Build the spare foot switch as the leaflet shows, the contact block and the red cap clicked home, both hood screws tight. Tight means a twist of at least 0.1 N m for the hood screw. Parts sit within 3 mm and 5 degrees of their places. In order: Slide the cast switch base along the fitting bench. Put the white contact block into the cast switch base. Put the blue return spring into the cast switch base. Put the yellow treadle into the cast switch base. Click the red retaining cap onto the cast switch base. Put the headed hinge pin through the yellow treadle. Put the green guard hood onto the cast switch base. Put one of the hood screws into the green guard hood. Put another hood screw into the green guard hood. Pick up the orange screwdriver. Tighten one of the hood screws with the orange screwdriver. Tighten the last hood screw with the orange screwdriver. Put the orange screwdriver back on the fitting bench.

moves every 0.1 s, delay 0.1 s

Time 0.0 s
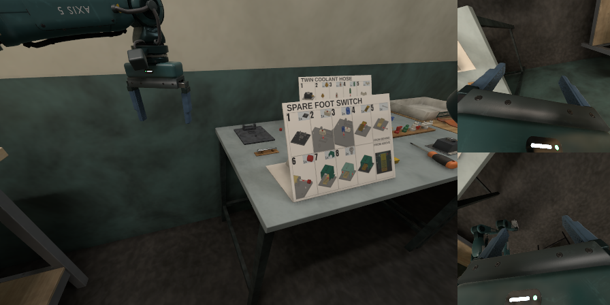C532 R647552299500600501599500485110e572510294 L458542355500600501401500514110e410499298

hold
R500498500 L500498500
R500494500e500494500 L500494500e500494500
R500487500e500487500 L500487500e500486500
R500482500e500481500 L500482500e500481500
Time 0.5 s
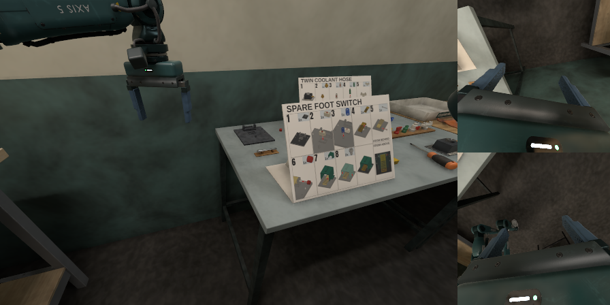C532 R647551299500600501599500485110e572510294 L458541355500600500401500514110e411500298

R500477500e500479499 L500477500e500479500
R500474500e501477499 L500474500e501478500
R500475500e500477499 L500475500e501478500
R500479500e500479500 L500479500e500479500
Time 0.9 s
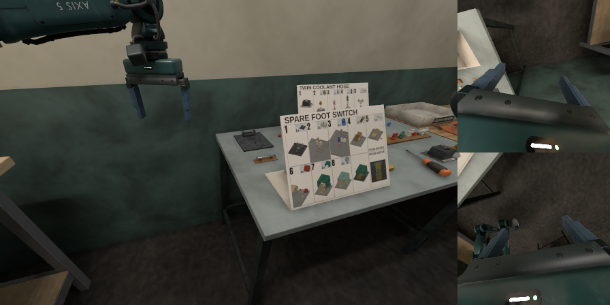C532 R647550299500600501599500485110e573510294 L458540355500600500401500514110e411500298

R500480500e500480500 L500480500e500480500
R500482500e500481500 L500482500e499481500
R500481500e500481500 L500481500e500481500
R500481500e500481500 L500481500e500480500
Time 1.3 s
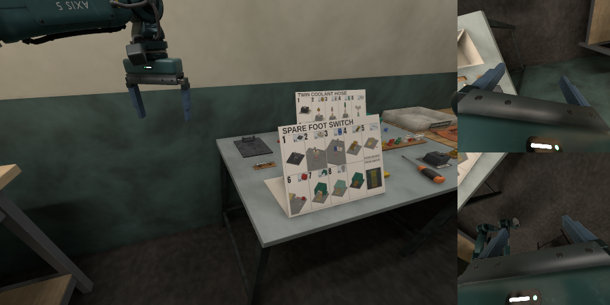C532 R647550299500600501599500485110e573510294 L458540355500600501401500514110e411499298

R500481500e500480500 L500481500e500480500
R500480500e500480500 L500480500e500480500
R500480500e500480500 L500480500e500480500
R500480500e500480500 L500480500e500480500
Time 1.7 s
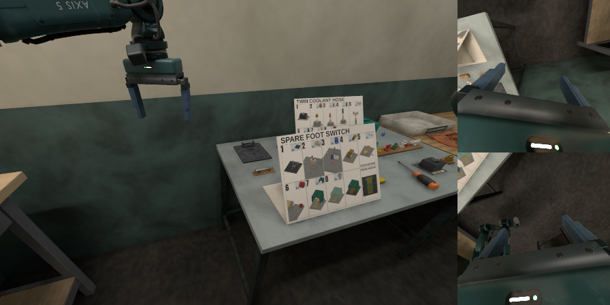C532 R647550299500600501599500485110e573510294 L458540355500600500401500514110e411499298

R500481500e500481500 L500481500e500481500
R500483500e500482501 L500484500e499482500
R500488500e499484502 L500488500e498483501
R500494500 L500494500e498490501
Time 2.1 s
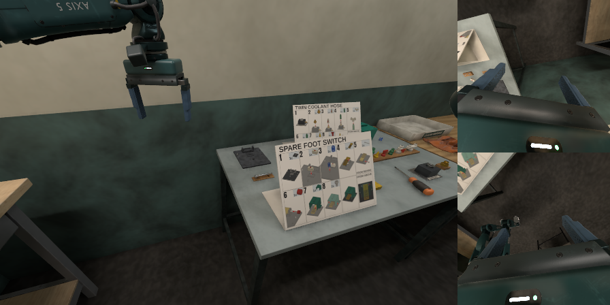C532 R647551299500600501599500485110e573510294 L458541355500600501401500514110e411500298

hold
hold
hold
hold
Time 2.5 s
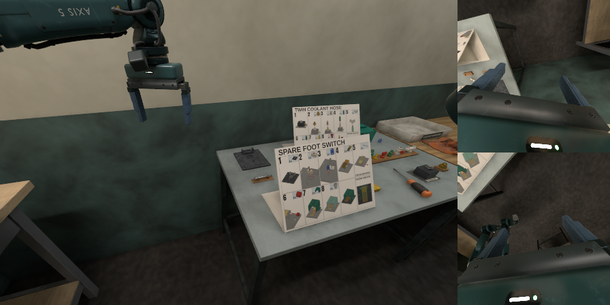C532 R647552299500600501599500485110e572510295 L458542355500600500401500514110e410499298

R508497505494496491500
R517494511487492482500
R523490517480487474500
R528486522475484468500
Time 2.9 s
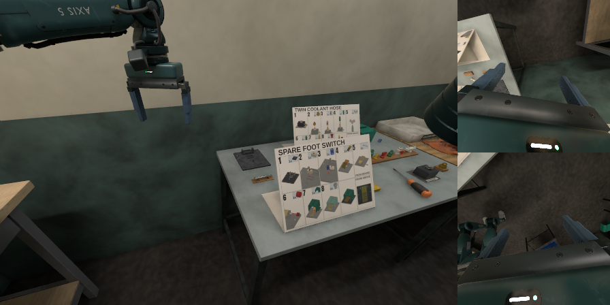C532 R652550302518598488598481495110e570513297 L458542355500600501401500514110e410499298

R529483527473482466500
R527480530472482467500
R523478533471482467500
R519477535470482468500
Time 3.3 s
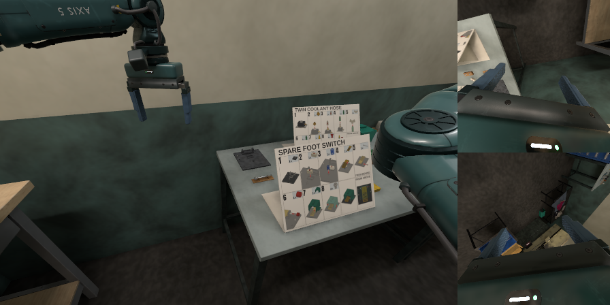C532 R664542313567564464574443536110e563530303 L458542355500600501401500514110e410499298

R515477538469482468500
R511476541469482469500
R506477543468482469500
R501477543467484469500
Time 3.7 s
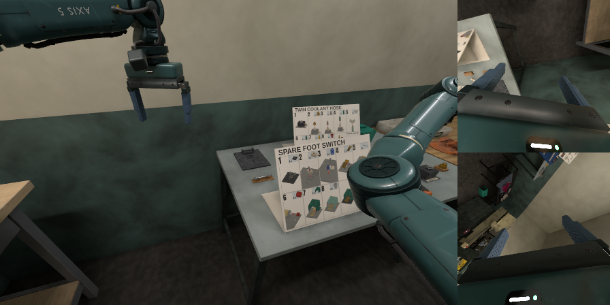C532 R670532331595508469530447579110e562550304 L458542355500600501401500514110e410499298

R497479543466485470500
R493480544466486470500
R489481543466488470500
R486483542465490470500
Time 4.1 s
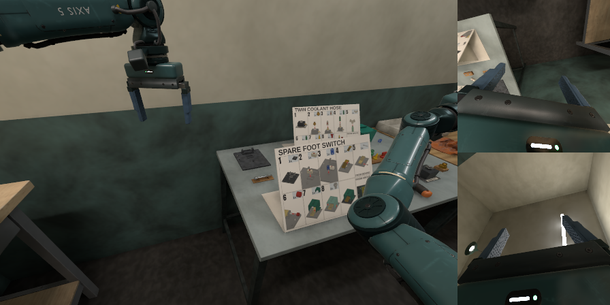C532 R668523350590456501494490599110e568568299 L458542355500600501401500514110e410499298

R482486542464491469500
R479488541464493469500
R477491538465495469500
R475494537466497467500
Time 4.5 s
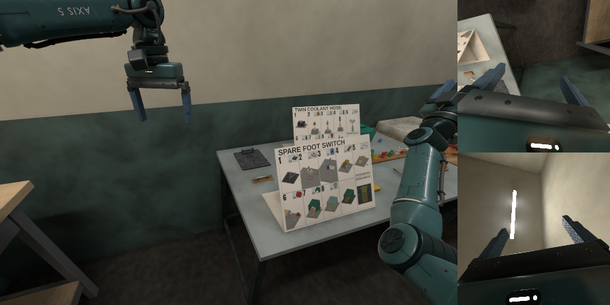C532 R659517370561433543491548588110e581579290 L458542355500600501401500514110e410499298

R472498535467500466500
R471500531468502465500
R470503528470503463500
R470506524472503461500
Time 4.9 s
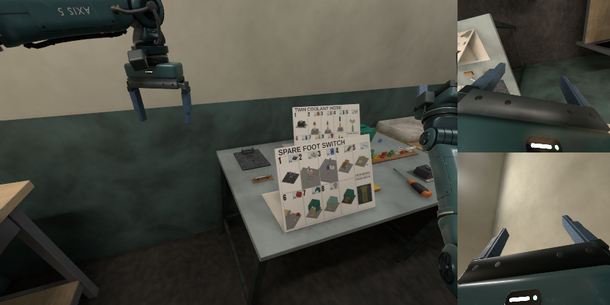C532 R646518385528441576526580553110e599577281 L458542355500600500401500514110e410499298

R469509520475503460500
R470512515479502460500
R468515510481499458500
R467518506483496456500
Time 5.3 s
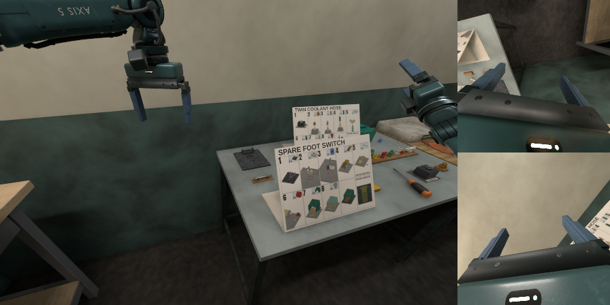C532 R632525394502464593574563523110e614564273 L458542355500600500401500514110e410499298

R467521499485492455500e517461488
R466524494485488456500e512464488
R466527487484484458500
R468528481483481459500
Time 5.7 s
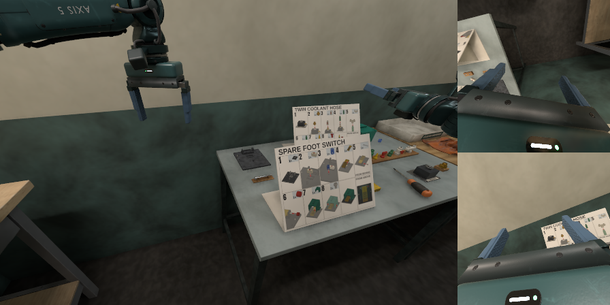C532 R618535393473495596596510527110e622548267 L458542355500600500401500514110e410499298

R470531474481479461500
R473532469479478464500
R476531463477477465500
R479529458476477466500
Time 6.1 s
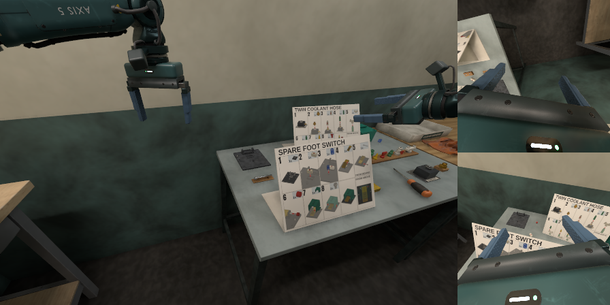C532 R605549380454543578575472560110e623534264 L458542355500600500401500514110e410499298

R482527454475478467500
R486524451473478467500
R491520448472479467500
R495515448472480468500
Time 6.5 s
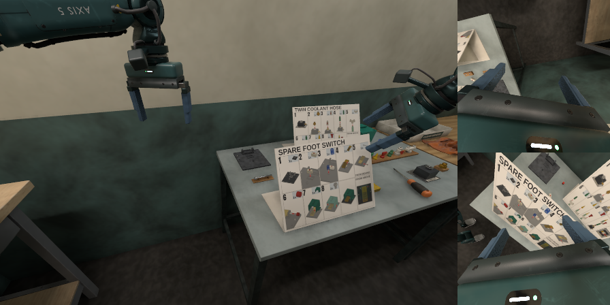C532 R599560359468587537534474591110e620524265 L458542355500600500401500514110e410499298

R498509455475484473500
R499505467481488479500
R498503482489493488500
R498501494
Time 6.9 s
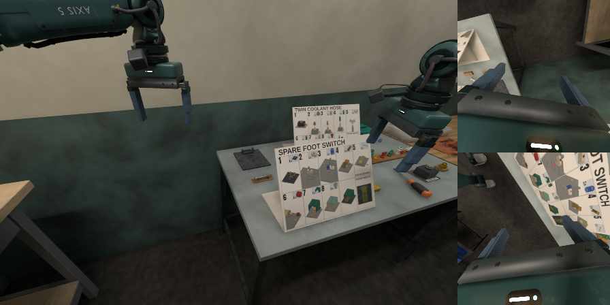C532 R599564342499600502507498600110e616516267 L458542355500600500401500514110e410499298

hold
hold
hold
hold
R498500500
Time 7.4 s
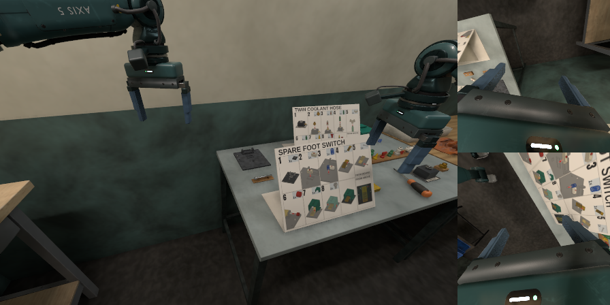C532 R598564341499600500506500600110e615515268 L458542355500600501401500514110e410499298

R498501500
hold
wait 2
B500501499
B501503496
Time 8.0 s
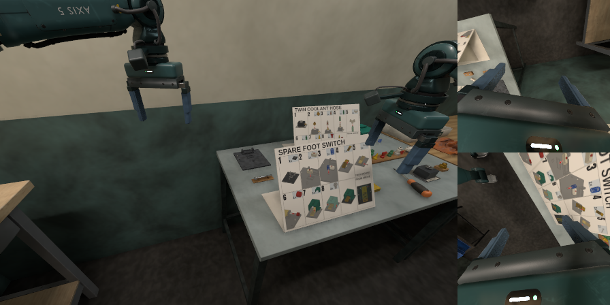C532 R598564341499600500506500600110e615515268 L458542355500600501401500514110e410499298

B503506491
B506509486
R500500501499500500500 B508513482
B509516477
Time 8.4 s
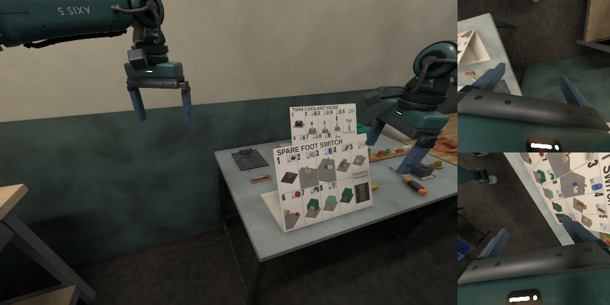C532 R598564341499600500506500600110e615515268 L458542355500600501401500514110e410499298

B510519472
B512522468
B514525465
B515527461
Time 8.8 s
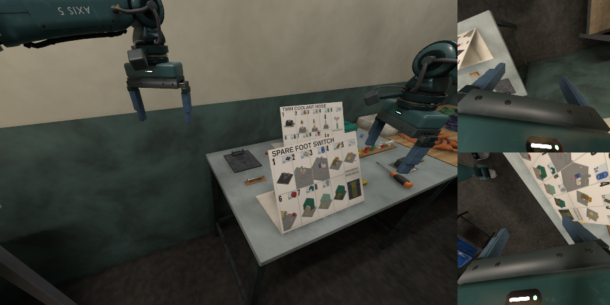C532 R598564341499600500506500600110e615515269 L458542355500600501401500514110e410499298

B516529458
B518531455
B519532452
B520534449
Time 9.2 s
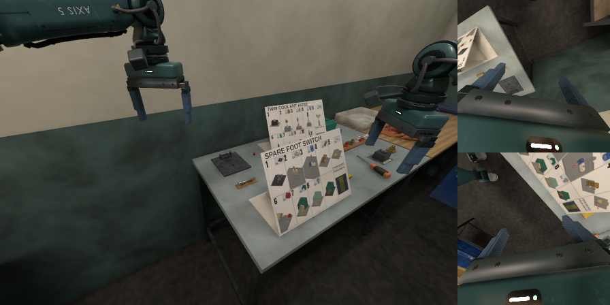C532 R598564341499600500506500600110e615515269 L458542355500600501401500514110e410499298

B521535448
B521536447
B521537446
B522537446
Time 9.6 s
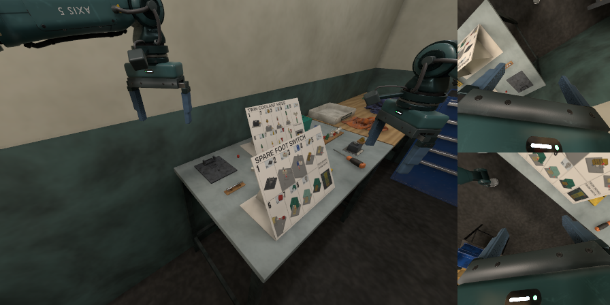C532 R598564341499600500506500600110e615515268 L458542355500600500401500514110e410499298

B522537445
B522537445
B521537446
B521536448
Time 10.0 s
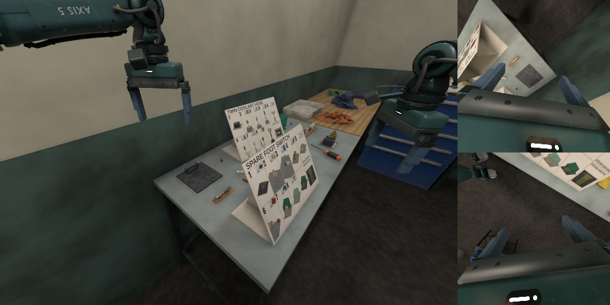C532 R598564341499600500506500600110e615515268 L458542355500600500401500514110e410499298

B520534450
B519533451
B518531454
B517529457
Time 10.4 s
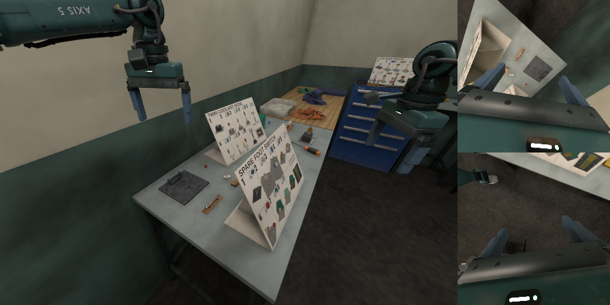C532 R598564341499600500506500600110e615515268 L458542355500600500401500514110e410499298

B516527460
B514525464
B512523467
B511520471
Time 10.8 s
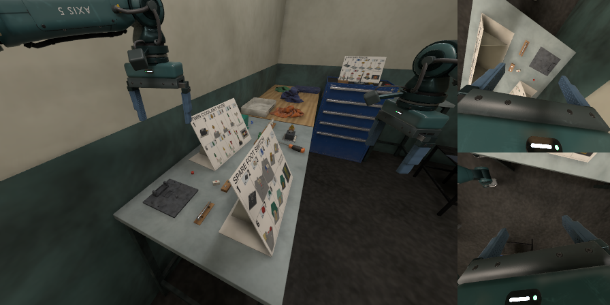C532 R598564341499600500506500600110e615515268 L458542355500600500401500514110e410499298

B509516476
B507513481
B506510485
B504507490
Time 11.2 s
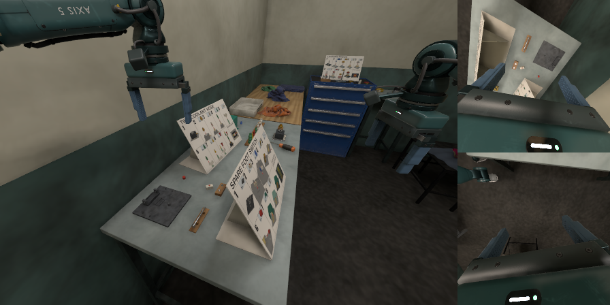C532 R598564341499600500506501600110e615515268 L458542355500600500401500514110e410499298

B502504495
hold
hold
hold
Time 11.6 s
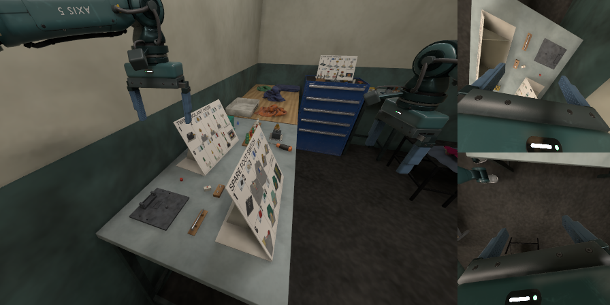C532 R598564341499600500506500600110e615515268 L458542355500600500401500514110e410499298

hold
hold
L493513504500497500464
L485528508501495500500
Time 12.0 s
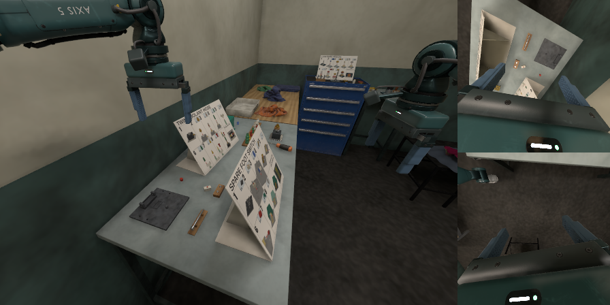C532 R598564341499600500506500600110e615515269 L458542355500600501401500513110e410499298

L479539511501493500500
L476544513501491500500
L475548514502490500500e485518501
L474549514502490500500e483525503
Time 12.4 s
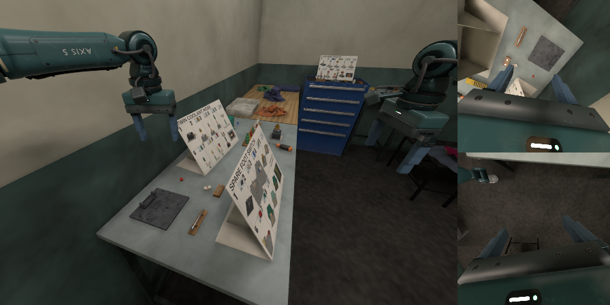C532 R598564341499600500506500600110e615515269 L449560360500600502400500501074e404506299

L473550514502490500500
L472551515502490500500
L472551515502490500500
L474549515502491500500e492528504
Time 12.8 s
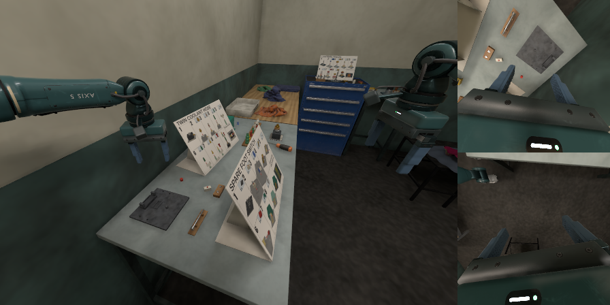C532 R598564341499600500506500600110e615515268 L436583366499600504401500485074e398517301

L473549514502490500500
L473550514502490500500
L473550514502490501500
L474549514501490501500
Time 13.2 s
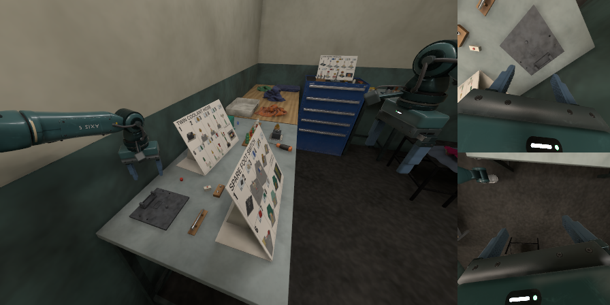C532 R598564341499600500506500600110e615515268 L424605373498600507404500471074e396529303

L478545512501492500500
L483541509502494500500
L491534506
L497527503501499500500
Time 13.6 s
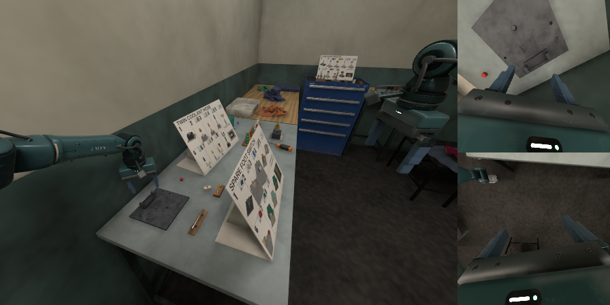C532 R598564341499600500506500600110e615515268 L415625377497600508408500460074e398540306

L500515501
L500504500
hold
hold
hold
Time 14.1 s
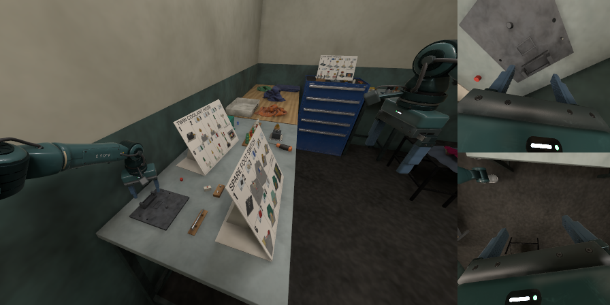C532 R598564341499600500506501600110e615515268 L415630378497600508408500460074e399544308

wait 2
L499510497500499501500
L498520494
L499522495500499500500
L500517499
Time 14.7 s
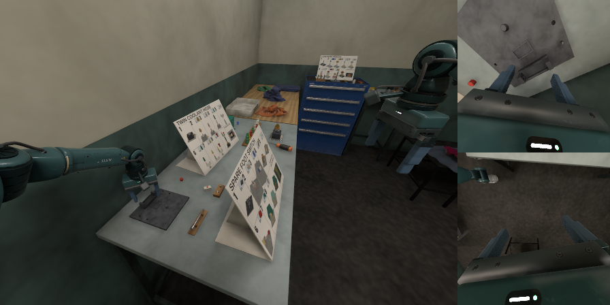C532 R598564341499600500506501600110e615515268 L414636376496600508409500459074e400546308

L500509500
hold
hold
L500500500500500500460
L500500500500500500460
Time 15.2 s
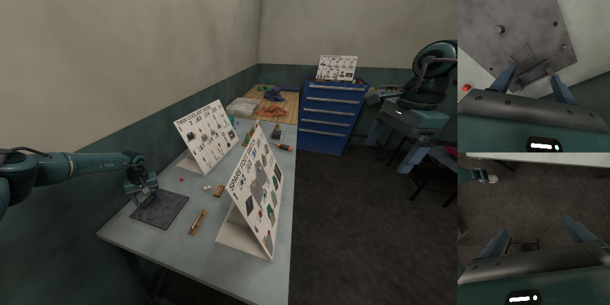C532 R598564341499600500506500600110e615515269 L414639376496600508409500458074e400548308

L500500500500500500460
L500500500500500500460
L500500500500500500460
L500500501500498500490
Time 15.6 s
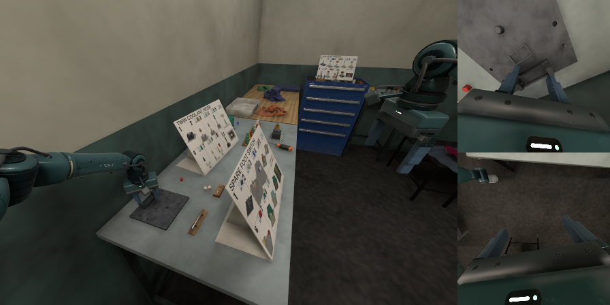C532 R598564341499600500506500600110e615515269 L414639376496600508408500460053e400548308

L500499502500496500490
L500499502500495500490e503496502
L500499502500495500490
hold
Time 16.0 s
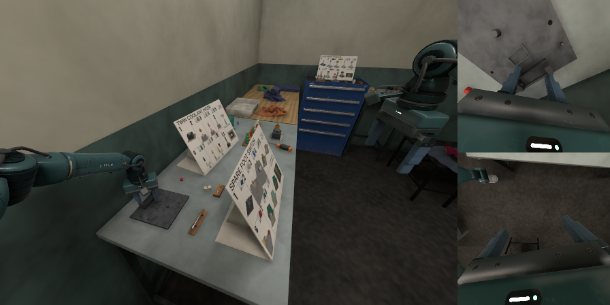C532 R598564341499600500506501600110e615515269 L414639376497600508407500462050e400548308

hold
hold
hold
hold
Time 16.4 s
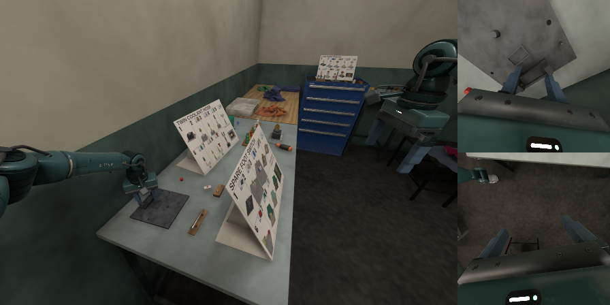C532 R598563341499600500506500600110e615515269 L414639376497600508407500463049e401547308

L500499501501496500500
L499499499
L498499496501490500500
L498499493500482501490e493501494
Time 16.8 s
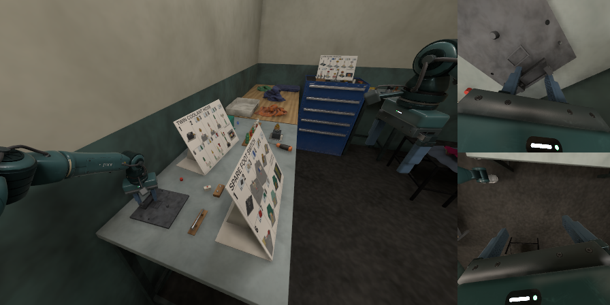C532 R598564341499600500506501600110e615515268 L414639375497600508407500463047e400547308

L498499491500477501500
L498499491500475501500
L499499491500474500500
L500499491500474500500
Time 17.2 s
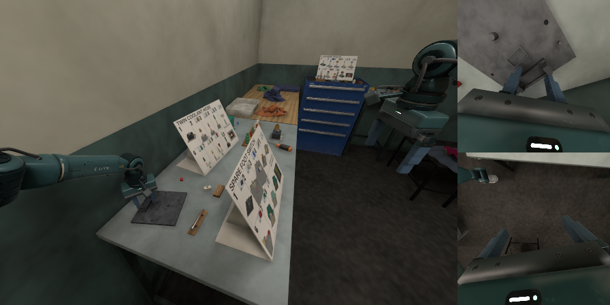C532 R598564341499600500506500600110e615515268 L414639371495600508417500444046e397547305

L501499490500474500500
L501499489499474501500
L502499490499474501500e498502499
L503499491499474501500
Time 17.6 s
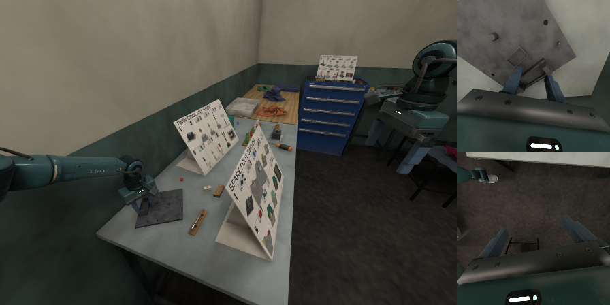C532 R598564341499600500506501600110e615515268 L414639367493600506437500422046e395546304

L504499491499474500500
L505500492499475500500
L507499491499474501500
L508499491499474501500
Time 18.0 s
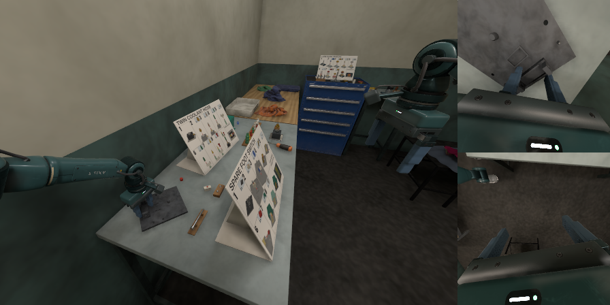C532 R598564341499600500506501600110e615515268 L416639363492600504463500407047e393546303

L508499492500475500500
L509500494500474499500
L510500494500475500500
L511499494500474500500
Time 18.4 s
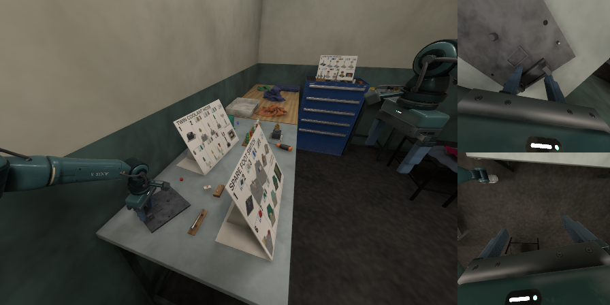C532 R598564341499600500506500600110e615515269 L420639360491600501491500400046e394545304

L512499495499474500500
L512499496500474500500
L513499497500475500500
L514500498500475500500
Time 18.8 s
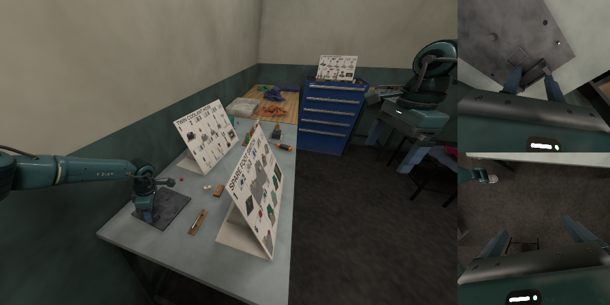C532 R598564341499600500506501600110e615515268 L425639357491600498521500402046e396545305

L514499499500475500500
L514499499499474500500
L514499499499474500500e510498507
L515499501500474500500
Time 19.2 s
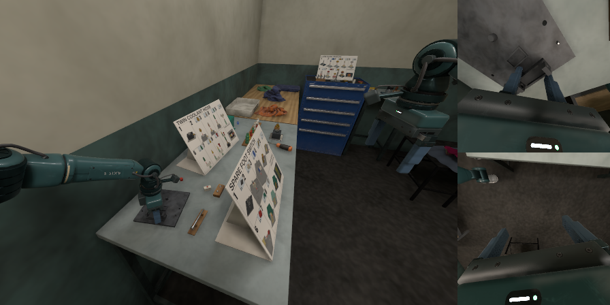C532 R598564341499600500506501600110e615515268 L431639357491600495548500412046e399546307

L516499502501475500500
L515500503500475500500
L516500504500474499500
L516499504500475500500
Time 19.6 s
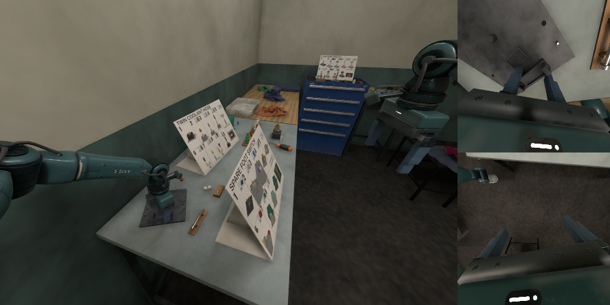C532 R598564341499600500506500600110e615515269 L437639357493600493572500431046e403546310

L517499505500475499500
L517500506500476499500
L517500507500476500490
L518499507500475499500
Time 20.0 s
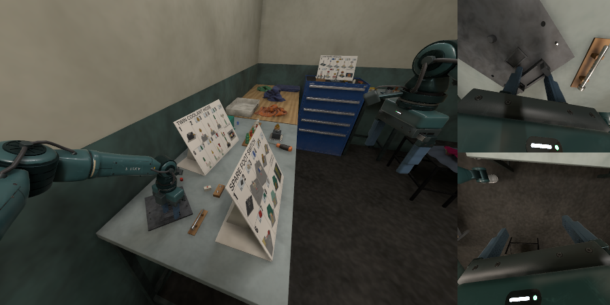C532 R598564341499600500506500600110e615515269 L444639360495599491589501455046e408547312

L517499507500475500500
L516500508500475501490
L517500509500476500490
L518500510500476499490
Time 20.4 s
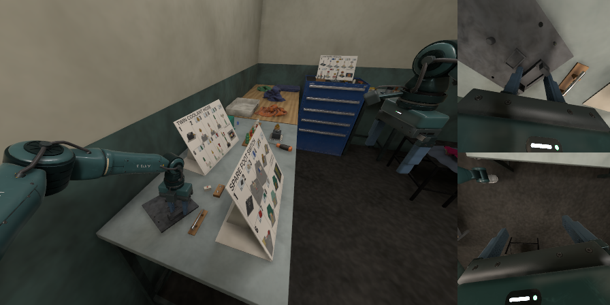C532 R598564341499600500506500600110e615515269 L450639363497600491599501484044e414549315

L517500510500477499500
L516500509500479499500
L513500508500482499500
L511499505500486498500
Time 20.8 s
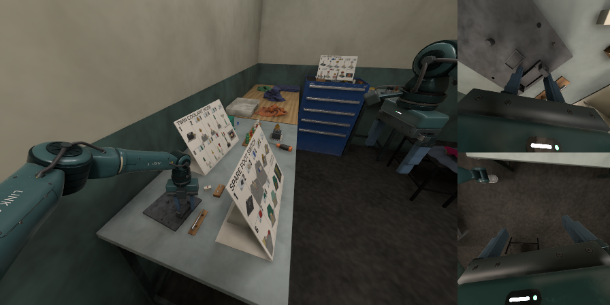C532 R598564341499600500506500600110e615515269 L456639367499600491599502510043e420550317

L508499503
hold
L504500500500496498490
L503500500500496499500
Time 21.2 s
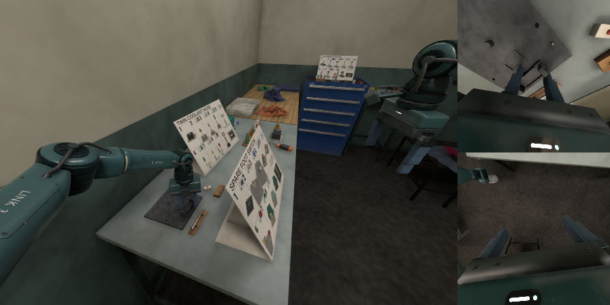C532 R598564341499600500506501600110e615515268 L458639369500600491598502519041e422551317

hold
L503500499
hold
hold
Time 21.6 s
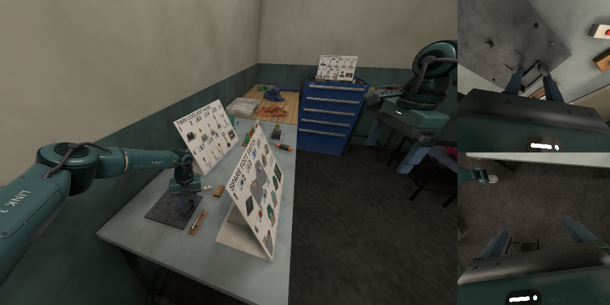C532 R598564341499600500506501600110e615515268 L458639369500600491598501520041e422551317

L500500500500500500500
hold
hold
L500500500500497500490
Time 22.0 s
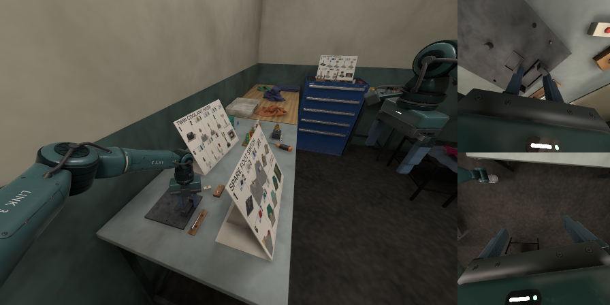C532 R598564341499600500506501600110e615515269 L458639369500600491599502517040e422551317

L500500500500497500534
hold
hold
hold
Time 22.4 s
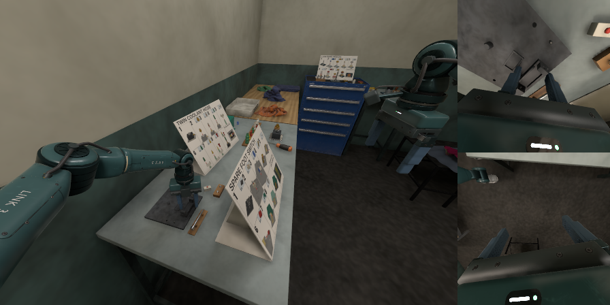C532 R598564341499600500506500600110e615515268 L458639369500600491598502518054e422551317

hold
hold
hold
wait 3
L501486501500498500500
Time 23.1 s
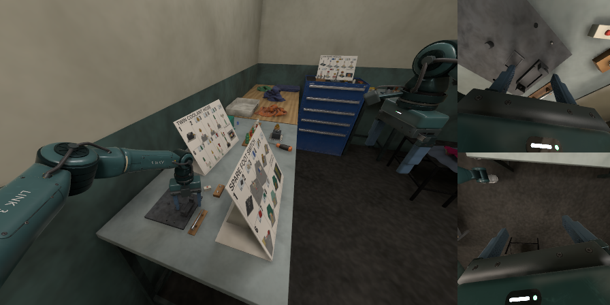C532 R598564341499600500506500600110e615515269 L458639369500600491598502520073e422551317

L504474505502498500478
L511475520511498502500
L519483535520497505500
L525489544524495507500
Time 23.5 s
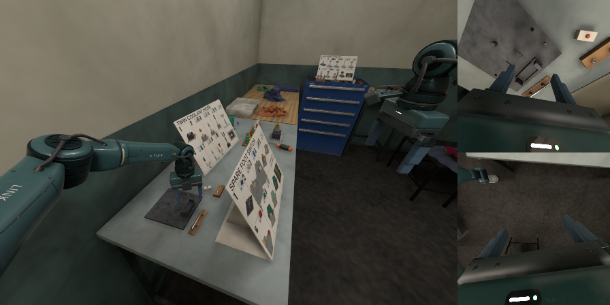C532 R598564341499600500506500600110e615515269 L460631373499600499597501523073e422546318

L525493547526493507500
L523497543525494506500
L519501536521495506500
L511511521512497504500e522518500
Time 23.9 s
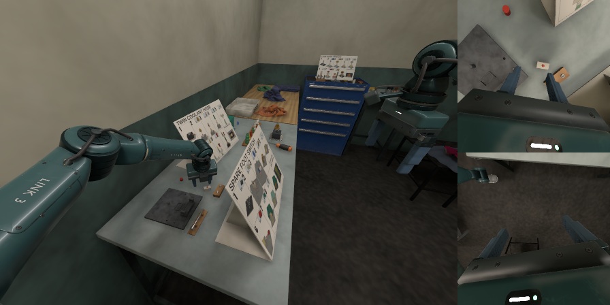C532 R598564341499600500506501600110e615515269 L471627392488593534595501531051e435544320

L504519507505499501500
L500515501
L500505500
hold
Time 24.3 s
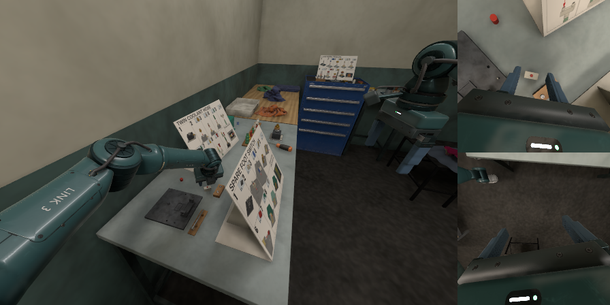C532 R598564341499600500506500600110e615515268 L474633397484588544594500534051e442551320

hold
hold
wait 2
L499508499
L498515498
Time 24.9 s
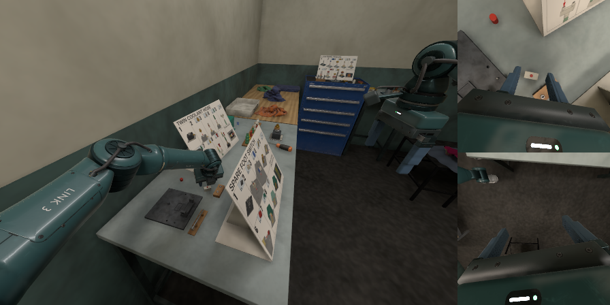C532 R598564341499600500506501600110e615515269 L474633397484588544594500534051e442551320

L498516498
L500513499501500500500
L500507500
hold
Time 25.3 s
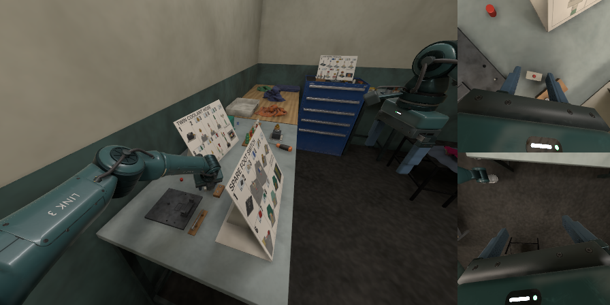C532 R598564341499600500506501600110e615515268 L473639397484588544594500534051e443555320

L500500500
L500500500500500500460
L500500500500500500460
L500500500500500500460
hold
L500500500500500500460
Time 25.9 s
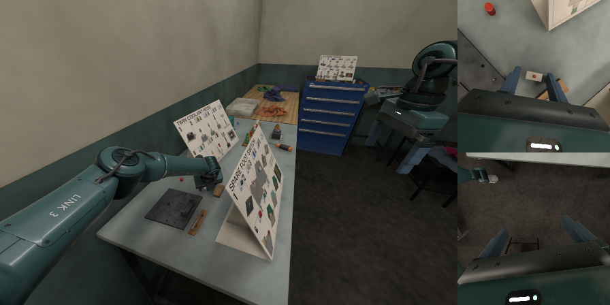C532 R598564341499600500506500600110e615515268 L473640397484588545594500534048e443555320

L500500500500500500461
hold
hold
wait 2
L498486497500498500500
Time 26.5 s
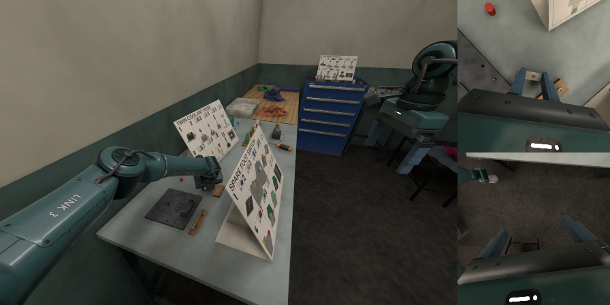C532 R598564341499600500506500600110e615515268 L473640397484588545594500534031e443555320

L493473493500493500500
L478473482499481500500
L465480469499469500500e472482499
L459483463500462500500
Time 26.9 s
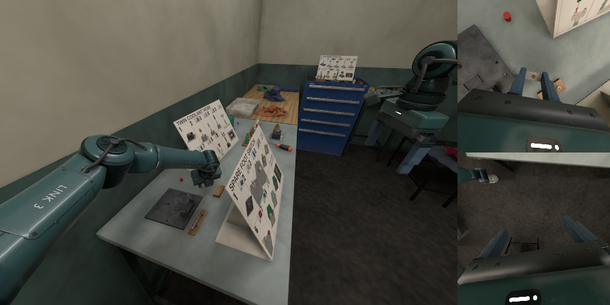C532 R598564341499600500506500600110e615515269 L469631393478588542588500547031e437547320

L458485461499460501500
L461487463499463501500
L467493467499468501500
L479505478499479500500
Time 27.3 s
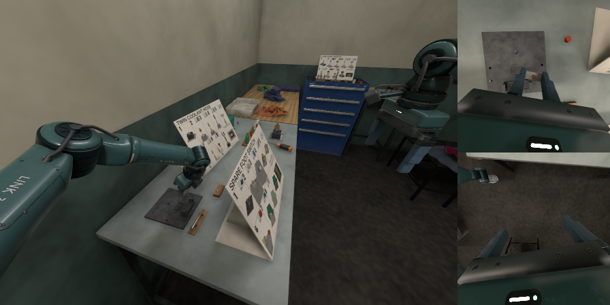C532 R598563341499600500506500600110e615515269 L451624376459588524549500587031e425541319

L490516489500490500500
L496513496
L500505499500499500500
L500500500
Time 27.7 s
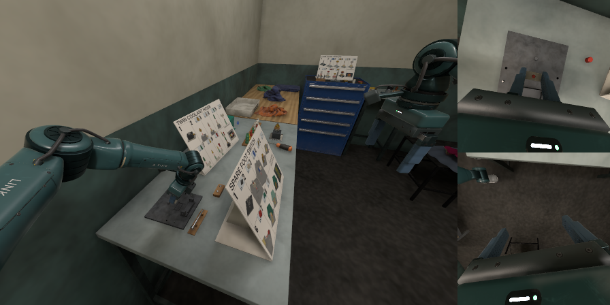C532 R598564341499600500506501600110e615515268 L445628370455588515531500595031e422543318

L500500500
hold
hold
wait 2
L502509501499500498500
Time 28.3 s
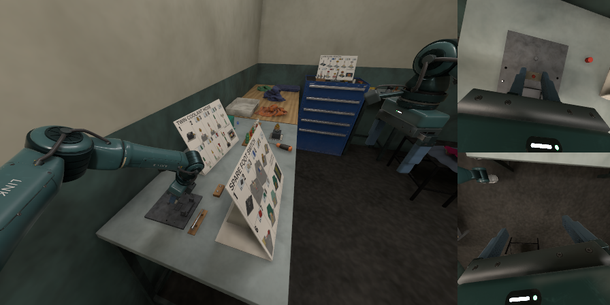C532 R598563341499600500506501600110e615515269 L445628370455588515530500595031e422543318

L504518501498500496500
L503519501498500496500
L501514500
L500507500
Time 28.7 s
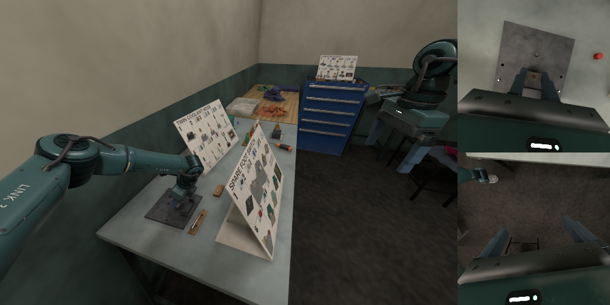C532 R598564341499600500506501600110e615515268 L446635370459590512530501595031e423547318

hold
hold
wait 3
L499501500501500502500
L498501500502500503500
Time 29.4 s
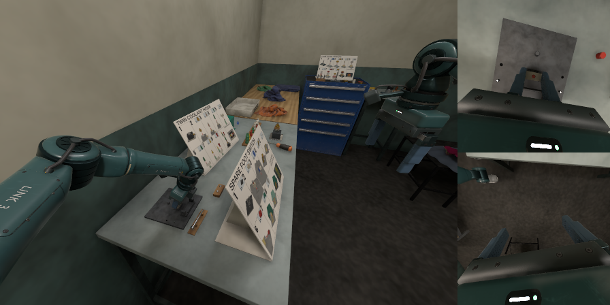C532 R598563341499600500506500600110e615515269 L446636370459590513530501595031e423548318

L499503499
L500504500500500501500
L501504500
L500504500500500500500
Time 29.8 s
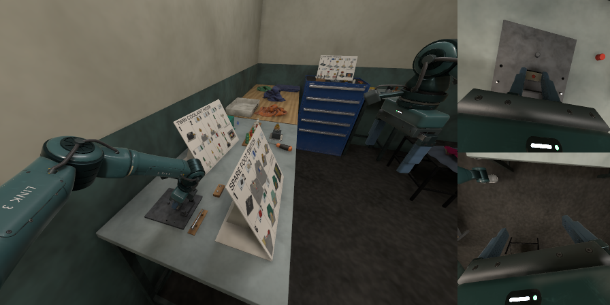C532 R598563341499600500506500600110e615515269 L446636371456589514530500595031e424548319

hold
hold
L500501500
L500500500
L501499500
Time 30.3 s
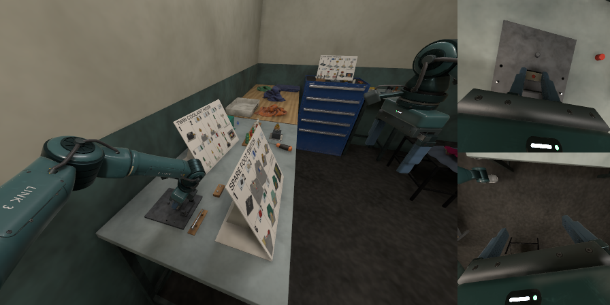C532 R598564341499600500506501600110e615515269 L446636370456589514530500595031e424548318

hold
L501502500
L500504500
hold
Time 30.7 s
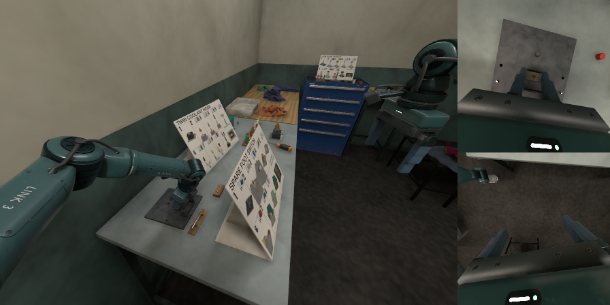C532 R598563341499600500506500600110e615515269 L446636370456589514530500595031e424548318

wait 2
L500501500
L500500500
L500499500
L499500500
L499502500
L499503500
L500504500
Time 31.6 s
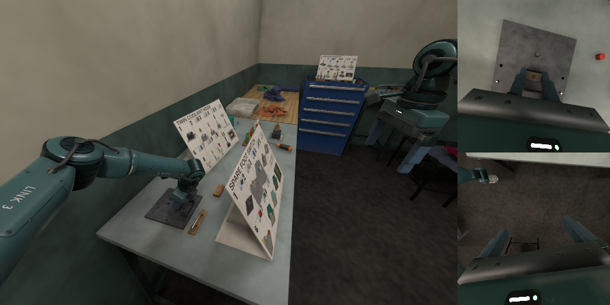C532 R598563341499600500506500600110e615515269 L446636370456589514530500595031e424548318

hold
hold
L500502500
L500500500
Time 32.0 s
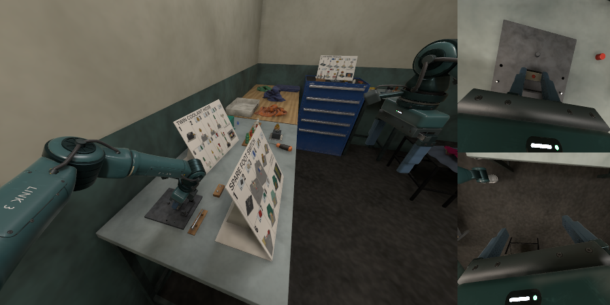C532 R598563341499600500506500600110e615515269 L446636371456588514530500595031e425548319

L500499500
L500500501
L500502501
L500504500
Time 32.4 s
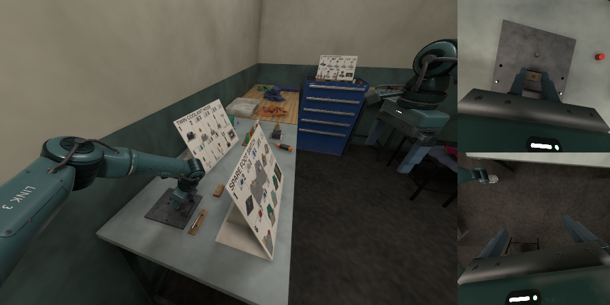C532 R598563341499600500506501600110e615515269 L446636371456589514530500595031e424548318

hold
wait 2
L500502500
L500505500
L500507500
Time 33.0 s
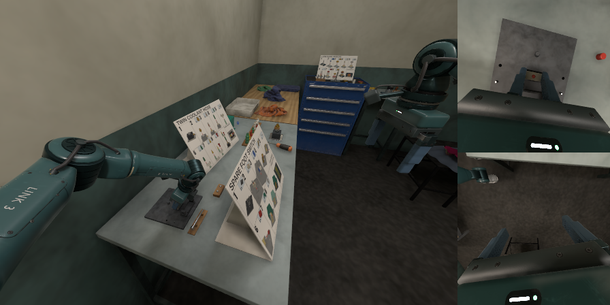C532 R598563341499600500506500600110e615515269 L446637371456589514530500595031e425549318

L500509500
L500511499
hold
hold
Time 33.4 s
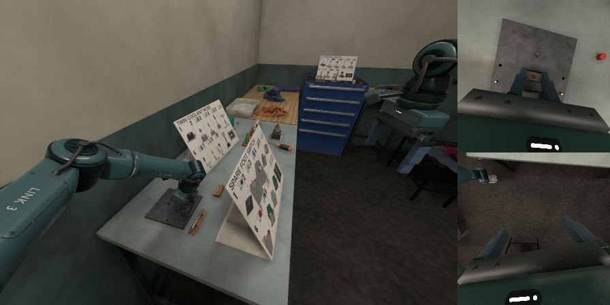C532 R598563341499600500506500600110e614515269 L446637371455588515530500595031e425549319

L500505500500500500500
L499501500
L499500500500500500500
L500500500500499501512
hold
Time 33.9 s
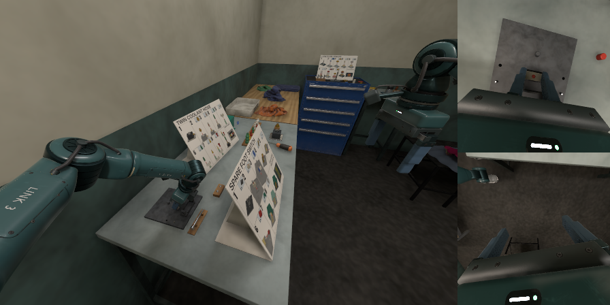C532 R598564341499600499506501600110e615515268 L446637370455588515530500595031e425549318

L500500500500500500500
hold
hold
hold
L500484500
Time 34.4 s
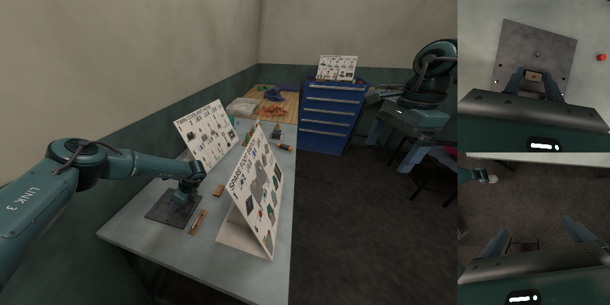C532 R598563341499600500506500600110e615515269 L446637370454588514529500596043e425549318

L500468499e492476499
L500456497500500498500
L501450495499500497500
L501445494499500497500
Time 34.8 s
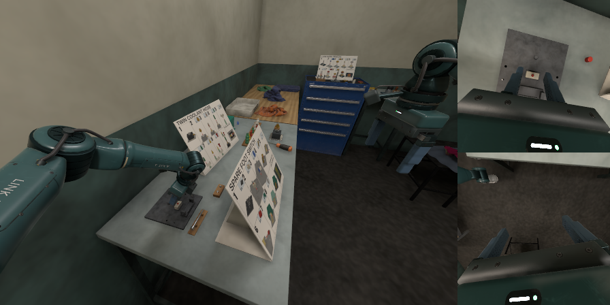C532 R598564341499600500506500600110e615515269 L446625370456588515530499596043e422541318

L501443494499500497500
L501443493498500497500
L500443493498500497500
L501443493498500497500
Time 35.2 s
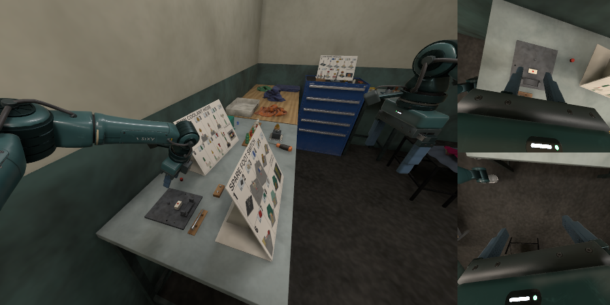C532 R598564341499600500506501600110e615515269 L446600367460591513530499595043e414528314

L501444493498500497500e494474489
L501448494499500497500e496475489
L501453495499500497500
L500461496
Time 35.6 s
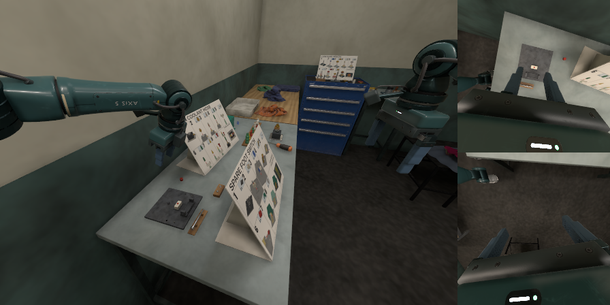C532 R598564341499600500506501600110e615515269 L447576364465593512530499595043e410517308

L500470497499500499500
L501483498
hold
hold
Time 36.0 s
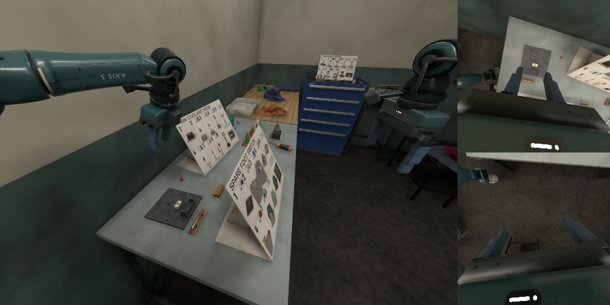C532 R598564341499600500506500600110e615515269 L447562362467594511530500595043e410512306

hold
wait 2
B499497500
B497493500
B495488500
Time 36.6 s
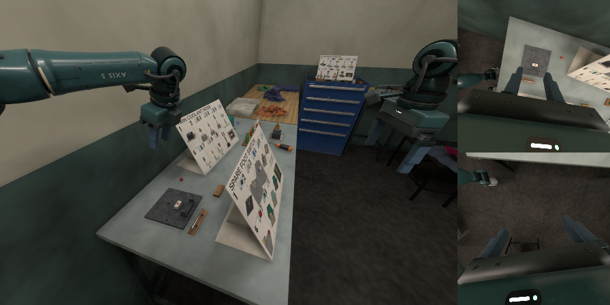C532 R598564341499600499506501600110e615515268 L447562362467594510530500595043e410512306

B492483500
B490478500
B489474500
B488471499
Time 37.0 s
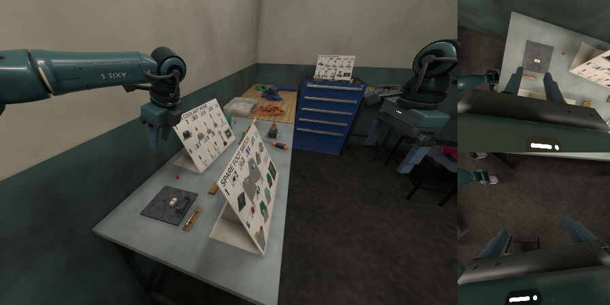C532 R598564341499600499506501600110e615515268 L447562362467594510530500595043e410512306

B486468499
B485466500
B485465500
B485465500
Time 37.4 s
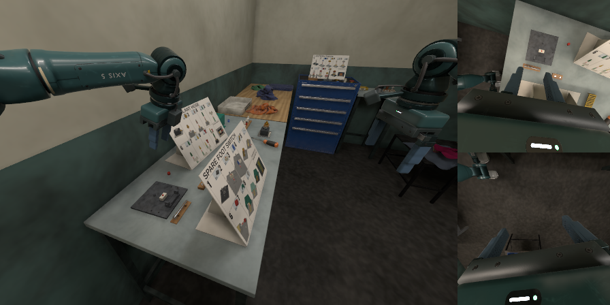C532 R598564341499600500506501600110e615515269 L447562362467594511530500595043e410512306

B485465500
B485465500
B485467499
B486469499
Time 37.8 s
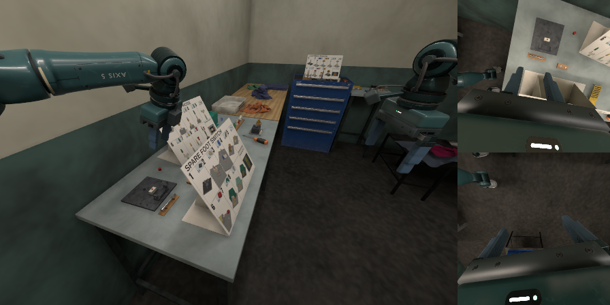C532 R598564341499600500506500600110e615515269 L447562362467594511530500595043e410512306

B488472500
B489475500
B491479500
B493484500
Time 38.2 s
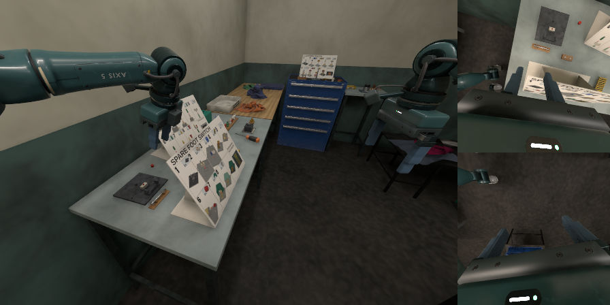C532 R598564341499600500506500600110e614515268 L447562362467594511530500595043e410512306

B495489500
B497493500
B500497500
B505496502
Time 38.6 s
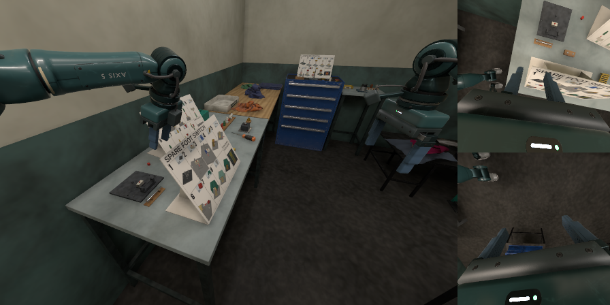C532 R598564341499600500506500600110e615515269 L447562362467594511530500595043e410512306

B512492505
B519486507
B525481509
B531476512
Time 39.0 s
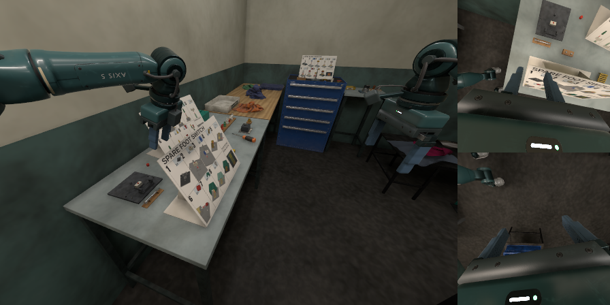C532 R598563341499600500506500600110e615515269 L447562362467594511530500595043e410512306

B536473515
B540471516
B543468517
B545466518
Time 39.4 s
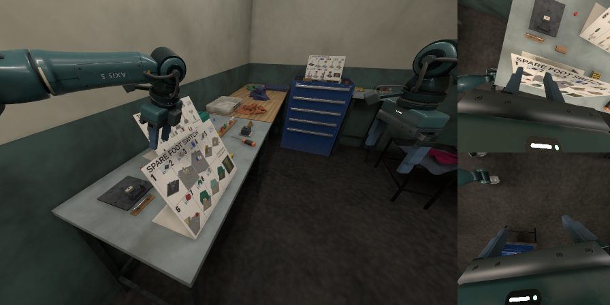C532 R598564341499600500506500600110e615515269 L447562362467594511530500595043e410512306

B547465519
B547465519
B547466519
B545467518
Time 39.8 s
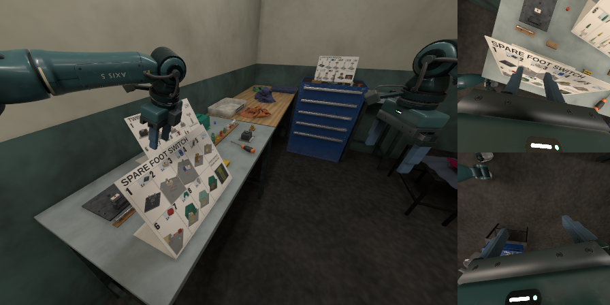C532 R598564341499600500506501600110e615515269 L447562362467594511530500595043e410512306

B543469517
B539471516
B535474514
B529478512
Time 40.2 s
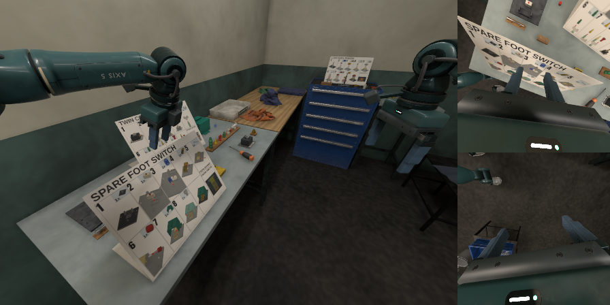C532 R598564341499600499506501600110e614515268 L447562362467594510530500595043e410512306

B523483509
B517487507
B511492504
B505496502
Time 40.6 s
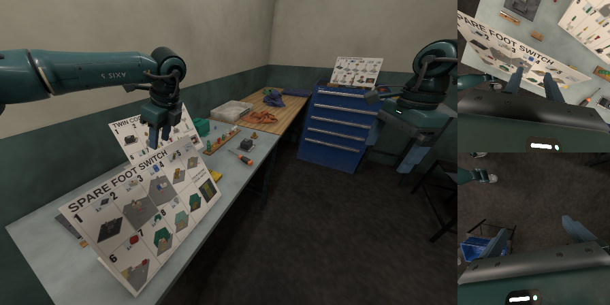C532 R598564341499600499506501600110e614515268 L447562362467594510530500595043e410512306

B503498501
B507497501
B513495502
B519493503
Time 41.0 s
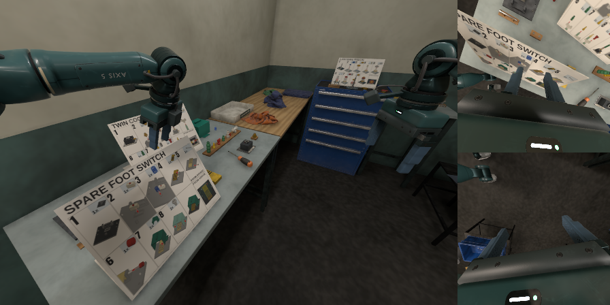C532 R598563341499600500506500600110e615515269 L447562362467594511530500595043e410512307

B524490503
B528488504
B533487505
B537485505
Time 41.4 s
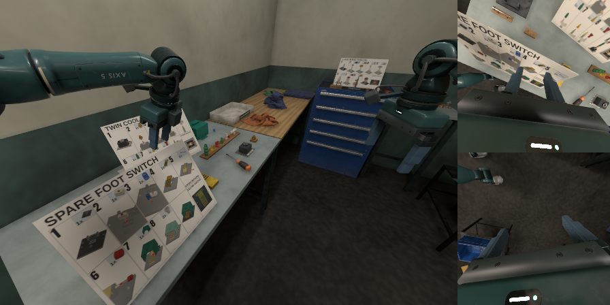C532 R598564341499600500506500600110e615515269 L447562362467594511530500595043e410512306

B542483506
B546482506
B549480507
B553479508
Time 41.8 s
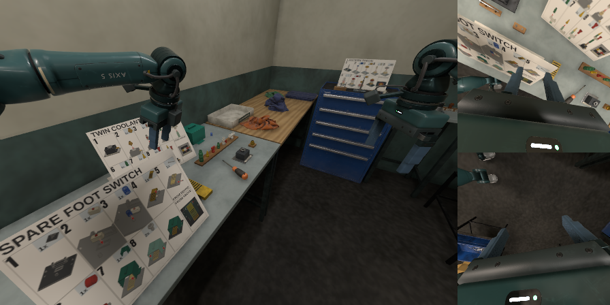C532 R598564341499600500506500600110e615515269 L447562362467594511530500595043e410512306

B556478508
B559476508
B561475509
B563475509
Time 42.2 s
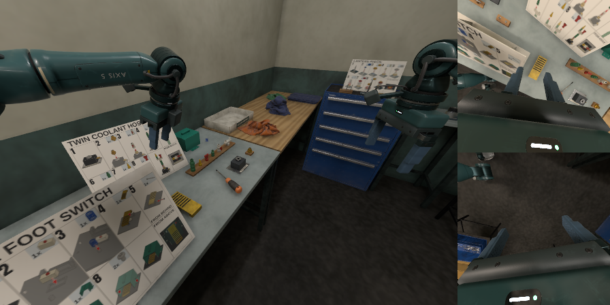C532 R598563341499600500506500600110e615515269 L447562362467594511530500595043e410512306

B565475509
B566474509
B566473510
B567473510
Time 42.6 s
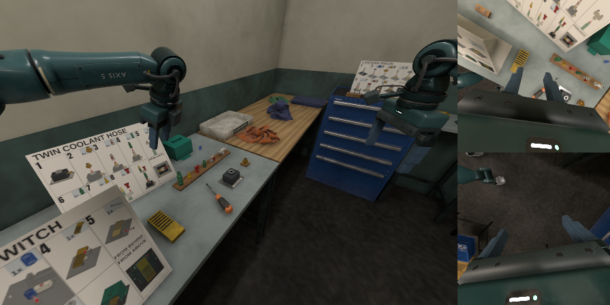C532 R598564341499600500506501600110e615515268 L447562362467594511530500595043e410512306

B567473509
B566474509
B566474509
B565474509
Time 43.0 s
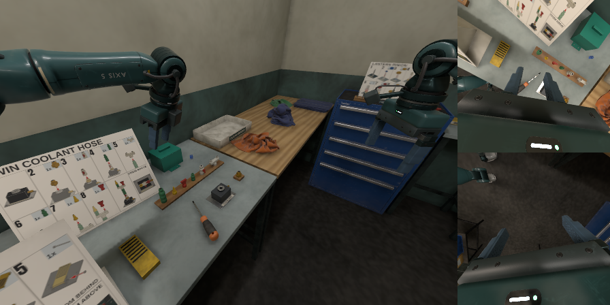C532 R598564341499600499506501600110e615515268 L447562362467594510530500595043e410512306

B562475509
B560476509
B558477509
B555478508
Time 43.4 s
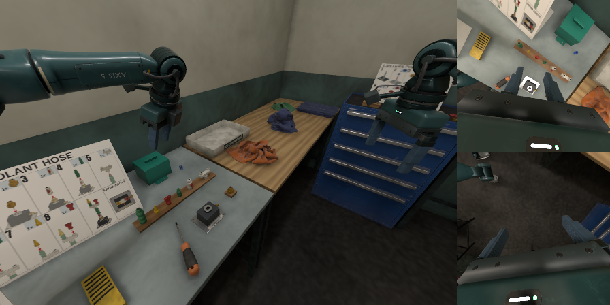C532 R598564341499600500506501600110e615515269 L447562362467594511530500595043e410512306

B552479507
B548481507
B545482506
B541484506
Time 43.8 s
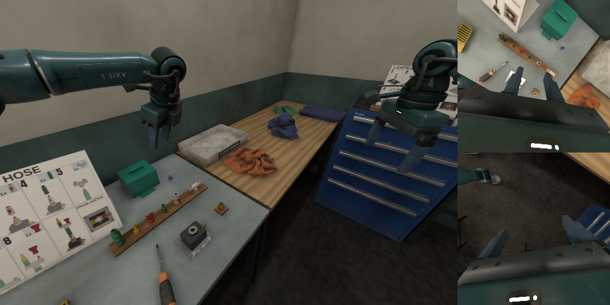C532 R598564341499600499506501600110e614515268 L447562362467594510530500595043e410512306

B536485505
B532487505
B527489504
B522492503
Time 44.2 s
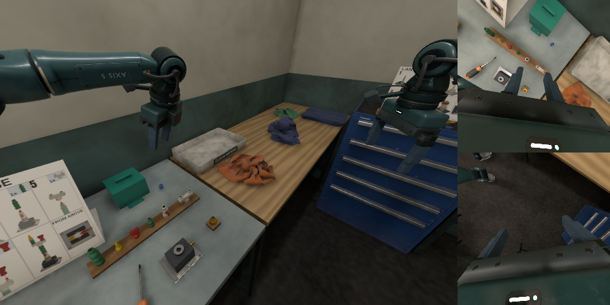C532 R598564341499600499506501600110e614515268 L447562362467594510530500595043e410512306

B516493502
B511495502
B506497501
hold
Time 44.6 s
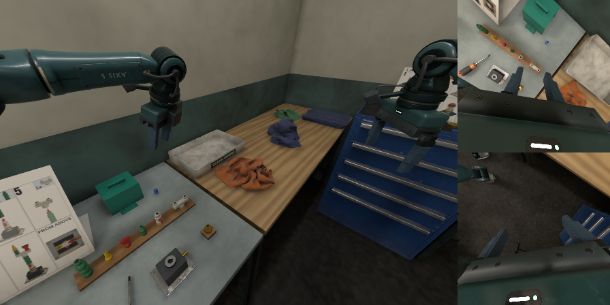C532 R598564341499600499506501600110e614515268 L447562362467594510530500595043e410512306

hold
hold
hold
hold
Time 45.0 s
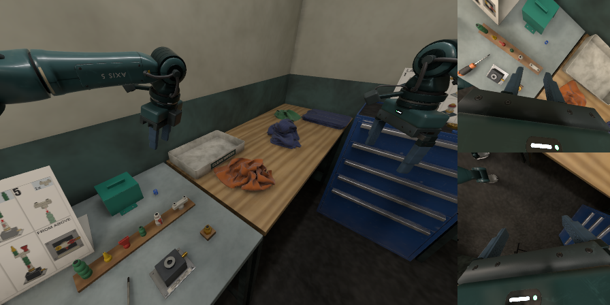C532 R598564341499600500506500600110e615515269 L447562362467594511530500595043e410512306

L494512506500502501497
L488525511501505502500
L483535516501507502500
L481540519501508503500
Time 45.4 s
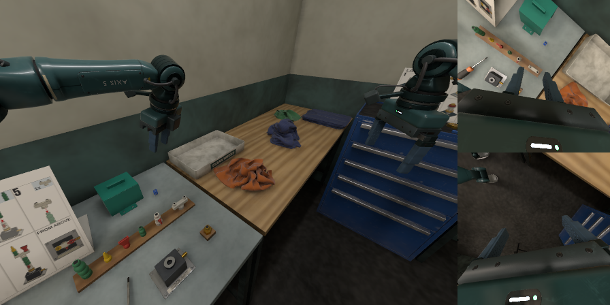C532 R598564341499600500506500600110e615515269 L445568365466593512534500594040e409514307

L479544520502509503500
L478545521502509503500
L478546521502509503500
L478546521502509504500
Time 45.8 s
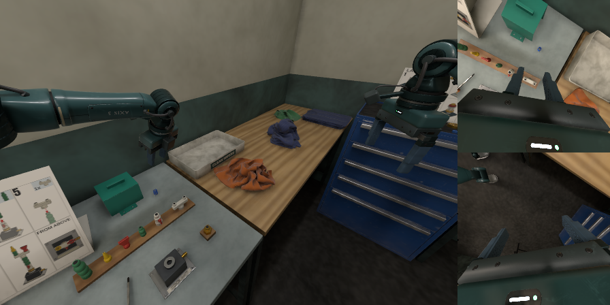C532 R598564341499600500506500600110e615515269 L435586373464591518545500589040e406523309

L478546521502510503500e500521505
L479546522503510503500e502521505
L479546522503509503500e504522505
L480545521503509503500
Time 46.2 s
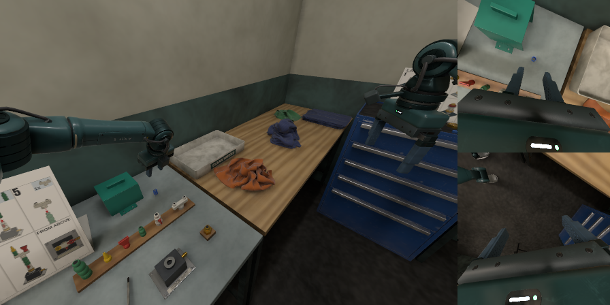C532 R598564341499600500506500600110e615515269 L425607383462589526558501582040e406533311

L483541517502508502500
L488536513502506501500
L494531508
L498525503
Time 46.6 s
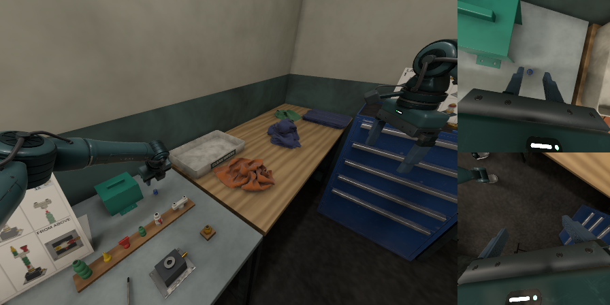C532 R598564341499600500506500600110e615515268 L418625390462587533567501575040e409544313

L500514500
hold
hold
hold
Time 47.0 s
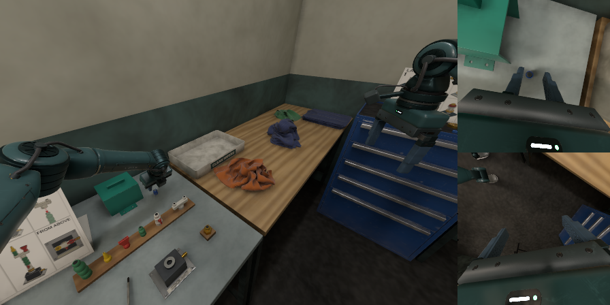C532 R598564341499600500506500600110e615515269 L417632391463586534567500574040e410548314

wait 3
L497508498
L495515496
L496517497
L499514499
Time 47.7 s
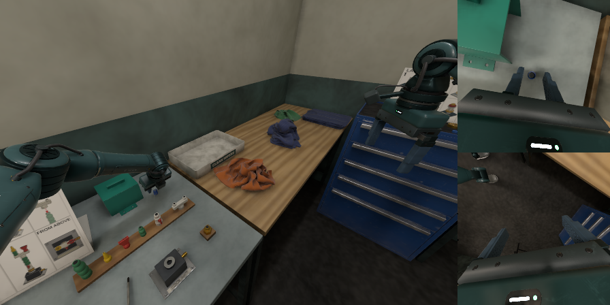C532 R598564341499600500506500600110e615515269 L416635390462586534567500574040e410550313

L501508500
hold
hold
L500500500500501500460
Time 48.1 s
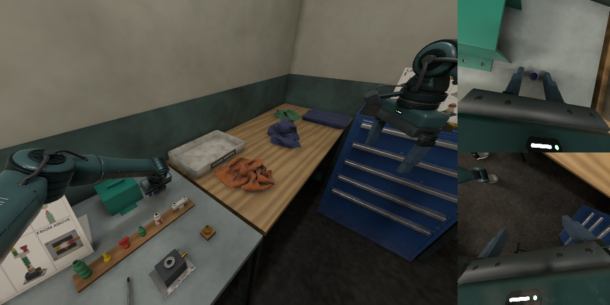C532 R598564341499600500506501600110e615515268 L416639390462586534567500574040e411552313

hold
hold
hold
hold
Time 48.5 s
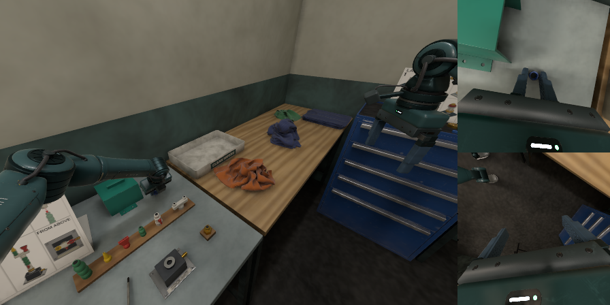C532 R598564341499600500506500600110e615515269 L416639390463586534568500574019e411552313

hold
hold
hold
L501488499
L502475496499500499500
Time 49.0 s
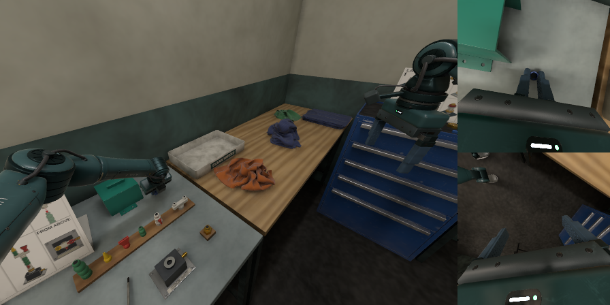C532 R598564341499600500506501600110e615515268 L416639390463586534568500574016e411552313

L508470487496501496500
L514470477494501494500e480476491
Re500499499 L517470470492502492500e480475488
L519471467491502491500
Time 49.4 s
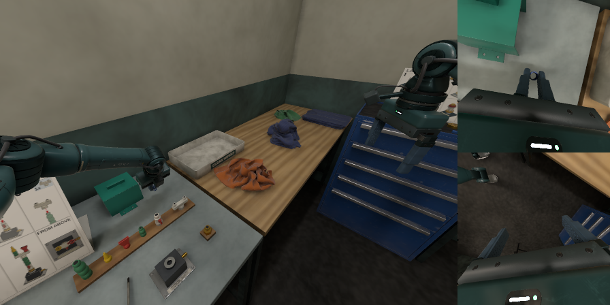C532 R598564341499600500506500600110e615515268 L420626383469591529569500573016e404544310

L518475468491502492500
L516477472492502493500
L513481476493502493500
L511485481494501495500
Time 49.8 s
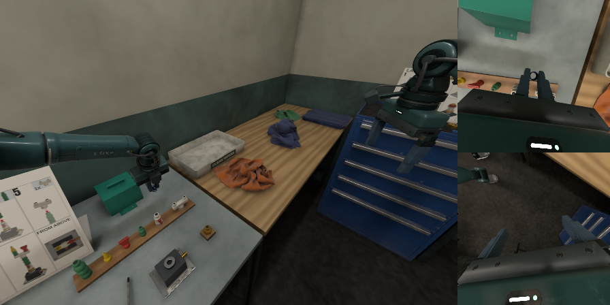C532 R598564341499600499506501600110e615515268 L428615370481596519571500570016e396536305

L506492489496500497500
L502497497
hold
hold
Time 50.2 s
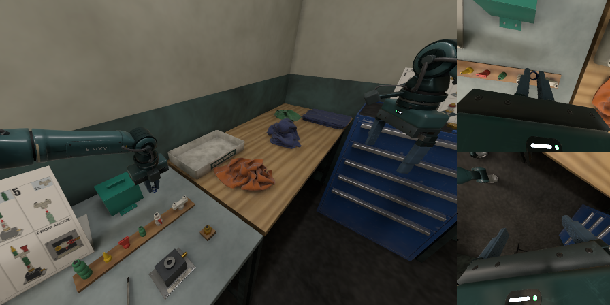C532 R598564341499600500506501600110e615515268 L430611366485598515571500570016e393534302

B499501500
B494504503
B485509509
B474516514
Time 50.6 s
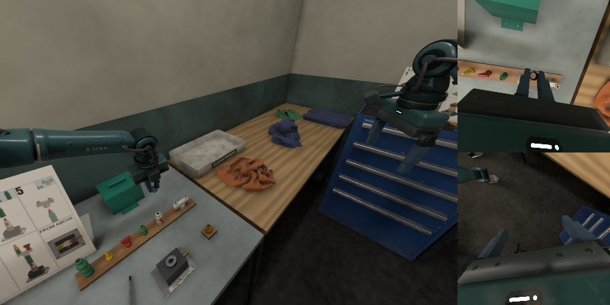C532 R598564341499600499506501600110e615515268 L430612366485598514571501570016e394534303

B464522519
B457527524
B451529527
B448531528
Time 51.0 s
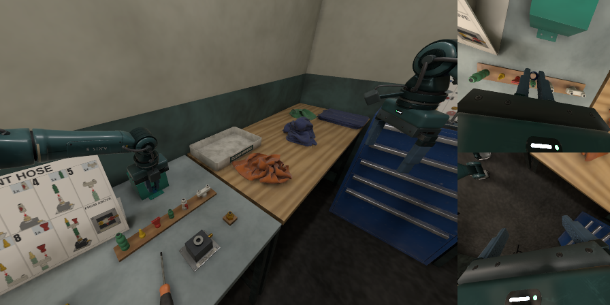C532 R598564341499600499506501600110e617515269 L430612366485598515571500570016e396534306

B447532529
B449531528
B453528526
B459525523
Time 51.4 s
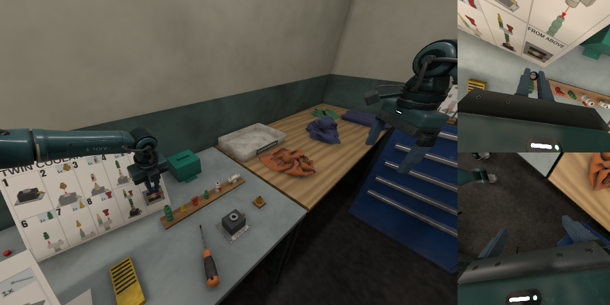C532 R598563341499600500506501600110e617515270 L430612366485598515571500570016e397534306

B468520518
B477514512
B488507507
B496503503
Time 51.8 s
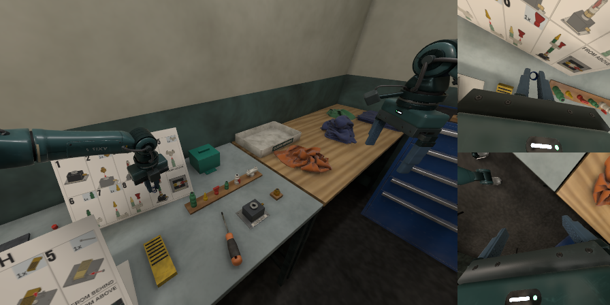C532 R598563341500600500506500600110e616515269 L430612366485598515571500570016e395534304

B498504502
B495509504
B491515508
B488520511
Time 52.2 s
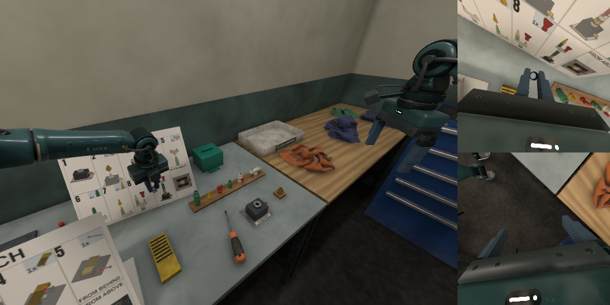C532 R598564341499600499506501600110e615515268 L430612366485598515571501570016e394534303

B486524512
B483527514
B481530516
B480532517
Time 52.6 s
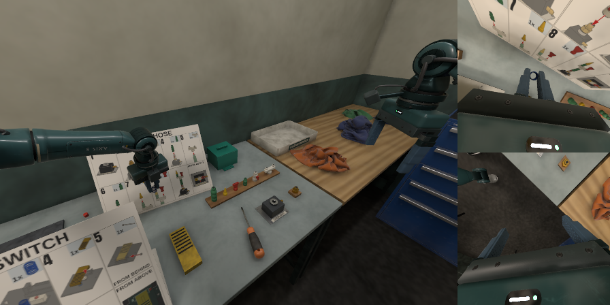C532 R598564341499600499506501600110e616515268 L430612366485598515571501570016e396534304

B479534518
B479535519
B478535519
B478535518
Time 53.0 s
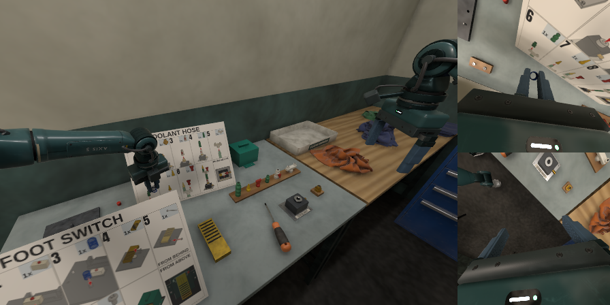C532 R598564341499600499506501600110e617515268 L430612366485598515571500570016e396534304

B479534518
B481532517
B482529516
B484526514
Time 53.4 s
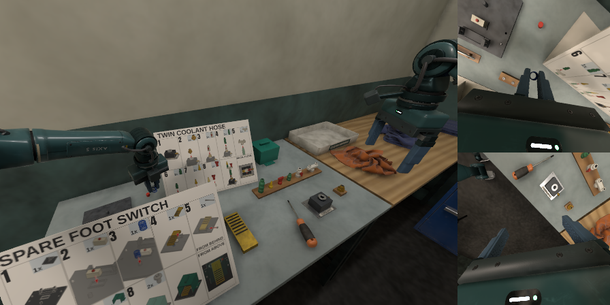C532 R598564341499600499506501600110e617515268 L430612366485598515571500570016e396534304

B487523512
B489518509
B492513507
B495508504
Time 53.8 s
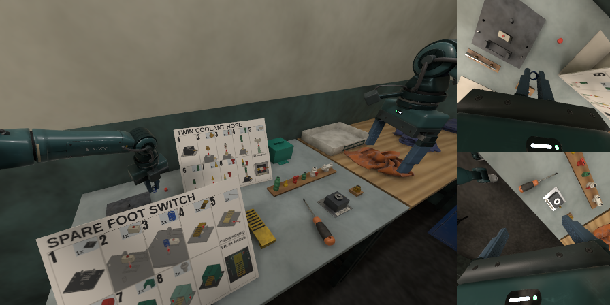C532 R598563341499600499506501600110e616515268 L430612366485598515571500570016e395534303

hold
hold
hold
hold
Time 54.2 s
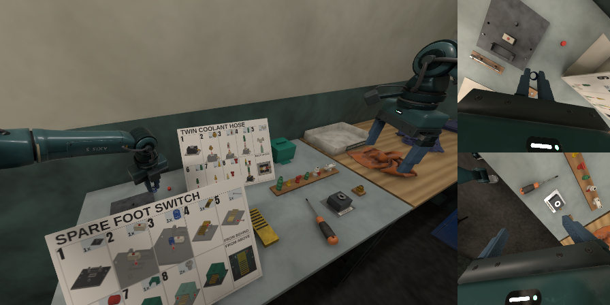C532 R598564341499600500506501600110e614515268 L430612366485598515571500570016e393534302

hold
R488510501500490500468 L488504503502492503500
R477522501500480499500 L475508506504483506500
R468531502500473499500 L466512507505478508500
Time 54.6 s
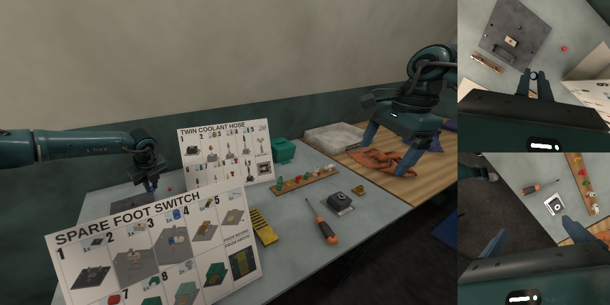C532 R594567341499600500495500600105e614515269 L426613367481597515565501576016e393534303

R462535503500468499500 L460514508506475510500
R459538503500464499500 L457515508506472511500
R457539502500463499500 L458514508505472511500
R456540502500463499500 L463515506503476511500
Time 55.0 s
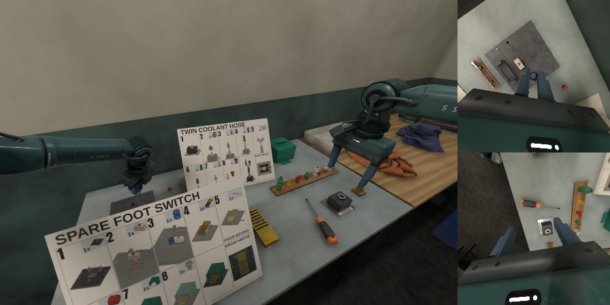C532 R578582342500600500448500585078e612520275 L409619370461592511530501595016e395537304

R457540502500463499500 L471517504502481509500
R457540502500463500500e481515522 L483519502501489505500
R456540502500463500500e477515523 L494518501500496502500
R456540502500463499500 L499511500
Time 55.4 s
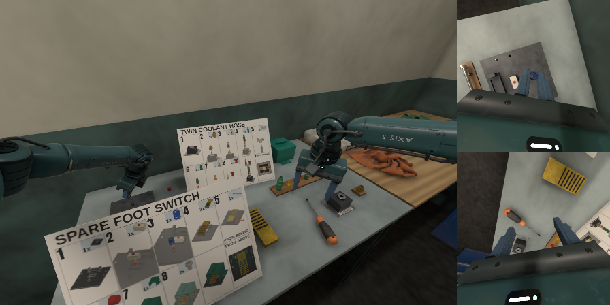C532 R558600343500600500410500543078e605527284 L398626372450586503506501600016e401543308

R457540502500463499500
R458539502500464500500
R459538502500465500500 L500500500
R464537502501469500500
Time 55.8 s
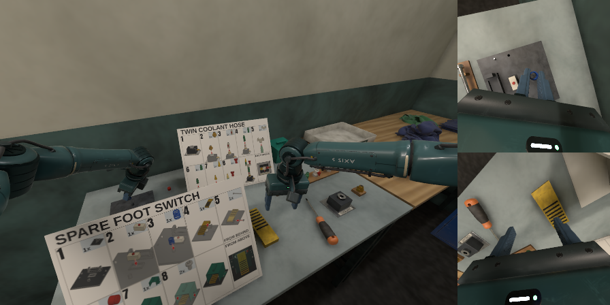C532 R539618344500600500401500488078e592536295 L398628372450586503506501600016e402545309

R472535501501476500500
R484531501500486500500
R494525501500494500500
R499514500
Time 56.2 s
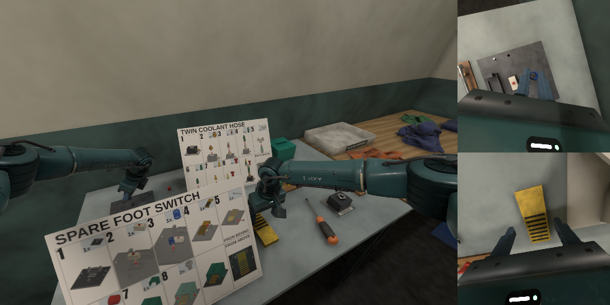C532 R529633344500600500409500458078e582546300 L398628372450586503506501600016e402545309

R500505500
R500500500
hold
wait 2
R501499500
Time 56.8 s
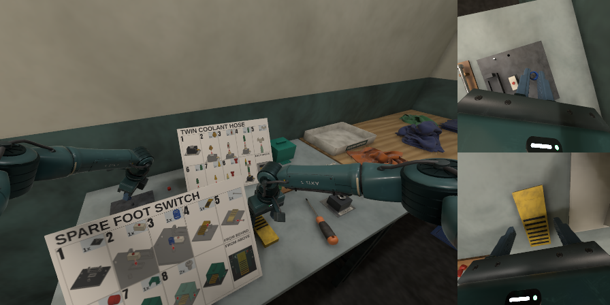C532 R529635344500600500409500458078e581548300 L398628372450586503506501600016e402545309

hold
hold
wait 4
L502507500501499500500
L503513501e506505503
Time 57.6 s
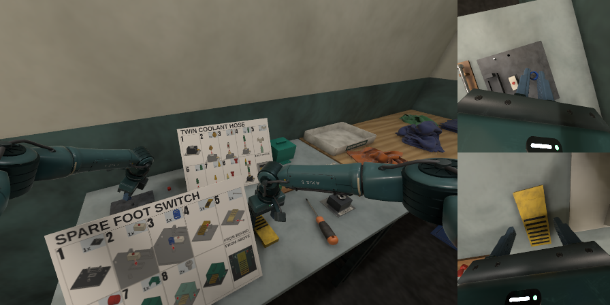C532 R529635344500600500409500458078e581548300 L398628372450586503506501600016e402545309

L502513501501500500500e506505504
L500510500e504504503
L500506500
hold
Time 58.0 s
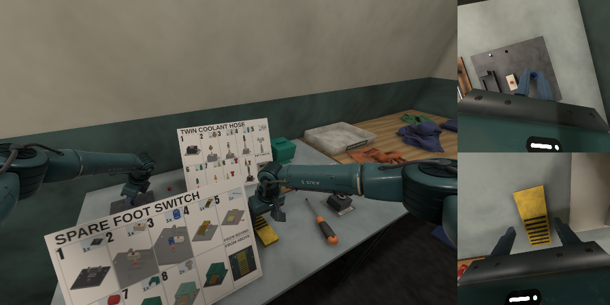C532 R529635344500600500409500458078e581548300 L399633372450586503505499600016e404547310

hold
hold
hold
L500502500
L499504500
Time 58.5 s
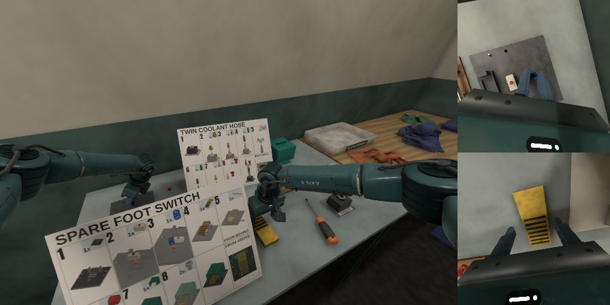C532 R529635344500600500409500458078e581548300 L399634372450586503506499600016e404548310

L500506500
L500505500
R501500500 L500505500
L500505500
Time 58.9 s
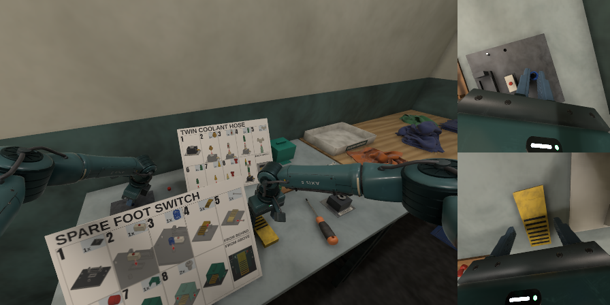C532 R529635344500600500409500458078e581548300 L398636372450586503505499600016e405549310

R500500500
L500501500
hold
hold
L500500500499500500514
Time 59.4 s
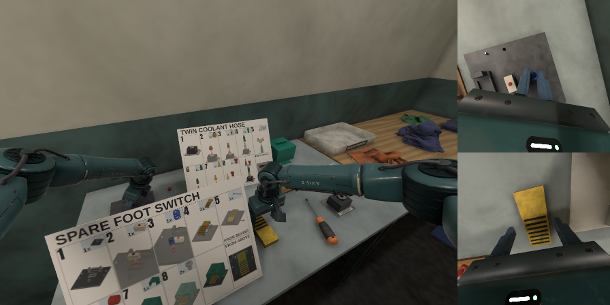C532 R530635344500600500409500458078e581548300 L398638372450586503506499600016e405550311

hold
hold
hold
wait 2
R501507495 L501484501500504499500e488493493
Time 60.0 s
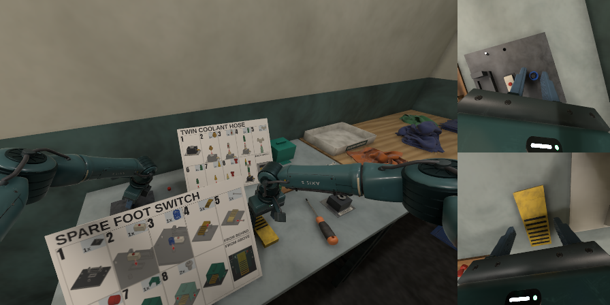C532 R530635344500600500409500458078e581548300 L398638372450586503506500600030e405550311

R501515490 L501469502499510498508e479486488
R501517492 L503469504497524495500e475482485
R500515498500500500460 L507477507494538492500
R500509500500500500460 L509482508493545491500
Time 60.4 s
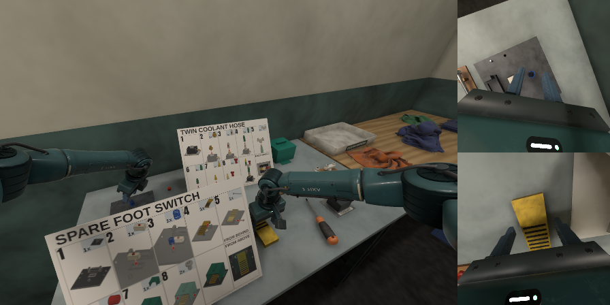C532 R530640341500600500409500458078e582551299 L399628373455588510525502597038e398545307

R500502500500500500460 L511485507492546491500
R500500500500500500460 L512487506492546492500
R500500500500500500460 L512489506491546493500
R500500500500500500490 L512491506490546495500
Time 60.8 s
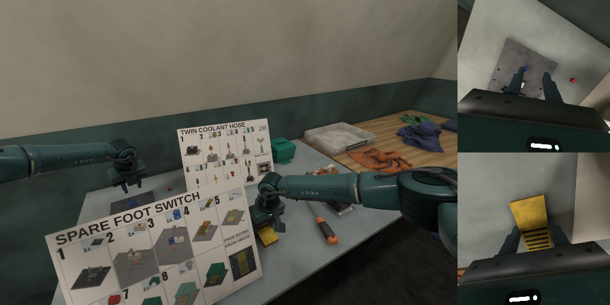C532 R530642341500600500409500458055e581552299 L404621376479595523581504558038e389541299

R500500500500500500490 L513494506489547497500
R500500501500500500490 L514497506489547500500
L514499507489547502500
R500500500 L513500507489546503500e526503521
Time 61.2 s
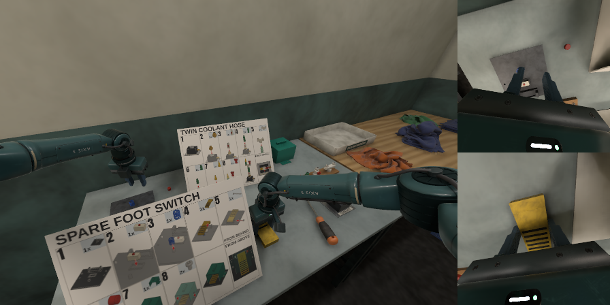C532 R530642341500600500409500458055e581552299 L410618379497599514599504490038e392543302

L513500507490547505500e530502522
L512499509492547507500
L512500509493546508500
L511500509495546509500
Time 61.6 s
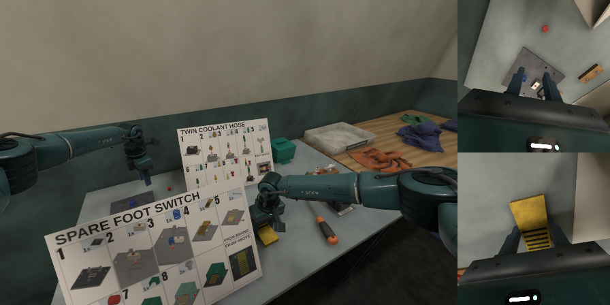C532 R530642341500600500409500458055e581552299 L415617382495600501568504427038e404544310

L510500510497547510500
L510501511498546511500
L510501512500546512500
L510502512503546511500
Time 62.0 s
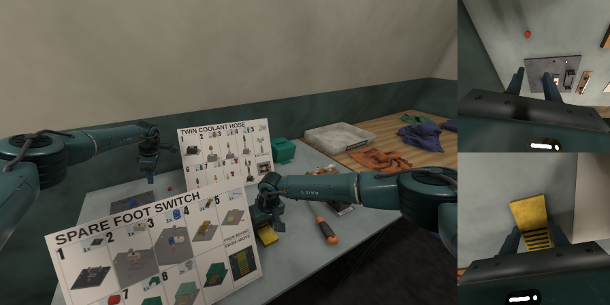C532 R530642341500600500409500458055e581552299 L420617387480598503504504400038e413545315

L509504512504546510500
L509507512506546510500
Re500501500 L509508511508546508500e483496492
L509510510509546507500e480498490
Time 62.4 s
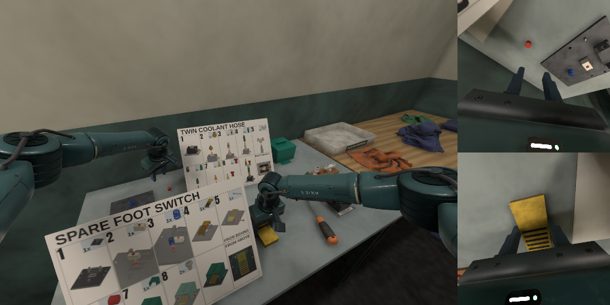C532 R530642341500600500409500458055e581552299 L424619392474593526437504422038e410543313

L510512509510546506500e479502488
L511515508510546505500
L510518506510542504500
L506523503507527503500
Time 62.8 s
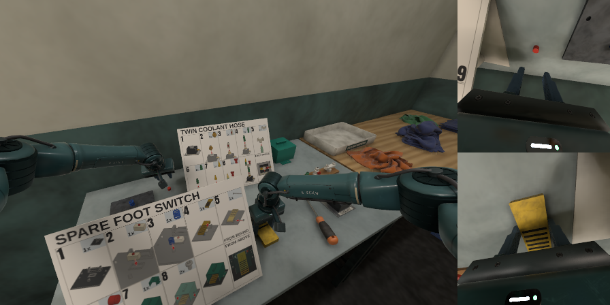C532 R530642341500600500409500458055e581552299 L429625396494585552401503484038e401544309

L502524502503512501500
L502515501
L500505500
hold
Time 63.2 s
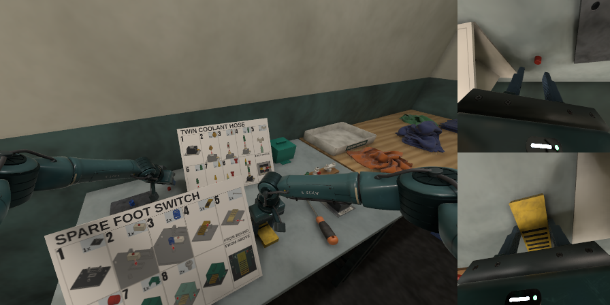C532 R530642341500600500409500458055e581552299 L431633397506582557401500510038e400550308

hold
R500492500 L498508499
R500484500 L497516497500500501500
R500482500 L498517497
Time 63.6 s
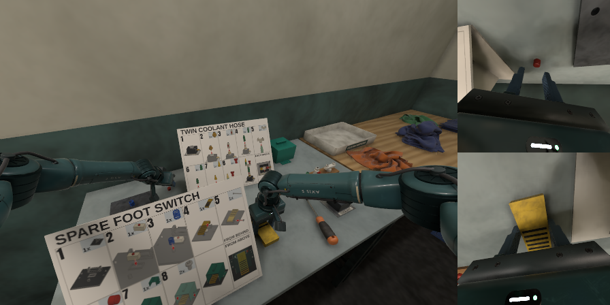C532 R530640341500600500409500458055e582552299 L430636397506582557400500510038e400550308

R500484500 L499513499
R500490500e501491500 L500507500
hold
hold
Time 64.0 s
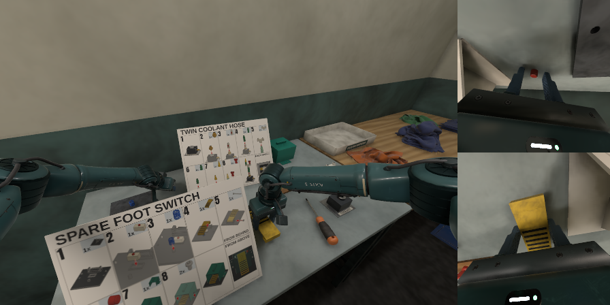C532 R530635341500600500409500458055e583548299 L430641396505582557400500510038e402554308

L500500500500500500462
hold
hold
hold
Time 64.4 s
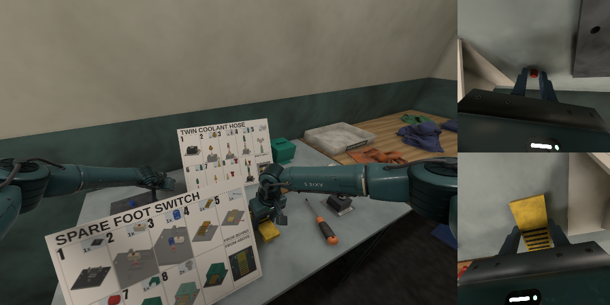C532 R530635341500600500409500458055e583547299 L430641396505582557400500510020e402554308

hold
hold
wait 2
R502485498 L500487498499500500500
R503470497 L501475495498500500500
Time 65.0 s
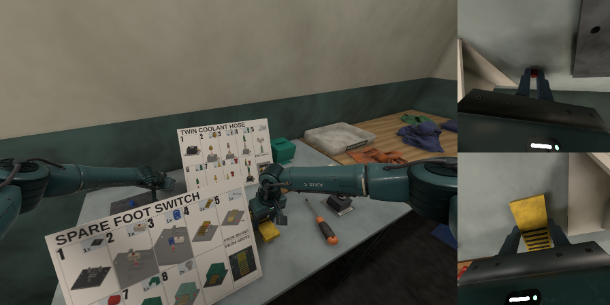C532 R530634341500600500409500458055e583547299 L430641396505582557400500510014e402554308

R504457497500501500500 L505469485494500500500
R505452496 L508470474490501501500
R506448496 L510471467487501502500
R506445496500501500500 L510472463485501502500
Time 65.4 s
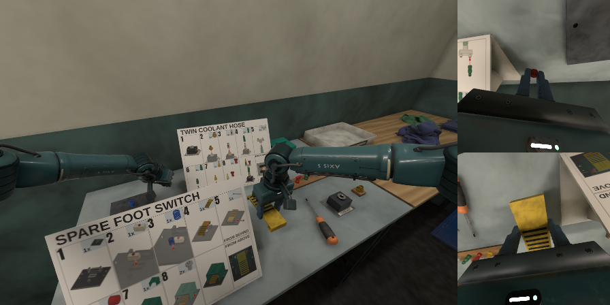C532 R532615340500600500409500459055e588538297 L432627388505588548401500510014e396545305

R506444495 L510474465486501501500
R506444495500501499500e506470490 L509477469487501501500
R506445495e504471490 L508481474489501501500e498486497
R505445496499501500500e503474489 L506485479491501501500e498488498
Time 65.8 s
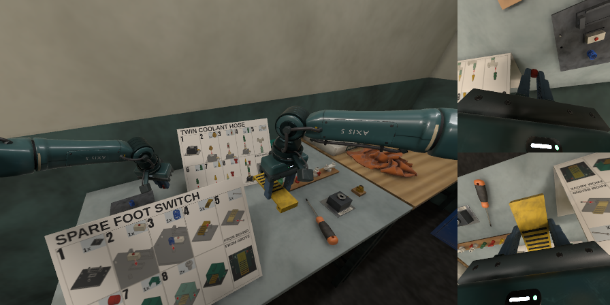C532 R534590338501600500408501460055e592525293 L437616374504595530401500512014e392537302

R506445496499502500500 L503492488
R506445496500502500500 L501498496498500500500
R505450496
R504456496500501500500
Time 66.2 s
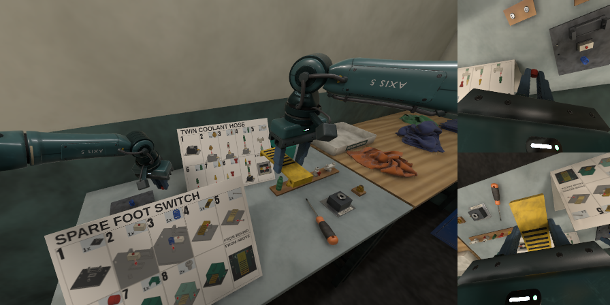C532 R537566336500600500408500462055e593514288 L438613369503597524401500512014e392534301

R504464496
R503472497
R501484499
R500495500
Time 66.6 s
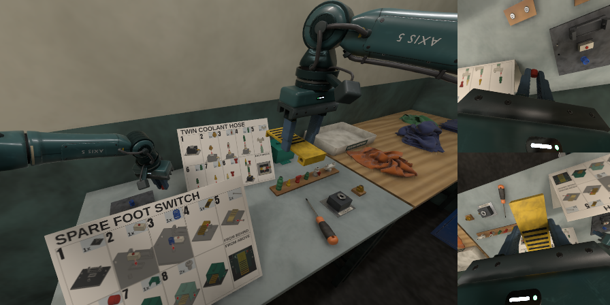C532 R538551335500600500407500462055e593508285 L438613369503597524401500512014e392534301

hold
hold
hold
B500500504
B500501512
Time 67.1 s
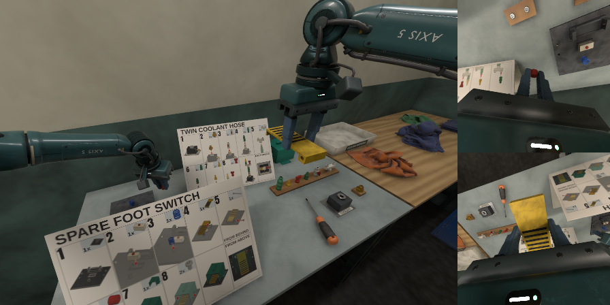C532 R538551335500600500407500462055e592507285 L438613369503597524401500512014e392534301

B500502521
B500502529
B500503537
B500503545
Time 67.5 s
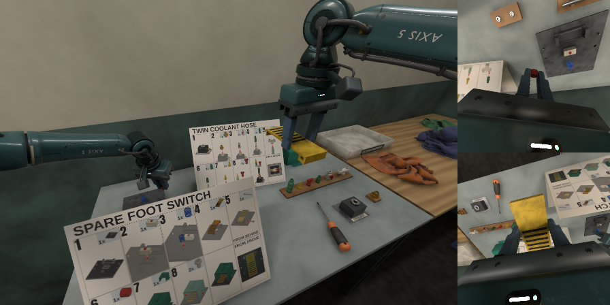C532 R538551335500600500407500462055e593507283 L438613369503597524401500512014e393534303

B500504552
B500505558
B501505564
B500505569
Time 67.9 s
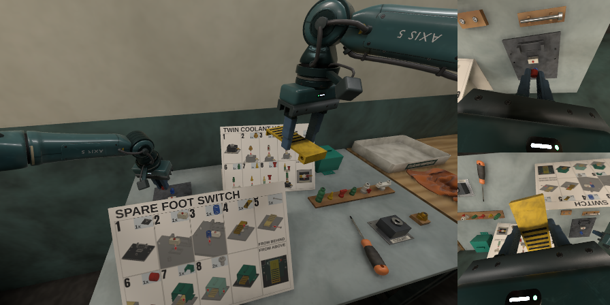C532 R538551335500600500407500462055e594507282 L438613369503597524401500512014e394534304

B500506573
B500506576
B500506578
B500506579
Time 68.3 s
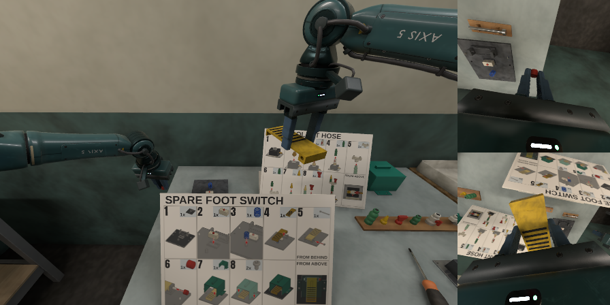C532 R538551335500600500407500462055e594507282 L438613369503597524401500512014e395534304

B500506580
B500506580
B500507578
B500506576
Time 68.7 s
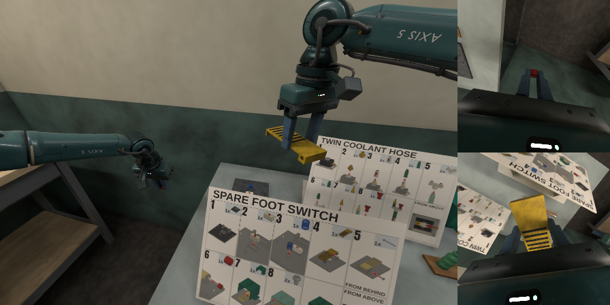C532 R538551335500600500407500462055e594507282 L438613369503597524401500512014e395534304

B500506573
B500505569
B500505564
B500505559
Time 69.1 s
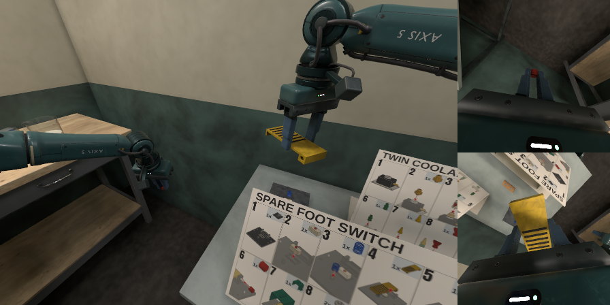C532 R538551335500600500407500462055e594507282 L438613369503597524401501512014e394534304

B500504551
B500503545
B500503538
B500503530
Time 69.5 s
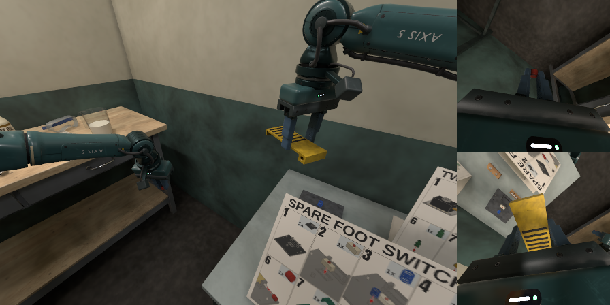C532 R538551335500600500407500462055e593507283 L438613369503597524401500512014e393534303

B500502521
B500501513
hold
hold
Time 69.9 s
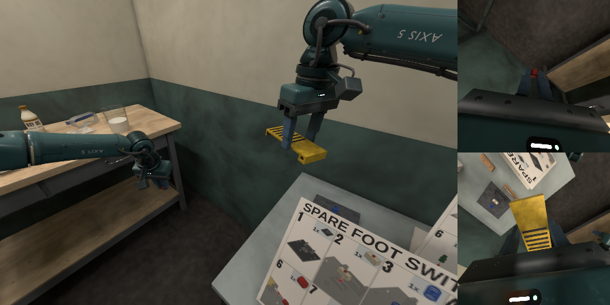C532 R538551335500600500407500462055e592507285 L438613369503597524401500512014e392534301

hold
hold
R501501500500501500500
R509511503500505500500
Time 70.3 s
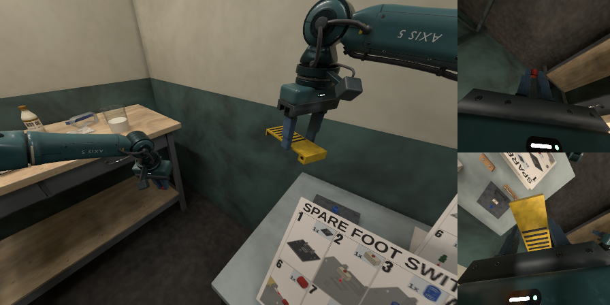C532 R538551335500600500407500462055e592507285 L438613369503597524401500512014e392534301

R518523507500510500500
R526533509500514501500
R531539510500516501500
R534543511501518500500
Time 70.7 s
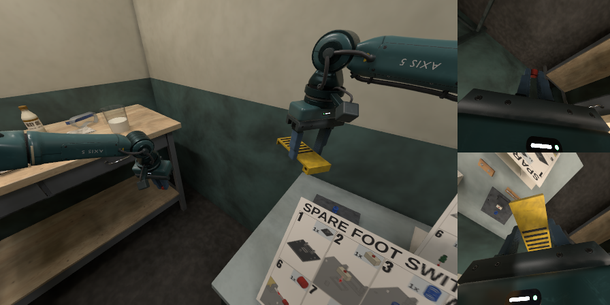C532 R547563338500600500402500479055e597512284 L438613369503597524401500512014e392534301

R534545512501519500500
R534544513500519500500
R535544513500519500500
R535545512501519500500e511518496
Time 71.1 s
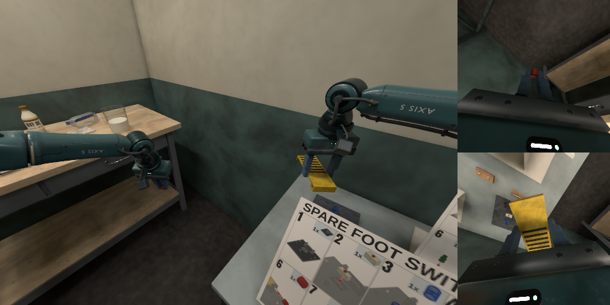C532 R562583343500600500400500508055e605521282 L438613369503597524401500512014e392534301

R535545511501519500500e509517497
R535544511500519501500
R535544512500519501500
R535544512501518500500
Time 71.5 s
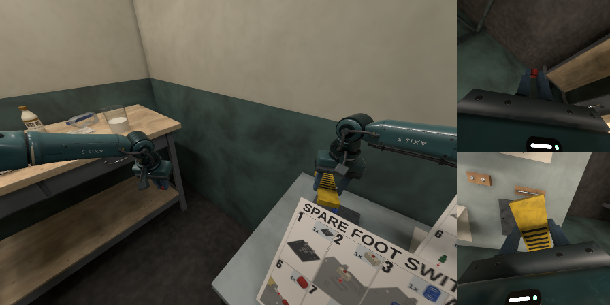C532 R578603348499600500407500537055e609530282 L438613369503597524401500512014e392534301

R533543511501518500500
R529540510501516500500
R523536508501513500500
R514531505500508500500
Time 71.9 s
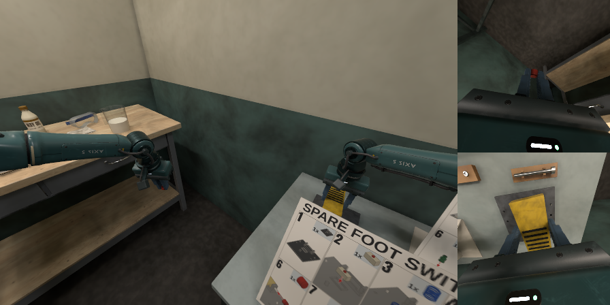C532 R592622352500600500420500559055e609541283 L438613369503597524401500512014e392534301

R505525502
R500513501
hold
hold
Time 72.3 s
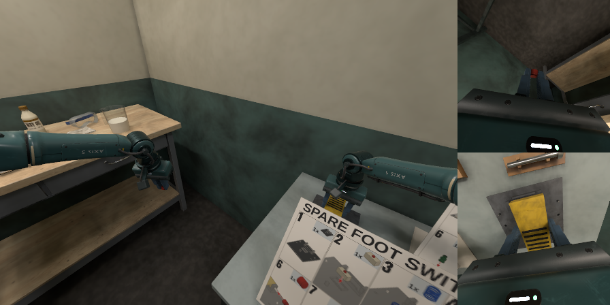C532 R594631353500600500422500563055e607547285 L438613369503597524401500512014e392534301

R500499500
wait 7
R499500500
hold
hold
hold
R503503498500501499500
R506506496499502498500
R505504496499501499500
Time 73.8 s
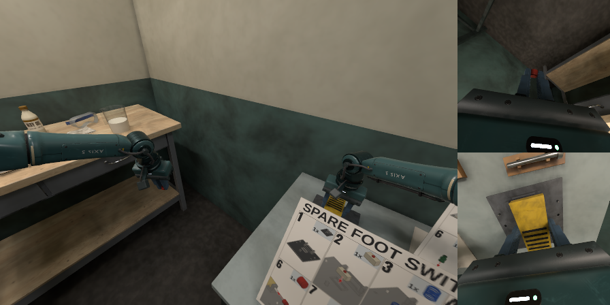C532 R595632353501600500423500564055e607547285 L438613369503597524401500512014e392534301

hold
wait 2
R501500500
hold
hold
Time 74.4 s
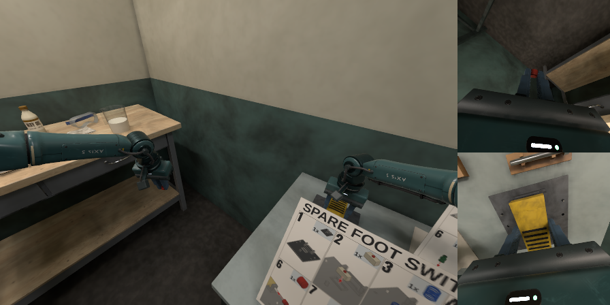C532 R596633352501600499423502564055e607548284 L438613369503597524401500512014e392534301

R500500500
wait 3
R500501501
R500503501
R500505500500499501500
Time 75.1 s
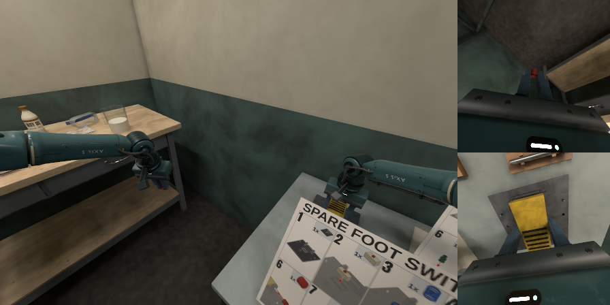C532 R596634352501600499423502564055e607548285 L438613369503597524401500512014e392534301

R500506500
R499504500500500500500
R499503500
R500504500
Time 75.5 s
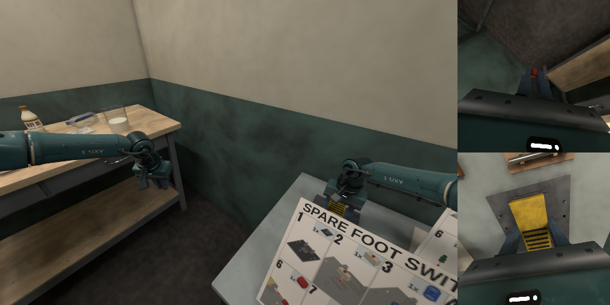C532 R596636352501600499423501564055e606550285 L438613369503597524401500512014e392534301

R500505500
R500505500
R500500500
hold
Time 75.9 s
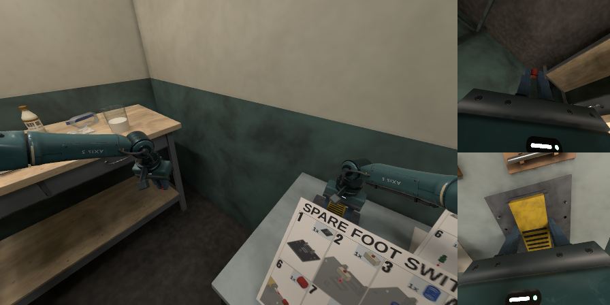C532 R596637352501600499423501564055e606551285 L438613369503597524401500512014e392534301

hold
hold
hold
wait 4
R500498501500500499500
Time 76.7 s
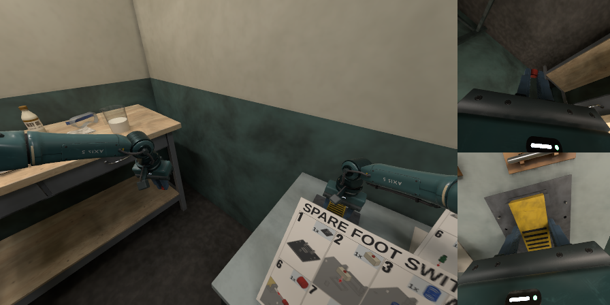C532 R596637352501600499423501564055e606550285 L438613369503597524401500512014e392534301

R501498501501500498500
R500499501502500498500
R500502500
R500503500
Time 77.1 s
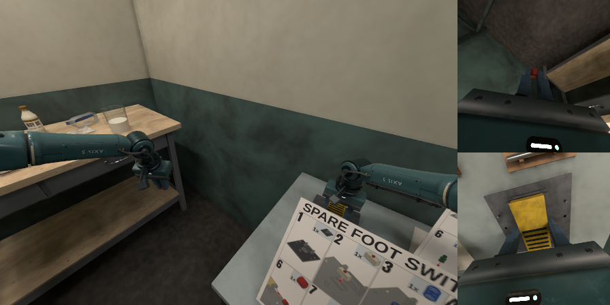C532 R596637352503600501423502564055e606550285 L438613369503597524401500512014e392534301

R500504500
R500503500
hold
R500500500
hold
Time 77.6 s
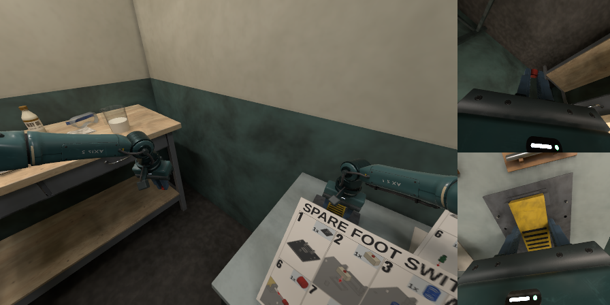C532 R596637352503600501423502564055e606550285 L438613369503597524401500512014e392534301

hold
hold
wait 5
R499499499
R499499499500501500500
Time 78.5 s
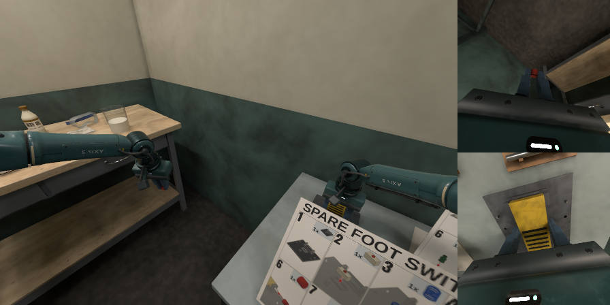C532 R596637352503600501423502564055e606550285 L438613369503597524401500512014e392534301

hold
R500500500
R499502500
R500503500
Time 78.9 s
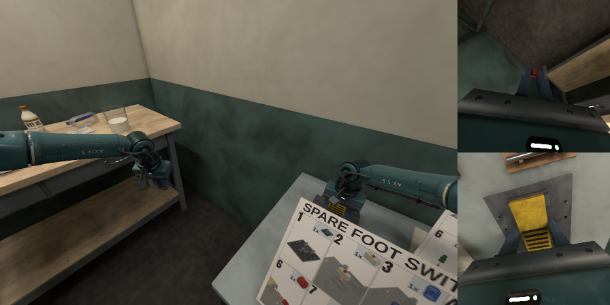C532 R596638352503600501423502564055e606550285 L438613369503597524401500512014e392534301

R500502500
hold
R499501500
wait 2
R500502500500500500516
hold
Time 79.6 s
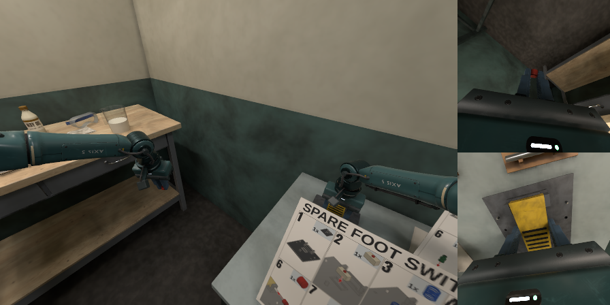C532 R596638352503600501423502564055e606550285 L438613369503597524401500512014e392534301

R500501500
hold
hold
hold
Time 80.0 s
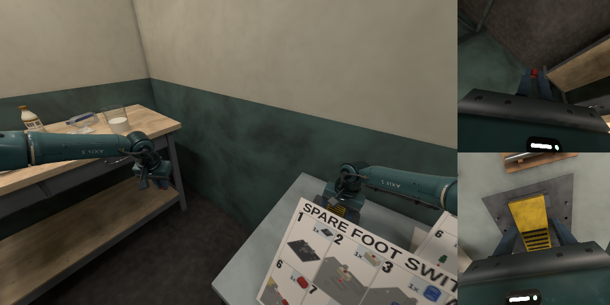C532 R596638352503600501423502564071e606551285 L438613369503597524401500512014e392534301

R498487499500503500465
R495476498499509499500
R486479497496522498500
R476488495493534498500
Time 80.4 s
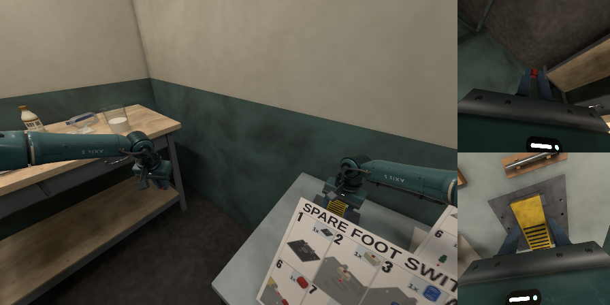C532 R594632351504600499431504572053e607548285 L438613369503597524401500512014e392534301

R471495494492539498500
R471497494492541498500
R470498493492541499500
R470498494492541501500
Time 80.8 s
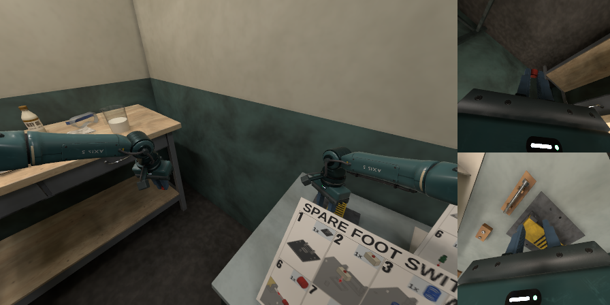C532 R582629349503599484484516597036e600546290 L438613369503597524401500512014e392534301

R469498494492541503500
R469498495492540503500
R469502496493539504500e495503502
R471507496494536505500e498506502
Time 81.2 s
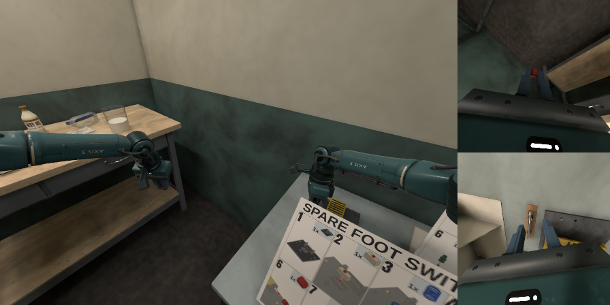C532 R568628347488596474542529586036e595548293 L438613369503597524401500512014e392534301

R482514498496523503500e497509501
R494519499498509501500
R499513500
R500505500
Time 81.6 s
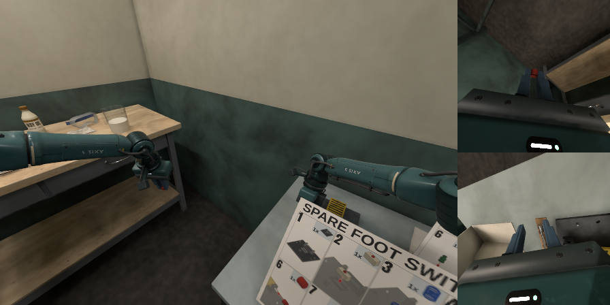C532 R562635346477594474563534569036e593552294 L438613369503597524401500512014e392534301

hold
hold
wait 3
R504506498501499501500
R507512497
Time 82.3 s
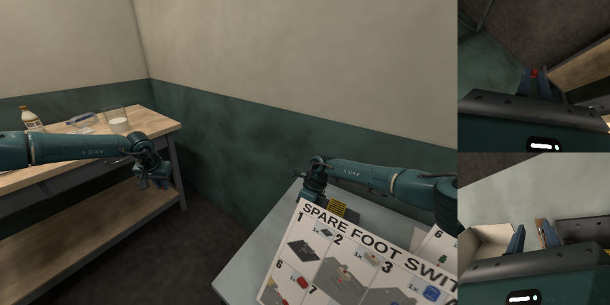C532 R562635346477594474563534570036e592553294 L438613369503597524401500512014e392534301

R506515498
R502513499
R500508500
hold
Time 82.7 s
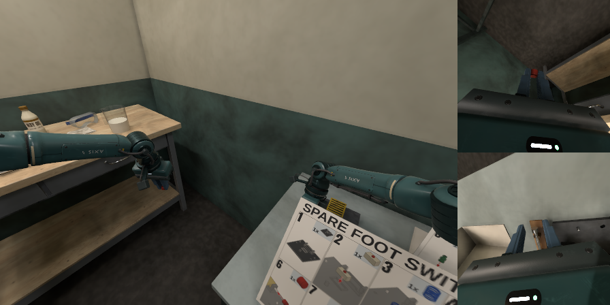C532 R564641345477594475562534570036e593556293 L438613369503597524401500512014e392534301

hold
R499500500500500500464
hold
hold
hold
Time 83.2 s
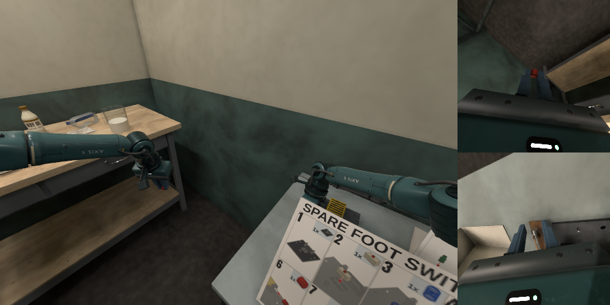C532 R564642345477594475562534570027e592557294 L438613369503597524401500512014e392534301

hold
hold
hold
hold
R500487499500499500500
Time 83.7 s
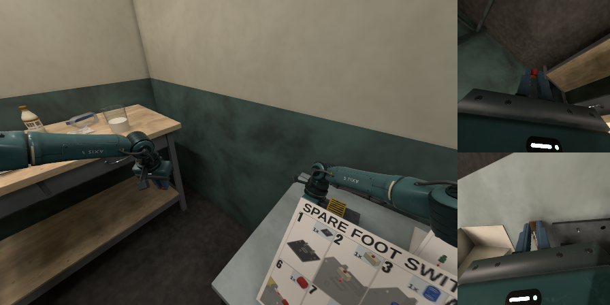C532 R564642345477594475562534570012e592557294 L438613369503597524401500512014e392534301

R501475497501497500500
R503470493505491500500
R505471488508485499500
R505474487508483499500
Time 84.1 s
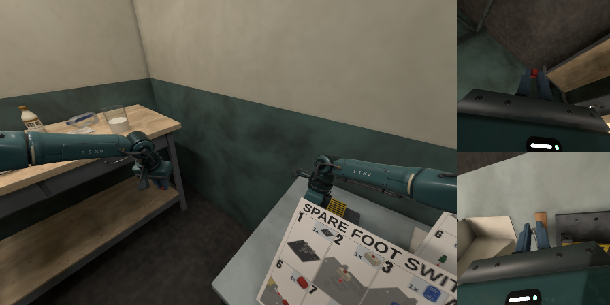C532 R564631343479595478555530578012e598550291 L438613369503597524401500512014e392534301

R504480488507485500500
R502489493504491500500
hold
hold
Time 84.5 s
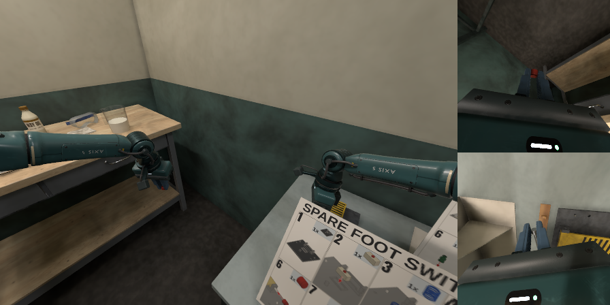C532 R566624339483597483540522589012e606543286 L438613369503597524401500512014e392534301

hold
B500500499
B501498491
B503493477
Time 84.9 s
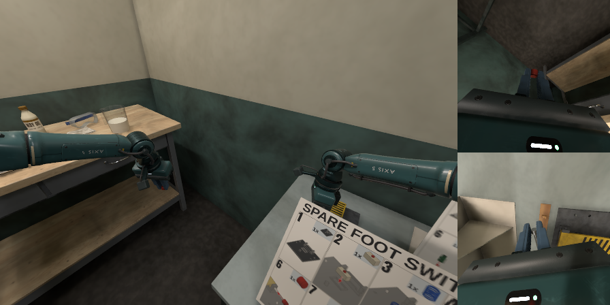C532 R566624339483597483540523589012e606543286 L438613369503597524401500512014e392534301

B505488461
B506485448
B507483439
B507481434
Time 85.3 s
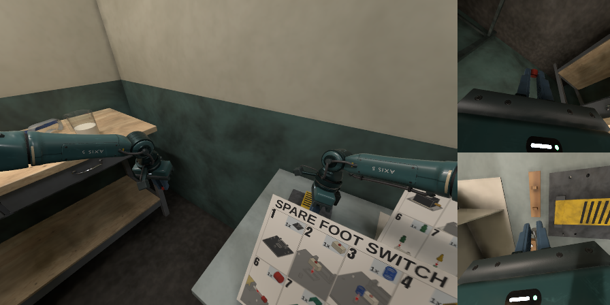C532 R566624338483597483540523589012e603543288 L438613369503597524401500512014e389534298

B507480433
B507482437
B506485445
B505488456
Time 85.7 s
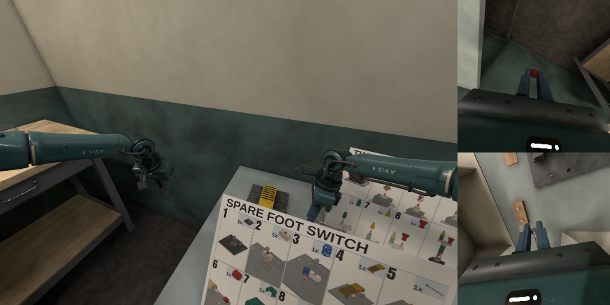C532 R565624339483597483540523589012e603543288 L438613369503597524401500512014e389534299

B503491471
B501496487
hold
hold
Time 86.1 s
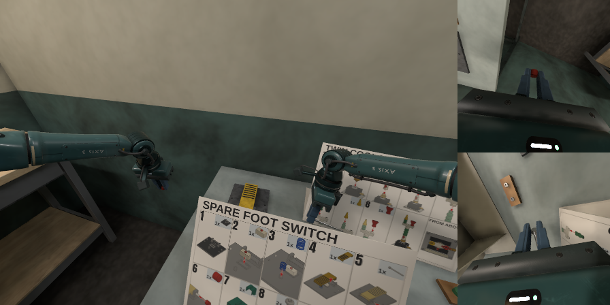C532 R565624339483597483540523589012e605543286 L438613369503597524401500512014e392534301

hold
hold
hold
hold
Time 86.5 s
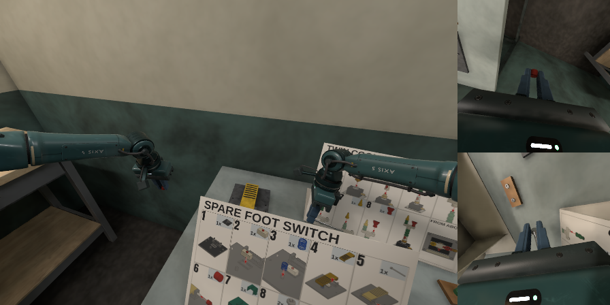C532 R566624339483597483540523589012e606543286 L438613369503597524401500512014e392534301

R500484500501483499500 L514505499492492495500
R500468501502466498500 L530510498483483489500
R499462502503458497500 L541513498478478485500
R499463503503455497500 L547514498476475481500
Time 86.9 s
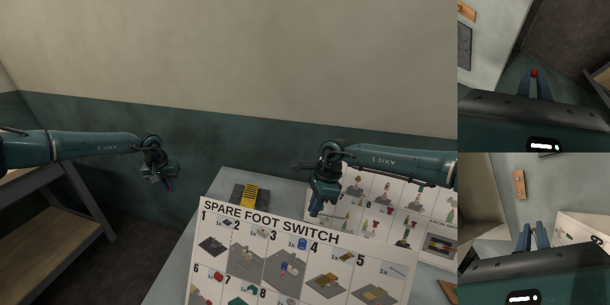C532 R566615339490598481509520598012e605540286 L446616369511599508401512494014e397536306

R498468504503453498500 L551514498476473478500
R498476505503453499500 L552513500478472475500
R497486506503453499500 L553512502481472472500
R495493508503452500500 L553511504484472471500
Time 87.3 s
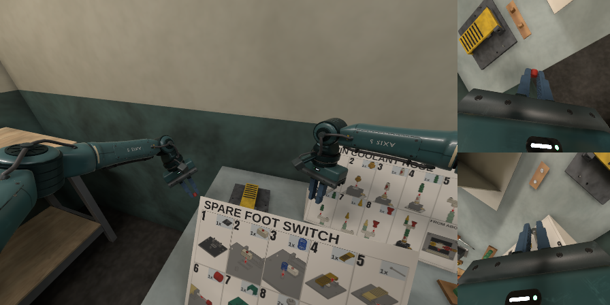C532 R565603341504599485442515580012e602533288 L469622368547587486422534448014e409549313

R495497508502453500500 L551511506488473470500e504536494
R495499508502454501500 L548513506491474471500
R494500508502453502500 L536521504494481478500
R494502508501453502500e499500501 L524526502497489488500
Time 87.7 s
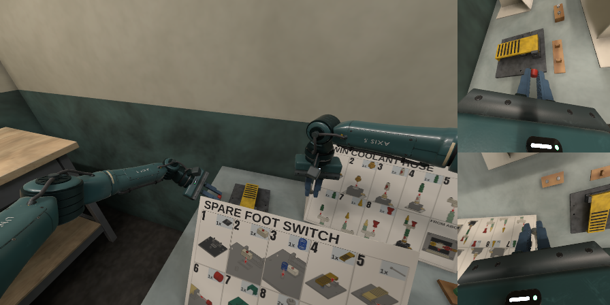C532 R563602345509599494403510522012e601532289 L491628370582557498466546418014e413565311

R494507508500452501500 L519522499499494495500
R494514507500453502500 L517514496
R494525506500453502500 L510507497501500500500
R496536506499453502500
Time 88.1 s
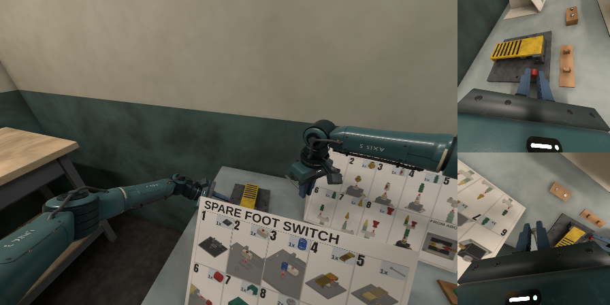C532 R560607348506600500413506451012e601535289 L499637370586551503476547415014e418575309

R496546504498453502500 L500500500
R496552504498455501500
R495550503499468501500
R492544503500481501500
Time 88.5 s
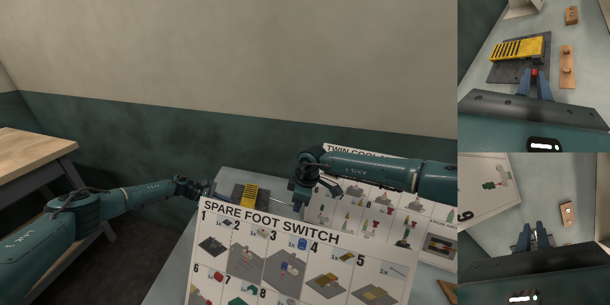C532 R558627350502600501462501407012e598546291 L499637370586551503475547415014e419576309

R487531504500491500500
R484518505500497500500
R489507504
R496502501
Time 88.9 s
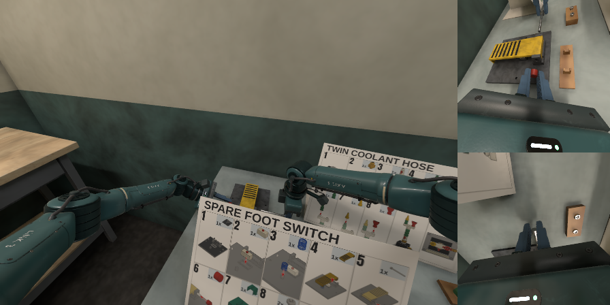C532 R553639351501600500474500404012e592554294 L499637370586551503475547415014e419576309

hold
hold
hold
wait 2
R495500500499499500500
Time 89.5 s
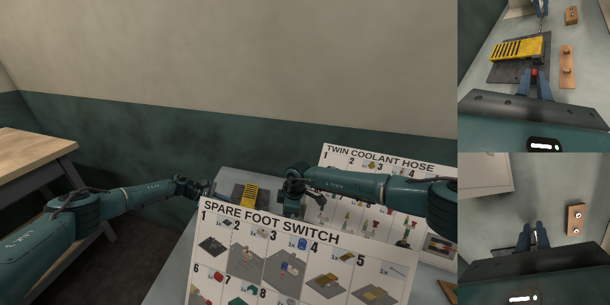C532 R552640351501600501474501404012e591555295 L499637370586551503475547415014e419576309

R491500501498498500500
R493500500
hold
R500500500
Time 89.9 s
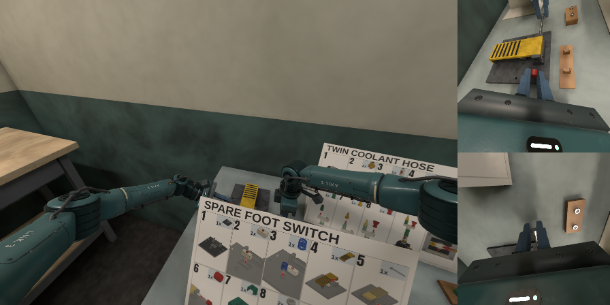C532 R550640351501600499475499403012e589555296 L499637370586551503475547415014e419576309

hold
hold
R498500500
R496500501499501500500
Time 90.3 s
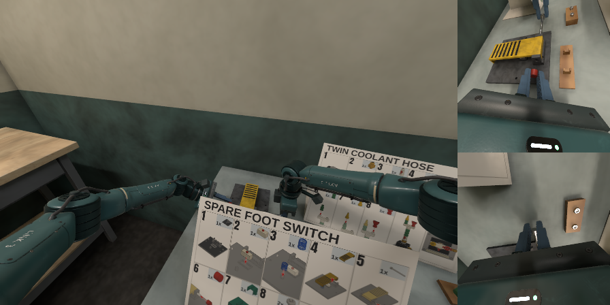C532 R550640352501600499475499403012e589555296 L499637370586551503475547415014e419576309

R495500502
R494500502
R494500501
R495500501
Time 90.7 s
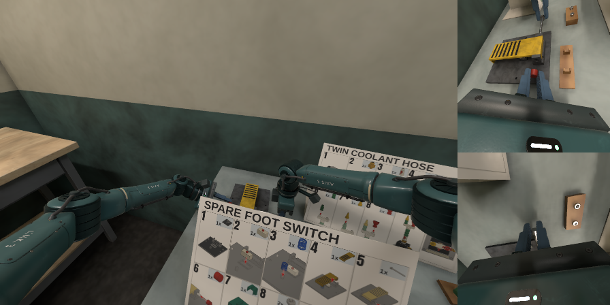C532 R548640352501600498474498403012e587556297 L499637370586551503475547415014e419576309

R495500501
R494500502
R494500502
R495500501
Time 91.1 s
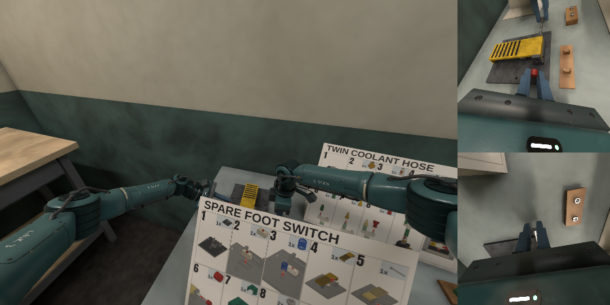C532 R545640353501600498474498403012e585556297 L499637370586551503475547415014e419576309

R495500501
R495500501
R494499501
R494499501
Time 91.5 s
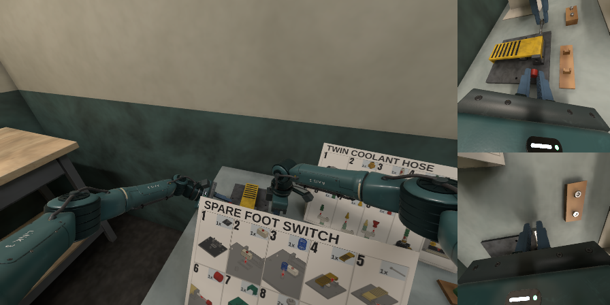C532 R543640353501600498474498403012e583556298 L499637370586551503475547415014e419576309

R494500501
R495500501
R495500501
R494500501
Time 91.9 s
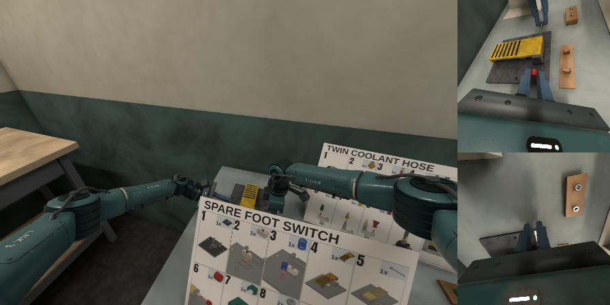C532 R541640354501600498474498403012e581556299 L499637370586551503475547415014e419576309

R494499501
R494499501
R494500501
R494500501
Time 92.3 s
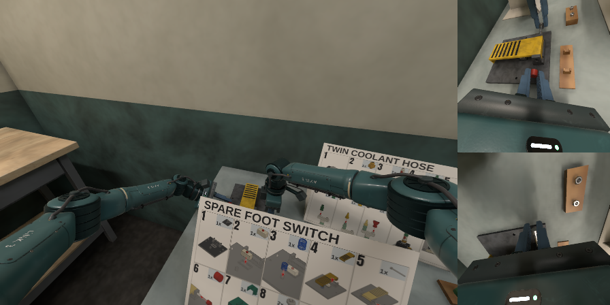C532 R538640355501600498474498403012e578557299 L499637370586551503475547415014e419576309

R495499501
R495499501500500500500
R494500501
R494500501
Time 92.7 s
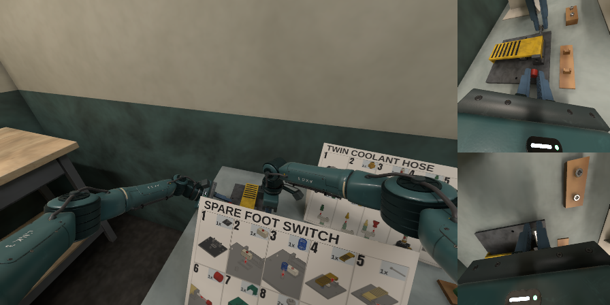C532 R536639356501600498474498403012e576557300 L499637370586551503475547415014e419576309

R494499501
R494499501
R494500501
R494500501
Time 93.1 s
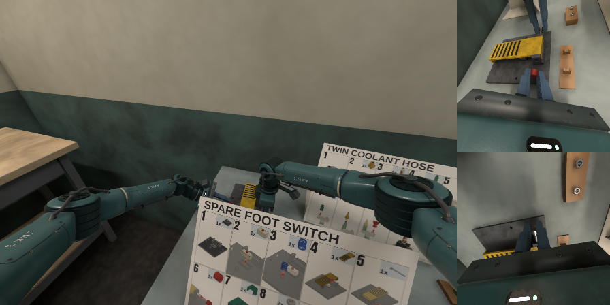C532 R534640356501600498474499404012e574557300 L499637370586551503475547415014e419576309

R494499501
R494499501
R494500501
R494500501
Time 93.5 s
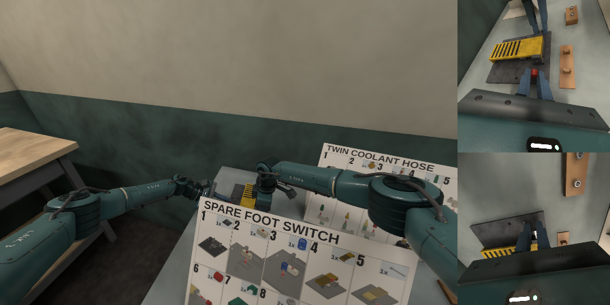C532 R531639357501600498474499404012e571558301 L499637369586551503475547415014e419576309

R494499501500500500500
R495499501
hold
R498500500
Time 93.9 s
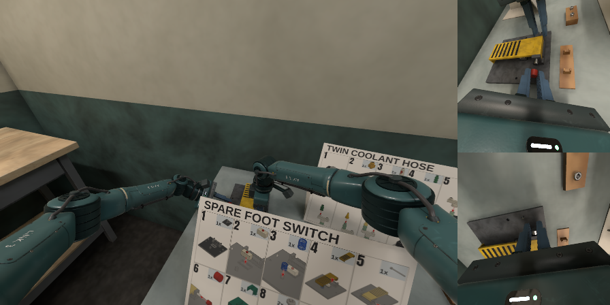C532 R529639358502600498474499404012e569558301 L499637369586551503475547415014e419576309

hold
hold
L505500498
L510500496
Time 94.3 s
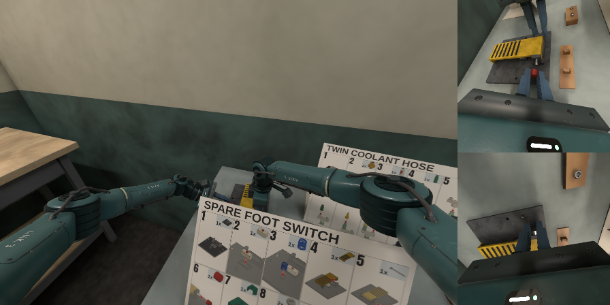C532 R529640358502600498474499403012e568558302 L499637370586551503475547415014e419576309

L508500496
hold
hold
hold
hold
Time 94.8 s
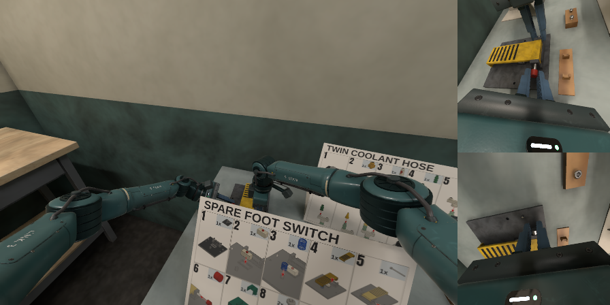C532 R529640358502600498474499403012e568558301 L502637368586551503475547415014e419576309

L500500500
L502500499501499499500
L504500499
L505500499500500500500
L505500498
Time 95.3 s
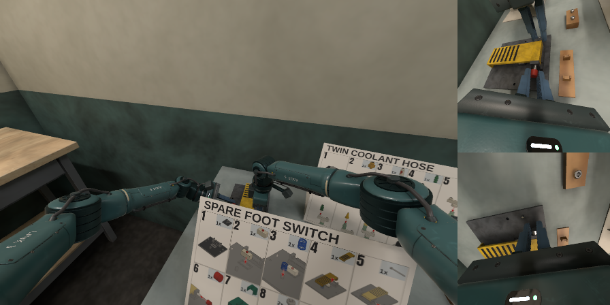C532 R529640358502600498474499403012e568558301 L503637368586550504476548415014e419576309

L505500498
L503500499
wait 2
L503500499
R498500500 L504500499
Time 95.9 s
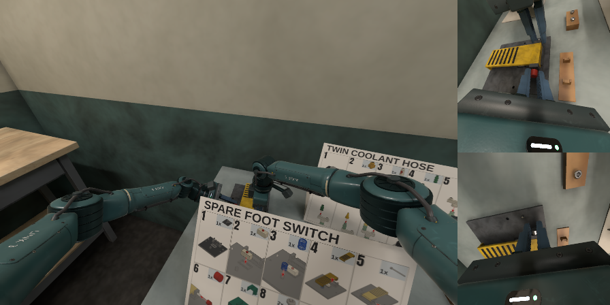C532 R529640358502600498474499403012e568558301 L505637368586550504476548415014e420576309

R497500500 L505500498
R496500501 L506500498
L507500498
R495499501 L508500498
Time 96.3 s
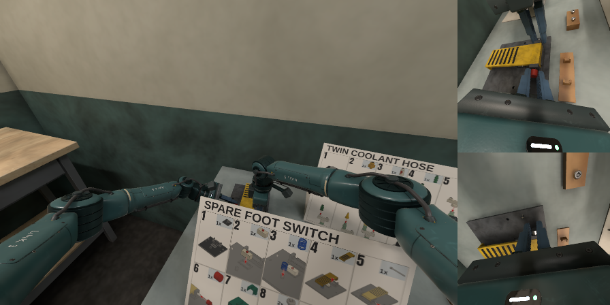C532 R529640358502600498474499404012e568558302 L505637368586551505476548415014e420576309

L507500498
hold
hold
R497500500 L503500499500500499500
R499500500500500501500 L500500500
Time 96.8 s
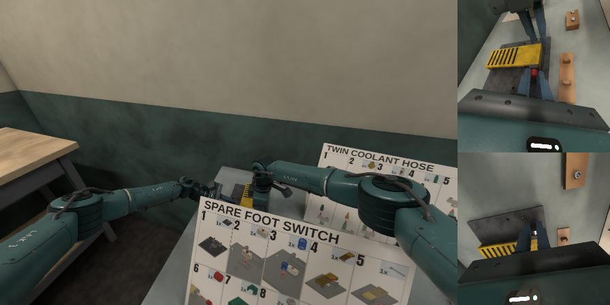C532 R529640358503600498474499404012e568558302 L505637368586551505476548415014e420576310

R500500500500500500500 L500500500500500500500
R500500500500500500510 L500500500500499500510
hold
L500500501500500500500
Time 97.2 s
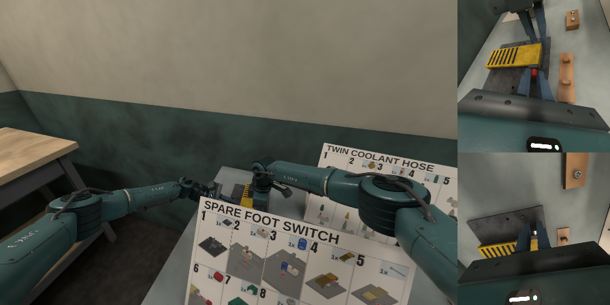C532 R529640358502600498474499404018e568558302 L505637367586551505477548415018e419576309

hold
R501499500 L499500500
R502495500 L498497498
R503489499 L496493497
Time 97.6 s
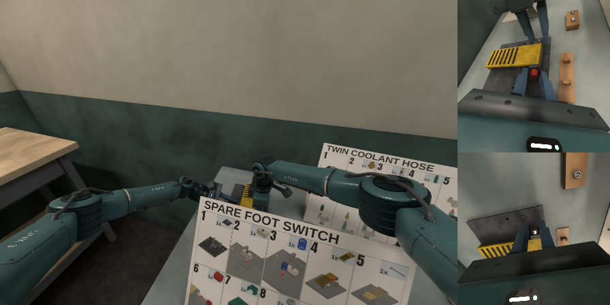C532 R529639358502600498474499404022e568558302 L505637367586551505477548415024e420576309

R508484498 L491490497
R512481497 L486488497
R518482496 L481488499
R520484495 L479490500
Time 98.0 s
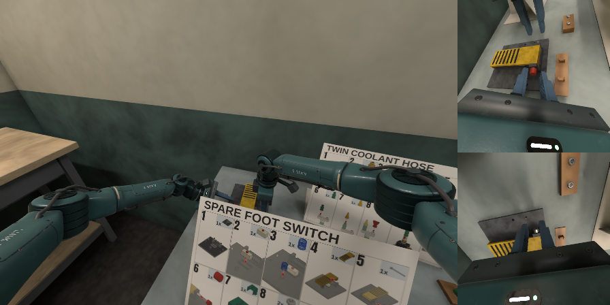C532 R533632357502600498474499404022e573554301 L500632366586551505477548415024e414573308

R513490496 L486494500
hold
hold
hold
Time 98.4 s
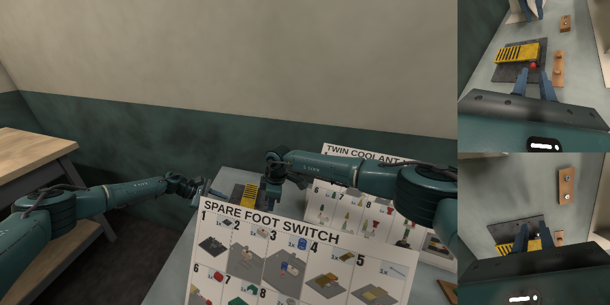C532 R538628356502600498474499404022e580551300 L495630366586551505477548415024e409572307

hold
hold
R506490493501501500500 L496486497500500504500e491481503
R512479486501502500500 L492471494500499508500
R517471481501503500500 L489460492500499511500
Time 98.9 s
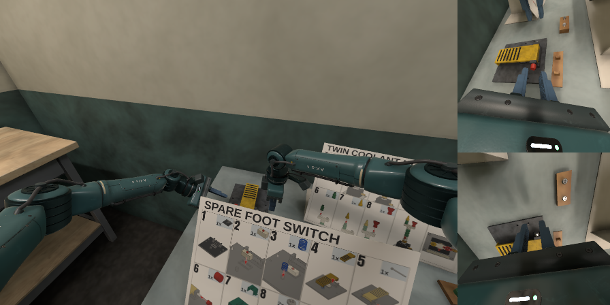C532 R539626353502600499473499404022e582550299 L494626365584554505475547415024e408568307

R520467477500504501500 L487456490499499512500
R522464475500504501500 L487456491499499512500
R522462473500505501500 L488458491499499512500
R522461472500505500500 L489464492499499510500e494462496
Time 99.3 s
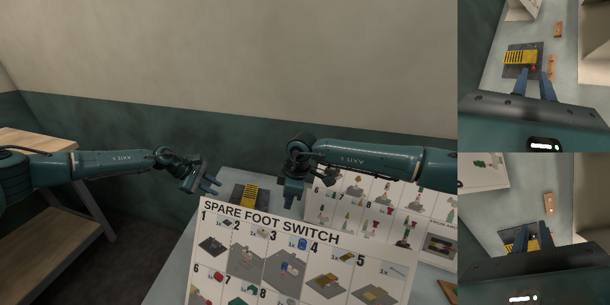C532 R548611343501600500467500406022e597541292 L489607361573568506469541414024e399548307

R524461472500505500500 L491472494499500508500e497469496
R523461473500504501500 L496485497499500504500
R522462474499504501500
R521465476499504500500 L500500500
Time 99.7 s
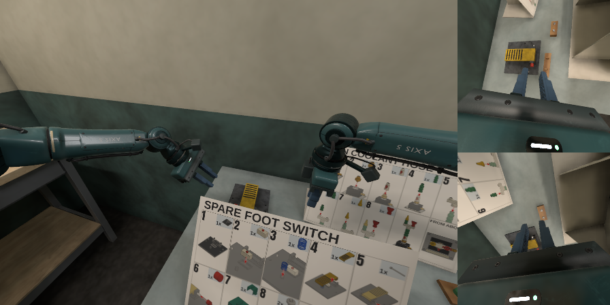C532 R558593331500600501461501408022e610532281 L486597359566574506467537413024e397535306

R518469478500504500500e516487477
R515474482500503500500e513488479
R512480486499502500500
R507489492499502500500
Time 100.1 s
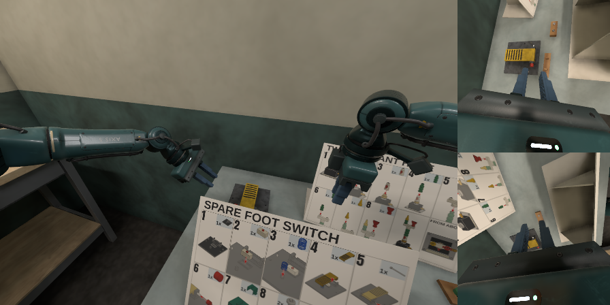C532 R565580322500600501456501410022e618527270 L486596359567574506466537413024e398535306

hold
hold
hold
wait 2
B500498498
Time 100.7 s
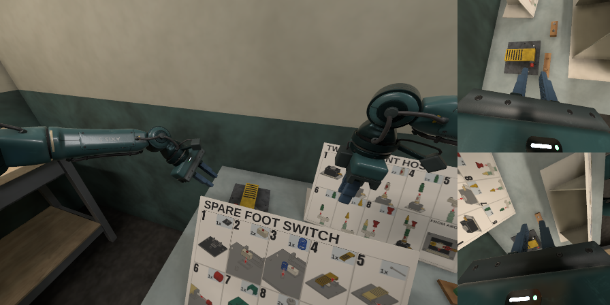C532 R566578321500600500455500411022e619526268 L486596359567574506466537413024e397535306

B499495494
B498490490
B497486487
B496483483
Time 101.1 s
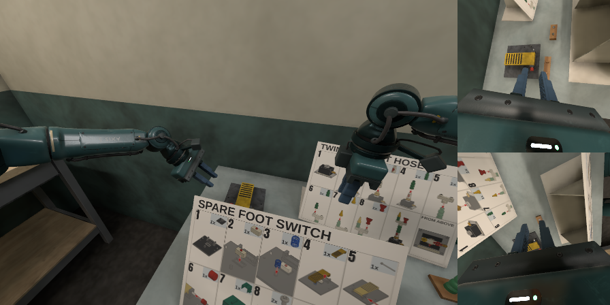C532 R566578321500600500455500411022e618526269 L486596359567574506467537413024e397535305

B496480479
B495476475
B494473472
B494471470
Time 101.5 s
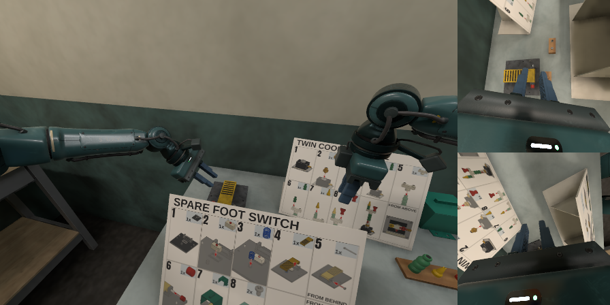C532 R566579321500600500455500411022e617526270 L486597359567574506466537413024e395535305

B493469468
R500500500 B493466466
B492465464
B492464463
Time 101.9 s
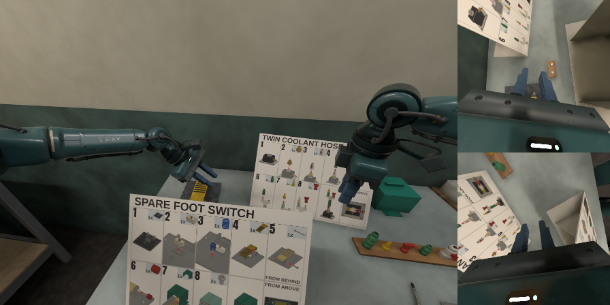C532 R566578321500600500455500411022e617526270 L486596359567574506466537413024e395535305

B492463462
B492463461
B492463462
B492463463
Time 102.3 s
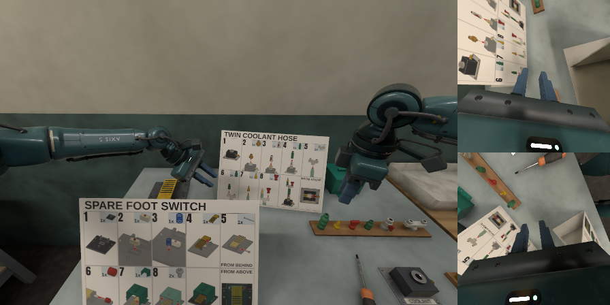C532 R566579321500600500455500411022e616526270 L486596359567574506466537413024e394535305

B492464463
B492466464
B493468467
B493470469
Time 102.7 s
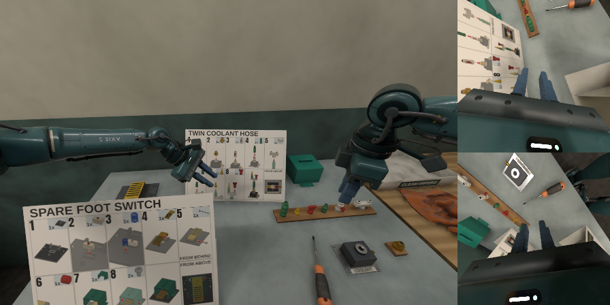C532 R566579321500600500455500411022e616526270 L486596359567574506466537413024e394535305

B494472471
B495474474
B495478477
B496482481
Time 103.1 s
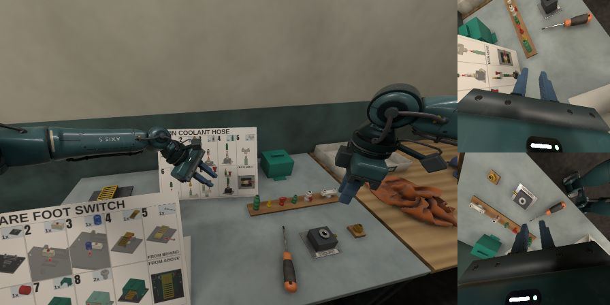C532 R566579321500600500455500411022e617526269 L486596359566574506466537413024e395535305

L499500500500500500500 B497485484
B498488488
B498492492
B499496496
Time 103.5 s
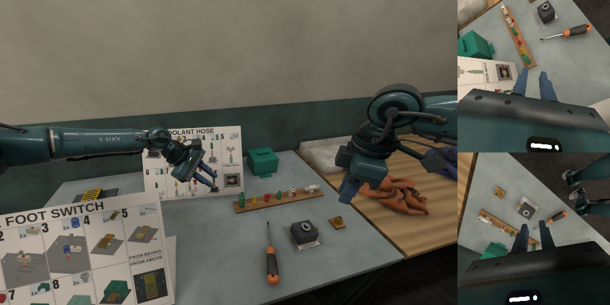C532 R566579321500600500455500411022e618526268 L486596359566575506466537413024e397535306

B501498497
B506495492
B511489485
B515484477
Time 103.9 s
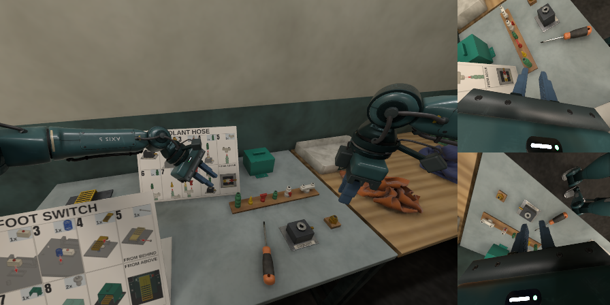C532 R566578321500600500455500411022e619526268 L486596359567574506467537413024e397535305

B519479470
B523475463
B526471458
B529468454
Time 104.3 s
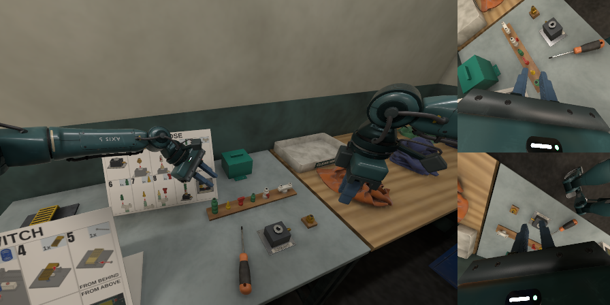C532 R566578321500600500455500411022e617526269 L486596359567574506466537413024e395535303

B532465451
B533463448
L500500500 B533463447
B533463446
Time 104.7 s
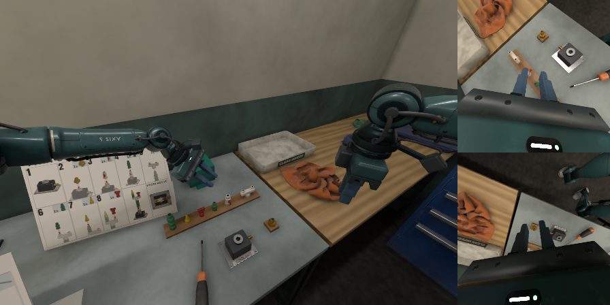C532 R566579321500600500455500411022e616526269 L486597359566574506466537413024e394535302

B533463447
B532465449
B530467452
B527470457
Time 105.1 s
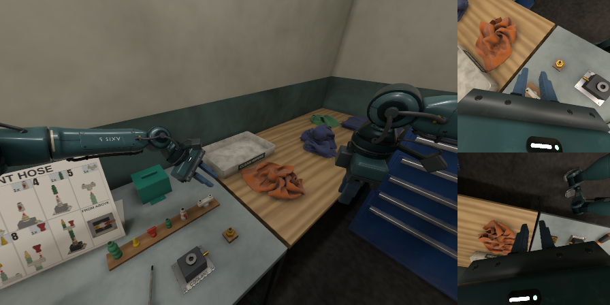C532 R566579321500600500455500411022e616526268 L486597359566575506466537413024e394535302

B524474463
B520478468
B516483474
B512488481
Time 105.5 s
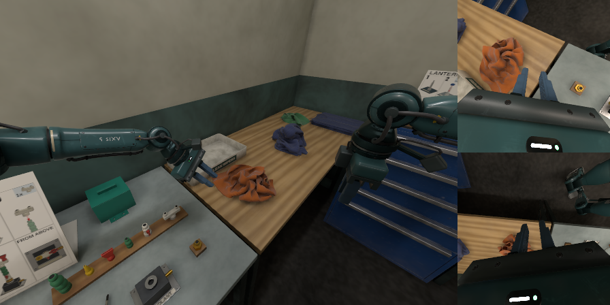C532 R566579321500600500455500411022e617526268 L486597359566575506466537413024e396535304

B507493489
hold
hold
hold
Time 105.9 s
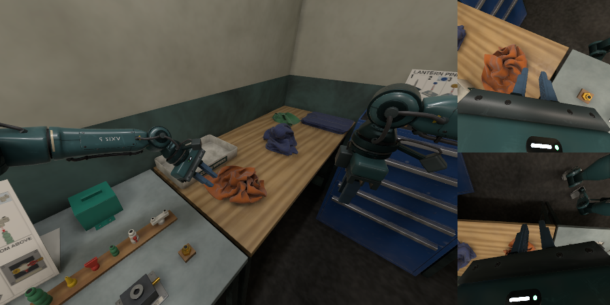C532 R566579321500600500455500411022e619526268 L486596359566575506466537413024e398535306

hold
hold
hold
hold
L500485500500500500516
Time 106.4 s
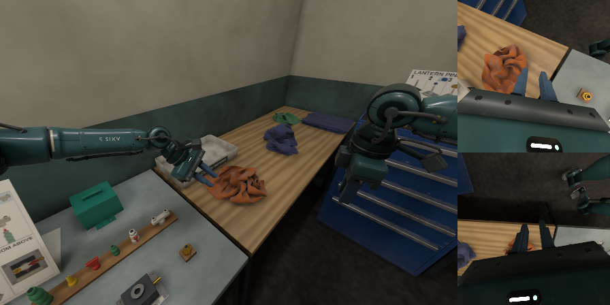C532 R566579321500600500455500411022e619526268 L486596359566574506466537413024e398535306

L498469500
L488461501499496503500
L475463502498492506500
L458474504498486510500e485475480
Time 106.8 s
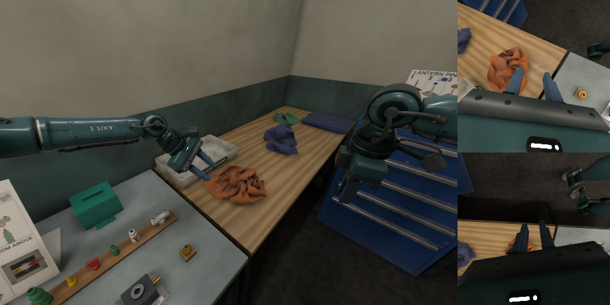C532 R566579321500600500455500411022e619526268 L484585359565576507468536412040e396530303

L444487505497482513500e483478477
L438495506496480515500
L437501505495479515500
L437503505495479515500e485502484
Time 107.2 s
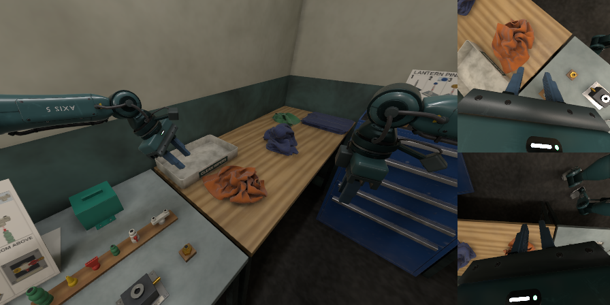C532 R566578321500600500455500411022e619526268 L461577361547586518486528405040e388521294

L437503505495479515500e486509487
L436503504494479514500
L436502503492479514500
L437502503491480513500e497504498
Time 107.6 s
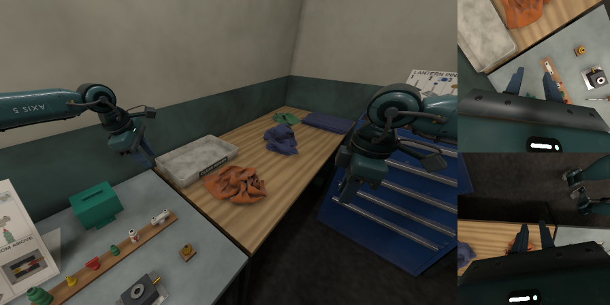C532 R566578321500600500455500411022e619526268 L433578363521595522512520403040e382523288

L437502502490480512500
L437502501489479511500
L438502501488479510500
L439503501487480510500e511503515
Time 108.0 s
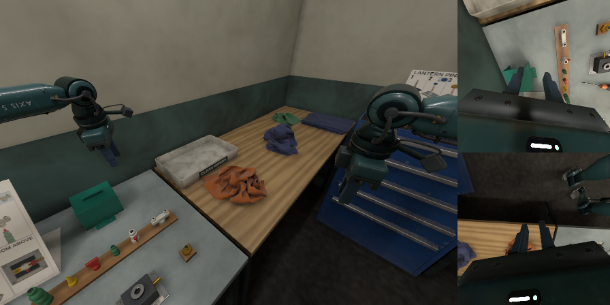C532 R566579321500600500455500411022e619526268 L405579364499599510540510409040e382524287

L439506501487480510500e514507518
L443515500488481509500e518508524
L450526500489483508500e522514527
L467540500493489506500
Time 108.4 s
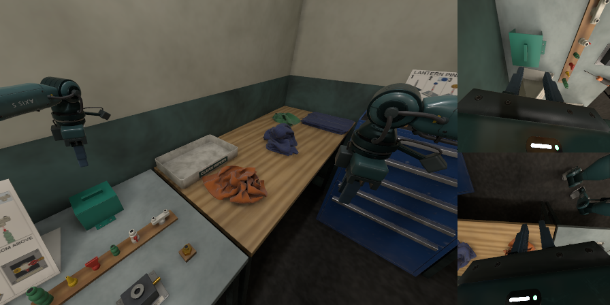C532 R566578321500600500455500411022e619526268 L379582364486598489565500424040e388526295

L484551500497495503500
L495552501499498502500
L499547501
L501538500
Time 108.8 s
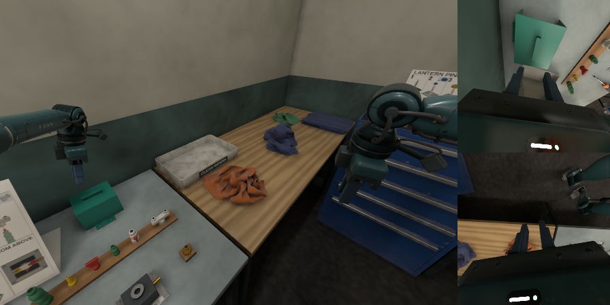C532 R566578321500600500455500411022e619526268 L370602364482596480574499432040e393536302

L501528500
L500515500
L500505500
hold
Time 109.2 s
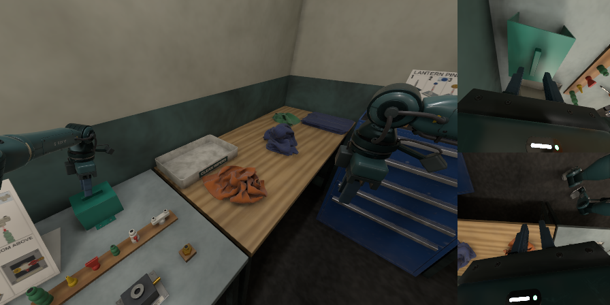C532 R566578321500600500455500411022e619526268 L370614364482596480573500432040e394542304

hold
hold
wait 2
L499506501
L499512502
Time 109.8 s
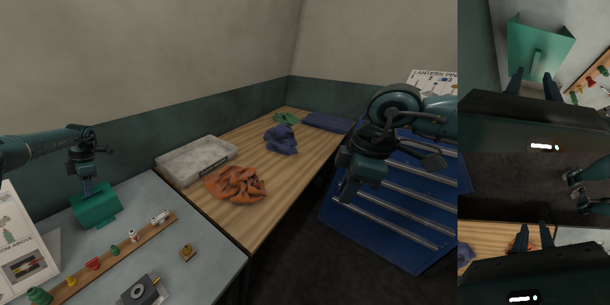C532 R566578321500600500455500411022e619526268 L370614364482596480573500432040e394542304

L500513502
L500510501
L500505500
hold
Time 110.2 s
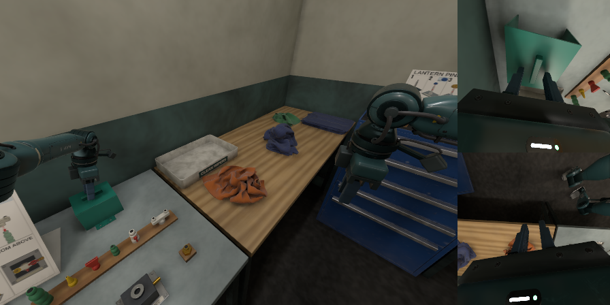C532 R566578321500600500455500411022e619526268 L369619364482596480573500432040e396546305

hold
L500500500500500500460
hold
hold
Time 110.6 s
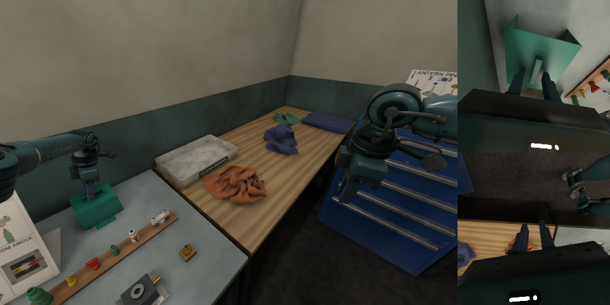C532 R566578321500600500455500411022e619526268 L369619364482596480573500432030e396546305

hold
hold
hold
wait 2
L501485500
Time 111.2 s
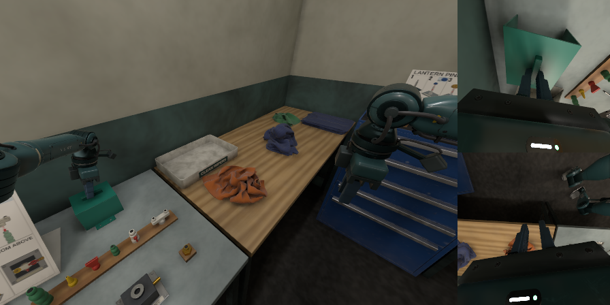C532 R566578321500600500455500411022e619526268 L369619364482596480573500432012e396546305

L504469498501501499500
L515458494502502498500
L527454490503503497500
L535454488504504495500
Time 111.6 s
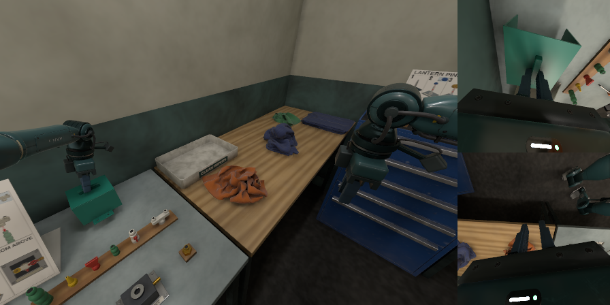C532 R566578321500600500455500411022e619526268 L372609363483597482572500431011e391538301

L538455487504505494500
L539455486504505495500
L539455486504505495500
L539455486504506494500
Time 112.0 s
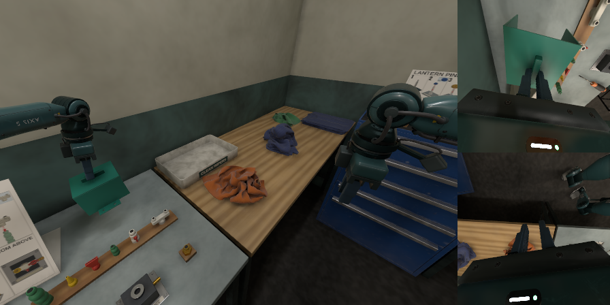C532 R566578321500600500455500411022e619526268 L388589357489599489567500426011e382529290

L539455486504505494500
L536459486504504495500
L532463488503504496500
L527469491503504496500
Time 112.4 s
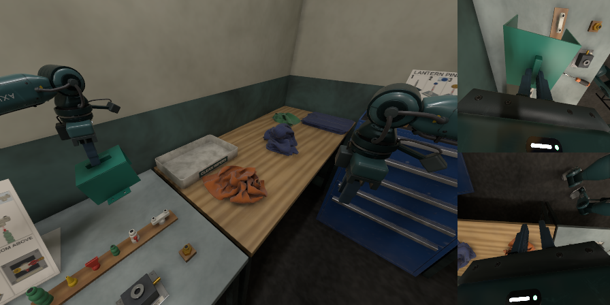C532 R566578321500600500455500411022e619526268 L405571351496600497561500421011e379525284

L522475493502503497500
L513486496501502498500
L505494499e501495499
hold
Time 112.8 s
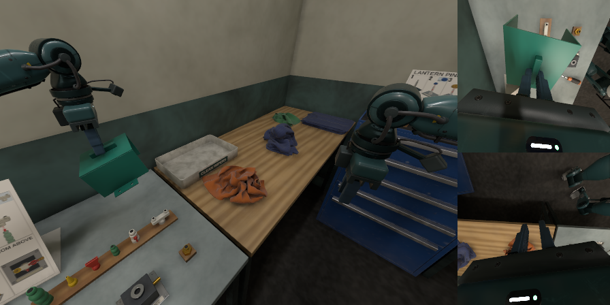C532 R566578321500600500455500411022e619526268 L414561348500600500557500418011e380522284

hold
L500499500 B499501500
B496503503
B490508507
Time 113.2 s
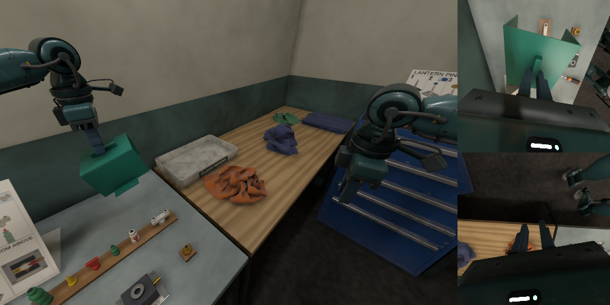C532 R566579321500600500455500411022e619526268 L414561348500600500557500418011e380522283

B483513512
B475519516
B469523520
B464527524
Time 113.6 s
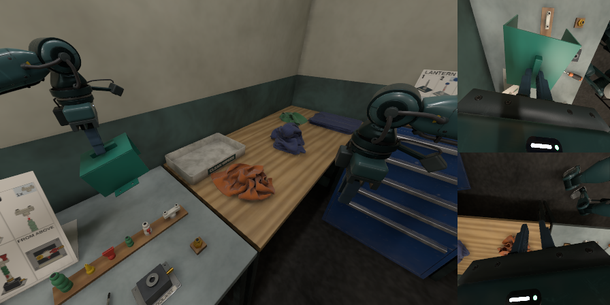C532 R566579321500600500455500411022e619526268 L414561348500600500557500418011e380522283

B460530527
B456532529
B455533530
B455533530
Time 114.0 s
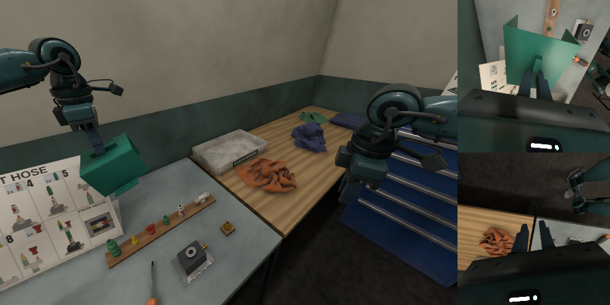C532 R566579321500600500455500411022e619526268 L414561348500600500557500418011e380522283

B455533530
B457532529
B460530527
B464527523
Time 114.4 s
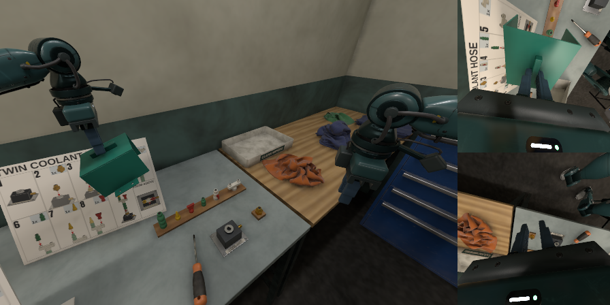C532 R566578321500600500455500411022e619526268 L414561348501600500557500418011e380522283

B469523520
B476518517
B483513512
B489508507
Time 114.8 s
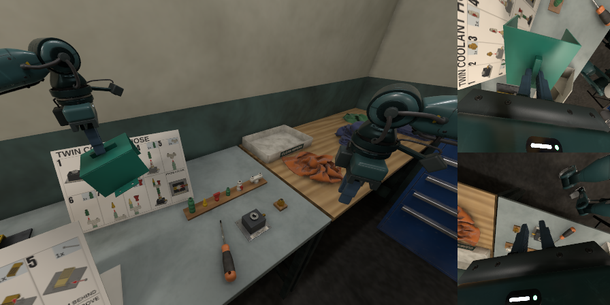C532 R566578321500600500455500411022e619526268 L414561348501600500557500418011e380522284

hold
B499503502
B499506504
B496511506
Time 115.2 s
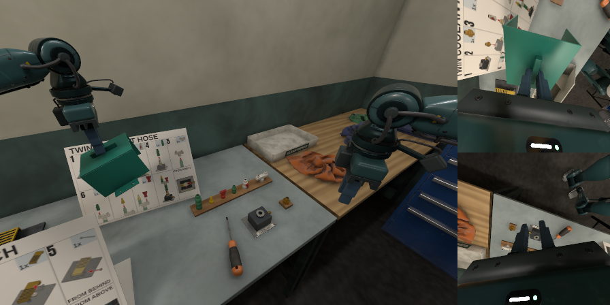C532 R566579321500600500455500411022e619526268 L414561348500600500557500418011e379522283

B494515508
B493519510
B492522512
B491525514
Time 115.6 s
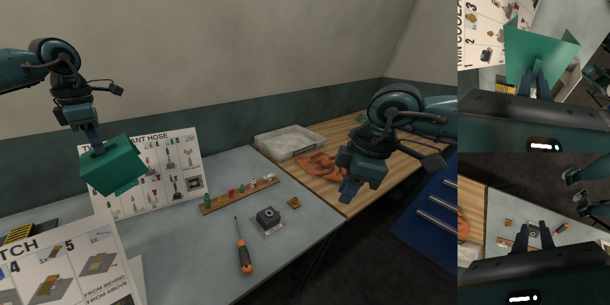C532 R566579321500600500455500411022e619526268 L414561348500600500557500418011e380522283

B490528516
B489531518
B488533519
B488534519
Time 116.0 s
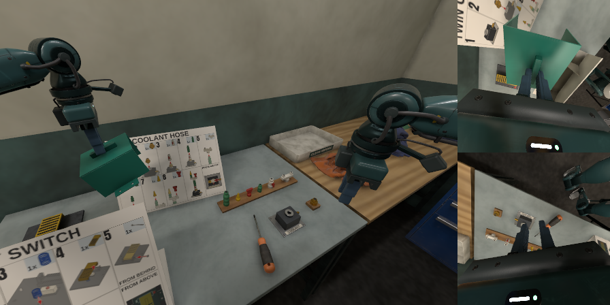C532 R566579321500600500455500411022e619526268 L414561348500600500557500418011e380522283

B488535520
B487536521
B486537521
B487537521
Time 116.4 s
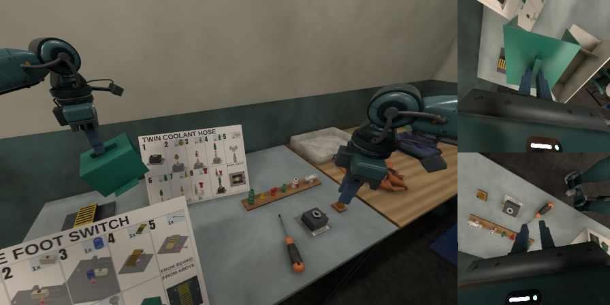C532 R566579321500600500455500411022e619526268 L414561348500600500557500418011e380522283

B487537520
B487536520
B488534519
B489532519
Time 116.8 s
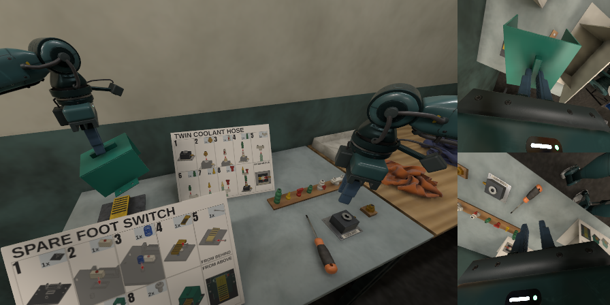C532 R566579321500600500455500411022e619526268 L414561348501600500557500418011e380522283

B489529517
B490527515
B492524513
B493521512
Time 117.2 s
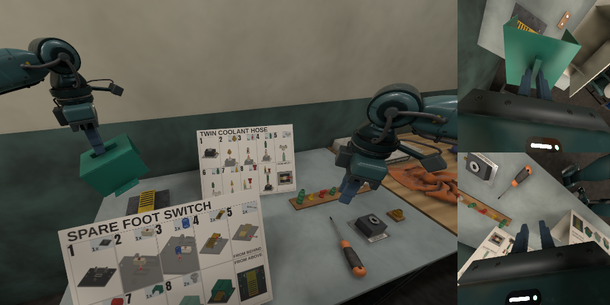C532 R566578321500600500455500411022e619526268 L414561348501600500557500418011e380522283

B494517510
B495513508
B497509505
B498506503
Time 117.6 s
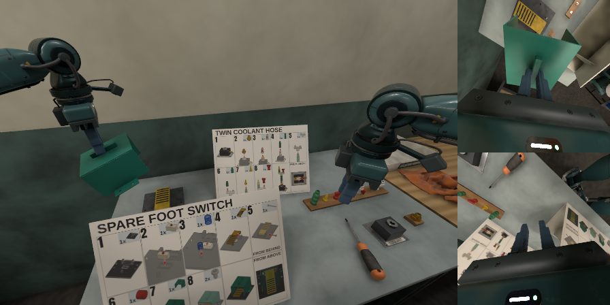C532 R566578321500600500455500411022e619526268 L414561348501600500557500418011e380522283

hold
hold
hold
R512511500499508498528 L507511506498489502500
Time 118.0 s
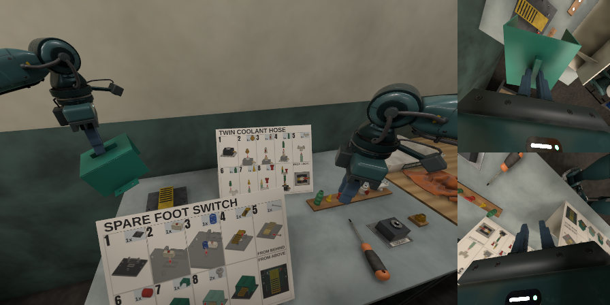C532 R566578321500600500455500411022e619526268 L414561348501600500557500418011e380522283

R523523501497517497500 L513525512496478503500
R532532502496523496500 L518534516495471504500
R537537502495526495500 L520536517494468504500
R539540501494529495500 L521538517493466504500
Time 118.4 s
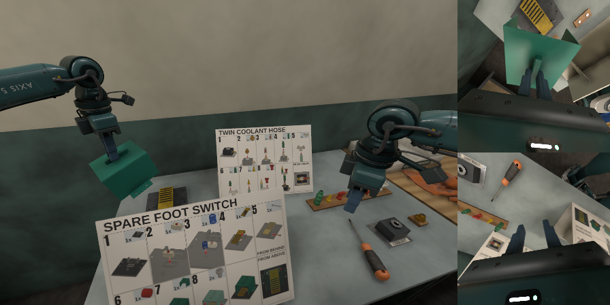C532 R575587321504600495436499423041e621529266 L419570352497600494578499438011e385522290

R540541501494530496500 L522538518493466503500
R540542501493530496500 L522538518493466502500e530510529
R540542500492530497500 L522538517493467502500e530514526
R539541500492530498500 L521537516493469501500e529518523
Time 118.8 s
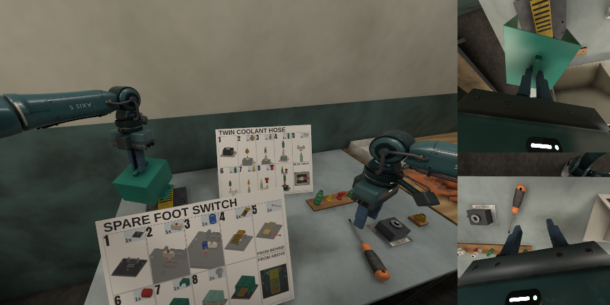C532 R592605321507598482409499459050e622537266 L428588360499598481599498486011e397526303

R536540500493529499500 L519535514494473500500
R531538500494525499500 L512531509497483500500
R525535500495519499500e492514512 L505525504499493500500
R514531501497511500500e492514510 L501513501
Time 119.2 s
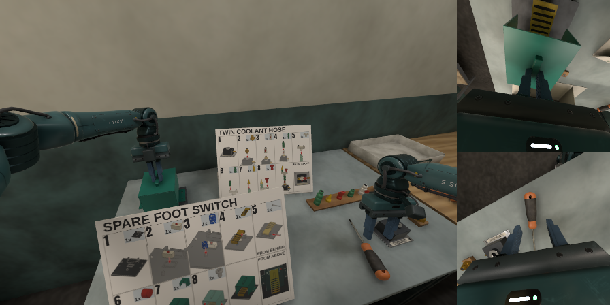C532 R608623321498595469400499502050e620545269 L436604366507596474597499525011e408534312

R505525501499504500500e494512506 L500503500500499500500
R501515500
hold
hold
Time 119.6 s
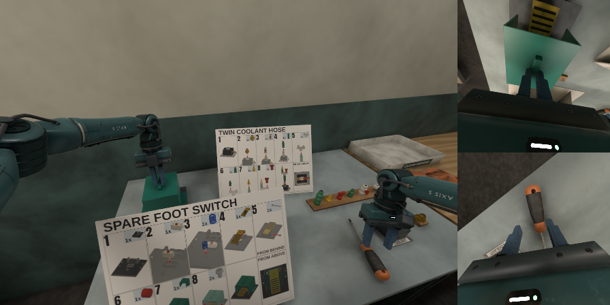C532 R612634321495594466401500512050e618550273 L436608367508596474596500528011e409536312

hold
hold
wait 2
L499505501
L499512502
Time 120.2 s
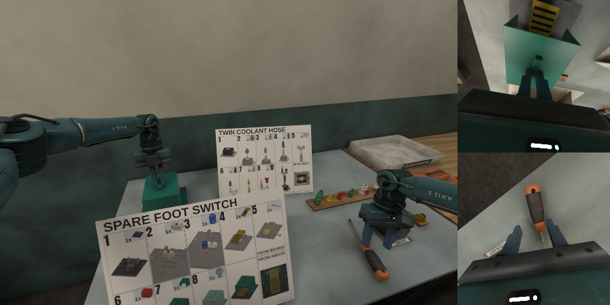C532 R612634321496594466401500512050e618550273 L436608367508596474596499527011e409536312

L499514501
L500511501
L500505500
hold
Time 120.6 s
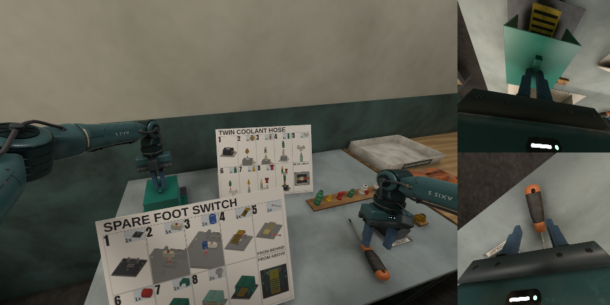C532 R612634321496594466401500512050e618550273 L436614367508596474596499527011e410539313

hold
hold
L501500500499500500500
L501502500
L501503500
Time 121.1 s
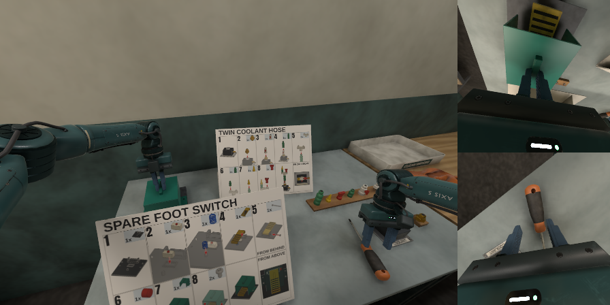C532 R612634321496594466401500512050e618550273 L436614367508596474596500527011e410540313

L500503500
L500503500
L500504500
L500503500
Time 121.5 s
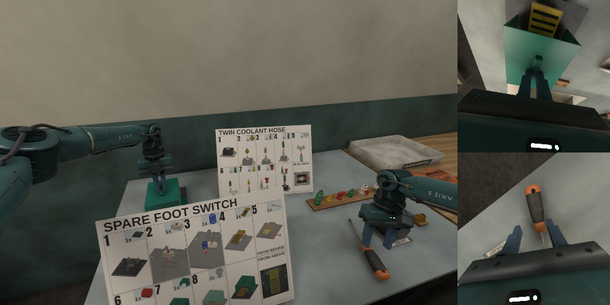C532 R612634321496594466401500512050e618550273 L436616367508596473596500528011e411541314

hold
hold
L500500500500500500520
hold
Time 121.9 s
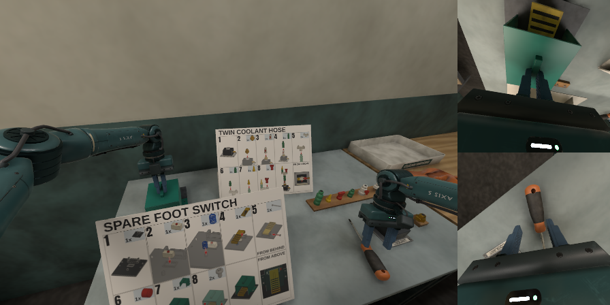C532 R612634321496594466401500512050e618550273 L436617367508596473596500527011e411542314

hold
hold
hold
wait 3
L501485499500503500496
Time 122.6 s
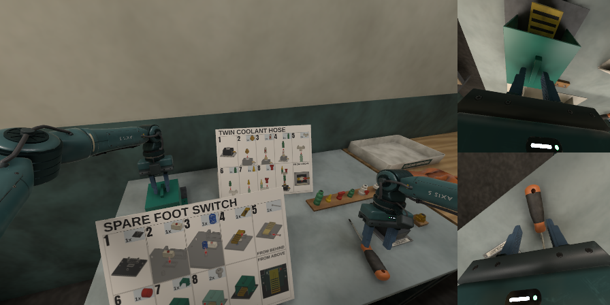C532 R612634321496594466401500512050e618550273 L436617367508596473596500527031e411542314

L504469498501508500500
L513461495503521500500
L523462490506534500500
L535472486507541499500
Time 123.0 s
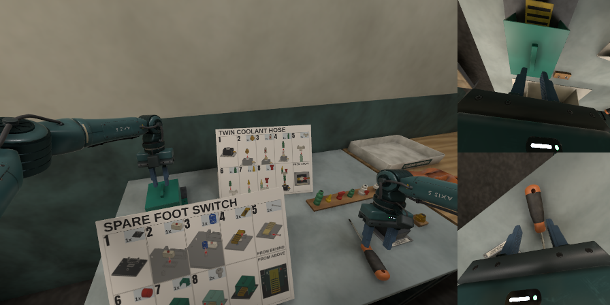C532 R612634321496594466401500512050e618550273 L439606366504597475599499511027e410535313

L545485482507542498500
L551495480506541497500e511487502
L553501479506540496500
L549513480505539495500
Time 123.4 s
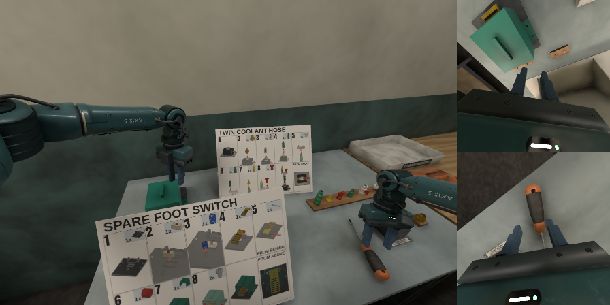C532 R612634321496594466401500512050e618550273 L458598359493599487587499450027e412527313

L543527482504538494500
L532541487503533494500
L522550491502527495500
L515550494502520496500
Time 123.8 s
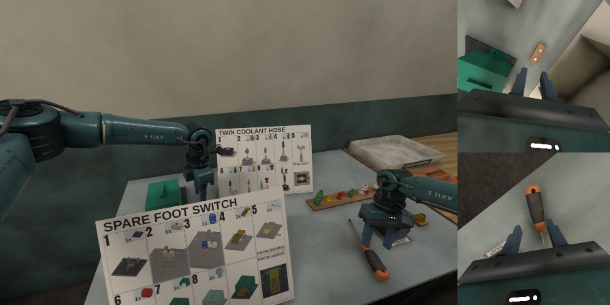C532 R612634321496594466401500512050e618550273 L476609351496600497546499411027e418532316

L510545496501515497500
L505537498501509498500e508516503
L501529499e506511503
L500515499e504508501
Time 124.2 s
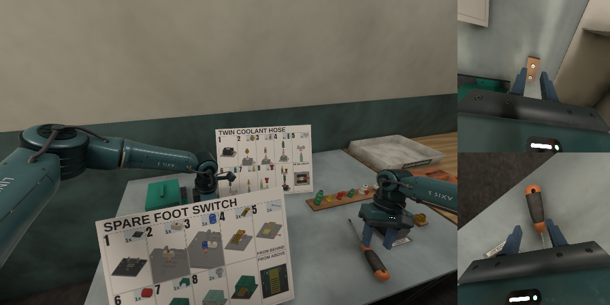C532 R612634321496594466401500512050e618550273 L481629349500600499522499403027e422542318

L500505500500500500500
hold
hold
hold
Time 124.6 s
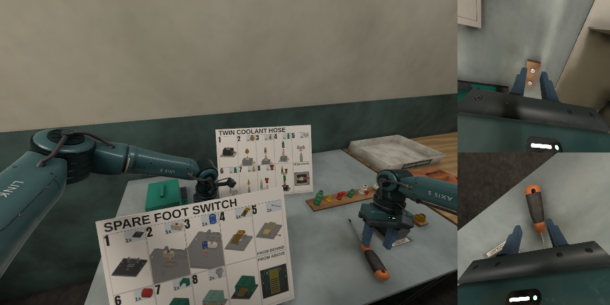C532 R612634321496594466401500512050e618550273 L481634349500600500522500402027e423544318

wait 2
L498505501500498500500
L497511501500497500500
L498512501
L500509500
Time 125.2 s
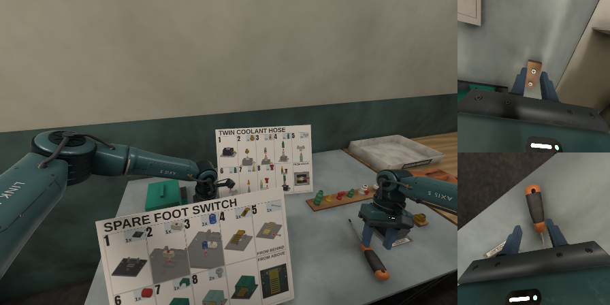C532 R612634321496594466401500512050e618550273 L481636350500600500524500403027e423545318

L500505500
hold
hold
L500500500500500500472
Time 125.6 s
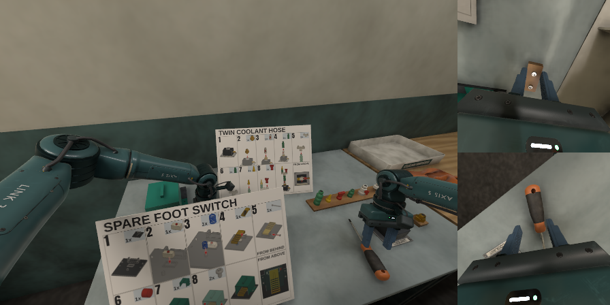C532 R612634321496594466401500512050e618550273 L480638350500600500524500403027e423547318

hold
hold
hold
hold
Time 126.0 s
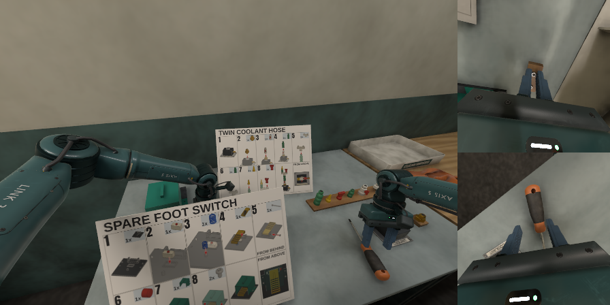C532 R612634321496594466401500512050e618550273 L480638350500600500525500403010e423547318

hold
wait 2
L497487502
L493474506
L483470516
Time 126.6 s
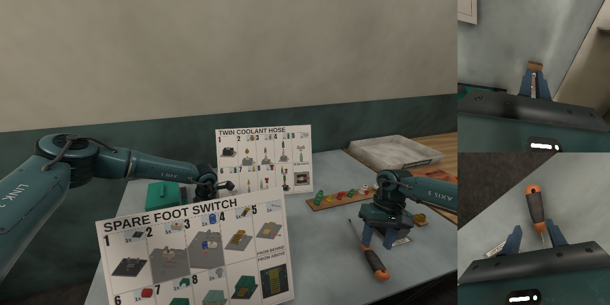C532 R612634321496594466401500512050e618550273 L480636350500600499524499403009e423546318

L475472523500499500500
L468473529
L466472531500499500500
L467472531500499500500
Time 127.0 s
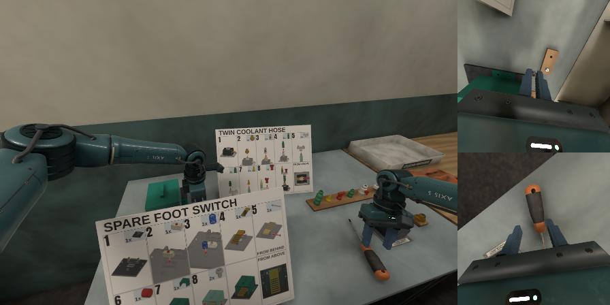C532 R612634321496594466401500512050e618550273 L470623359500600500525500403009e416540316

L468473530500499500500
L470477527
L475484523500499501500
L484499515
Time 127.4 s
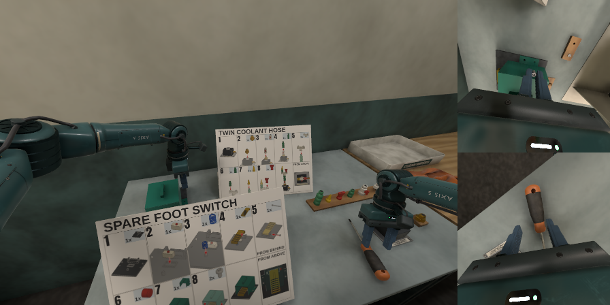C532 R612634321496594466401500512050e618550273 L456612372501600499527499404009e412538314

L493513507
L497512503
L499504501
hold
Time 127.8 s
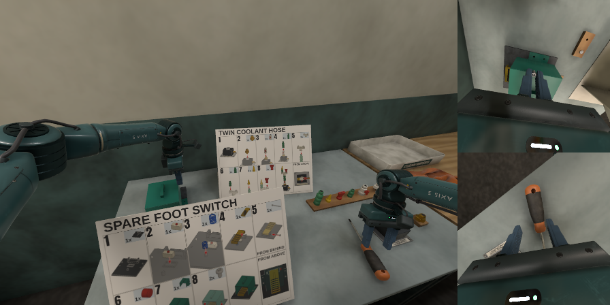C532 R612634321496594466401500512050e618550273 L451614376500600499527499404009e414540315

hold
hold
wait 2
L503514500501500500500
L505529500
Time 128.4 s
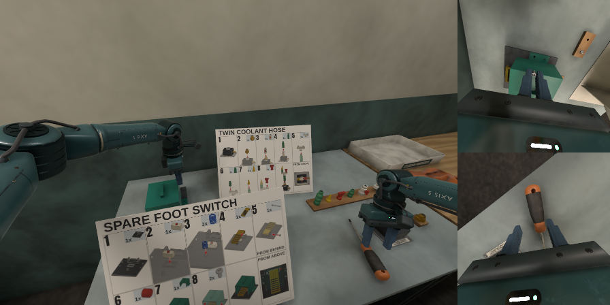C532 R612634321496594466401500512050e618550273 L451614376500600500527500404009e414540315

L503537500
L501536500
L500530499e507513502
L500522500
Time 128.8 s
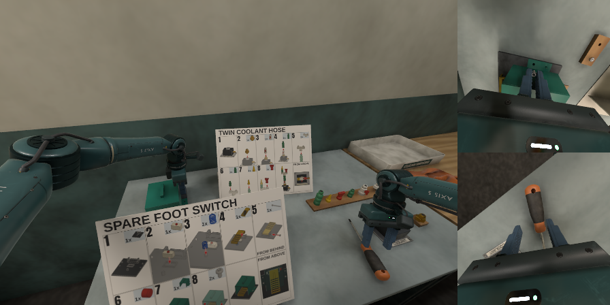C532 R612634321496594466401500512050e618550273 L452628376500600500527500404009e417547316

L500511500
hold
L499500500
hold
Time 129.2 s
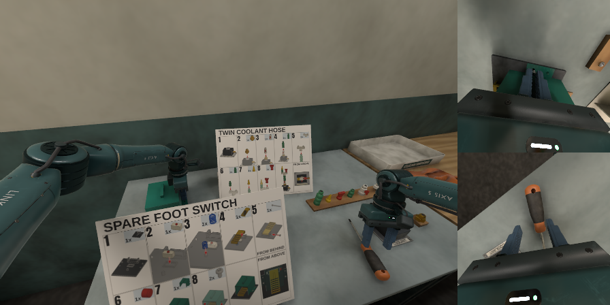C532 R612634321496594466401500512050e618550273 L452634376500600500527501404009e418550316

hold
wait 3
L500504500500500501500
L499508500
hold
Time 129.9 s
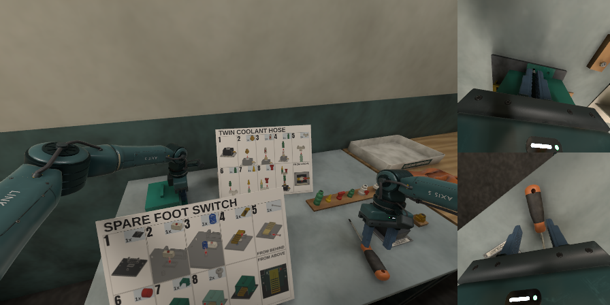C532 R612634321496594466401500512050e618550273 L452635376499600500527501404009e419550316

hold
L500500500
hold
L500501500
L500503500
L500504500
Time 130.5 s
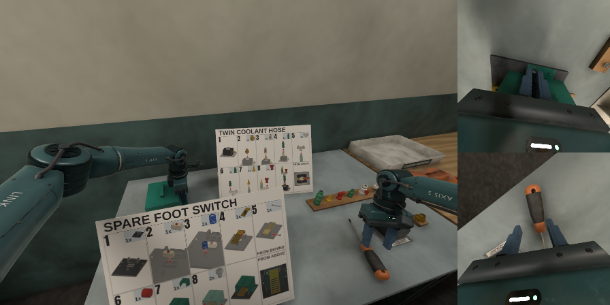C532 R612634321496594466401500512050e618550273 L452636376499600501527501404009e419551316

L501505500
L501505500
L500503500
L500500500
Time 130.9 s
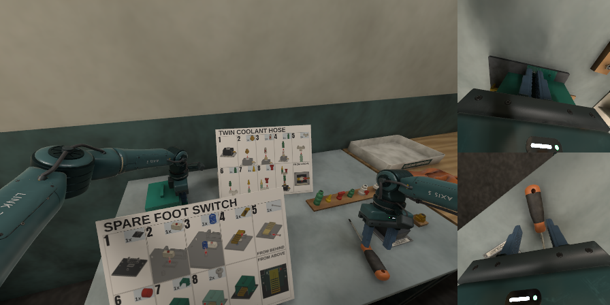C532 R612634321496594466401500512050e618550273 L452638377499600501527501404009e420552317

hold
hold
hold
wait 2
L500500500500500500510
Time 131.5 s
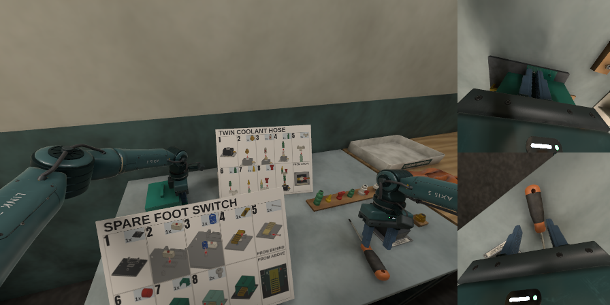C532 R612634321496594466401500512050e618550273 L452638376499600500527501404009e420552317

L500500500500500500507
hold
hold
hold
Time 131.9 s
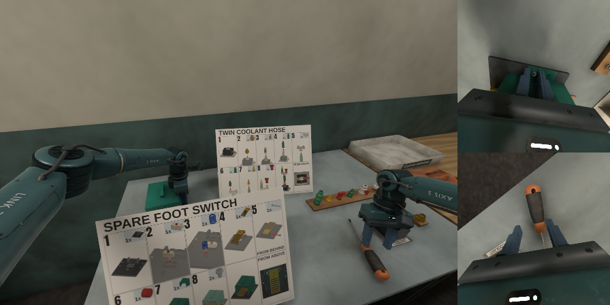C532 R612634321496594466401500512050e618550273 L452638376499600500527501404016e420552317

hold
L501487500
L503472501
L504462502
L505459499500500500512
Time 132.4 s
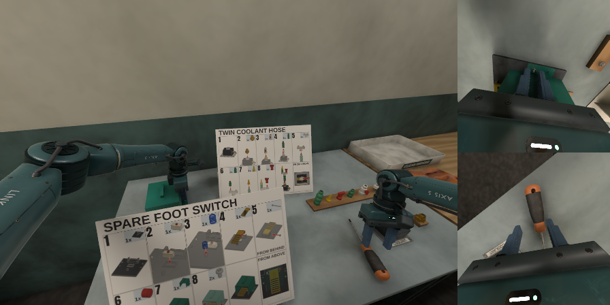C532 R612634321496594466401500512050e618550273 L452632377499600501527501404016e418549316

L511464489
L517475477499501500500
L521494468
L525511462500501500500
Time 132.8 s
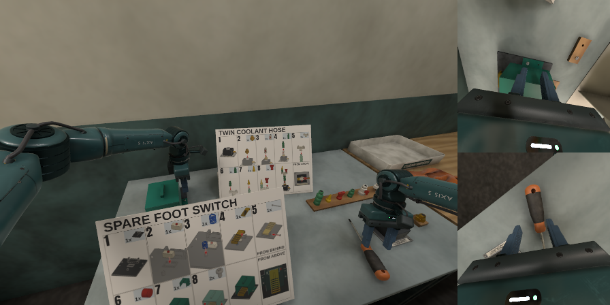C532 R612634321496594466401500512050e618550273 L457617372499600501527501404028e414540315

L525518460500501499500
L524519460499501499500e500501500
L520520466499501499500
L517520475
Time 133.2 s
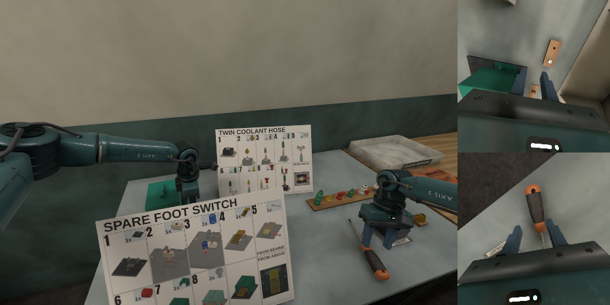C532 R612634321496594466401500512050e618550273 L468623355499600500525501403028e412539314

L509522486500501500500
L503522495
L500513499
L500504500
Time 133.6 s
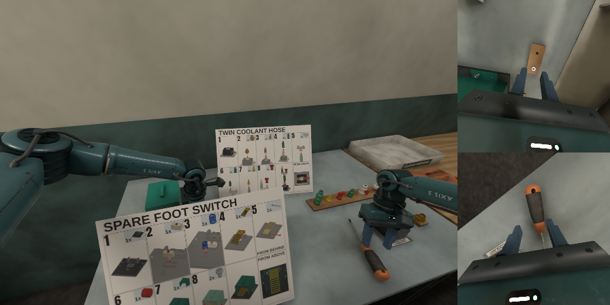C532 R612634321496594466401500512050e618550273 L473633347500600500524501403028e415543315

hold
hold
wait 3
L499505500
L499510501
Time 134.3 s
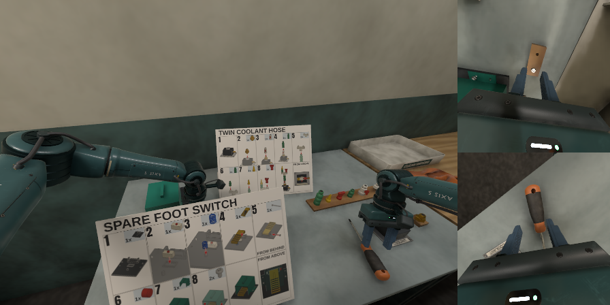C532 R612634321496594466401500512050e618550273 L473634348500600500524500403028e415544316

L499511501
L500509500
L500505500
L500502500
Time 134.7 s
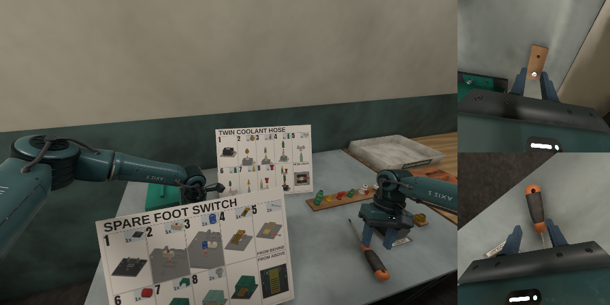C532 R612634321496594466401500512050e618550273 L472638348500600500524500403028e416546316

L500500500500500499500
L500500500499500499472
hold
hold
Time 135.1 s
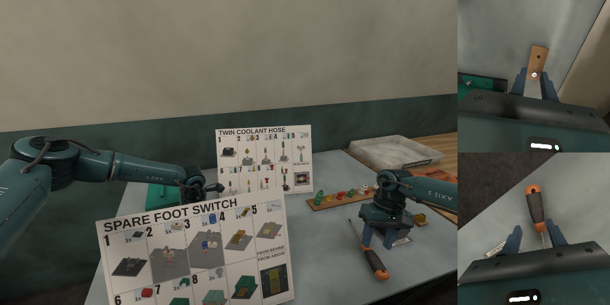C532 R612634321496594466401500512050e618550273 L472638348501600500524499403028e416547316

hold
hold
hold
hold
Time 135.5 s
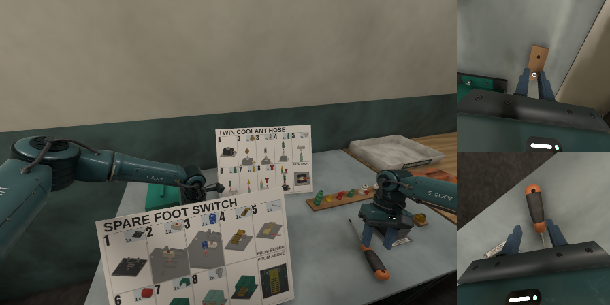C532 R612634321496594466401500512050e618550273 L472638348500600499524499403014e416547316

hold
hold
hold
L498485500501496500500
L496469501501491500500
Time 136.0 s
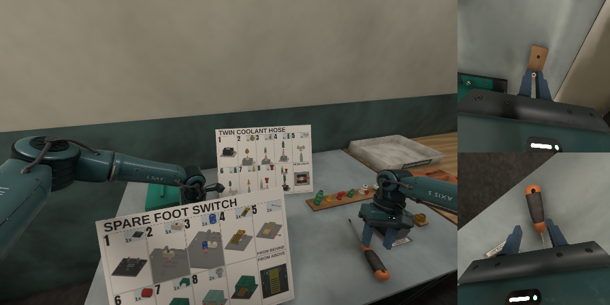C532 R612634321496594466401500512050e618550273 L472638348500600499525499403009e416547316

L492459503500479501500e489475495
L488454505499467501500
L484453506499460500500
L481456507500457500500
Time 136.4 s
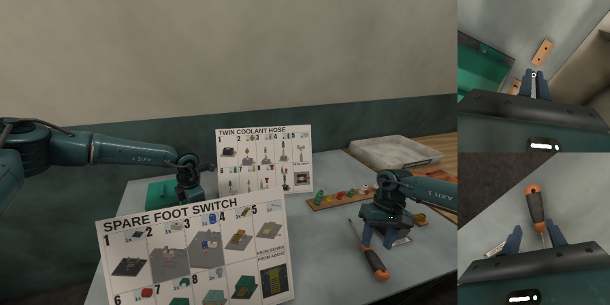C532 R612634321496594466401500512050e618550273 L468619349500600500559500420009e410537313

L476466508500456501500
L472476510499456501500e485487489
L468487512499455500500e485492489
L465495513500455500500e485496489
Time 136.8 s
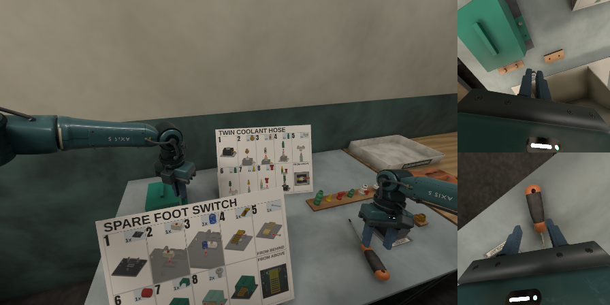C532 R612634321496594466401500512050e618550273 L457605353500600500597500475009e402530308

L463499513500455500500
L463500513500456501500
L463500514500456501500
L464500513500456501500
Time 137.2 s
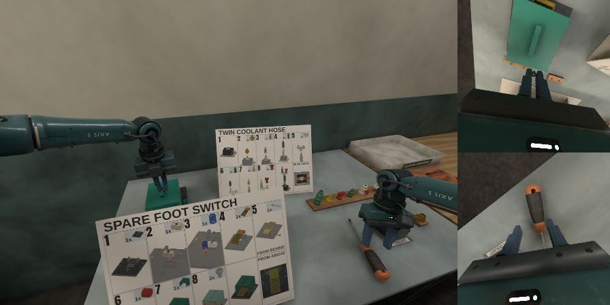C532 R612634321496594466401500512050e618550273 L441604359500600500591500542009e396529303

L466501512500455501500
L469502511500455500500e495500496
L474504509500456500500e497499497
L478505508500456501500
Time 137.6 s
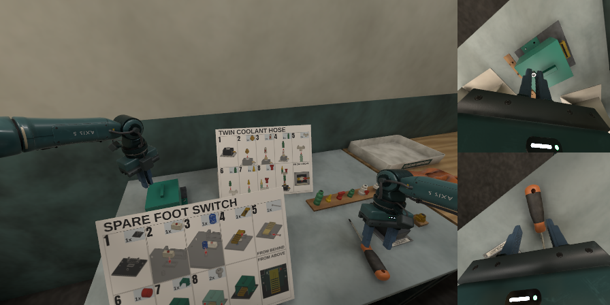C532 R612634321496594466401500512050e618550273 L426605364500600500543500590009e392530301

L481507507500456501500e497508499
L484510506500458501500e498511501
L489517503500471500500
L496521501500485500500
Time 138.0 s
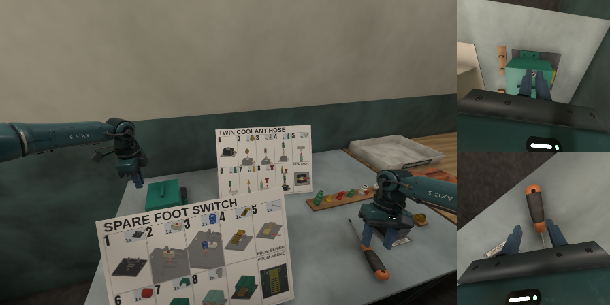C532 R612634321496594466401500512050e618550273 L418609367500600500481500598009e391533300

L499514501
hold
L500500500501500500500
hold
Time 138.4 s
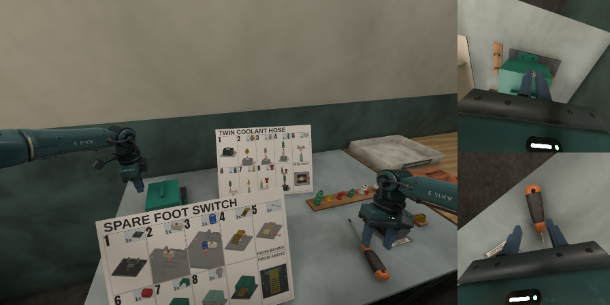C532 R612634321496594466401500512050e618550273 L418614367500600500473500596009e392535301

hold
hold
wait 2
L501515499
L501530498
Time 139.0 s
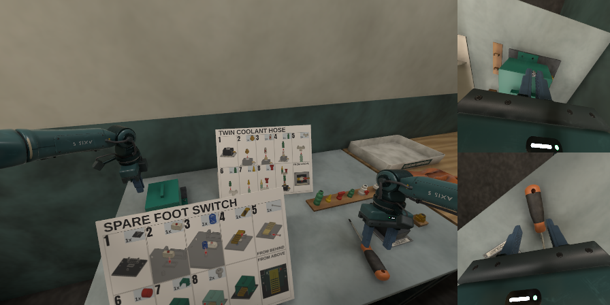C532 R612634321496594466401500512050e618550273 L418615367500600500473500596009e392535301

L501536498
L501535499
L501530500
L501522500
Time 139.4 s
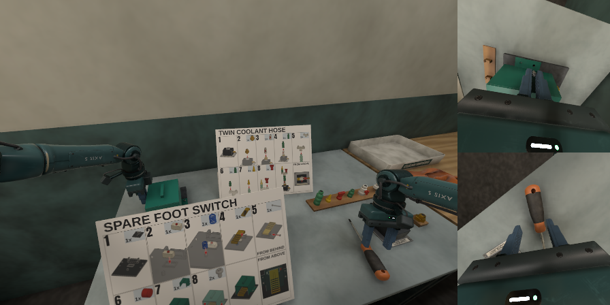C532 R612634321496594466401500512050e618550273 L418630366499600500473500596009e394541303

L500511500
L500503500
hold
hold
L500500500
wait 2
L500504500
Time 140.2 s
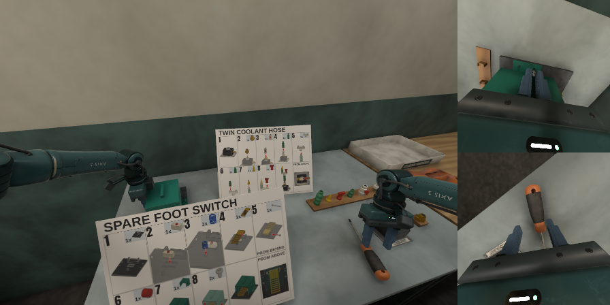C532 R612634321496594466401500512050e618550273 L418635366500600500473500596009e395544304

L500508501
L500506501
hold
hold
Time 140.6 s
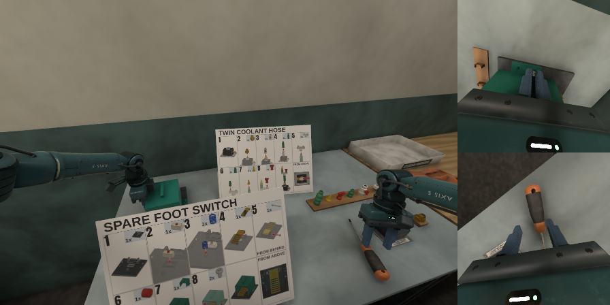C532 R612634321496594466401500512050e618550273 L418637367500600500473500596009e396546305

L500501499
L500503500
L500505500
L500505500
L500505500
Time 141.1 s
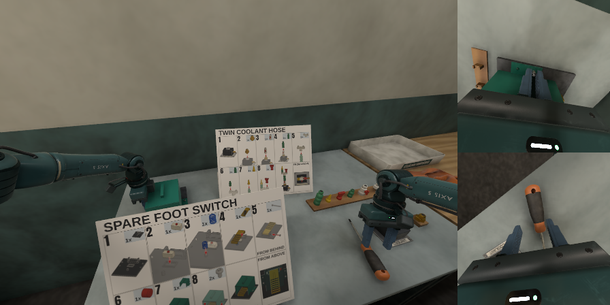C532 R612634321496594466401500512050e618550273 L418638367499600500473500596009e396546305

hold
L500500500
hold
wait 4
L500500500500500500510
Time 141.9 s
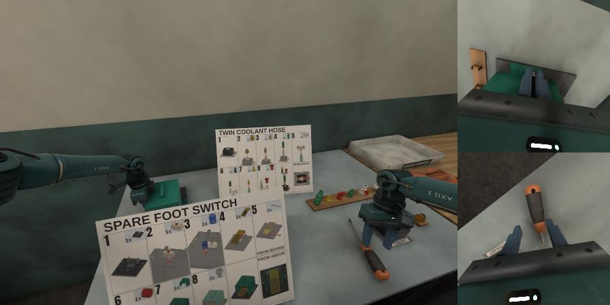C532 R612634321496594466401500512050e618550273 L418639367499600500473500596009e396547305

L500500500500500500507
hold
hold
hold
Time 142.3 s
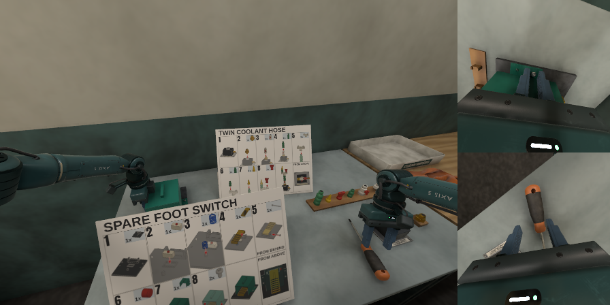C532 R612634321496594466401500512050e618550273 L418639367499600500473500596016e396547305

hold
R495504498500501500500 L498485499
R490508496500502500500 L496468499
R492513497 L495458499
R497517499 L496457499
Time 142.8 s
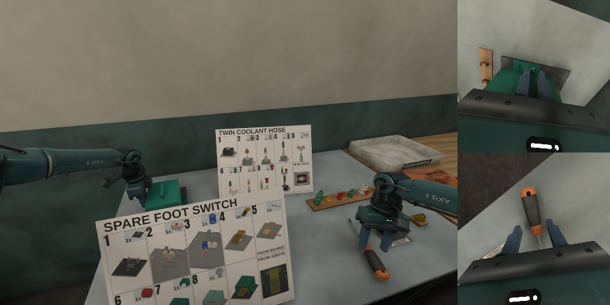C532 R609637320495594466401500514050e618550273 L417630366500600500473499596016e394543304

R500516501 L497461500
R501512500 L497469500
L498483499
hold
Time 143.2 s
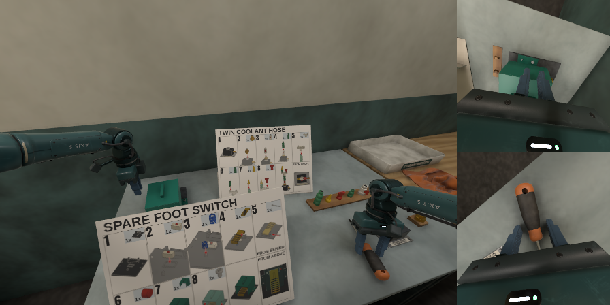C532 R609643320495594466401500514050e616554274 L415614366500600500473499596016e390537300

R500500500 L500500500
R500501500500500500460
R500500500500500500460
R500500500500500500460
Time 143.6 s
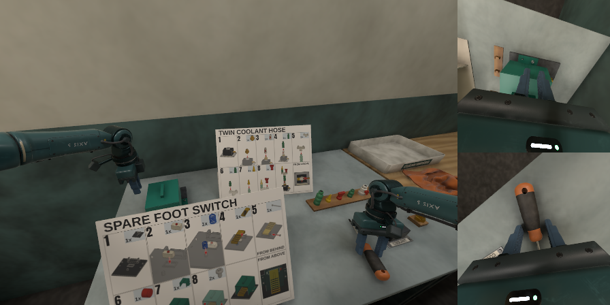C532 R609643320495594466401500514041e616554274 L415614366500600500473500596016e390536299

R500500500500500500464
hold
hold
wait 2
R498486501500501500500 L513494499503507500540
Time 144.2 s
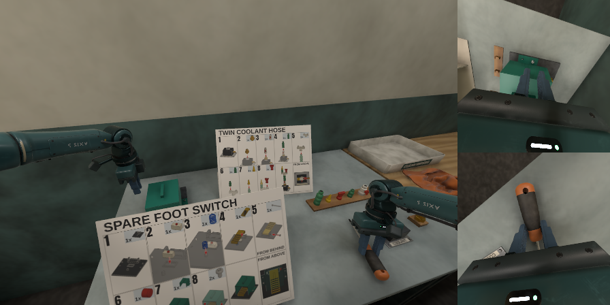C532 R609643320495594466401500514028e616554274 L415614366500600500473500596016e390536299

R493473502499503501500 L527488497506515500540
R478469505495509505500 L537482495509521500540
R462473509492515509500 L542480494510525499540e499488497
R451476513490519510500 L548479494511527498533
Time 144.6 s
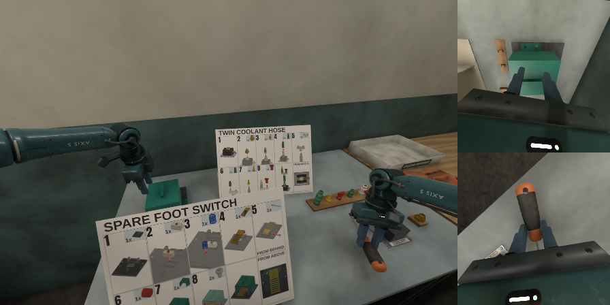C532 R602632322487592463403496524028e617551274 L428608364501599511498489599041e389534298

R447478514489522511500 L550478493511528498500
R445479514489522512500 L551477492511529497500
R445479515489522512500 L552476492511529495500
R445479516489523512500 L554476492510529493500e506494504
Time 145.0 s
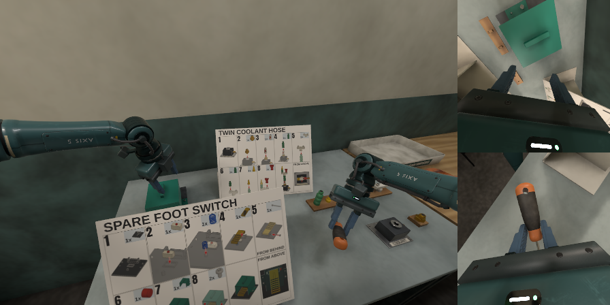C532 R579622329459581457417487555028e610552282 L451598361513596525539472588070e389530298

R446478517489522512500e488503510 L554477491509529493500e507494506
R446478517489522512500 L553477490509528492500e509497507
R446478518490522512500 L553477490508528491500e511499509
R446478518490522512500 L554476489506529490500
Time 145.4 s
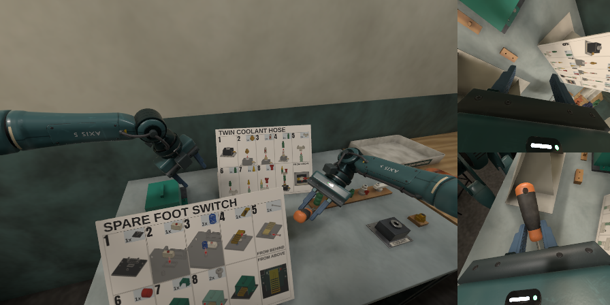C532 R555612337433564463443487581028e604554286 L474588357535590528568456559070e393527301

R449478518490522512500 L554476488505529489500
R453479517490521511500 L553478488505528488500
R458481516491518510500 L551483489505526489500
R465485513493515508500 L544497493503519492500
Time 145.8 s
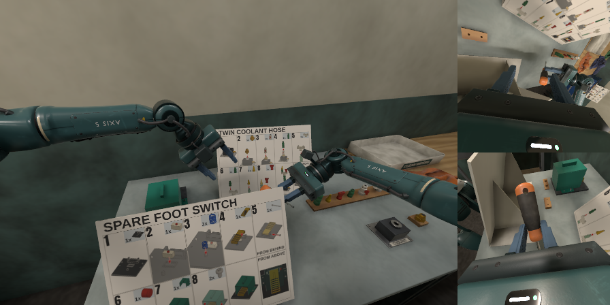C532 R533603345414547479474495596028e602557287 L498578352558580514577440522070e400529306

R473489510495512506500 L536511497501511496500
R486494506498507504500 L526518500501504498500
L518518501
L508511501
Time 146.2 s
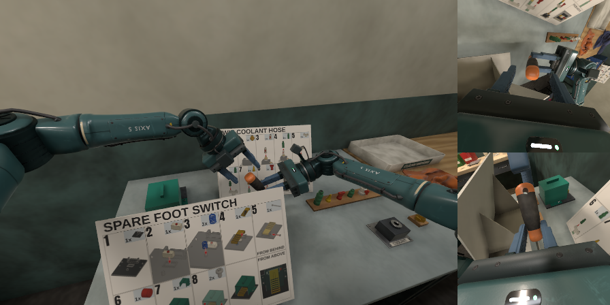C532 R523599349408539489488500599028e601558288 L513582351564577507576436509070e410535313

hold
L500500500
R500500500
hold
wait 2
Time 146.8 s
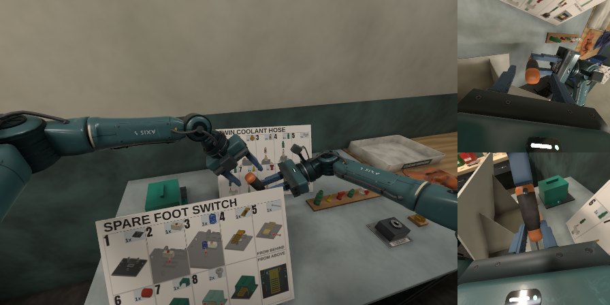C532 R523599349408539489488500599028e601559288 L514584351564576508576435509070e412536314

hold
L505507498
L511514496500501501500e510499504
L514518497e512502505
L514517499
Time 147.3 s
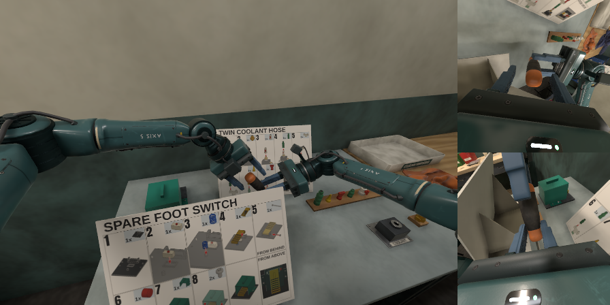C532 R523599349409539489488500599028e601559288 L517588350563577507576436509070e414536315

L512515500
L509511501
L505505501
hold
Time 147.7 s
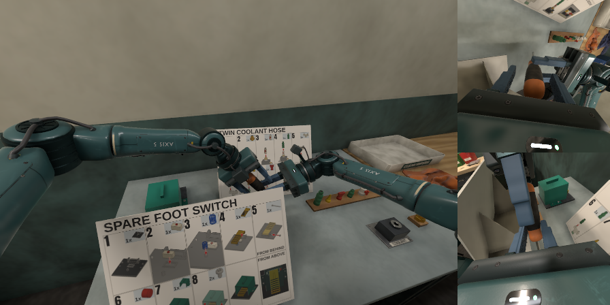C532 R523599349409539489488500599028e601559288 L522594350563577507577436509070e419539317

hold
L499500499500500500460
L500500500500500500460
L500500500500500500460
L500500500500500500460
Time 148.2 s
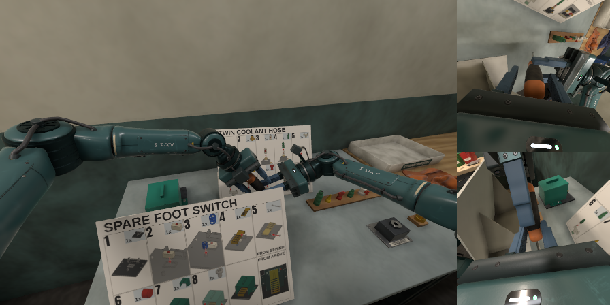C532 R523599349409539489488500599028e601559288 L522594350563577507576436509057e420539317

L500500500500500500460
L500500500500500500460
L500500499500500500466
hold
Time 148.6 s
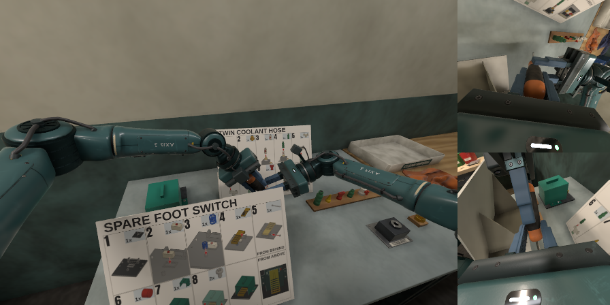C532 R523599349409539489488500599028e601559288 L522594350563577507576436509029e420539317

hold
L500500500
hold
hold
R500500500500500500526
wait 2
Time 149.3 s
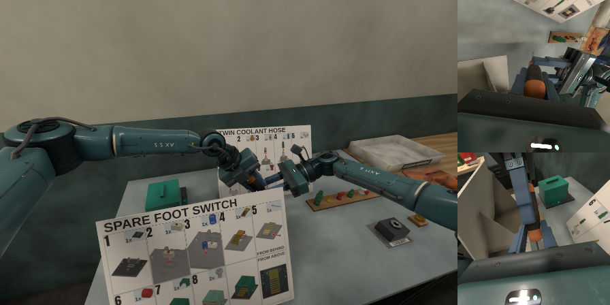C532 R523599349409539489488500599030e601559288 L522594350563577507576436509029e420539317

hold
hold
hold
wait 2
R511495501
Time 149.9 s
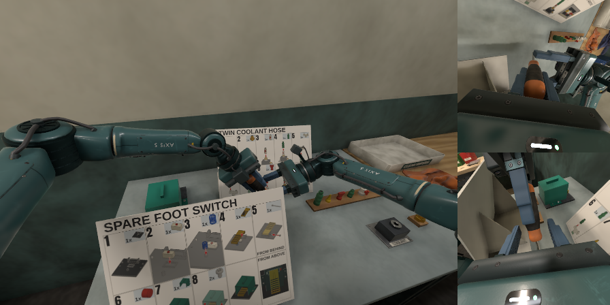C532 R523599349409539489488500599054e601559288 L522594350563577507577436509029e420539317

R522490502 L498499501500501501500
R526489503 L487497504501508504500
R522491503 L474493509501516507500
R513494502 L463491513501522510500
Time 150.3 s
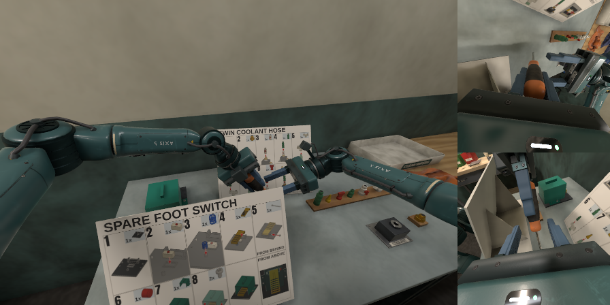C532 R531596349408539489488499599054e603557286 L520594351561579504579439504029e419539317

L456489514501526512500
L452487515502528513500
L450487517504529513500
L449487519506530513500
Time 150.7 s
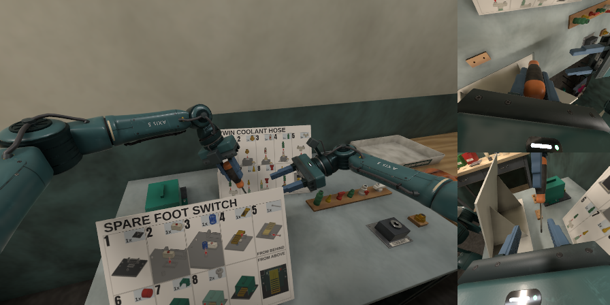C532 R534595350408539489488499599054e604556286 L501589356545588486584453472029e419538317

L449487520507530513500
L448487521508530512500
L449487522510529511500
L450487522511529510500
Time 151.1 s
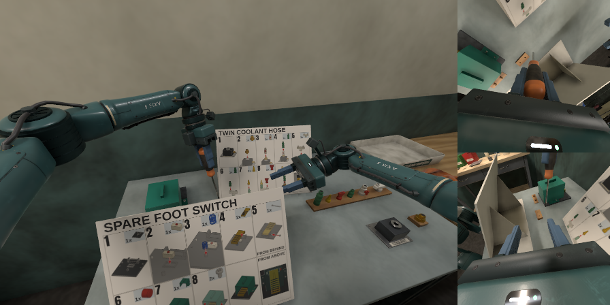C532 R534595350408539489488499599054e604556286 L478583365519596480568472433029e422533317

L451488522512529509500
L457496519511525507500
L465506515508519505500
L478515509505511503500
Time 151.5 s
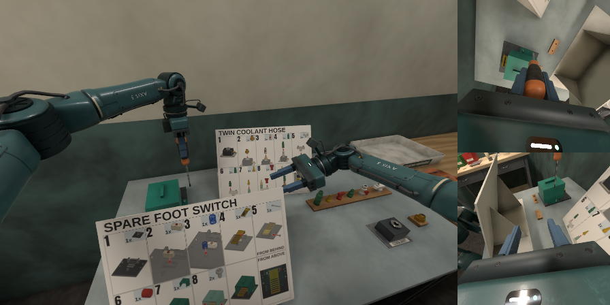C532 R534595350408539489488499599054e604556286 L458579374501600492536493407029e417529315

L491520502e493504498
L498514499
L500503500500500500500
L500500500
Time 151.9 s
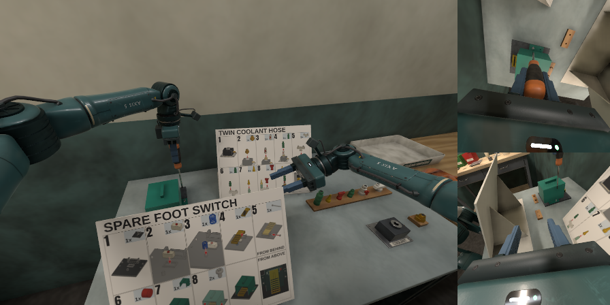C532 R534595350408539489488499599054e604556286 L452586376497600497527498404029e414531314

hold
hold
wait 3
L500505499500485500500
L499511499500469500500
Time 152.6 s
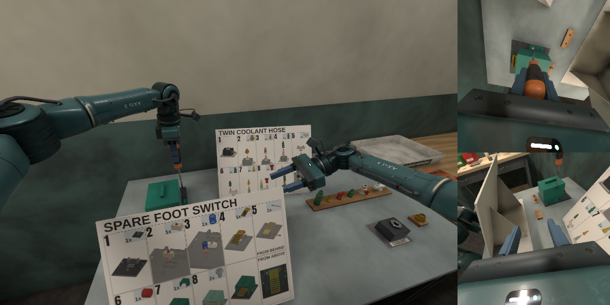C532 R534594350408539489488499599054e604556286 L452586376498600497530498405029e414531314

L499514500500464500500
L499513500500464500500
L500513499500464500500
L500513499501465500500
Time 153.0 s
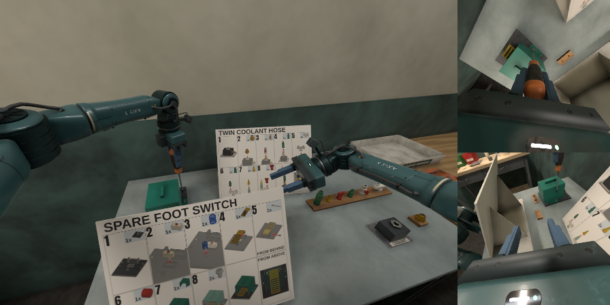C532 R534594350408539489488499599054e604556286 L451592376500600496576497435029e413533314

L500513500500465500500
L500514500500464500500
L500515500500466500500
L500514500500471500500
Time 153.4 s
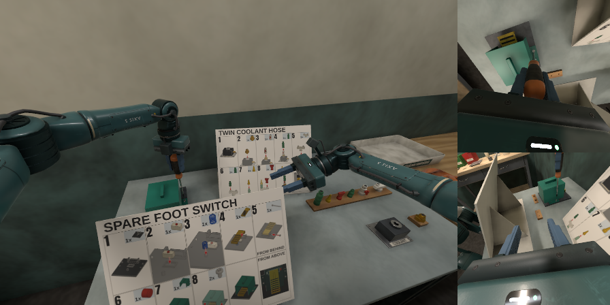C532 R534594350408539489488499599054e604556286 L451599376502600497599497483029e412536314

L500508500500482500500
hold
L500500500
hold
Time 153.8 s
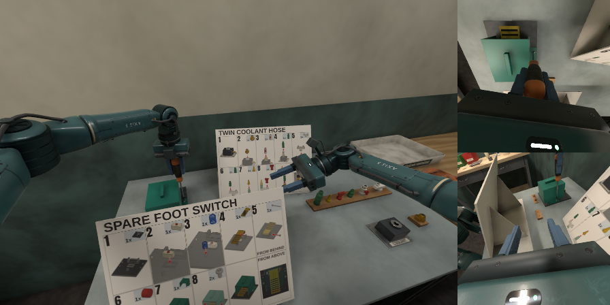C532 R534594350408539489488499599054e604556286 L451602376503600497600497505029e411537314

hold
L501504500
L501508500500504500500
L500506500500522500500
L499503501501541500500e502498500
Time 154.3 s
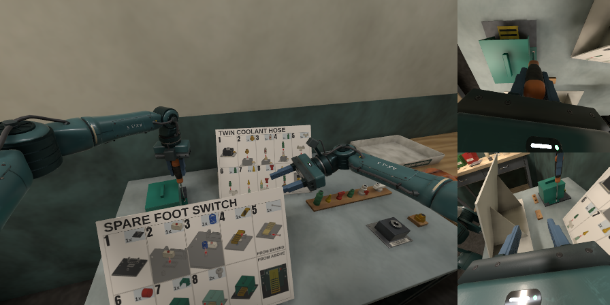C532 R534594350408539489488499599054e604556286 L451603376503600496600497498029e412538314

L499503501501550499500
L499502501501552499500
L500502501501553500500
L500502501501553500500
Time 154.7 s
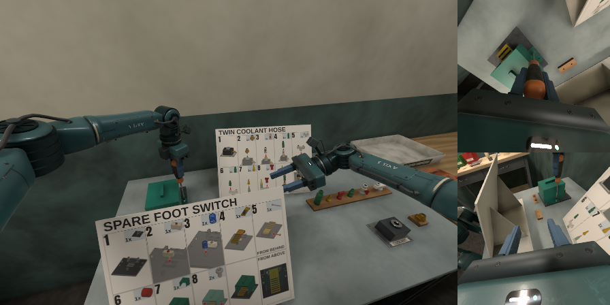C532 R534594350408539489488499599054e604556286 L451603376500600496572497430029e413538315

L500502501501552499500
L500502501500552499500
L500502501500553500500
L500502501500553500500
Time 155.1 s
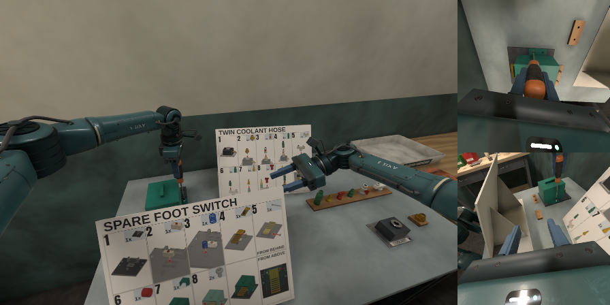C532 R534594350408539489488499599054e604556286 L451603376497600498500498400029e413539315

L500502500500552499500
L500502500500552500500e497498498
Re500496500 L501502500500553500500
L500502500500553500500
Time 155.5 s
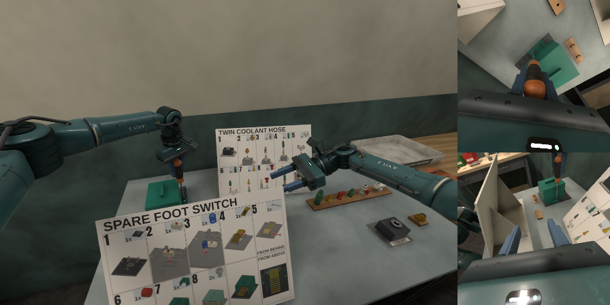C532 R534594350408539489488499599054e604556286 L451603377497600501429499430029e412539314

L500502500500552500500
L500502500500552500500
L501502500500553501500
L500502500500549501500
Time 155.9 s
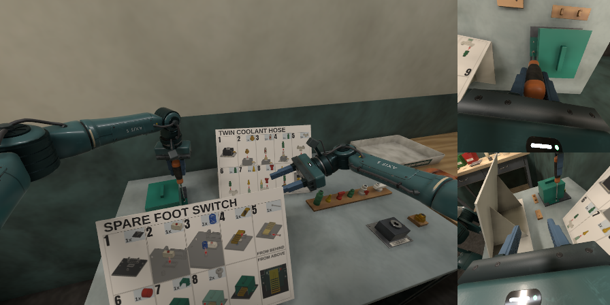C532 R534594350408539489488499599054e604555286 L451603377499600504400499502029e410540314

L499502500500530501500
hold
hold
hold
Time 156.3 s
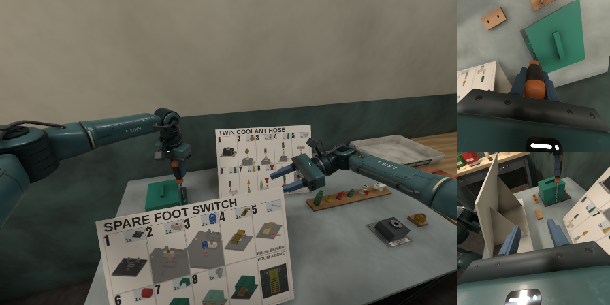C532 R534594350408539489488499599054e604555286 L452603377500600504407498537029e409540313

L499497500
L499493500500496501500
L498493500500476500500
L499497500500455500500
L500500500499445500500
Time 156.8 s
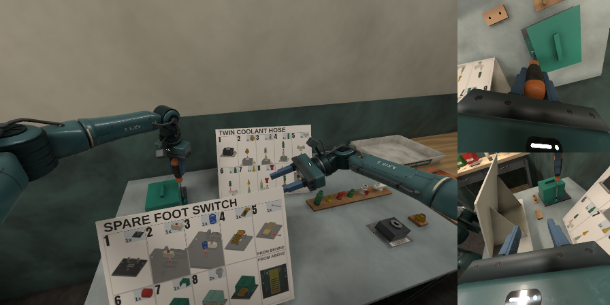C532 R534594350408539489488499599054e604555286 L451602377499600504403498522029e409539313

L500500499499443500500e505497502
L500500499500443500500
L499499500500443500500
L499500499500443499500
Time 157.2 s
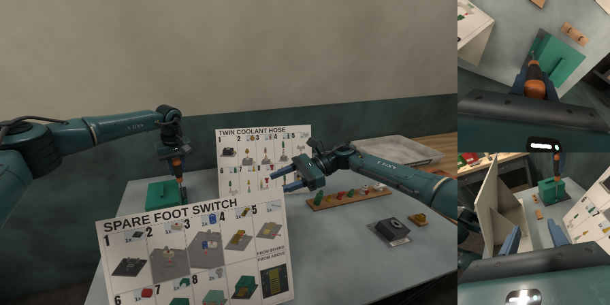C532 R534594350408539489488499599054e604555286 L451602376496600502419498441029e411539314

L500500499500443500500
L500500499499444500500e503497501
L501500499499443500500
L501499499500443500500
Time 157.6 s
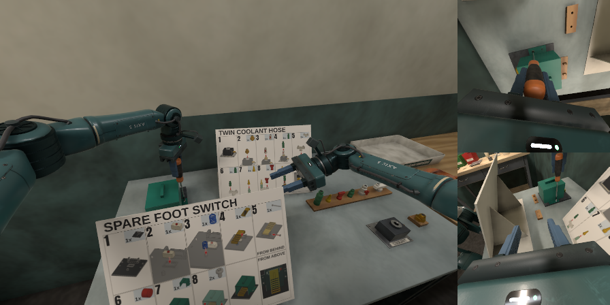C532 R534594350408539489488499599054e604555286 L451602376497600498494498400029e413538314

L501499499500444500500
L501499499500443500500
L501500500500443500500
L501500500499443500500e499496499
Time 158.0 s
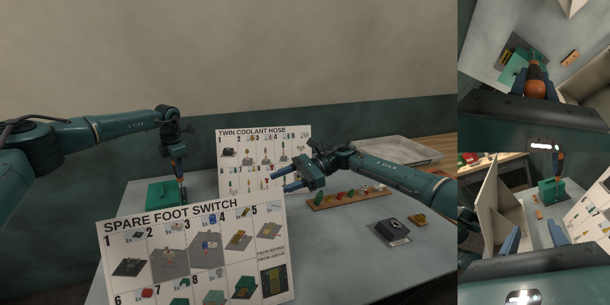C532 R534595350408539489488499599054e604555286 L451602376500600497573497431029e412538314

L501500500499443500500
L501499500500443500500
L500500500500443500500
L500500501499443500500
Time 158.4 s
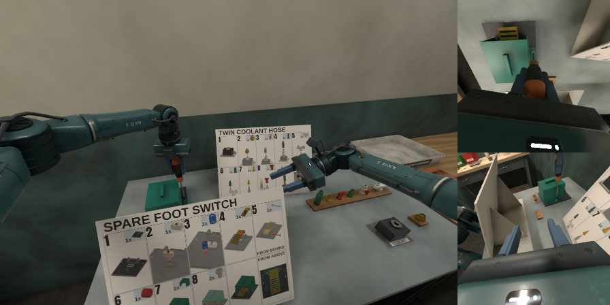C532 R534594350408539489488500599054e604555286 L452601376504600498599497511029e411537314

L501500501499443500500
L501499501500443500500e498492498
L500500500500446500500
L500504500499467500500
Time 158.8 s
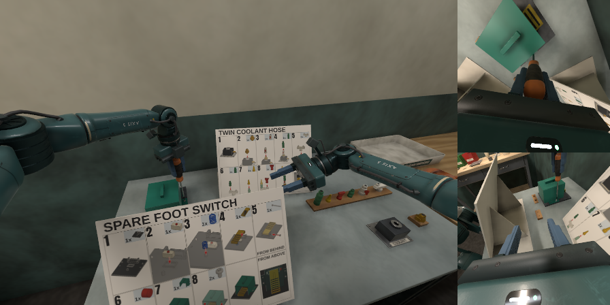C532 R534594350408539489488499599054e604555286 L452601376505600501555497583029e410535313

L500508500499489500500
L500506500
hold
hold
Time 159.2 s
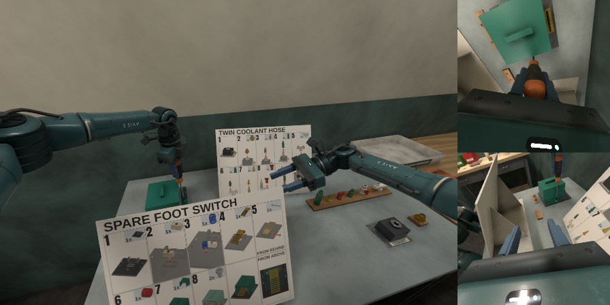C532 R534594350408539489488499599054e604555286 L452603376504600502528497596029e410534313

hold
L500504500500525500500
L500505500500549500500
L499505499501557500500
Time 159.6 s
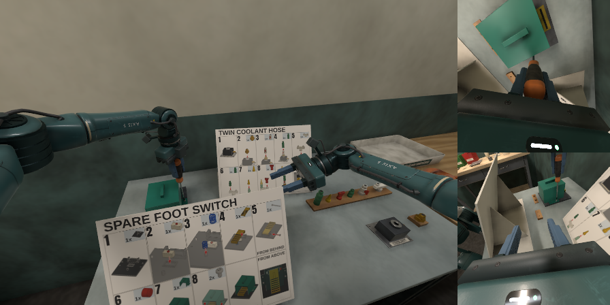C532 R534594350408539489488499599054e604555286 L452602376504600501551497586029e410535313

L499505499501558500500
L499505500500559500500
L499505500500558500500
L498505500501558499500
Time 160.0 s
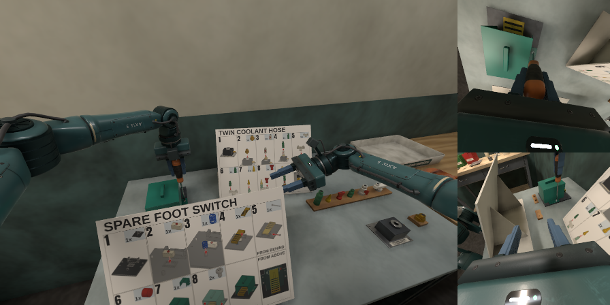C532 R534594350408539489488499599054e604555286 L452603376503600497599497516029e412537314

L498505500501558499500
L499505500501559500500e502501501
L499505501501558500500e503500502
L499505501500558500500
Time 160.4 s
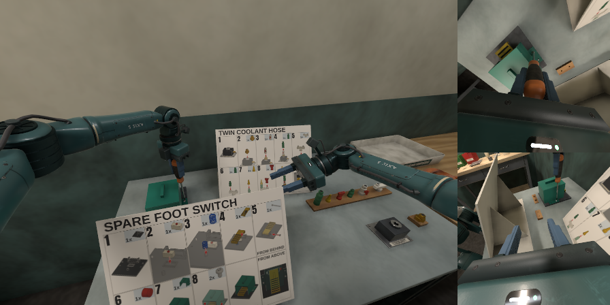C532 R534594350408539489488499599054e604555286 L451603376500600497576497435029e412538315

L499505501500559500500
L499505501501558500500
L499505501501558500500
L499505501501558500500
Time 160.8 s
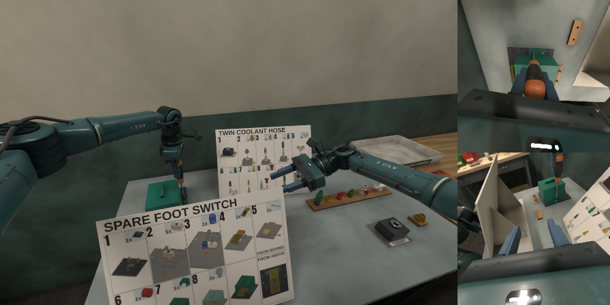C532 R534594350408539489488499599054e604556286 L451603376497600498499498400029e413539315

L499505501500559500500
L500505501500559500500
L500505501501558500500
L500505501501558500500e496499498
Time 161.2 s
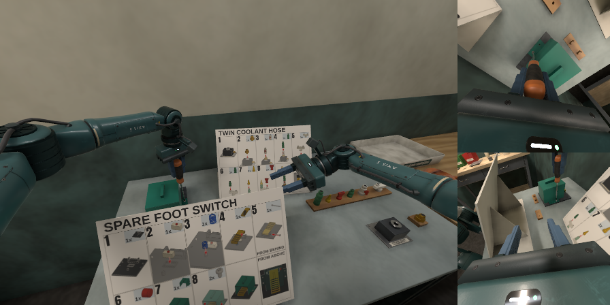C532 R534594350408539489488499599054e604556286 L451603377497600501422498437029e412540314

L500505501500558500500
L500505501500558500500
L500504500501555500500
L500500500501534500500
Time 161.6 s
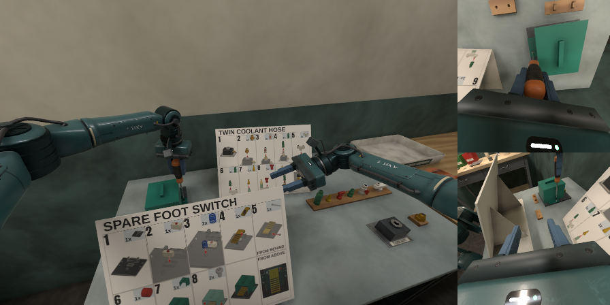C532 R534594350408539489488499599054e604555286 L451602377499600503402498519029e410539314

L499497501500508500500
L499496501500478500500
L499497500500455500500
L499499499500446500500
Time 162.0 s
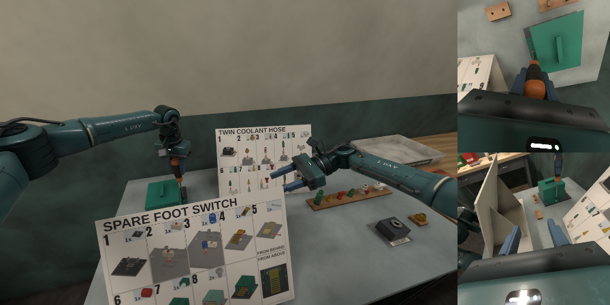C532 R534594350408539489488499599054e604555286 L451601377499600504401498512029e410539313

L499500499499443500500
L500500499499443500500e505496502
L500500499500443500500
L500499500500443500500
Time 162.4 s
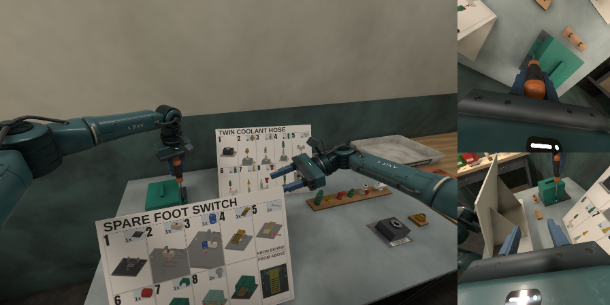C532 R534594350408539489488499599054e604555286 L451602376497600501426498433029e411539314

L499500499499443500500
L500500499499443500500
L501500499500443500500
L501500499500443500500
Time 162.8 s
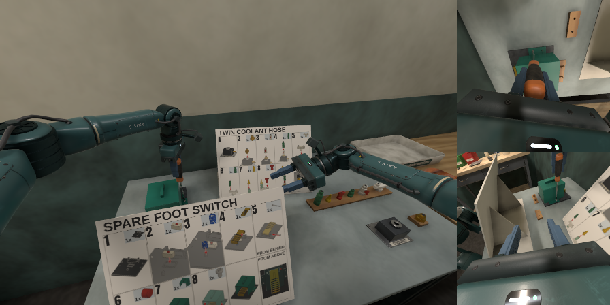C532 R534594350408539489488499599054e604555286 L451602376498600497505498400029e413538314

L500500499500443500500e500497501
L500499499500443500500
L501499500500443500500
L501500500499443500500
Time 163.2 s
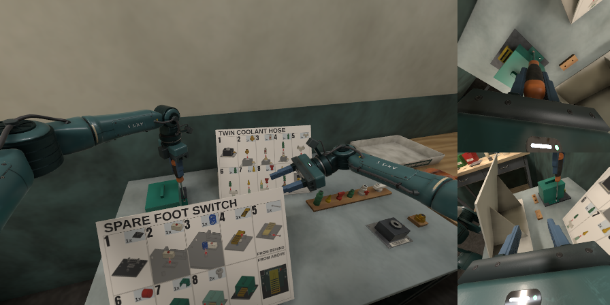C532 R534595350408539489488499599054e604556286 L451602376501600497579498439029e412538314

L501500500499443500500
L501500500500443500500e497494498
L501500500500443500500
L501499501499443500500
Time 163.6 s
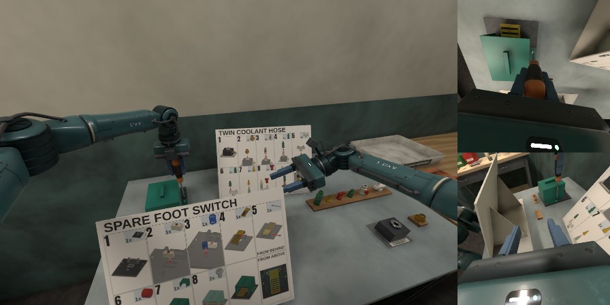C532 R534595350408539489488499599054e604555286 L452602376504600498597497522029e411537314

L500499501499443500500
L500500501500443500500
L500501500500447500500
L500504500499467500500
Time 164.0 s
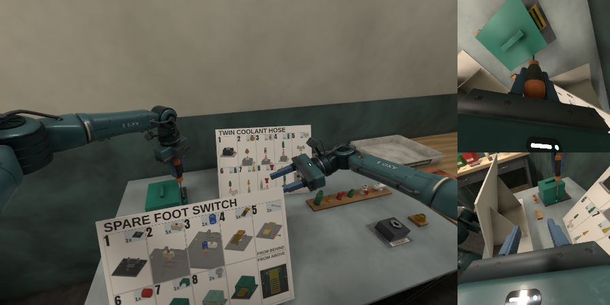C532 R534594350408539489488499599054e604555286 L452602376504600502546497589029e410535313

L500507500499488500500
hold
L500505500
hold
hold
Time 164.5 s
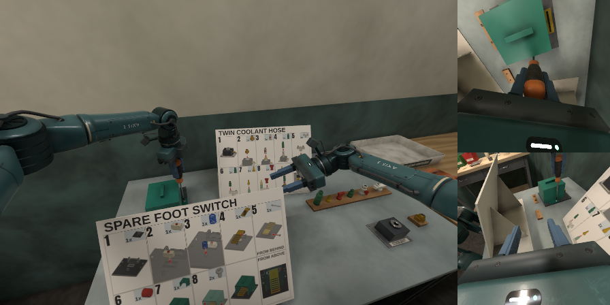C532 R534594350408539489488499599054e604555286 L452603376504600502527497596029e410535313

L500505500501525500500
L500505499501549500500
L500505500500557500500e503503501
L499505500500558500500
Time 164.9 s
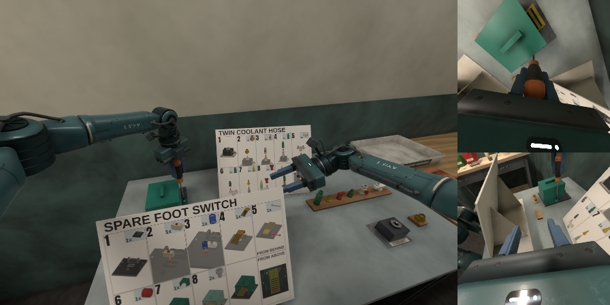C532 R534594350408539489488499599054e604555286 L452603376504600500568497574029e410536313

L499505499501559499500
L499505499501559499500
L499505500500558500500
L499505500500558500500
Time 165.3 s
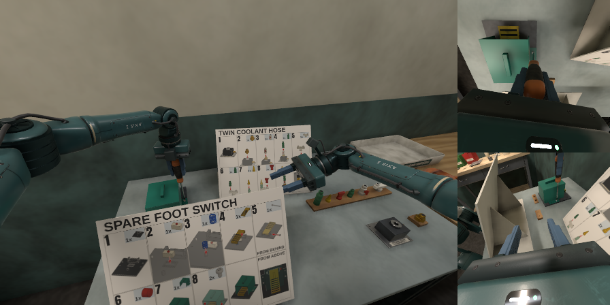C532 R534594350408539489488499599054e604555286 L452603376503600497600497495029e412537314

L499505500500558500500
L499505500500558500500
L499505500500559500500e502501501
L499505501500559500500
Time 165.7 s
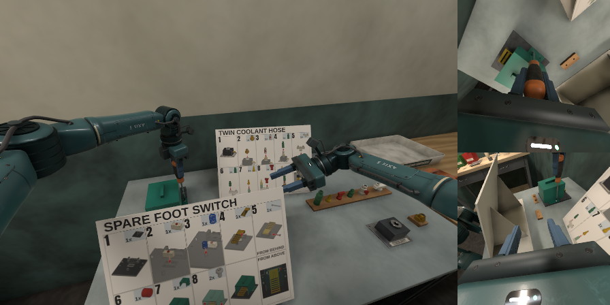C532 R534594350408539489488499599054e604555286 L451603376499600497560498420029e413539315

L499505501500559500500
L499505501500558500500
L499505501501558500500
L499505501501558500500
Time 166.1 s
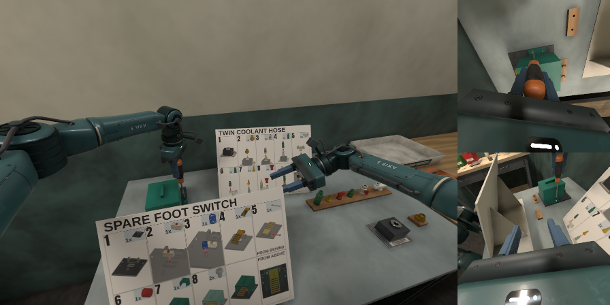C532 R534594350408539489488499599054e604555286 L451603376497600498477498403029e413539315

L499505501501559500500
L500505501501558500500e496499498
L500505501501558500500
L500505501501558500500
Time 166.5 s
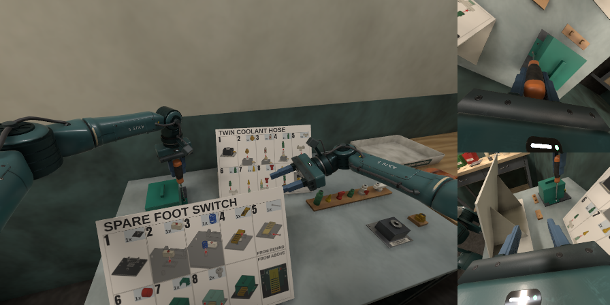C532 R534594350408539489488499599054e604555286 L451603377497600502411498455029e411539314

L500505501500558500500
L500505501501555500500
L500501501501535500500
L500497501501509500500
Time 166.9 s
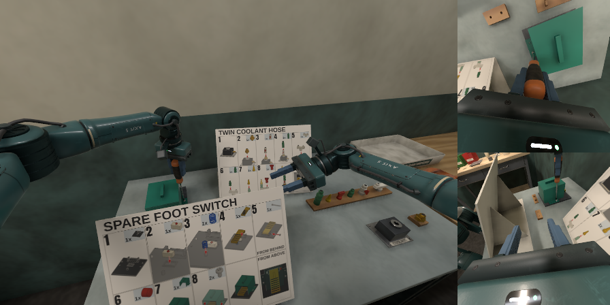C532 R534594350408539489488499599054e604555286 L451603377500600504406498533029e410540314

L499496500500478500500
L499497499499454500500
L499500500499445500500
L499500500500444500500e504495502
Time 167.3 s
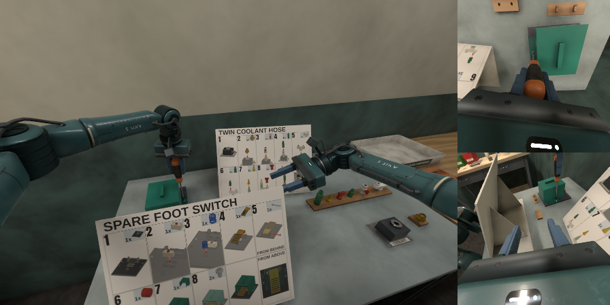C532 R534594350408539489488499599054e604555286 L451602377498600503400498491029e410539313

L500500499500443500500
L500499499500442500500
L500500499499443500500
L500500499499443500500
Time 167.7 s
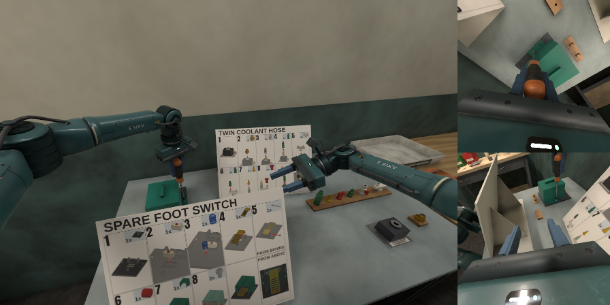C532 R534594350408539489488499599054e604555286 L451602376497600500443498418029e412538314

L500500499500443500500
L500500499500443500500
L500500499499443500500e501498500
L501500499499443500500
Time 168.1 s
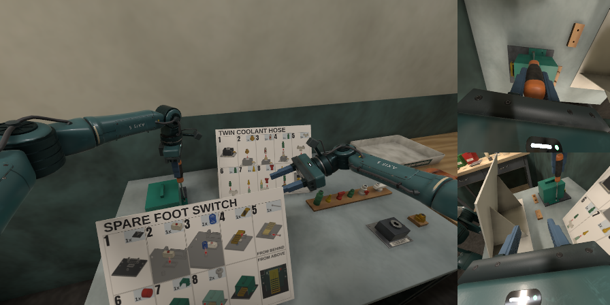C532 R534594350408539489488499599054e604555286 L451602376498600497526498404029e413539314

L502499500500443500500
L501499500500443500500
L500500500500443500500
L501500500500443500500e498494499
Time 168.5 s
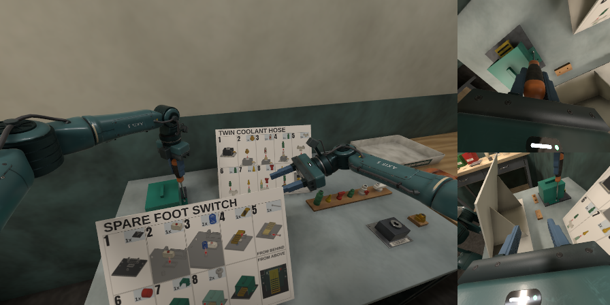C532 R534594350408539489488499599054e604555286 L451602376502600497591497458029e412538314

L501500500499443500500
L501499500499443500500
L500499500500443500500
L500500501500443500500
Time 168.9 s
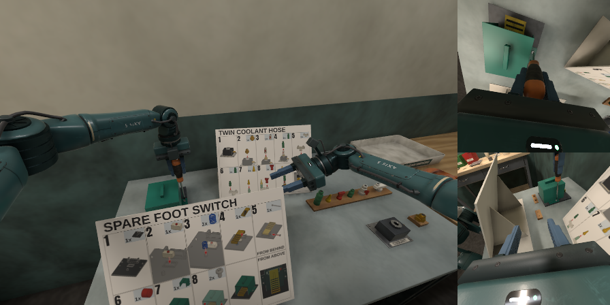C532 R534594350408539489488499599054e604555286 L452602376504600499590497543029e411536314

L500500501499443500500
L501500501499446500500
L501504500500467500500
L500507500500489500500
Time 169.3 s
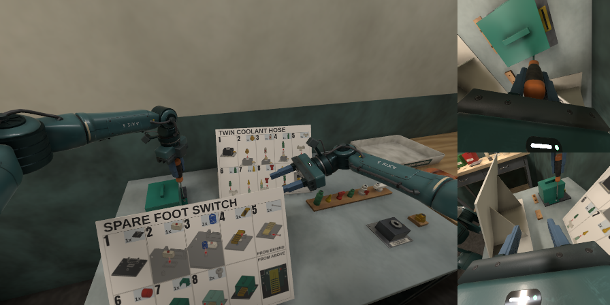C532 R534594350408539489488499599054e604555286 L452602376504600502532497595029e410535313

L499506500
hold
L500505500
hold
L500505500500504500500
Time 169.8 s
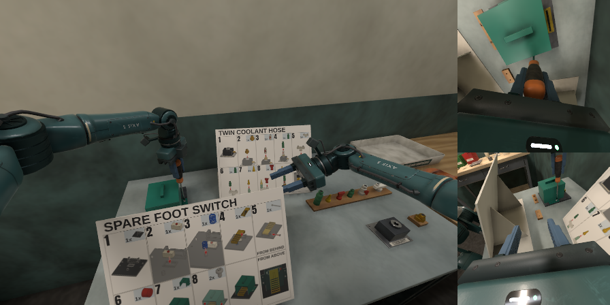C532 R534594350408539489488499599054e604555286 L452603376504600502528497596029e410535313

L500505500500525500500
L499505499500547500500e502502501
L499505499500556500500
L499505499501558500500
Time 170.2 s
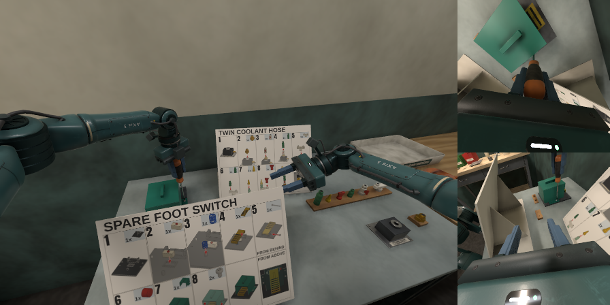C532 R534594350408539489488499599054e604555286 L452603376505600500568497573029e411535314

L499505499501558500500
L499505500501558500500
L499505500500559500500
L498505501500558500500
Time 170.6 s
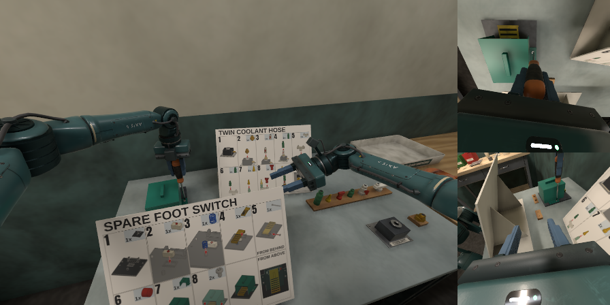C532 R534594350408539489488499599054e604555286 L452603376503600497600497495029e412537314

L498505500501558500500
L499505500501559500500
L499506501501558500500e502500501
L499506502501558500500
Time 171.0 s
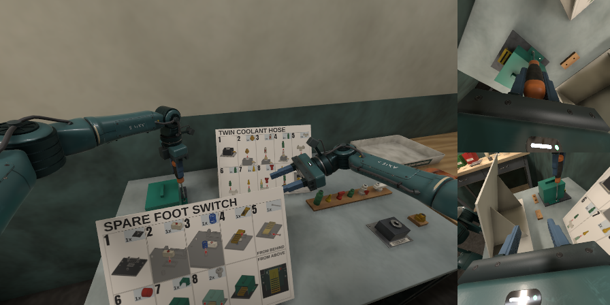C532 R534594350408539489488499599054e604555286 L451603376499600496560497420029e413539315

L499506502501558500500
L500506502501558500500
L500506501501559500500
L500506501501559499500
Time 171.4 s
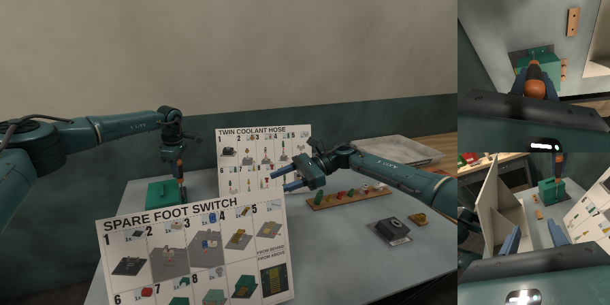C532 R534594350408539489488499599054e604555286 L451603376496600499477498403029e413538315

L500506502500558499500
L500506501500558500500
L501506501501558500500e495502498
L501506501500558499500e495501497
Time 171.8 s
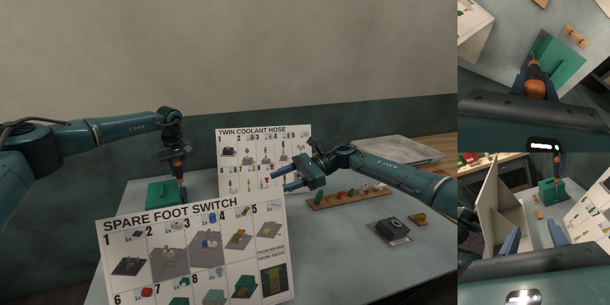C532 R534594350408539489488499599054e604555286 L451603377496600502411498455029e412539314

L500506501500559499500e496501498
L501505500501555500500
L501501500501534500500
L500498500500508500500
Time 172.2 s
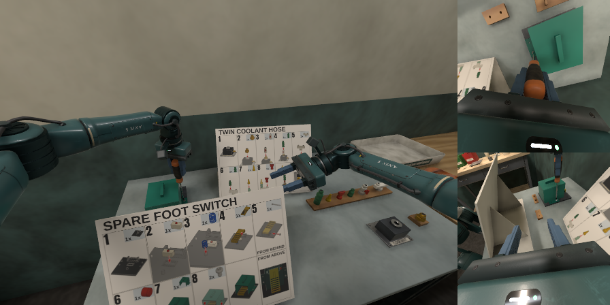C532 R534594350408539489488499599054e604555286 L452602377499600504406497533029e410539314

L499497500500478500500
L499497500500455500500
L499499500499445500500
L500500500499443499500
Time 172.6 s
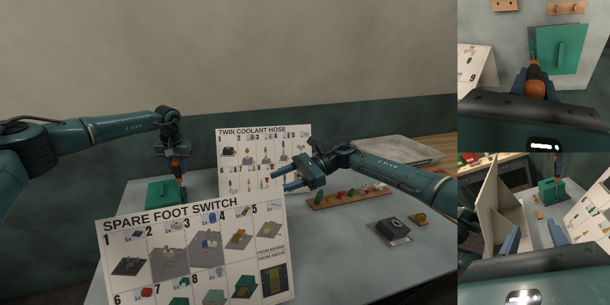C532 R534593350408539489488499599054e604555286 L451602377498600503400498492029e410538313

L500500499500443500500
L499499499500443500500
L499499499500443500500
L500500499499443500500e503497501
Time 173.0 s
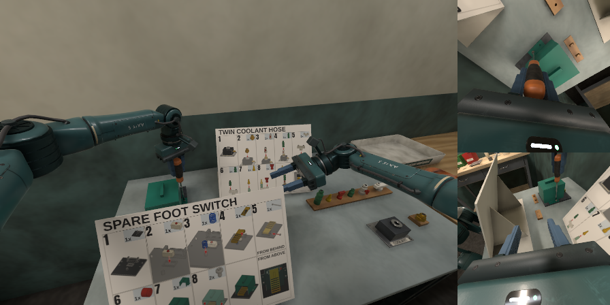C532 R534594350408539489488499599054e604555286 L451601376497600500443498418029e412538314

L500501499499443500500
L501500499500443500500
L501500499500443500500
L501499500500443500500
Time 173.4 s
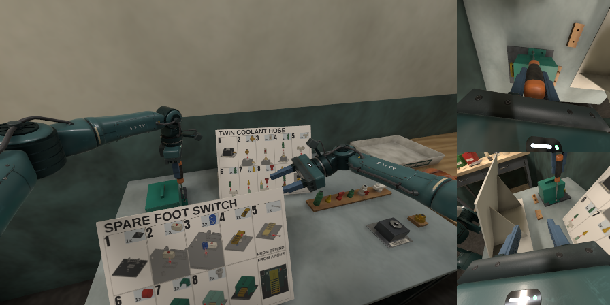C532 R534595350408539489488499599054e604556286 L451603376498600497526498403029e413539314

L500499500500443500500e500495500
L501500499499442500500
L501500499499443500500
L501500500500443500500
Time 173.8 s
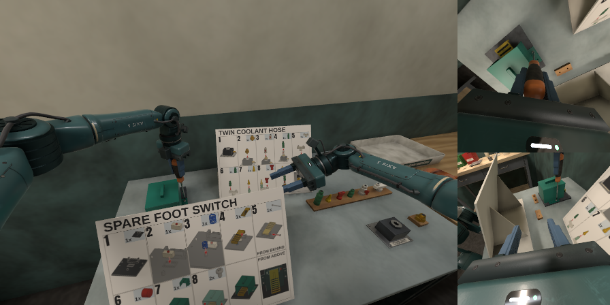C532 R534594350408539489488499599054e604555286 L452602376502600496591497459029e412537314

L501499500500443500500
L501499500499443500500
L500500501499443500500
L500500501500443500500
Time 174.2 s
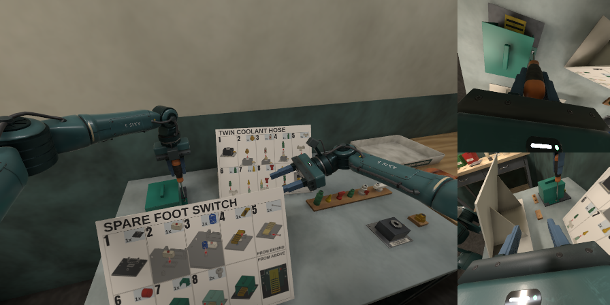C532 R534594350408539489488499599054e604555286 L452602376504600498590497543029e411536314

L500500501500443500500e498492498
L500501501499446500500
L501503500499467500500
L501507500
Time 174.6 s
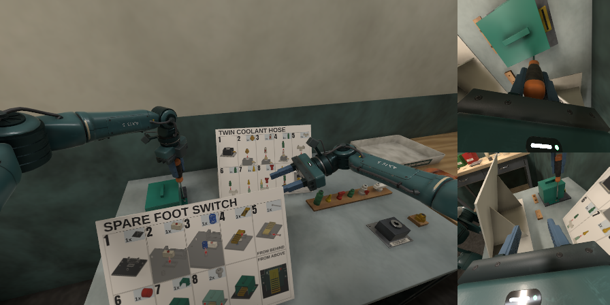C532 R534594350408539489488499599054e604555286 L452602376505600502532497595029e410534313

L500506500
L500506500500500500500
hold
hold
L499506499500524500500
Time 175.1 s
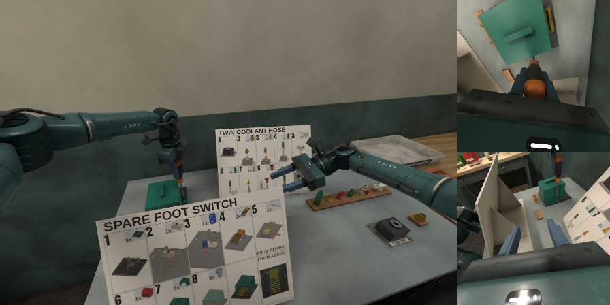C532 R534594350408539489488499599054e604555286 L452603377504600502528497596029e411534314

L499506499500549500500
L499506499500558499500
L499506499500558500500
L499506499501558500500
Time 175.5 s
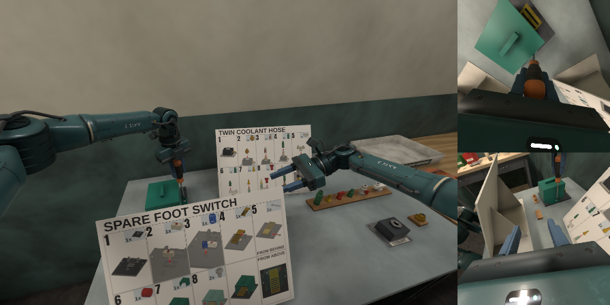C532 R534594350408539489488499599054e604555286 L452603376504600499576497565029e411536314

L498506500500558500500
L498506501500558499500
L498506500500558499500
L499506500501558500500e503501502
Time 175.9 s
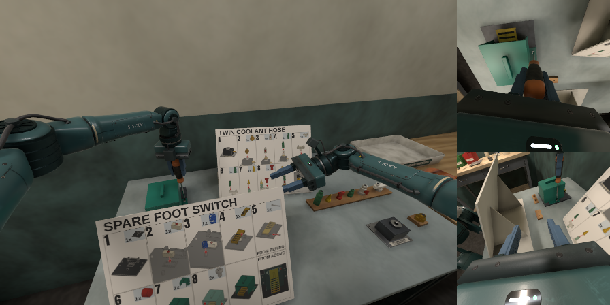C532 R534594350408539489488499599054e604555286 L452603376502600496599497484029e412538315

L499506500501559500500
L499506501501559500500
L499506501500558499500
L499506501500558499500
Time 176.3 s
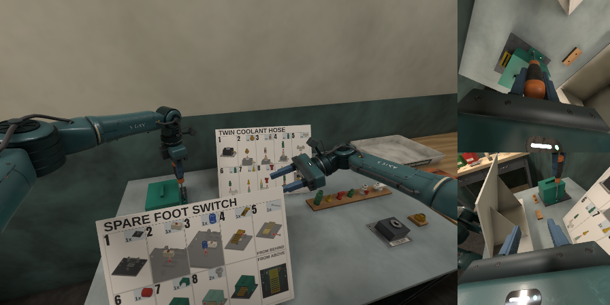C532 R534594350408539489488499599054e604555286 L451603376499600497551498414029e413538315

L500506501501558500500
L500506501501558500500
L500506502500559499500
L500506502500559499500e498501500
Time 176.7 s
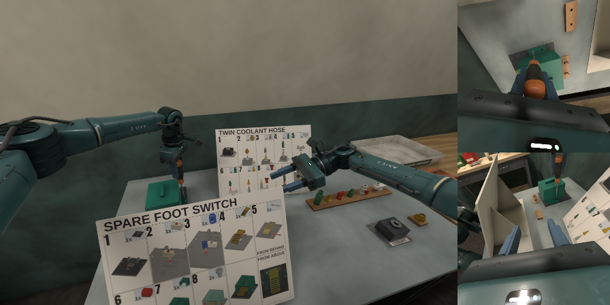C532 R534594350408539489488499599054e604555286 L451603376496600499467498406029e413539315

L500506501500558499500
L501506500501558499500
L501506500501559499500
L501506501500559499500
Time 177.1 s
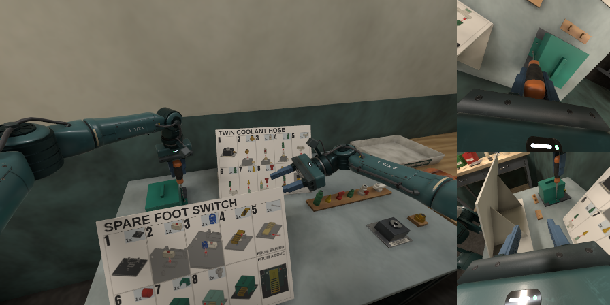C532 R534594350408539489488499599054e604556286 L451604377497600503406498465029e411539314

L501505501500554500500
L501502500500534500500
L500498500500509499500
L499497500500479499500
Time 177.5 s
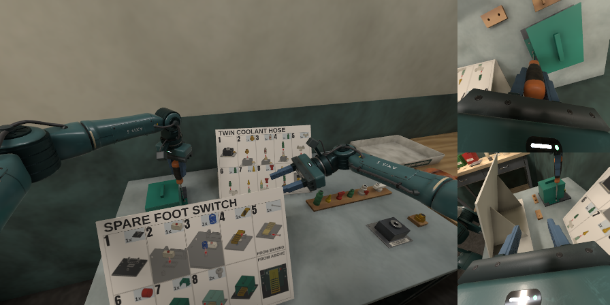C532 R534594350408539489488499599054e604556286 L452604377499600504407497536029e410540314

L499497500500454500500e503494501
L499499500499445500500
L499500500499444500500
L499500499500443500500
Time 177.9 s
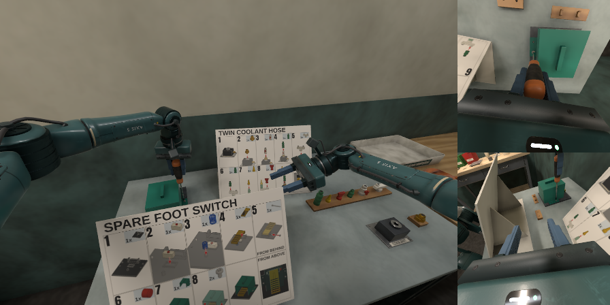C532 R534594350408539489488499599054e604555286 L451603377498600503402498481029e411539314

L499500499500443500500
L500500499499443500500
L500500499499442500500
L500500499500443500500e502496501
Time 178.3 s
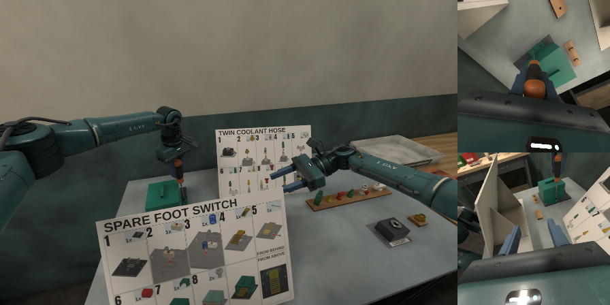C532 R534595350408539489488499599054e604556286 L451603376497600499452498412029e412539314

L500500499500443500500
L501499499500443500500
L501500499499444500500
L501500500499443500500
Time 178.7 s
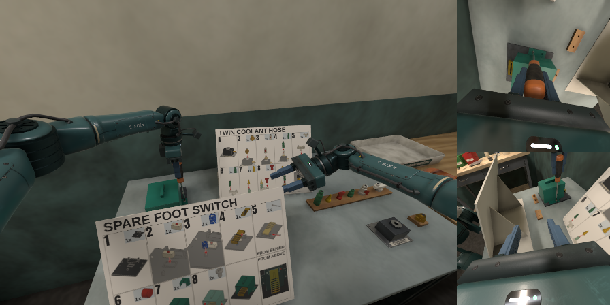C532 R534594350408539489488499599054e604555286 L451603376499600497537498407029e413538314

L501500499500443500500
L501500499500443500500
L501499500499443500500
L500499501499443500500e499493499
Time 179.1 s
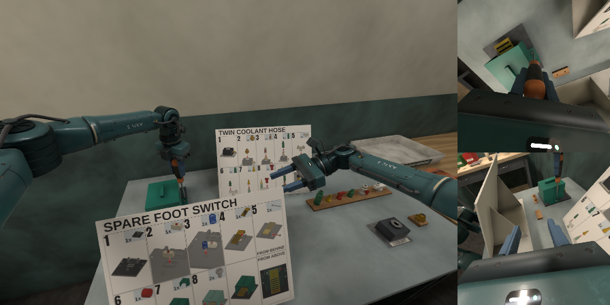C532 R534594350408539489488499599054e604555286 L452603376502600497595497468029e412538314

L500500501500443500500
L501500500500442500500
L501500500499443500500
L500499501499443500500
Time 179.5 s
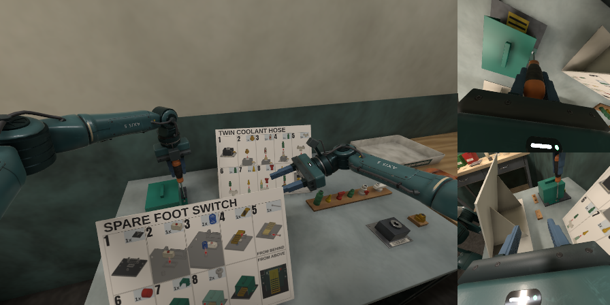C532 R534594350408539489488499599054e604555286 L452603376505600500585496553029e411536313

L500500501499447500500
L500504500499467500500
L501507500500489500500
L501506500
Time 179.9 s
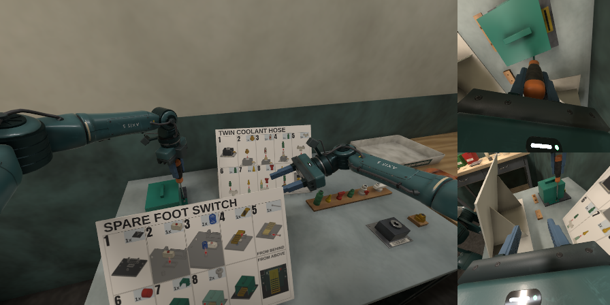C532 R534594350408539489488499599054e604555286 L452603376505600502530497595029e410535313

L500506500500500500500
hold
hold
L500506500500507500500
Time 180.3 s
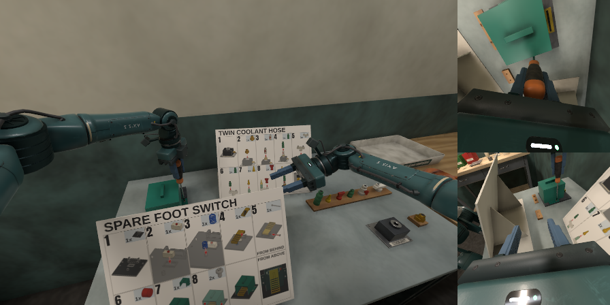C532 R534594350408539489488499599054e604556286 L452604376504600502528497596029e410535314

L500506500500516500500
L500506500500527500500
L499506500500538499500
L499506499500549499500
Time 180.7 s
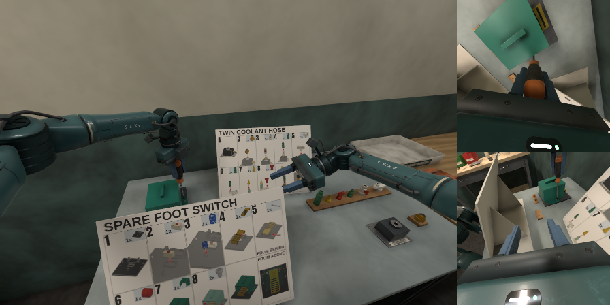C532 R534594350408539489488499599054e604556286 L452603376504600500555497584029e411536314

L499506499501556499500
L500506499501558500500
L499506500500559500500e504504502
L499506500500559499500e504501502
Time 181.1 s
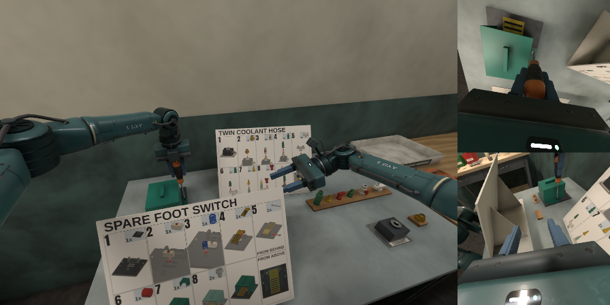C532 R534594350408539489488499599054e604556286 L452604376503600498599498516029e411538314

L499506500500559499500
L500506500501558500500
L499506500501558499500
L499506501500559499500
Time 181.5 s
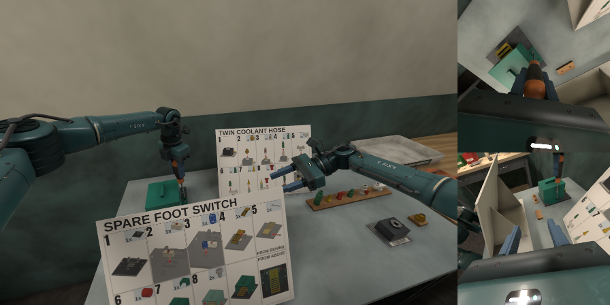C532 R534594350408539489488499599054e604555286 L451603376500600497576498435029e413538315

L499506501500557499500
L500506501500548500500
L500506500500538500500
L500506500500533499500
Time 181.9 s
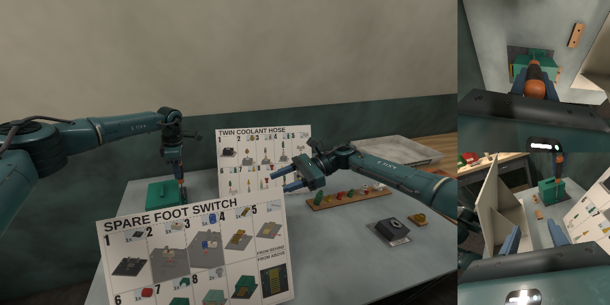C532 R534594350408539489488499599054e604555286 L451603376497600498509498400029e413539315

L500506501500533499500
L500506500500533499500
L500506500500533500500
L500506500500533500500
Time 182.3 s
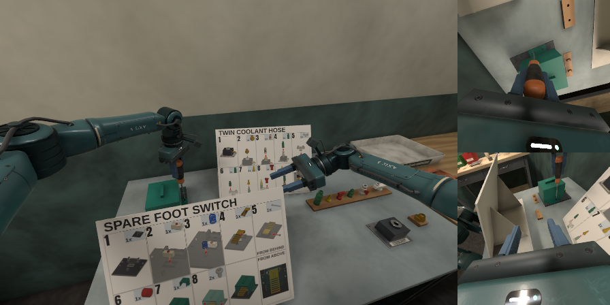C532 R534594350408539489488499599054e604555286 L451603377497600500461499408029e413539315

L499506500500532500500
L499506500500532500500e498499499
L499506500500533500500
L499506500500533501500
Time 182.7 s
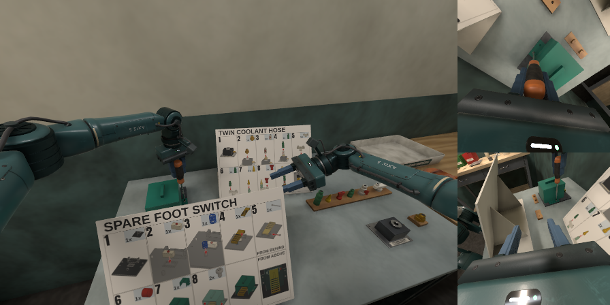C532 R534594350408539489488499599054e604555286 L452603377497600502423499436029e412539314

L499506501500532501500
L499506500500532501500
L499506500500533501500
L499506500500533501500
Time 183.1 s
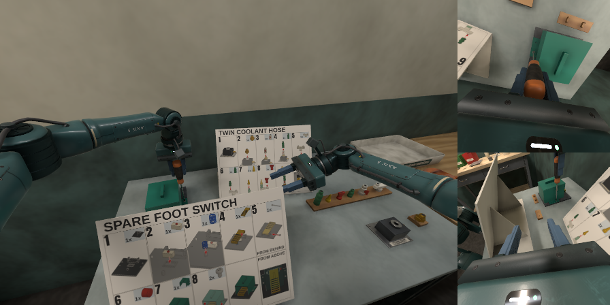C532 R534594350408539489488499599054e604555286 L452604377498600504402499480029e411539314

L500504499499532500500
L499504499499532500500
L499504499499530501500
L499504500499519501500
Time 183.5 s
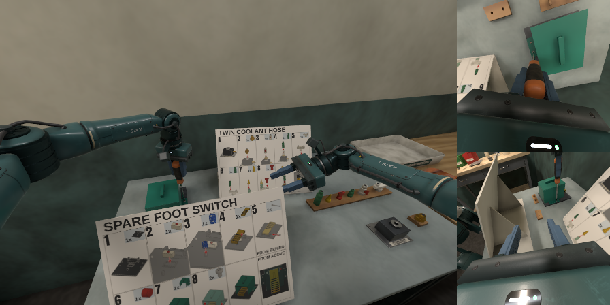C532 R534594350408539489488499599054e604555286 L452604377500600505404499528029e410540313

hold
hold
L499503499
L499502499
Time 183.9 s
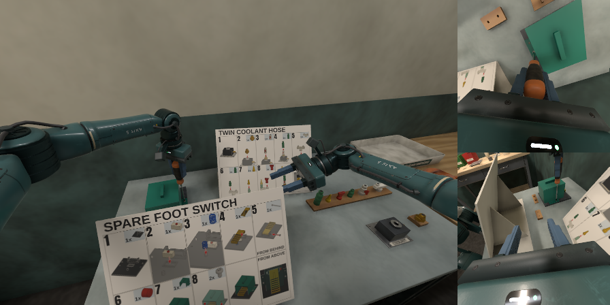C532 R534594350408539489488499599054e604555286 L452604377500600504407498538029e410541313

L499499499
L498495500499497500500
L498494500499478500500
L499496499499457501500
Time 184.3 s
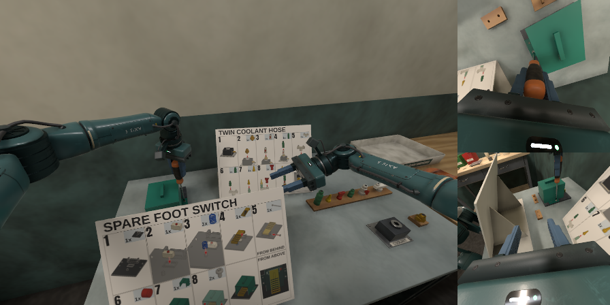C532 R534594350408539489488500599054e604555286 L452603377500600504405499532029e410540313

L500499500500449501500e505494502
L499500500500448500500
L499500499500447500500
L500500499500447500500
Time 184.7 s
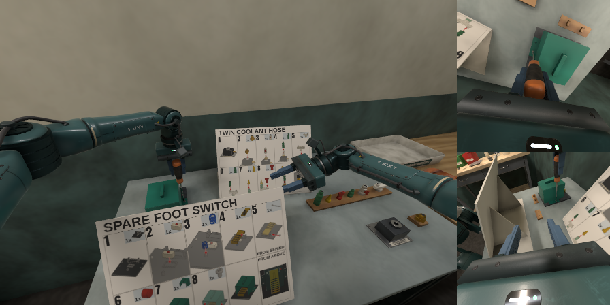C532 R534594350408539489488499599054e604555286 L451603376497600502410498456029e411539314

L500500499500447500500
L500500499499447500500
L500500499499447500500
L500500499500447500500
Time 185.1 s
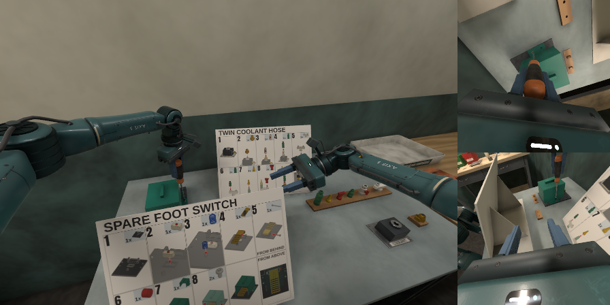C532 R534594350408539489488499599054e604555286 L451603376497600498470498405029e413539314

L500500499500448500500e500495499
L500500499500448500500
L501499500500447500500
L501499500500447500500
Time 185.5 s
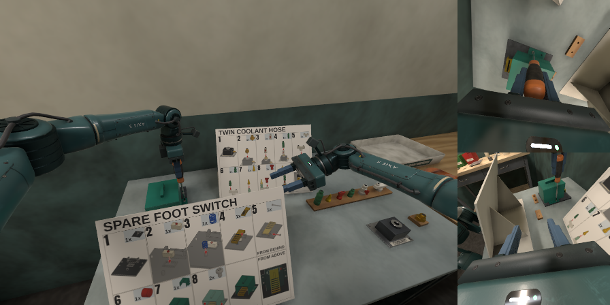C532 R534594350408539489488499599054e604555286 L451602376499600497548498412029e413537314

L501500500500447500500
L501501499499451500500
L501504499499470500500
L500507500500489500500
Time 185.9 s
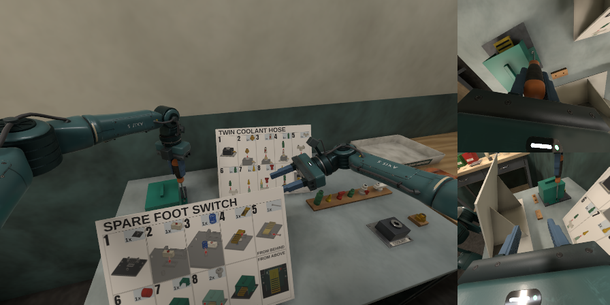C532 R534594350408539489488499599054e604555286 L452603376502600496595497468029e412537314

L500506500
hold
hold
L500506501500508500500
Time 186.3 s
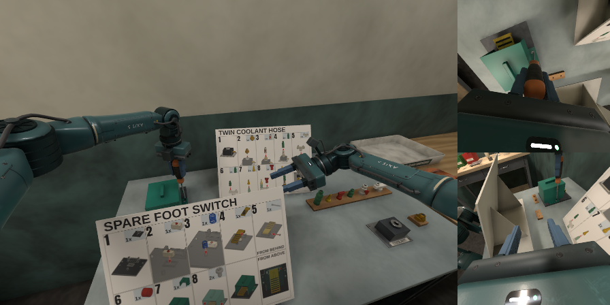C532 R534594350408539489488499599054e604555286 L452603376502600497596497472029e412538315

L499506501500514500500
L499506500500517500500
L499506500501519500500
L500506500501524500500
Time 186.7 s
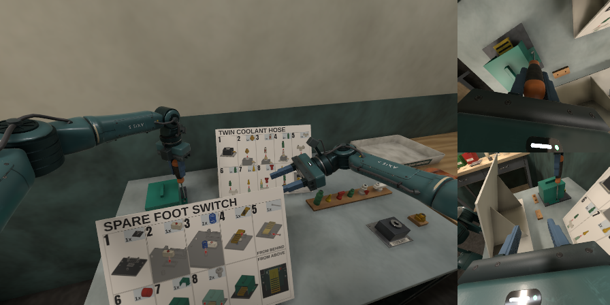C532 R534594350408539489488499599054e604555286 L452603376501600496589497454029e413538315

L499506500500530500500
L499506500500533500500
L499506500500534500500
L500506500500534500500
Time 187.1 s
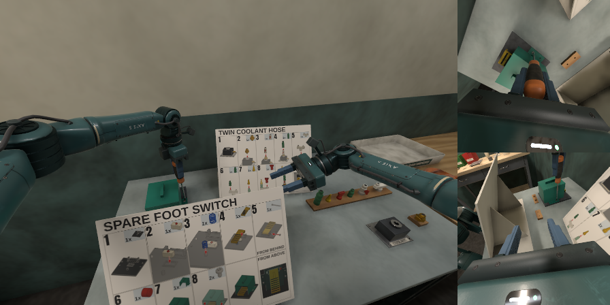C532 R534594350408539489488499599054e604555286 L451603376500600497561498421029e413538315

L500506500500534500500
L500506500499534500500e502501501
L499506500499534500500e501499500
L499506500500534500500
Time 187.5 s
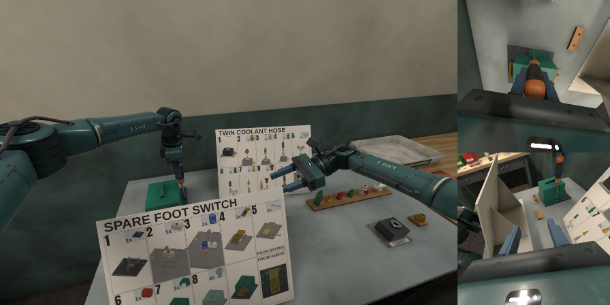C532 R534594350408539489488499599054e604556286 L451604376498600498515498401029e413539315

L500506499500533500500
L500506500499533500500
L499506500499534501500
L499506499499534501500
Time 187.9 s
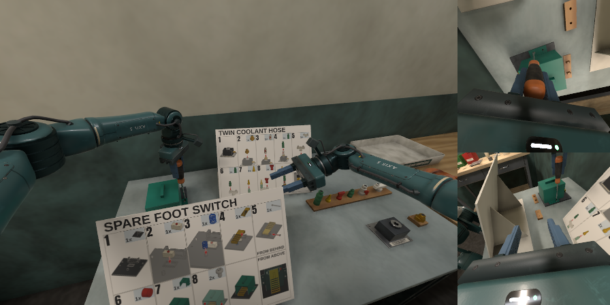C532 R534594350408539489488499599054e604555286 L451604377497600500466499406029e412539315

L499506499499534500500
L499506499499534500500
L499506499499533501500
L499506499499534501500
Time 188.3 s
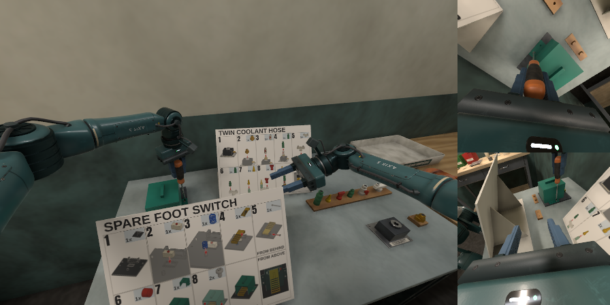C532 R534594350408539489488499599054e604555286 L452604377498600502425500434029e412539314

L499506500499534501500
L498506499500533501500
L498506499500533501500
L498506500499533502500
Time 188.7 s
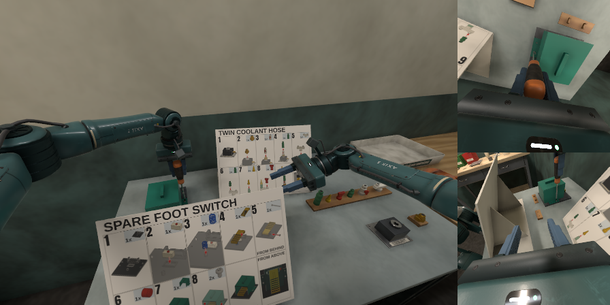C532 R534594350408539489488499599054e604555286 L452604377499600504402500478029e410540314

L498506500499533502500
L498506499500533502500e499500500
L498506499500531502500e498499498
L498506500500520502500
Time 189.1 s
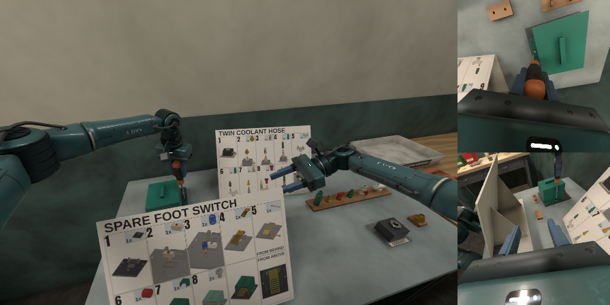C532 R534595350408539489488499599054e604556286 L452605377500600505404499527029e410541314

hold
L497506500
L497506500500501501500
hold
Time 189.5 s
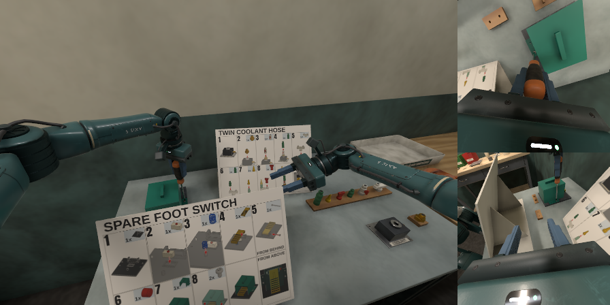C532 R534594350408539489488499599054e604555286 L452604377501600505407499537029e410540313

hold
L498501500
L497498500499497502500
L497497500499478501500
L499497500500457501500
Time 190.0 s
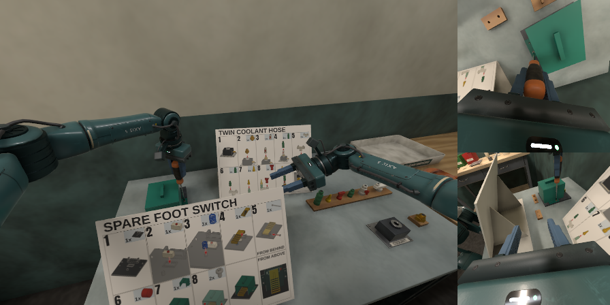C532 R534594350408539489488500599054e604555286 L452603376500600504407499536029e410540313

L500499500500449500500
L500499500499447500500
L499500499499447500500
L500500499500448500500e503496501
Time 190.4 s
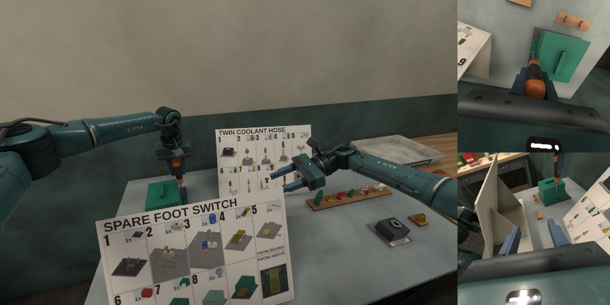C532 R534594350408539489488499599054e604555286 L451603376497600502406498465029e411539314

L500500499500447500500
L500499499500447500500
L500500499500448500500
L500500499500448500500
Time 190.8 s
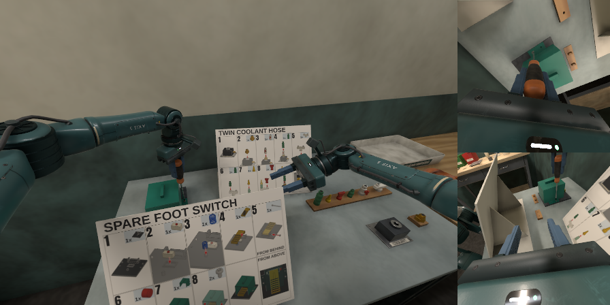C532 R534594350408539489488499599054e604555286 L451603376497600499461498408029e412538314

L500500499499447500500
L500500500499447499500
L501500500500447500500e500495499
L501499499500447500500
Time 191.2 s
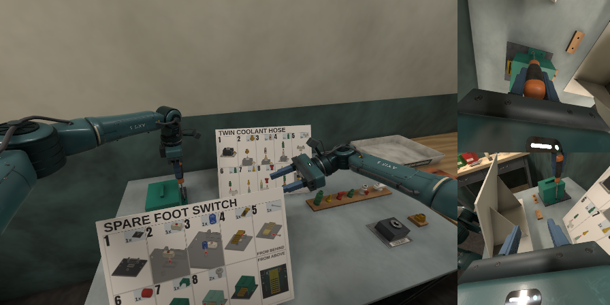C532 R534594350408539489488499599054e604555286 L451603376499600497539497408029e413539314

L501499499500447500500
L500501500499451500500
L501504500499470500500
L501507500500490500500
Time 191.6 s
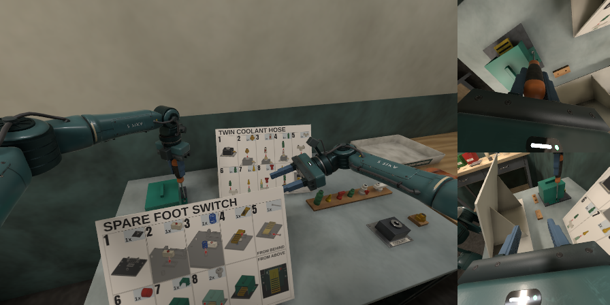C532 R534594350408539489488499599054e604555286 L452603376502600497593497463029e412537314

L500506500
L500506500500500500500
hold
hold
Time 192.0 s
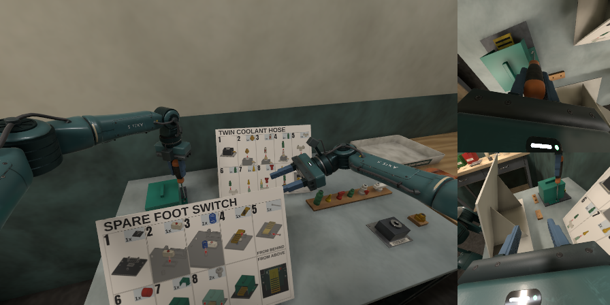C532 R534594350408539489488499599054e604555286 L452603376502600497596497472029e412537315

L500506500500507500500
L499506500500514500500
L499506500500517500500
L499506500500519500500
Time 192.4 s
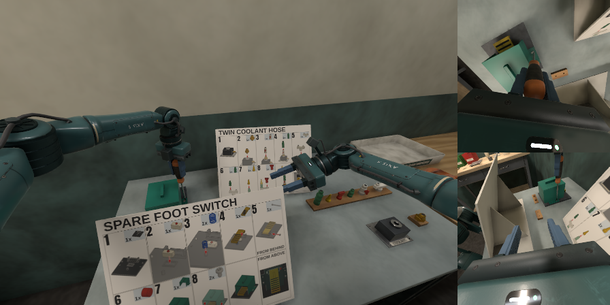C532 R534594350408539489488499599054e604555286 L452603376502600497592497460029e412537315

L499506500500525500500
L499506500500530500500
L499506500500533500500
L500506499500534500500
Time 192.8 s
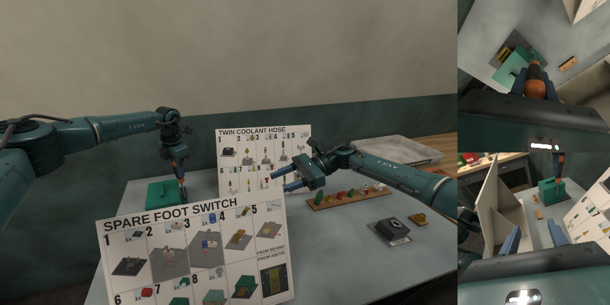C532 R534594350408539489488499599054e604555286 L451603376500600497570498429029e413538315

L500506499500534500500
L499506500500533500500
L499506500499534500500
L499506500499534500500
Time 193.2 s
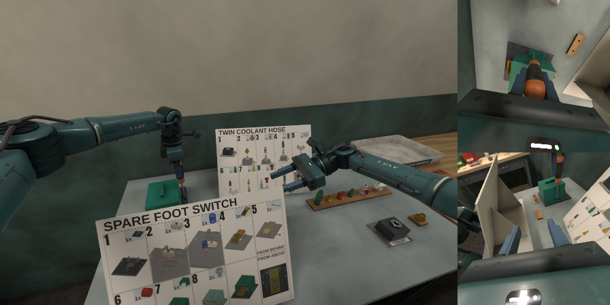C532 R534594350408539489488499599054e604555286 L451603376498600498528499404029e413539315

L499506499499534500500e500500500
L499506499500534500500e500498501
L499506499499534500500e500501500
L499506500499533500500
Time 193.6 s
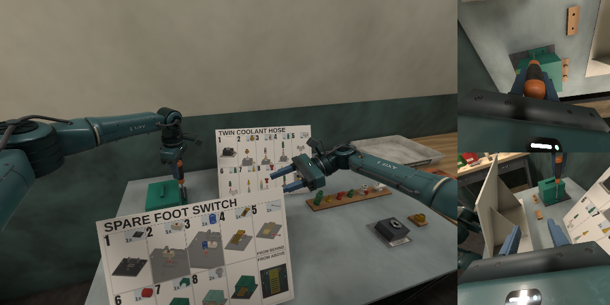C532 R534594350408539489488499599054e604555286 L451604376498600500477499403029e412538315

L499506499499533501500
L499506499499534501500
L499506499499534501500
L499506499499533501500
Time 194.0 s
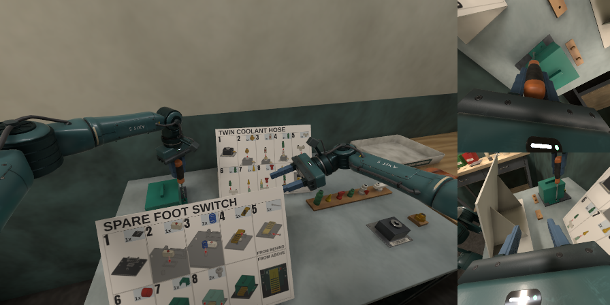C532 R534594350408539489488499599054e604555286 L452603377497600502434499425029e412538314

L499506499499533501500
L498506499499534501500
L498506499499534501500
L498506499499533501500
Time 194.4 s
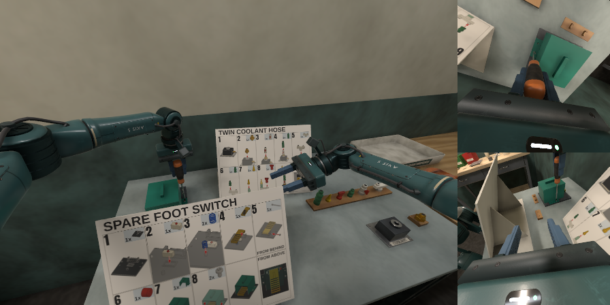C532 R534594350408539489488499599054e604555286 L452603377498600504406500466029e411539314

L498506499499533501500
L498506499500534502500
L498506499500534502500
L498506500500531502500
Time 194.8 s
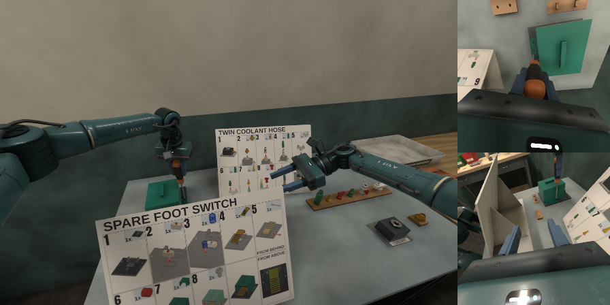C532 R534594350408539489488499599054e604555286 L452603377500600505401499516029e410540313

L498506500499519502500
L497506500499507502500
hold
hold
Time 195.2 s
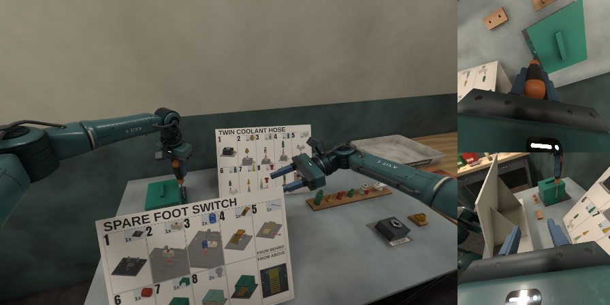C532 R534594350408539489488499599054e604555286 L452603377501600504407499538029e409540313

L497500499
L497495499500497501500e500494501
L498493500499478501500e502492500
L499494500499458500500e504493501
L500496500499450500500e503496500
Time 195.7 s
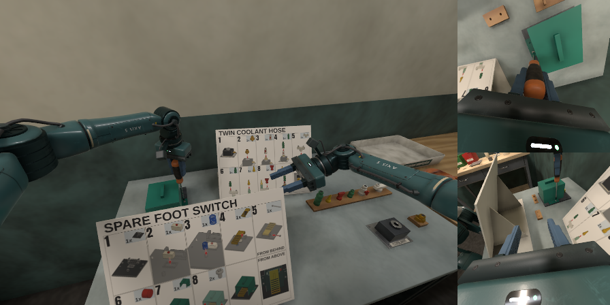C532 R534595350408539489488499599054e604556286 L452602376499600504403498524029e410539313

L499495500500449500500
L499496499500448500500
L500497499499448500500
L500497500499448500500
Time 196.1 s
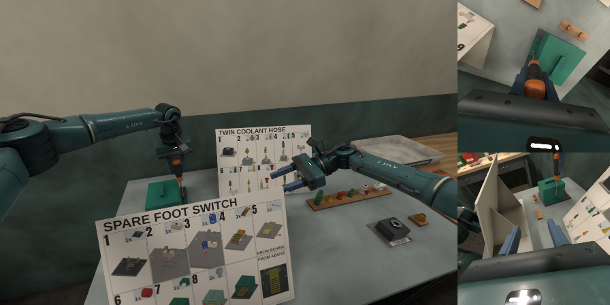C532 R534594350408539489488499599054e604555286 L451600376497600502414499448029e411537314

L500496500500448500500
L500496499500448500500
L500496499500448500500
L500496499499448500500e501496500
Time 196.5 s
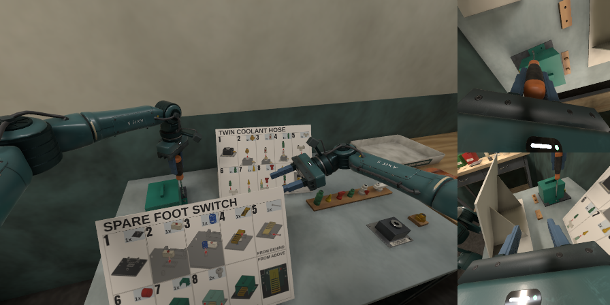C532 R534594350408539489488499599054e604555286 L451599376497600499477498403029e412536314

L501496499499448500500e501493499
L501497499500448500500
L501497500500449500500
L500496500499448500500
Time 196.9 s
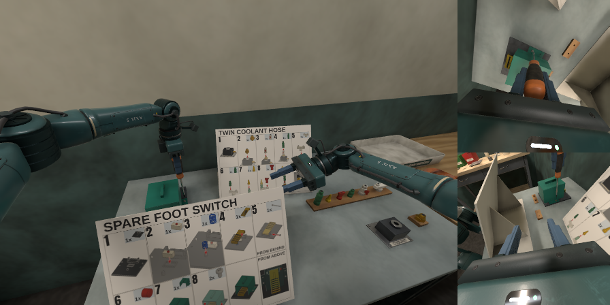C532 R534594350408539489488499599054e604555286 L452597376500600497554497416029e412535314

L500497500499451500500
L500498500500470500500
L500499499500490500500
hold
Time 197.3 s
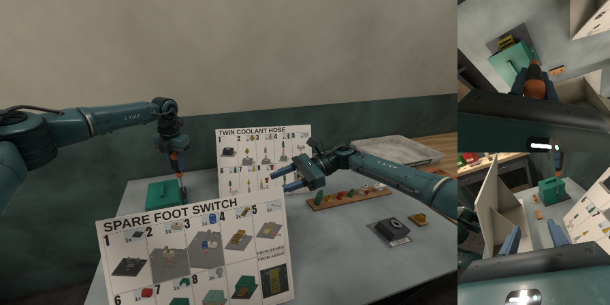C532 R534594350408539489488499599054e604555286 L452596376502600497594497466029e412534314

hold
hold
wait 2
L500502501499488501500
L499504501499478502500
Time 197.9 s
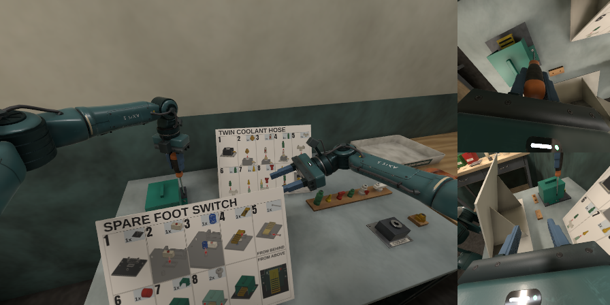C532 R534594350408539489488499599054e604555286 L452596375502600497595497469029e412534314

L500509500499477502500
L500512500499481501500
L500513500500487500500
L501511500500492500500
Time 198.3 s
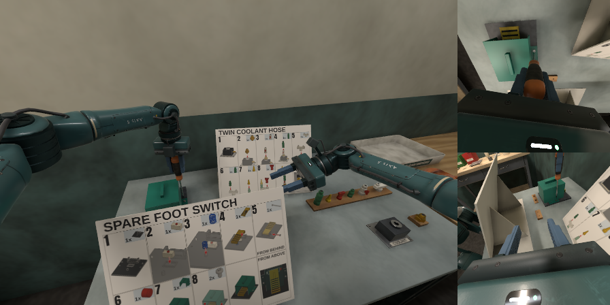C532 R534594350408539489488499599054e604555286 L451600376501600496600499501029e413535314

L500506500500496500500
hold
hold
hold
L500503500
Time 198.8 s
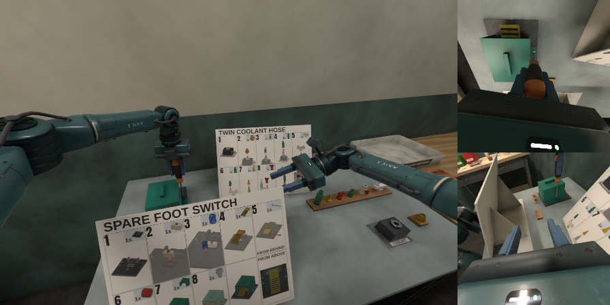C532 R534594350408539489488499599054e604555286 L451603376502600496600498506029e413537314

L501506500500501500500
L500505500500507500500
L500502500501513500500
L499502500501516500500
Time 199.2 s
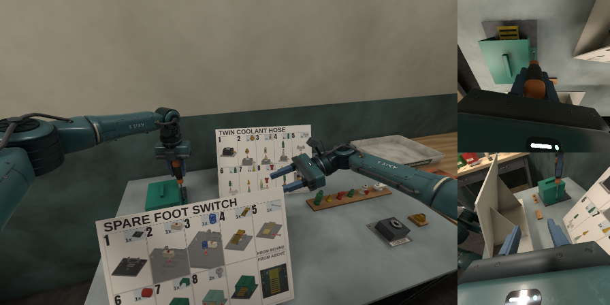C532 R534594350408539489488499599054e604555286 L452604376502600496600498499029e413537315

L499502500500517500500
L499502500500515500500
L500502500500513500500
L500502500500512500500
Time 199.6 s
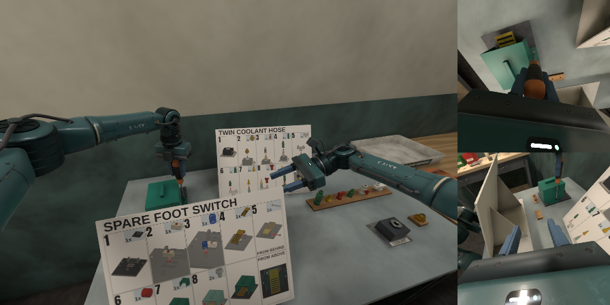C532 R534594350408539489488499599054e604555286 L451604376501600496597498476029e413538315

L500502500500511500500
L500502500500511500500
L500502500500511500500
L499501500500511500500
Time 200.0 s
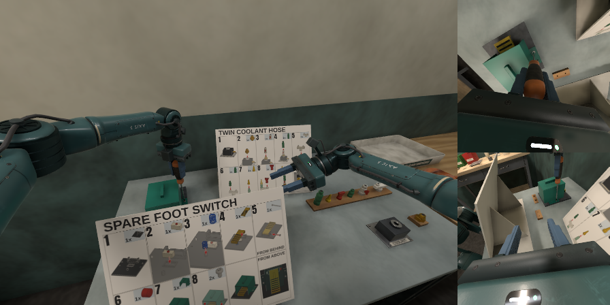C532 R534594350408539489488499599054e604555286 L451604376500600496592499460029e413538315

L499501500500511499500
L499501500500511500500
L500501500500512500500e501497500
L500501500500512500500
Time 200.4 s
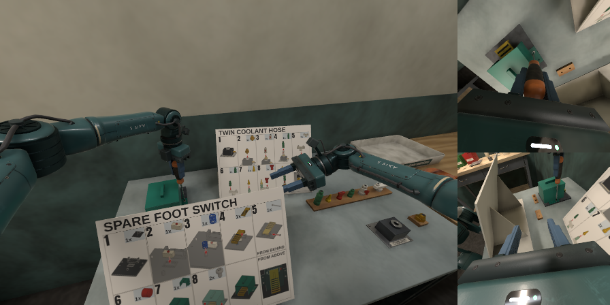C532 R534594350408539489488499599054e604555286 L451604376499600496584498445029e413538315

L500501500500513500500
L500501500500521500500
L500501500500528500500
L500501500500523500500
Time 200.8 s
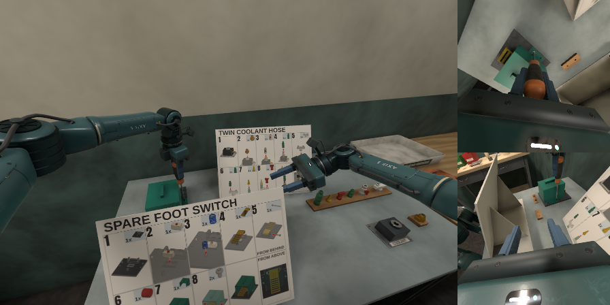C532 R534594350408539489488499599054e604555286 L451604376498600497566499425029e413538315

L500500500500495500500
hold
hold
hold
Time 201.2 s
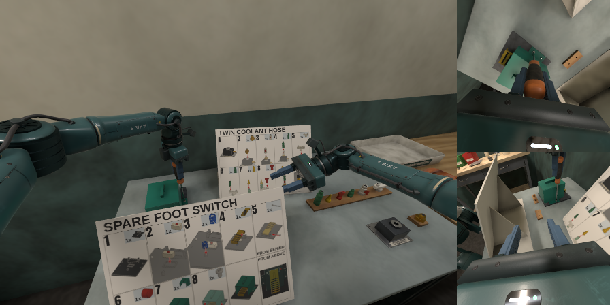C532 R534594350408539489488499599054e604555286 L451604376498600497565499424029e413538315

hold
L500484500
L500467500
L502453501
L502448501500497500500
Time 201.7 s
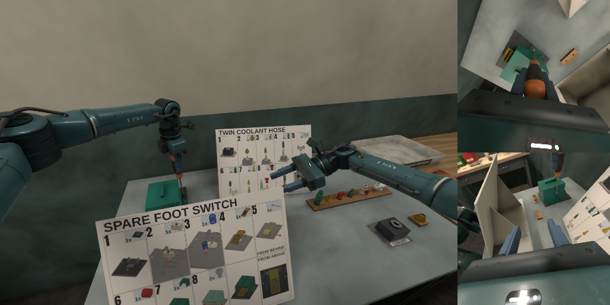C532 R534594350408539489488499599054e604555286 L451595376498600497565499424029e413535314

L499448500500486500500
L494453498499474500500
L491464497499468501500
L490475497500465501500
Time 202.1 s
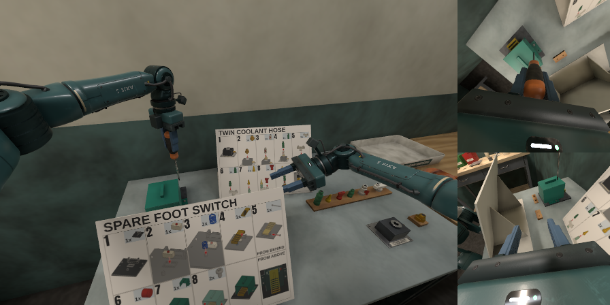C532 R534594350408539489488499599054e604555286 L450573375499600496583498445029e414526313

L487483497500464501500e492490493
L484487496500464500500e490490493
L482491495500464500500
L480496495500464500500
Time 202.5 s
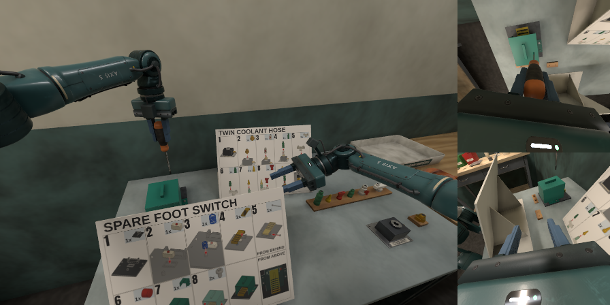C532 R534594350408539489488499599054e604555286 L444566374501600496600499497029e411521310

L479498494500465500500
L478500494500465500500
L477500494500464500500
L477500494499464501500
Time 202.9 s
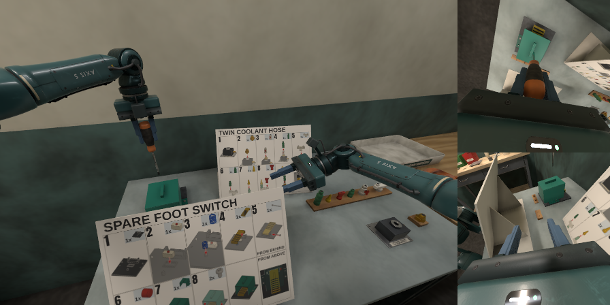C532 R534594350408539489488499599054e604555286 L434565371503600497587498549029e403520306

L479500494499464501500
L480502494500464500500
L481505495500465500500e486500488
L483509496500464500500e488500490
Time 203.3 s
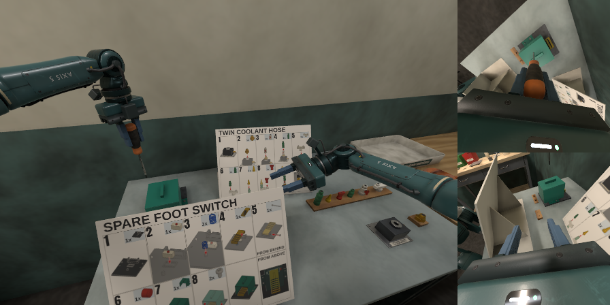C532 R534594350408539489488499599054e604555286 L425566368504600499548499588029e396521301

L486514497500464500500
L488518497500464500500
L491525497500466500500
L494530498500471500500
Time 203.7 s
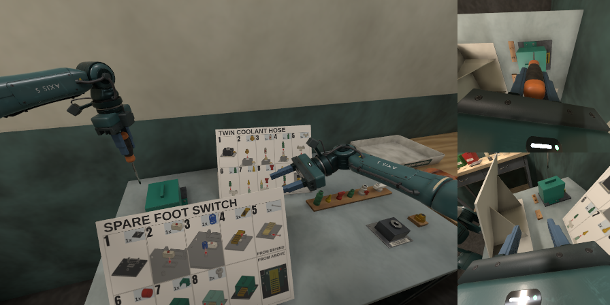C532 R534594350408539489488499599054e604555286 L419573367505600501495499600029e390522297

L498530500500482500500
L502526501500493500500
L502515500
L501504500
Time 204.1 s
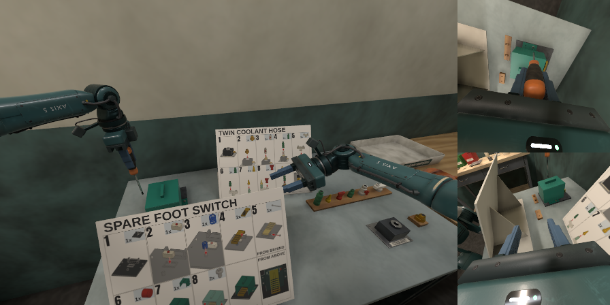C532 R534595350408539489488500599054e604555286 L418586367504600502472499596029e388527296

hold
L500500500
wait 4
L501511500
L502522500
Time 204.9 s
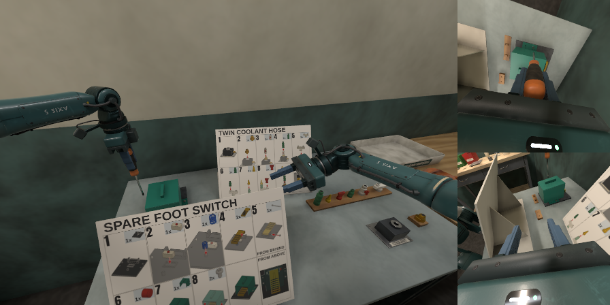C532 R534594350408539489488499599054e604555286 L418586367504600502472499596029e388527296

L501527500499500501500
L501527499
L501522499e502504503
L500516500
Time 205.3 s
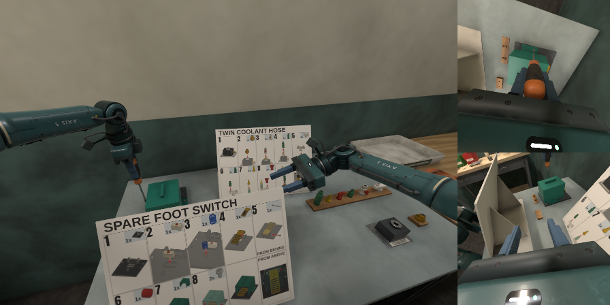C532 R534595350408539489488499599054e604555286 L419597367503600501472500596029e389531298

L500508500
hold
L500500500
hold
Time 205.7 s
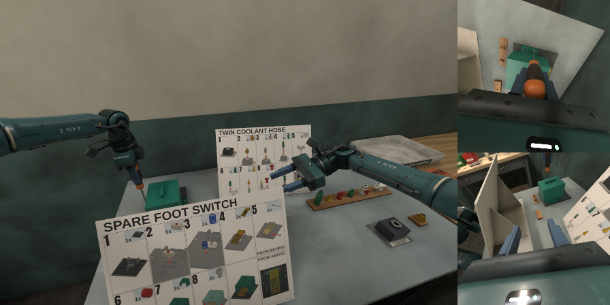C532 R534594350408539489488499599054e604555286 L419601367503600502472499596029e389532298

hold
L500504500
L500507500500504500500
L500505500500524499500
L500502499500545499500
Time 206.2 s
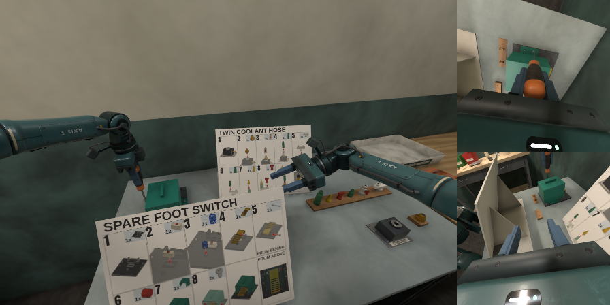C532 R534594350408539489488499599054e604555286 L419603367503600501480499598029e389532299

L501501499500554500500
L500501499500557500500
L500501499500557499500e502501502
L499501499500556499500
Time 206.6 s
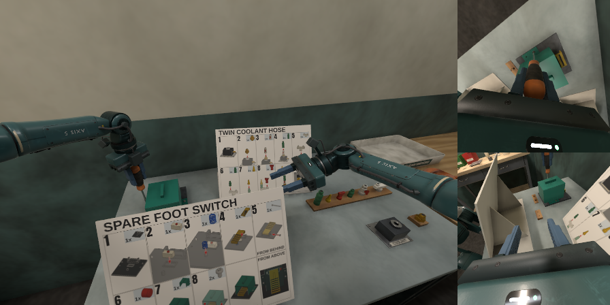C532 R534594350408539489488499599054e604555286 L419603366503600498559500581029e390534299

L500501500500556500500
L499501500500557500500
L499501500500557499500
L499501500500557499500e501500501
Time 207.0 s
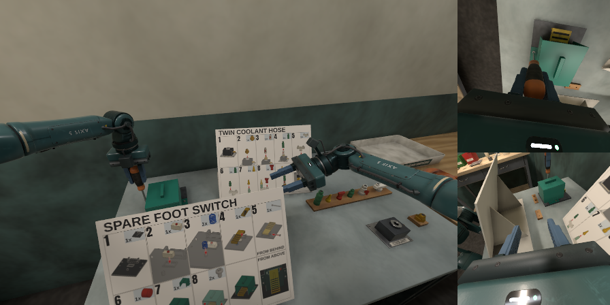C532 R534594350408539489488499599054e604555286 L419603366500600495600500508029e391535301

L499501501500557499500
L499501501500556500500
L499501501500556500500
L499501501500557499500
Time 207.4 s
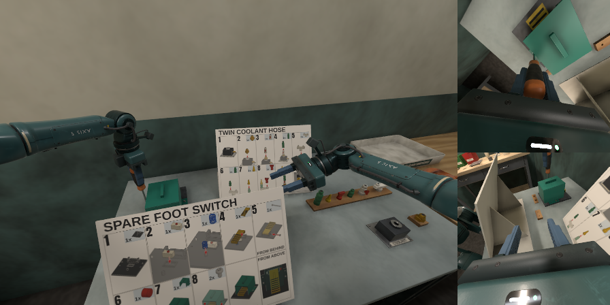C532 R534594350408539489488499599054e604555286 L418603366496600496571500429029e391535301

L499501502500557499500e498499498
L500501502500557499500
L501501502500556499500
L501501502500556499500
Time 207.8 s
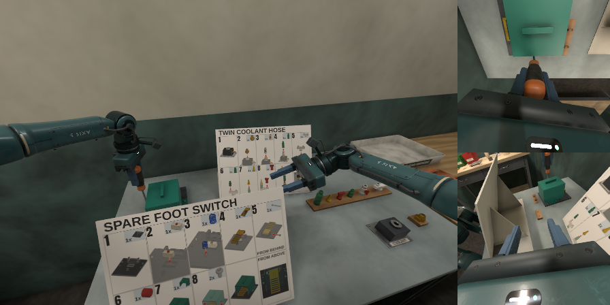C532 R534594350408539489488499599054e604555286 L418603367494600499491499400029e391536300

L501501501500557499500
L501501501500557499500e496499496
L501501501500557499500
L501501501500556499500
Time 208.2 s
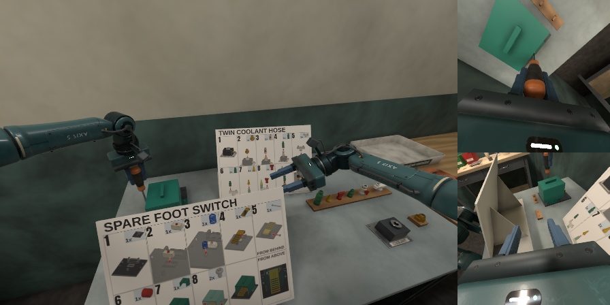C532 R534594350408539489488499599054e604556286 L418604367496600503418498442029e389537299

L502501501500556499500
L502501500500553499500
L501501500500533499500
L501501500500511499500
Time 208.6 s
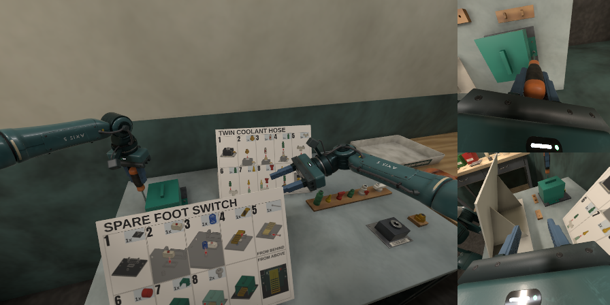C532 R534594350408539489488499599054e604555286 L419604367499600504402498518029e388538298

hold
hold
L500497500
L500493501500496499500
L500493501500476499500
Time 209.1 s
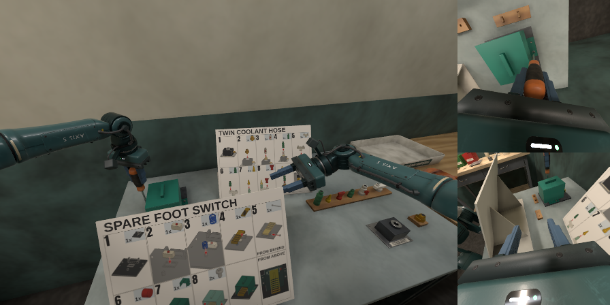C532 R534595350408539489488499599054e604555286 L419603367499600504402498522029e388538298

L499497500500454500500e502494501
L499500500500444501500
L500500500500443501500
L500500499501443500500
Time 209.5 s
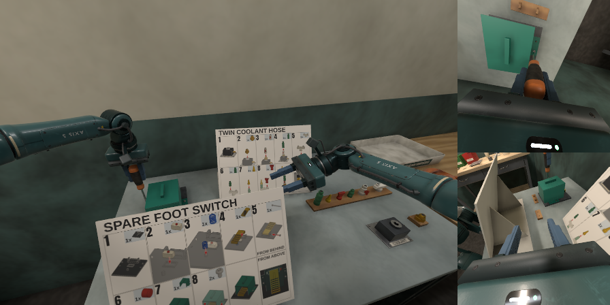C532 R534594350408539489488499599054e604555286 L418602367497600504407499464029e388536298

L499499499501443500500
L499499499500443500500e504496503
L500500499500443500500
L500500499501443501500
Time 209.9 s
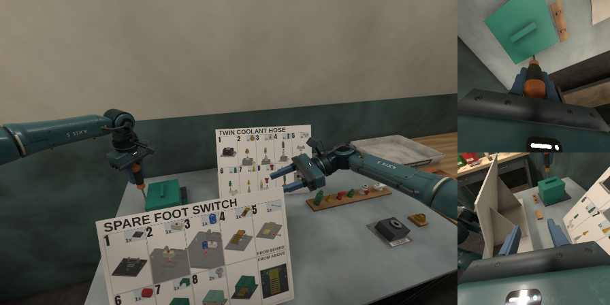C532 R534594350408539489488499599054e604555286 L418602367495600500468499405029e390535300

L500500498500443500500
L500500499500443500500
L501500499500443500500e501497500
L501500499501443501500
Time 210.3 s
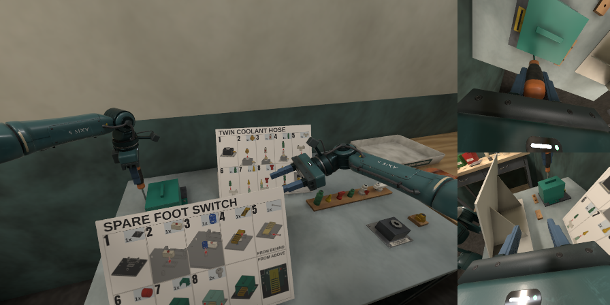C532 R534594350408539489488499599054e604555286 L418602366496600497552499414029e391535300

L501499499501443501500
L501500500500443500500
L501500500500443500500e500498500
L501500500500443500500
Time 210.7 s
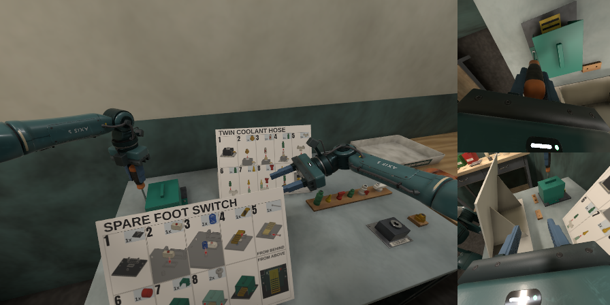C532 R534594350408539489488499599054e604555286 L419602366499600495599500484029e391535300

L501499501501443500500
L501499500500443501500
L501499500500443501500e499495498
L501500501500443500500
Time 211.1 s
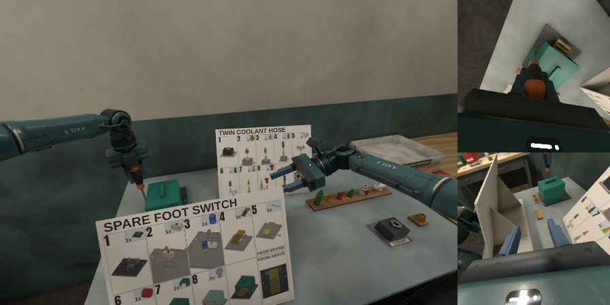C532 R534594350408539489488499599054e604555286 L419602366503600497575500566029e390534300

L500500501500446500500
L500504501500467500500
L500508500500489500500
hold
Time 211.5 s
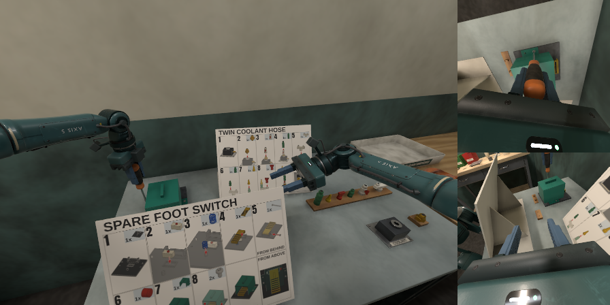C532 R534594350408539489488499599054e604555286 L419602367504600500513500599029e389533299

L500502500500500500500
hold
hold
L500502499500525500500
L500502499500549500500
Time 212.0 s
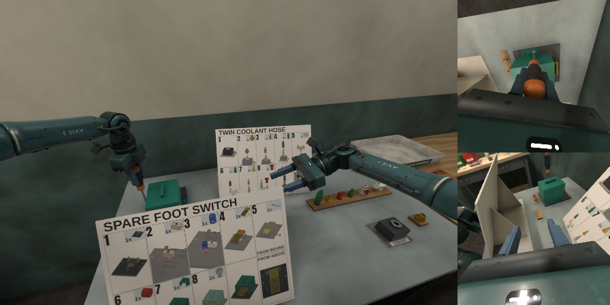C532 R534594350408539489488499599054e604555286 L419603367504600500511500599029e389533299

L499502499500557500500e503501504
L499502500500558499500
L499502500500558500500
L499502500500558500500
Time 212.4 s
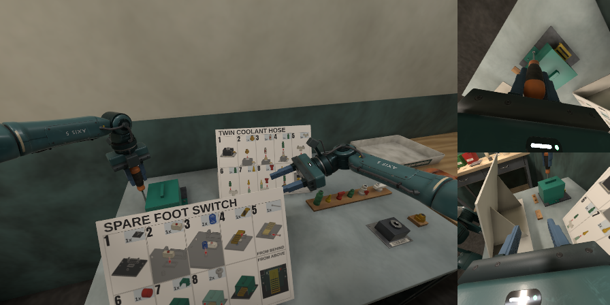C532 R534594350408539489488499599054e604555286 L419604366503600497579500561029e390535300

L499502500500557499500
L498502500500558499500e501500501
L499502501500558499500
L499502501500558499500
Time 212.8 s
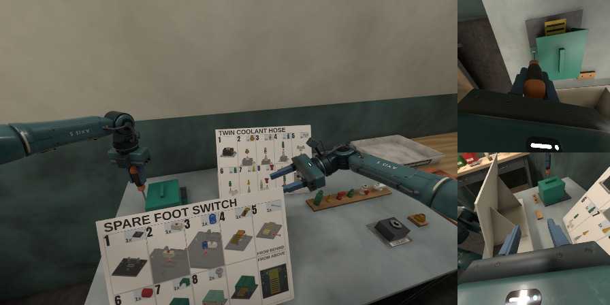C532 R534594350408539489488499599054e604555286 L418604366499600495598500478029e391535301

L499502501500557499500
L499502501500557499500
L500502502500558499500e498500498
L500502502500558499500
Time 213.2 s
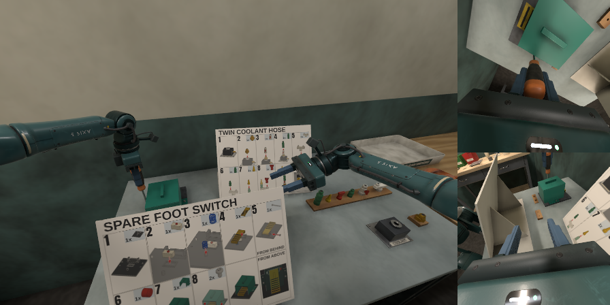C532 R534594350408539489488499599054e604555286 L418603366496600497546499411029e391536301

L500502502500558499500
L501502501500558499500
L501502501500558499500
L501502501500558499500e496500496
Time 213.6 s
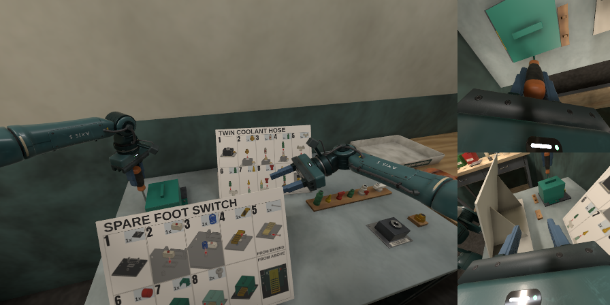C532 R534595350408539489488499599054e604556286 L418604367494600501461498408029e390537300

L501502501500557499500
L502502501499558499500
L502502501499558499500
L501501500500553499500
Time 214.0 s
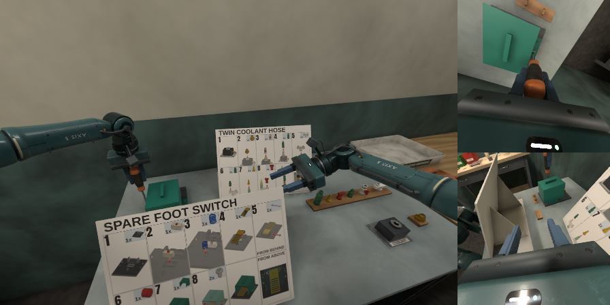C532 R534594350408539489488499599054e604555286 L418604367497600504404498471029e389537299

L501498500500533499500
L501494500500508499500
L500494500500478500500e501493500
L499497500500454500500
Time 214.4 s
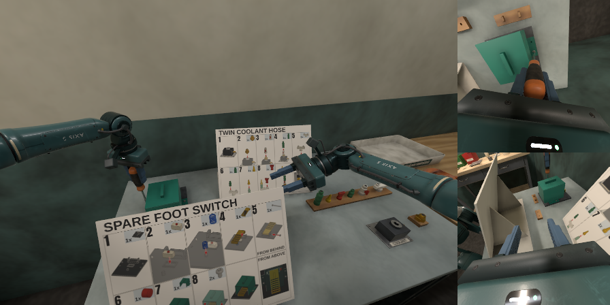C532 R534594350408539489488500599054e604555286 L419603367500600504402499519029e388538298

L499499500500445500500
L499500500500443500500
L499499500501443500500
L499499499501443501500e503495502
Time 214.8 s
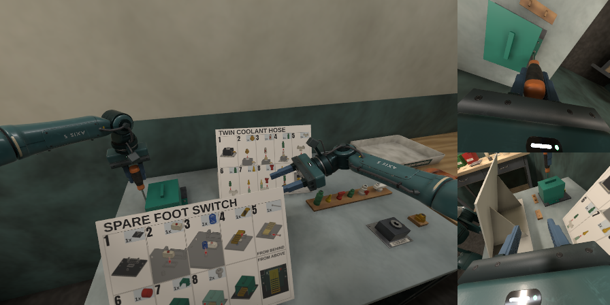C532 R534594350408539489488499599054e604555286 L418602367497600503417499445029e389536299

L500500498500443501500
L500500499500443500500
L500500499500443500500
L500500499501443500500
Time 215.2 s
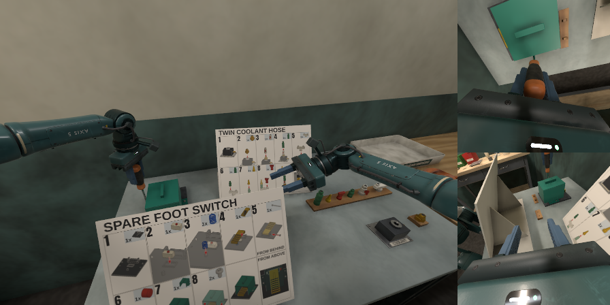C532 R534594350408539489488499599054e604555286 L418602367495600499488499401029e390535300

L501500499501443500500
L500500499500443500500e502496501
L500499499500443500500
L501499500500443501500
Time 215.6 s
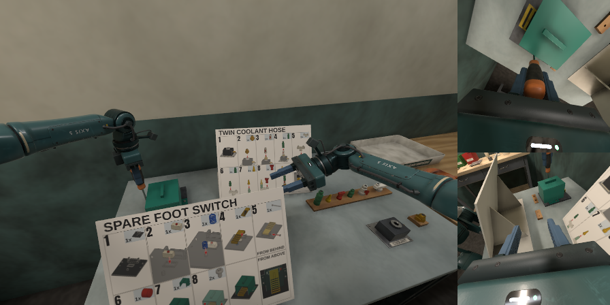C532 R534594350408539489488499599054e604555286 L418602366497600496569499428029e391535301

L501500500500442501500
L502500500501443500500
L501499500501443500500
L501499500500443500500e499496499
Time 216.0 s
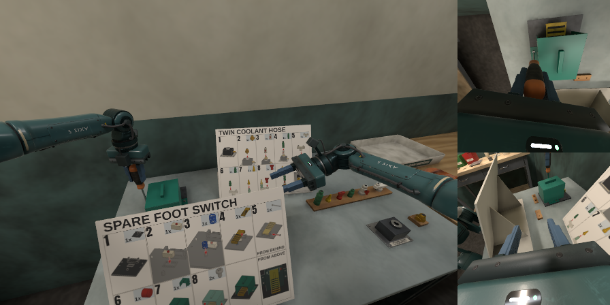C532 R534594350408539489488499599054e604555286 L419602366500600496600500507029e391535300

L501500500500443500500
L501500501500443501500
L500500501500443501500
L500500501500447500500
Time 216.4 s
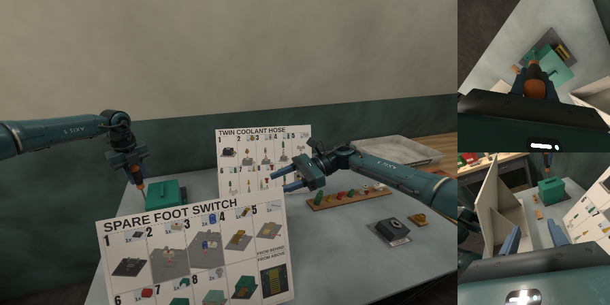C532 R534594350408539489488499599054e604555286 L419602366503600498559500581029e390534299

L500504500500467500500e499497498
L500507500
L501505500500498500500
hold
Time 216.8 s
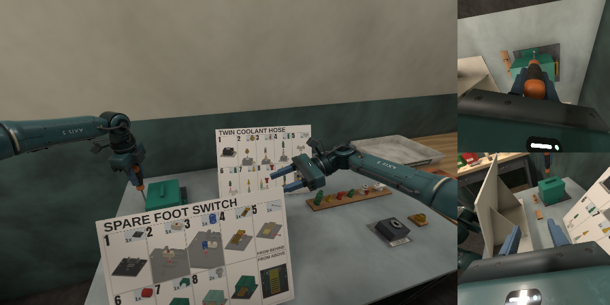C532 R534594350408539489488499599054e604555286 L419604367504600500512500599029e390533299

L500502500
hold
L500502500500505500500
L500502499500525500500
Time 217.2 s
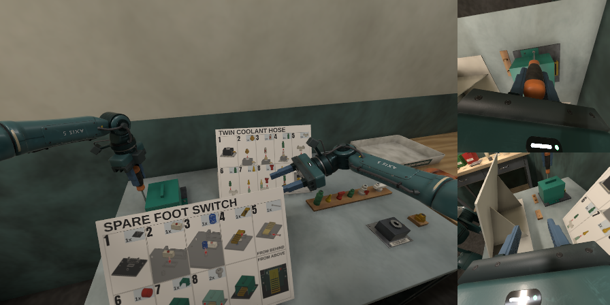C532 R534594350408539489488499599054e604555286 L419604367504600500512500599029e390533299

L499502499500546500500
L499502499500556500500
L499502500500558500500
L499502500500558500500e503501503
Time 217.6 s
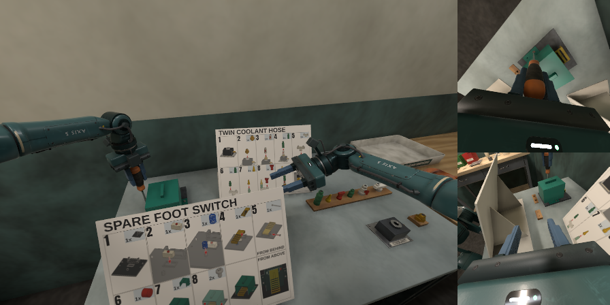C532 R534594350408539489488499599054e604555286 L419604366503600497572500570029e390534300

L499502500500558499500
L498502500500558499500
L499502501500558499500
L499502501500558500500
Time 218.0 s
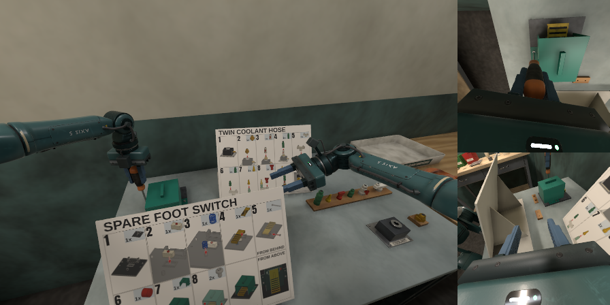C532 R534594350408539489488499599054e604555286 L418604366500600495599500490029e391535301

L499502501500559499500e500500500
L499502501500558499500
L499502501500558499500
L500502502500558499500
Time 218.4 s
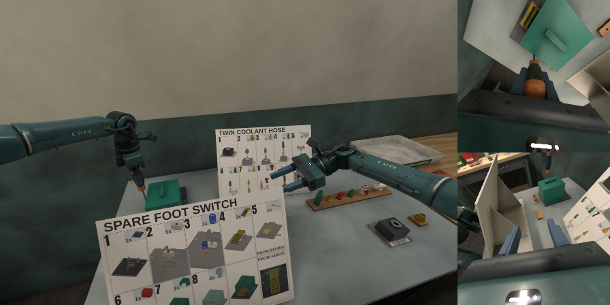C532 R534594350408539489488499599054e604555286 L418604366495600496556499417029e391536301

L500502502500558499500
L500503502500558499500e497499497
L500503501500559499500
L501503501500558499500
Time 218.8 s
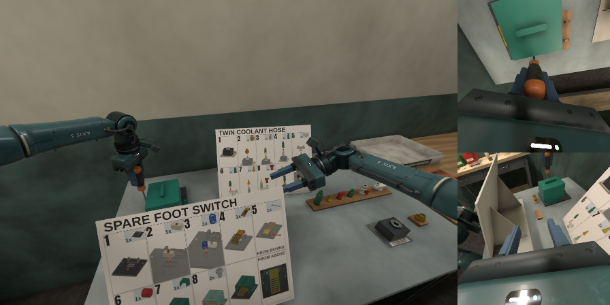C532 R534594350408539489488499599054e604555286 L418604367494600500472498404029e391536301

L501503501500558499500
L501503501499559499500
L501503501499558499500
L501503501499558499500e498501498
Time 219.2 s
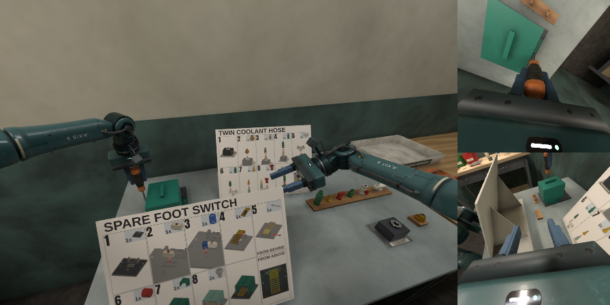C532 R534594350408539489488499599054e604555286 L418604367496600504408498460029e389537299

L501502500500554499500
L501498500500534499500
L500494500500509499500
L500494500500478500500
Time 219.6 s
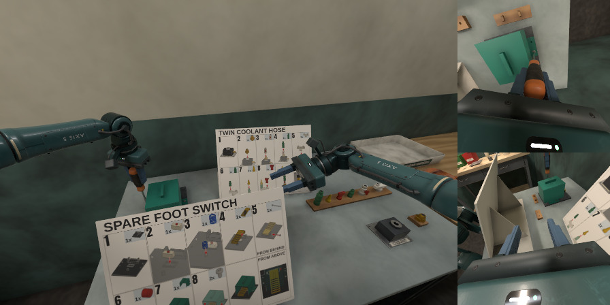C532 R534594350408539489488500599054e604555286 L419604367499600504402498520029e388538298

L499497499500454500500
L499500500500445500500e503495502
L499500500500444500500
L500499500501443501500
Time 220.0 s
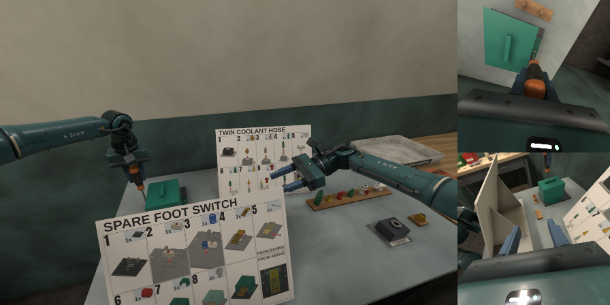C532 R534594350408539489488499599054e604555286 L418602367497600503411499454029e389536298

L499500499501443501500
L499500498500443500500
L500500499500443500500
L500500499500443500500e504497504
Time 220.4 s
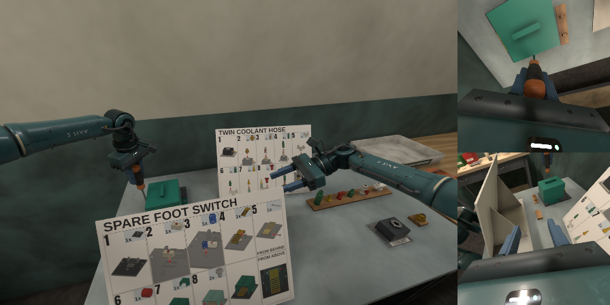C532 R534594350408539489488499599054e604555286 L418602367495600500478499402029e390536299

L500500499501443500500
L501499499501443500500
L501500499500443500500
L501500499500443501500
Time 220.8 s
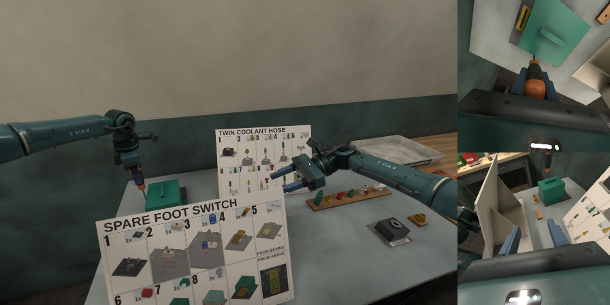C532 R534594350408539489488499599054e604555286 L418602366497600497560499420029e391535300

L501500499500443501500e501496500
L501499500501442500500
L501499500501443500500
L501500500500444500500
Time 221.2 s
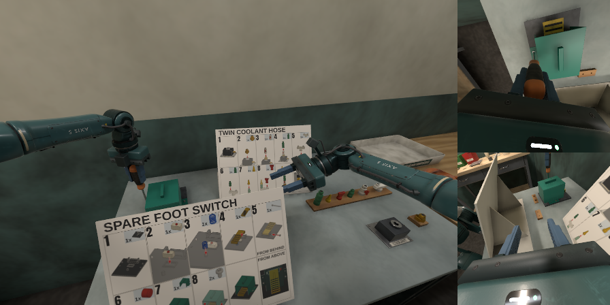C532 R534594350408539489488499599054e604555286 L419602366500600496600500496029e391535300

L501500500500443500500
L501500501500443501500e499496498
L501499501500443501500
L501499501500443500500
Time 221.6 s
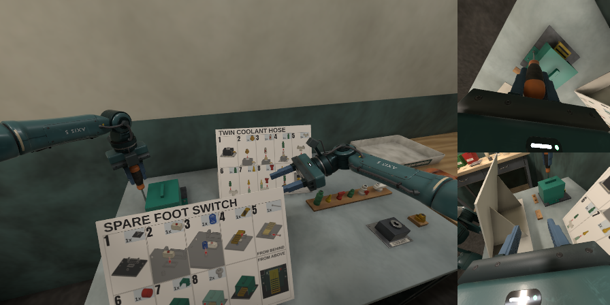C532 R534594350408539489488499599054e604555286 L419602367503600497567500574029e390534300

L500501500500447500500
L500504500500467500500
L500507500500489500500
L499506500500498500500
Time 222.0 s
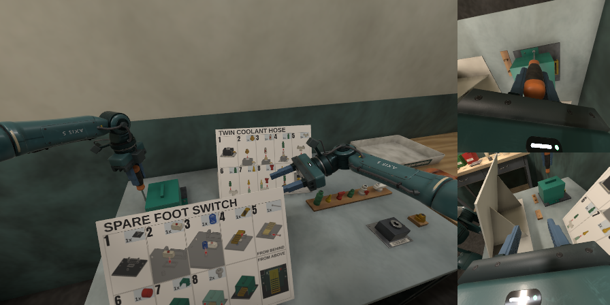C532 R534594350408539489488499599054e604555286 L419604367504600500512500599029e389534299

hold
hold
L500503500500524500500e502500502
L500503499500549500500
L499503499500557500500
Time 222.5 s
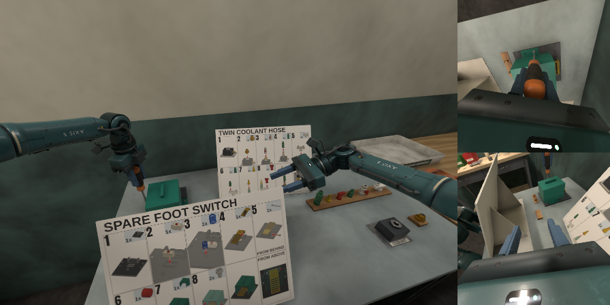C532 R534594350408539489488499599054e604555286 L419604367504600499526500597029e390534299

L499503500500558500500
L499503500500558500500e502501501
L498503500500559499500
L498503500500558499500
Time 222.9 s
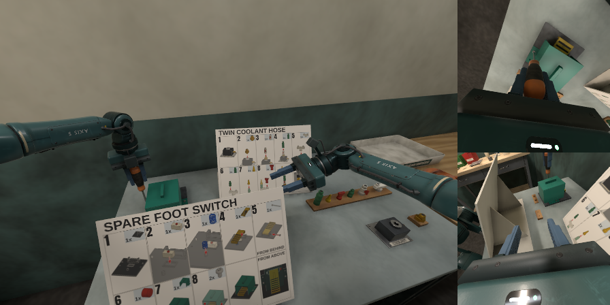C532 R534594350408539489488499599054e604555286 L419604366501600495590501543029e391535301

L499503501501558499500
L499503501501558499500e500499500
L499503501500558499500
L500503502500558499500
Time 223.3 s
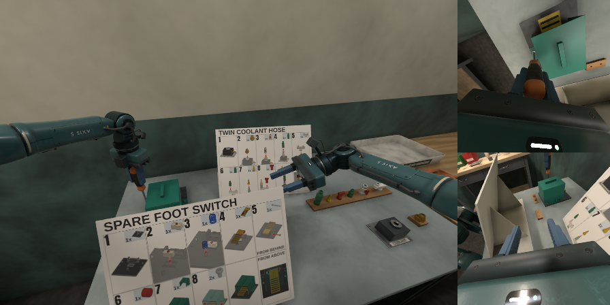C532 R534594350408539489488499599054e604555286 L418604366498600495591500458029e391535301

L500503502500559499500
L500503502500559499500
L500503501500558499500
L500503501500558498500e496501497
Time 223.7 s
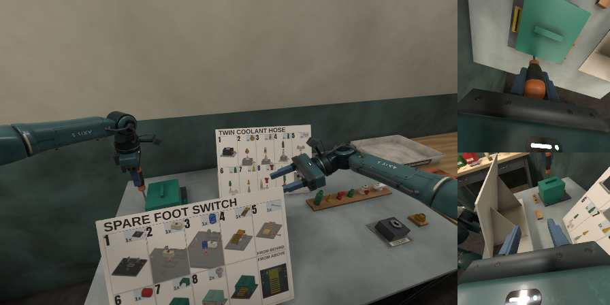C532 R534594350408539489488499599054e604555286 L418604367494600497526499403029e391536301

L500503502500558498500
L501503501500558499500
L502503501500558499500
L502503501500559499500
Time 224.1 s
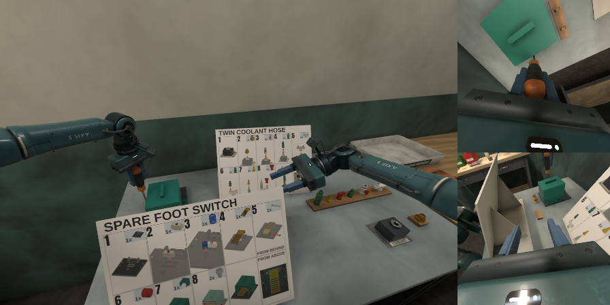C532 R534594350408539489488499599054e604555286 L418604367495600502443498418029e389537299

L502503501499558499500e498501498
L501503501499558499500
L501502500499554499500
L501499500500534499500
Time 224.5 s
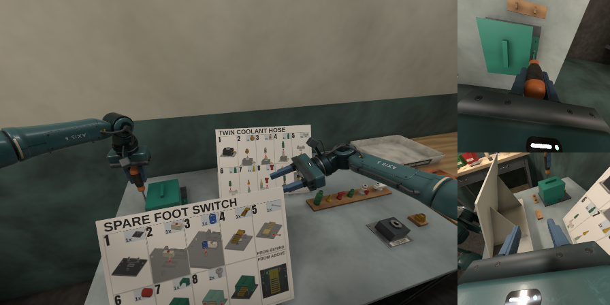C532 R534594350408539489488499599054e604555286 L418604368498600504400498492029e388537299

L501495499500509500500
L500494500500479500500
L499497500500454500500e503495503
L499499500500445500500
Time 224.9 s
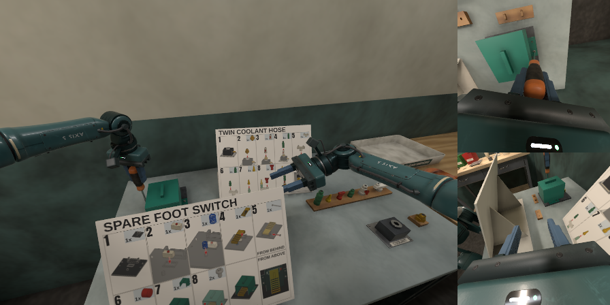C532 R534594350408539489488499599054e604555286 L419603367499600504400499506029e388537298

L499500500501444500500
L499500499501443500500
L500500499500442500500
L500500499500443500500e505496505
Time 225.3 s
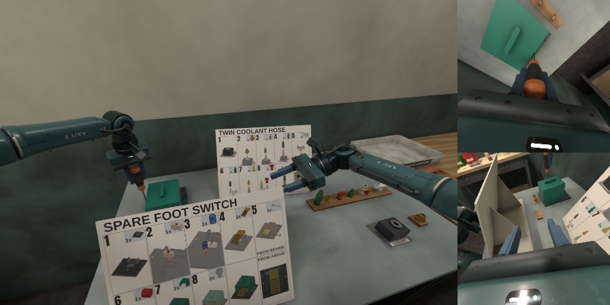C532 R534594350408539489488499599054e604555286 L418603367496600503430499429029e389537299

L500500499500443501500
L500499499500443501500
L500500499501443500500
L500500499501443500500
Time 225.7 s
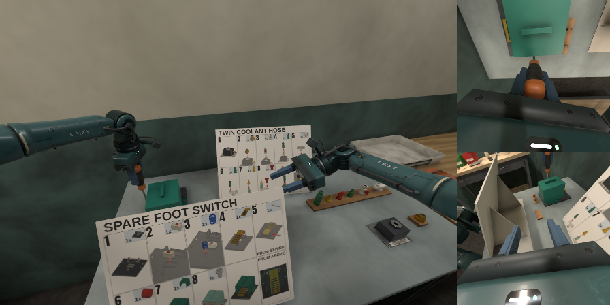C532 R534594350408539489488499599054e604555286 L418603367495600498510499401029e391536300

L500499499500443500500e502496501
L501499499500443500500
L501499499501443501500
L501500500500443501500
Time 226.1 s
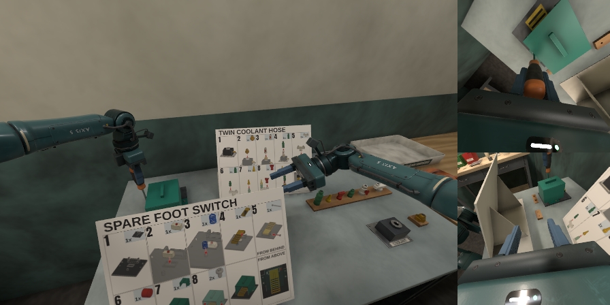C532 R534594350408539489488500599054e604555286 L418602366498600496583499444029e391535301

L501500500500443500500
L501500500501443500500
L501500500501443500500e498495498
L501500501500443500500
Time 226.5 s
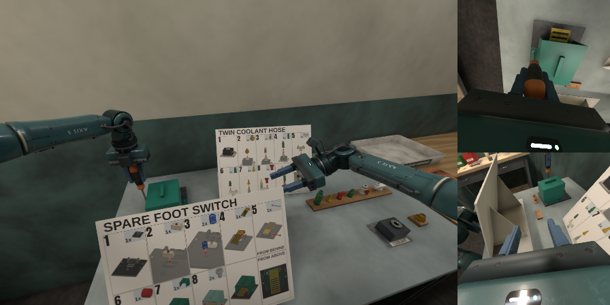C532 R534594350408539489488499599054e604555286 L419603366501600496596500528029e390535300

L501499501500442500500
L500500500500442501500
L500500501500447501500
L500504501500467500500
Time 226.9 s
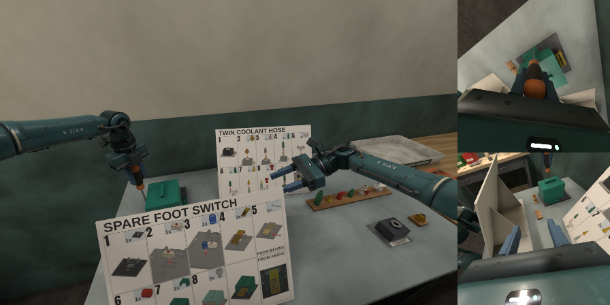C532 R534594350408539489488499599054e604555286 L419603366504600499540500592029e390534299

L500507500
L500506500
L500503500500500500500
hold
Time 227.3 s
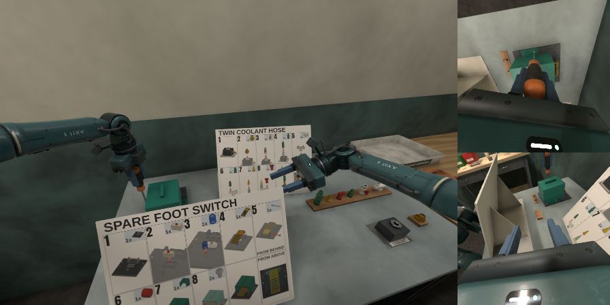C532 R534594350408539489488499599054e604555286 L419604367504600500512500599029e389534299

hold
L500503500500507500500
L500503500500516500500
L500503500500527500500
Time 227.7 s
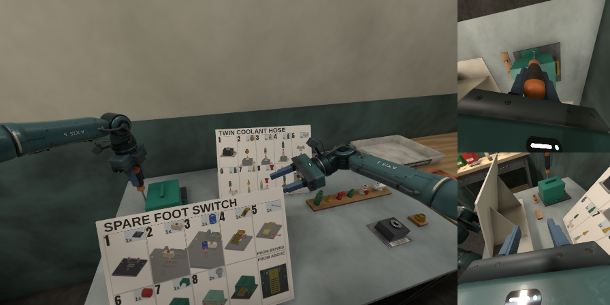C532 R534594350408539489488499599054e604555286 L419604367504600499519500598029e390534299

L499503500500538500500e502501502
L499503499500548499500
L499503499500555499500
L499503500500557500500
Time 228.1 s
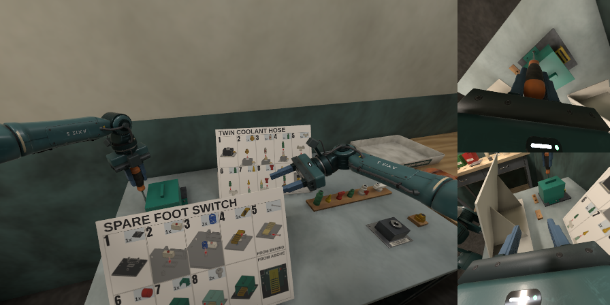C532 R534594350408539489488499599054e604555286 L419604366503600497572500570029e390535300

L499503500500558500500e502502502
L498503500500558499500
L498503500500558499500
L499503501500559499500e500500499
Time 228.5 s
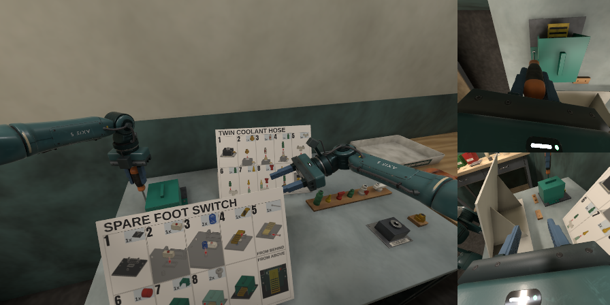C532 R534594350408539489488499599054e604555286 L418604366499600495599500490029e391536301

L499503501500558499500
L499503501500558499500
L499503501500559499500
L500503502500558499500
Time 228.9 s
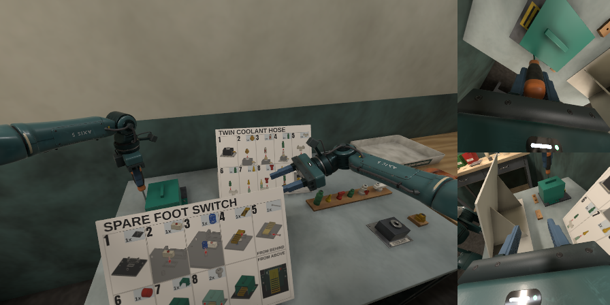C532 R534594350408539489488499599054e604555286 L418604366496600496556499417029e391536301

L500503502500558499500e498499498
L500503502500558499500
L500503501500558499500
L501503501500558499500
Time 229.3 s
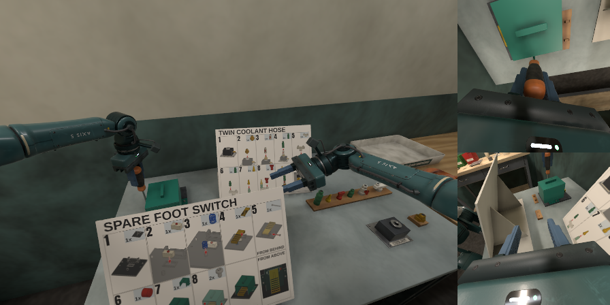C532 R534594350408539489488499599054e604555286 L418604367494600500472498404029e391536301

L501503501500558499500
L501503501500559499500
L501503501499559499500e497502497
L501503501499558499500
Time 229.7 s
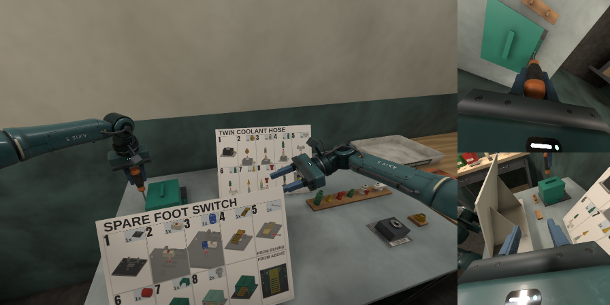C532 R534594350408539489488499599054e604555286 L418604367497600504408498461029e389537299

L502503500500554499500
L501503500500534499500
L501503500500512500500
hold
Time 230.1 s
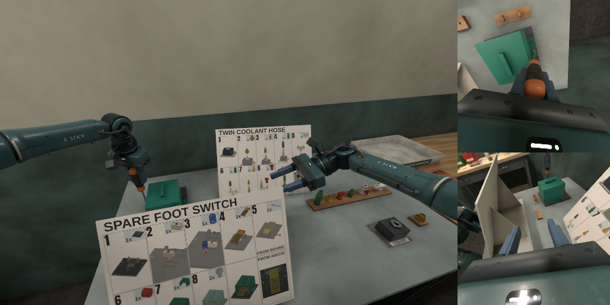C532 R534594350408539489488499599054e604555286 L418604368500600504402499521029e388538298

hold
L500499500
L500495500500497499500
L500495500500476500500e501493500
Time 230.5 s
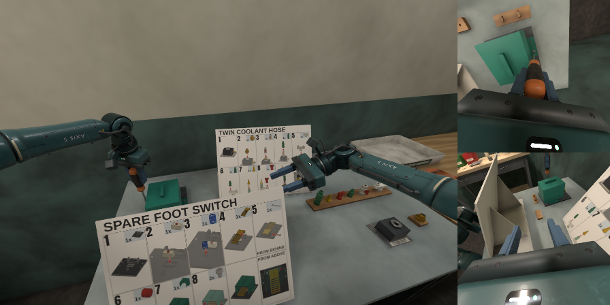C532 R534594350408539489488499599054e604555286 L419604367499600504402498521029e388538298

L499497500500454500500
L499499500501445500500
L499500499500444500500
L499500499500443500500
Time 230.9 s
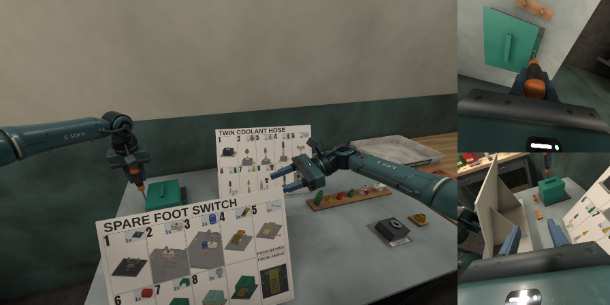C532 R534594350408539489488499599054e604555286 L418603367497600504411499455029e388537298

L499500500500443500500
L500500499500443501500e504497503
L500500499500443501500
L500499499501443500500
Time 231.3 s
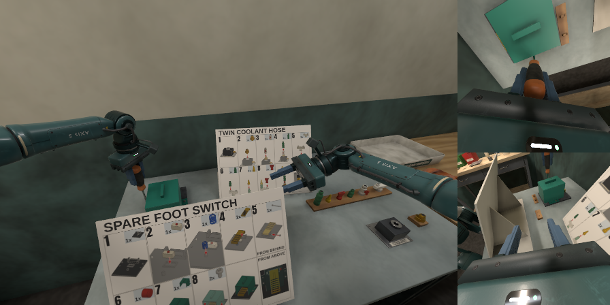C532 R534594350408539489488499599054e604555286 L418603367495600500477498403029e390536300

L500500499501443500500e501497500
L500500499500443500500
L501499499500443500500
L501500499500443501500
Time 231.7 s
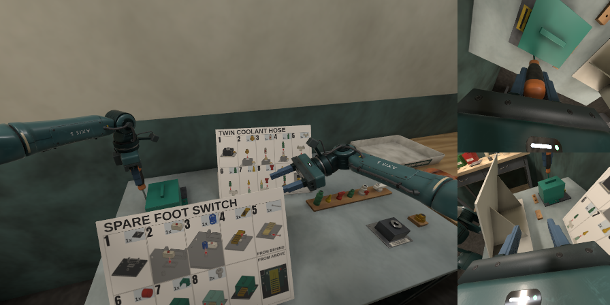C532 R534594350408539489488499599054e604555286 L418603367497600496560499420029e391535301

L501500499500443501500
L501500500501443501500e500496499
L501499500501443500500
L501499500500443500500
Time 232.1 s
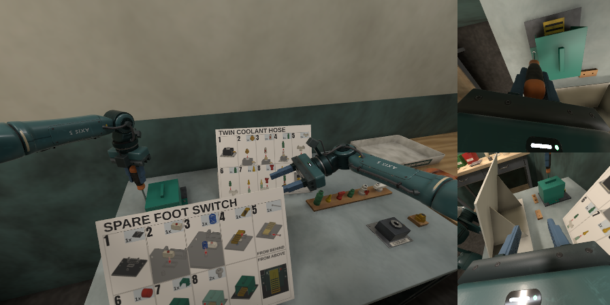C532 R534594350408539489488500599054e604555286 L419603366500600496600500495029e391535301

L501500500500442500500
L501500500500442500500
L501499501500443501500e499495498
L501499501500444501500
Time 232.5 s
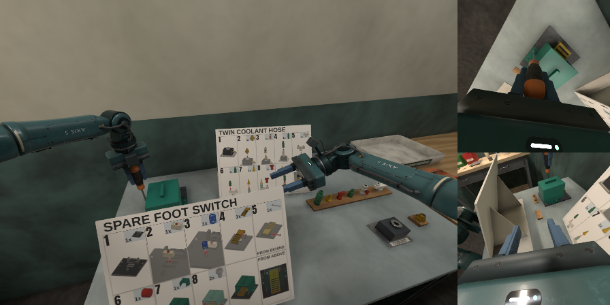C532 R534594350408539489488499599054e604555286 L419603366503600497567500574029e390534300

L501501501500447500500
L500505501501467500500
L499507500500489500500
L500505500500498500500
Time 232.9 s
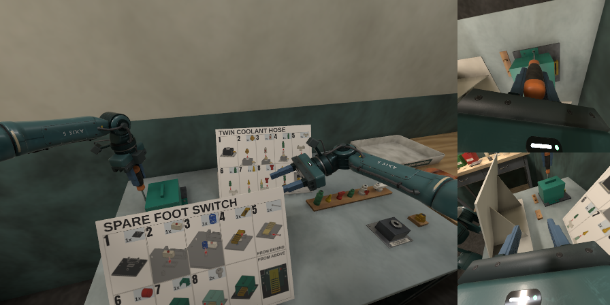C532 R534594350408539489488499599054e604555286 L419604367504600500512500599029e390534299

L500503500
hold
hold
L500503500500507500500
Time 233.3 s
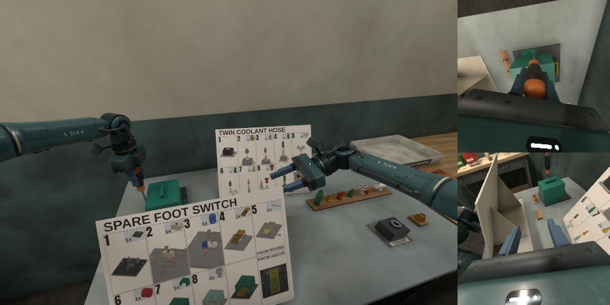C532 R534594350408539489488499599054e604555286 L419604367504600500511500599029e389534299

L500503500500515500500
L499503500500522500500
L499503500500527500500
L499503500500534500500
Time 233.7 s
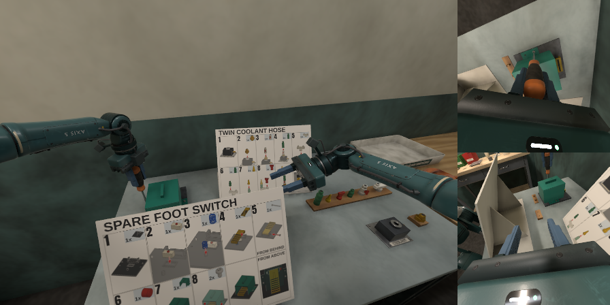C532 R534594350408539489488499599054e604555286 L419604367504600499535500594029e390534299

L499503500500541500500e502501502
L499503500500544500500
L499503500500544500500
L499503500501540499500
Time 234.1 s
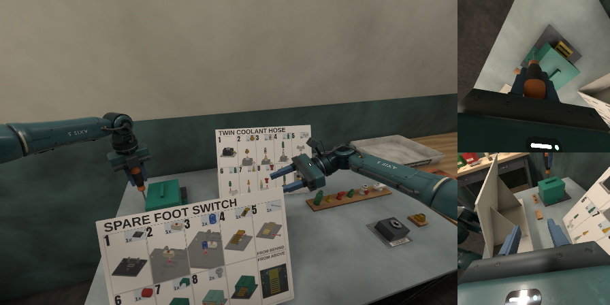C532 R534594350408539489488499599054e604555286 L419604366502600496582501557029e391535300

L498503500501536499500
L499503500501534500500e501498501
L499503501500534500500
L499503501500534500500
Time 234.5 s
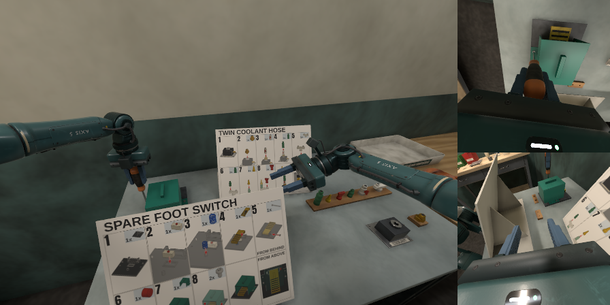C532 R534594350408539489488499599054e604555286 L419604366500600495600500506029e391535301

L499503501501533499500
L500500500500492500500
hold
hold
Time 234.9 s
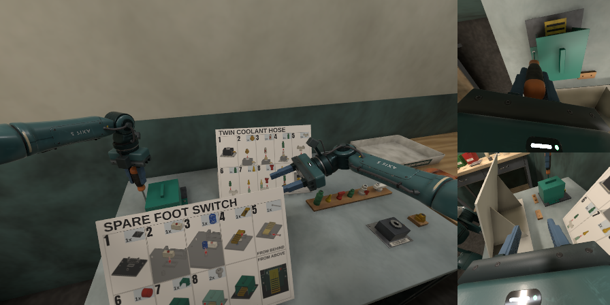C532 R534594350408539489488499599054e604555286 L418604366500600494600500495029e392535301

hold
hold
R500487499500504496504 L499485500
R501473497501508491500 L499468500501500500500
R503462495501510488500 L499454499
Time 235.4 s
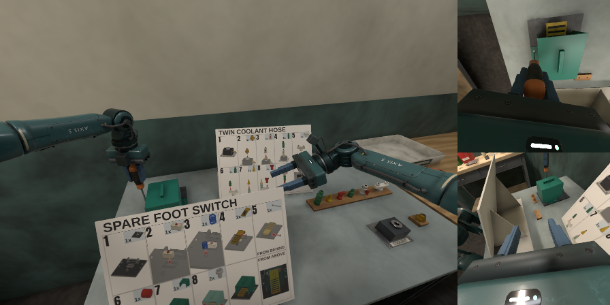C532 R534590349410543493492500600058e606553284 L418600366500600495600500495029e391535300

R503457495500512486500 L500449499500500499500
R502452495500514484500 L510448498499501494500e502481497
R503450494499514484500 L523450497499503487500e503483498
R504450493497514484500 L539458495498504482500
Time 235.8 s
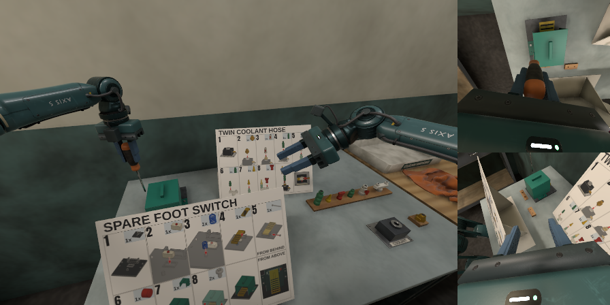C532 R535571347422562509511500599058e613535278 L421578365507600495600493494029e391527299

R502455494497514485500 L551468493498505478500
R493473498497511487500 L558480493498505478500
R485494501497508490500 L561488492497504481500
R483509504 L562494492497503483500
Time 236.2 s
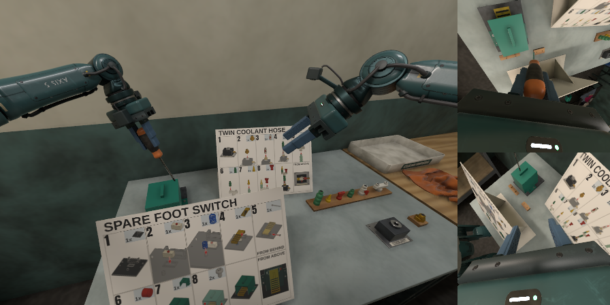C532 R534556346440578518529500596058e611516274 L444565363537593490592463488029e393526300

R486515504500501499500 L562497492498503484500e511505510
R492511503 L562498492498503484500e513505511
L561498492497503484500
R500500500 L561498492497503484500
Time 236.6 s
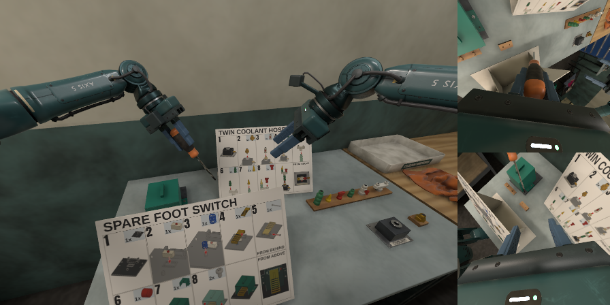C532 R529560347443580519531500595058e607514278 L472563359557581484579441485029e398528305

L561498492497503484500
L561499491496504483500
L559500492496504482500
L553502493496503481500
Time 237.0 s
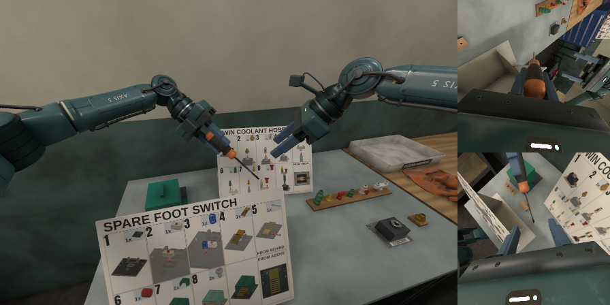C532 R529560347443580519531499595058e607514278 L498563355574563476562423485029e407534311

L546504493495503480500
L536505495495504481500
L527505497496503484500
L515503498498501491500e509511503
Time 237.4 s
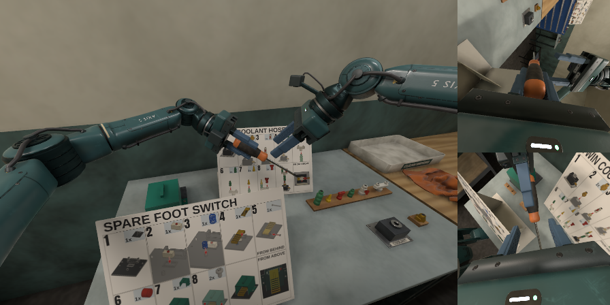C532 R529560347443580519531500595058e607515278 L517564352587538468537408488029e417546316

L504501499499500497500
hold
hold
L500500500
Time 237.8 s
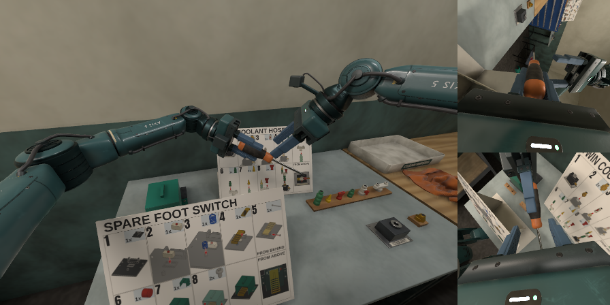C532 R529561347443580519531499595058e607515278 L519565352588533467532406490029e419549317

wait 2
R496507503499501500500
R492513506498502500500
R490515507
R489514505
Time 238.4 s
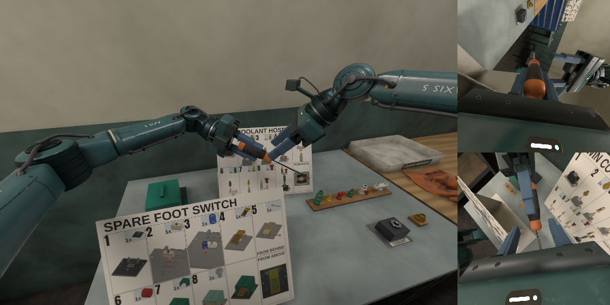C532 R527563348443580519533501595058e605515279 L519565352588533467532406490029e419549317

R491513503
R494510502
R497505502
hold
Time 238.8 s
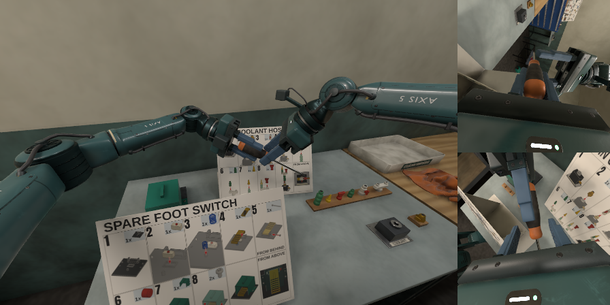C532 R524569350443580519533501594058e603517283 L519565352588533467532406490029e419549317

hold
R500500499500500500460
R500500499500500500460
R500500500500500500460
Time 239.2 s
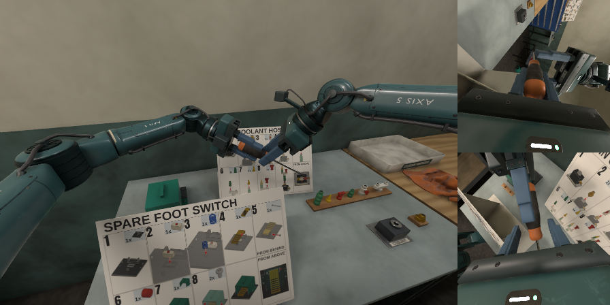C532 R523569350443580519533501594051e602517283 L519565352588533467532406490029e419549317

R500500500500500500460
R500500500500500500462
hold
hold
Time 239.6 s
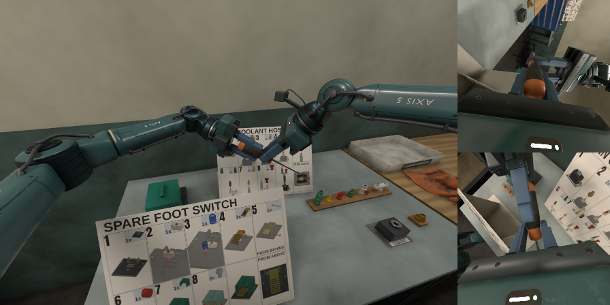C532 R523569350443580519533501594028e602517283 L519565352588533467532406490029e419549317

hold
L500500500500500500526
hold
hold
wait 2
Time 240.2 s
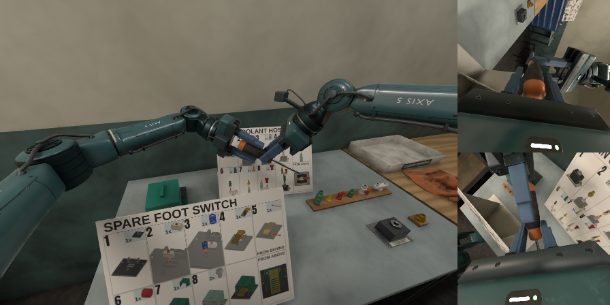C532 R523569350443580519533501594028e602517283 L519565352588533467532406490048e419549317

hold
hold
hold
L489496504
R502499499500498499500 L477491509
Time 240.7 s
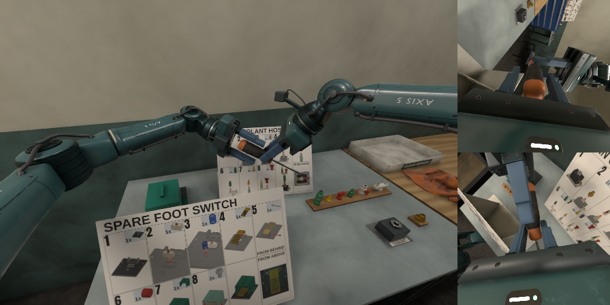C532 R523569350443580519533501594028e602517283 L519565352588533466532406490055e419549317

R512495494500488497500 L468486513
R525492489499476495500 L466483513
R537491485499470494500 L474473510
R544492482500468494500 L484464506
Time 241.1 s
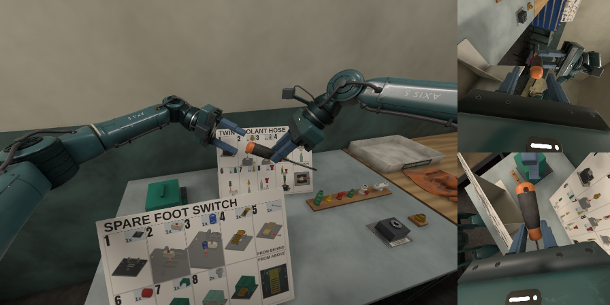C532 R531567347444583504508500600028e604519283 L505558357588533467532406490055e414546315

R551495480500470494500 L493462502
R555498480500472495500 L498465500
R556500481501474495500 L501471500
R557501481501476495500e511500489 L501477500
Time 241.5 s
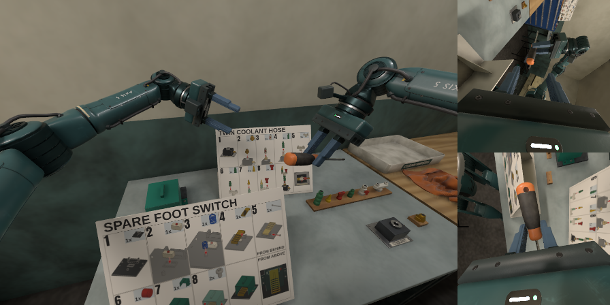C532 R553565338453586482464500593028e608522280 L502542358588533467532406490055e414539315

R557501481501476495500e511499487 L500487500
R557501481502475496500 L500496500
R557505482502475496500
R555512483502476496500
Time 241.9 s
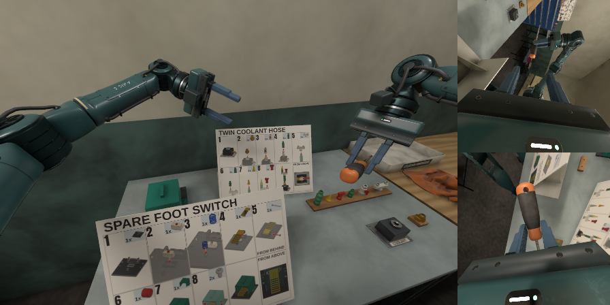C532 R578565330466589470433499574028e613523274 L502537358588533467532406490055e415536315

R547526485503478496500
R538539489503480497500
R528548493502483497500
R520552495502486498500
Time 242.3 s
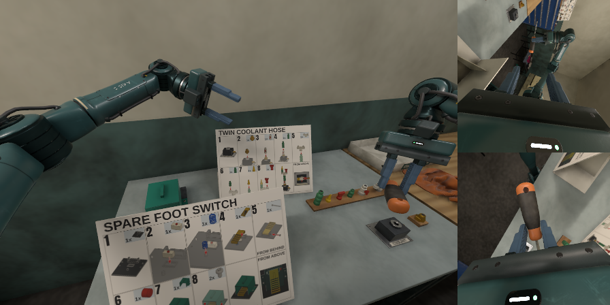C532 R597579324480592465413499549028e619528269 L502537358588533467532406490055e415536315

R515554497502488499500e504516498
R513555497502489499500
R511555498502489499500
R511554498502489499500
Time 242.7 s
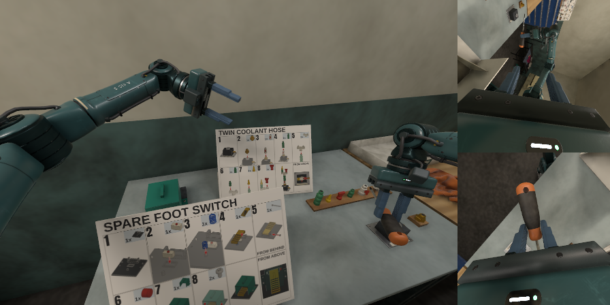C532 R603603322488593464405499532028e620535269 L502537358588533467532406490055e415536315

R511553498502490499500
R510552498502490499500
R508547499502492499500
R505542499501495499500
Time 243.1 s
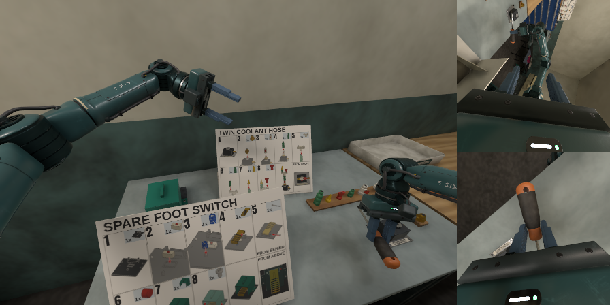C532 R608627320494594465401500517028e620545271 L502537358588533467532406490055e415536315

R502534500
R501525500
R500514500
hold
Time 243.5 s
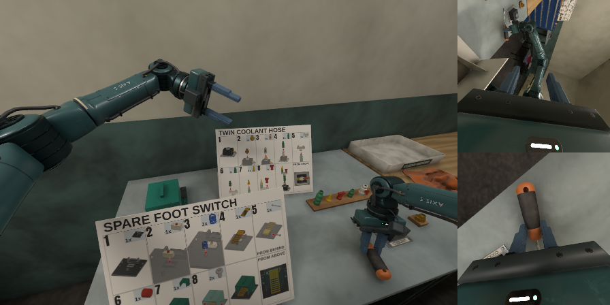C532 R609640320495594465401500514028e617552273 L502537358588533467532406490055e415536315

hold
hold
R500500500
R500502500
R500504500
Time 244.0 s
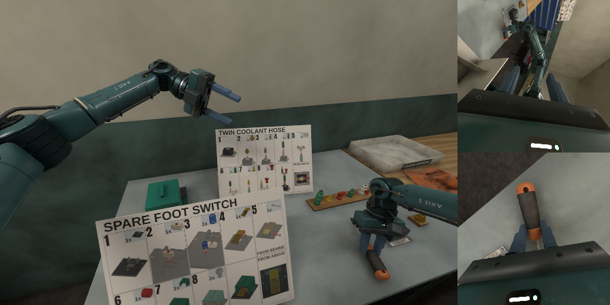C532 R609641320495594466401500514028e617553274 L502537358588533467532406490055e415536315

R500505500
R500505500
R500500500
hold
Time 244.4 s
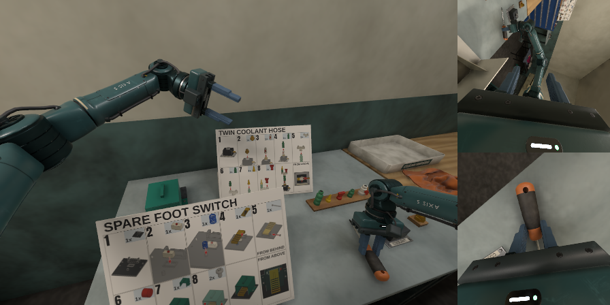C532 R609642320495594466401500514028e616554274 L502537358588533467532406490055e415536315

hold
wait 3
R500500500500500500522
hold
hold
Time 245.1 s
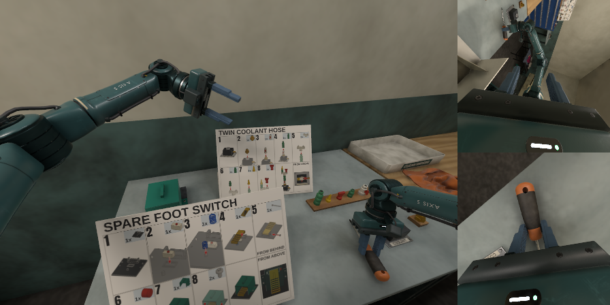C532 R609642320495594466401500514034e616554274 L502537358588533467532406490055e415536315

hold
hold
hold
R500486500
R499472498
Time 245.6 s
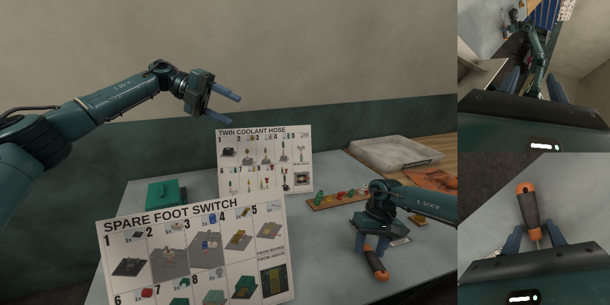C532 R609642320495594466401500514050e616554274 L502537358588533467532406490055e415536315

R499463491
R498460485
R497462481
R497465478
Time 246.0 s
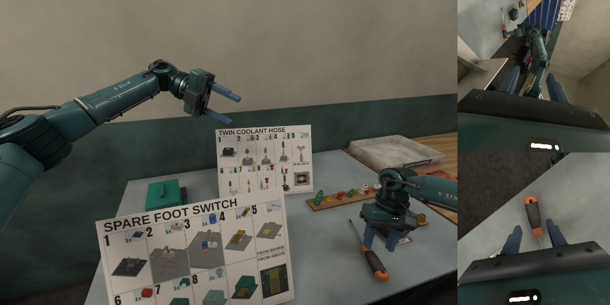C532 R608627317496594466401500514050e622546267 L502537358588533467532406490055e415536315

R498471480
R498478484
R499488491
hold
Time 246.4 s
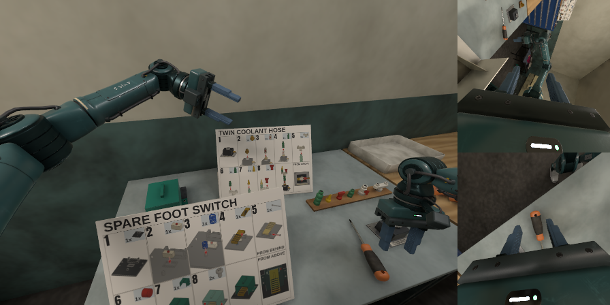C532 R607614308495594466401500514050e627541258 L502537358588533467532406490055e415536315

hold
hold
hold
hold
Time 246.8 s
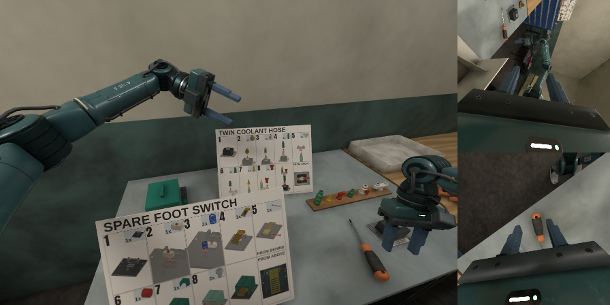C532 R607613308495594466401500514050e627541257 L502537358588533467532406490055e415536315

hold
hold
hold
hold
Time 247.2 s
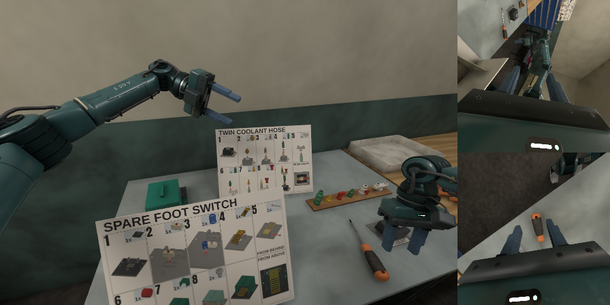C532 R607613308495594465401500514050e627541257 L502537358588533467532406490055e415536315

hold
hold
hold
hold
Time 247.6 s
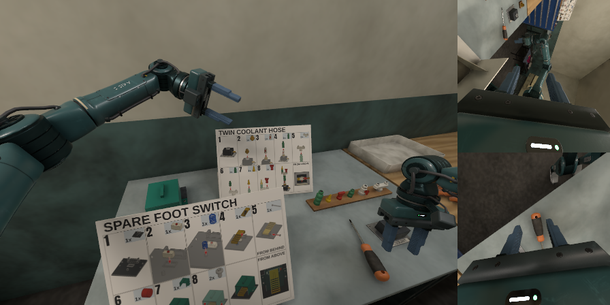C532 R607613308495594465401500514050e627541257 L502537358588533467532406490055e415536315

done
